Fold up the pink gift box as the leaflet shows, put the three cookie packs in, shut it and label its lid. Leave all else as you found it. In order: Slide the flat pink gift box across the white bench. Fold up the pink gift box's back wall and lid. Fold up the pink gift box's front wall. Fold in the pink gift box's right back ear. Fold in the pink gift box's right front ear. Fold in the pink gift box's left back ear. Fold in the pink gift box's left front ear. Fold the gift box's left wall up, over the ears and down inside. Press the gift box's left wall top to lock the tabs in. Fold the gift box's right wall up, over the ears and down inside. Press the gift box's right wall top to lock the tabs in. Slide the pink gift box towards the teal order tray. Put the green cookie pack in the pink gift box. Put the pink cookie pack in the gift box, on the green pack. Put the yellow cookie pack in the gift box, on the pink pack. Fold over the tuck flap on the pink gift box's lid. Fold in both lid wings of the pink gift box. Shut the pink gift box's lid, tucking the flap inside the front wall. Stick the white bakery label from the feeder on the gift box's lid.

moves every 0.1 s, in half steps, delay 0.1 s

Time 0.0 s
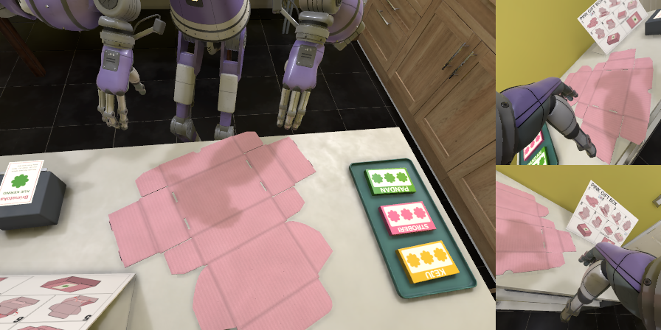C559 R439624362500600500479500402096t515488623i521606624m504606625r487607622e370579403 L532610357500600500520500598096t515512623i521394624m504394625r487393622e576604429

hold
B500500505
B502501518
B504503535
B505504550
B505505560
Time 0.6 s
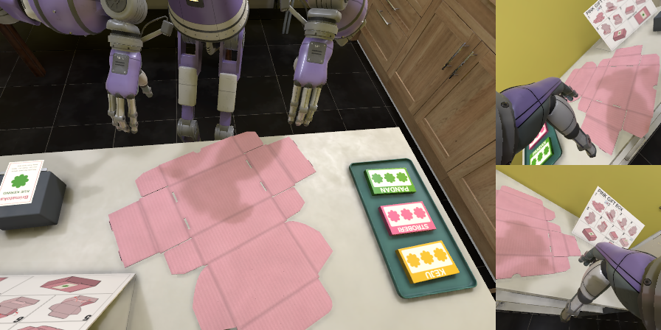C559 R449624357500600500488500401096t515488623i521606624m504606625r487607622e377579392 L542610362500600500511500599096t515512623i521394624m504394625r487393622e579604437

B506505567
B506505566
B505505560
B504504548
B503503534
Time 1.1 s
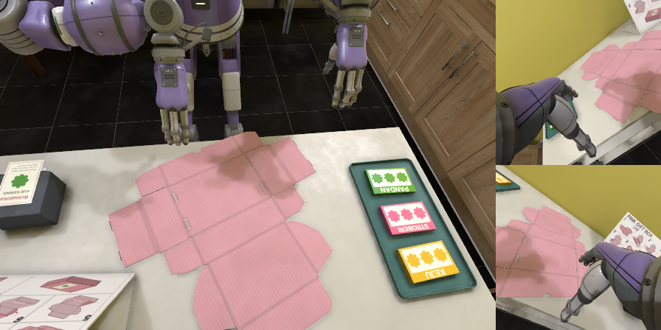C559 R476624352500600500511500401096t515488623i521606624m504606625r487607622e397579370 L565610377500600500489500599096t515512623i521394624m504394625r487393622e584604459

B502501518
hold
hold
hold
hold
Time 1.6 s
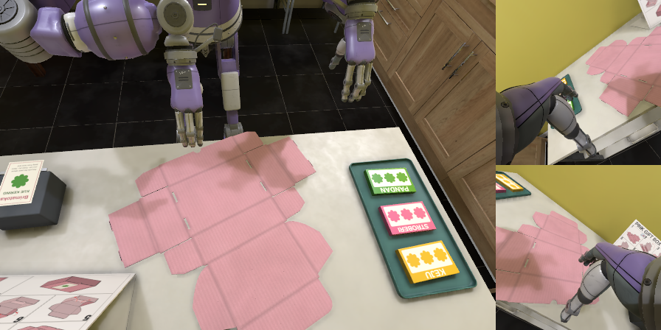C559 R479624352500600500514500401096t515488623i521606624m504606625r487607622e400579367 L568610380500600500485500599096t515512623i521394624m504394625r487393622e585604462

hold
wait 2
L499500498
L495502496501500502500
L488504489501500504500
L480506482500498507500
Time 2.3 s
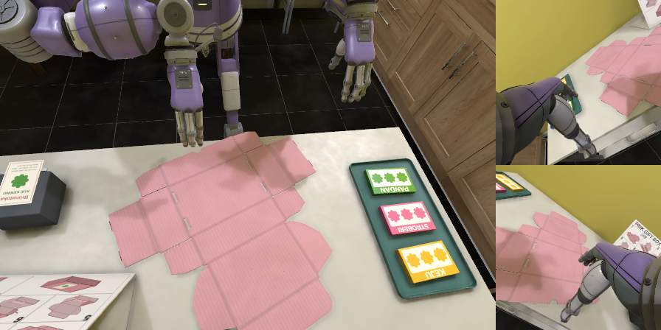C559 R479624352500600500514500401096t515488623i521606624m504606625r487607622e400579367 L567610379499600501485499599096t515512623i521394624m504394625r487393622e585604461

L473508478501498509500
L468510474502498511500
L460512469503498512500
L454514464503496512500
L449514464505496511500e500500447
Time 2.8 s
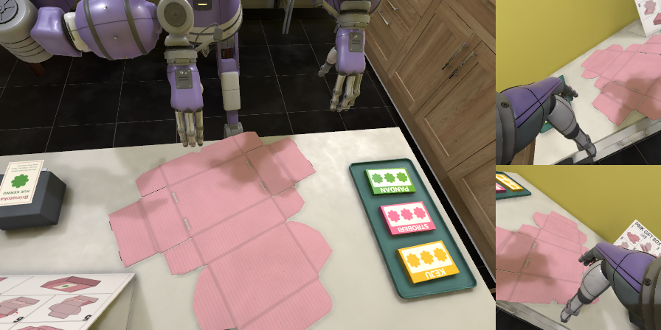C559 R479624352500600500514500401096t515488623i521606624m504606625r487607622e400579367 L558613372490599503484496599096t515512623i521394624m504394625r487393622e586604451

L446514464507494510500e503494444
L446516464507494510500e503488444
L448518466507492507500e503486444
L451518471508492504500e504482446
L456520474508490502500e504476446
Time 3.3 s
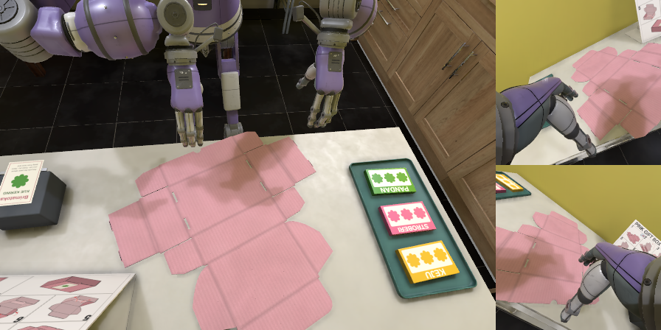C559 R479624352500600500514500401096t515488623i521606624m504606625r487607622e400580367 L543617363482598508478488597096t515512623i521394624m504394625r487393622e586601436

L464520476507490500500e505472451
L471522479508488497500e505470453
L478524481507486495500e504468456
L487522485504486492500e504468463
L494522487503486491500e504468466
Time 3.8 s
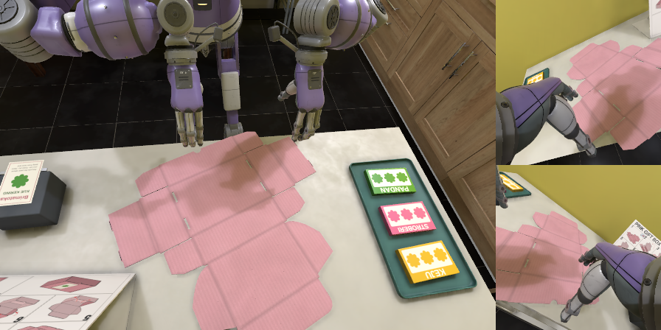C559 R479624352500600500514500401096t515488623i521606624m504606625r487607622e400579367 L535623357484598514467482593096t515512623i521394624m504394625r487393622e588593423

L499518488503488491500e504470471
L505518489502488492500e503472476
L507514493500488493500e504474481
L508512494500490493500e503478486
L508508494501492494500e502484489
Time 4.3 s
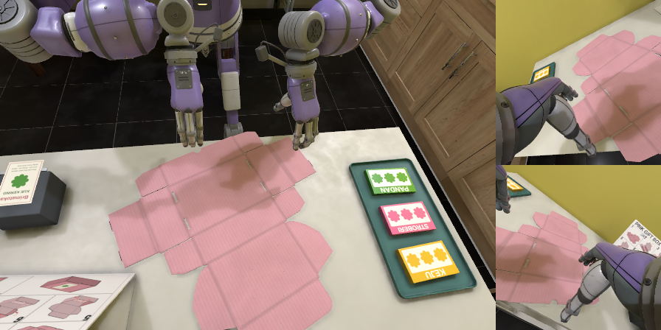C559 R479624352500600500514500401096t515488623i521606624m504606625r487607622e400580367 L536628355490599514455483588096t515512623i521394624m504394625r487393622e588586417

L507504495499494496500e502488492
L504504499e502494496
hold
hold
hold
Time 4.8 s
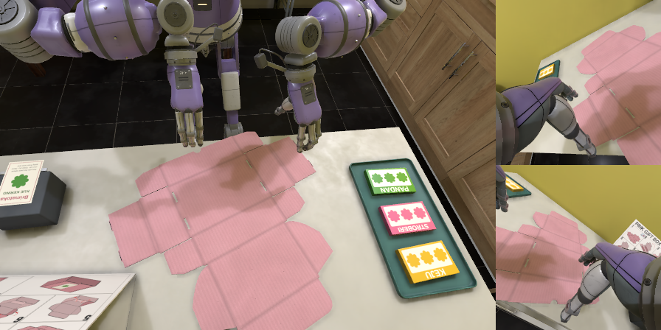C559 R479624352500600500514500401096t515488623i521606624m504606625r487607622e400580367 L538629354492599513451485586096t515512623i521394624m504394625r487393622e589584416

hold
R479504469503494501500t500503501i500497501m500497500r500497500
R458506434506486501500t500508501i500492501m500491500r500491500
R448508420507484503500t500512501i500489501m500488500r500488500
R449508421507484503500t500512500i500488500m500488500r500488500
R450508423507482503500t500511500i500489500m500488500r500488500e459474518
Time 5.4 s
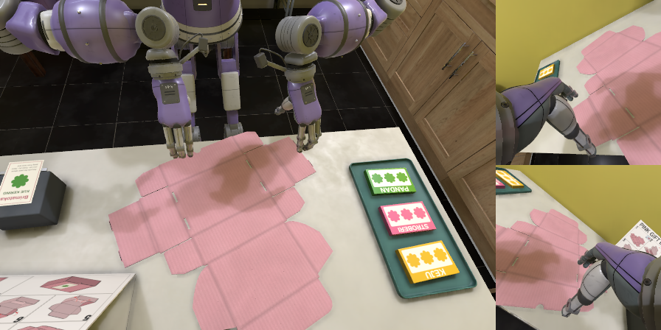C559 R471625339498600504523504403082t515498625i521595626m504596625r488596622e389576371 L537629354492599513451485586096t515512623i521394624m504394625r487393622e589584416

R449508421506482501500t500504500i500499500m500499500r500494500
R450506423506484501500t500514500i500493500m500495500r500495500
R449508426506484501500t500504500i500496500
R450508423507484503500t500508500i500496500m500496500
R450508423507484503500t500497500m500498500
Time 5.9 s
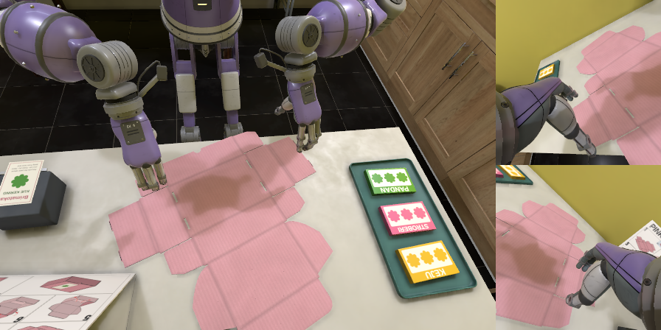C559 R457627318496599510539511408058t515512625i521584626m504586625r488585622e384571373 L538629354492599513451485586096t515512623i521394624m504394625r487393622e589584416

R452506422506484501500
R453506428504484502500
R470504455
hold
R500500500500500500500
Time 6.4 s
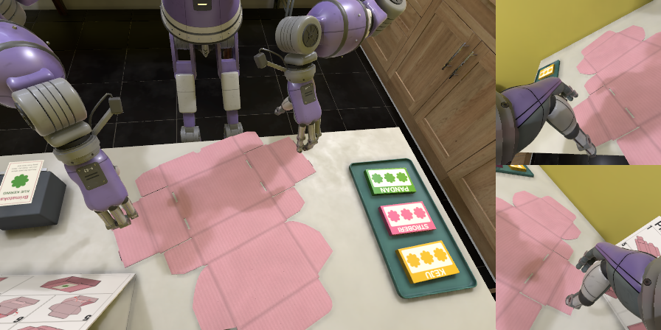C559 R446629302493599514549516414060t515509625i521584626m504585625r488585622e387571371 L538629354492599513451485586096t515512623i521394624m504394625r487393622e589584416

hold
hold
R514530474e529506485 L516530474t500498501i500502501m500503500r500503500
R527560450 L534560450t500492501i500508501m500508500r500508500
R536574439 L542574440t500489501i500511501m500512500r500512500
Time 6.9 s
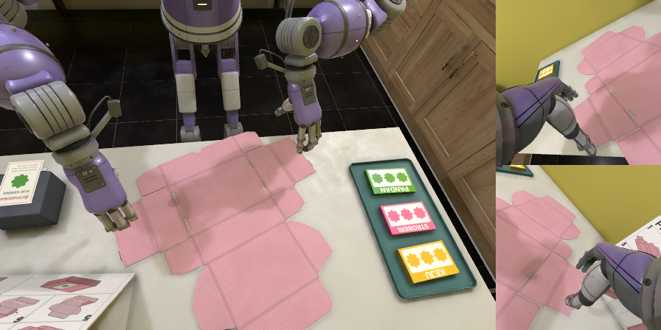C559 R448632299493599514549516414060t515509625i521584626m504585625r488585622e393573368 L540632351492599513451485586096t515510624i521396625m504396625r488395622e588585416

R534576440 L540574441t500488500i500512500m500512500r500512500
R526580453 L532580454500500500500t500488500i500511500m500512500r500512500
R516584470 L523586470t500496500i500502500m500501500r500506500
R507566486 L512568485t500485500i500508500m500505500r500505500
R502542496498502501500 L503544498t500496500i500504500m500504500
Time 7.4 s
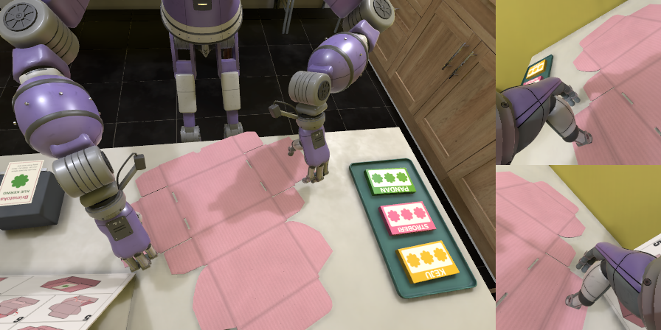C559 R455653287493599515549517414060t515509625i521584626m504585625r488585622e414583364 L548653339492599515452483586069t515495624i521411626m504410625r488412622e584592415

R500520500 L499522503t500492500i500504500m500504500
Ri500501500 Lt500504500i500499500m500502500
L499512503
R498510501i500502500m500501500 Lt500504500m500502500
Lm500502501
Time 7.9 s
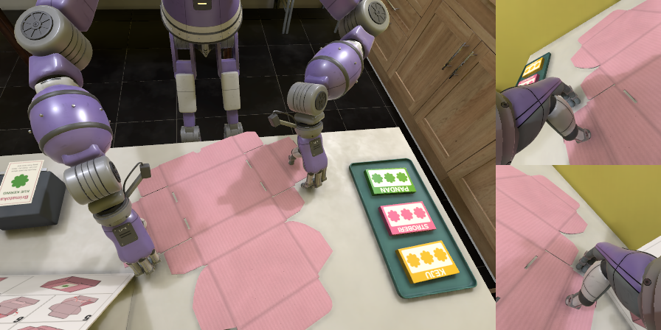C559 R455656286493599513548515413059t515509625i521583625m504584625r488585622e415584364 L548656338492599512451486586060t515491625i521416625m504415625r488414622e583593415

R496510505 L498510504504502499500
R488506528501506502500i500503500 L498510504504508499500
R477504555502514503500e419490519 L496510505504514502500
R471502571504518502500 L494508509504516502500i501498500
R472504572503520501500i501498500 L491508508504516502500
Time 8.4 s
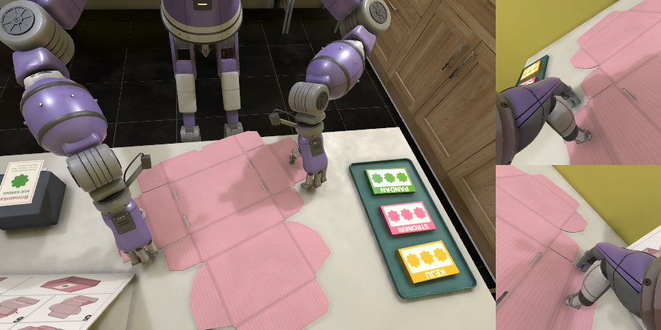C559 R451656295494599513541515410062t515509625i521587625m504586625r488585622e401583368 L548656339494599513458486590060t515491625i520415625m504416625r488414622e584592416

R474504568503518501500i501498500m500499500 L495508506504516502500
R474504568503518501500i500498500 L495508506504516502500e507490500
R474504568503518501500i500497500 L493506505503518501500m501499500
R474504571503520501500m500499500 L492506506503518501500i501501501
R474504568503518501500 L495506506504516502500i501502501
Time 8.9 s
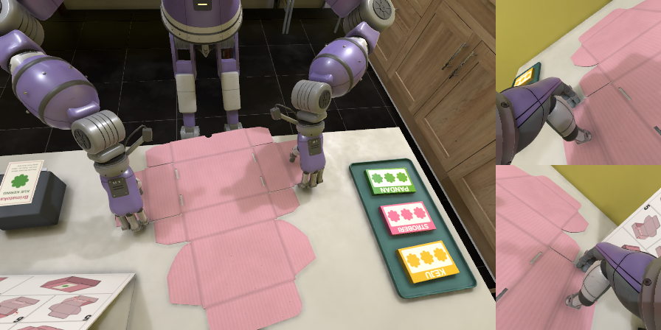C559 R445656313497599514525514404061t515509625i521586625m504585625r488585622e385583376 L547656339496599514472486595061t515491625i521414625m504416625r488414622e586590417

R475502566503518501500i500498500m500499500e460492530 L496504505504518502500m500499500
R481502550503514501500 L496506505503518501500
R487502531503508501500i499498500 L496506505503516501500
R494502516 Li501502500
hold
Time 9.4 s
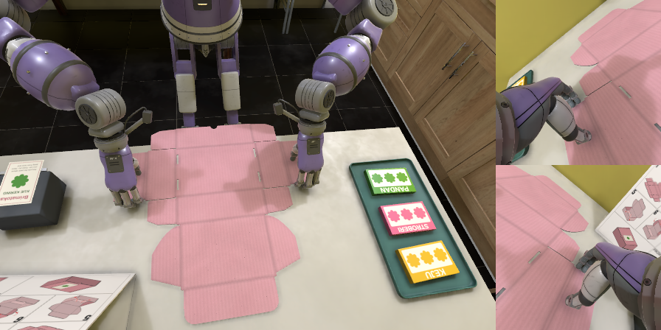C559 R441656324498599515515515402060t515509625i521584625m504584625r488585622e378582382 L547656340498599514485485598061t515491625i521414626m504415625r488414622e587589418

hold
Ri500499501 Li501502500
B499500500
Li501503499 B490500500
R498504501m500501500 L498504504 B475500501
Ri500499500 Li500503500 B463500502
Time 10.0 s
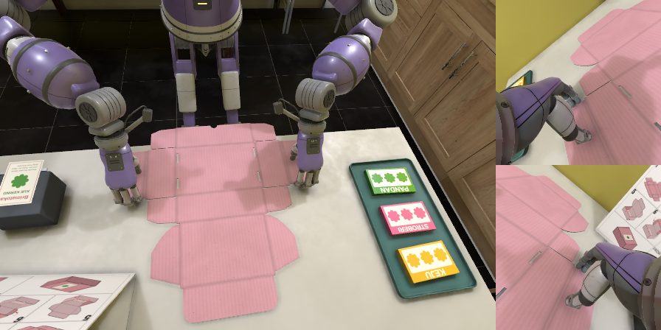C559 R441656327498599515515515402061t515509625i521586626m504585625r488585622e377581386 L546656343497599515485485598061t515491625i522417625m504414625r488414622e586589422

B460500502
Ri500497500 Lm499502501 B470500501
Li499500500 B487500500
Ri500499499 Li499499500
hold
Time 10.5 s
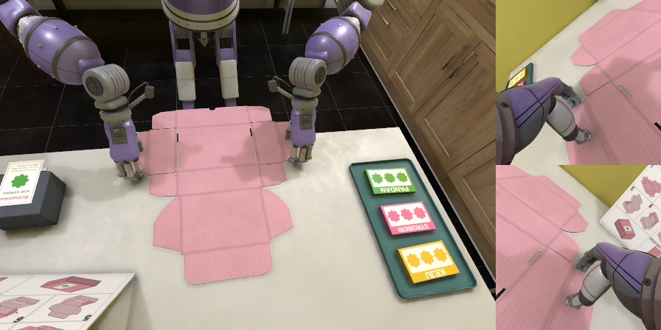C559 R439656341498599515516515402059t515509625i521582625m504585625r488585622e376582398 L544656358497599515484485598058t515491625i521417625m503418625r488414622e585589435

Li500498500m501497500
Ri501503500 Li500497500m501496500
Ri501503501 Li500497500m501496500
Lm500497500
Ri500502500 Li500497500
hold
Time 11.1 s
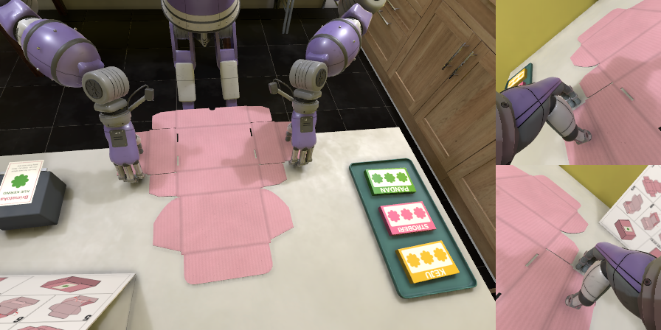C559 R439656341498599515516515402060t515509625i521584625m504585625r488585622e376582398 L544656357497599515484485598060t515491625i521416625m504415625r488414622e585589434

hold
R502476492500500500500i499502500 L502476492500500500500i500497501
R506456491t500497500i499505500m500502500r500503500 L502452482499500503500t500503500i500494501m500495501r500498500
R526460524494496499500t500491500i500509500m500508500r500509500 L496444466495496513500t500508500i500492500m500492500r500492500
R547484565489492498500t500486500i500513500m500513500r500513500 L490452456494490526500t500513500i500489500m500488500r500488500
R556494583486492497500t500488500i500510500m500512500r500511500 L488458447493488532500t500515500i500489500m500486500r500485500
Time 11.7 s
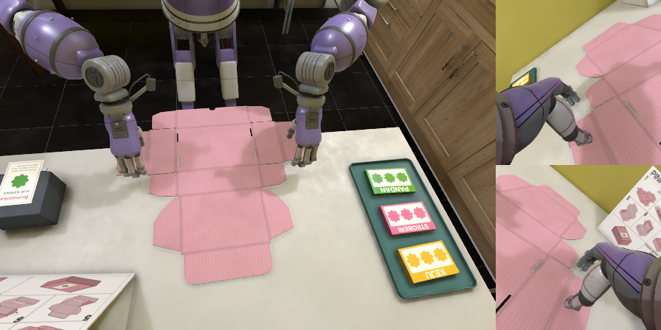C559 R444649346498599511518511402078t515500625i521594625m504593625r488594622e375581399 L543646351487598512483486597078t515499625i521405626m504406626r488406622e585586433

R562498584485492496500 L486462440491488533500t500513498i500492499m500488500r500487500
R568502575488490496500e519528496 L485470435488488532500i500493498
R578506568488490496500e534534486 L484476431489488534500
R582512553486492497500e551544482 L485488432491488533500
R586516545486492497500e563552482 L484494431490488531500
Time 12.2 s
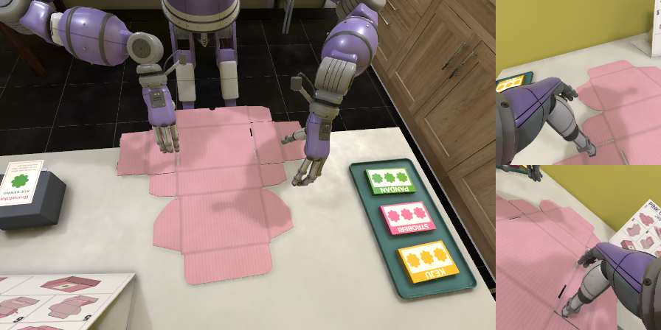C559 R463650365501600497526497404091t515494625i521600625m504600625r487600622e381590398 L538638333457590501476487596096t515512623i521394624m504394626r487394622e580588426

R590518540486490497500e571552483 L483496429488488532500
R584518535488492496500e570548489 L483498429488488532500
R553510522493494497500 L482498428488486532500
R518504509497498499500 L482500428491486533500
L483500432491488530500
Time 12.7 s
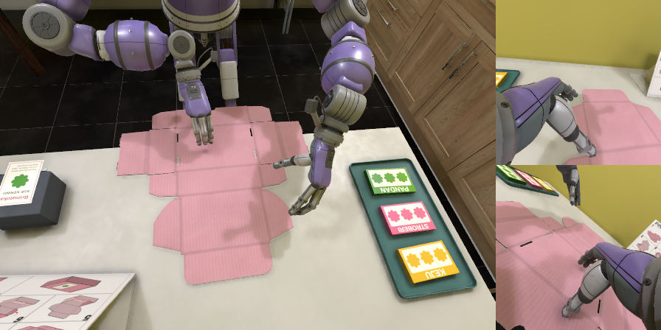C559 R480653372504599488532488406091t515494625i521600625m504600625r488600622e395599395 L532636313432572487469488594096t515512623i521394624m504394626r487394622e568593416

R499502498 L483500439491490526500
L489500459492492517500
L495500482497496509500
L498500494
hold
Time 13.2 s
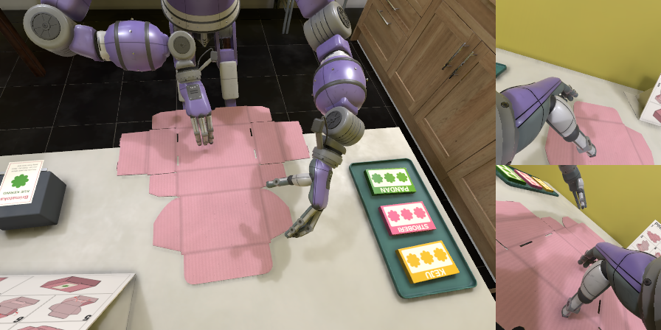C559 R480653371504599488531488406091t515494625i521600625m504600625r488600622e395599395 L529636303423561480466487593096t515512623i521394624m504394626r487394622e559595410

hold
hold
hold
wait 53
R500502500499500498500
R499508506489500495500 L499502503
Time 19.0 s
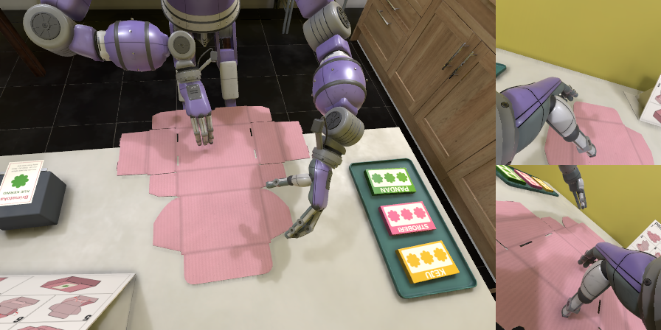C559 R480653371504599488531487406091t515494625i521600625m504600625r488600622e395600395 L529636303423561480466488593096t515512623i521394624m504394626r487394622e559595410

R496516512478500493500 L498502508
R496522515474500491500 L497502509
R497522514474500491500 L498502508
R497522514473500492500 L498504508500498500500
R498520511474500491500e499522523 L496504508
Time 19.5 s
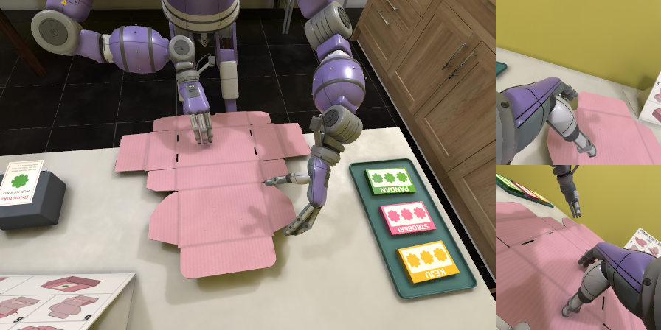C559 R480658374511594466530465411091t515494625i521600625m504600625r488600622e393606403 L529636305424561479465488593096t515512623i521394624m504394626r487394622e561596412

R500514507484498494500t500499499 L478504503
L458504495e490498492
L446502491
R500500500503500501500t501500500 L451502492
R501502497512502504500 L471504496
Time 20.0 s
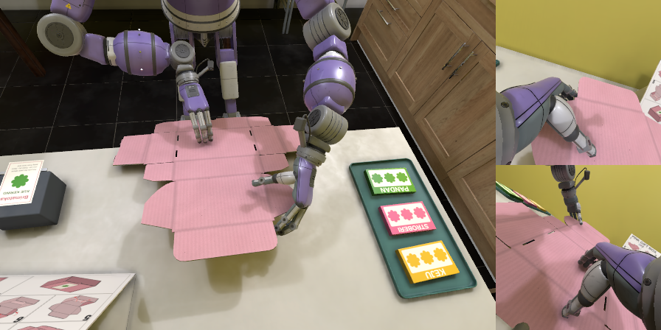C559 R480659375514591461530458414092t515493624i521600625m504600625r488600622e393608404 L519637304424561479465488593096t515512623i521394624m504394626r487394622e558596411

R501502494522500507500 L492500498
R501498494524500508500
R501500497523500509500
R501502494523500509500 Li500501500
R501502494523500509500t500499500i500502500m501501501r500502500
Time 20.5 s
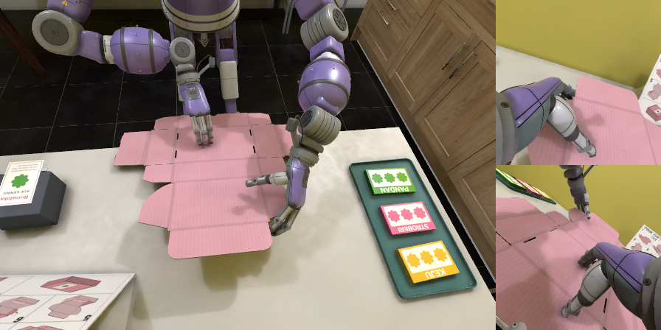C559 R480659374507597479531477408092t515493624i521600625m504600624r488600622e394604400 L518637304424561479465488593096t515512623i521394624m504394626r487394622e558596410

R499504496524500508500e509480477
R501506497526500509500 L500498500500502500500
R498508497528498510500t500499500i500501500m501503502r500502500 L506488501496512498500i501501501
R498510497527498508500m501504502 L510472508493524497500
R497514499519500506500 L512444525492532498500i501501500
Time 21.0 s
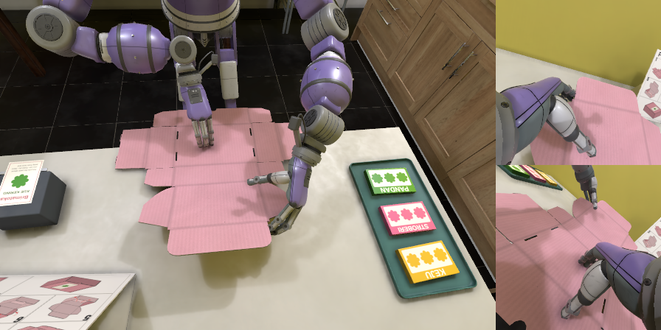C559 R480657373501600497532497405096t515491624i521603625m504601624r487603622e396600395 L519634305423562485473490596096t515512623i520394624m504394626r487394622e558595410

Rm501504502 L510424544493536500500
L509422556494538499500
Rm501505502 L507432560493538497500i502498499
L506442562493538497500
Rm502505501 L507454563494540499500
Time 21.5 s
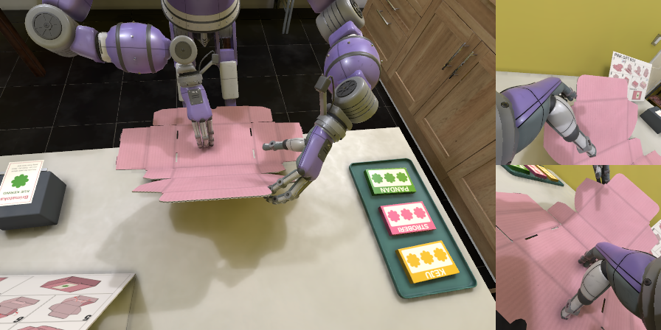C559 R480657374500600498532498405096t515491624i521603625m504602625r487603622e396599394 L521616321423563507506497600096t515512623i521397625m504394626r487394622e569591416

L504468560494538499500i502496498e523486513
Rm502505501 L505478557496538498500
Rm502506501 L504490555497538495500i501495498
L503500554497540495500
L503516554498540494500
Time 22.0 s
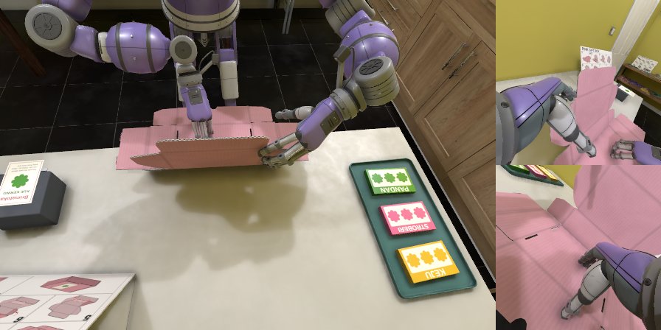C559 R480657374500600498532498405096t515491624i521603625m504602626r487603622e396599394 L523610338431566530540501592096t515512623i522395624m504394626r487394622e574589418

L504528548498538494500
L504540545498538494500
L504546541495538493500
Rm501506500 L503550537493536490500i500497499
Rm501507500 L504552534490536490500
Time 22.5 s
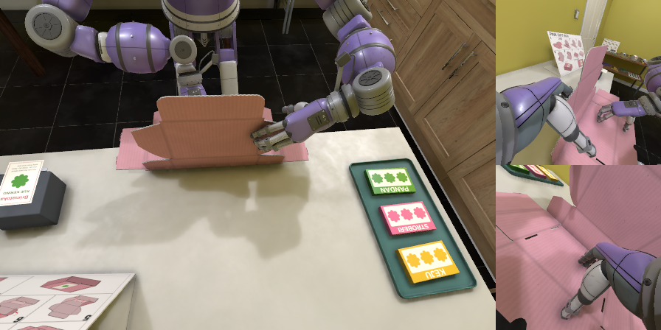C559 R480657374500600498532498405096t515491624i521603625m504602626r487603622e396599394 L524621351450572548569500572096t515512623i522393624m504394626r487394622e571591417

L504552527489534488500
L503550522485530486500
L504544519481526486500i499503501
L502544518478526486500
L501540516474522484500i500504502e514504517
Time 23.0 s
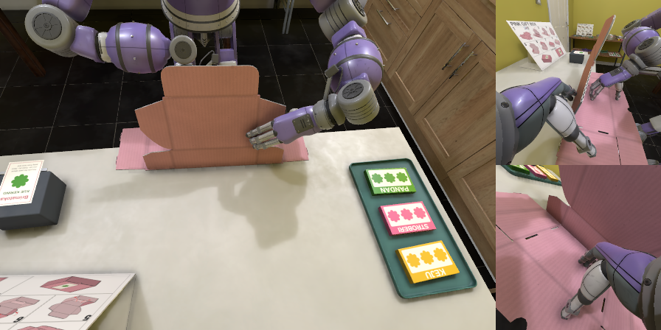C559 R480657374500600498532498405096t515491624i521603625m504603625r487603622e396599394 L526634358472584546586501551096t515512623i521390623m504394626r487394622e570593418

L499534513472518483500i500505502
L496534512472514483500
L495536511470510484500i500504502
L495534511471506486500
Rm502507500 L494532509472504488500i501503501
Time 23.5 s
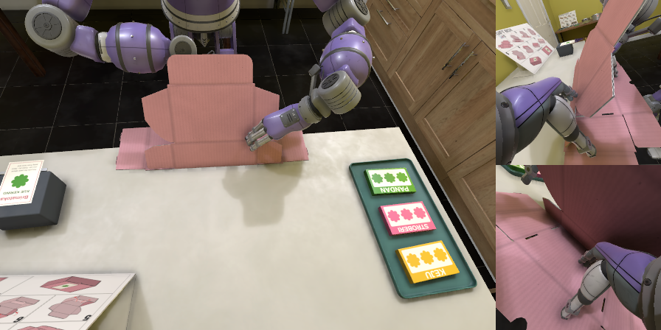C559 R480657374500600498532498405096t515491624i521603625m504603625r487603622e396599394 L526643361490597523591500541096t515512623i521394624m504394626r487394622e575595426

L495528506479502490500
L496524505489500495500
L499524506496500498500
L499524506
Rm502506501 L499522506
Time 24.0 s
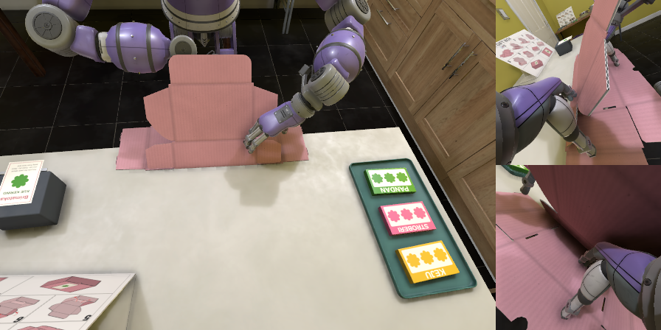C559 R480657374500600498531498405096t515491624i521603625m504604625r487603622e396599395 L525647361492599511591503541096t515512623i519392623m504394626r487394622e578597431

L499520506i503505502
L499518506i504506502
Rt500499500 Li504507502
L499516506i505508503
hold
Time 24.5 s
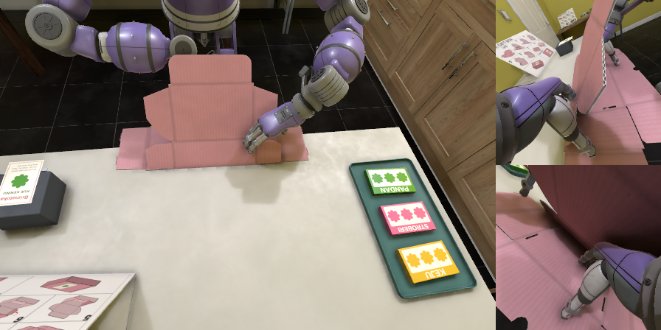C559 R480657374500600498531498405096t515490624i521603625m504604625r487603622e396600395 L525647361492599510591503541096t515512623i519391623m504394626r487394622e578598432

Li505510503
Li505512504
Li506513504
Rm502505500 Li506514504
L498512501i506515504
Rt500501500 L500486478i505517505
L503456452i505516504
L520442433
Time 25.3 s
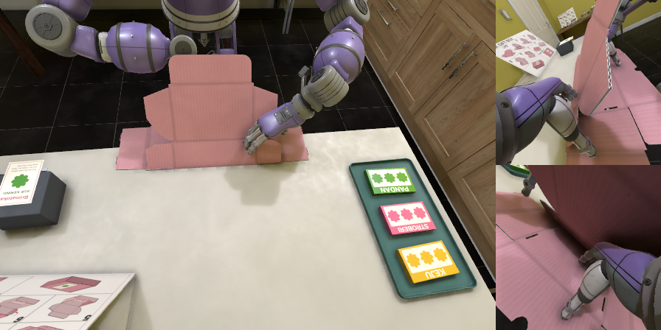C559 R480657374500600498531498405096t515491624i521603625m504604625r487603622e396600395 L525645358493599512591502541096t515512623i524402626m504394626r487394622e576596427

Rm502505501 L542448433i501499500
L570468460i501494499
L590482487i500493498
L600494505i499495498e529476514
L599496515t500496501i498501500m500504499r500504500
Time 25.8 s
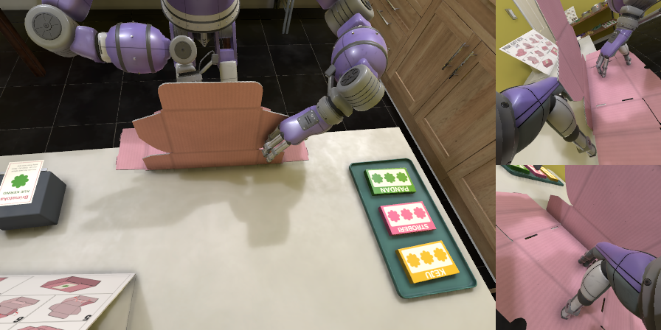C559 R480657374500600498532498405096t515491624i521603625m504603625r487603622e396600394 L541635348494599513592501540096t515512623i525401626m504394626r487394622e576589421

L579502538i497501501m500504500
Rm501506501 L552508562t500497501i497498500
L517514578498506497500
R499516503 L484520579496510498500
R497504509 L447528553494512499500
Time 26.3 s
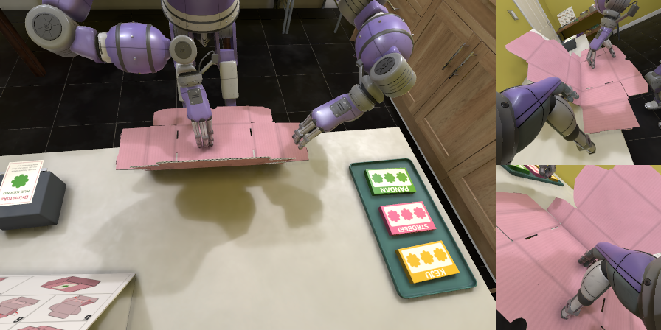C559 R480657374500600498532498405096t515491624i521603625m504603625r487603622e396600394 L555636363496599511593500538095t515509624i521399626m504398625r488398622e587588438

R495492521507496500500t500505500i500497500m501501500r500498500 L421534520494512499500i500499500
R492486527499488496500t500510500i500491500m500490499r500493500 L408536497494512499500
R488484535489478491500t500512500i500488500m499488499r500489500 L406536489492512498500
R487486541484474487500t500506500i500495500m499489500r500489500e451488524 L406536486492512498500e466526468
R487486541483472485500t500504500i500495500m500495500r500496500e449486528 L405536485493512500500
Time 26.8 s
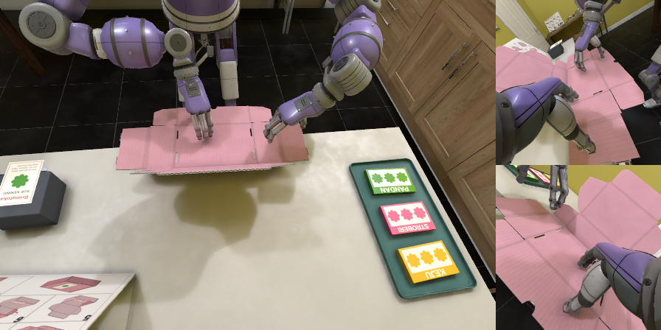C559 R478654380505600494542493409076t515502624i521591625m504596625r487594622e388598398 L533645366498600505596500527095t515508624i521398625m504398625r488398622e581595435

R488488540481472486500m500495500r500497500e449488532 L408534483493512500500
R487490541481474486500t500504500i500499500m500499500 L412532485494512499500
R485490542483474485500t500501500i501500500m500497500 L447518490496506498500
R485496542483474485500 L481508496497502499500
R489508534483474485500i500499500
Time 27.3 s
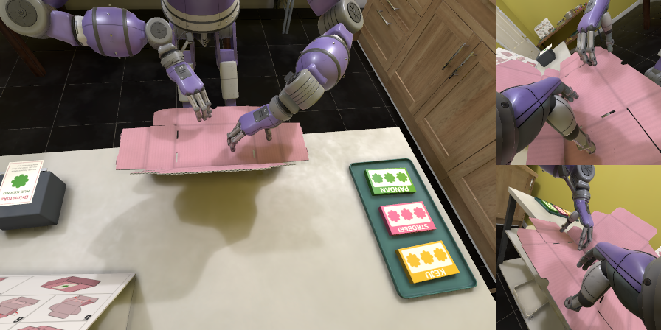C559 R475650391521596480561471426069t515506624i521589625m504590625r488589622e375595408 L514652362500600500598500519095t515508624i521398625m504398625r488398622e573600428

R492520524481474486500
R495528518482474488500
R498528511485478488500
R499520506490484492500
R499510503497492495500
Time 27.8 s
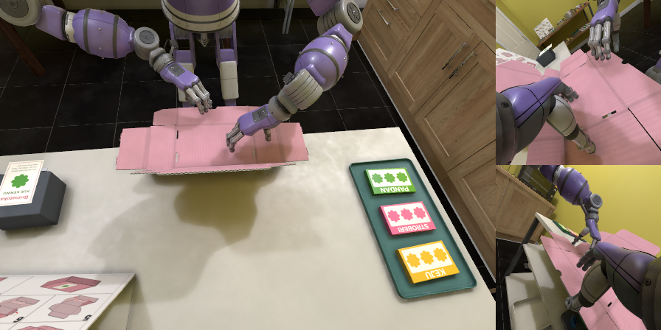C559 R474655396537589472571454447068t515506624i521588625m504589625r487589622e369595416 L514652362499600500598501518095t515508624i521398625m504398625r488398622e573600428

hold
hold
hold
hold
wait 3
R516512499495506496500e518522495 L497518502500506500500
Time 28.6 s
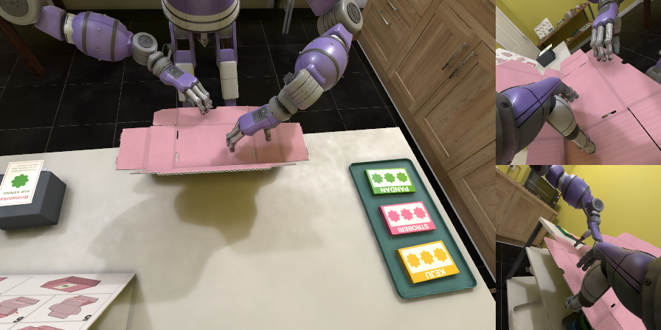C559 R474656396539588472571452448068t515506624i521588625m504589625r487589622e369595417 L514652362499600500598501518095t515508624i521398625m504398625r488398622e573600428

R529522497493512493500 L496534505500510500500
R525516480 L498540504500508500500
R511500463499504498500 L503534501
R503482469501504502500 L504528502
R500468486502506503500
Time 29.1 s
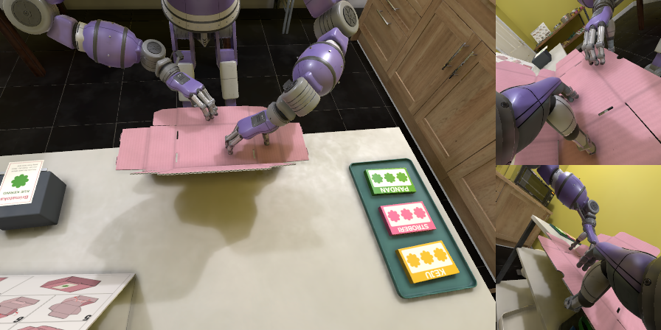C559 R479657391539586468566449445070t517503624i521588625m504589625r487589622e374600414 L513657362498600498599502514096t516509624i521398625m505399624r488398622e571603428

R501458487505510507500t497502501 Lm499498501
R502452482507514510500t496503501e507482471
R504452473510516510500t496505501
R504454463510514510500t496507500 Lm499498502
R504460456510514510500t496508500 Lt499498500m499497502
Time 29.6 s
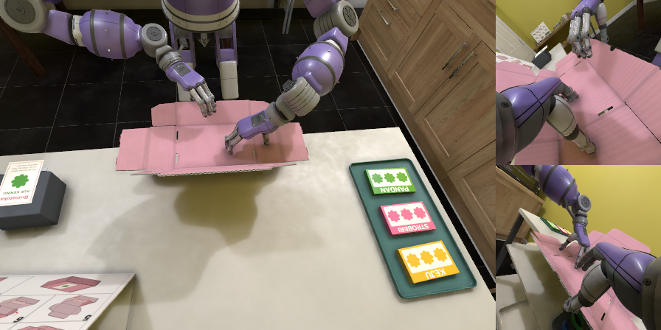C559 R479646386529591469562458434073t516501624i521588625m504589625r487589622e376596408 L513657362498600498599502514096t516509624i521398625m504399624r488398622e571602428

R504466449511516512500t497508500 Lm498497502
R505474443512516511500t497507500
R506482438511516509500t498507500e528480459
R504494439510516508500e528482464 L502528503t499498500
R504504439510516508500t498508500 Lt499497500
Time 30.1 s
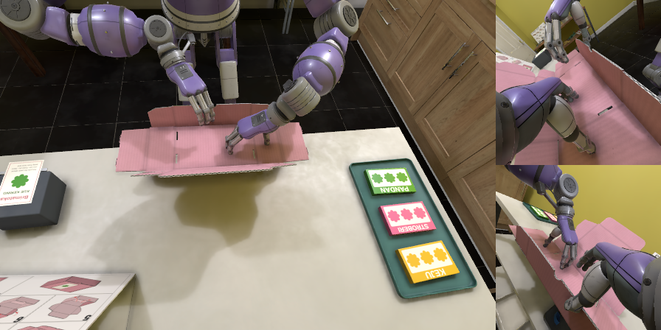C559 R479641373517595475554470421070t514503624i521588625m504589625r487589622e382592398 L513657362498600498599502514096t515509623i521398625m504399625r488398622e571603428

R503512444510514508500t498508500 Lt499496501m499497502
R502518450507512507500t499508500 Lt499495501m499496501
R500518461506510505500
R500518468505508504500
R500516476t500507501 L502528503
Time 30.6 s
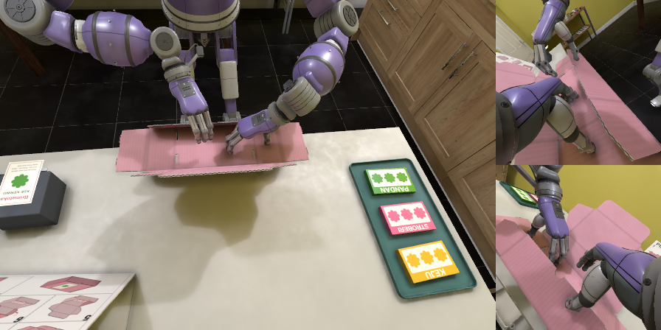C559 R480645363510598482547479414068t514505624i521588625m504589625r487589622e388592394 L513657362498600498599502514096t515509623i521398625m504398625r488398622e571603428

R500512483 Lm500496501
R499508488
hold
R500506493
Lt498496501
Rt500507500
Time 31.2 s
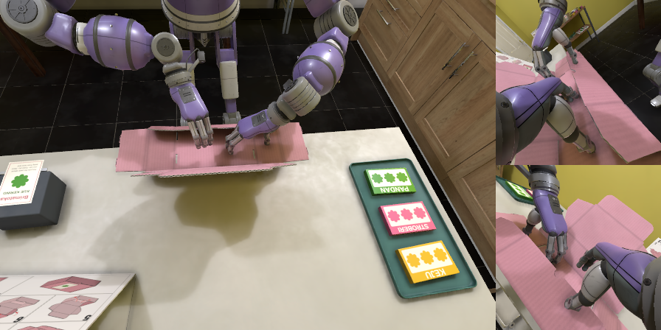C559 R480646361509598482546480414069t515505625i521588625m504589625r487589622e389592394 L513657362498600498599502514095t515508623i521398625m504398625r488398622e571602428

hold
R499504496500498500500
R497490509505492504500
R493472522510486508500e485464488
R486450515517480510500e480440482
R474438498518474512500t499501500i500503500m500502500r500502500e471426486
R444458489517472508500t499492500i500508500m500508500r500508500e441430513
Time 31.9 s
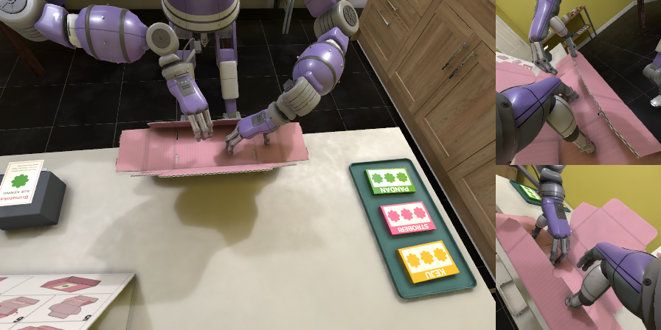C559 R477639365505600492557490418064t515510625i521588625m504589625r487589622e385581391 L513657362498600498599502514095t515508624i521398625m504398625r488398622e571602428

R410486489516472502500t500484500i500513500m500513500r500511500e415438546
R391504489514474500500t500481499i500514499m500514500r500513500e409442562
R390504488513474498500t500487498r500510499e425448563
R394506487513474498500e441460559
R395506484514476500500
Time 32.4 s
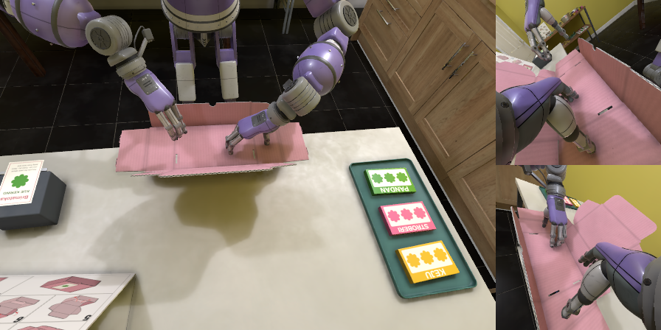C559 R453635363504600505576501435096t515489623i521604625m504605625r487606622e364567405 L513657362498600498599502514095t515508624i521398625m504398625r488398622e571603428

R394506483514474500500
R397506483513474498500t501500500
R397510480515474497500
R405516475513474498500
R425530454512476499500
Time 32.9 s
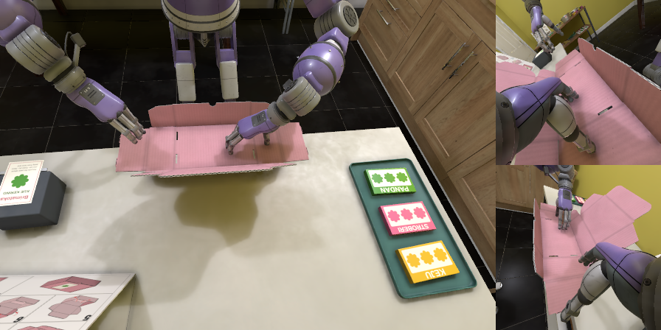C559 R424637359502598518589507454096t515488623i521604625m504606625r487607621e359564413 L513657362498600498599502514095t515508624i521398625m504398625r488398622e571603428

R456546436509482499500 Lt497495500
R484556424506490501500
R508558422e564534430 Lt497495501m500496501
R521560425e571536434
R526556429498500501500e574540442
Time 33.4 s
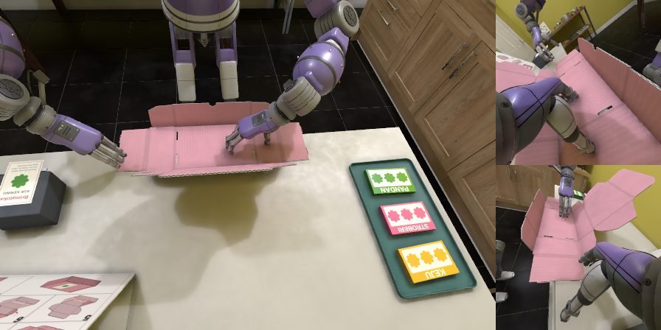C559 R417650342501597524593508464096t515488623i521604625m504606625r487607621e373573397 L513657362498600498599502514095t515508623i521398625m504397625r488398622e571602428

R520538455
hold
Lm499496501
Rm499501500
Rm499501500
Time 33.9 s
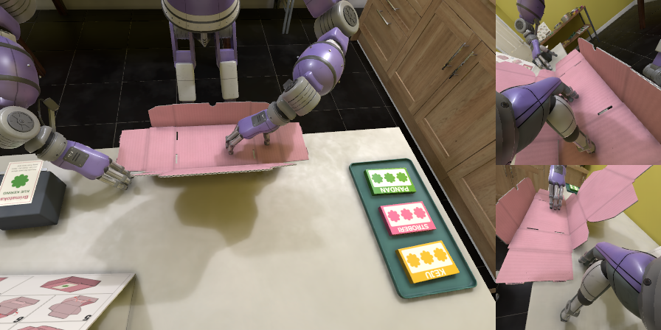C559 R420656335501597524593508464096t515488623i521604625m505606625r487607621e380577393 L513657362498600498599502514095t515508624i521398625m504398625r488398622e571603428

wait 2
Rt500497499i500506498m499502500
Rt499489495i500514493m499508496r500505498
Rt498483490i500519488m499515491r500509495
Rt501480486i500518487m500516489r500518488
Rt499487489i500513488m500515488r500518486
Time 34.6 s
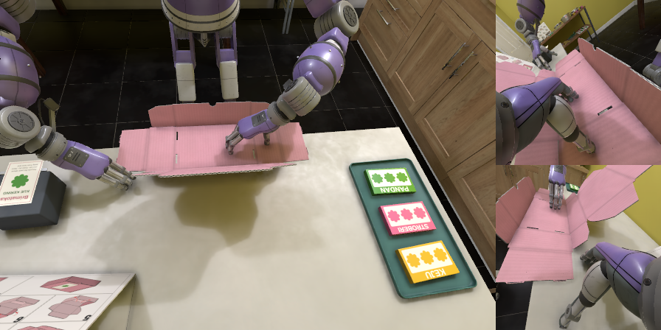C559 R420656335501597523593508464096t514474616i521620617m504617619r487614617e380577393 L513657362498600498599502514095t515508624i521398625m504398625r488398622e571603428

Rt501494494r500512490 Lm500496501
Rt500498497m500506495r500506495
hold
R501502494
R501504487501498502500
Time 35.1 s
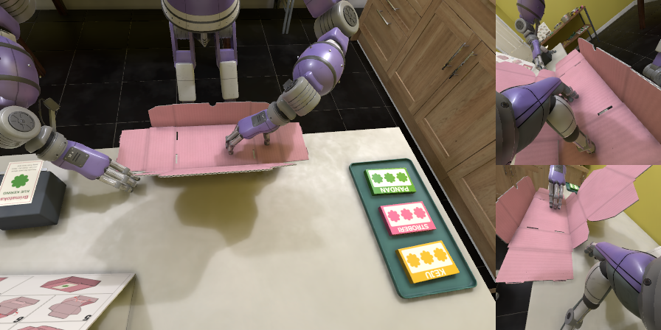C559 R420656335500597523593508464096t515464607i521630607m504630608r487630605e380577393 L513657362498600498599502514095t515508624i521398625m504398625r488398622e571603428

R506508484
R533514492
R553520507500498500500
R537512526497490502500
R510498539492480503500
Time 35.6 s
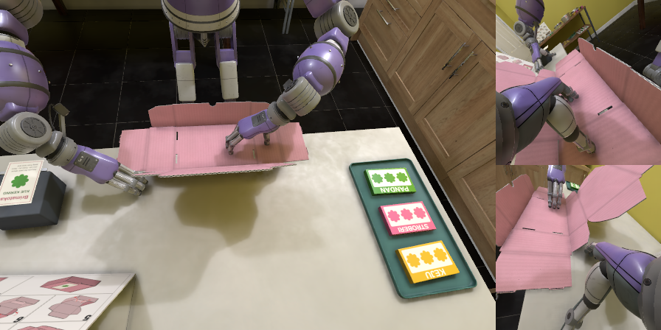C559 R428659335499597524594509467096t515464607i521630607m504630608r487630605e383579391 L513657362498600498599502514095t515508624i521398625m504398625r488398622e571603428

R500480543494478502500
R507470546496480501500e465468519
R527464557496488501500
R546466571496496501500
R558482572491498501500i502500499 Lm499496501
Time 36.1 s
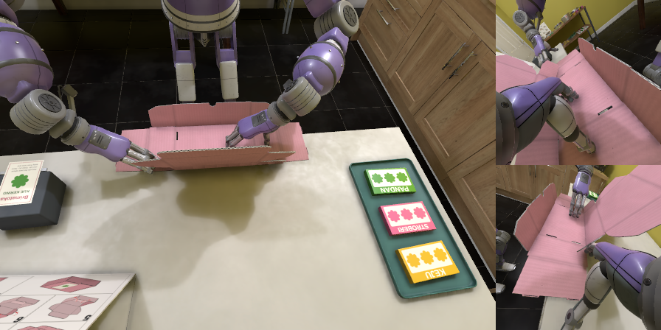C559 R431652348494598517598509480096t515464606i520629607m504630608r487630605e372571398 L513657362498600498599502514095t515508624i521398625m504398625r488398622e571602428

R565498560485498503500
R567510534483498504500i502501499
R564518509485498503500i500501500
R558524492485498503500e531508471
R545528484487498502500r500501499e532508473
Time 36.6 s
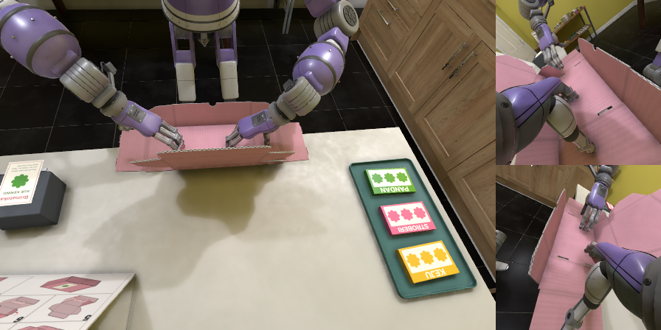C559 R448653358491600503597510480096t515464606i522630607m504630608r487630605e374571395 L513657362498600498599502514095t515508624i521398625m504398625r488398622e571603428

R534530479488498501500
R523530477491498501500
R512518485
R501506494498500501500
R479500512
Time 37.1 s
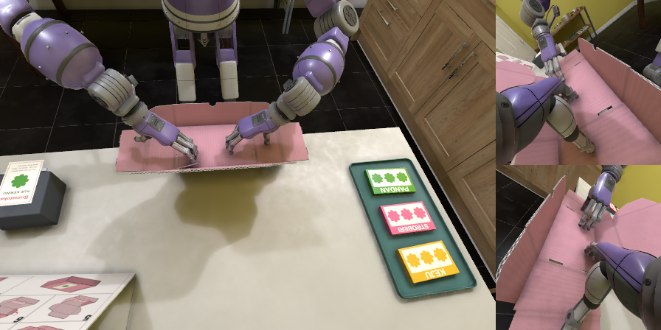C559 R455658354490599495598509481096t515464606i522630607m504630608r488631604e380573392 L513657362498600498599502514095t515508624i521398625m504398625r488398622e571602428

R457498529
R447498536
R443498534
R423500518497492499500 Lm500496500
R403502503496484501500
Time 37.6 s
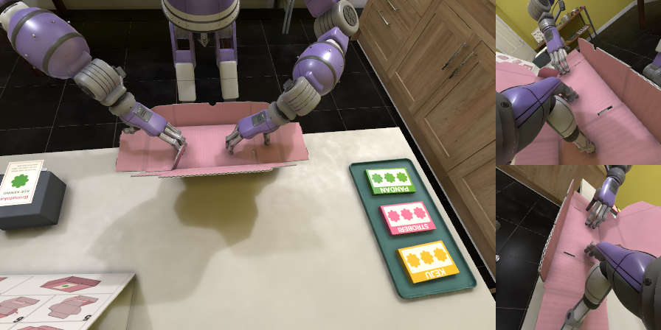C559 R442657362489599494598509481096t515464606i522630607m504630608r487631604e367570403 L513657362498600498599502514095t515508624i521398625m504398625r488398622e571602428

R393502503496482501500
R396500515496480501500
R415500539493480500500
R433502558493480500500 Lt496495500
R459502574494480502500 Lm499496501
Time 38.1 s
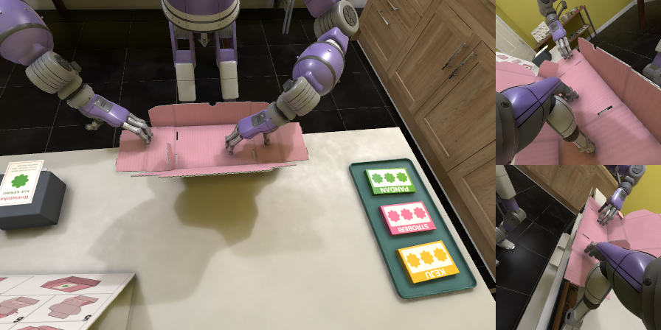C559 R416657368491599486600508498096t515464606i522630607m504630608r487631604e355566420 L513657362498600498599502514095t515508624i521398625m504397625r488398622e571602428

R484504579494482502500
R524508571 Lm500497502
R558508543500496500500
R558500485e517510457
R545490435 Lt497496501
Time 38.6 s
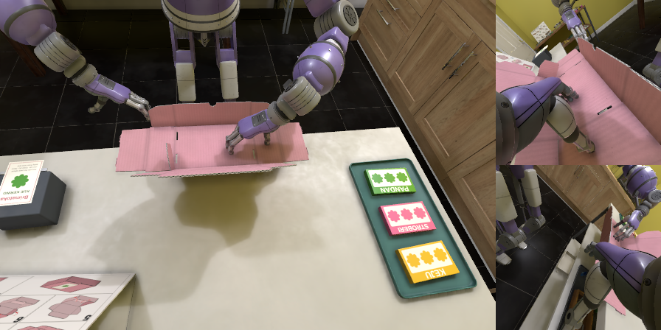C559 R420658384493598481599509508096t515464606i522630607m504630608r488630605e354566424 L514657362498600498599502514095t515507623i521398625m504397625r488398622e571602428

R543478410
R553474418503500501500
R565482432510502500500 Lm499497501
R569492448518502502500
R568502475521502503500
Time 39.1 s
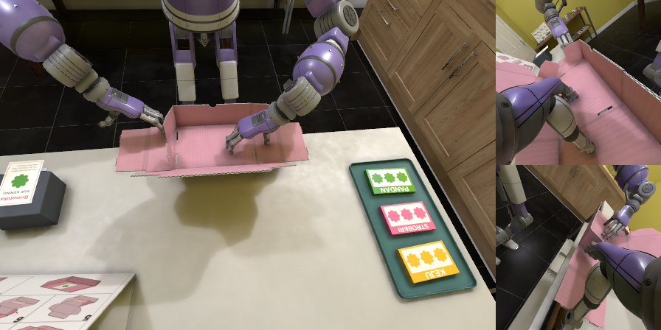C559 R434653366492599486599509508096t515464606i522630607m504630608r488631604e365569405 L513657362498600498599503514095t515508624i521398625m504398626r488398622e571603428

R563510503518502502500e544508451
R549518522516502502500
R539522529514502500500
R527522530513502501500
R517518529510500500500
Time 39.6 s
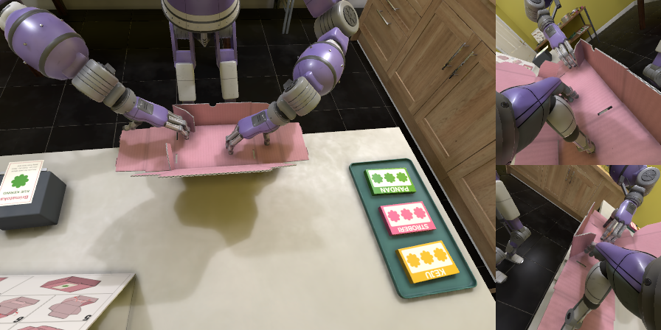C559 R448657369491600502599509508096t515464606i521629607m504630608r487631604e374572396 L513657362498600498599503514095t515508624i521398625m504398626r488398622e571603428

R510512518506500501500 Lm500497500
hold
hold
hold
hold
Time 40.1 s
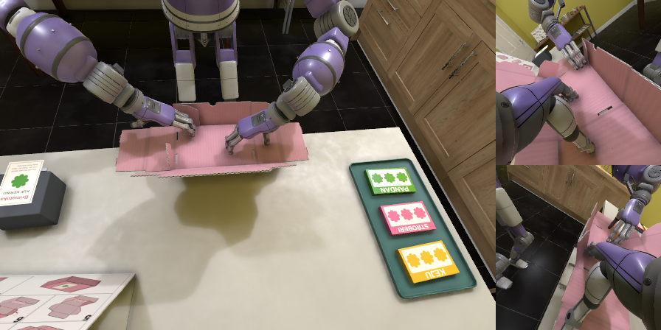C559 R449659373490599506599510508096t515464606i521630607m504630608r487631604e374573396 L513657362498600498599502514095t515508624i521398625m504398625r488398622e571603428

hold
R499504496
hold
Lm499497502
hold
hold
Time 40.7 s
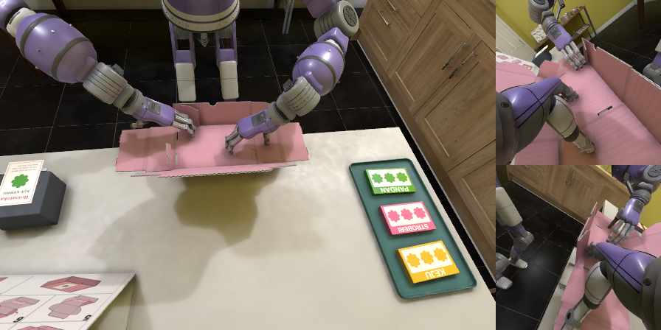C559 R449659372490599506599510508096t515464606i521630607m504630608r487631604e374573396 L513657362498600498599502514095t515508624i521398625m504398625r488398622e571603428

R510486483499500506500t500501501i500499500r500496504
R522468468497502509500t500504503i500497502m500498501r500494506
R529460461496502512500t500510507i500494504m500496502 Lt498495501
R530460463497504514500t500511507i500493504m500495502r500497502
R528452476500508514500t500515509i500491505m500494503r500498501e530468473
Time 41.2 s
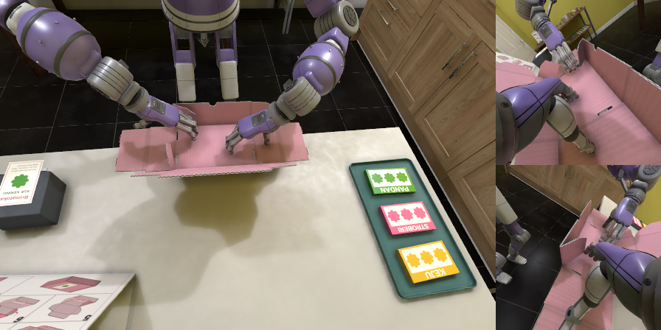C559 R454651366482598504598518505096t515473613i521624611m504627610r487625610e380569390 L513657362498600498599503514095t515508624i521398625m504398625r488398622e571603428

R525440490502512513500t500512507i500493504r500498501e523458477
R524434496503514512500t501512506i500493504m500496503r500498502
R525440498505516514500t500487493i500506498m500502501
R527464504506524508500t500490496i500502501m500498504r500493505
R526492509506532501500t500497500i500496505m500492508r500488508
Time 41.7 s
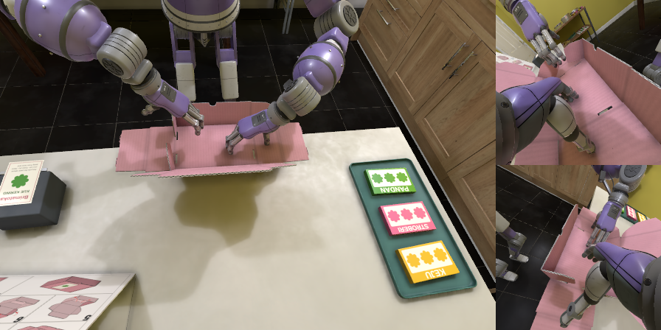C559 R461636365472595510595529491096t515475615i521621614m504623614r488621613e386560385 L513657362498600498599503514095t515508624i521398625m504398626r488398622e571602428

R523506513505534497500t500507504i500490507m500489508r500489507 Lm500496500
R522506514507536495500t500508504i500490507m500489507r500495503
R520506515507536495500t500506503i500495503m500494503r500497501
R518506516505536497500t500503502i500499500m500499500e502500499
R517508518506536498500t500504501i500493502m500496501r500499501e502498499
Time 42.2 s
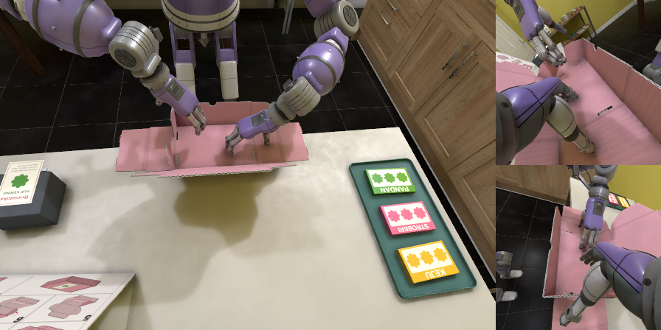C559 R467637371480595523588527462096t515484621i521610622m504610623r488610620e386561385 L513657362498600498599502514095t515508624i521398625m504398625r488398622e571603428

R518506516506536498500t500498499i500499501m500499501
R516508516505538497500t500504501i500499500m500499500
R514514517505538497500t500513503i500495501m500498500 Lm499497501
R509522513505536497500t500499500i501500500m500501500
R508532512506534498500t500501500i500498501m500499501
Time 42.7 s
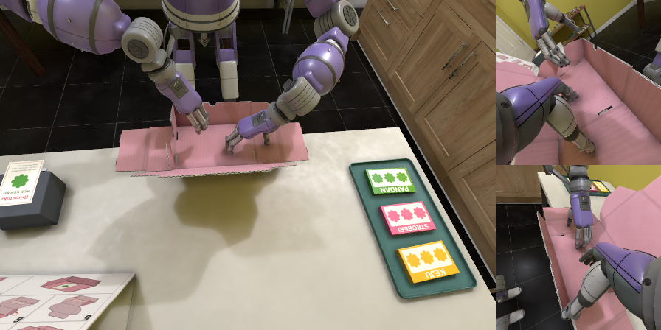C559 R471640376492594532571528436096t515492623i521605623m504608623r488610620e386565386 L513657362498600498599502514095t515508624i521398625m504397625r488398622e571602428

R503550505504528499500t500493498i500504499m500501500
R501562497504520499500t500496499 Lm499497502
R500548486508512504500m500501500e517516493
R502518474511504509500
R504504471511500509500
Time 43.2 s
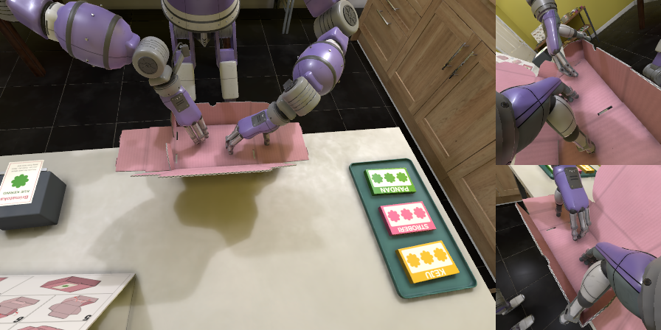C559 R472650375495592539559534427096t516484621i521609622m504609624r488610620e390570384 L513657362498600498599503514095t515508624i521398625m504398626r488398622e571602428

R503504476510500508500 L502524503t498497500i500499500m500495501r500498500
R501512487506500505500 L511504505t498499500i500497499m500492501r500496500
R499522496 L525484505t498500499m500491500
R497524502t499502501 L551480504t500502499i500497499
Rm499505499r498504499 L579486502502498499500t502505500m500502499r500499500
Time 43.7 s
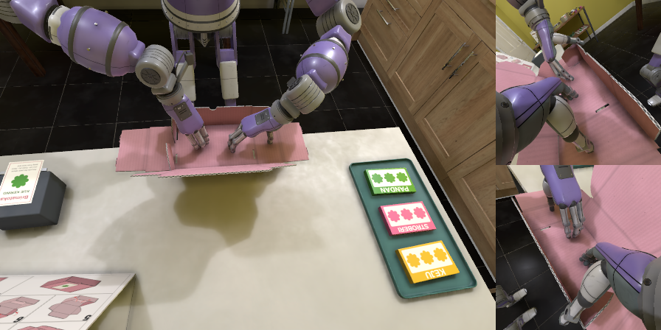C559 R472651371492590542558538428096t516483621i521609622m505605624r489606621e393570383 L519654363499600499599501514096t513507623i521395624m504389626r487394622e574600430

Rm498506499r498505499 L592496507506492498500m500504500
Rt499505502r498506498 L593498509512486499500t501503500m500504500
Rt499506502m498507499 L591496513512482499500
Rt499507502m498508499r498507498 L589496514512480499500
Rm498509499r497508498 L588496512513478498500
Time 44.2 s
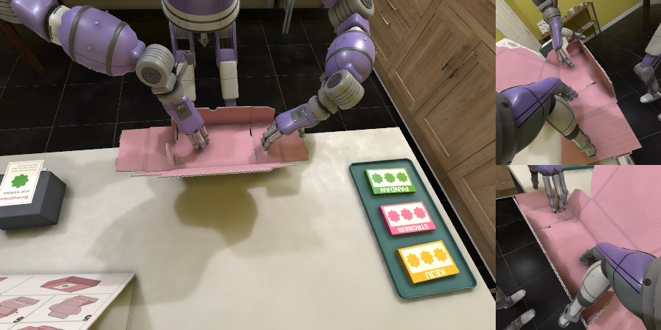C559 R472651372492591541558538428096t516484621i521609622m505605624r488606621e393570383 L544653367499600507596499526096t515512623i521394624m504394626r487393622e582595437

Rm498509499r497509498 L587498506513478498500
Rt499504501m498510499 L584498491512480499500
R494520502m498510499r497509498 L571500473512480499500
Rm498511499r497510497 L549506447513480498500e478492447
Rt499500500 L523516431513480498500e461494425
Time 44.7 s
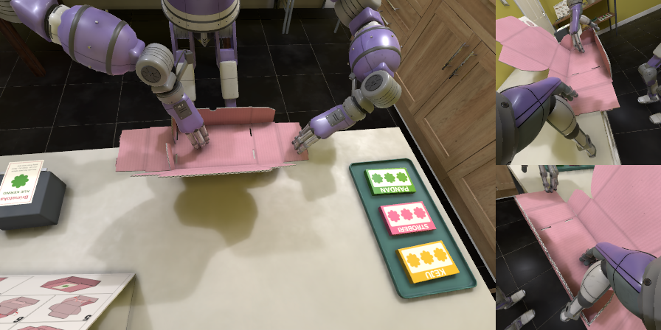C559 R472651372493591541558537428096t515488623i521609622m504607624r488607621e393570383 L563652364497598518589495545096t515512623i521394624m504394626r487393622e582592433

Rm498511498r498510497 L495524426512480499500
Rt499499500m498512498r498510497 L480528431511482498500
Rt499499500m498513498 L482520456508488497500
Rr498509496
Rt499500500 Lm498497500
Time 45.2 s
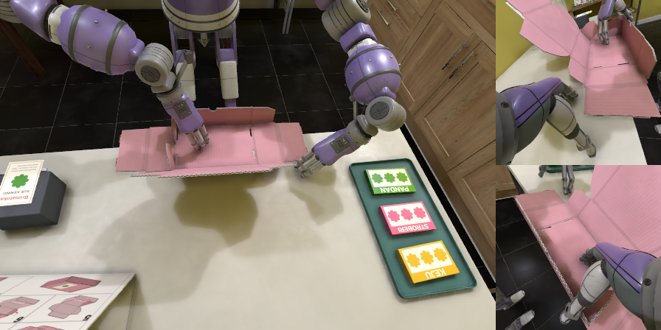C559 R472651372493591540558537427096t515485622i521609622m505609624r487613619e393570383 L561655351493597525583491555096t515512623i521394624m506397626r488393622e572591418

Rr499505498 Lm497496500
Rr501497501
Rm497509499r502493503 Lm498498500
Rt500503500m496508499r502493503 Lt500503499i500496498m498496499
Lt500511495i500488494m498491496r500496497
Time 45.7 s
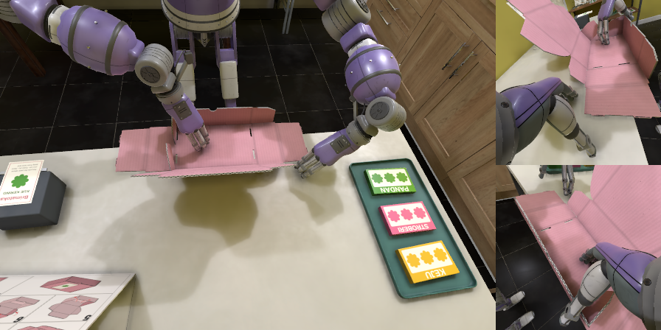C559 R473651372493591540559536427096t515484621i521609622m505611623r487612620e392570383 L561656351493597524583492555096t515513623i521394624m506396625r488393622e572591418

Lt500518489i500480487m498482490r500491495
Rm496507499r500498500 Lt500519487i500480486m499480487r499481488
Lt503513489i500488490m500488491r499480486
Rm495507500 Lt501507493i500493493m500491492r500488490
Rt499500501 L499502498t501503497r500494494
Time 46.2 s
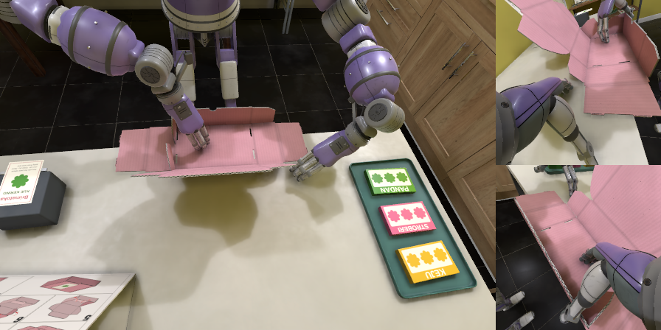C559 R473651371494591540559536428096t515486621i521609622m505610623r488609620e392570383 L561657351494597525583490555096t517536608i521372609m504373611r487371607e572592418

Lt497501499
Rt499500500m497504500r500499501 Lt499500499i500500499r500499499
Rt500505501i500498501m499499500r500495502 L500500493498500501500
R492520506509500506500m499498500 L495500489496500501500
R492520506i500498501m499498501 L469508490
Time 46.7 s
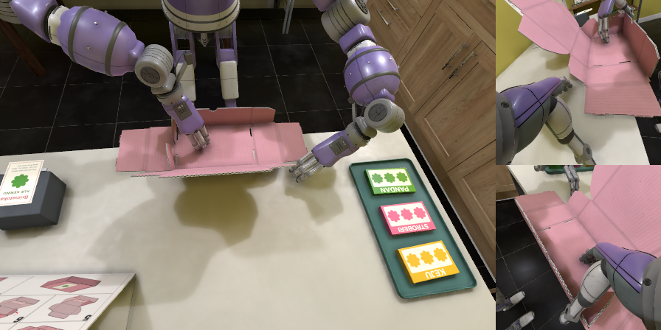C559 R473651371493591540559536428096t515487622i521607623m505609623r488608621e392570383 L561657350494597524583491555096t515536606i521371607m504370608r487369604e571592418

L444516497499502498500
Ri500499500r499497501 L454510517496510498500
L480496535493518497500
L490482546495522496500
L481470547496520498500
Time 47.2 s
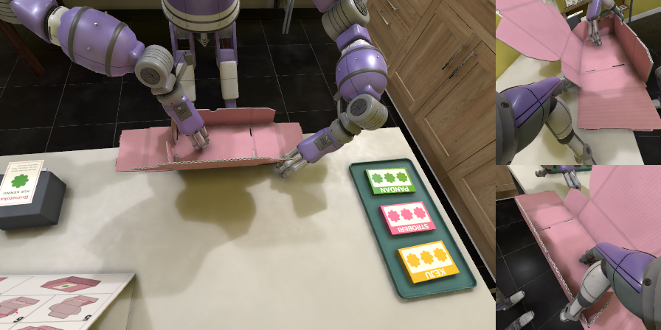C559 R473651371493591540559536428096t516488622i521606623m506609623r488607621e393570383 L552656355499598520588491546096t515536606i521370607m504370608r487369604e576595425

L460464551497512499500
L440466558494504499500e540490552
L426480558491502497500
Rt499502501 L421498547487502495500i501499500
L423510518485504496500
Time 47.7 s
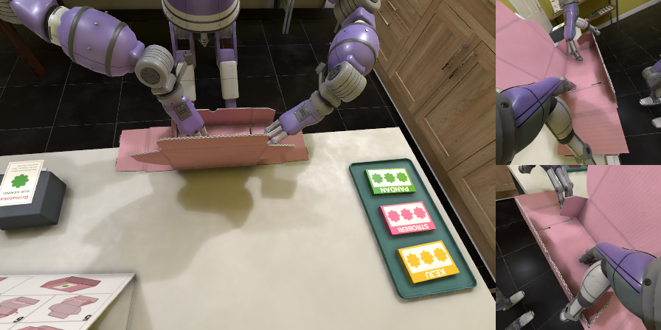C559 R473651371493591540559536428096t516487622i521606623m506609623r488607621e393570383 L537650369504599512590491542096t515536606i521370607m504370608r487369604e584593438

L433518495484504494500
L447524478486502493500
L458528473487502495500
Rt500502500 L474528472491502497500
Ri500501500 L482526474492500496500r500499499
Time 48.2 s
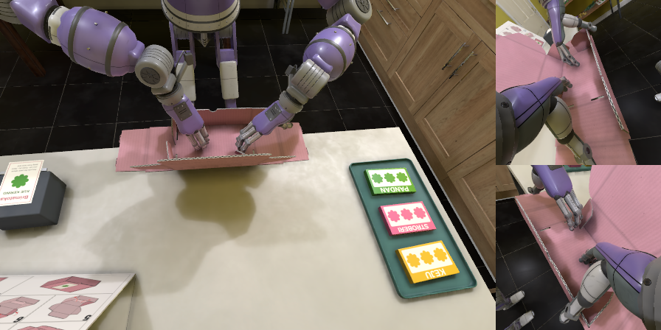C559 R473651371493591540559536428096t516486622i521606623m506609623r488607621e393570383 L524656364510600500591491541096t515536606i521370607m504370608r488370605e579599435

L490518482495500496500
Rt499502501 L499506496
Rt499503501i500499500 L518500519
L534498540
Rt499503501 L543496548
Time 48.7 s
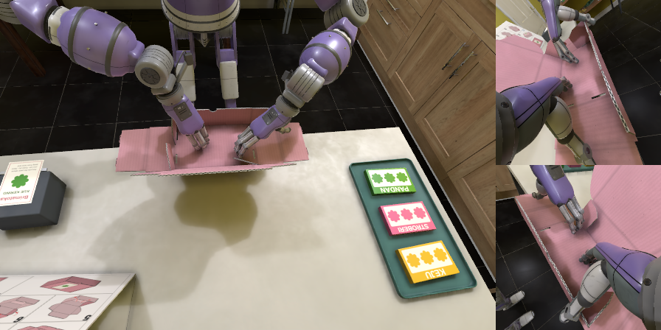C559 R473651371493591540559536428096t516488622i521606623m506609623r488607621e393570383 L526658367511599497591491541096t515536606i521370607m504370608r488369604e581599438

L546496546
L567498534497508499500
L589502524494516499500
Rt499502500 L600502526494518499500
L594500535494520499500
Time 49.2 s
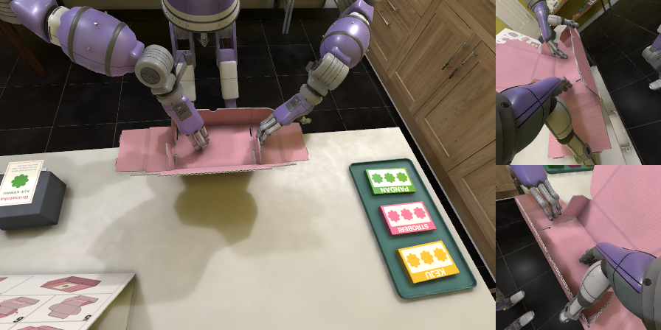C559 R473651371493591540559536428096t516487622i521606623m506609623r488607621e392570383 L546657376511599493594492533096t515536606i521370607m504370608r488369604e590590451

Rt499501500 L576498548493520497500
Rt499501500 L559500562495518496500
Rt499503501i500499500 L531502573496518498500
L500504575494518499500
Rt499504501m498498501 L461506556496512498500
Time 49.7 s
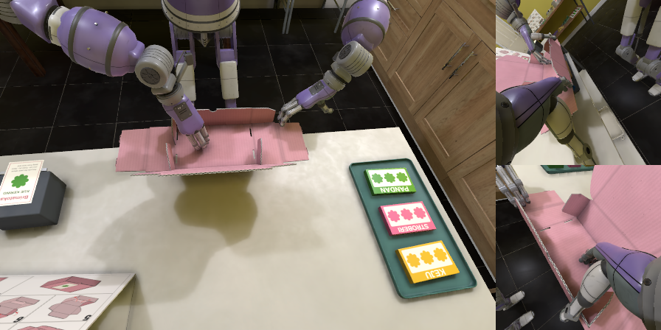C559 R473651371493591540559536428096t516487622i521605623m506609623r488607621e393570383 L558657393511598485598492517096t515536606i521370607m504370608r488369604e597578465

Rt499505501 L435508525
Ri500499501 L445508477e489532473
L469506437
L472498410r500494497
Rt500500501i500501500 L464490408503500501500r499497498
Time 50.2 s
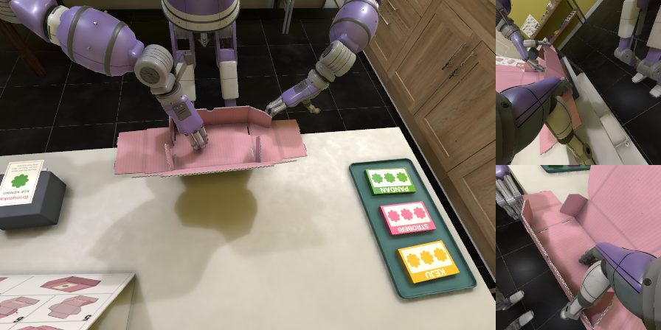C559 R472651371493591540558536427096t516490623i521604624m505607623r487606621e392570383 L547658386511598484599491515096t515536606i521370607m504370608r489369604e593586458

Rt499499500i500502499m499501501 L454492418509498503500
Rt500499500i500502499 L446498435517498503500r498499499
Ri500502499 L438504462521498503500
L439506493520498501500r500501501
Rt500501500 L447506514516498502500
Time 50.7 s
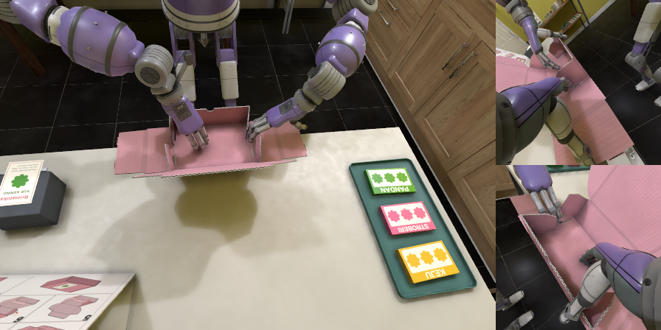C559 R472651371493591540558536427096t516486622i521607623m505607624r487606621e392570383 L532658373509600499599491515096t515536606i521370607m504370608r487368603e583596440

Rt499500500i500501500 L454504524514498503500
L468502524511500502500
L477502520510500500500
L491502511506500501500
Rt500501500 L498502504
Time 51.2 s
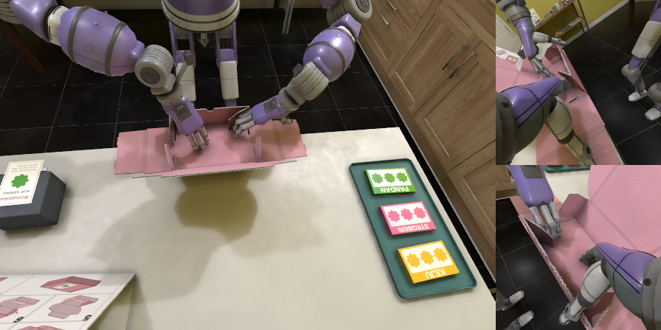C559 R472651371493591540558536427096t515485622i521608623m505606624r487605621e392570383 L524658379508599508598491515096t515536606i521370607m504370608r487369604e581598438

Rm499502500
hold
Rt499500500
hold
Rt500501500
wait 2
Rt499502501i500499500 L499502498
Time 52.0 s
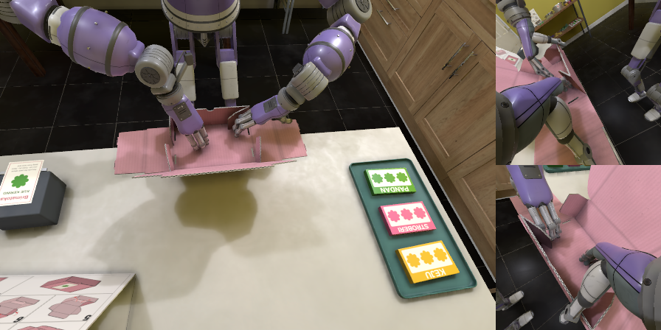C559 R472651371493591540558536427096t516485621i521607623m505606624r487605621e393570383 L524659379507599508599491515096t515536606i521370607m504370608r487369604e581598438

Rt499504501i500498500m499501500
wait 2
Rt500503501i500499501 Li501500499
Rt500504501i500498501m499500501 L509500499
Rt500505502 L526498502
Rt499504501i500499500 L551498507i501500500
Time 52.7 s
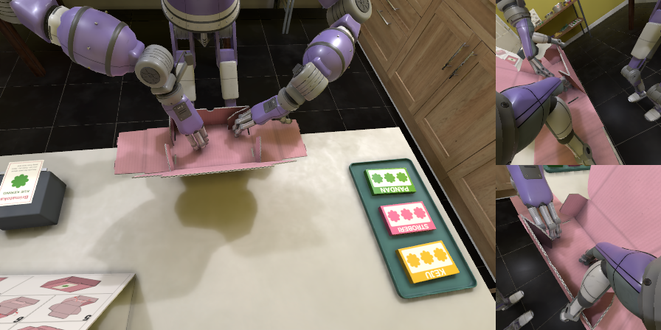C559 R472651371493591540558536427096t516489622i521604624m505607624r487606621e393570383 L526658379508599508599491515096t515536606i521370606m504370608r487369604e582598439

Rt499502501i500501500m499501501 L577498510
Rt499501500i500502499 L595492515
Rt499499499i500502499 L597488521
Rm499502500 L593490526499496506500e535460544
Rt499500500 L588500530494492516500i499500500
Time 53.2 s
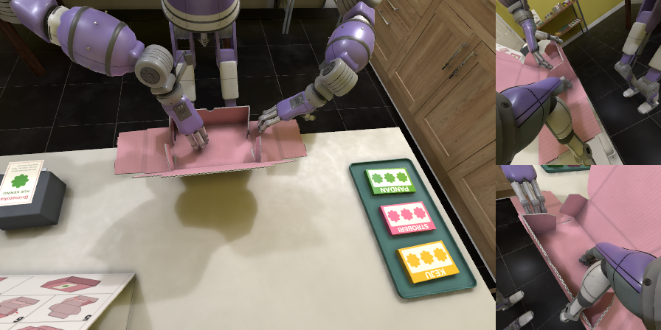C559 R472651371493591540558536427096t516487622i521606623m505606624r487605621e392570383 L547656384507599508599492515096t515536606i522370606m504370608r487369604e590589450

Rt500504502i500498501m499501501 L587510532490488524500
Rt500508503i500497502m499500501 L582516531489486527500
Ri500497501 L584524530489484530500
Rt499506501i500498500 L578534526487486531500
Rt499503500i500501499 L565550524488486528500
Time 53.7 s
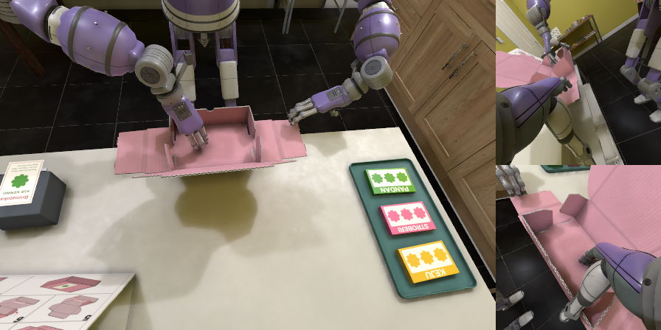C559 R472651371493591540558536427096t516488623i521603625m504607624r487606621e392570383 L569660392482598497595518527096t515536606i521370606m504370608r487369604e593587462

Rt499501500i500503499m500500501 L537572516489486527500
Rt499498499i500503499m500501500 L514568507492490520500
Rt499498500 L502544503495494511500
Rt499501500i500501500r500498500 L500518500
Rt499505502i500499501m499501501 L500506500500500500500
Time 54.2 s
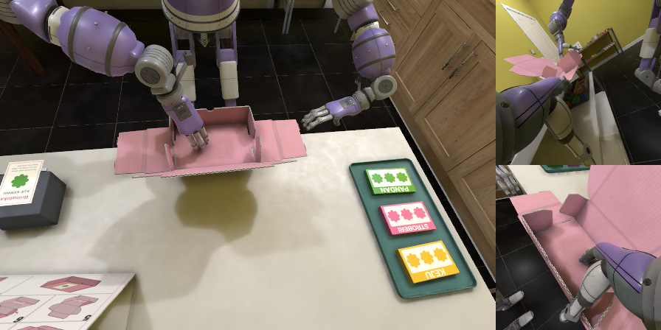C559 R472651371493591540558536427096t516486622i521606623m505606624r488605621e392570383 L576673395465593487587538533096t515536606i521370606m504370608r487369604e587598459

Ri500498501
Rr500498501
Rt499504501
Rt499502500i500502499m500501501 L493510497
R496522508t499501500 L484524494
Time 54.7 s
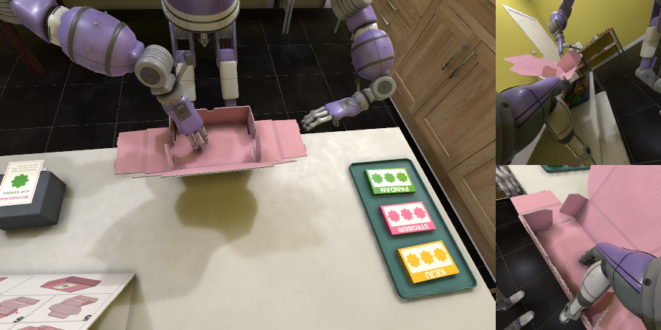C559 R472651371493591540558537427096t516487622i521604624m504607623r488604621e392570383 L576674395465593487587537533096t515536606i521370606m504370608r487369604e586599459

Rt499499500i500502499 L467524491t500499501i500501501r500503502e493508497
Rt499501500 L449508489t500496503i500502502m500501501
L449482486500504500500t500496505i500505505m500505505r500505504
L467460486500510500500i500504504
Rt499503501i500499501 L479442480500518500500t500498503i500504504m500504504r500504504
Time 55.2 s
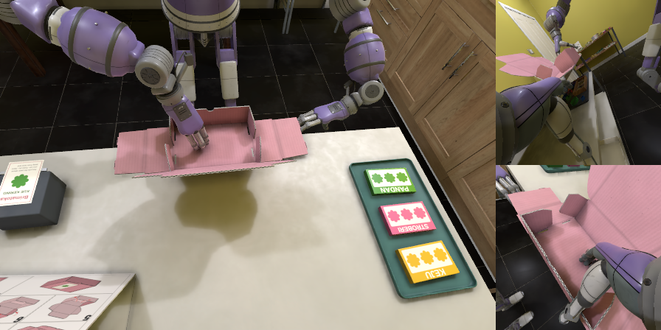C559 R472651371493591540558536427096t516486622i521607623m505606623r488603621e393570383 L566674393465593488588537531096t515533610i521374610m504373611r488373608e587598460

Rt499504501i500498501m499501501 L471432471500526500500t500497502i500504503m500504503r500504503
Rt499505502 L460428477499526503500t500497502i500505504m500505504r500505504
Rt499504501 L449428493499522506500t500497502i500505504m500505504r500505504
Rt498504501i500501500 L448440502500516510500t500493505i500504504m500505504r500504503e513478501
Rt498504501m500501501 L457454493499508513500t500492505i500505504m500505504r500505504
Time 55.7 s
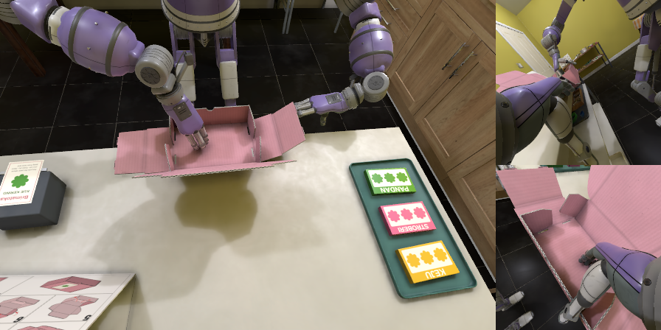C559 R472651371493592540558536427096t517486622i521605624m504606623r488604621e392570383 L556656389461592494591539512096t515528614i521381616m504381618r488380614e590592457

L460462481499504513500t500491505i500507504m500505503r500505503
Rt499500500m500502501 L464466479499502513500t500493504i500507504m500505503r500505503
Ri500501499 L463470477499500513500t500499500i500506502m500502500r500508505
Rt499499500 L460472474499498513500t500493501i500509503m500504501r500507504
L461474471497496514500t500490502i500510503m500504501r500507503
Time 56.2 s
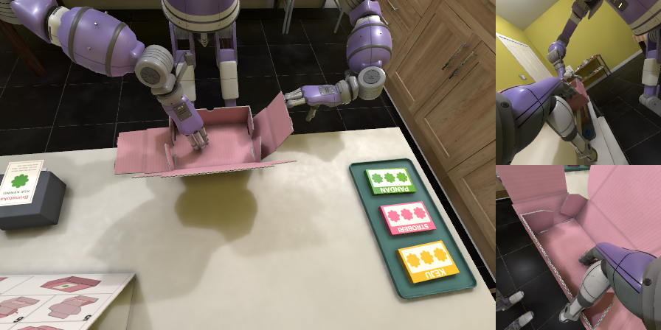C559 R472651371493591540558536427096t517486622i521606624m505606623r488603621e392570383 L544646385451587495586550510096t515518620i521391622m504390622r488389620e589594454

Rt499501500 L460478469497496514500t500485504i500512504m500506502r500505501
L460482469499496513500t500489503i500509504m500507503r500505501
L460484469499494513500t500483504i500512504m500510502r500506500
Rt498502501 L459486472499494513500t500491502i500507502m500506501r500507500
Rt498503501i500499501 L458488470498496511500t500491501i500507501m500504500
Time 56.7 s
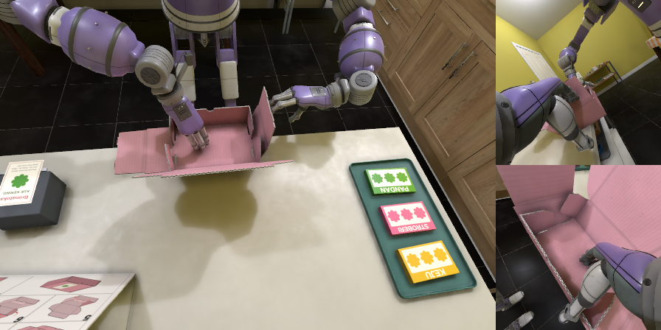C559 R472651371493591540558536427096t517485622i521607623m505606623r488603621e393570383 L533640377441580491579560512076t515497625i521408628m505403626r488400622e585599450

Rt499503501 L459488472498496508500t500491502i500508498m500507499r500505500e486510483
Rt499503501 L465492480499498506500t500488501i500511498m499509499r500507500e491506487
Rt499501500i500500499 L468494485t500494501i500506498m499506500r500510500e492506488
Rt499500500i500501499 L467496486499500503500t501491499i500506499m500506500e490510490
L465496485501500497500t501494498i500505499m500505500r500508500e492504488
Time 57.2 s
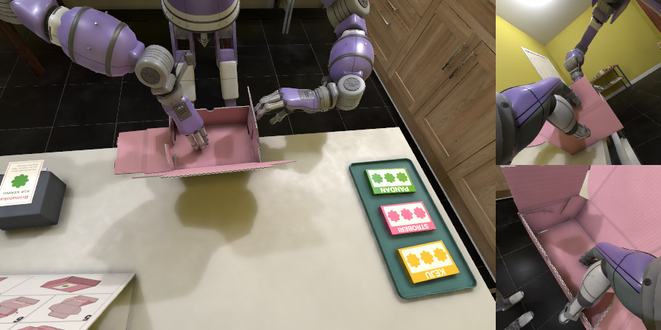C559 R472651371493591540558536427096t517485622i521606624m505606623r488603621e393570383 L523637372436576489575565513050t515484627i520421626m504416625r488412622e582601446

Rt499501500 L460498488503500491500t501491497i500507499m500504500e495498486
Rt499503501 L463502489503498483500t499502498i501500500m500506501r500510500e501492487
L468508493503500479500t499507500i501494501m500502502r499506500
L477510494504500478500t499504500i500494501m500504501r500506500
Rt499502500 L486512497505500479500r500503500
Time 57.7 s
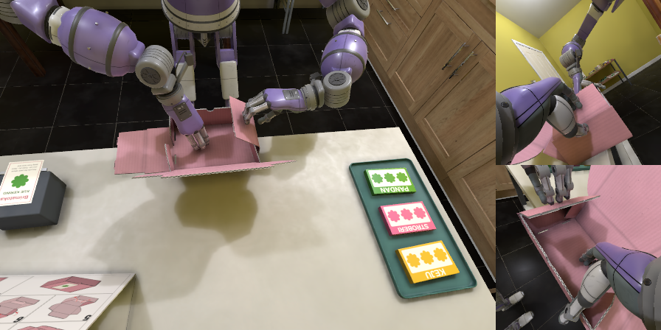C559 R472651371493591540558536427096t516484622i521607623m505606623r488603621e393570383 L515637369446583490582555514040t515481625i521426625m504426625r487423622e582599442

L494514499504500481500m499501501
L500516500503500486500i500501500m499500501
Rt498503501i500499501 L503518501503500491500m499499501
Rt499506502i500497501m499501501
Rt499507502 L502518499i501503500
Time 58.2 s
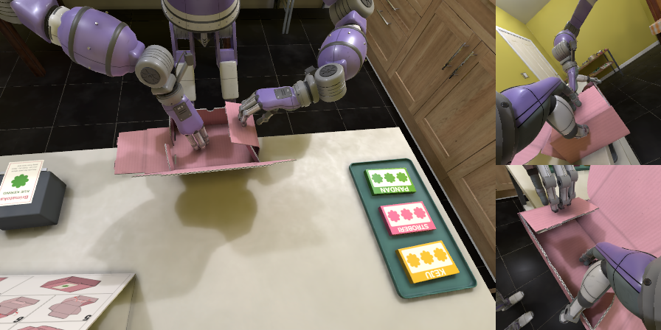C559 R472651371493591540558536427096t516486622i521607624m505606623r488603621e393570383 L514638369455589492588546515041t515480624i521423626m504426625r488425622e583597441

Rt499505501 Li501504500
Rt499503501i500501500 Li501505500
R493508512t499500500i500502499m500502501r500501500 L502516499i500505500m500501502
R492484517t499497499i500505498m500505500r500506498e496484498 L502512499i500506499
R488454518509500503500t499492497i500508496m500506498r500510496e487468502 L500508500501500494500i500507499
R483424507504502502500t499490495i500510495m500507496r500511495e474454508 L500506500
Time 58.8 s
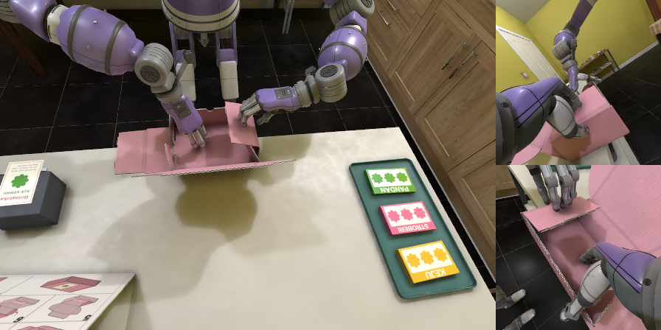C559 R471649373492590542558539428096t515487622i521608623m504610623r487607620e391567383 L514638369455589492588546515039t515480624i521427625m504426625r488425622e583597441

R477418501497510502500r500508496e467452513 L500504500i500499500
R477430499491520504500t500496498m500503498r500504498 Li500497500
R478444486485526506500 Lm499499500
R477458470482530505500
R477482455482530505500
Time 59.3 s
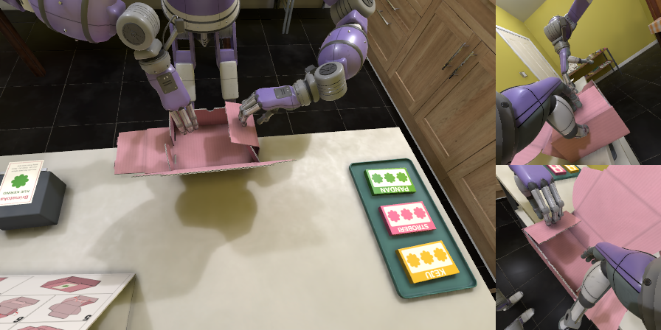C559 R466630371495593535544533417096t515477618i521616618m504617619r487617616e383557387 L514637369456590492588544515038t515480624i521427625m504427626r488425622e583597441

R481506443483530507500 Lm500499500
R486520437485528506500
R492526438483526504500e521510488
R495524450486520505500
R498514472492512503500
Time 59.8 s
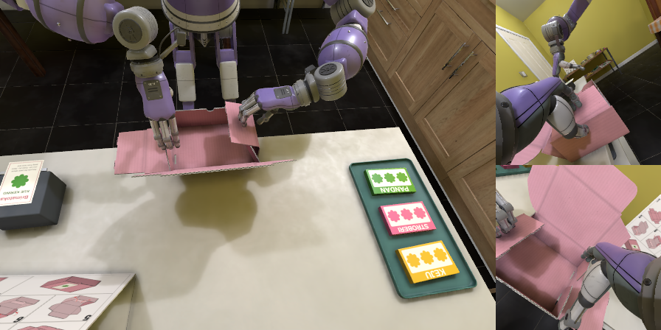C559 R462632355499598521519521404096t515477618i521616618m504617619r487617616e387559385 L514638369457590492588544515039t515480624i521426625m504426625r488425622e583597441

R499506488496506501500
hold
hold
hold
hold
R499502503
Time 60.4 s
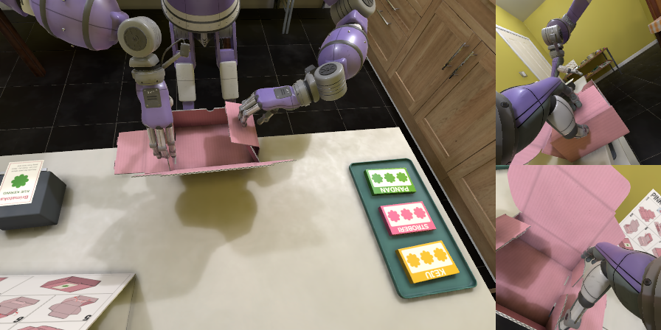C559 R461633353499598518515518403096t515477618i521616618m504617619r487617616e387560384 L514638369457590492588544515039t515480624i521426625m504426625r488425622e583597441

Lm500499500
hold
Lm500499501
hold
Li500499501m500499501
R499508503493498500500t500502500i500497501m500499500r500497502
R498518508481498501500t500506502i500495502m500498500
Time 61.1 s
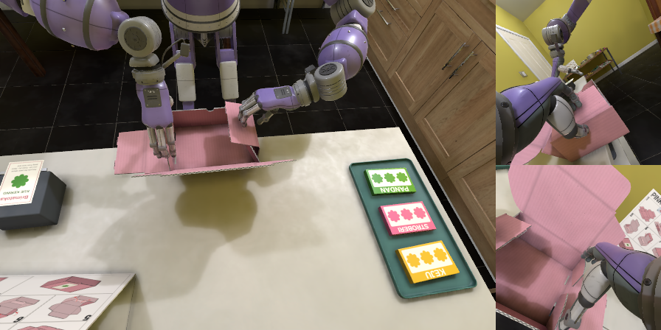C559 R461634353499598518515518403096t515477618i521616618m504617619r487617616e387560385 L514638369457590492588544515039t515480624i521426626m504426625r488425622e583597441

R499522513481498501500t500501500i500498501m500499500r500498501
R500518510490498500500t500504502i500498501m500499501 Li500500499
R498512511t500507503i500496502m500498501
R497506517t500510503i500495502m500497501
R495506525500500500500t500508502i500496501m500496501
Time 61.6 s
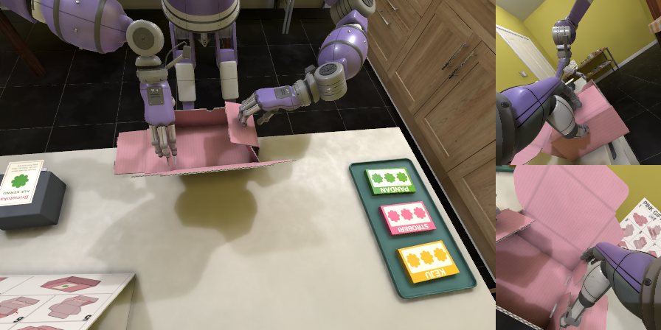C559 R461637356499600507517507402096t515485621i521610621m504617619r487615617e386564386 L514638369457590492588544515039t515480624i521426625m504426625r488425622e583597441

R496508529t500493498i500504499m500497502
R496510529
R495512532m500497502e497502502
R494514533506500501500i500501499m500497502
R493516529
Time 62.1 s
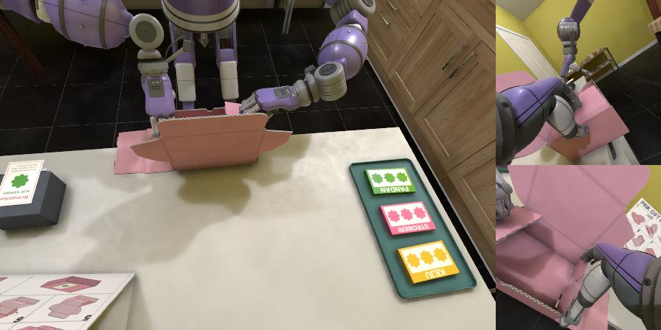C559 R460639363499600505517505402096t515481619i521613620m504615620r487615617e384565387 L514638369457590492588544515039t515480624i521426625m504426625r488425622e583597441

R494520523500502500500
R498524516489504498500
R501528512482506498500t500503501r500498502
R503526508483508497500t500507502i500497501
R505522507489512498500t500511503i500495502m500493502r500498501 Li500500501
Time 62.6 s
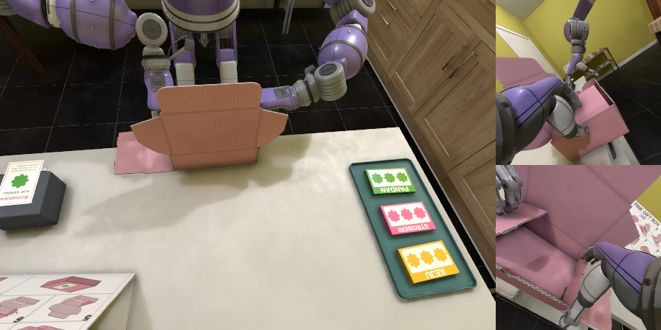C559 R460642367501600493513493401096t515482620i521613620m504618620r487614618e385572388 L514638369457590492588544515039t515480624i521426625m504425625r488425622e583597441

R505518504496512501500t500512503i500494502m500492502 Lm500501500
R504514502501508502500 Lm500501500
R502512503506504501500i500498501r500497502 Lm500501500
Rt501503501
hold
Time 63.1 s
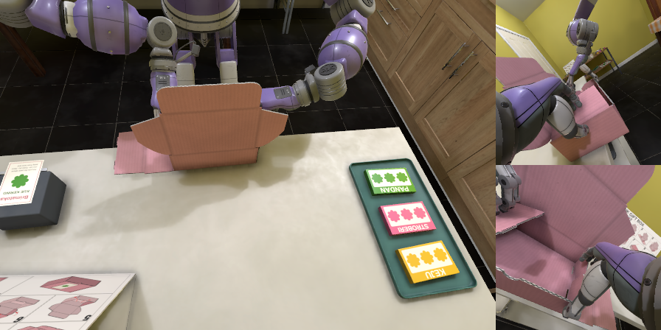C559 R461644367500599487506487401096t514493623i521607622m504618619r488611620e388575386 L514638369457590492588544515039t515480624i521426626m504426625r488425622e583597441

Li500501499
Rr500499500
Rt501501500
Rt501500500i500501500 Li500499500
Rt501499500
Rt501498500i500501499r500499500
Rt501498500i500501499
Rt501498499i500502499m501493503
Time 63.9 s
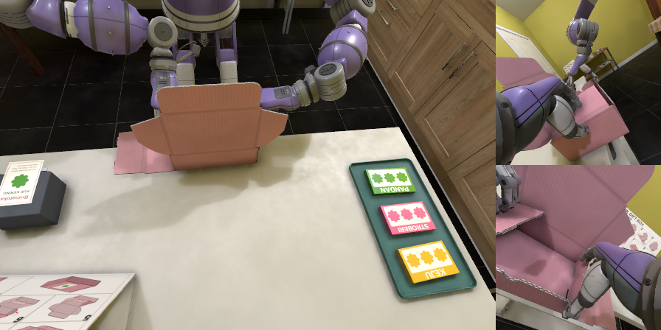C559 R461644367500599487506487401096t515491623i521608622m503618619r488608621e388575386 L514638369457590492588544515039t515480624i521426625m504426625r488425622e583597441

Rt500499500
Rr500505498
Rt500503501i500498501m500492503 L500506500
L495514496
Rt500502500 L492518496500498500500
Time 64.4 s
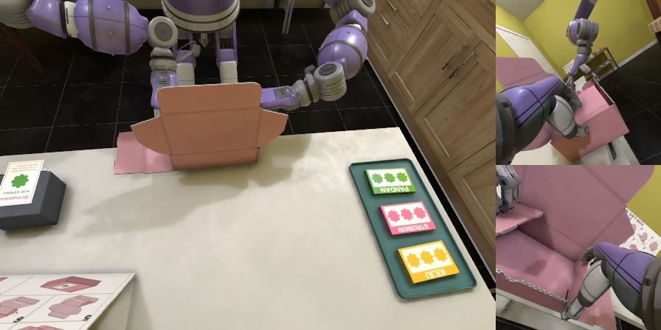C559 R461644367500599487506487401096t515491623i521608622m504618619r488612619e388575386 L514638369457590492588544515039t515480624i521426625m504426625r488425622e583597441

Ri500501500r500496502 L495512496
Ri500501500 Lm500499500
R499500498500500500500 L499500498500500500500m500498500
hold
Lm500498501
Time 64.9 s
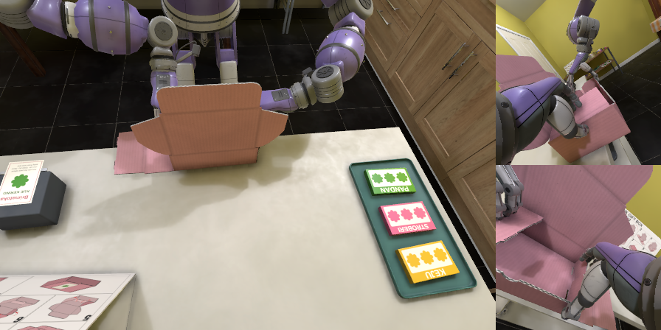C559 R461643367500599485506485401096t515491622i521609622m504614621r488608621e388576386 L513639369456589491588545516039t515480624i521426625m504427624r488425622e582598441

R500504500
Rr500499501 Lm500498501
Rt500499500 L500504500m500498501
Rt500497500i500501500m500497502 L500510500501500502500
Rt501496499i500502499m500498501 L497518499501500504500m500498501
Rt501493498i500502499r500505497 L494520499502500496500m500498501
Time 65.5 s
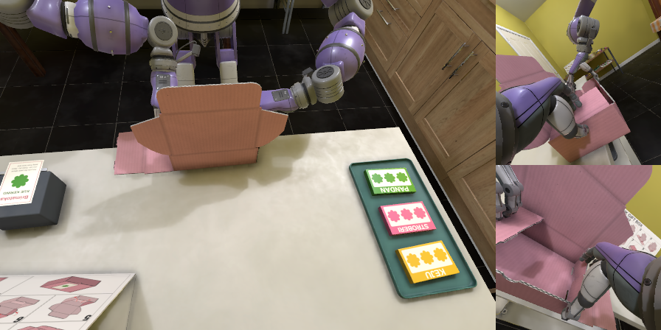C559 R461643367500599485506485401096t514488622i521609622m503613621r488607622e388576386 L513640369455589492588546516039t515480624i521426625m504426625r488425622e582599441

Rm501498501 L493520497503500483500m500498502
Rm501497502 L492520498506500477500
Lm499500501
L497506499501500494500
Rm501496502 Lm500502500
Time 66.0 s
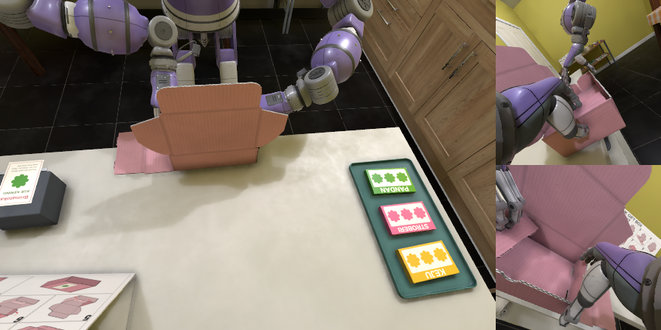C559 R461643367500599485506485401096t515483620i521611621m504613622r488612619e388576386 L512644369465593494592536517041t515481624i521426625m504423626r488425622e581598438

Li500500501m500503500
R500500500500500500500 L500500500500500500500
Lm500504499
R500502500m500497501 Lt500499500
Rm500498500
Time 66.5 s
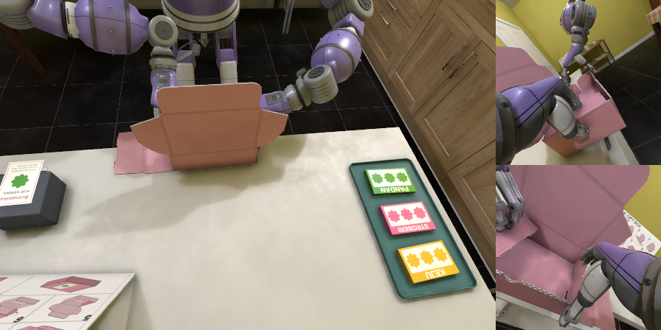C559 R461643367500599484506484401096t515482620i521611621m505611623r488612619e388576386 L512643369465593493592536517041t515481624i521426626m504424626r488425622e581598439

Lt500498500i499501500m500504499
L501504497501500497500
L498512497504500488500m500505498
Rm499498500 L495520496504500478500i500500499
L493524497505500472500
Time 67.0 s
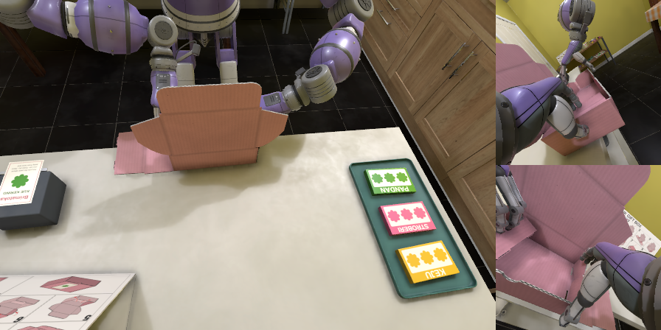C559 R461643367500599485506485401096t515482620i521611621m504611623r488612619e388576386 L512645368472596495594528517039t515481624i520426626m504427624r488425622e581597436

L493528497506498469500t500498500
L494530499505498475500
L497532499504500481500m501502501
L499530498
Rm500499501 L500528500m501501501
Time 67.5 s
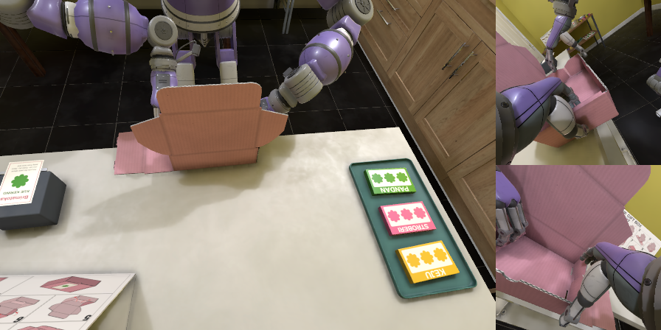C559 R461643367500599485506485401096t515482620i521611621m504611622r488612619e388576386 L511653368492600499598508518038t515480625i520426625m504428625r488425622e578596431

L499518503
hold
Rm501499500 Lm499500500
hold
Li501501501m499501500r500503500
L502502499t500499500i501504501r500505500
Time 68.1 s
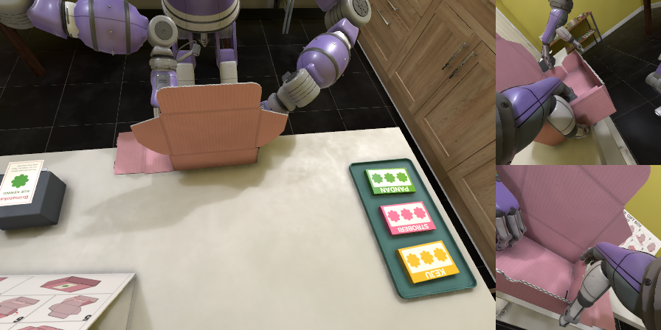C559 R461643367500599485506485401096t515482620i521611621m504611622r488612619e388576386 L511655368492600499598508518039t515480625i521426625m504426626r488425622e578597431

L506502498499500503500m500501500r500505500
Rm500500501 L507500500t500498500i500501500r500505500
L508500502499500503500t501487498i499506498m500504499r500502499
L508500502499500503500t502477494i499512497m500507498r500504499
Rm500499500 L508498502499500503500t503471490i499516495m501508497r500505499
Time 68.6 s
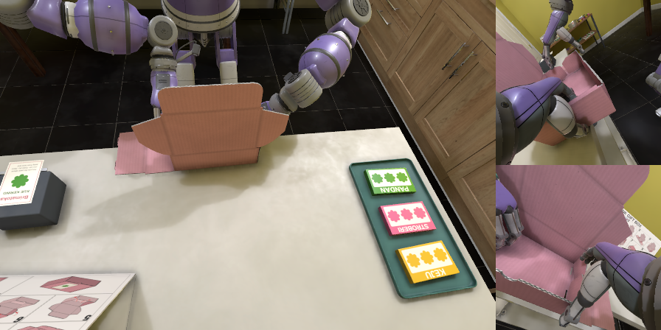C559 R461643367500599485506485401096t515482620i521611621m504612623r488612619e388576386 L513655368490599498598510518031t515476624i521431625m504429625r488430621e579597433

L506498501499500503500t502478492
L507500500499500503500t502479493i500517495m500509498r500504499
Rm500499500 L508500502499500503500r500504499
L508498502499500503500i500516495m500508498r500504499
Lt501480493i499515495m500507498r500503499
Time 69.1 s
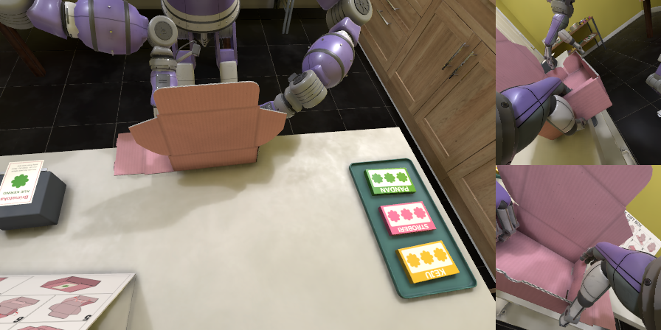C559 R461643367500599485506485401096t515482620i521611621m504612622r488612619e388576386 L515655369487599498598513518013t516465622i521437624m504436624r488435621e580597434

L500500500i499514496m500507499r500503500
Lt501481493i499514496m500506499r500501500
Li499513496m501506499r500501500
Lt502481492i499514495m501506498r500501500
Lm500506498
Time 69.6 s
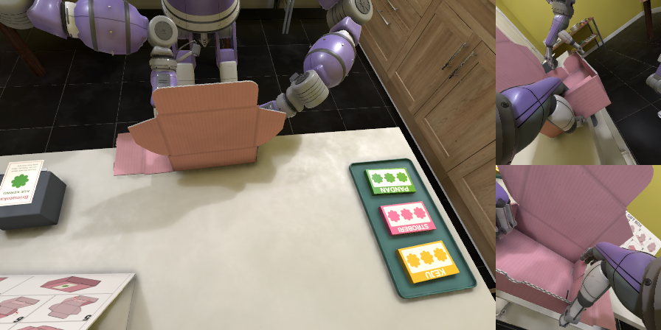C559 R461643367500599485506485401096t515482620i521611621m504612622r488612619e388576386 L515655369487599498597514518004t515461622i520442624m504441624r488438620e580597434

Lt502481492m500506498
hold
Rm500498500
Lt502480492i500514495m500507497r500501500
L498498501
hold
L500500500t501479491i499515494m501508497r500501500
Rm500499501
Lt501489496i500508497m500504498
Lt501500500i501500500m499500500r500499500
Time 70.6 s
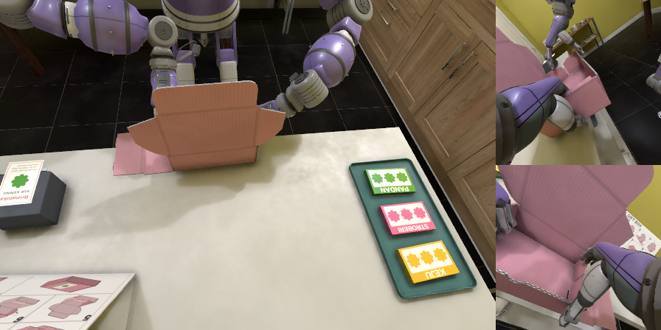C559 R461643367500599485506485401096t515482620i521611621m504611623r488612619e388576386 L515655369487599498597514518004t515462623i521443624m504442624r488440620e580597434

Lt500501500i500499500m499499500
Lt500501500i500498500m500498500r500498500
Rm500500501 Lt500501500i500498500m500498500r500497500
Lt500502500i500498500m500497500r500496500
Rm501500500 Lt500511500i500491500m500492500r500491501
Lt500516501i500488500m500488500r500489501
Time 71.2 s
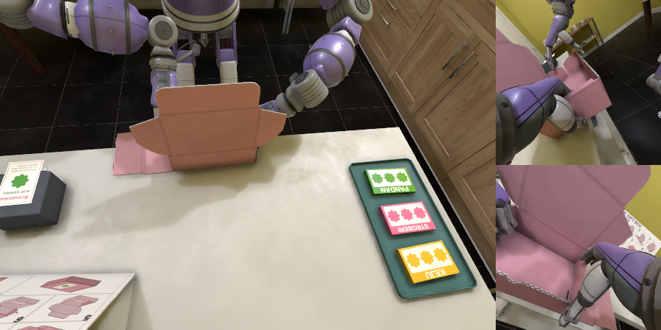C559 R461643367500599485506485401096t515482620i521611621m504612623r488612619e388576386 L515655369487599498597514518012t515465623i521439625m503438625r488435621e580597434

Lt500513501i500490500
hold
Li500498501r500499500
hold
L499478498501500494500
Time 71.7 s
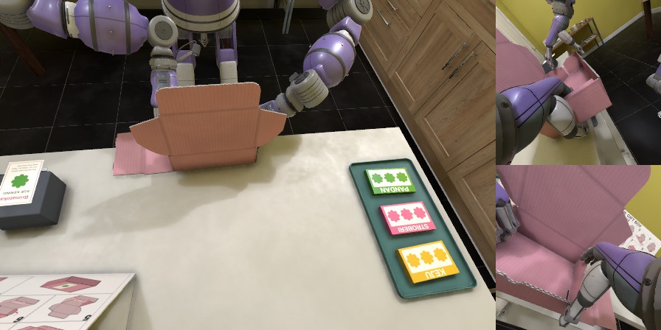C559 R461643367500599485506485401096t515482620i521611621m504612623r488612619e388576386 L515655369487599498597514518038t515480624i521426625m503427625r487425621e580597434

L496440498503500486500m501499501
Rm499500500 L497410499504500481500e515450473
L501402502504500478500
L516426502504500481500
L535468505504500488500
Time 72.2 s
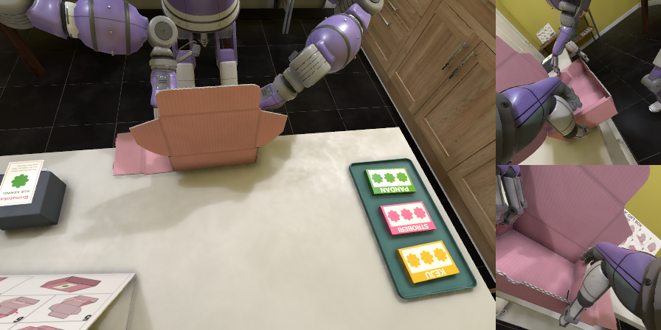C559 R461643367500599485506485401096t515482620i521611621m504611623r488612619e388576386 L515636369501600500598499518039t515480624i521426626m504426626r487425621e583587429

L536504507
L519520504502500499500
L503526501
L499528498
L502526499
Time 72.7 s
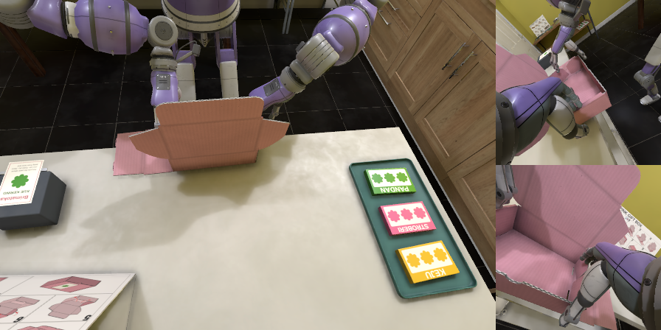C559 R461643367500599485506485401096t515482620i521611621m504611623r488612619e388576387 L521637370505600501598495518038t515480624i522428625m504426625r487425621e584587431

Li499497500m499499500
L506524501i499496500
Li499495501m499497501
Li499494502
Li499494502
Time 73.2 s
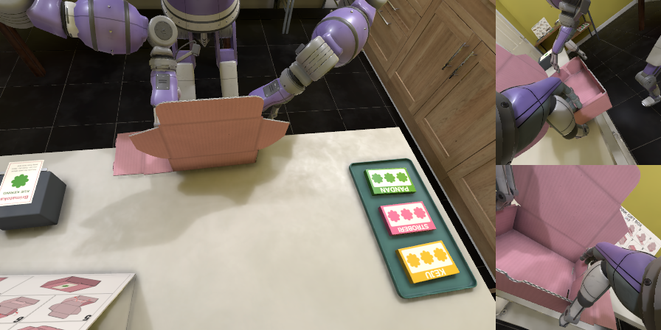C559 R461643367500599485506485401096t515482620i521611621m504611623r488612619e388576387 L520638370503600501598497518037t515480624i521429624m504428624r487425621e584587431

Li499493502m500496502
Li499493502
Rt500497498i500503498m500503498r500503498 L504512499i499493502
R500500500 L504490499i499492502
R501500504t500496498i500505497m500505497r500505497 L485486496500498493500t500506500i499486501m500491501r500494500
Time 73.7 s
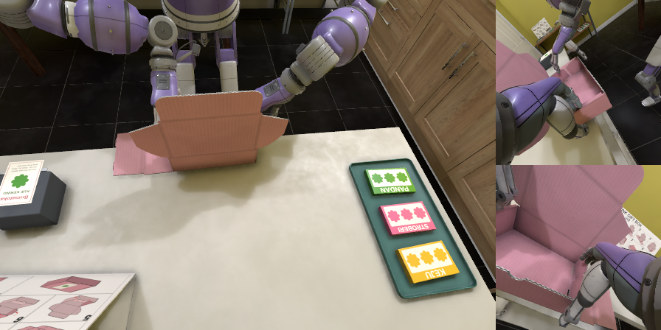C559 R461643367500599485506485401096t515481619i521612620m504613622r488614618e388576387 L521637370504600501598496518040t515480624i521426625m504425626r487425621e584587431

Rt498497498 L453496491500498490500t500512500i500484499m500487499r500488500
R500502507t500496498i500505497m500505497r500505497 L444522492501500487500t500516500i501488499m500486499r500485500
R499502506t502496497m500504497 L465550495502500489500t500517500i501489499m500486499r500484500
R499488506t500497498r500502498 L483568497502500489500t500513500i500492500m500490500r500488500
R500462507 L493576500502500489500i500495500m500494500r500492500e479522490
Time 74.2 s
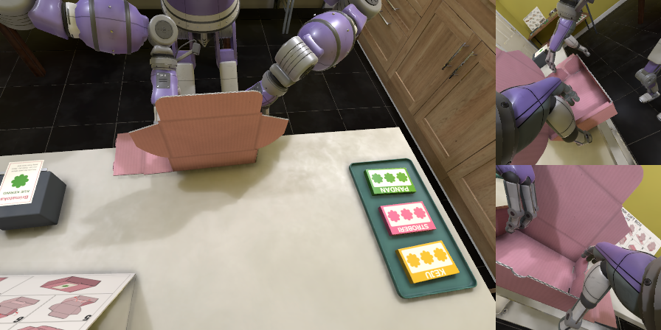C559 R461643368500599485506485401096t516475616i521619616m504620617r488620614e388576387 L512643368513599503597487518079t515500624i521404625m504406625r487406622e577591424

R490458510501492502500t499495497i500504497m500504497r500504496 L496562501500500493500r500497500e484516494
R473478514504478502500t500490491i500510491m500509492r500510492 L497536499
R461496514507468503500t500491492i500510492m500509492r500508494 L498522501
R456502513507466503500r500506495 L501526502
R456502510506466501500t500498498 L506524501
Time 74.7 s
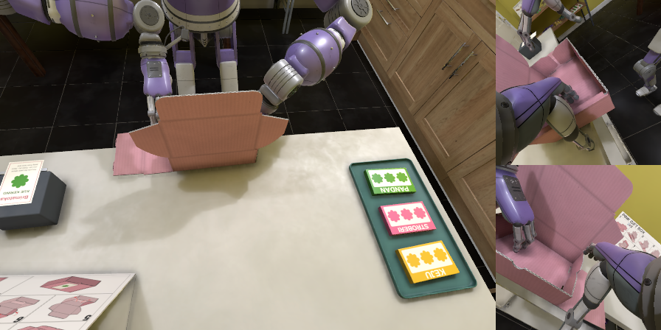C559 R455637371501599488523488403096t515465607i521629608m503629609r487629606e375568394 L511655368516599503597483518087t515505624i521401625m504403625r487401622e574594424

R456502506506466501500t500499499e437464560 L507524503502500496500m500497501
R455502502507466503500
R456502499507466503500
R456502496507466503500e453484566 Lm499496501
R457502493507466503500e461492563
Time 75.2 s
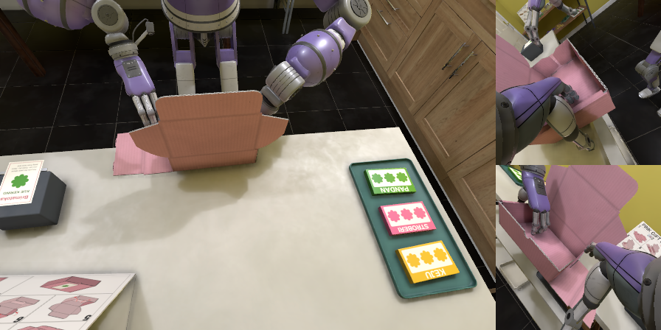C559 R443637373501600494553494415096t515464606i521630607m504630608r487631604e360560411 L511655368514599502597486518087t515505624i521402625m505404624r487401622e575595424

R457500490507466503500e469494555 Lm499495501
R457500490507466503500e477492545 Lm499495502
R458500488507466503500e484492533
R458500485505466504500 Lm499494502
R456510489503468498500
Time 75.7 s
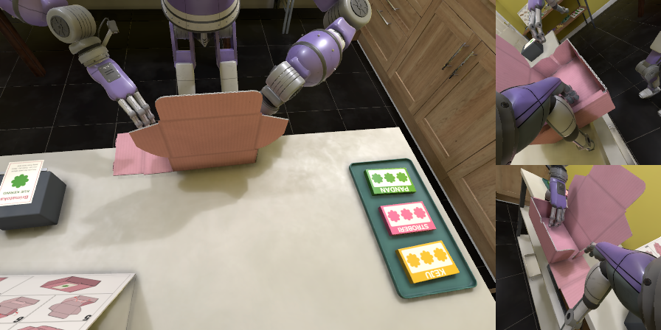C559 R431637371500600500577500436096t515464606i521630607m504630608r487631604e354559422 L511655368514599502597486518086t515505624i521402626m504404625r487401622e575595424

R449524493499472491500 Lm499493502
R443532498497478488500 Lm499492502
R440536500497480488500
R438536498495478486500 Lm498491501
R440536497495478486500
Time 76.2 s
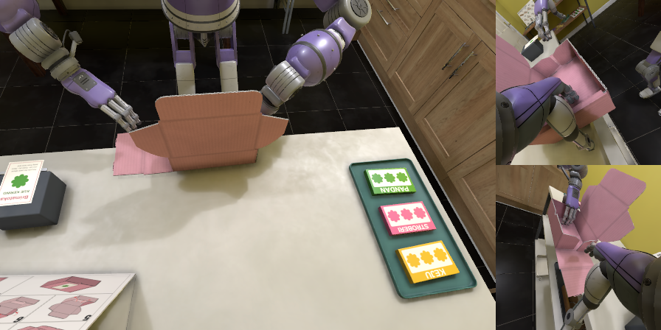C559 R416644370508600498589492455096t515464606i521630607m504630608r487631604e351560429 L511655368514599501597486518087t515505624i521402625m505404625r487401622e575595424

R437544497494476485500e505518497 Lm498490501
R429554495495472482500e509530482
R434562492494472480500e517542464
R443570488492472481500e526560456 Lm498490501
R454576485490472482500e535584459 Li500501500m498489502
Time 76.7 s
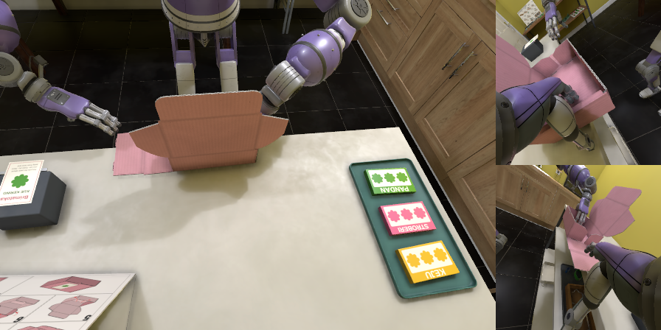C559 R399658369525597497594475478096t515464606i521630607m504630608r487631604e355570423 L511655368514599501597486518087t515505624i521401625m504403625r487401622e575595425

R463578489494476485500e547598458
R474566494497482488500e550586466 Lm498488501
R485542496498488494500e534556479
R493520497499494498500e516526492
Re503506498 Lm497487501
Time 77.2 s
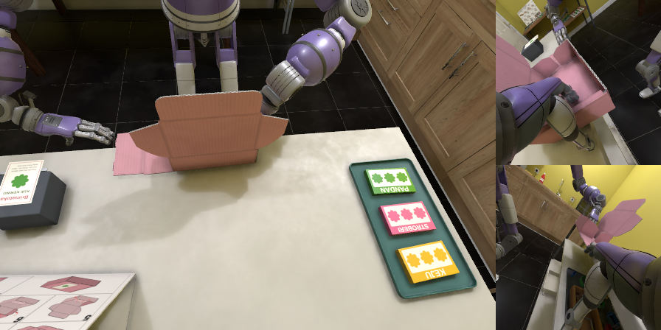C559 R393673368537593498593463496096t515464606i521630607m504630608r487631604e365588416 L511655368514599501597486518087t515505624i521402625m505403625r487401622e575595425

hold
hold
Lm497486500
hold
R498502494
Lm497486500
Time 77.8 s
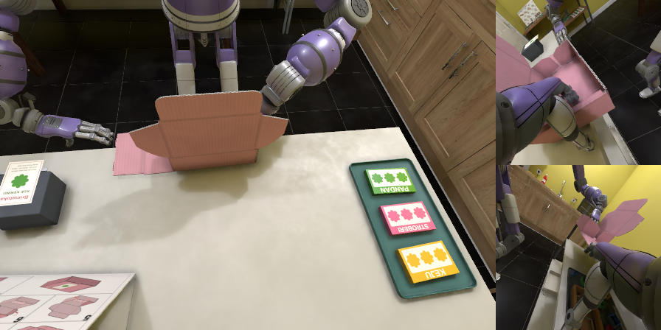C559 R392673367537593498593463496096t515464606i521630607m504630608r487631604e365588416 L511655368514599501597486518087t515505624i521402625m504403625r487401622e575595425

hold
Lm497485500
hold
R501504497
R508516497
R518526498t500502502i500498502m500498502r500498502e514524503 Lm497484499
R537518501t500503502i500497502m500499501e501516516
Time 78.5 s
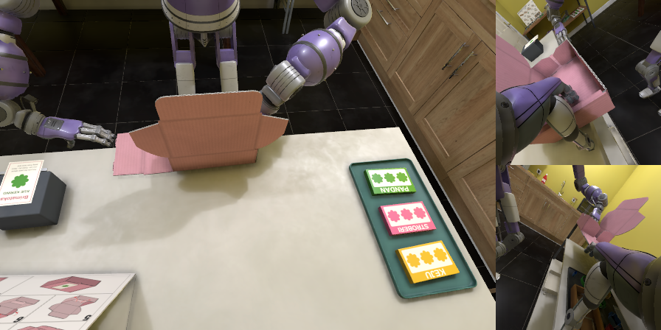C559 R394676367537593498593463496096t515464607i521630608m503630608r487631605e367591415 L511655368514599501597486518087t515505624i521402625m504402625r487401622e575595425

R553500507t500502502i500496503m501498502r500498502e487500523
R543472502500494500500t500502502i500498501m501500500r500496503e482486520
R526450492500486500500t500503502i500496502m500499500r500494505e487484506
R528438484500478500500t500509506i500493504m500497502
R541432482502474499500m500497502r500496503 Lm496484500
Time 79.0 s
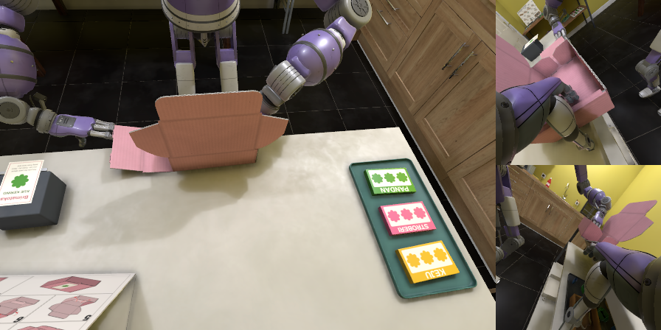C559 R404667367536593501593463505096t515470611i521623612m504627610r488624611e363588418 L512655368514599501597486518087t515505624i521402625m504402625r487401622e575594425

R550428492502476496500t500512507i500493504m500495502
R551432504503480493500i500495503m500497502r500497502
R547446505502488489500t500508504i500495503m500497502
R541460496502494489500i500496502m500498502r500497502
R542466493504496488500t500507503i500494503m500496502r500496503
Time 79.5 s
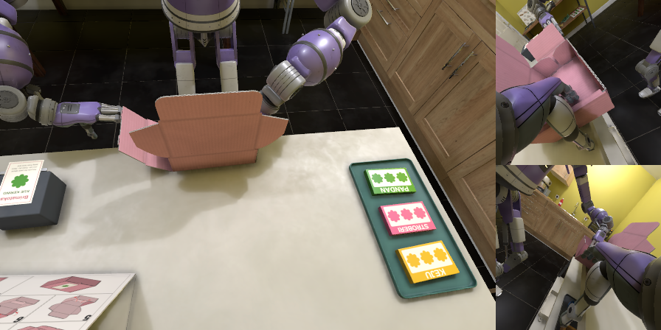C559 R417651367542591508589458518096t515484619i521614617m504620615r488620613e363584416 L511655368514599501597486518087t515505624i521402625m504402625r487401622e575594425

R542468491503498486500t500505502m500497502r500496503
R543472488503502486500t500507502i500495503m500496502r500496503
R545474484503504486500t500504501m500498502r500496502 Lm497483499
R546476483503504486500t500506501i500495502m500497502r500497502e510504486
R546480483503504486500t500503501i500497502m500498502r500497502
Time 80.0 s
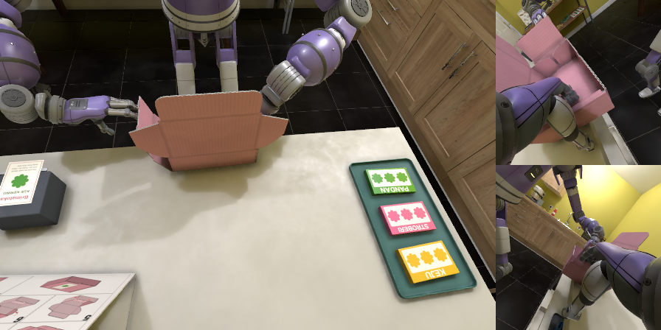C559 R430643364553585510583447517096t515493622i521607621m505613619r488613618e365585414 L511655368514599501597486518087t515505624i521402625m504402625r487401622e575594425

R548484482504506488500t500506501i500495502m499497502r500496502
R549486483504506488500t500503501i500497502m499497502r500497502e517526496
R546488483502504489500t500508502i500493504m500492505r500496502e518532498
R546488486502504489500t500508502i500492504r499493502e519532496
R544490490502504492500t500509502i500492503m500494503e517528500
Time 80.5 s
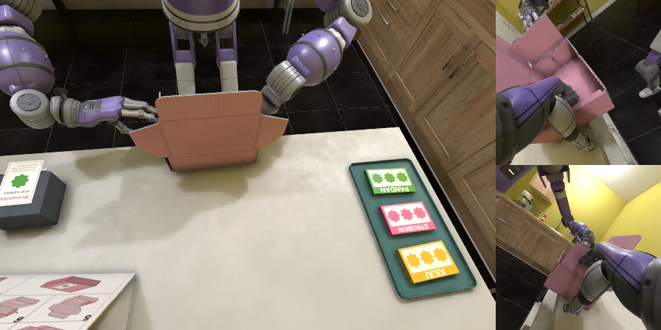C559 R443638361562578510577437512083t515503625i521598626m504604624r488606621e369591412 L512655368514599501597486518087t515505624i521402625m504402625r487401622e575595425

R539494493t500506503i500494502m500496502r500494500e516524502
R535496495501500497500t500513501i500488500m500490501r500492500
R535496495t501510500i500490499m499493500r500490500
R538498499499500506500t501509499i500493499m499496500
R539504500498500516500t500503499i500498499m499499500r500494500
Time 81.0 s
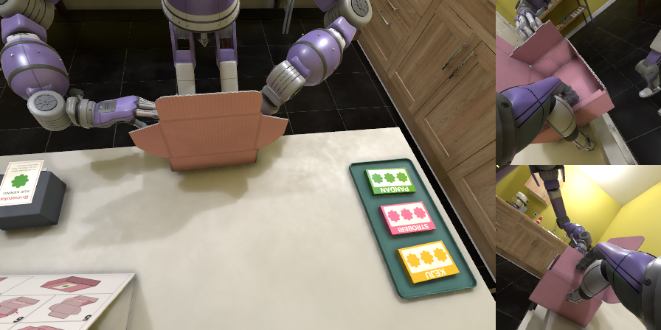C559 R453636360563577509576436511054t516517627i521583627m504590625r487593622e373595411 L512655368514599501597486518087t515505624i521402625m504402625r487401622e575594425

R534506501497500521500t500506498i500496499m500496500r500494500
R527508501496500522500t500505497i500496498m500493499r500493500
R520512501496500522500t501514496i500486498m500482499r500490500
R513514501497500521500t501515496i500486498m500484499r500488500
R507514500498500516500r500487500
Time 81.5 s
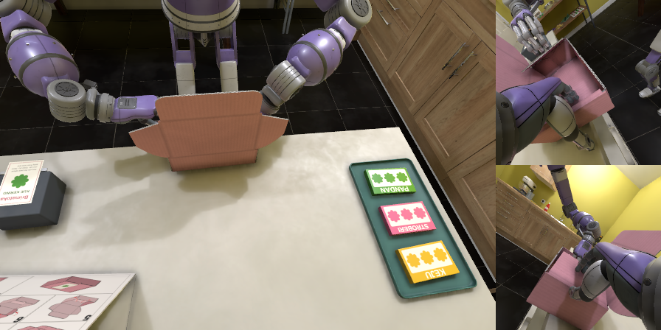C559 R458638361547588507587453513029t516528623i521570625m504574625r487579622e373592407 L512655368514599501597486518087t515505624i521402625m504402625r487401622e575594425

R506516498500500510500t500504499i500495499r500489500
R508518497501500502500t499496501i500501501m500501501r500492500
R511520498502500496500t499494502i500502501
R511522498499500503500t499495501i500503501
R509522499497500517500t500498500m500501500
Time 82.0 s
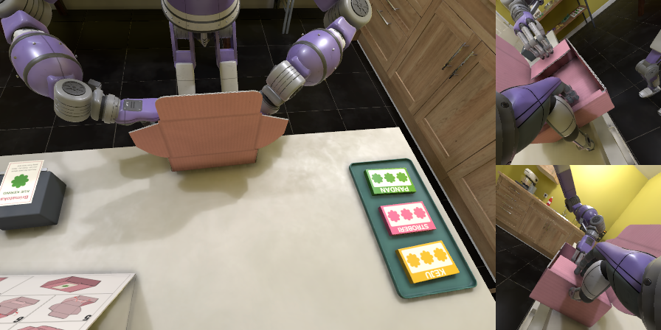C559 R460641361543590506589456513033t515522624i521569625m504572625r487567622e374592407 L512655368514599501597486518087t515505624i521402625m504402625r487401622e575594425

R511524498496500529500i500502500e507480478
R509528499496500534500e510476472 Lm497484500
R509528499496500534500t501500500
R507532500495500532500
R504532499496500527500t500501500
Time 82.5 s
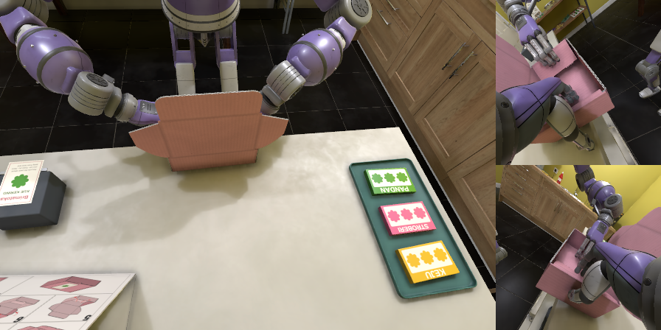C559 R461648361516599502598484514038t515519624i521571625m504573625r487568622e377588400 L512655368514599501597486518087t515505624i521402625m504402625r487401622e575595425

R502534499500500517500
R501536497501500509500
R498532497t500501500m500501500
R497522499
Rr500499500
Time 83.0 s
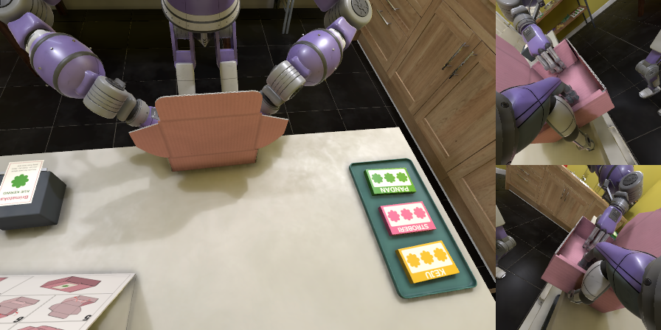C559 R461655361508600501599492514038t515519624i521571625m504574625r487568622e380589399 L512655368514599501597486518087t515505624i521402625m504402625r487401622e575595425

hold
hold
R495502496t500508499i500497500m500498500 Lm497483499
R492502496501500497500t501516497i500492499m500496499r500497499
R492502496t501516497m500496499
R495500496501500497500t501515497i500491498m500495499r501496499
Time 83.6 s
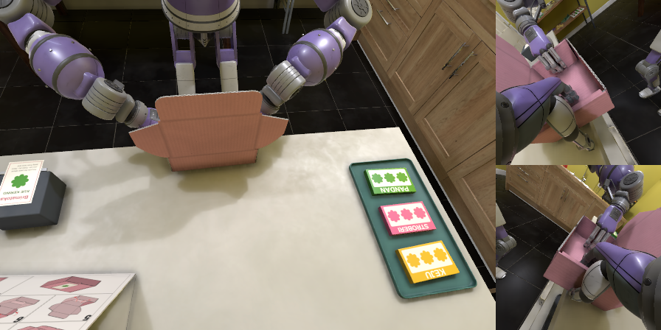C559 R460655360509600501599491514028t515526623i521567625m504571624r487567621e379590399 L512655368514599501597486518087t515505624i521402625m504402625r487401622e575595425

R495500496501500497500t501514497i500491498m500495499
R493500497502500496500t501515496i500490497m500496499r500497499
R492500496t501516495i499489497m500496499r500496499
R491500497501500497500t502517495i499488497m500495499
R491498497t502518495i499487497
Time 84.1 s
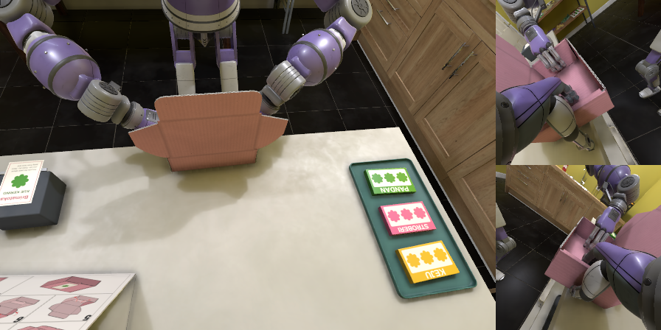C559 R458655360512599502598488515023t515529623i521566625m504567624r487566621e378590400 L512655368514599501597486518088t515505624i521402625m504400625r487401622e575595425

R491498497501500497500t502519495i500486496m500495499r500496499
Rt502521493i500485495m500494498r500496499 Lm497487500
Rt502522493i499483495m501493498r500495499 Lm497489500
Rt502523492m501492498 Lm497491500
Rt502524491i499483494 Lm498492501
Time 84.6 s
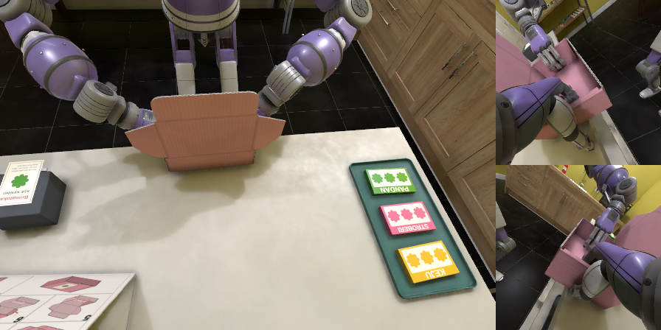C559 R457655360513599502598487515019t515530624i520563625m504564624r487564621e378590401 L511655368514599501597487518090t515505624i521402625m503397625r487401622e575595425

Rt503526490i500483494m500493498r501496499
Lm498493501
Rt503526490r500497499 Lm498493501
Lm498494501
R502500499 Lm498495501
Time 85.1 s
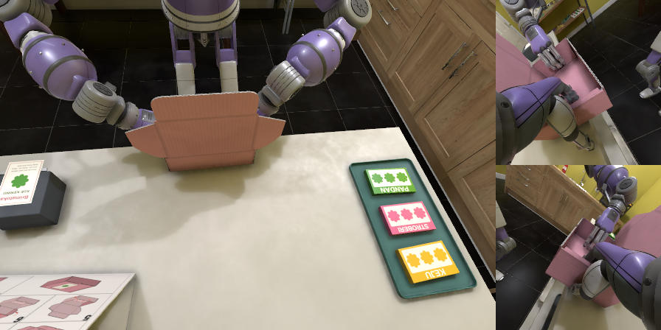C559 R457655360513599502598487514012t515533623i521559624m504560623r487561620e377590401 L511655368513599501597487518089t515505624i521402625m503398625r487401622e575595425

R502500499t502526490i499487495m500496499r500498500
Lm499496502
Rt502524490
Rt502520493i499489496 Lm499497502
Rt501508498i500496499m500499500 Lm499497502
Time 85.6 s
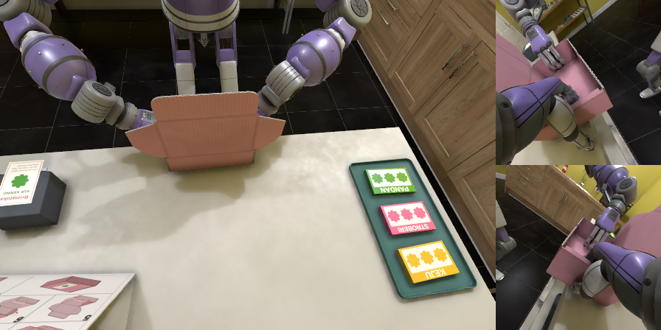C559 R456655360513599502598487515009t515534623i521557624m504559623r487559620e377590401 L511655368513599501597487518089t515505624i521402625m504399625r487401622e575595425

Rt500499500i500501500m500501500r500501500 Lm499498502
Rt500499500i500502500m500502500r500502500
Rt500499499i500503500m500503500r500503500 Lm499499502
Rt500499499i500503500m500503500r500503500
Rt500497499i500505500m500505500r500505500 Lm499500502
Rt500490500i500511501m500511501r500511501
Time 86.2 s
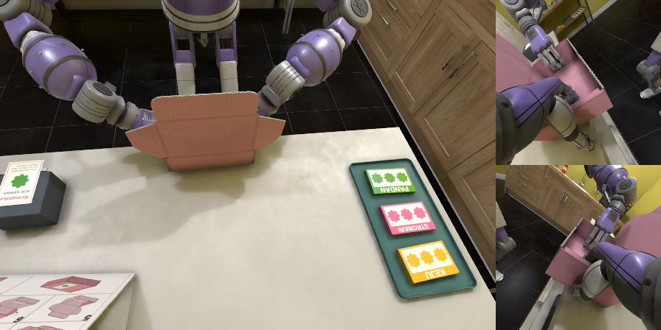C559 R457655360513599502598487515017t515529623i521561624m504562623r487563620e377590401 L511655368513599501597487518089t515505624i521402625m504399625r487401622e575595425

Rt500489501i500511501r500510501 Lm500501502
Rt500493501i500508501m500507501r500507501
Rt500498501m500503501 Lm500502502
hold
R501500497i500501500r500501500
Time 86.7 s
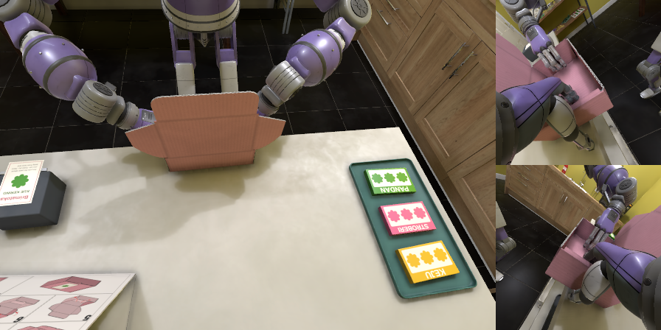C559 R457655360513599502598487515039t515519624i521573625m504574625r487574622e377590401 L511655368513599501597487519088t515505624i521402625m504399625r487401622e575595425

R503468498498500508500 Lm500503502
R508428497497500517500
R505406497497500521500
R499406498499500523500 L509522506m499503502
R481440496498500518500
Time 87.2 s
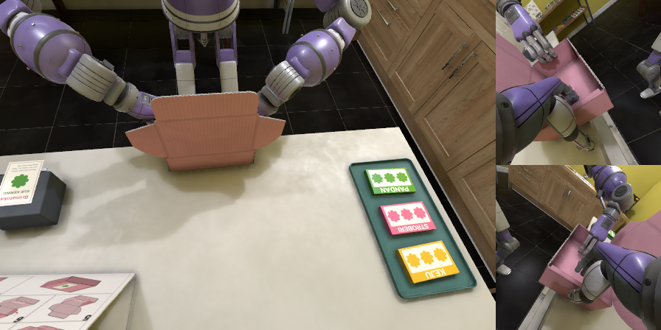C559 R457637360499600500599501515039t515519624i521574625m504574625r487575622e376581397 L511655368513599501597487519088t515505624i521402625m504400625r487401622e575595424

R463482491500500510500 Lm500504502
R467512494
R487524495 Lm500505502
R499528498e502504499 Lm500505502
R502528499
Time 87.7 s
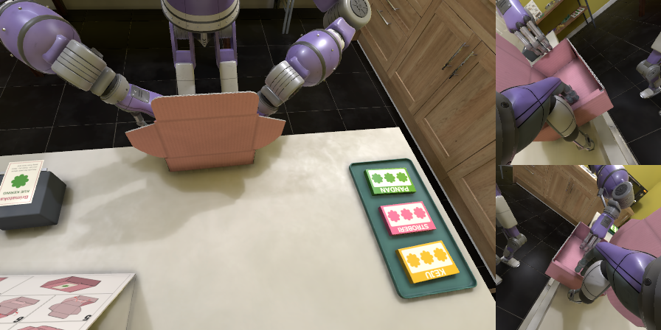C559 R451638359494600499599506515039t515519624i521574625m504574625r487575622e374579398 L511655368513599501597487519088t515505624i521402625m504400625r487401622e575595424

R501520497 Lm500506502
R499512498
hold
Lm501507503
Ri500498500
Rm500498500
Rr500499500 Lm501508502
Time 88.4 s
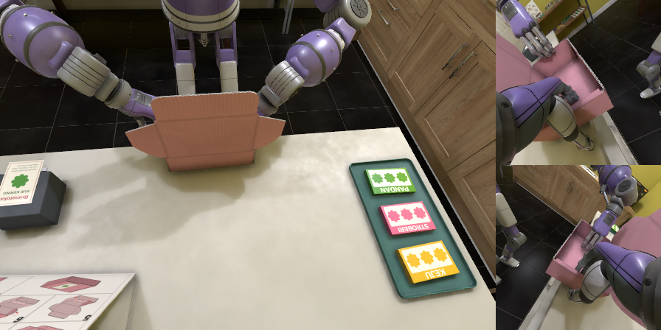C559 R451640359495600499599505515041t515519624i521575625m504575625r487575622e375580398 L511655368513599501597487519088t515505624i521402625m504400625r487401622e575595424

R499506498
R498510497i500498500
R498510497i500497500m500498500
Lm500508502
R497506499m500497500 Lm500509503
Rm500497499
hold
Lm501509502
Ri501497500r501499500
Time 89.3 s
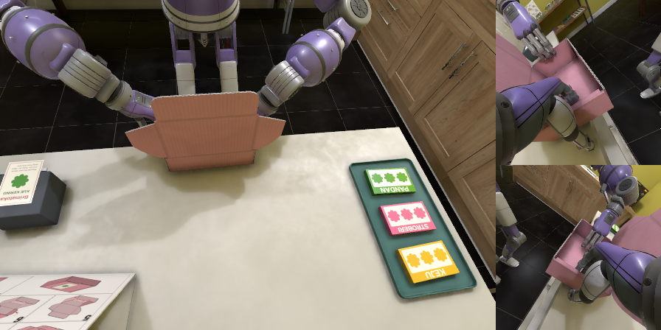C559 R452641359495600499599505515040t515519624i521575626m504575625r488575622e375581398 L510655368513599501597487519088t515505624i521402625m504401625r487401622e575595424

R497506499
R497510499 Lm501510502
R497512499i500497499m500497500r500499500
hold
R496506498i499497499
hold
Rr499499500
hold
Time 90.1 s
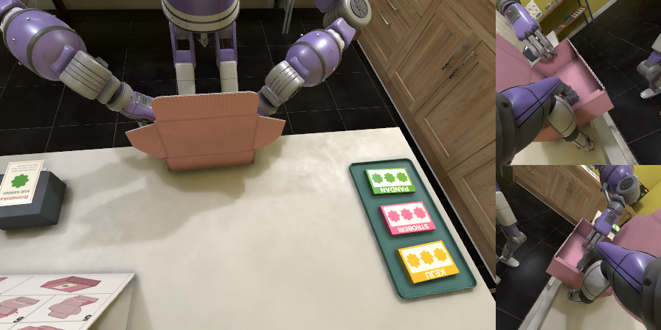C559 R452642359495600499599505515040t515519624i521574625m504574625r487574622e375581398 L510655368513599501597487519088t515505624i521402625m504401625r487401622e575595424

Lm500510502
R496508498m500497499 Lm500511502
R496510498
R496510498 Lm501511502
hold
Ri500497500
Rr501500499
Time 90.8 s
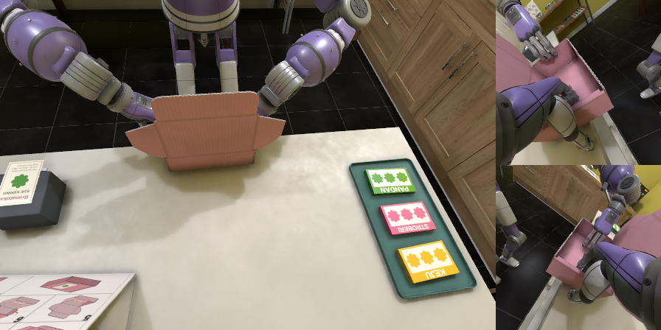C559 R452643359495600499599505515040t515519624i521574625m504574625r488575621e375581398 L510655368513599501597487519088t515505624i521402625m504401625r487401622e575595424

Rm500497500
hold
R496508498
R500518500501502497500i499497500
R506530501502502492500r500500501 Lm501512501
R508540502503502486500
R511542502502502484500i500498500
R510542500503500483500i501501500m500500501 Lm501511502
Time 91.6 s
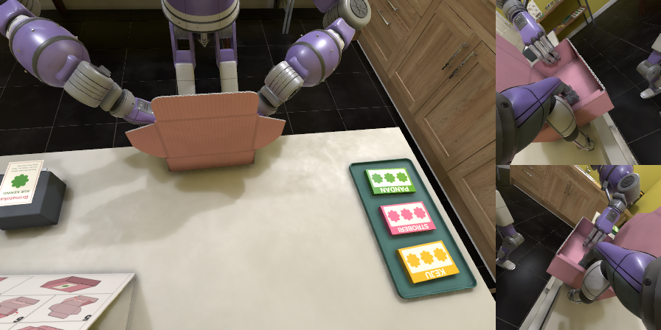C559 R453649359503600501599497514037t515519624i520572625m504572625r488575622e376586400 L510655368513599501597487519087t515505624i521402625m504402625r487401622e575595424

R509536499503500483500i501502500m500502500 Li500499500
R504524499501500487500
Ri500501500m500502500 Lm500505502
R500502500i500501500 Li500501500m500503502
Rt500502500i500499500m500499500r500498500 Lm500501502
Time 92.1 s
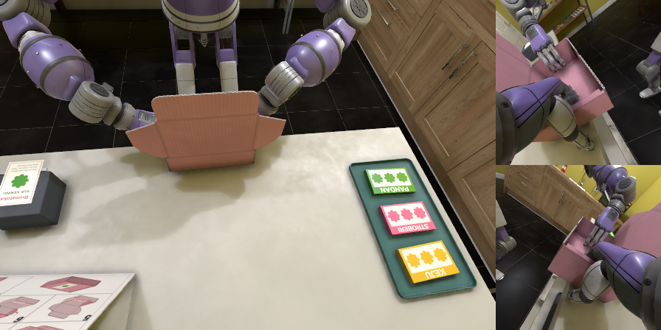C559 R455655360513599502598487514039t515519624i521574625m504574625r488575622e376590402 L511655368514599501597486519085t515505624i521401625m505408625r487401622e575595424

R502502499t500505500i500495500m500495500r500495500 Lm499500502
Rt500505500m500495500r500495500 Lm499499502
Rt500505500i500495500m500495500r500495500 Lm499498502
Rt500504500i500495500m500495500r500495500 Li501502501m499496502
Rt500504500i500495500m500495500r499495500 Lm499495502
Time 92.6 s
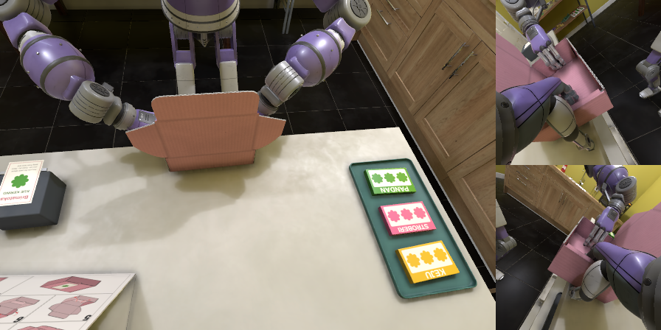C559 R455656360513599502598487514026t515526624i521567625m504567625r488567622e377590402 L511655368514599501597486518085t515505624i521401625m504407625r487401622e575595424

Rt500505500i500495500m500495500r499495500 Lm499494502
Rt500505500i500495500m500497500r500494500 Lm499494502
Rt500505500i500500499m500500499r500499500 Li500503500m499493502
Rt500505500i500501500 Lm499492502
Rt500505500i500501500m500501500 Lm499491502
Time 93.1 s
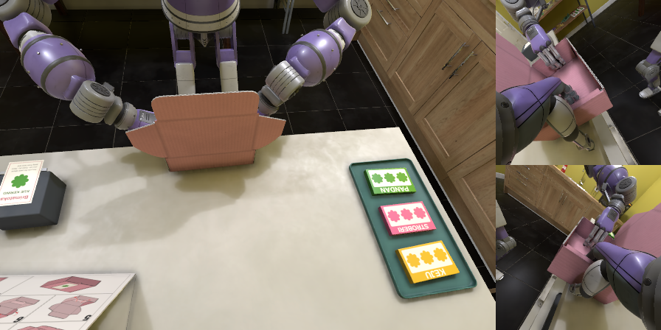C559 R455655360513599502598487514016t515533625i521564625m504565625r487564622e377590402 L511655368514599501597486519085t515505624i521403625m504406625r487401622e575595424

Rt500505500
Rt500505500 Lm499490501
Rt500505500 Li500499500m499489501
Rt500503498i500497499m500498499r500498499 Li500498500m499488501
Rt501514494i499490497m500495498r501496499 Lm498488501
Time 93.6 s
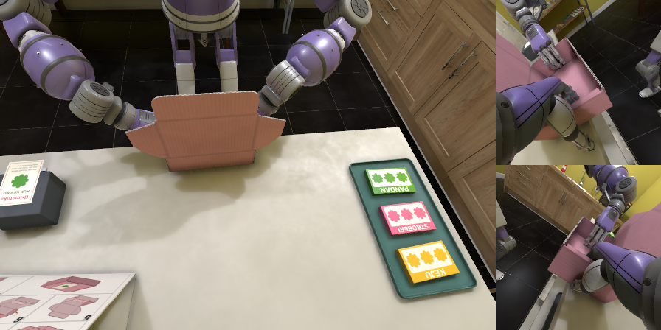C559 R455655360513599502598487514012t515538625i521564626m504565625r487565622e376590402 L511655368514599501597486519086t515505624i521402625m504405625r487401622e575595424

Rt502524489i499485495m500492497r501495498 Lm498487501
Rt503527487i499483494m501492497r501494498
Ri500486495 Lm498486501
Ri500487495
Rm500495498 Lm498485500
Lm498484500
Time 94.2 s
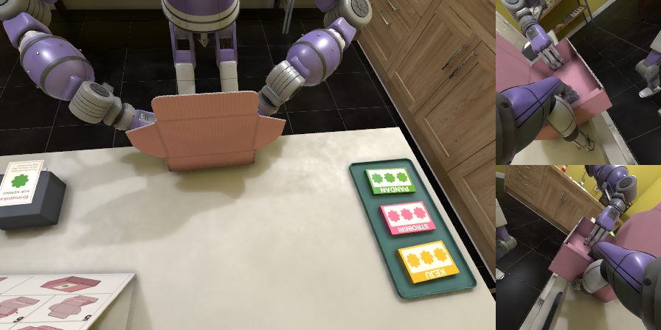C559 R455656360512599502598488514004t515542623i521560624m504561624r488562621e376590402 L512655368514599501597486518087t515505624i521401625m504404625r487401622e575595425

hold
Lm498483500
hold
Lm498482500
Lm498482499
Rt503521490i499489496m500496498r500497499 Lm498481499
Rt501509497i500495499m500498500r500499500
Rt500499500i500501500m500501500r500501500 Lm497481499
Rt500499500i500501500
Rt500499500i500502500m500502500r500502500 Lm497480499
Rt500499499i500502500m500503500r500503500
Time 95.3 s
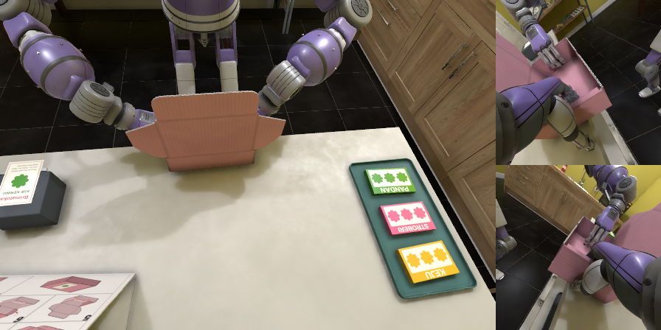C559 R455655360512599502598487514009t515538624i521562625m504563624r488563621e377590402 L512655368514599501597486518087t515505624i521401625m504403625r487401622e575595425

Rt500497499i500505500m500505500r500505500
Rt500485500i500511501m500511501r500510500
Rt500481501i500512501m500511501r500510500 Lm497480498
Rt500487501i500507500m500507501r500506500
Ri500501500m500501500
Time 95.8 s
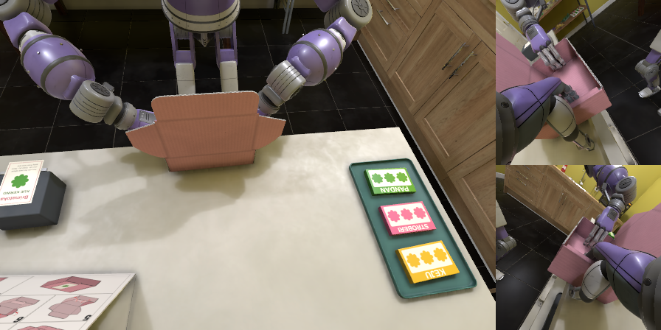C559 R455655360513599502598487514039t515520624i522574626m504575625r488575621e377590402 L512655368514599501597486518087t515505624i521401625m504403625r487401622e575595425

Lm497480498
R499498498
R503464498500500507500
R508422497500498514500i500501500e494454480 Lm497479498
R505402497498498518500e493442476
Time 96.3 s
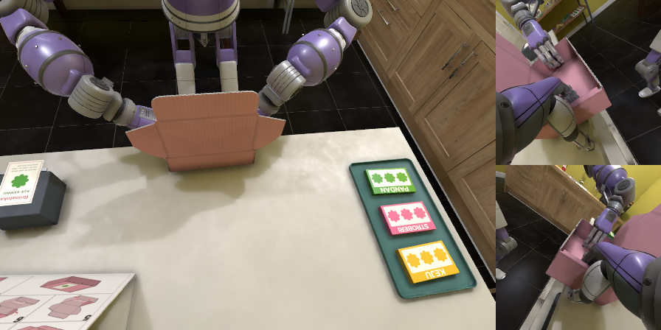C559 R456647360508600501599492514039t515519624i521574626m504574625r488575621e376586400 L512655368514599502597486518087t515505624i521401625m504402625r487401622e575595425

R498404497497500521500
R479442495500500517500
R462480490500500510500
R466512492
R485524496
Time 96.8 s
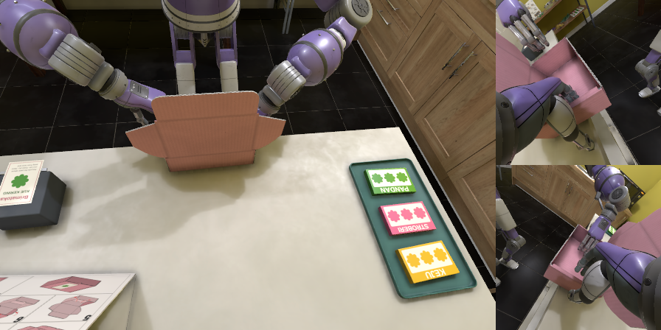C559 R450635359495600500599505514040t515519624i522574626m504574625r488575621e373578399 L512655368514599501597486518088t515505624i521401625m504402625r487401622e575594425

R498528497
R501528497 Lm498480498
R501518497
Ri499501500
hold
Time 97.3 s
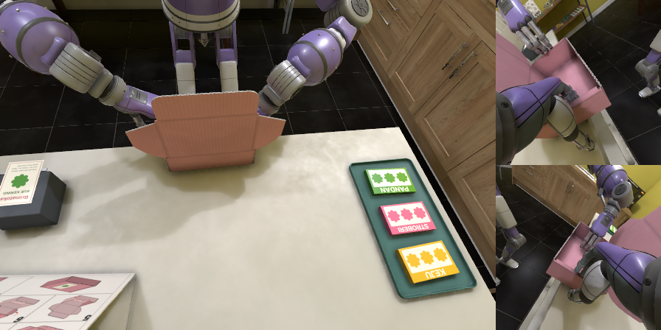C559 R450638359497600500599504514038t515519624i522573625m504572624r488575621e373579399 L512655368514599501597486519088t515505624i521401625m504402625r487401622e575594425

Rm499502502 Lm498481499
Rm500503502
Ri499502501
Ri499503501m500504502
R497498495
R498480497m499505503
R519494499500500500500i500501500
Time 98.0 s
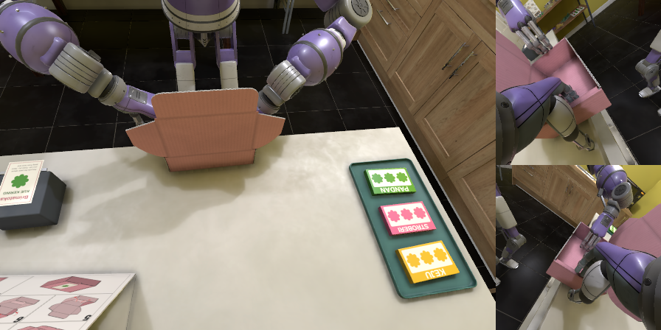C559 R450637359496600500599504515041t515519624i520575626m504575626r488575621e373579399 L512655368514599501597486519087t515505624i521401625m504402625r487401622e575595425

R539528505501500497500i501499500m500499499
R534564504501500494500m501497498
R514578500502500492500e514530503
R502560499
hold
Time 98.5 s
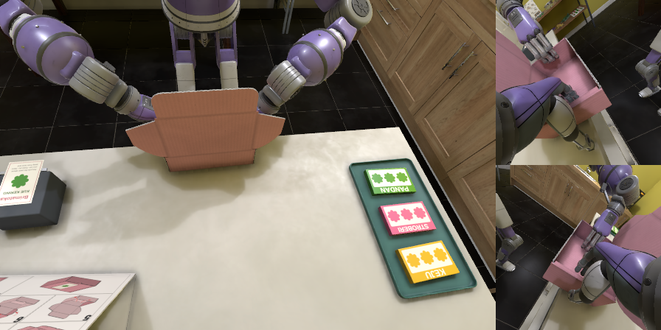C559 R456648360500600501599500515040t515519624i521574626m504574625r488575621e377585398 L512655368514599501597486519087t515505624i521401625m504402625r487401622e575594425

hold
Rt500501500i500497500m500499500r500499500
Rt500505500i500494500m500495500r500496500 Lm497481499
Ri500494500r500496500
R499502498t500504500i500493500m500495500r500496500
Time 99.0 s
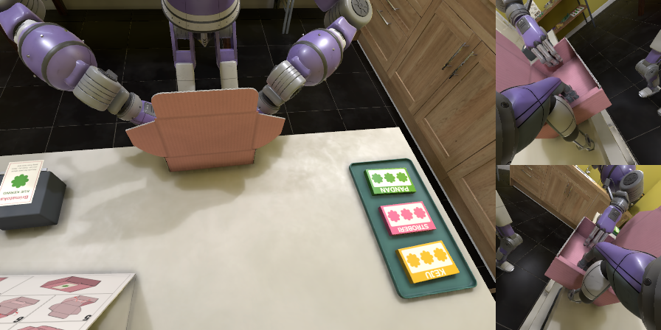C559 R456650360500600500599499515033t515522624i521570626m504571625r488572621e377585398 L512655368514599501597486519087t515505624i521401625m504402625r487401622e575594425

Rt500504500i500493500m500495500r500496500
Rt500504500i500493500m500495500r500496500
Rt500504500i500493500m500495500r500496500
Rt500504500i500493499m500495500r500496500
Rt500505500i500493499m500495500r500496500
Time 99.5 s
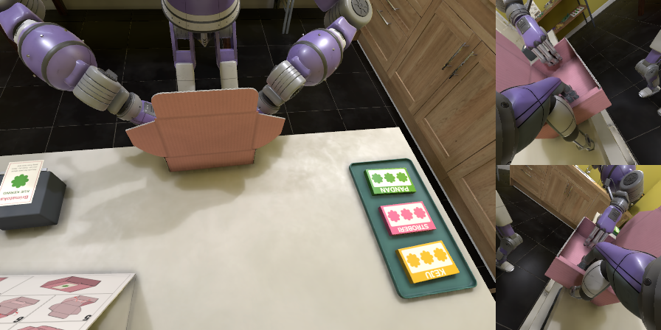C559 R456650360500600500599500515018t515528624i521559626m504563625r488566621e377585398 L512655368514599501597486518087t515505624i521401625m504402625r487401622e575594425

Rt500505500i500494500m500495500r500496500
Rt500505500i500499500m500495500r500496500
Rt500505500i500500499m500495500r500496500
Rt500505500m500495500r500496500 Lm497480498
Rt500506498i499493498m500498499r500493500
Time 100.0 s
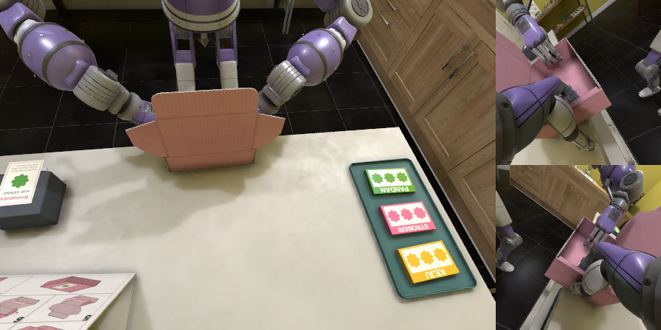C559 R456649360500600500599499515008t515534625i521557626m504557626r488560621e377585398 L512655368514599501597486518087t515505624i521401625m504402625r487401622e575594425

Rt501514494i499488496m500496497r500491500
Rt502521491i499484494m500494496r500492499
Rt502523491i499486495r500497499
Rr501496498 Lm497482499
hold
Lm497483499
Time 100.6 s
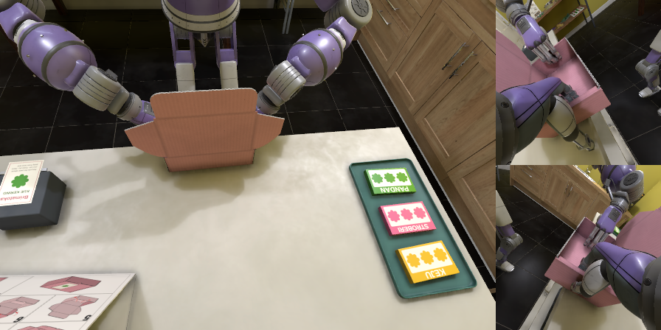C559 R456650360500600500599499515004t515535624i521554626m504555624r488554622e377585398 L512655368514599501597486518088t515505624i521401625m504401625r487401622e575594425

hold
Lt500501500i500499500m498482499r500499500
L499506503t500503500i500498500m498480499r500497500
L499486503t500501500i500499500m498482499r500499500
L506454501t500501500i500499500m499486498r500499500
L514416500m501504500
L522414504502494499500m502514501
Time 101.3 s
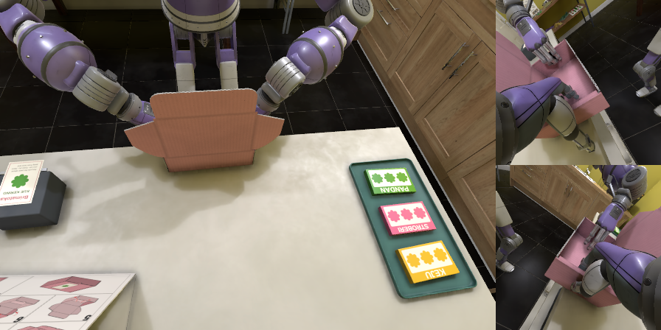C559 R456650360501600501599499515004t515535624i521554626m504555624r488554622e377585398 L513648368517599503597483518096t515507624i521399625m502383624r487399622e577590424

L526432506500484500500m502514501
R500502500 L533450506498474501500m501509501
L533470506499468503500
R499502488m500497499 L536484507499464503500
R498502472 L541490506497462502500
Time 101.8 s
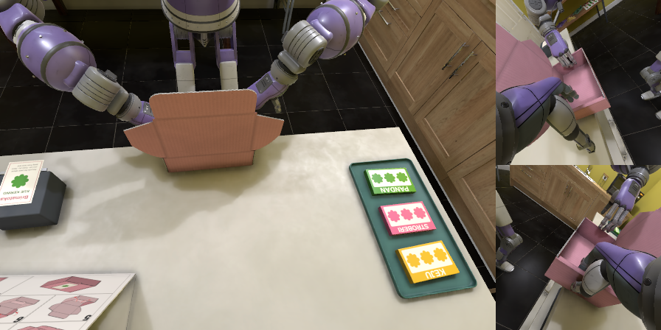C559 R456650360501600501599499515004t515535624i521554626m504555624r488554622e378585398 L521633370515599505591484538093t515507624i521399625m504399625r487399622e585584431

R499502462 L542494508497462502500
R500502464500502500500 L542496508497464502500
R498502465 L542498508498464504500
R499502462 L540500509498464504500
R497502461 L542500508497462502500e521476539
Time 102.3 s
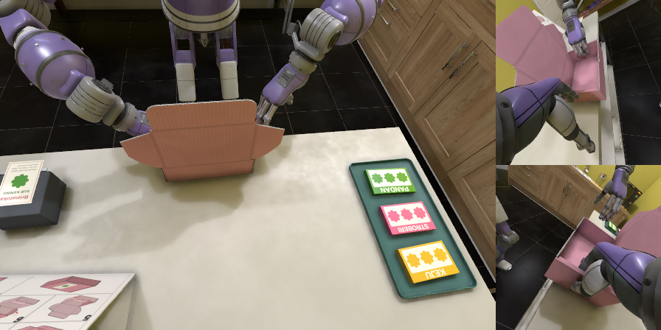C559 R455650350501600501599499514004t515535624i521554626m504555625r488555622e383586394 L532631372510599507573488567093t515507624i521399625m504399625r487399622e592580443

R499502462 L542500505498464501500
R497502463498502501500 L543500500497464502500
R497500463 L544502497497464502500
R499500462 L542504493497464502500
R500500464 L538506489498462504500
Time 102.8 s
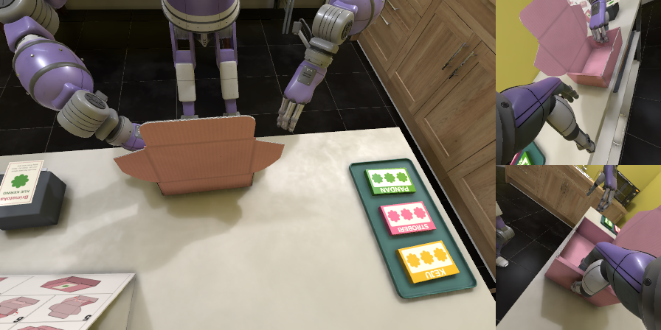C559 R455650340500600500599500514004t515535624i521554626m504555625r488555622e389587390 L543631373506600506546492589093t515507624i521399625m504399625r487399622e596576452

R500500464i499488495r500495497 L536506482498464504500
R498502465 L537508480497464502500
R498500465 L535508476497464502500
R498500465 L532510476498464501500
R499500474 L532510473498462501500
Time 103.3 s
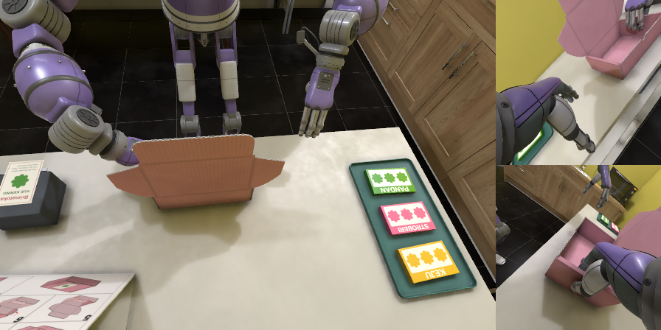C559 R454649331500600501599500513004t515535624i521554626m504555625r487554621e398586386 L553633368500600505513495599093t515507624i521399625m504399625r487399622e596577452

L531508474497464502500
L521504485497476502500
hold
L500502500
hold
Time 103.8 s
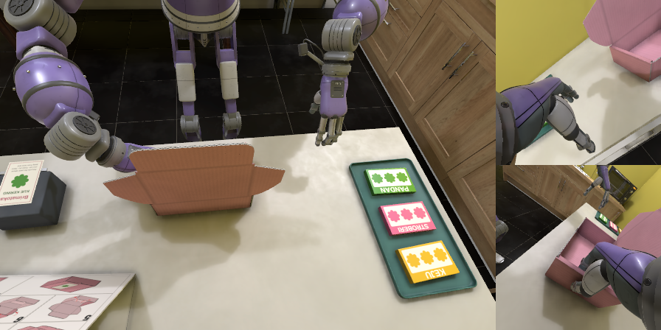C559 R454649329500600500599500513004t515535624i521554626m504555625r487554621e399586385 L558635363498600503492497600093t515507624i521399625m504399625r487399622e595579451

hold
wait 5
B503504500
B506510500
B510515500
R504500499 B513520500
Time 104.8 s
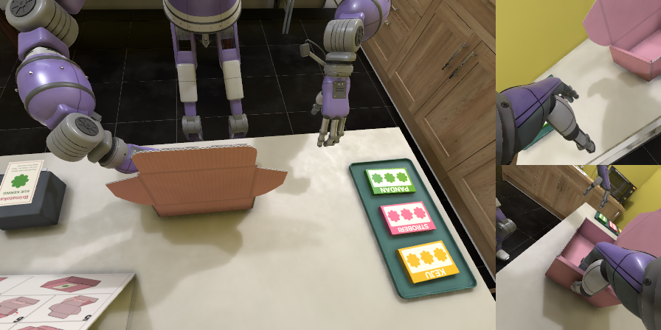C559 R458649327500600500599500513004t515535624i521554626m504555625r487554621e402586384 L561635362498600503492497600093t515507624i521399625m504399625r487399622e599579450

B516525500
R500500500 B519529500
B520532500
B522534499
B523536499
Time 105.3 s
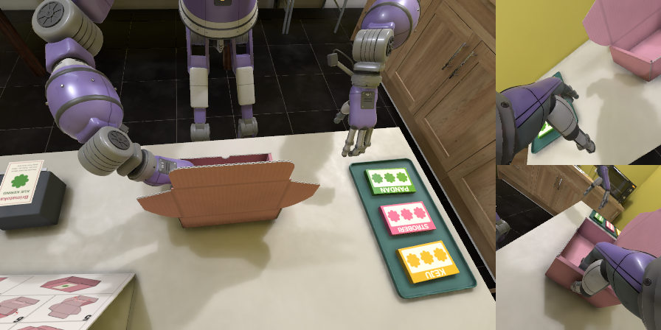C559 R475649319500600500599500513004t515535624i521554626m504555625r487554621e419586376 L579635354498600503492497600093t515507624i521399625m504399625r487399622e616579442

B524537500
B523535500
B522535500
B521533500
B519530500
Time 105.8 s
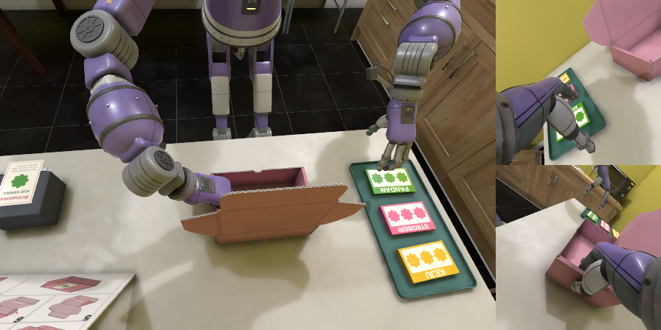C559 R496649310500600500599500513004t515535624i521554626m504555625r487554621e440586367 L599635344498600503492497600093t515507624i521399625m504399625r487399622e637579432

B517526500
B515522500
B511517500
B508512500
B504506500
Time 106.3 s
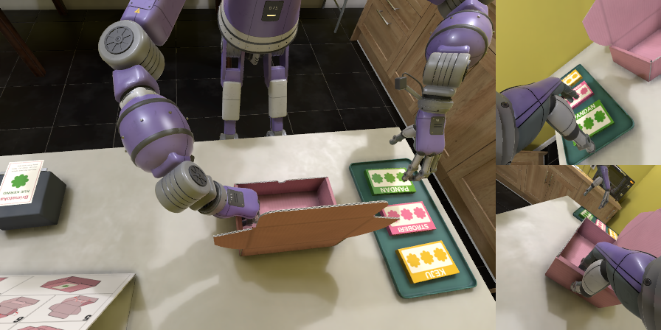C559 R508650304500600500599500513004t515535624i521554626m504555625r487554621e452586361 L612635339498600503492497600093t515507624i521399625m504399625r487399622e649579427

hold
hold
hold
hold
hold
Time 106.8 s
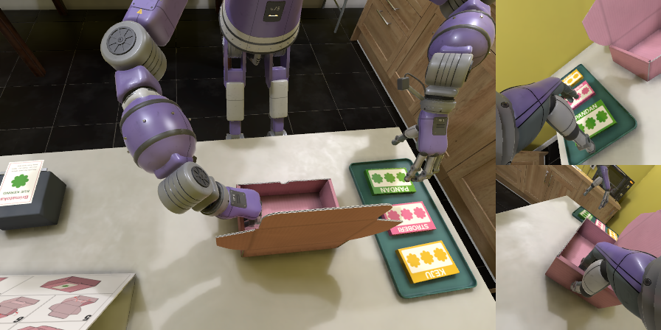C559 R508649304500600500599500513004t515535624i521554626m504555625r487554621e452586361 L612635339498600503492497600093t515507624i521399625m504399625r487399622e649579427

R500498500 L500498500
R500496500e493504497 L500496500e502504499
Re486512497 Le504512499
Re482520495 Le506518498
Re479522495 Le508520497
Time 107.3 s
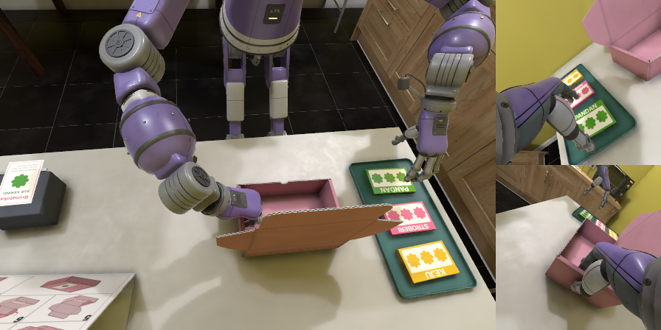C559 R508649304500600500599500513004t515535624i521554626m504555625r487554621e450589360 L612635339498600503492497600093t515507624i521399625m504399625r487399622e650581426

Re481524494 Le508524497
Re482524495 Le505526497
R499498498e484524494 Le505524497
Rt501522491r501495497e487522495 L500500500e505522497
R500500500e491518497 Le503520498
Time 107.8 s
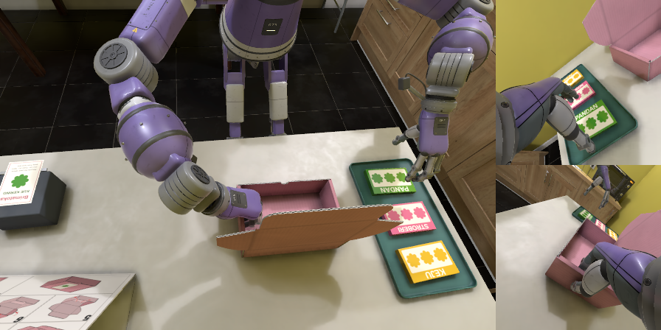C559 R508650304500600500599500513004t515535624i521554626m504555625r487554621e446595359 L612635339498600503492497600093t515507624i521399625m504399625r487399622e651587426

R500500500e495514496 L500502500e502514499
Re497508499 Le502508499
L500502500
hold
hold
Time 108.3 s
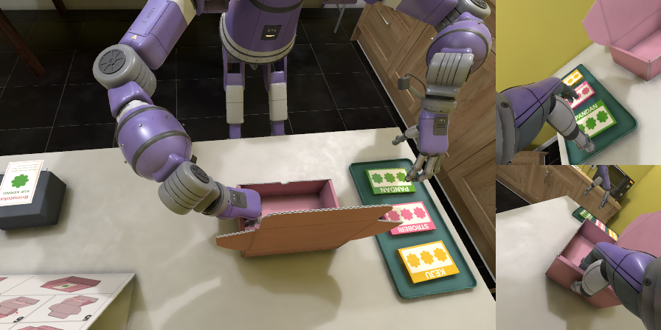C559 R508649304500600500599500513004t515535624i521554626m504555625r487554621e445597359 L612634339498600503492497600093t515507624i521399625m504399625r487399622e652589425

L507538488499500498500
L511574478495498496500
L508590480
L504582488
L501562494497500499500
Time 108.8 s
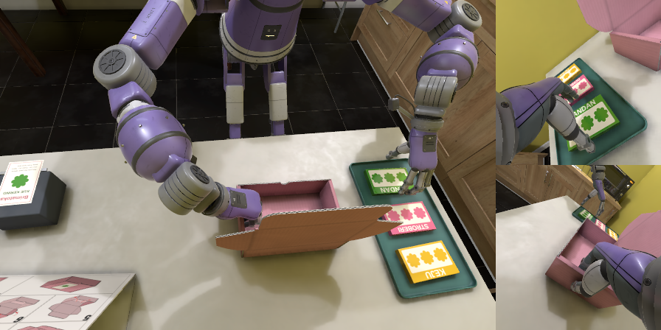C559 R508650304500600500599500513004t515535624i521554626m504555625r487554621e445597359 L613651335500600501492499600093t515507624i521399625m504399625r487399622e649596424

L502540499
L501520502
hold
hold
Lt500496500i500503500m500503500r500502500
Lt500491500i500509500m500508500r500508500
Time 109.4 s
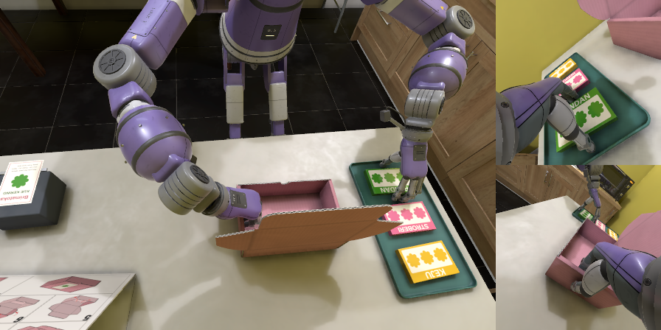C559 R508650304500600500599500513004t515535624i521554626m504555625r487554621e445597359 L614656335500600500492500600091t515506624i521400625m504400625r487400622e649599424

Lt500488500i500512500m500512500r500511500
Lt500488500i500511500m500512500r500511500
Lt499500500i500499500m500512500r500511500
Lt500495500i500501500m500499500r500499500
Lt500489501i500503500m500498500r500499500
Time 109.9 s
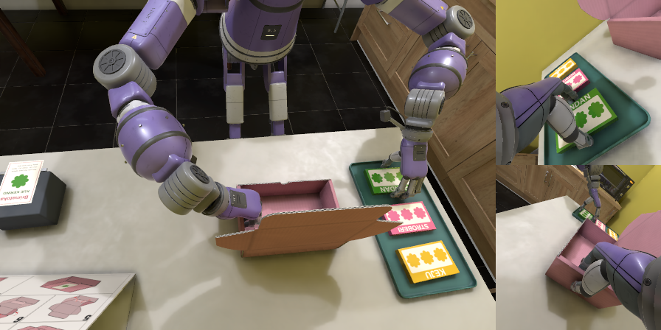C559 R508650304500600500599500513004t515535624i521554626m504555625r487554621e445597359 L614656335500600500492500600075t516500624i521409625m504411625r487412622e649598424

Lt500486501i500505500r501500500
Li500505500m500502500r501500500
Lt499490500i500506500r500501500
hold
hold
Rt500522491r501496498 L492460491
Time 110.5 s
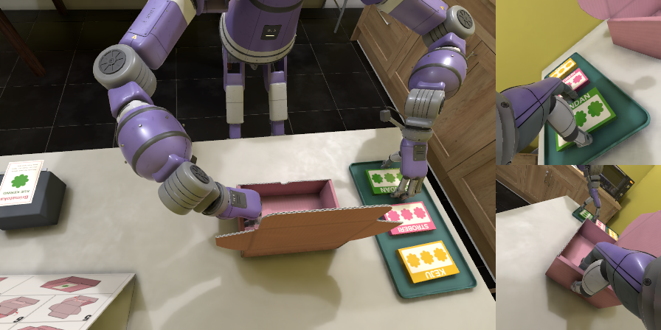C559 R508650304500600500599500513004t515535624i521554626m504555625r487554621e445597359 L614656335500600500492500600072t515497624i521409625m504409625r487409622e649598424

L479420480
L459414460
R500500500 L443434445e473512421
L434450436502498499500
L428456433
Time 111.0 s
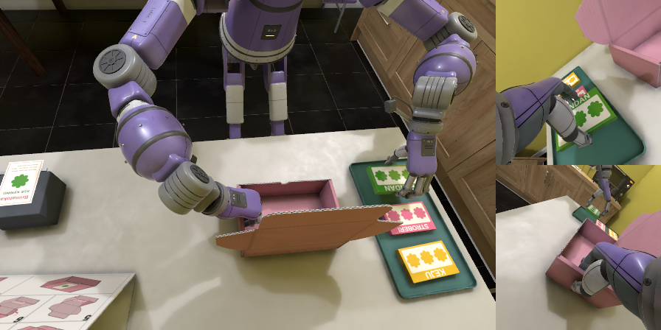C559 R508650304500600500599500513004t515535624i521554626m504555625r488554621e445597359 L604640325500600500491500600072t515497624i521409625m504409625r487409622e644600409

L420466439
L412472449
L402482463
L397492476
L395498484498498501500e436508442
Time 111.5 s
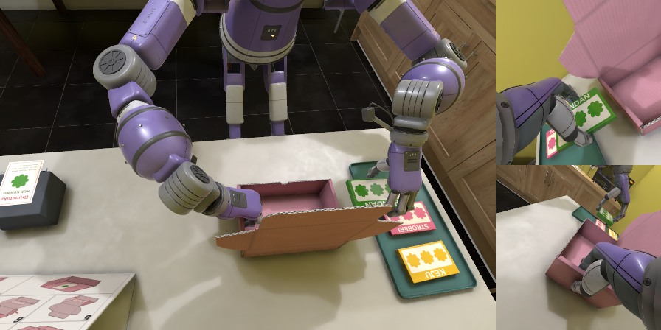C559 R508650304500600500599500513004t515535624i521554626m504555625r488554621e445597358 L580632312500600501491499600072t515497624i521409625m504409625r487409622e627604387

L396498489e434504446
L396500489e426504449
L395500484e420502450
L394502480e415500454
L402510477e415500461
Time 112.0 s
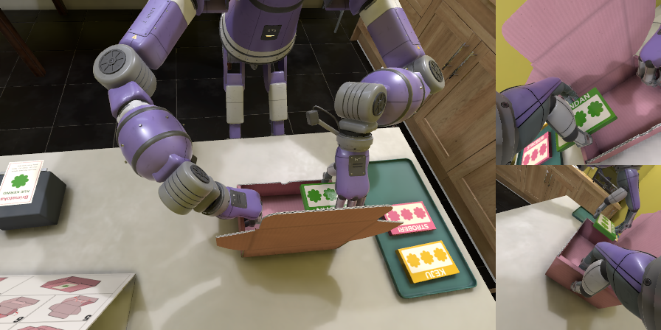C559 R508650304500600500599500513004t515535624i521554626m504555625r488554621e445597359 L552632308500600500490500599072t515497624i521409625m504409625r487409622e607605373

L420540479e432512478
L447574486
L474594494
L493594497
L502574499
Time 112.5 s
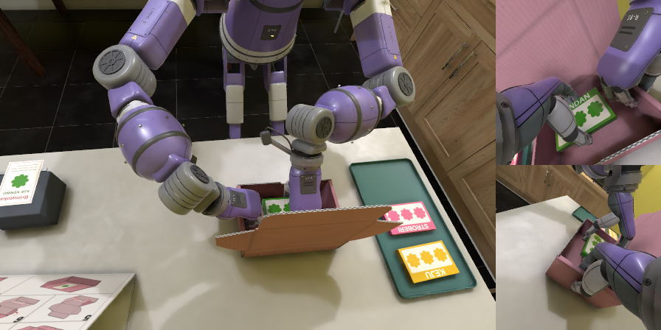C559 R508650304500600500599500513004t515535624i521554626m504555625r488554621e445597359 L536648303500600501490499599072t515497624i521409625m504409625r487409622e595612372

L502548499
L502522499
hold
hold
L501504502t501493500i499504500m500501500
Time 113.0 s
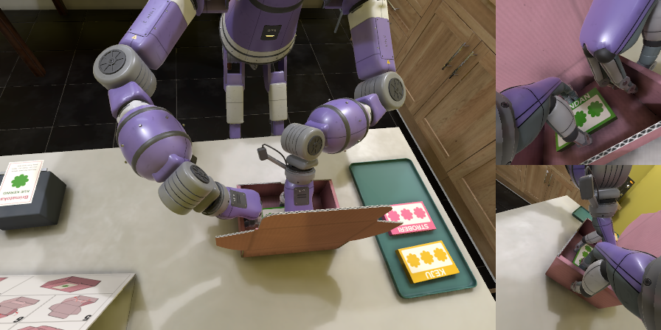C559 R508650304500600500599500513004t515535624i521554626m504555625r488554621e445597359 L537657303500600500490500599072t515497624i521409625m504409625r487409622e594614374

L501504502502500499500t500498500i500501500r500501500
Lt500501500i500499500m500499500r500499500
Lt500501500i500499500m500499500r500498500
Lt500501500i500498500m500498500r500497500
Lt500502500i500497500m500497500r500497500
Rr501497499 Lt500505500i500494500m500493500r500495500
Lt500508500i500492500m500489500r500493500
Lt500506500i500495500m500488501
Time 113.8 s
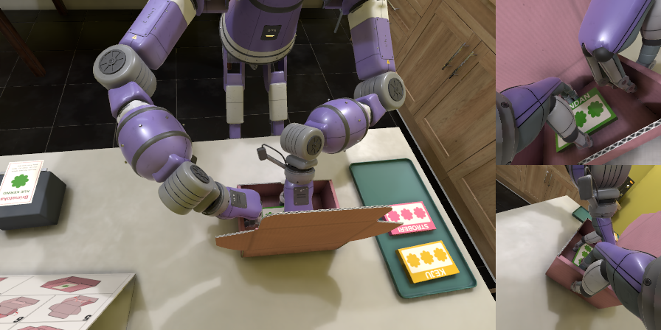C559 R508650304500600500599500513004t515535624i521554626m504555625r488554621e445597359 L537657303500600500490500599084t515503624i521403625m504405624r487403622e594615374

Lm500490501
hold
hold
L503496501
L501460502m500498500e507478488
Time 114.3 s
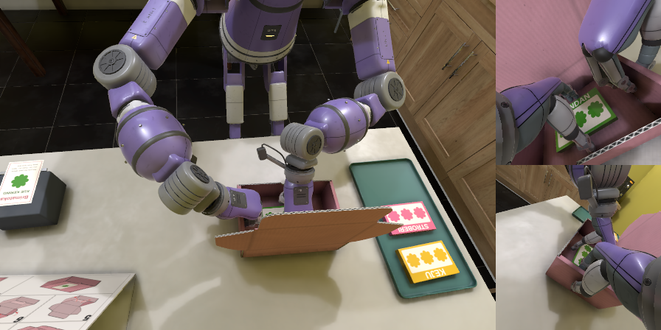C559 R508650304500600500599500513004t515536624i521555626m504555625r488554621e445597359 L537657303500600500490500599095t515508624i521399625m504395625r487399622e594614374

L503420501t500499500m500502500e511462480
L513404505m500505500e518460483
L530410511e528466491
L557440517e551478507
L582470521m500501500e573492525
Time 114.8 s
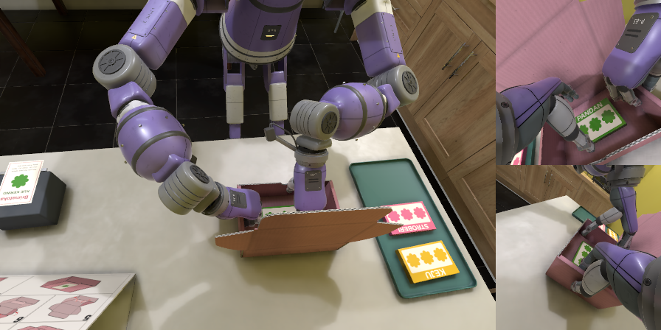C559 R508650304500600500599500513004t515536624i521555626m504555625r488554621e445597359 L541637305500600500490500599093t515507624i521399625m504398625r487399622e602606372

L596492520e579500538
L599498517e578498544
L601500516e575496546
L600500512500498500500e569494548
L603502510500496500500e565490550
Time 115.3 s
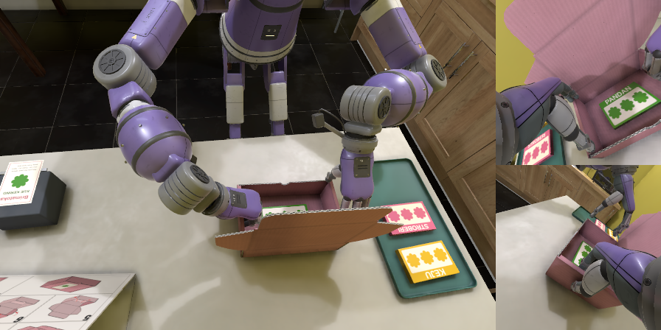C559 R508650304500600500599500513004t515536624i521555626m504555625r488554621e445597359 L567635310500600500490500599092t515507624i521399625m504399625r487399622e622605384

L598502508500496500500
L601502506500496500500
L599504503500496500500
L601506496500496500500
L599508493500496500500
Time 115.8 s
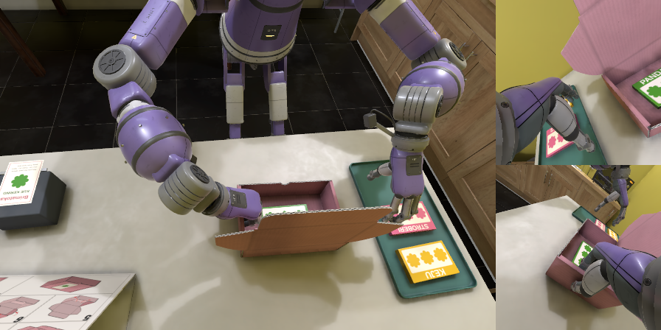C559 R508650304500600500599500513004t515536624i521555626m504555625r488554621e445597359 L594635311500600500486500599092t515507624i521399625m504399625r487399622e636602397

L594508492502496499500
L584508491500496500500e522484526
L556506493
L527502496
hold
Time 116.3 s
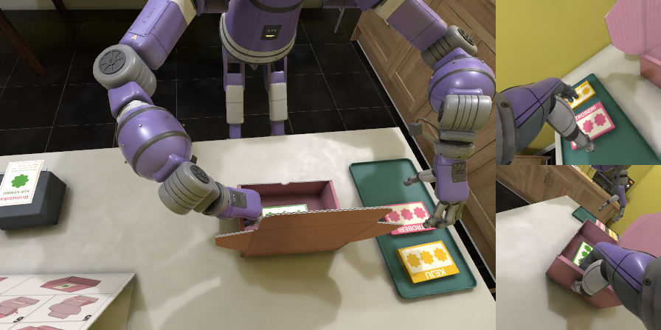C559 R508650304500600500599500513004t515536624i521555626m504555625r488554621e445597359 L615637310500600500483500599092t515507624i521399625m504399625r487399622e641599402

L502500499
hold
hold
L505534494500502500500
L509568489500504500500
L508582490502504499500
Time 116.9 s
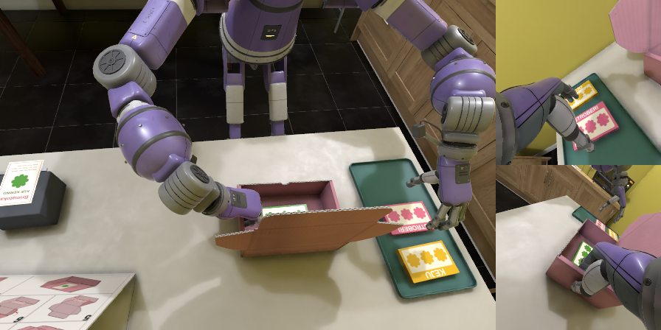C559 R508650304500600500599500513004t515536624i521555626m504555625r488554621e445597359 L616642309500600500484500599092t515507624i521399625m504399625r487399622e640602403

L503570493500504500500
L502550499
L501536502
L500518500
hold
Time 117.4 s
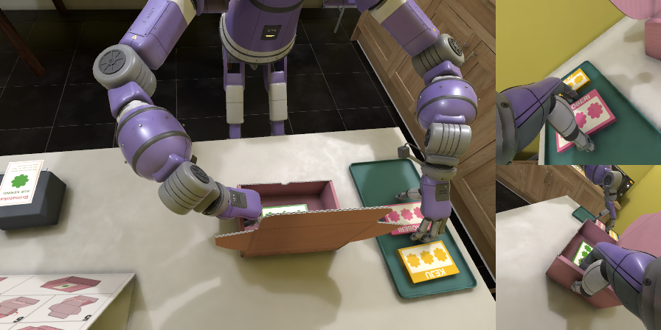C559 R508650304500600500599500513004t515536624i521555626m504555625r488554621e445597359 L617656307500600500487500599092t515507624i521399625m504399625r487399622e638606403

hold
Lt500496500i500504500m500503500r500502500
Lt500490500i500510500m500509500r500508500
Lt500487500i500513500m500513500r500512500
Lt500488500i500513500m500513500r500511500
Lt500499500i500501500m500513500r500511500
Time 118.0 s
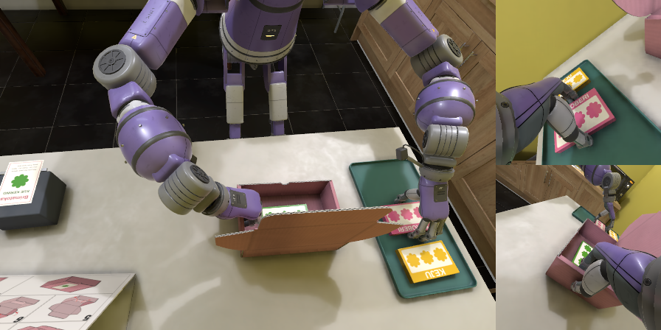C559 R508650304500600500599500513004t515536624i521555626m504555625r488554621e445597359 L617656307500600500486500599074t515498624i521409625m504408625r487409622e638606403

Lt500493501i500503501m500499501r501500500
Lt500487501i500504501r501500500
Lt499485500i500506500m500497500
Lt499488500i499506500r500500499
Lm500501500
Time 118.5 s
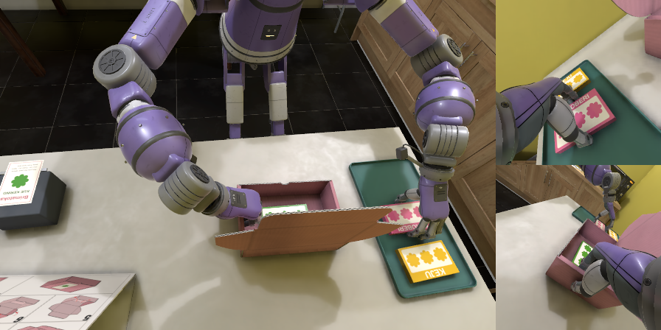C559 R508650304500600500599500513004t515536624i521555626m504555625r488554621e445597359 L617656308500600500486500599072t515497624i521410625m504409625r488410622e638606403

Lr500501500
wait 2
L488458501
L472416505e509468489
L447408507500502500500
L423428511
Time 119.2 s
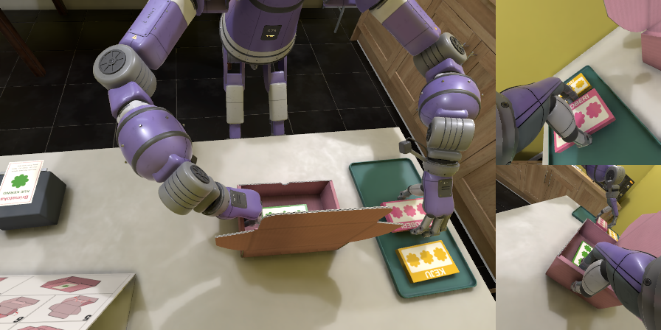C559 R508649304500600500599500513004t515536624i521555626m504555625r488554621e445597359 L613645308500600500486500599072t515497624i521410625m504409625r488409621e639602401

L406444511502502499500
L400454510500502500500
L395468506500504500500
L395480502e454504447
L393490495500504500500t501490500i500506500e447504444
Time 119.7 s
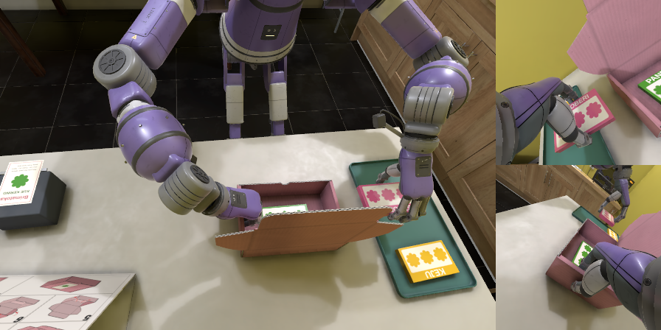C559 R508650304500600500599500513004t515536624i521555626m504555625r488554621e445597359 L587633310500600500489500599072t514497624i521410625m504409625r488409621e630603390

L388496492e437508443
L388500489501502502500
L390500488
L391500485500502500500
L397502483
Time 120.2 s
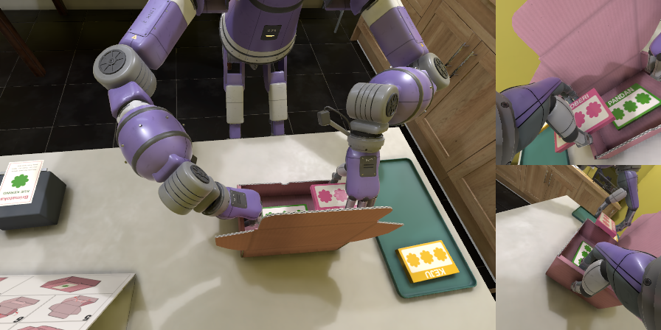C559 R508650304500600500599500513004t515536624i521555626m504555625r488554621e445597359 L557632308500600501491499600072t515497624i521409625m504409625r488409621e611605375

L402520480e420502465
L415544478e428508476
L447574486e454526497
L478592493e480538514
L496582498
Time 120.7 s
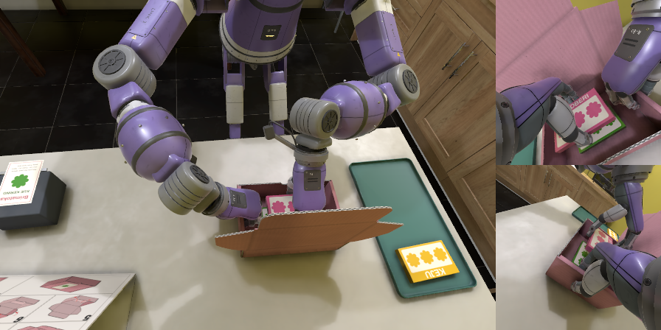C559 R508650304500600500599500513004t515536624i521555626m504555625r488554621e445597359 L536644303500600501491499600072t515497624i521409625m504409625r488409621e595609371

L502552499
L503524501
L500506500
Rt501522491i499486494m501496498r500498499
hold
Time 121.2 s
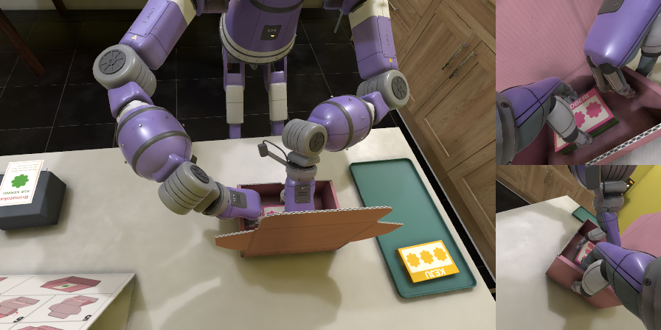C559 R508650304500600500599500513004t515536624i521555626m504555625r488554621e445597359 L536653303500600500491500600072t515497624i521409625m504409625r488409621e595612373

Lt500493501i500505501r499501500
Lt500498500i500502500m500501500
Lt500501500i500499500m500499500r500499500
Lt500501500m500498500r501498500
Lt500501500i500498500m500498500r501497500
Lt500502500i500498500m500497500r500497500
Rt501522491m500497499r500498499 Lt500505500i500494500m500494500r500495500
Lt500508500i500494500m500492500r500493500
Li500494500m500495500
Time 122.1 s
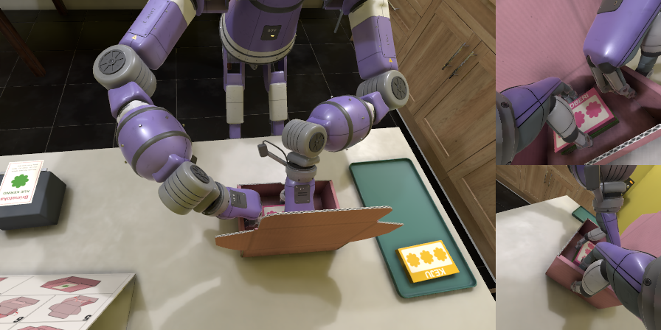C559 R508650304500600500599500513004t515536624i521555626m505555625r488554621e445597359 L536653303500600500491500600085t515503624i521403625m504403625r488403622e595612373

hold
L500494500i500499500
L501458502
L507422503
L526414509
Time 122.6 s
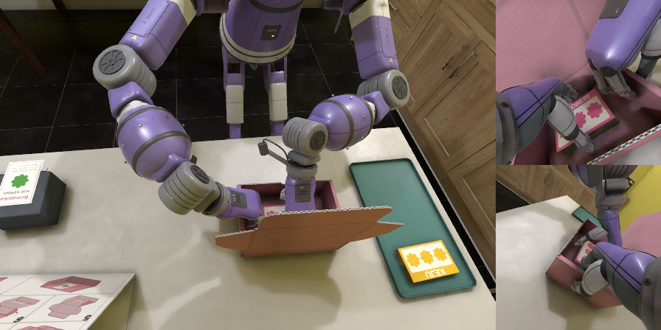C559 R508650304500600500599500513004t515536624i522555626m504555625r488554621e445597359 L536647303500600500491500600093t515508624i521399625m504399625r488399621e596609371

L549428515e548468499
L574456520
L590484519
L596500517
L597502514
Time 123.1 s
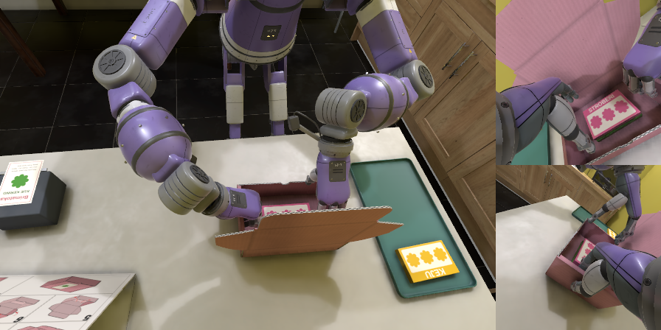C559 R508650304500600500599500513004t515536624i522555626m504555625r488554621e445597359 L554634307500600500491500600093t515508624i521399625m504399625r488399621e613606377

L600500512e572490545
L600500509e569484548
L598500506500498500500
L599502500500496500500
L596502485500494500500
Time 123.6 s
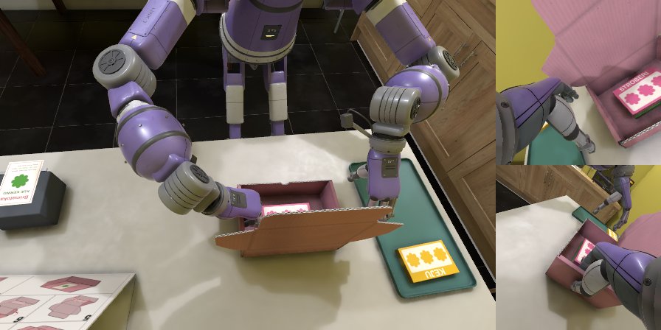C559 R508650304500600500599500513004t515536624i522555626m504555625r488554621e445597359 L581634310500600500490500600093t515508624i521399625m504399625r488399621e630603390

L591504467502494499500
L582506449502494499500
L574504435500494500500
L568506429500494500500
L569506427499494498500
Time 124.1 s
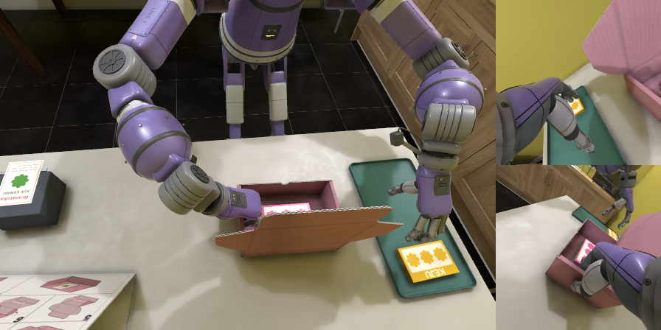C559 R508650304500600500599500513004t515536624i522555626m504555625r488554621e445597359 L604636298500600501485499599093t515508624i521399625m504399625r488399621e630600388

L565506432497496499500
L558504439497496499500
L535502459
L515500480499498498500
L504500492
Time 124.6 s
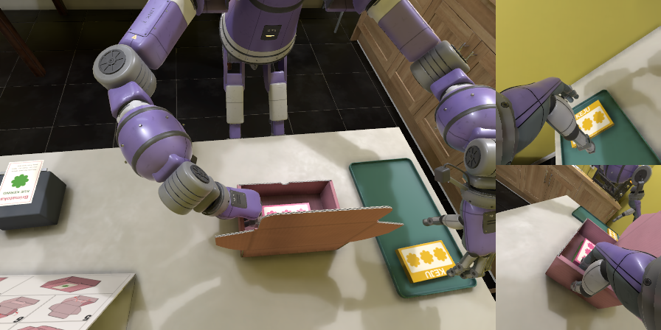C559 R508650304500600500599500513004t515536624i522555626m504555625r488554621e445597359 L618637283499600501482499598093t515508624i521399625m504399625r488399621e624597381

L501500497
hold
hold
L509534496500498500500e497504499
L518566490
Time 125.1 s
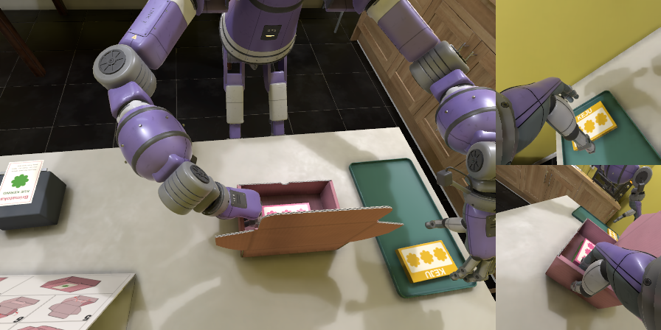C559 R508649304500600500599500513004t515536624i522555626m504555625r488554621e445597359 L619640282500600500481500598093t515508624i521399625m504399625r488399621e623597380

L516578492500498500500
L508572494
L503552498
L500534500
L500518500
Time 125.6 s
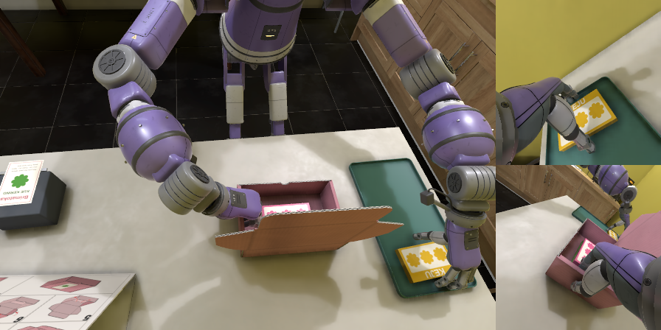C559 R508650304500600500599500513004t515536624i522555626m504555625r488554621e445597359 L621656281500600501480499598093t515508624i521399625m504399625r488399621e619602379

hold
L500502500
Lt500496500i500504500m500503500r500503500
Lt500490500i500510500m500509500r500509500
Lt500487500i500513500m500512500r500512500
Lt500488500i500513500m500513500r500512500
Lt500499500i500501500m500512500r500506500
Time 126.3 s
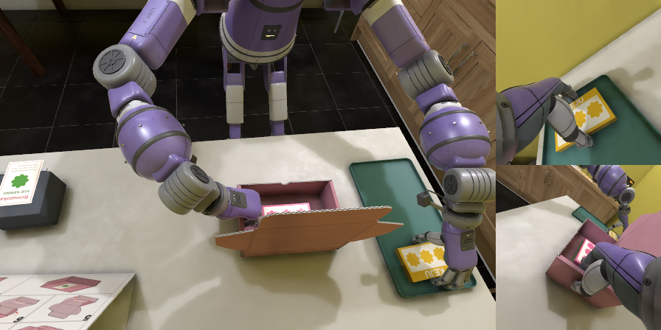C559 R508650304500600500599500513004t515536624i522555626m504555625r488554621e445597359 L621656281500600500480500598075t515499624i521409625m504408625r488409621e619602379

Lt500494500i500502500m500499500r500501500
Lt500488501i500504501r500501500
Lt499486501i500505501
Li500506500m500501500r500501500
Li500507500
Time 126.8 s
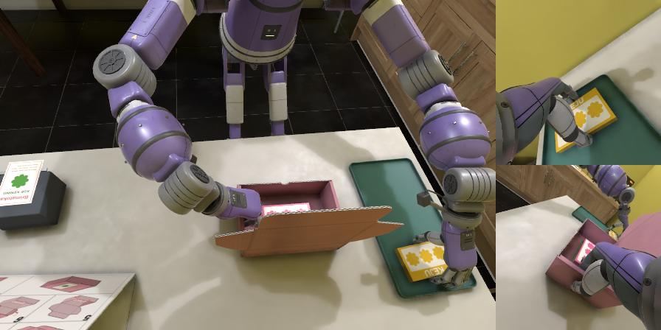C559 R508650304500600500599500513004t515536624i522555626m504555625r488554621e445597359 L621656281500600500480500598073t515497624i521410626m504409625r487410621e619602379

hold
hold
Rt502521491m500496497 L490458510
L477420523
L459416543500502500500
L441440559500504500500e546494539
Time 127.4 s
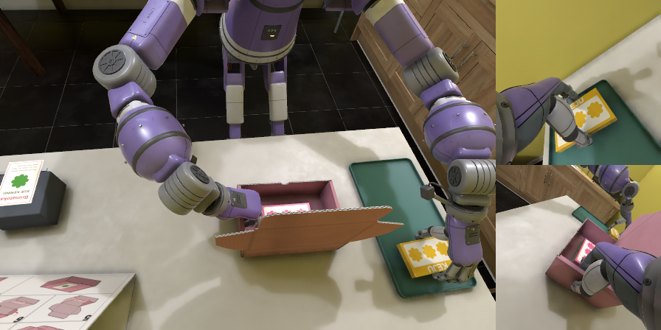C559 R508650304500600500599500513004t516535624i522554626m504555624r488554621e445597359 L618646284500600500480500598072t515497624i521410625m504409625r487410621e625601383

L429454570500506500500
L426466577501506502500
L425470575501506502500
L420470571501506502500
L410474559503506501500
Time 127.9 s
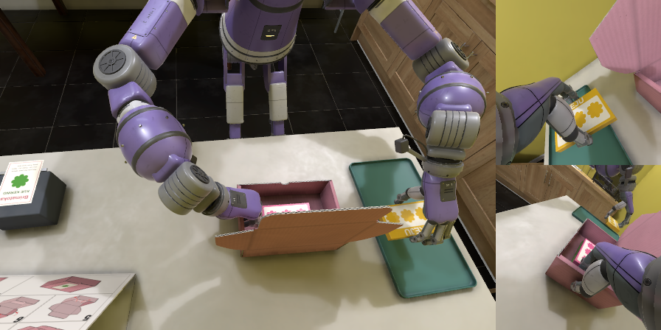C559 R508650304500600500599500513004t516535624i522554626m504555624r488554621e445597359 L599636303500600499485501599072t515497624i521410625m504409625r487410621e633602392

L403482539503506501500e481502479
L393488520500508500500
L393494503500506500500
Rt501522492m500497499 L389498493501504502500
L388500489
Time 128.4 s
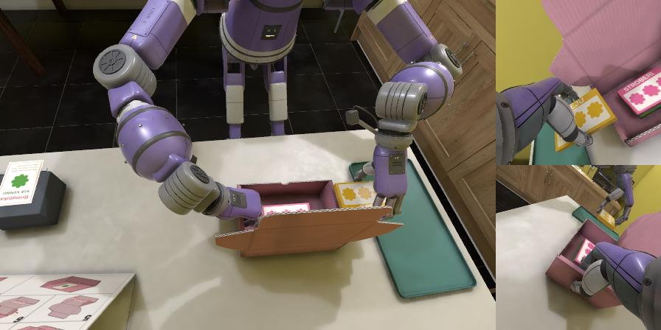C559 R508650304500600500599500513004t516535624i522554626m504555624r488554621e445597359 L572632310500600500490500600072t515497624i521410625m504409625r487410621e622604382

L391500485500502500500e422500446
L392500484e420496450
L397510480e416500458
L406526479e418506469
L437556482e443520488
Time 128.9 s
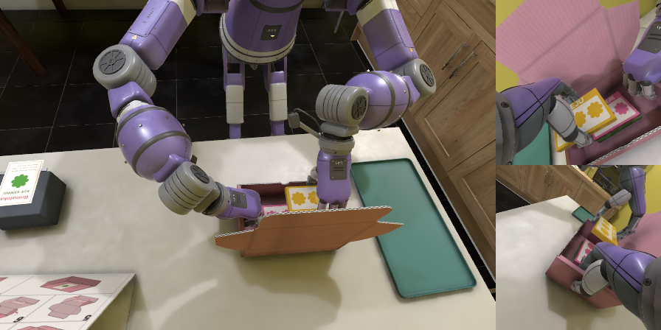C559 R508650304500600500599500513004t516535624i522555626m504555625r488554621e445597359 L543634305500600500491500600072t515497624i521410625m504409625r487410621e600605370

L468580488e470532506
L489572495
L497548499
L501522502
hold
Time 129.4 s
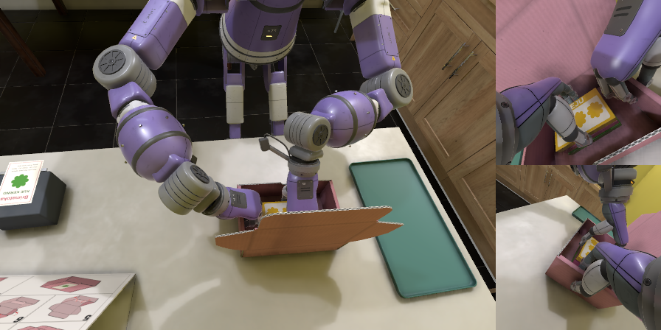C559 R508650304500600500599500513004t516536624i522555626m504555625r488554621e445597359 L536649303500600500491500600072t515497624i521410625m504409625r487410621e595611372

hold
L502502499t500495500i500503500m500501500r500501500
Lt499500500i500501500m500501500r500501500
Lt500501500i500499500m500499500r500499500
Lt500501500i500498500m500498500r500498500
Lt500501500i500497500m500497500r500497500
Lt500502500i500497500m500497500r500497500
Lt500508500i500492500m500492500r500491500
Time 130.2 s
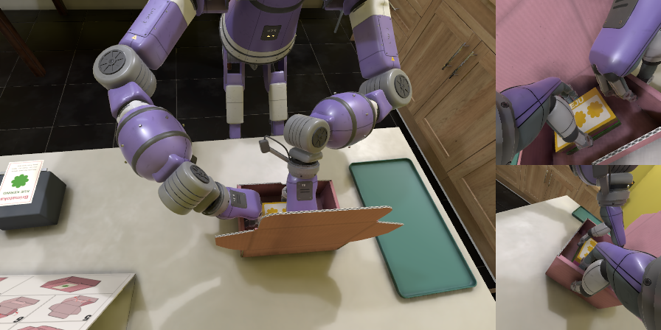C559 R508650304500600500599500513004t516536624i522555626m504555625r488554621e445597359 L536650303500600500491500600079t515501624i521407625m504406625r487406621e595611372

Lt500507500
Lt500504500
hold
L500490500
L500472500
L499446503
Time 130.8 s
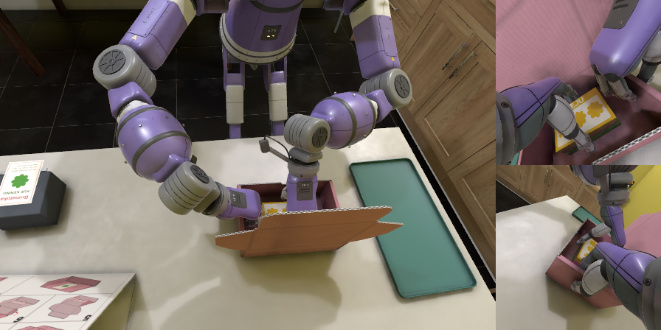C559 R508650304500600500599500513004t516536624i522555626m504555625r488554621e445597359 L536648303500600500491500600093t515507624i521400625m503399625r487399621e596610372

L499424506
L506412513494500499500t500494500i500506500m501507500r500506500e513464487
L521412524486500497500t500489500i500512500m501512500r500512500e534470496
L530418530480500499500t500489500i500512500m500513501r500513500e544476504
L531416527477500499500t500490500i500512500m500513501r500512500
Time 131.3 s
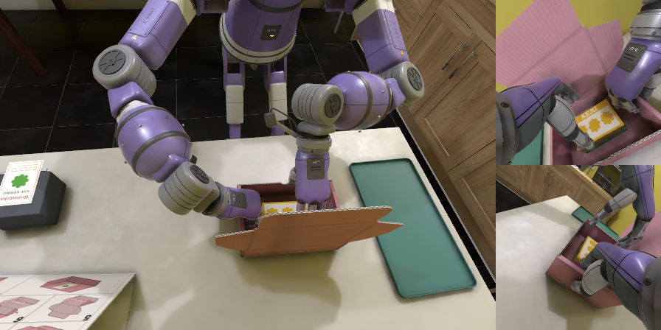C559 R508650304500600500599500513004t516536624i522555626m504555625r488554621e445597359 L539627306501600493491507599075t515499625i521409625m504409625r487408621e602602370

L523412513476500497500t500489500i500513500m500512500r500512500
L513410494476500497500t500489500i500512500m500512500r500512500
L505412479479500497500t500490500i500512500m500512500r500512500
L504408473477500499500t500490500i500505500m500505500r500505500e497454485
L501410473476500497500t500499500i500501500r500505500e498454487
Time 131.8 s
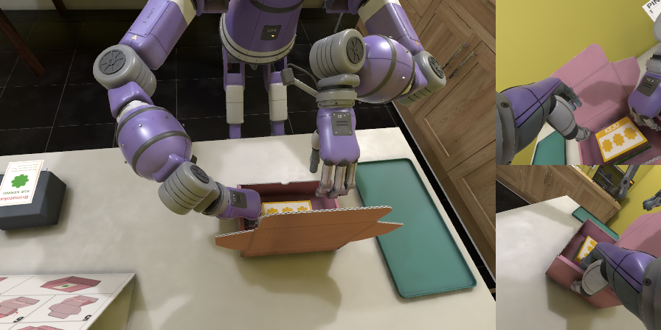C559 R508650304500600500599500513004t516536624i522555626m504555625r488554621e445597359 L544603305503596471491529595039t515483625i521428625m504428626r487427621e605593368

L501412473476500497500t500494499i500505499m500504499e497458488
L503420462479500497500t500498500i500502500m500502500r500502500e492462488
L506440445484500498500t500496500i500502500m500501500e492470491
L507472435488500501500t501488498i499505499m500503499e488484493
L507518435t500498500i500501500m500501500e488506496
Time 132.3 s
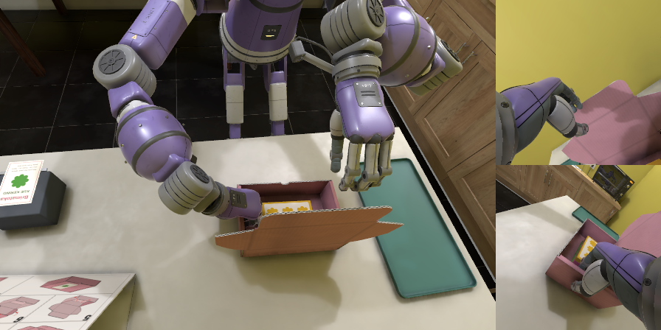C559 R508650304500600500599500513004t516536624i522555626m504555625r488554621e445597359 L545583294505589454492546589030t515477624i521431625m504430625r487430621e603584365

L505546451i500498500m500499500e493520500
L502544474
Rt500522491 L500532493494500499500t500496500i500503500m500504500r500505500
L502522499487500499500i500504500
L501514502487500499500t500495500r500505500
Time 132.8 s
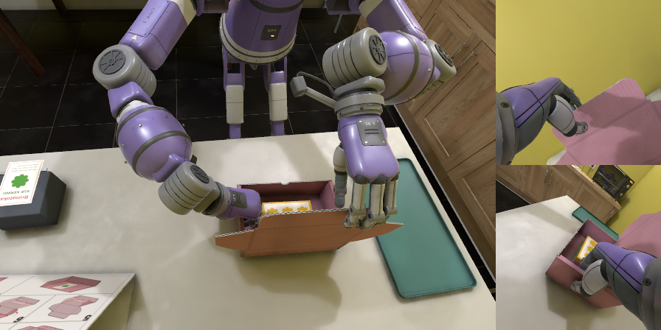C559 R508650304500600500599500513004t515536624i522555626m504555625r488554621e445597359 L546591285505587451492549587024t515472624i521433625m504433625r487433622e603590366

L498508501t500496500i500504500m500505500r500505500
Lt500497500r500505500
Lt500496500i500504500m500504500r500505500
Lt500496500i500504500m500505500r500505500
Lt500496500i500504500r500505500
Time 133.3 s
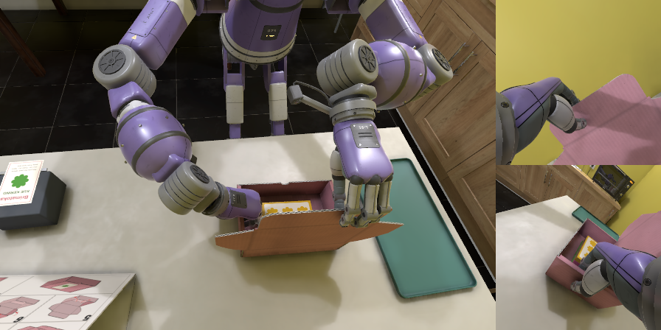C559 R508650304500600500599500513004t515536624i522555626m504555625r488554621e445597359 L545593285505585447492553585012t515466624i521439625m504440625r487441622e603591367

Lt500496500i500504500m500505500r500505500
Lt500496500i500504500m500505500r500505500
L499502513492500498500t500501500i500504500m500505500r500500499
L498506533477500499500t500498499i499500500m499500500r500502499
L498510540467500498500t501486495i500505498m500501498r501503499
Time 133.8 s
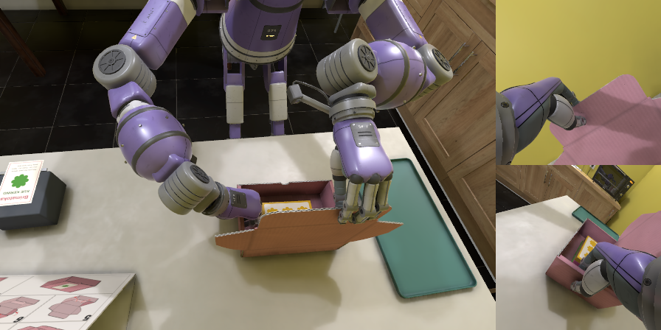C559 R508650304500600500599500513004t515536624i522555626m504555625r488554621e445597359 L545593287505582443493557582004t515465625i521444626m504446626r487444622e605594368

L498514536463500496500t502476490i499511495m500504497r501503499e523536523
L499518530462498497500t503471487i499515494m501508496r501505498e520536523
L500520524462500497500i499514494r501506498
L499526520462500497500t503474488m501508496
L500534514462500497500r501506497
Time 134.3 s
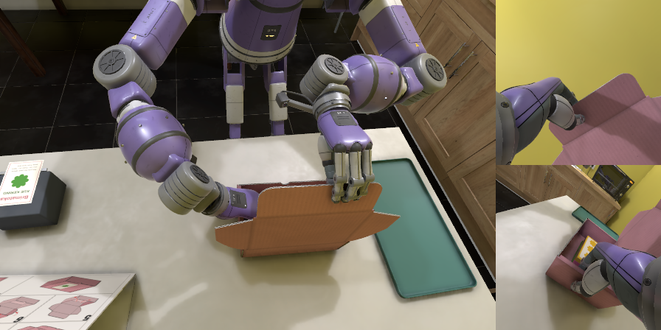C559 R508650304500600500599500513004t515536624i522555626m504555625r488555621e445597359 L545595295507558419495581558000t515459623i520445624m504446625r488444622e610604374

L500540510464498498500r501507497
L500546507466498496500e497536521
L499546503469500497500t503479490i500515493m500511494
L500548500472500498500
L502544499476500497500
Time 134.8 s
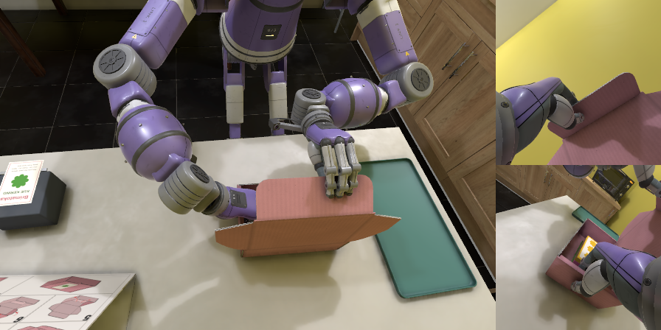C559 R508650304500600500599500513004t515536624i522555626m504555625r488555621e445597359 L544601297509529405497596529000t516457623i521445624m504445625r488445622e610613380

L501540497479500497500
L499530496486500500500t502477489i498513495m501509496r500504498
hold
hold
hold
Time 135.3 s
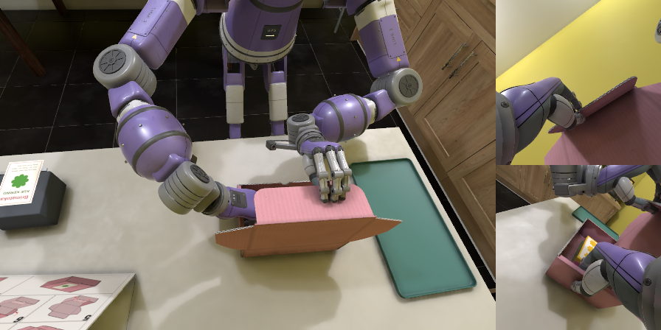C559 R508650304500600500599500513004t515536624i522555626m504555625r488555621e445597359 L544606297509514401499599514000t516459623i521446624m504445624r488446621e608616381

L500500500500500500500
hold
L501504497
hold
L500500500500500500500
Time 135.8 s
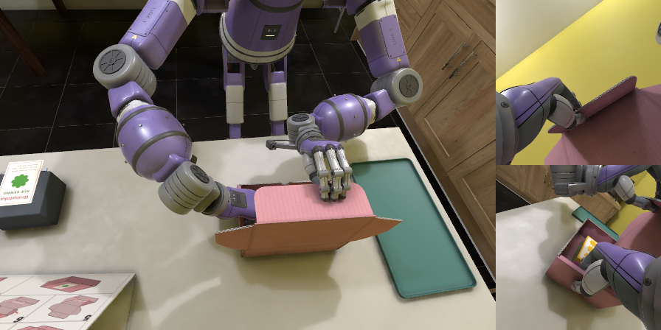C559 R508650304500600500599500513004t515536624i522555626m504555625r488555621e445597359 L544605297509514401499599513000t515459623i521446624m504446624r488446621e608616381

hold
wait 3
Rt500511496i499492497m500498499r500499499 Lt501488495i500506497m500505498r500502499
Rt499500500i500499500m500499500r500499500 Lt499500500i500501500m500501500r500501500
Rt500499500i500501500m500501500r500501500 Lt500501500i500499500m500499500r500499500
Rt500499500i500502500m500502500r500502500 Lt500501500i500498500m500498500r500498500
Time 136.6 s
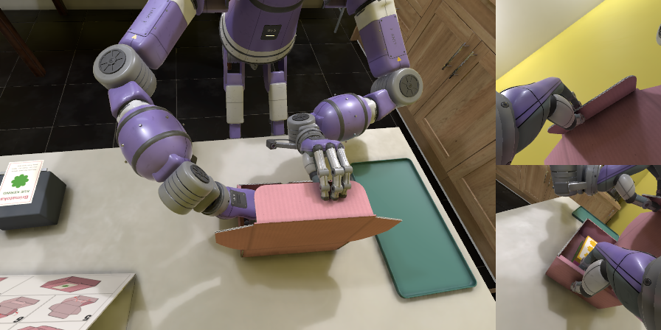C559 R508649304500600500599500513007t515534624i521556626m504556625r488555621e445597359 L544604298509513401499599513000t515460624i521445625m504445625r487446621e608616381

Rt500499500i500502500m500503500r500503500 Lt500501500i500498500m500498500r500498500
Rt500498500i500503500m500503500r500503500 Lt500503500i500498500m500498500r500498500
Rt500493500i500512500m500508500r500509500 Lt500510500i500491500m500492500r500489500
Rt500491500i500512499m500511500r500509500 Lt500513501i500485500m501487500
Rr500510501 L501504497t500511501i500486500m501488500r501491499
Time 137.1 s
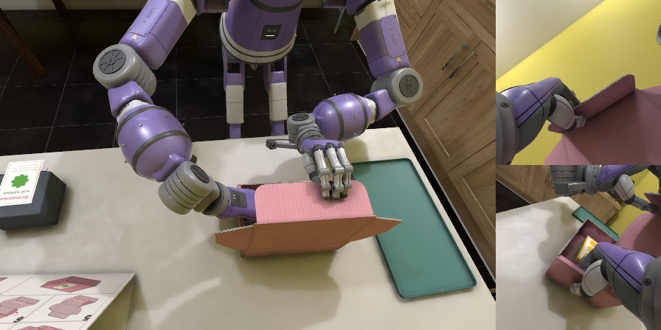C559 R508649304500600500599500513020t515529625i522564626m504563625r488562621e445597359 L544605298509513401499599513015t515467624i521436625m504437625r487436622e608616381

Rt500497500 Li500491500m501491499r501491499
Li500501500m500498500
Li500504500m499502500
R500480500 L508498504508500502500i500505501m499505501
R500446500 L520494515521500503500r499504500
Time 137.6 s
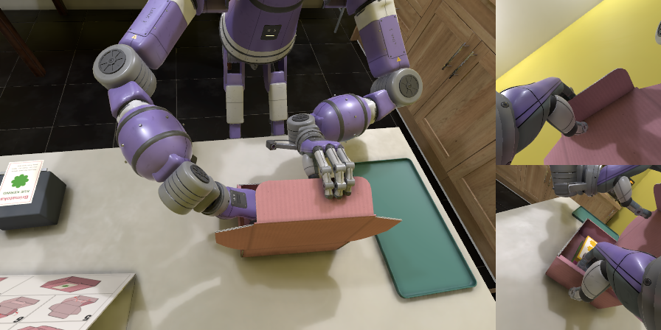C559 R508649304500600500599500513031t515524625i522570625m504569625r488570622e445597359 L544605298509514401499599514033t515475625i521427625m504427625r488425621e609616381

R500420500 L531488525528500502500i500504500m500504500r499505501
R500412500 L535480530528500502500i500503499
R493434500504508499500 L544482528521500503500i500503499m500502499e550478519
R482466498508522497500 L564494527513502505500e562476535
R474492498509530496500i499499500 L570506520511502509500m500499500e564480544
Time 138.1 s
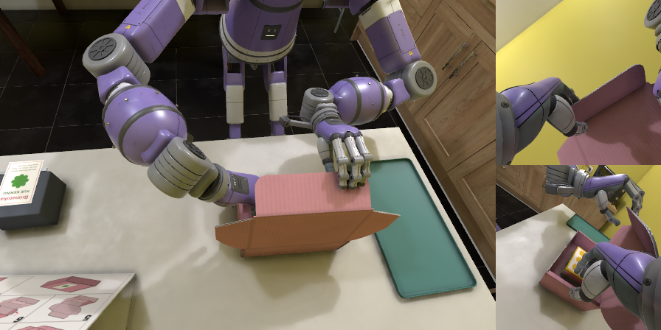C559 R507631304501600502600499509031t515524625i522570625m504569625r488570622e441590358 L554602304508536407496593535029t515476625i521432625m504431625r487430622e622611387

R472498498509534496500 L562506513515504519500i499501500e555480542
R472498498509534496500 L547504509520506525500
R471498496511534495500 L545504506522508529500
R471496496510534493500 L544506504524508528500i500500499
R472496495508534494500 L544506501524506528500i501499500
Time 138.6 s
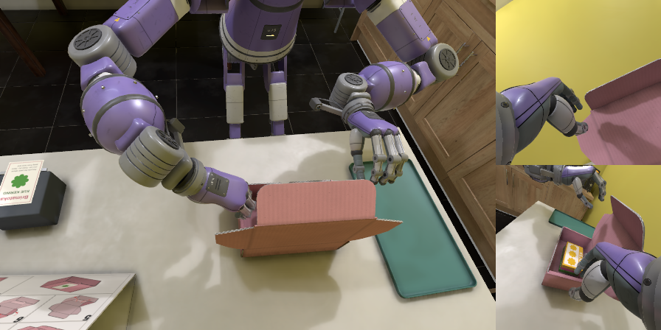C559 R500630304507599510597495477030t515524625i521569625m504569625r488570622e433590364 L569604308494551414481584551029t515476625i520432625m504430625r487430622e635605398

R471496496509534496500e470490523 L545506498522506529500
R471496496509534496500e471488522 L545508496522508529500
R472494495509534496500e474490522 L546510493522508526500i500499500
R472496495509534496500 L545510488522506526500
R471496496511534495500 L544512487522506529500
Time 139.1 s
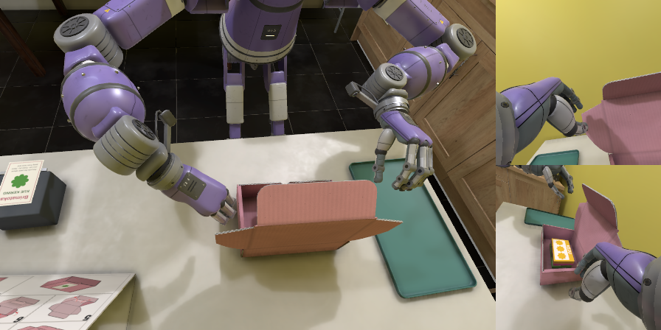C559 R492628303515598515585495447030t515524625i521569625m504569625r488570622e426588370 L580607307474564428465564569030t515476625i521431625m504430625r487430622e644597407

R471494496511536495500 L543514485522508529500
R472492495509534496500 L541514482524508528500
R472494495509534496500 L536514475524506528500
R473496496508534494500 L527516469521506527500e503474491
R471496496509534496500 L517516462522508529500e498476479
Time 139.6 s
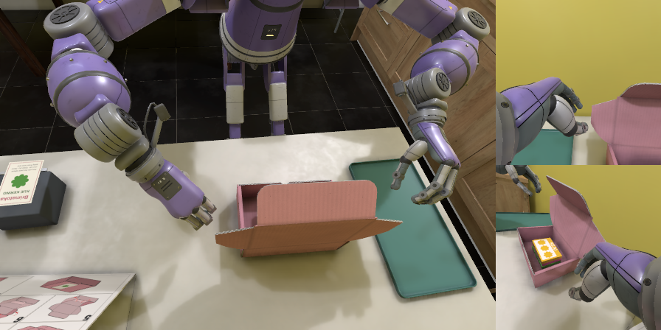C559 R485627301525595517563498422030t515524625i521569625m504569625r488570622e420586376 L590611302452567444457537582030t515476625i521430625m504430625r487430622e647591410

R476490492509532492500 L506512459524508528500
R482480484506530484500 L493512458524506528500
R486476480504530478500 L486510459524506528500
R491476477501528477500 L483510461522506526500
R496476476501528477500 L487506470516506520500
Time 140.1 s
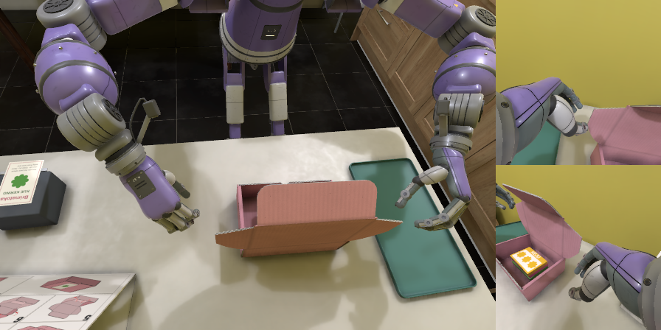C559 R480622298542590514537496407030t515524625i521569625m504569625r488570622e417585380 L588614292431562462457507590030t515476625i521430625m504430625r487430622e643586399

R498478475504528478500 L493502486508502512500
R502480474504530478500
R508484476501530477500
R512486475501530477500
R516490474503528476500e501496497
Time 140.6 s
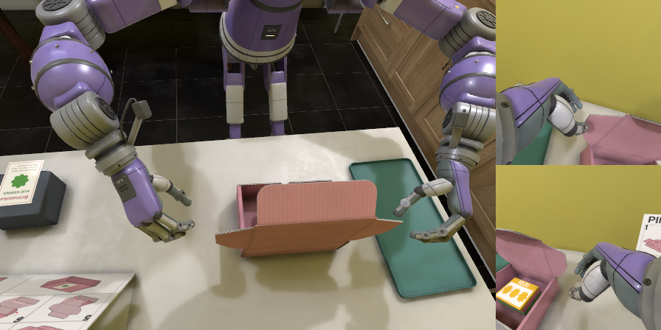C559 R481616290562578501510494401030t515524625i521569625m504569625r488570622e416585381 L587615289426559466458499591030t515476625i521430625m504430625r487430622e642586397

R519494475503528476500
R519496475504530478500
R520498477503528479500
R521498478503526479500
R516498484503522483500
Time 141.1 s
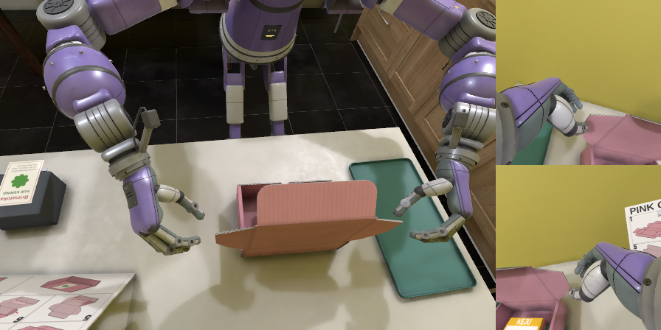C559 R487614283576564485483498401030t515524625i521569625m504569625r488570622e418586379 L587615289426559466458499591030t515476625i521430625m504430625r487430622e642586397

R510498490500514490500
R504498495499506496500
hold
hold
hold
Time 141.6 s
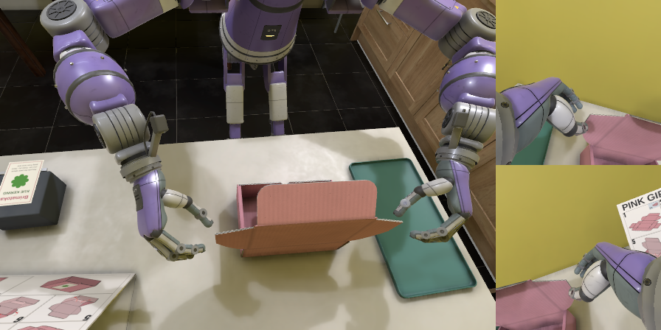C559 R489613281578559479474500403030t515524625i521569625m504569625r488570622e418587379 L587615289426559466458499591030t515476625i521430625m504430625r487430622e642586397

R517500500 L482498498
R537500501 L465496495e490498485
R546502500 L456496496499498498500
R542500501 L461494495
R526500502 L474498498
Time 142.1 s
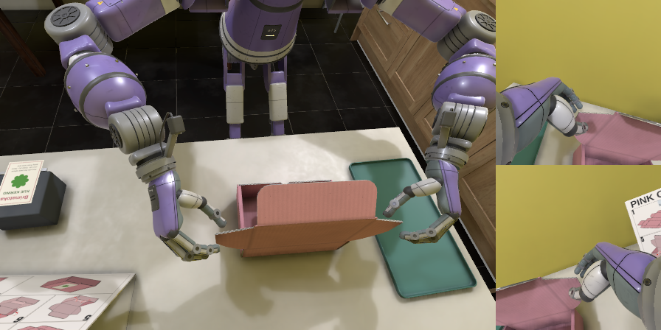C559 R497614281578559479474500403030t515524625i521569625m504569625r488570622e421589375 L579614288427559465457500590030t515476625i521430625m504430625r487430622e639586394

hold
hold
R500500500t500503500i500498500m500498500r500497500 Lt500496500i500502500m500503500r500503500
Rt500506500i500496500m500496500r500495500 Lt500494500i500505500m500505500r500506500
Rm500496500r500495500 Lt500494500m500506500r500506500
Rt500505500i500496500m500496500r500495500 Lt500495500i500505500m500506500r500506500
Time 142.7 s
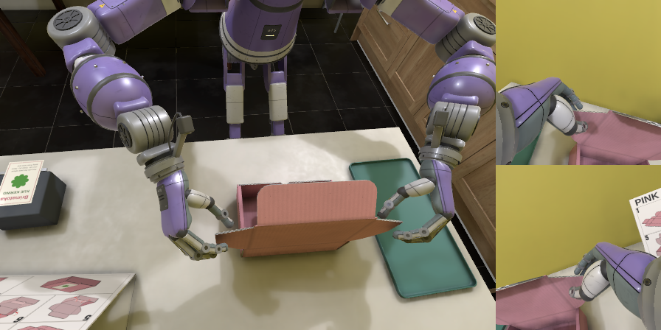C559 R499614281578559479474500403023t515528625i521566625m504567625r488566622e422589375 L578614288427559465457500590022t515471625i521434625m504434626r487434622e639587393

Rt500504500i500496500m500496500r500495500 Lt500495500i500505500m500506500r500506500
Rt500505500i500496500m500496500r500495500 Lt500495500i500505500m500506500r500506500
Rt500505500i500496500m500496500r500495500 Lt500495500i500505500m500506500r500506500
Rt500505500i500496500m500496500r500495500 Lt500495500i500505500m500506500r500506500
Rt500505500i500496500m500495500r500494500 Lt500499500i500505500m500506500r500501499
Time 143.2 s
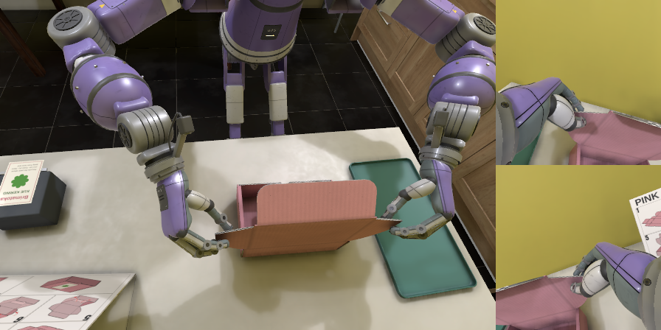C559 R499614281578559479474500403010t515535625i521560625m504560625r487559622e422589375 L578614288427559465457500590007t515465625i521441625m504444626r487442622e639587393

Rt500503500i500495500m500495500r500500499 Lt500500499i500505500m500505499
Rt500500499i500495500m500495500r500501499 Li500505500m500501499
Rt500500499i500495500m500495500 Lt500493498i500502499m500502499r501501500
Rt500502499m500500499 Lt501484495i499505497m501504498r501501500
Rt501511497i500497498m500499499r500499500 Lt502477492i499508496m501507497r501503499
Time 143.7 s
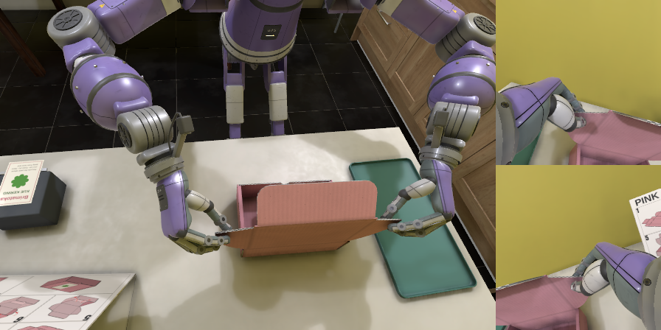C559 R499613281578559479474500403003t515536624i521553626m504554626r487558621e422589375 L578614288427559465457500590001t515464624i521448625m504447626r487442622e639587393

Rt502520493i500493496m500496497r500498499 Lt503476491i499509496m501509496r500505498
Rt502523491i499490495m500493497r501497499 Lt503478491
Ri499489495r501496499
Rt502519492
Rm501493496 Li500510496
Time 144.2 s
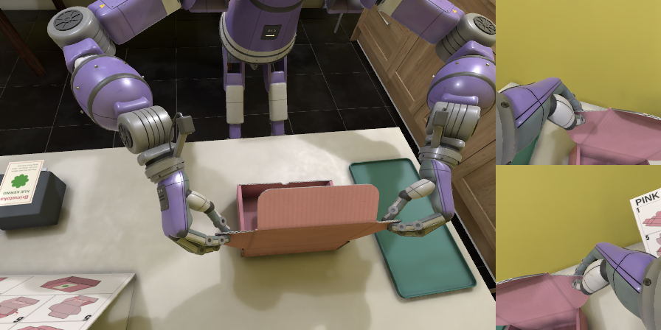C559 R499614281578559479475500403000t515540624i520553624m503555625r488558621e422589375 L578614288427559465457500590000t515461624i520449624m504447626r487444621e639587393

hold
hold
hold
R501502512503516501500 L496502512502484499500
R501502523503530501500 L492502524502468499500
R501504530500536500500 L490502531500462500500
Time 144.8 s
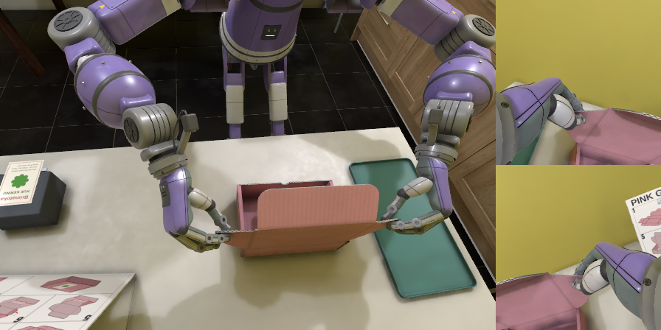C559 R499614283575559472465500406000t515540624i520552624m504555625r488558622e421590376 L577614291432560458448500585000t516461624i522449624m504447626r487444621e639589394

R506504530500538500500 L487502531501462502500
R510504529500538500500 L484502526501462502500e486522490
R515504529500538500500r500495498 L480502523500462500500e478520479
R519504528502536499500 L475504524500464500500e471520471
R523504530502536499500 L471504525501464502500
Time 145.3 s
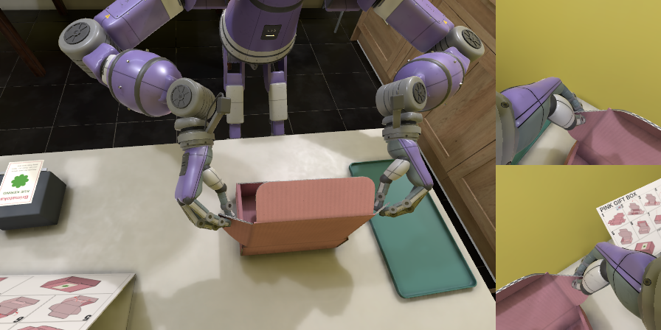C559 R500614290561559447435500424000t515540624i520552624m504555625r487557621e425597375 L574614297450559436422500562000t515461624i522449624m504447626r487444621e635596392

R526504528500536500500 L467504523501464502500
R529506524500532500500e550526463 L467504520500468500500
R520504515502518499500 L479504512502482499500
L488504503502494499500
Lt501480492i498511495
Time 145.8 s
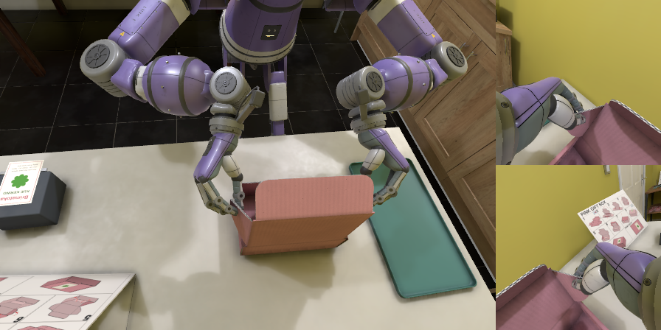C559 R504614294548558434419500441000t515541623i520553625m504554624r488555620e434602368 L570614301466559427410500543000t516461624i522448625m504448625r488447620e626600384

hold
R508504502501500502500t502516494i500491497m501494498r500499500 L493502500501500502500t501482493i499509496
R523506509501508502500t501513495i500493497m500495498 L482504505503492501500t501485495i499507497m500506497r500499501
R535506515503514501500t500511497i500494498m500496499 L470506509502484499500t500488496i499505498
R540508516503516501500t500509497i500494498m500497499 L465508509502484499500t500490497m500505498
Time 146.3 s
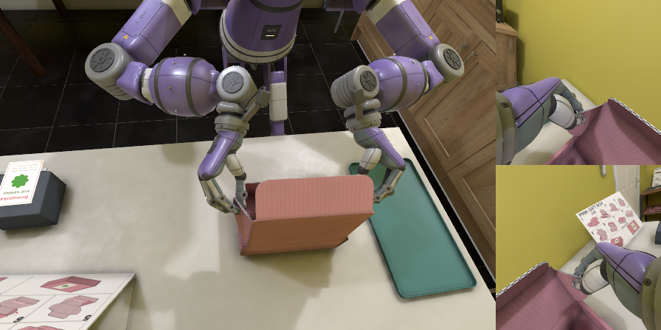C559 R507614296543559432416500446000t516540624i521554625m504553624r488554621e439604366 L567614302471558424407500536000t516461624i521447625m504448625r488446621e622602381

R535510515503512501500t499508497i500494498m500498499r500501500 L468510510502486499500t500491497i500505498m500504498
R526516521503506501500t499507497i500494498m500499499 L474516515t499491497i500505498m500503499e475506485
R515524526t498507497i499494498 L480522523t498492497i500505498m500502499
R510530529503496501500m500501501 L486528529503504501500
R506534530503494501500t497506498r500501501e487510513 L490534531503506501500t498493498
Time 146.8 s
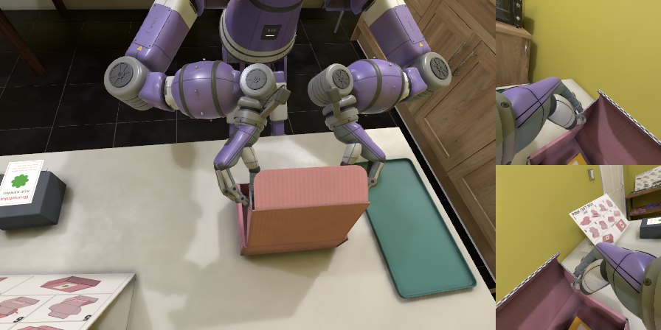C559 R510618302538559429412500453000t517539624i521556626m504553624r488555621e444608364 L563617307476558422404500530000t517462624i521445625m504449625r488446621e617604379

R503538529503492501500e484508516 L493538529503508501500i500506498m500502499
R502540525503492501500 L495538525t498493498
R503542522 L496540522
R504540519i500493498m500499499r500499500 L495540518502504499500
R501540516501494502500 L497540514502506499500m500501500e502530525
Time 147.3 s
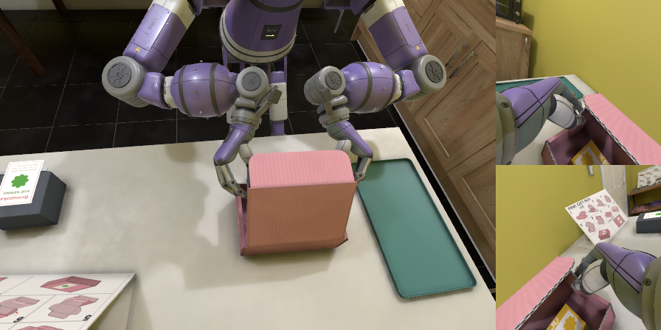C559 R510626309541558430413500450001t515539624i521557626m504553625r487556622e441612369 L562626314474558423405500532000t516462625i521445625m504449625r488446621e619609384

R501534512501492502500t499506498 L498534511502508499500e504528524
R503522508r500499500 L496522505
hold
L494506499
hold
Rt500508498i499490496r500499500 Lt499495498i499505498
Rt501514495i499486494m500498499r500498499 Lt500498500i500502500m500501500
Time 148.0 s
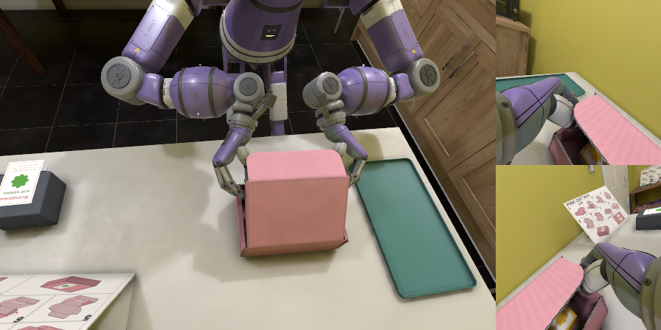C559 R509630311542558430414500448001t515539624i521557626m504553624r488554622e439613371 L562630316472558423406500534001t515462625i521445625m504448626r488446621e620613387

Rt501518493i499484493m501497498r500497499 Lt500501500i500499500m500499500r500499500
Lt500501500i500499500m500498500r500498500
Rm500497499 L496504498503502501500t500502500i500498500m500497500r500497500
R507504500 Lt500503500i500498500m500497500r500497500
Rr500499500 Lt500505500i500495500m500493500r500494500
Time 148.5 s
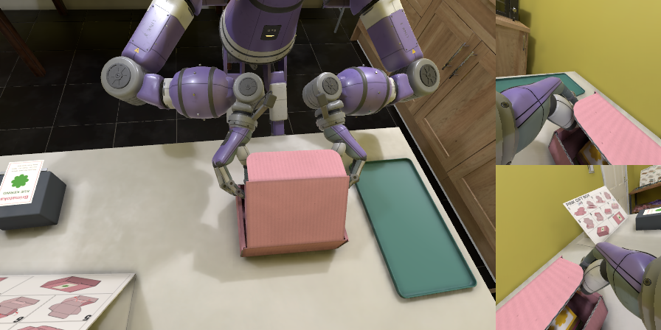C559 R509630311542558430414500449000t515540624i521556625m504552624r488551621e439613371 L562630316472559424406500535006t515464625i521441626m503446626r488443621e620613387

Lt500509499i500489499m500489499r500491500
Lt500507500i500489499m500490500
Lt500504500i499492499r500495501
Li499498500m501498500
Li500503501r500499500
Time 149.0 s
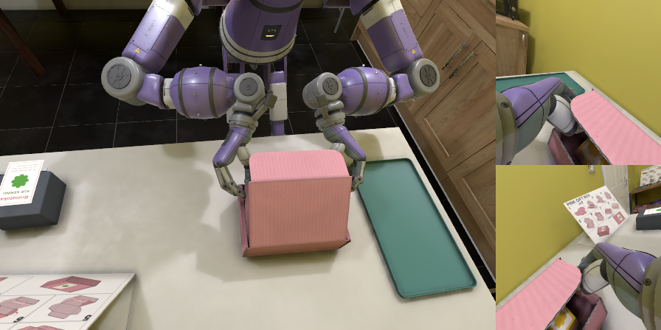C559 R509630311542558430414500448000t515540624i521556625m504552624r488550621e439613371 L562631316471559424406500535027t515473625i521428625m503434626r488433622e620613387

L501500502i500505501
L501498512
L499498523i500503500e499514513
L498498528i500504499e497520517
L500498529500502500500e506516520
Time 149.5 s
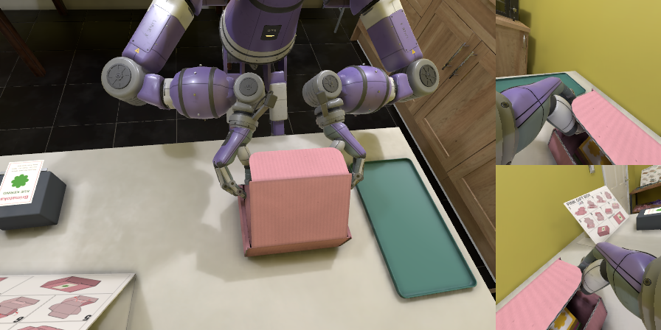C559 R510630311542559431415500448000t515540624i521555625m504552624r488550621e439613371 L562630319472559424406500535026t515473625i521431626m504434625r488433621e620615389

Rm501496498r500499500 L524496535500516500500i500505499e549494544
L550492538500528500500t500502500i500502499m500498500r500498500e592464571
L562478520507528495500t500508500i500493500m500492500r500492500e592442563
L563464496512524489500t500513500i500486500m500487500r500489500e573430543
L551458480514522485500t500512500i500486500m500488500r500488500
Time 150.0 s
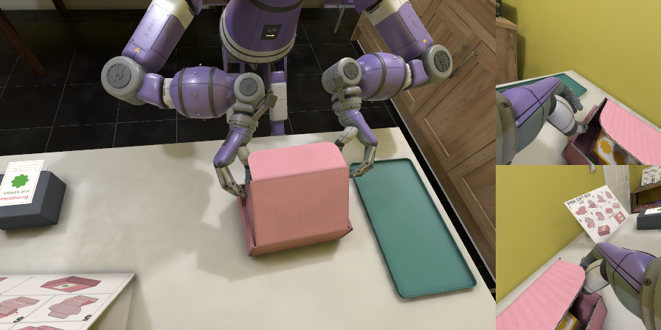C559 R510630311542559431415500447000t515540624i521555625m504552624r488550621e439613371 L571627326460562432414501551034t515478625i521430625m504428625r487428621e638606402

L545456477518526483500
L526450478521526481500
L506444477521526481500
Rt502516494m500495498r500499500 L478444479522528483500
L459452482520528484500e476460444
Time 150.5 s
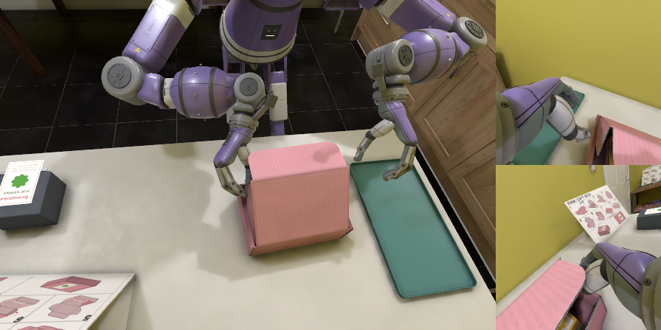C559 R510631311542559431415500447000t515540624i521555625m504552624r488549621e439613371 L578614321458579455429503570054t515488625i521418625m504419625r487418621e642591400

L445456484519528482500e465462434
L444464485519526482500e458466434
L441470484519526482500e453464435
L437474485521528481500e446466435
L432482486521528481500
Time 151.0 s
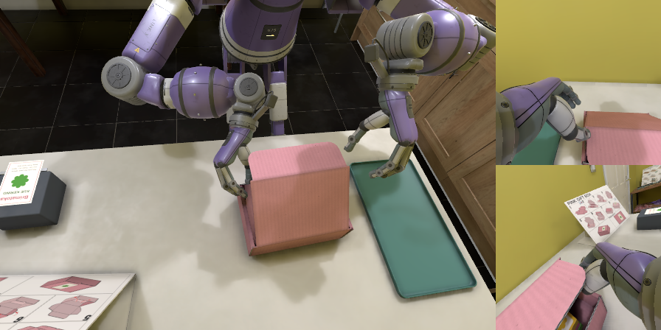C559 R510631311542559431415500447000t515540624i521554625m504552624r488549621e439613371 L564604318464591481449498586054t515488625i521418625m504419625r487418621e630581382

L429490485519528482500
L429500485519526482500
Rt502512496i499490496m500497498r500499500 L428506486519526482500
Rt501504499i500496499m500499499r500499500 L426508487519528482500
R501502502t500499500i500501500m500501500r500501500 L427510489519528482500
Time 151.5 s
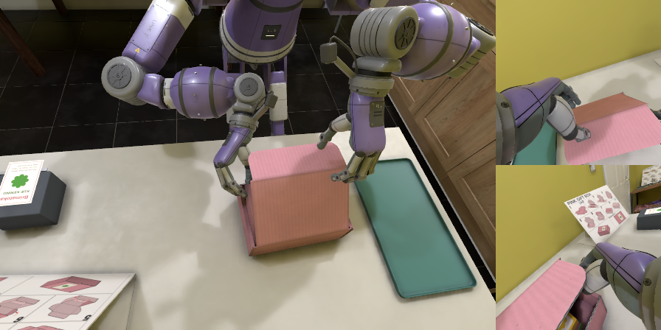C559 R510631311542559431415500447000t515539624i521554625m504552624r487548621e439613371 L545604315479598507471487595054t515488625i521418625m504419625r487418621e611576368

R499500513t500499500i500501500m500501500r500502500 L429514488519528482500e420476467
R499500523t500498499i500502499m500502500r500503500 L429520488519526482500
R498498528t500498500i500502500m500502500r500503500 L423528487514518488500
R493496532t500494500i500505500m500507501r500508500 L423534487507512493500
R468494534t500491500i500510500m500511501r500515501e468504531 L451524492
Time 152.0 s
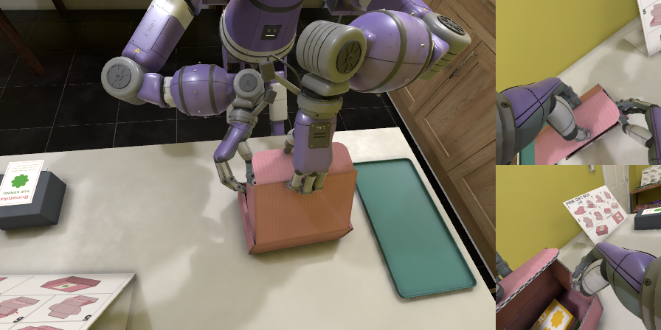C559 R509631316543559431415500447005t515536624i521558625m504555624r488552620e438614373 L526609313497597526490474596055t515488625i521418625m504418625r487418621e587573360

R446494534i500508500m500510501r500513501e448496548
R460496523t500495500i500504500r500508501e464510546 L498502501
Rr500503500e497536541 Lt500500499
Re517554539
Rr500501500e524558542 Lm499500500
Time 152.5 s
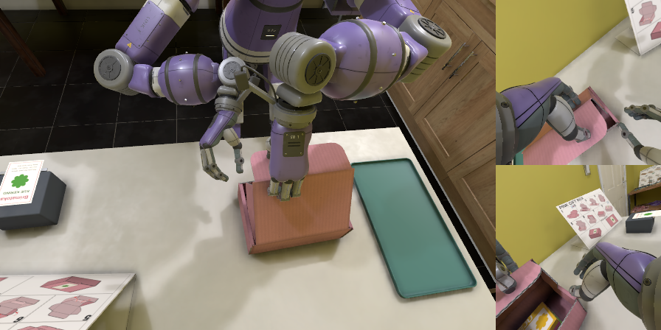C559 R501630322543559432415500447024t515528624i521567625m504566625r487566621e432620384 L522611312498597526491474596055t515488624i521418625m504418625r487418621e585573360

Re528558544 Li501501501
Re534560547 Lt500499501
Re540558548
R502500499e548558552 Lm501500500
Re555554552
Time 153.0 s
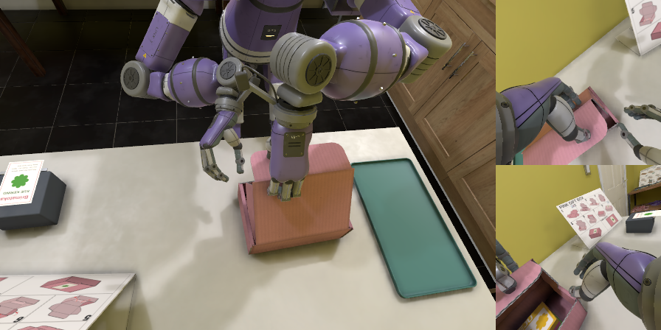C559 R501630321543559432415500447024t515527624i521567625m504566625r487567621e442635397 L522611312498597526491474596055t515489625i521418626m503418625r487418621e585573360

Re560550553
R500500500e566548554 Li500500499
Re573542554
Rt500499500i500501500m500502500r500501500e579536552 Lt500499499
R494502492500490500500t500493500i500507500m500507500r500507500e540518538
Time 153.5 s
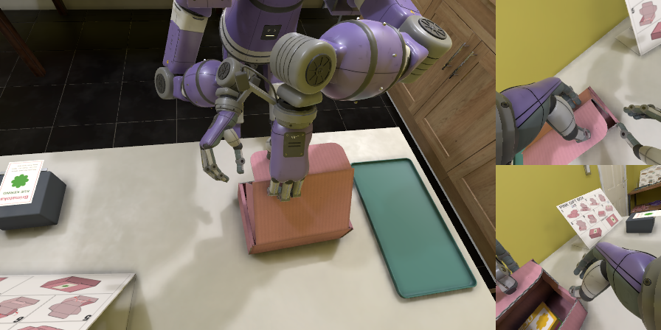C559 R501630321542559432415500447024t515527624i521567625m504566625r487567621e461647411 L522611312498597526491474596055t515488625i521418625m504418625r487418621e585573360

R484504480500476500500t500487500i500512500m500512500r500511500
R476506472500468500500t500484500i500516500m500515500r500512500 Li499500500
R475506471501464502500t500483500i500517500m500517500r500514501 Lt500501500
R480508470499464503500t500483500i500517500m500517500r500516500
R481510469499464503500t500482500i500517500m500517500r500519500
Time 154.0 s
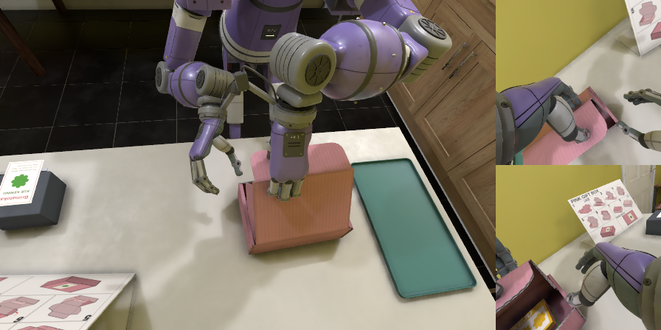C559 R497631316557561445431499428065t515507624i521588625m504587625r487585622e447642412 L522611312498597526491474596054t515488624i521418625m504418625r487418621e585573360

R483510468501464502500t500485499i500516498m500517499r500516499
R485510467500464500500t500487497i500511497m500514498r500513498 Lt500500501
R486514466500464500500i500506498m500508499r500510498
R489516466501464502500r500506499
R491516465501464502500
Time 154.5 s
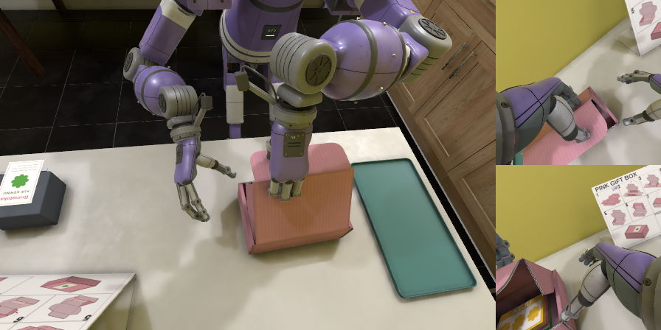C559 R494634308572561467459499409096t515486622i521608623m504609624r487608620e430629406 L522611312498597526491474596055t515488625i521418625m504418625r487418621e585573360

R490516463501464502500e455436456
R490518463501464502500
R489518462501464502500
R489518459501464502500
R491518458499464503500 Lt500500499
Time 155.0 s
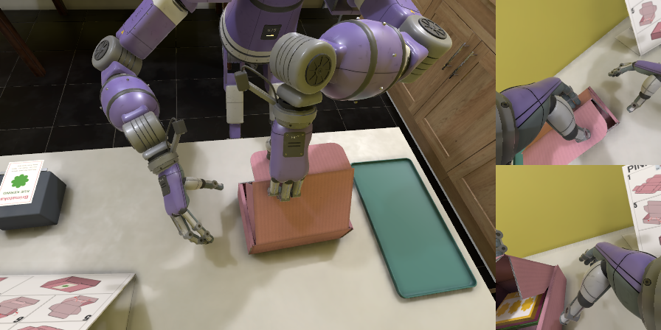C559 R491639299578563493492499400096t515485622i521608623m504609624r487610620e424616392 L522611312498597526491474596055t515488625i521418625m504418625r487418621e585573360

R497518461499464503500
R504516463499464503500
R512514468499464503500
R517516472499464503500
R524514479499466503500
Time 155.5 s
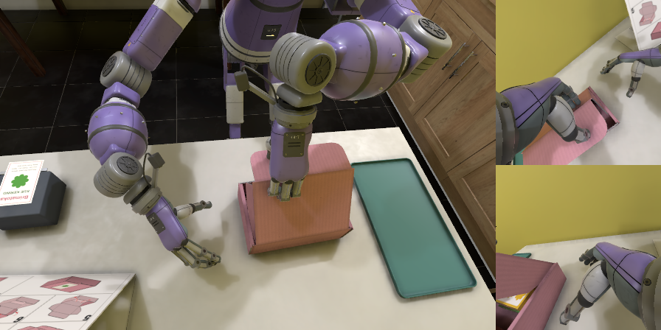C559 R492644290574564520526500403096t515485622i521608623m504609624r487610620e439616374 L522611312498597526491474596055t515488624i521418625m504418625r487418621e585573360

R533512487499470503500
R551512497501478502500 Lt500500501
R568516504
R561514507
R535508505
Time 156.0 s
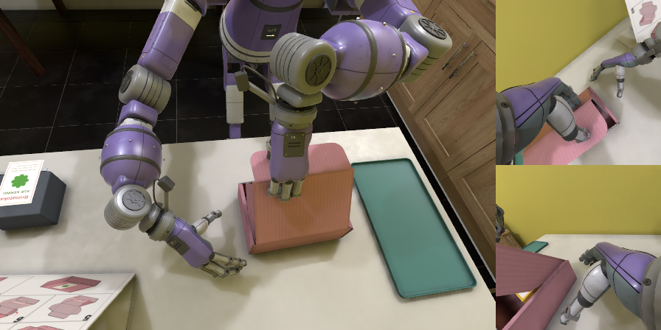C559 R505647289569564534544501410096t515485622i521608623m504609624r487610620e450616366 L522611312498597526491474596055t515488625i521418625m504418625r487418621e585573360

R513504501
R504502499
hold
Lt500500499
Lt500501499i500499500m500499500r500499500
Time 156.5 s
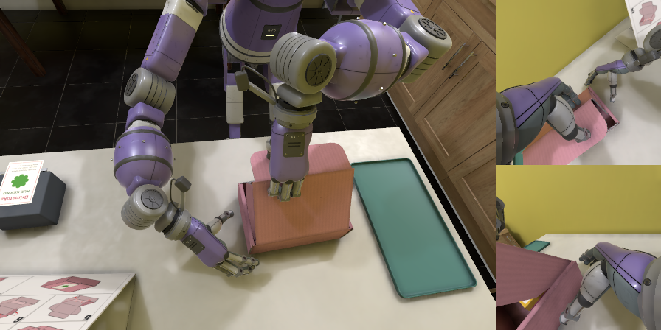C559 R508648289569564534544501410096t515485622i521608623m504609624r487610620e451617366 L522611312498597526491474596055t515488624i521418625m504418625r487418621e585573360

R503500508500498500500 L504500502500498500500t500502499r500498500
R511502519499494498500 L506500505500492500500t500501500r500499500
R517502525497490499500 L507498507500490500500t500502500i500498500m500498500r500498500
R517500525497490499500 L507498507500490500500r500498500
R512500521500492500500 L507502507492492498500m499499500
L503506505478496496500
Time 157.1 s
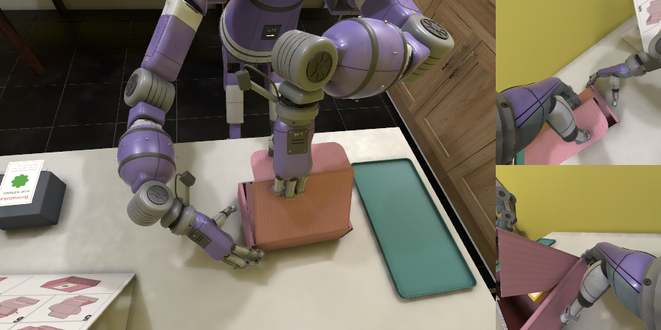C559 R511648294567565537549499413096t515485622i521609623m504609624r487610620e450619369 L523611313496597525484475596060t515490624i521415625m504415625r487415621e587573360

L501508504467498494500t500500501
L499510506464500493500
L500510507467500494500e517500503
L498510508467500494500m501500500
L499510506467500494500
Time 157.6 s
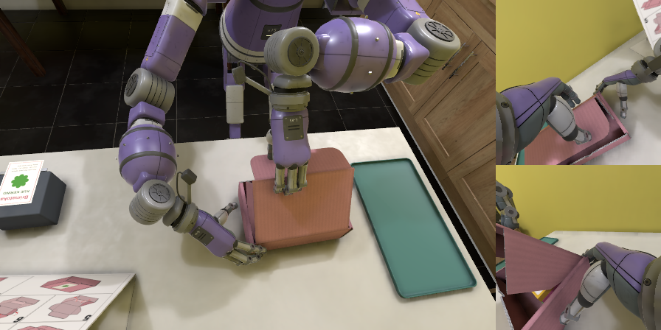C559 R511648295566565538550499414096t515485622i521609623m504609624r487610620e450618369 L524613314501600495482505598061t515491625i521415625m503415625r487415621e592574361

L499514506467500494500
L501514504467500494500t501499500
L499514503468500493500
Ri499499500 L500520500471500493500e494508499
L500526493476500497500e494510499
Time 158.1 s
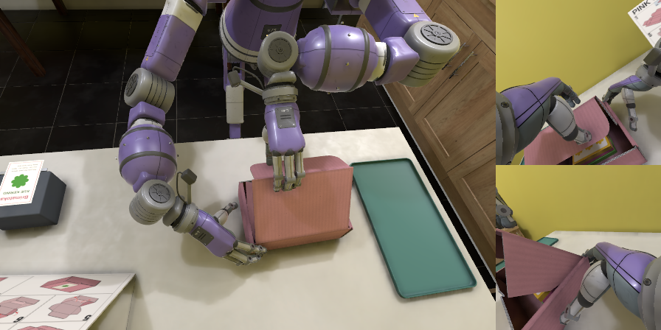C559 R511648295566565538550499414096t515485622i521609623m504609624r487610620e450619369 L523615314507594465484535592061t515491625i521415625m504415625r487415621e592577361

Ri500499500 L503528486489500498500
L504524481506500501500
L504520478517500503500t501499499
L505522479519500504500
L504534485516498502500
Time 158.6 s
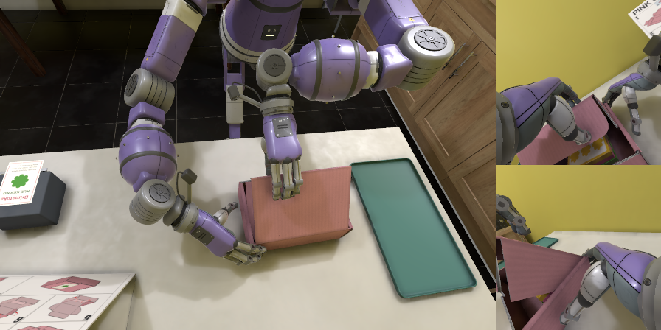C559 R511648295566565538550499414096t515485622i521608623m504609624r487610620e449619369 L524621310506594465484535592061t515492624i521415625m504415625r487415621e592579362

L501548494
L500550500503500501500
L499538503503500501500t501497501e498512501
L501526504503500501500e498506501
Ri501501500 L498522508t500495501i501502501m499502500
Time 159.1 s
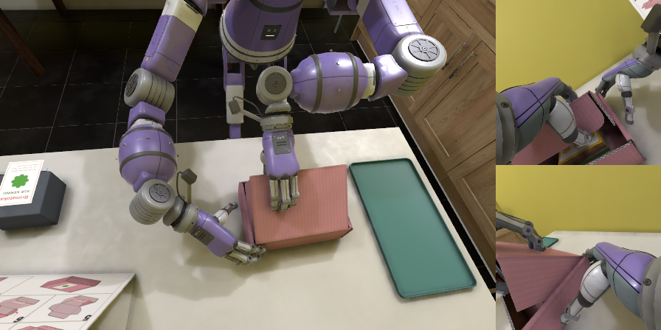C559 R511648295566565538550499414096t515485622i521608623m504609624r487610620e450619369 L524630310505595471483530594065t515494624i521414625m504414625r487415621e591583362

L500522510506500501500m500501500r500502500
L499522513510500500500t500491500i500505500m500503500r500505500
L498518516513500501500t500490500i500506500
Ri500499501 L497516524514500503500t500491500m500505500r500501500
L497512521511500502500t500493500i500507500m500506500r500501500
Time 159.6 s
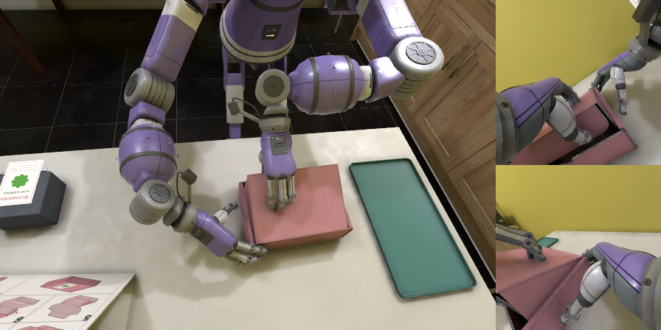C559 R511648295566565538550499414096t515485622i522609622m504609624r487610620e450619369 L523634314504597475483525595064t515492625i521413625m504412625r487417621e592585362

R500500500i499499500 Li500506500
L499508503
hold
hold
L498508504508498502500
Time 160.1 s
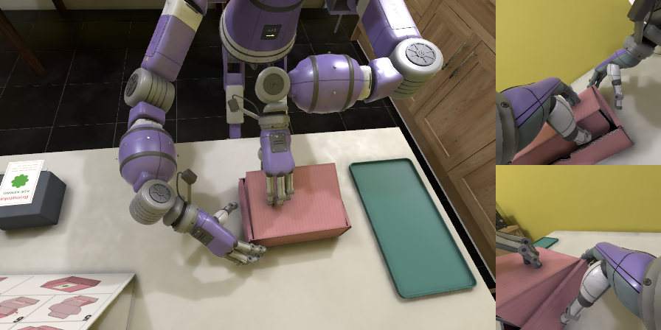C559 R511648295566565538550499414096t515485622i521608623m504609624r487610620e450619369 L523634316504597477483523596064t515492625i521414625m504411625r487417621e592586362

L495508503517498503500t501493500
R480494489 L491506501522500504500
R449486474t500501500m500499500r500499500 L488506501524502503500t501491500m500506500r500501500
R433470473495504506500t500506502i500495502m500493501r500493501e474468491 L487508502524502503500
R438456484486508515500t500511503i500489503m500488501r500488501e447474512 L487508502525500505500t500488499i500507500r500501500
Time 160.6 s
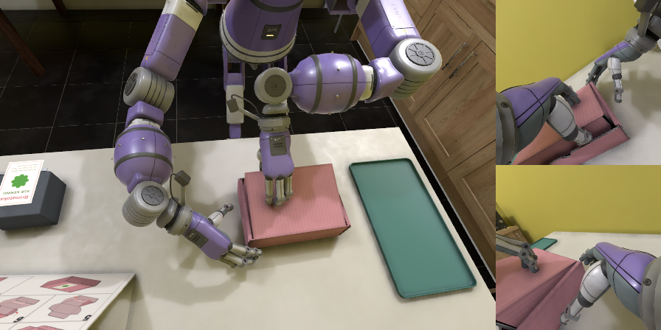C559 R505646292566565537550499413096t515486622i521608623m504608624r487609620e448615367 L522635316502599490482510598066t515493625i521414625m504410625r487418621e590586362

R444452497479512519500i500490502m500489501r500490501 L491510504525500505500t500486499i500508500m501507500r500502500e492498498
R445452504477514520500t500506501i500492501m500489500r500489500 L493512507528502505500t500484499i500509500m501508500e494498499
R442456508477514520500t500503500i500491500m500488500r500487500 L496514508528502505500t501484499r500502500
R439460513479514522500t500507500i500488500m500488500r500487500 L497514507528500505500t501486499i500508500m500508500r500502500
R438462516479514522500t500512500i500489500m500488500r500487500 L498510504522500504500t500509500i501495500m500501500r500495500
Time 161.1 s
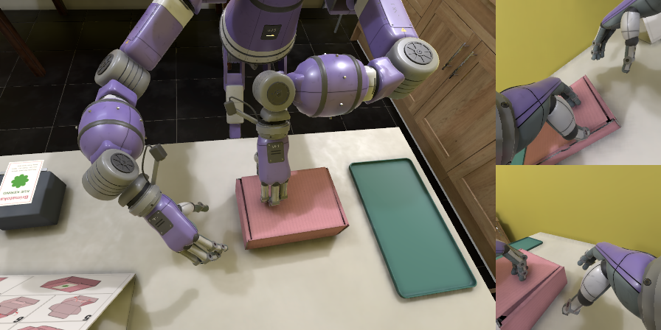C559 R488634291556582516540490409078t515497624i521592625m504589625r487588621e430609376 L520636318499599510482490598046t516479624i520421625m504416625r487421622e588586362

R437466518477514520500t500512500i500488500m500488500r500488500 L499514503t499513501m500499500r500494500
R457478515483508514500t500511500i500488500m500488500r500488500 L499512503i501492500
Rt500511500i500488500m500495500r500495500 Li500492500m500498501
R499502498t500511500i500495500m500495500r500496500 L500510500i500492500
Rt500510500i500496500 Li500492500m500499501
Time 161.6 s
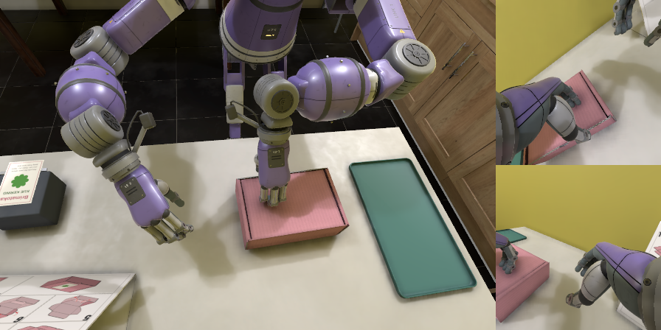C559 R477628294545589500535482408042t515516625i521572625m504573625r487572621e422605384 L520637319497599516483484597058t515491625i521419625m504416625r487415622e588586362

R500500500500500500500t500502500i500497500r500498500 L499502498500500500500i501491500
Rt500501499i500495499m500497499 Li501490500m500498501
Rt500502499
Rm500499500 L502502499
hold
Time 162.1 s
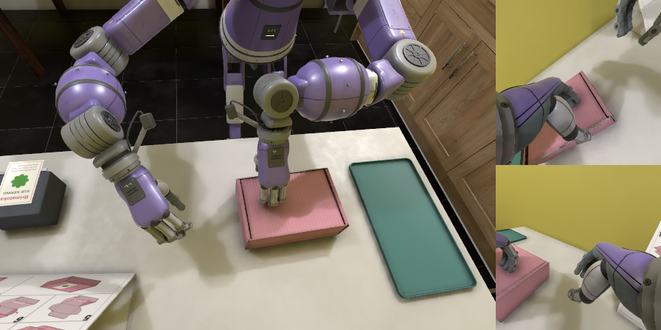C559 R477628294545589500535482408030t515523624i521567625m504568625r487570621e422605384 L520637319497599515483484597062t515491625i521413625m504415626r487415621e588586362

R501502497t500504500i500498500m500499500 L502506499
R498502497501502502500t500501501i500503501m500501501 L502510499504500499500i500497500
Rt500502500i500501500m500500501 L502504499t500503500i499494500m500495500r500497500
Rt500499500i500503500m500501500 L501480502504500499500
R499502498502500499500 L499462503m500495500
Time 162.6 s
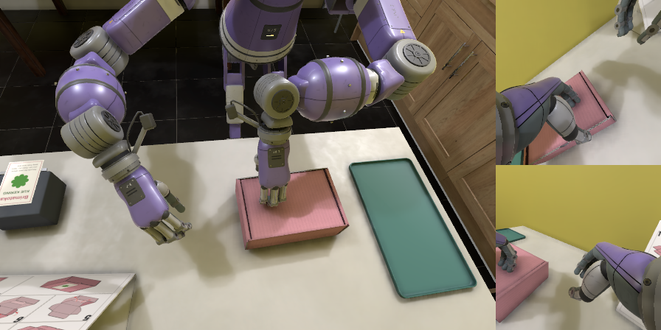C559 R477628293545589500534483408028t515525624i521568625m504569626r487570621e422605384 L520636319497598517483483597068t515493625i521408625m504411626r487413622e588586362

L499464503i500502500m500500499r500499500
L499482503i500505500m500502500
L500494500m500502500
hold
hold
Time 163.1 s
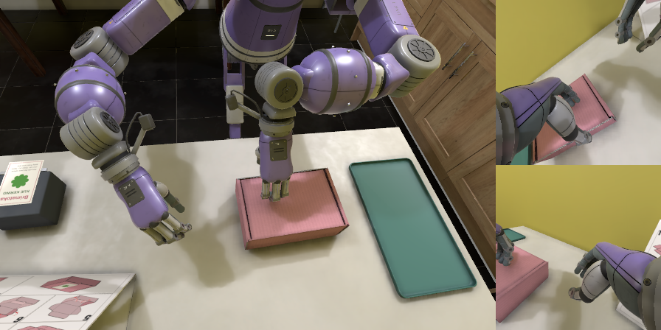C559 R477628293545589500534483408030t515524624i521570625m504569625r487570621e422605384 L520631320497598518483482597067t515494625i521412625m504412625r487412622e588583361

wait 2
R498500501
R493500500497500499500
R484500501496500498500e500512510
R476500504495502496500e500518514
R469502504494502495500e497520521
R461502507492502496500e497520524
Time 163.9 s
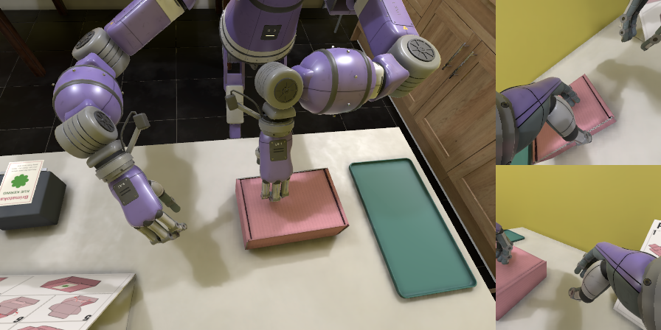C559 R473628294547588497533479408030t515524624i521570625m504569625r487570621e421608387 L520631320497598518483482597067t515494625i521412625m504412625r487412622e588583361

R449504510492504496500e497524531
R437504514491506497500e496524537
R426506516489506498500e495524542
R414508522487508499500e492524549
R404508529486510500500e493522553
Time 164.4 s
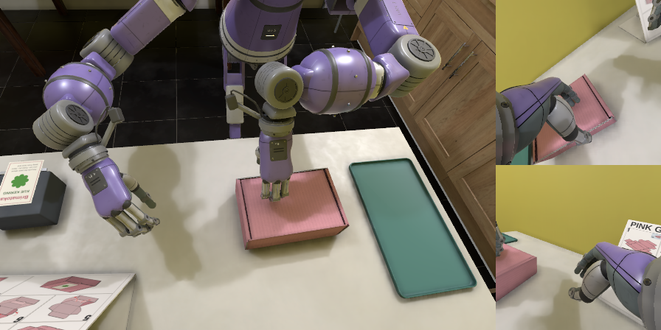C559 R457629297550586486528470409030t515524624i521570625m504569625r487570621e420614398 L520631320497598518483482597067t515494625i521412625m504412625r487412622e588583361

R395506538485512503500e492518559
R388506545487514506500e491512562
R382504551487516509500
R378500559486516512500
R380496565488516515500e489498566
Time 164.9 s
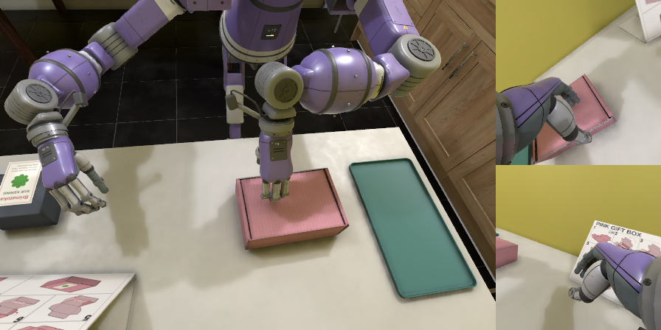C559 R426630308542585469518458411030t515524624i521570625m504569625r487570621e418618415 L520631319497598518483482597067t515494625i521412625m504412625r487412622e588583361

R383490570490516517500e488492564
R387484572491516518500e491488562
R399480571492514520500e492486556
R411478568492512520500e493484551
R423476562494512519500e494486545
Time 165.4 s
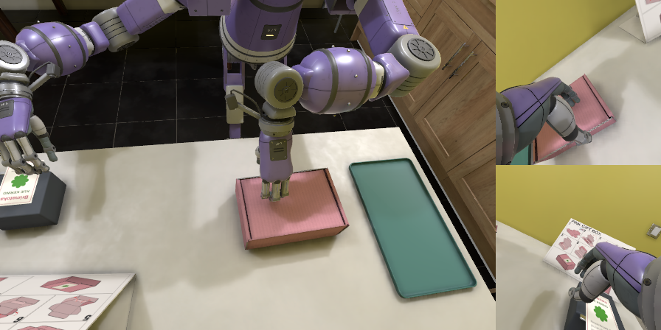C559 R396627327523587455513452413030t515524624i521570625m504569625r487570621e415615431 L520631320497598518483482597067t515494625i521412625m504412625r487412622e588583361

R437476553496510515500e496484537
R450478544497508514500e495486528
R464482532498504511500e497488521
R476490521498502508500e499494513
R490494510499502503500e499496506
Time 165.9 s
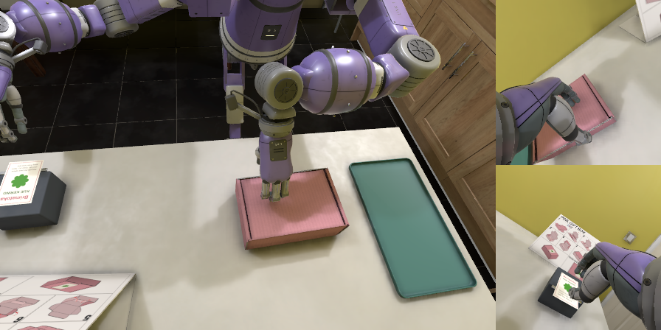C559 R381621339508587451513450414030t515524624i521570625m504569625r487570621e415612438 L520631320497598518483482597067t515494625i521412625m504412625r487412622e588583361

R497500502
hold
hold
hold
R498520501484500498500
R496542501469500497500
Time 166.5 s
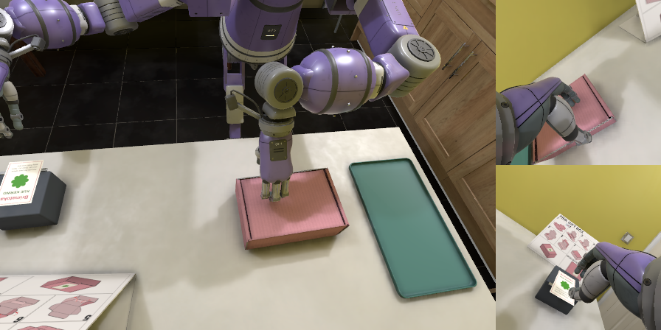C559 R380621339507586449513449415030t515524624i521570625m504569625r487570621e416614438 L520631320497598518483482597067t515494625i521412625m504412625r487412622e588583361

R494554502462502494500
R493552500462502494500
R494552499463502496500
R497552492465500495500
R499546474476500497500
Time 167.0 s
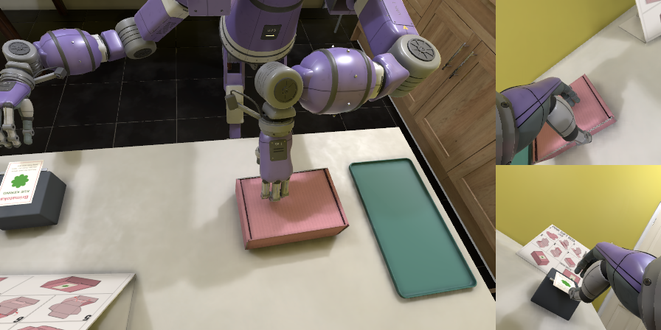C559 R378634338510564424509423437030t515524624i521570625m504569625r487570621e428630430 L520631320497598518483482597067t515494625i521412625m504412625r487412622e588583361

R501538456
R503524454
R505512465500500500500
R504504481
hold
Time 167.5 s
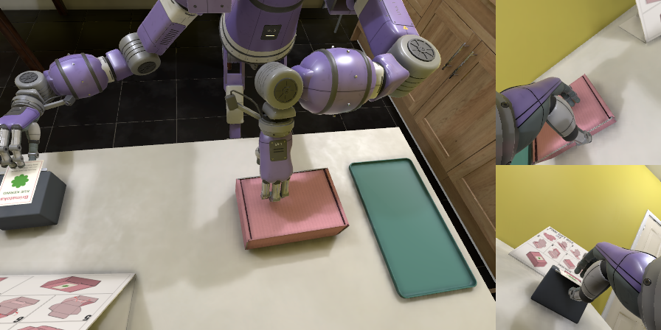C559 R379641329511557419508418443030t515524624i521570625m504569625r487570621e429632420 L520631320497598518483482597067t515494625i521412625m504412625r487412622e588583361

hold
Rt500502500i500499500m500498500r500498500
Rt500504500i500497500m500495500r500496500
Rr500496500
Rt500503500i500497500m500495500r500496500
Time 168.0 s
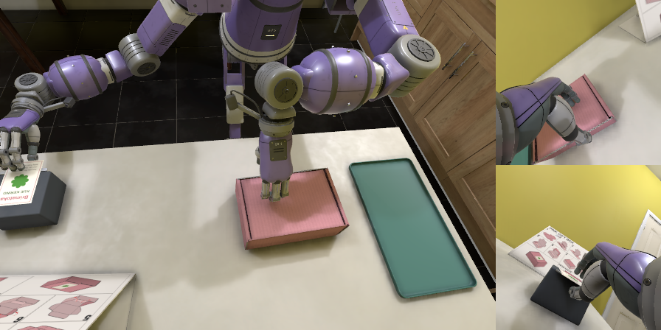C559 R379641328511557419508418443024t515527624i521567625m504565625r487567621e429631420 L520631320497598518483482597067t515494625i521412625m504412625r487412622e588583361

Rt500503500i500497500m500495500r500496500
Ri500497500m500495500r500496500
Rt499503500i500497500m500495500r500495500
Rt499503500i500497500m500495500r500495500
Rt500503500i500497500m500495500r500495500
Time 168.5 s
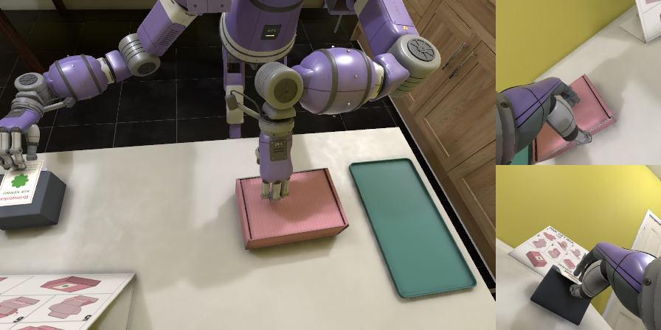C559 R379641328511557419508418443014t515531624i521563625m504557625r487560621e429631420 L520631320497598518483482597067t515494625i521412625m504412625r487412622e588583361

Rt500503500i500496500m500495500r500495500
Rt500503500m500495500r500495500
Rt500503500i500496500m500496500r500495500
Rt500499500i500496500m500500499r500496500
Ri500496500m500500499
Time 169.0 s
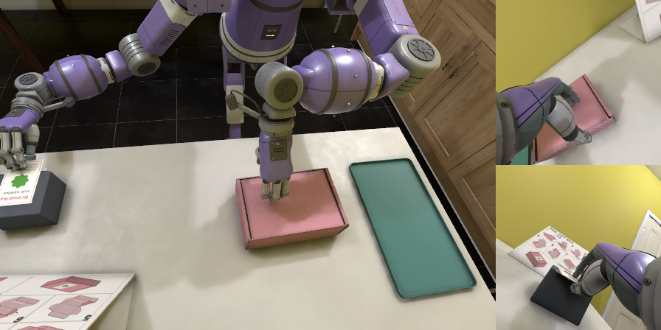C559 R379641328511557419508418443006t515534624i521557625m504553626r487552622e429631420 L520631320497598518483482597067t515494625i521412625m504412625r487412622e588583361

Ri500496500
Ri500496500
Ri500496500
Rt500505499i500499499m500499499r500498500
Rt501509498i500498498m500497499
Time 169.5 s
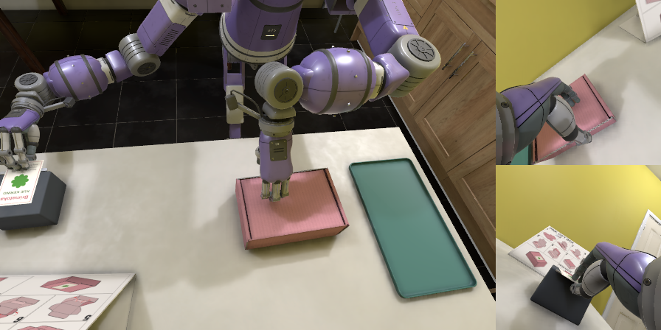C559 R379641328511557419508418443005t515533624i521553625m504553625r487551622e429631420 L520631320497598518483482597067t515494625i521412625m504412625r487412622e588583361

Rt501512497i500496498m500497499
Rr501498499
Ri500495498m501495498r501496498
hold
Rr500497499
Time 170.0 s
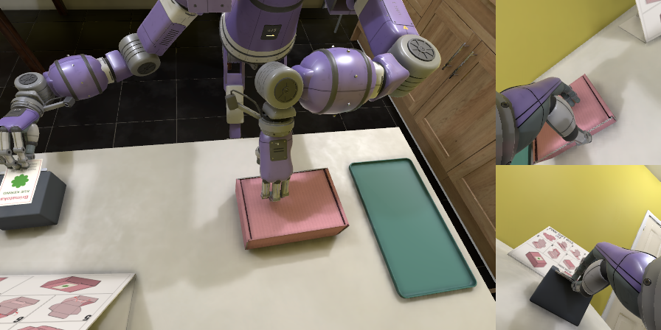C559 R379640328511557419508418444000t515537623i521552624m504553625r488550622e429631420 L520631320497598518483482597067t515494625i521412625m504412625r487412622e588583361

hold
R500498500 L503500501500502500500t500499500i500503500m500503500r500503500
R499460506 L513494501500514500500t500493500i500509500m500508500r500509500
R499416513 L527488501500528500500t500498500i500502500m500503500r500506500
R507392517e480482542 L536484502501536502500t501494500i500503500m500501500r500505500
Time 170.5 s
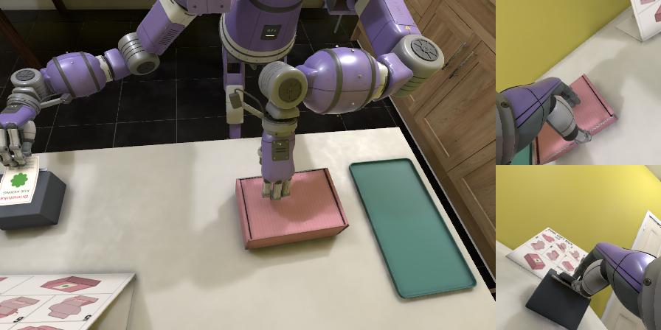C559 R379632329511557419508418443000t515539623i521551624m505551624r488548621e428630423 L522630320499598518493482598057t515490625i521418625m504418625r487419622e592583362

R525396512i499496499 L537486501501538502500t500500499i500502500m500502500
R559432498 L535488498500536500500t500497500i500505500m500505500r500503500e551488514
R589464485m500497499 L535490498500536500500t500496500i500505500m500505500
R605488480t501506498 L538490499500536500500i500502500m500501500
R609496479500498500500 L538490499500536500500t501487498i500506499m500503499
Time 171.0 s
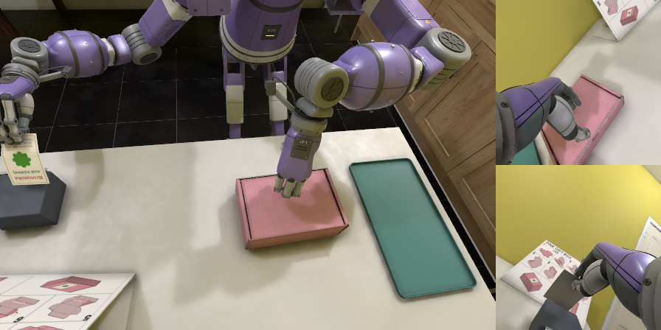C559 R396616328511558419508418443000t515539623i520551624m504550625r488548621e431632434 L533626320505598517527482595048t515485625i521422625m504421625r487422622e606581366

R609498479 L535492495500534500500t500500499i500501500m500501500
R611500478 L537494494500536500500t500502500m500501500
R606498478502498499500e513504523 L537494494500536500500
R609498479 L539494493500536500500
R607500480 L538496491500536500500
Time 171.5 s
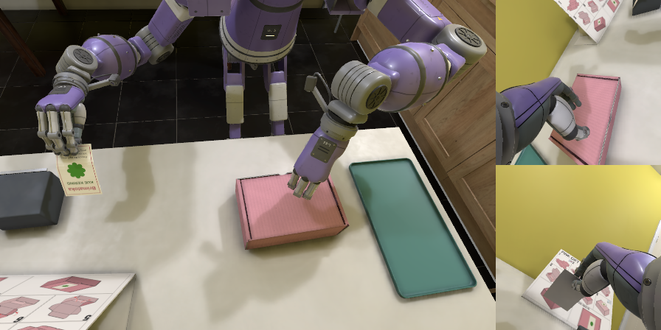C559 R426615323512559420509419442000t515539623i520551624m504550625r488548621e436635440 L543624318510598514557482580046t515484624i521424625m504423625r487422622e615581370

R606500478500498500500e533526485 L538498491500536500500
R610498476501498502500e551538468 L538498491500536500500
R611498478503498501500e566546458 L538498489500536500500
R609498479e578544454 L538498489500536500500
R606498478e583538455 L537500490500536500500
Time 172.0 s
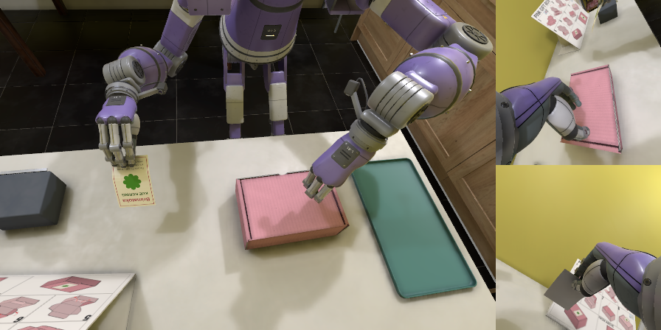C559 R455615317512560421509420441000t515539623i520551624m504550625r488548621e451645432 L553624315514598510580482557046t515484624i521424625m504423625r487422622e619582373

R608498477501498502500e576528458 L537500487500536500500
R608500477e553518464 L537502487502536499500
R608498477e536510468 L535500488499538498500
R606498478502498499500e534508468 L531500489499534498500
R606498481e536506464 L519500492500520500500
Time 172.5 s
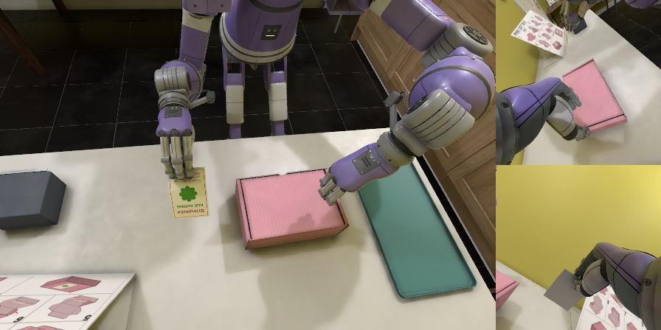C559 R485615311513560421510420441000t515539623i520551624m504550625r488548621e466650422 L563624312517598505594482528046t515484624i521424625m504423625r487422622e619582373

R607500480503498501500e535504462 L508500497500508500500
R606502486e536502464
R606502493e535500469
R609504503500498500500e535500476
R609508511e534498482
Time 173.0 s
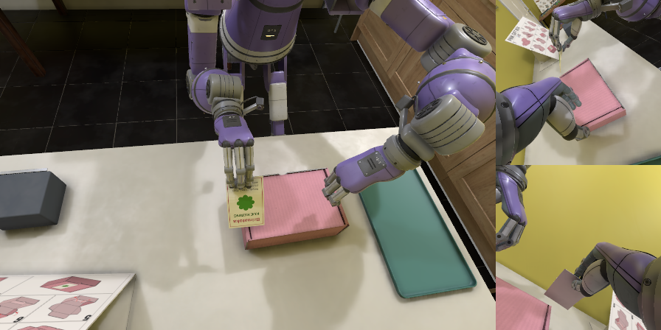C559 R514615308514561422511421440000t515539623i520551624m504550625r488548621e477650413 L564623312517598504595482524046t515484624i521424625m504423625r487422622e619582373

R605512516e530498484
R594510518e523496480
R568508514e510496479
R539504507e500496478
R521502503e492496481
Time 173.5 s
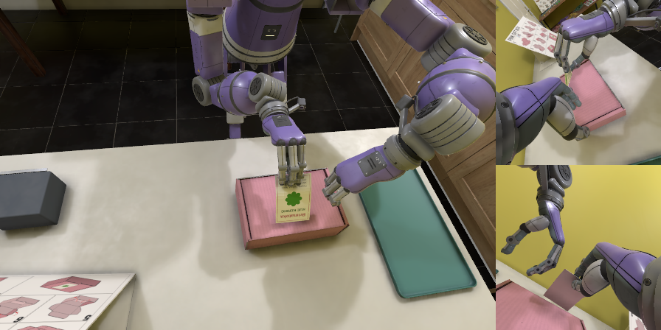C559 R535617312514561422511421440000t515539623i520551624m504550625r488548621e482650408 L564624312517598504595482525046t515484624i521424625m504423625r487422622e619582373

R508502502e490496485
Re493498493
R500500500
hold
hold
hold
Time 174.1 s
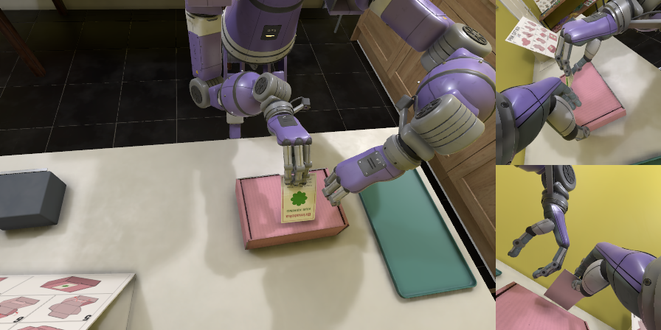C559 R537617312514561422511421440000t515539623i520551624m504550625r488548621e481649407 L564624312517598504595482525046t515484624i521424625m504423625r487422622e619582373

R501512497e488498496
R502526499501502502500e476496492
R500532507e467496498
R497532517e463498506 L496502498
R496532522e462500509 L481506494
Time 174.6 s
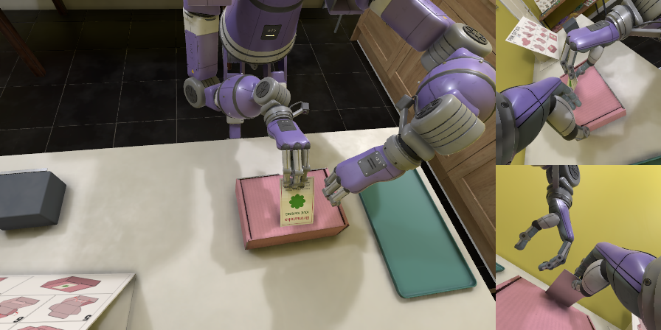C559 R537623314513562422511421439000t515539623i520551624m504550625r488548621e474649406 L564624311517598504595482525046t515484624i521424625m504423625r487422622e619582373

R496532522e472502516 L464510490500502500500
R495534521e483504528 L455512487
R496538519e489504534 L452512487500502500500
R498540516e491504533 L452514487500504500500
R498534511e492502524 L457514486
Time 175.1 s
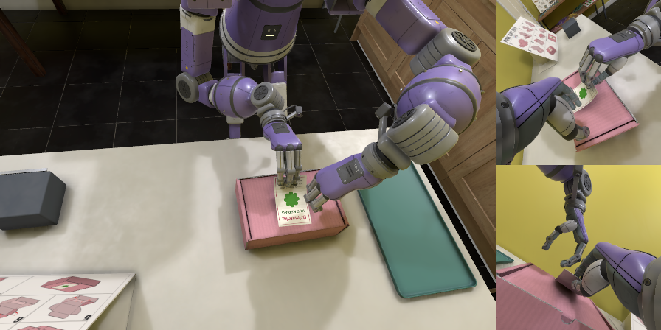C559 R536633319513562422511421439000t515539623i520551624m504550625r488548621e469649413 L552627308518598504596482522046t515484624i521424625m504423625r487422622e610583368

R499522506 L460522488
L467532491500502500500
R500500500t500506498i500495498m500497498 L478542493
L488544496499502498500
L497532499
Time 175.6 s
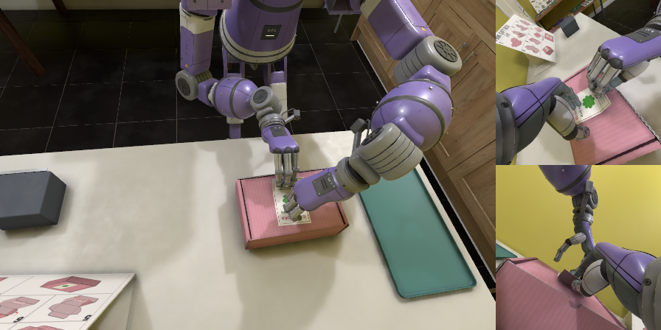C559 R536636320513562422511421439000t515539623i521551624m504550624r488548621e469650415 L545636306518598504596481521046t515484624i521423625m504423625r487422622e602587366

L500516500498502501500
L503516501i500498500
L503518501
Li500496501
hold
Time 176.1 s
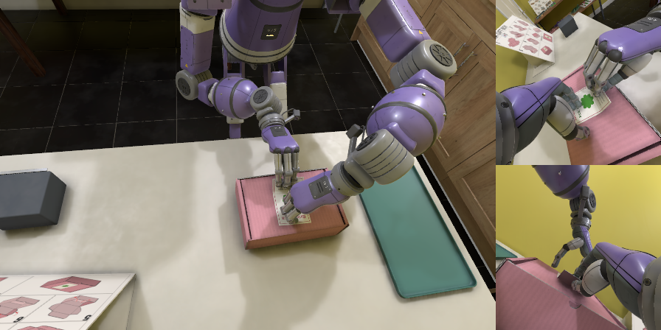C559 R536636320513562422511421439000t515538623i521550624m504550624r488548621e469650415 L544637306516599503597483520043t515484624i521426624m504425624r487422622e602588366

Li501494501m500498501
Ri500497499 Lm500497501
Rt500505499m500498499 Li500493501
R500496500t500502500i500499500m500499500
R500494500t500499500i500501500m500501500r500501500 Li500492502m499497502
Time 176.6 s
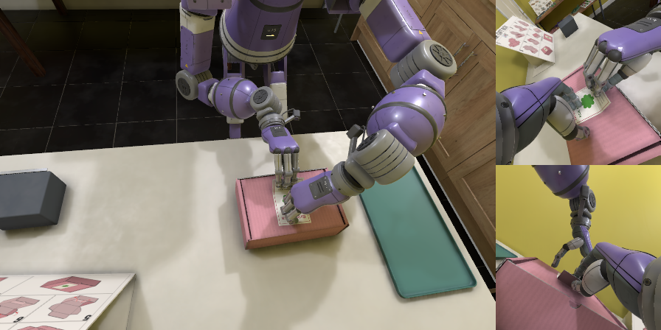C559 R536636320513562422511421439000t515537624i521550624m504550624r487548621e469650415 L544637306516599503597484520044t515484624i521426625m504424625r487422622e602588366

R500494500i500502500m500502500r500502500 L503516501m500496502
R500494500t500499499i500503500m500503500r500503500 Li500491502
Rt500499499i500503500m500503500r500503500 Li500490501
R499496503t500496499i500508500m500508500r500507500 Lm499496501
R497496514t500494500i500510501m500511501r500514501 Li500489500
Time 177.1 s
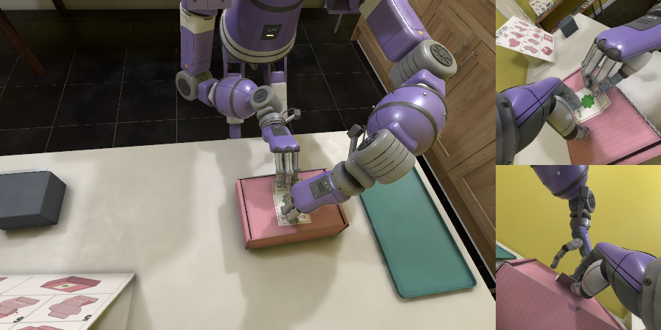C559 R536635320513562422511421439009t515531624i521555624m504555624r487553621e469650415 L544637306516599503597484520044t515484624i521426626m504424625r487422622e602588366

R495496525t500495500 Lm499495501
R494494533t500497500i500505501r500507500 Li500488500
R496492537502500499500t500499499m500502500
R496486537507500500500m500501500 Li499491501
R496478534516500502500 Li498493501
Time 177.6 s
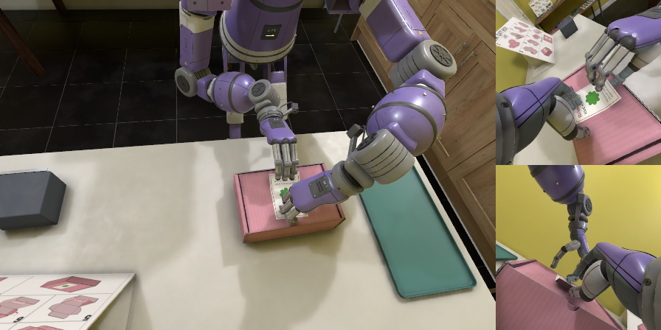C559 R534634326513563423511422438025t515524625i521564625m504564625r487565621e468650420 L544637306516599503597484519048t515484624i523420625m504422625r487422622e602588366

R498474536519500504500t500502499 Li498494501
R498472533521498503500t500503499i500497500m500498500r500498500e510500483 Li497496501
R501472512524498503500t500504500i500495500m500495500r500496500e512498451 Lm500499501
R504474488522500504500r500496500e517492426 Li497496501m500501500
R505488479518500505500t500505500i500499500m500501500r500497500e514492439 Li497498500m501502500
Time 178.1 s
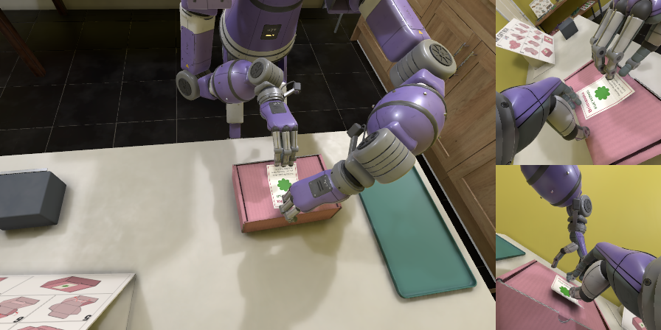C559 R533628330511576436513435425019t515526625i521560626m504560625r487561621e470649411 L544637306515599503597485519049t515484624i521420626m503420626r487422622e602588366

R504496485t501510498i500496498m500499499 Lm501502500
Rt500505500i500499500m500499500 Li498498500m501502500
R501500497502500499500t500504500 Li498499500
Rt500498501i500502501m500501501
Rt500504499i500497499m500499500 Li498500500m500501499
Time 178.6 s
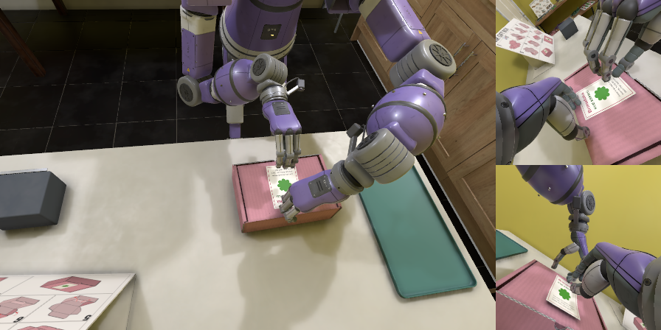C559 R534627329511579439513438423009t515534624i521557625m504559625r487560621e472649407 L543637306515599503597485519047t515484624i521420625m504423625r487422622e602588366

Rt500502500i500501500m500499500
Rt500503499i500499499 Li498501501
R501504494t500506498i500497499m500498499
Rt500499500i500501500m499500500 Li498502501
Ri500502501m500501500
Rt500497502 Li499502500
Li499502500
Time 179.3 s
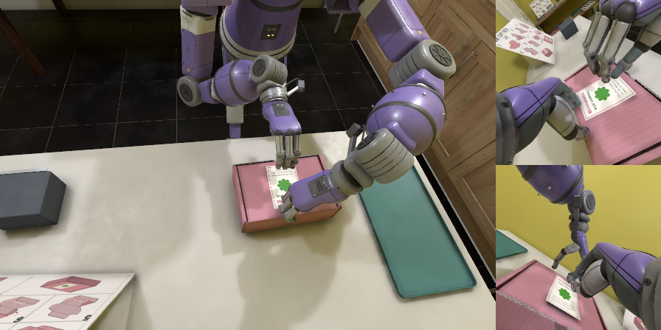C559 R534628329511579439513438423009t515535624i521559625m504559625r487560621e472649407 L543637306515599503597485519047t515484624i521421626m504423625r487422622e602588366

Li499503500
R507510488503500501500t500502500r500497500
R518526473506498501500t500506498i500497499m500499500e500494476
R522544468507498503500t500502500i500498500r500499500e494494477
R513556477507498503500t500501500i500499500m500501500r500499500 Li499504500
R507550488506498501500t500504499i500498500m500499500
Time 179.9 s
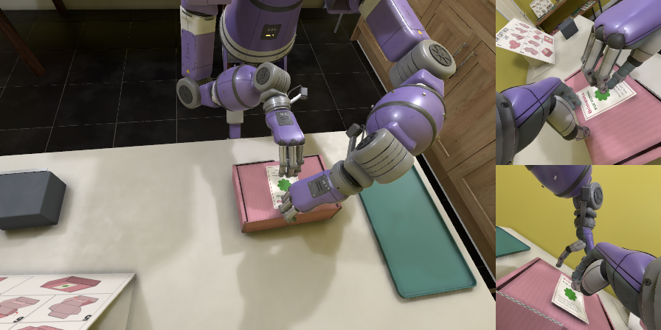C559 R537634324510581442515441421004t515538624i521557625m504559625r487557621e471648404 L543637306515599503597485519046t515484624i521421625m504423625r487422622e602588366

R502534496t500499500i500499500m500498500
R501522504t500499500m500499500 Li499505500
R497516517t501500500i500497499
R495512528t501501500i500495498m500499499
R495508535
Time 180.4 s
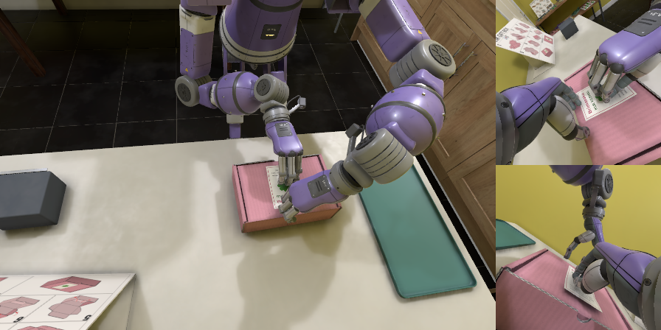C559 R537640326511582443515442420000t516548620i521557626m504558625r487557621e469648408 L543637306515599503597485520046t515484624i521422625m504423625r487422622e602588366

R495508535i499494498
R494506533e484502523 Li499506500
R495506525t500498501
Rt500497501i500495498
hold
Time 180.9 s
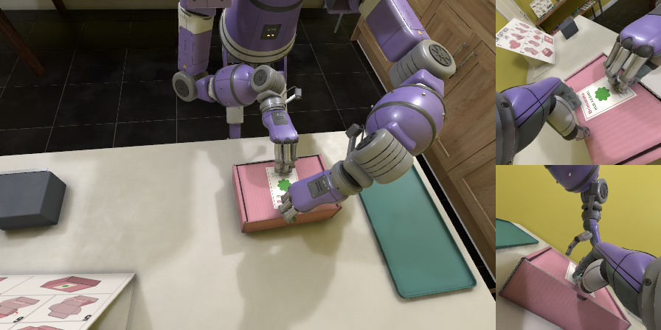C559 R535640334511582443515442420000t515549620i521557625m504557624r487557621e467649413 L543637306515599503597485520046t515484624i521422625m504423625r487422622e602589366

Rt500496501i500496499
Rt500497501i499495499
R491486501500500500500t500498501
R475450505497500499500t500499501i500494498m500499500
R451430499494500499500t500497501i500500499m500503501r500503501 L512516499i499505500
R436442488493500500500t500479504i500516502m500515502r500513502 L512508499
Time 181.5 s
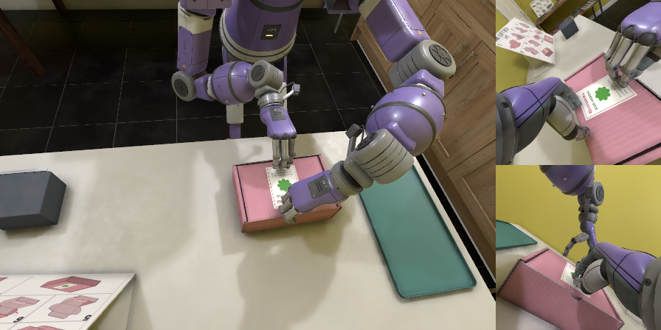C559 R532633335511581442515441421000t515546621i521555625m504557624r487557621e464648412 L543637306515599503597485520046t515484624i521423625m504423625r487422622e602588366

R448468484t500464504i502534502m500529502r500533501e452486487 L512504499
Rt500457501i500536500m500530500r500535499e474492491
R496500498i499524498m500520500
Rt500485499i499510498m500512499 L503504501i500500501
Li500499500
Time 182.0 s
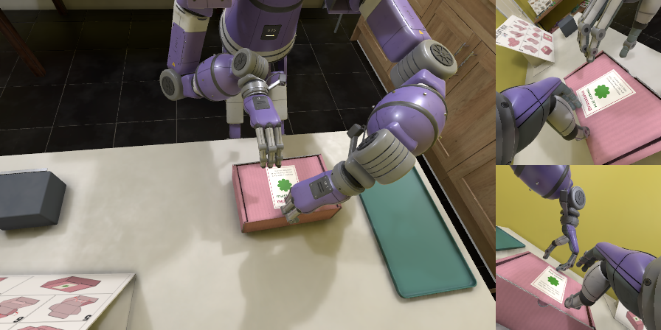C559 R523627333511579440515439422078t515500624i521595626m504591626r487595622e458646410 L545637306517598503596483520044t515484624i520427625m504423625r487422622e602588366

Li500498500
Li500497500
R501502502 Li501496500
hold
Li501495501
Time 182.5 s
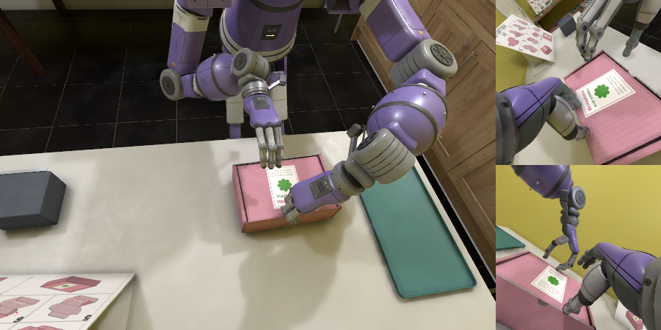C559 R523628333511579440515439422084t515497625i521596625m504596625r487596622e458646410 L545637306517598503596482520044t515484624i521426625m504423625r487422622e602588366

R502500499 Li501495501
Li501494501
R500500500 L496506505t500497500i500501500m500502500r500503500
R497500499 L476510521500500507500t500495500i500502500m500504500r500505500e511506505
L457514536499502513500r500505500
L467512530i500499501m500499501
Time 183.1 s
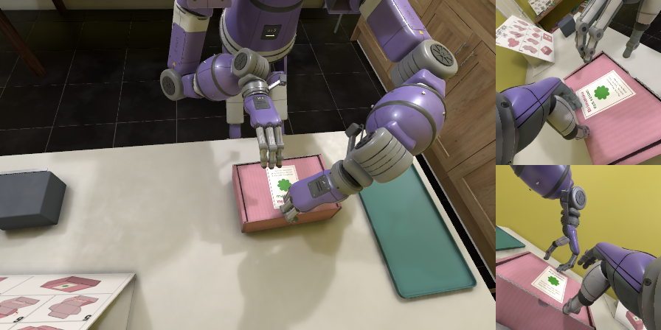C559 R523627333511579440515439422084t515497625i521596625m504596625r487596622e458646410 L541637308514599503597486520037t515481624i521430625m504427624r487426622e604589367

Lt500492499i500501500m500500501
L498510504t501486498i500504500m500502500
Lt500501500i501495501m500499501
R495500496499500498500 L502506503i501493501
R464500476 L502496503502500499500i501491502
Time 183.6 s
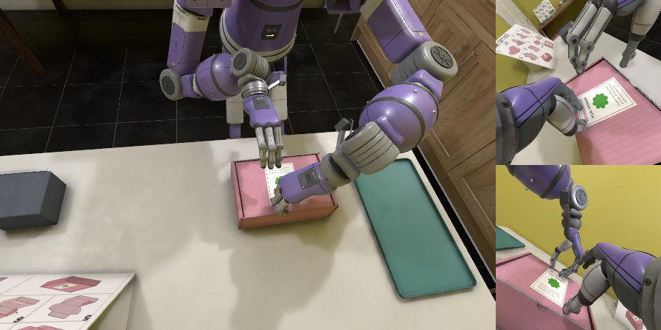C559 R523627333511579440515439422084t515497625i521596625m504596625r487596622e458646410 L538638310511599502597489520026t516473623i521434624m504430624r487428622e604590367

R428502455 L498486504i500492502
R410500443497502499500 L481490511501504502500i500495501m500499501
R408498439e413452494 L467502515499506506500i500501499
R412496439e418450493 L475518512501504504500m500501500
R412496439497500499500e429448495 L493526505501502504500i500503499
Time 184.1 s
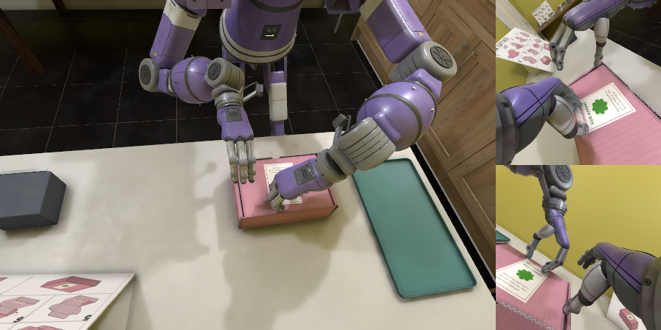C559 R504627320511578439514438423084t515497625i521596625m504596625r487596622e437636408 L534637313509600502598491517036t515478624i521426625m504427626r487428622e603591367

R412496439497502499500e438450498 L503522501499500513500i500501500
R414498438497502499500e447452497 L509518503498500518500m500498501
R416496436497502499500e455454494 L508502504500500507500m500497501
R422496442e464458493 L501488512503500491500m500497501
R452496465e479476495 L493488539503500486500t500501501
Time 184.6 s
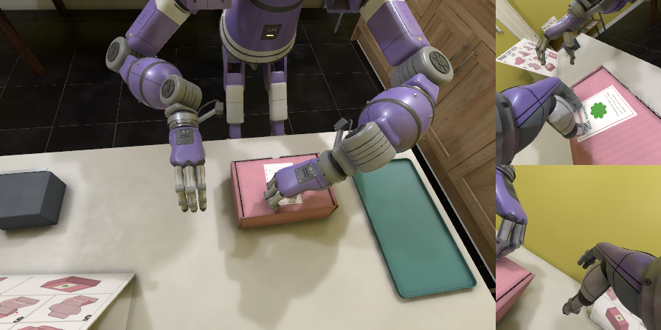C559 R480626303511577437513436424084t515497625i521596625m504596625r487596622e423622407 L534638314501600501599499517034t515478624i521428625m504428625r487428622e606593369

R482498488e493492497 L491496564503500486500
Re501502502 L497516548
L500522517500500500500m500501500
L501522502498500511500
R500504500499500498500 L507518503500500517500
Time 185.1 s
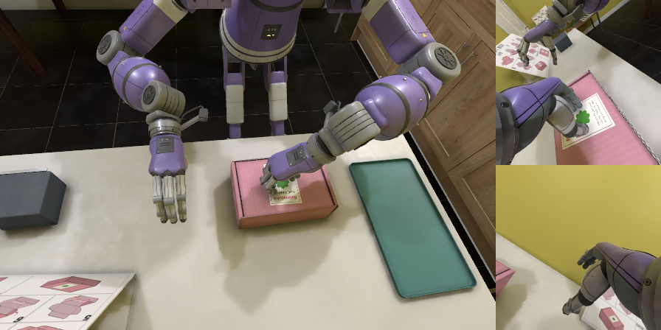C559 R476625300511577437513436425084t515497625i521596625m504596625r487596622e422621407 L532638323506600501598494517033t515479625i521430625m504430624r487428622e610593371

L508502504500500507500m500497501
L501486512503500493500
L491486537504500488500m501498501
L490496563504502488500m501500500e513484501
L495514549502500492500m500501500
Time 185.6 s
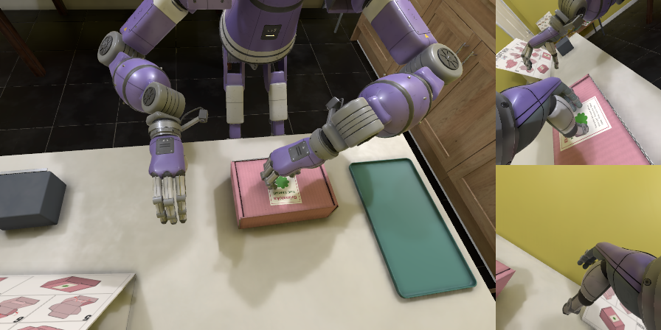C559 R476626300512576436513435425084t515497625i521596625m504596625r487596622e422622407 L531637329506600502598493517035t515478625i521428625m504427626r487428622e613592372

L500526517499500498500
L503522501498500511500
L507516500498500518500
L507500503501500509500m500497501
L501484504503500493500
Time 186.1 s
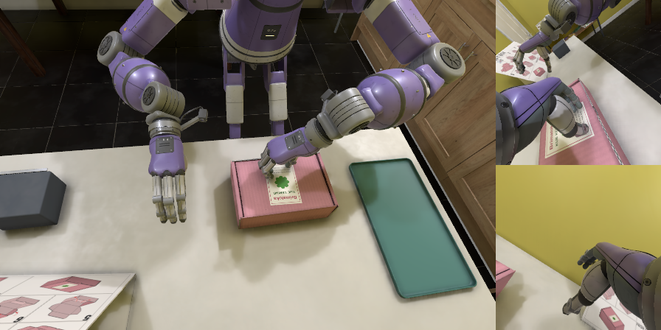C559 R476626300512576436513435425084t515497625i521596625m504596625r487596622e422622407 L531639333500600500599500517033t515477624i521428625m504429625r487428622e617595375

R499500498 L497482502
hold
L500498500
Lm500501500
L502494499t500503500i500498500m500498500r500497500
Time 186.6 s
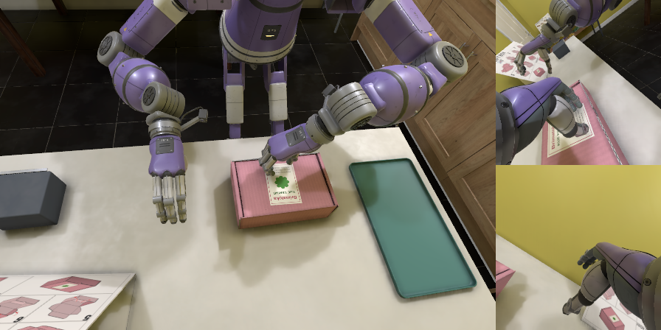C559 R476626300512576436513435425084t515497625i521596625m504596625r487596622e422622407 L531636334504600501598496517035t515478625i521428625m504428625r487428622e616593374

L511462498500492500500t500508500i500492500m500492500r500492500
L524432496500482500500t500513500i500487500m500487500r500487500
L547430490499476503500t500516500i500484500m500484500r500485500
L567446488499476503500t500517500i500484500m500484500r500484500e549468529
L582462485499476503500e555474538
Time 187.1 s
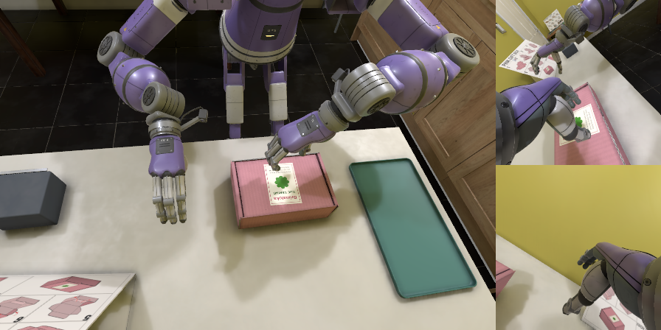C559 R476626300512576436513435425084t515497625i521596625m504596625r487596622e422622407 L539624332502600501595497530067t515494625i521412625m504412625r487412622e624586377

L586474485498478501500e553482542
L588480484500478500500
L590480482500476500500
L588482484501478502500
L591482484499478503500
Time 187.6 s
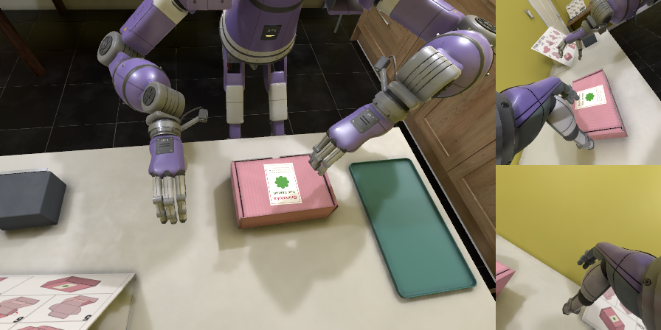C559 R476626300512576436513435425084t515497625i521596625m504596625r487596622e422622407 L562617328501600501587499550083t515503625i521404625m504404625r487404622e637583389

L584484484498478501500
L573484487500480500500
L549488491500488500500
L525494495500494500500e508490512
hold
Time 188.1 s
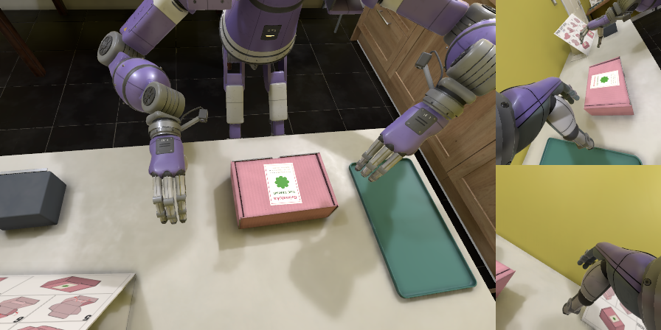C559 R476626300512576436513435425084t515497625i521596625m504596625r487596622e422622407 L580613325499600500578501563083t515503625i521404625m504404625r487404622e642581397

L502500499
hold
hold
hold
hold
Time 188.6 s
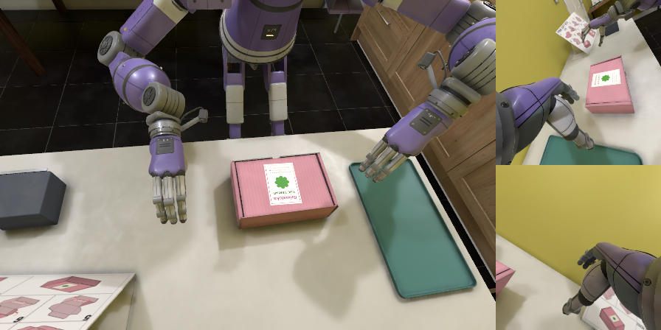C559 R476626300512576436513435425084t515497625i521596625m504596625r487596622e422622407 L581613325499600500577500564083t515503625i521404625m504404625r487404622e642581397

hold
hold
hold
hold
hold
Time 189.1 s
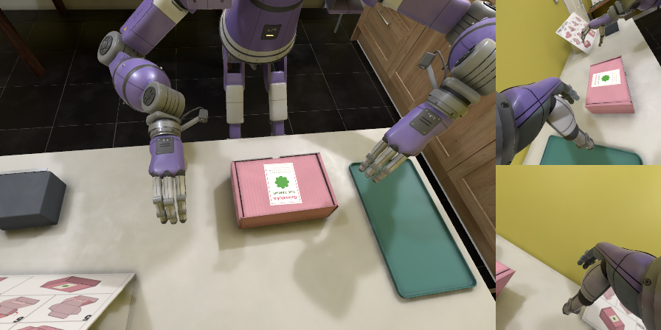C559 R476626300512576436513435425084t515497625i521596625m504596625r487596622e422622407 L581613325499600500577500564083t515503625i521404625m504404625r487404622e642581397

done
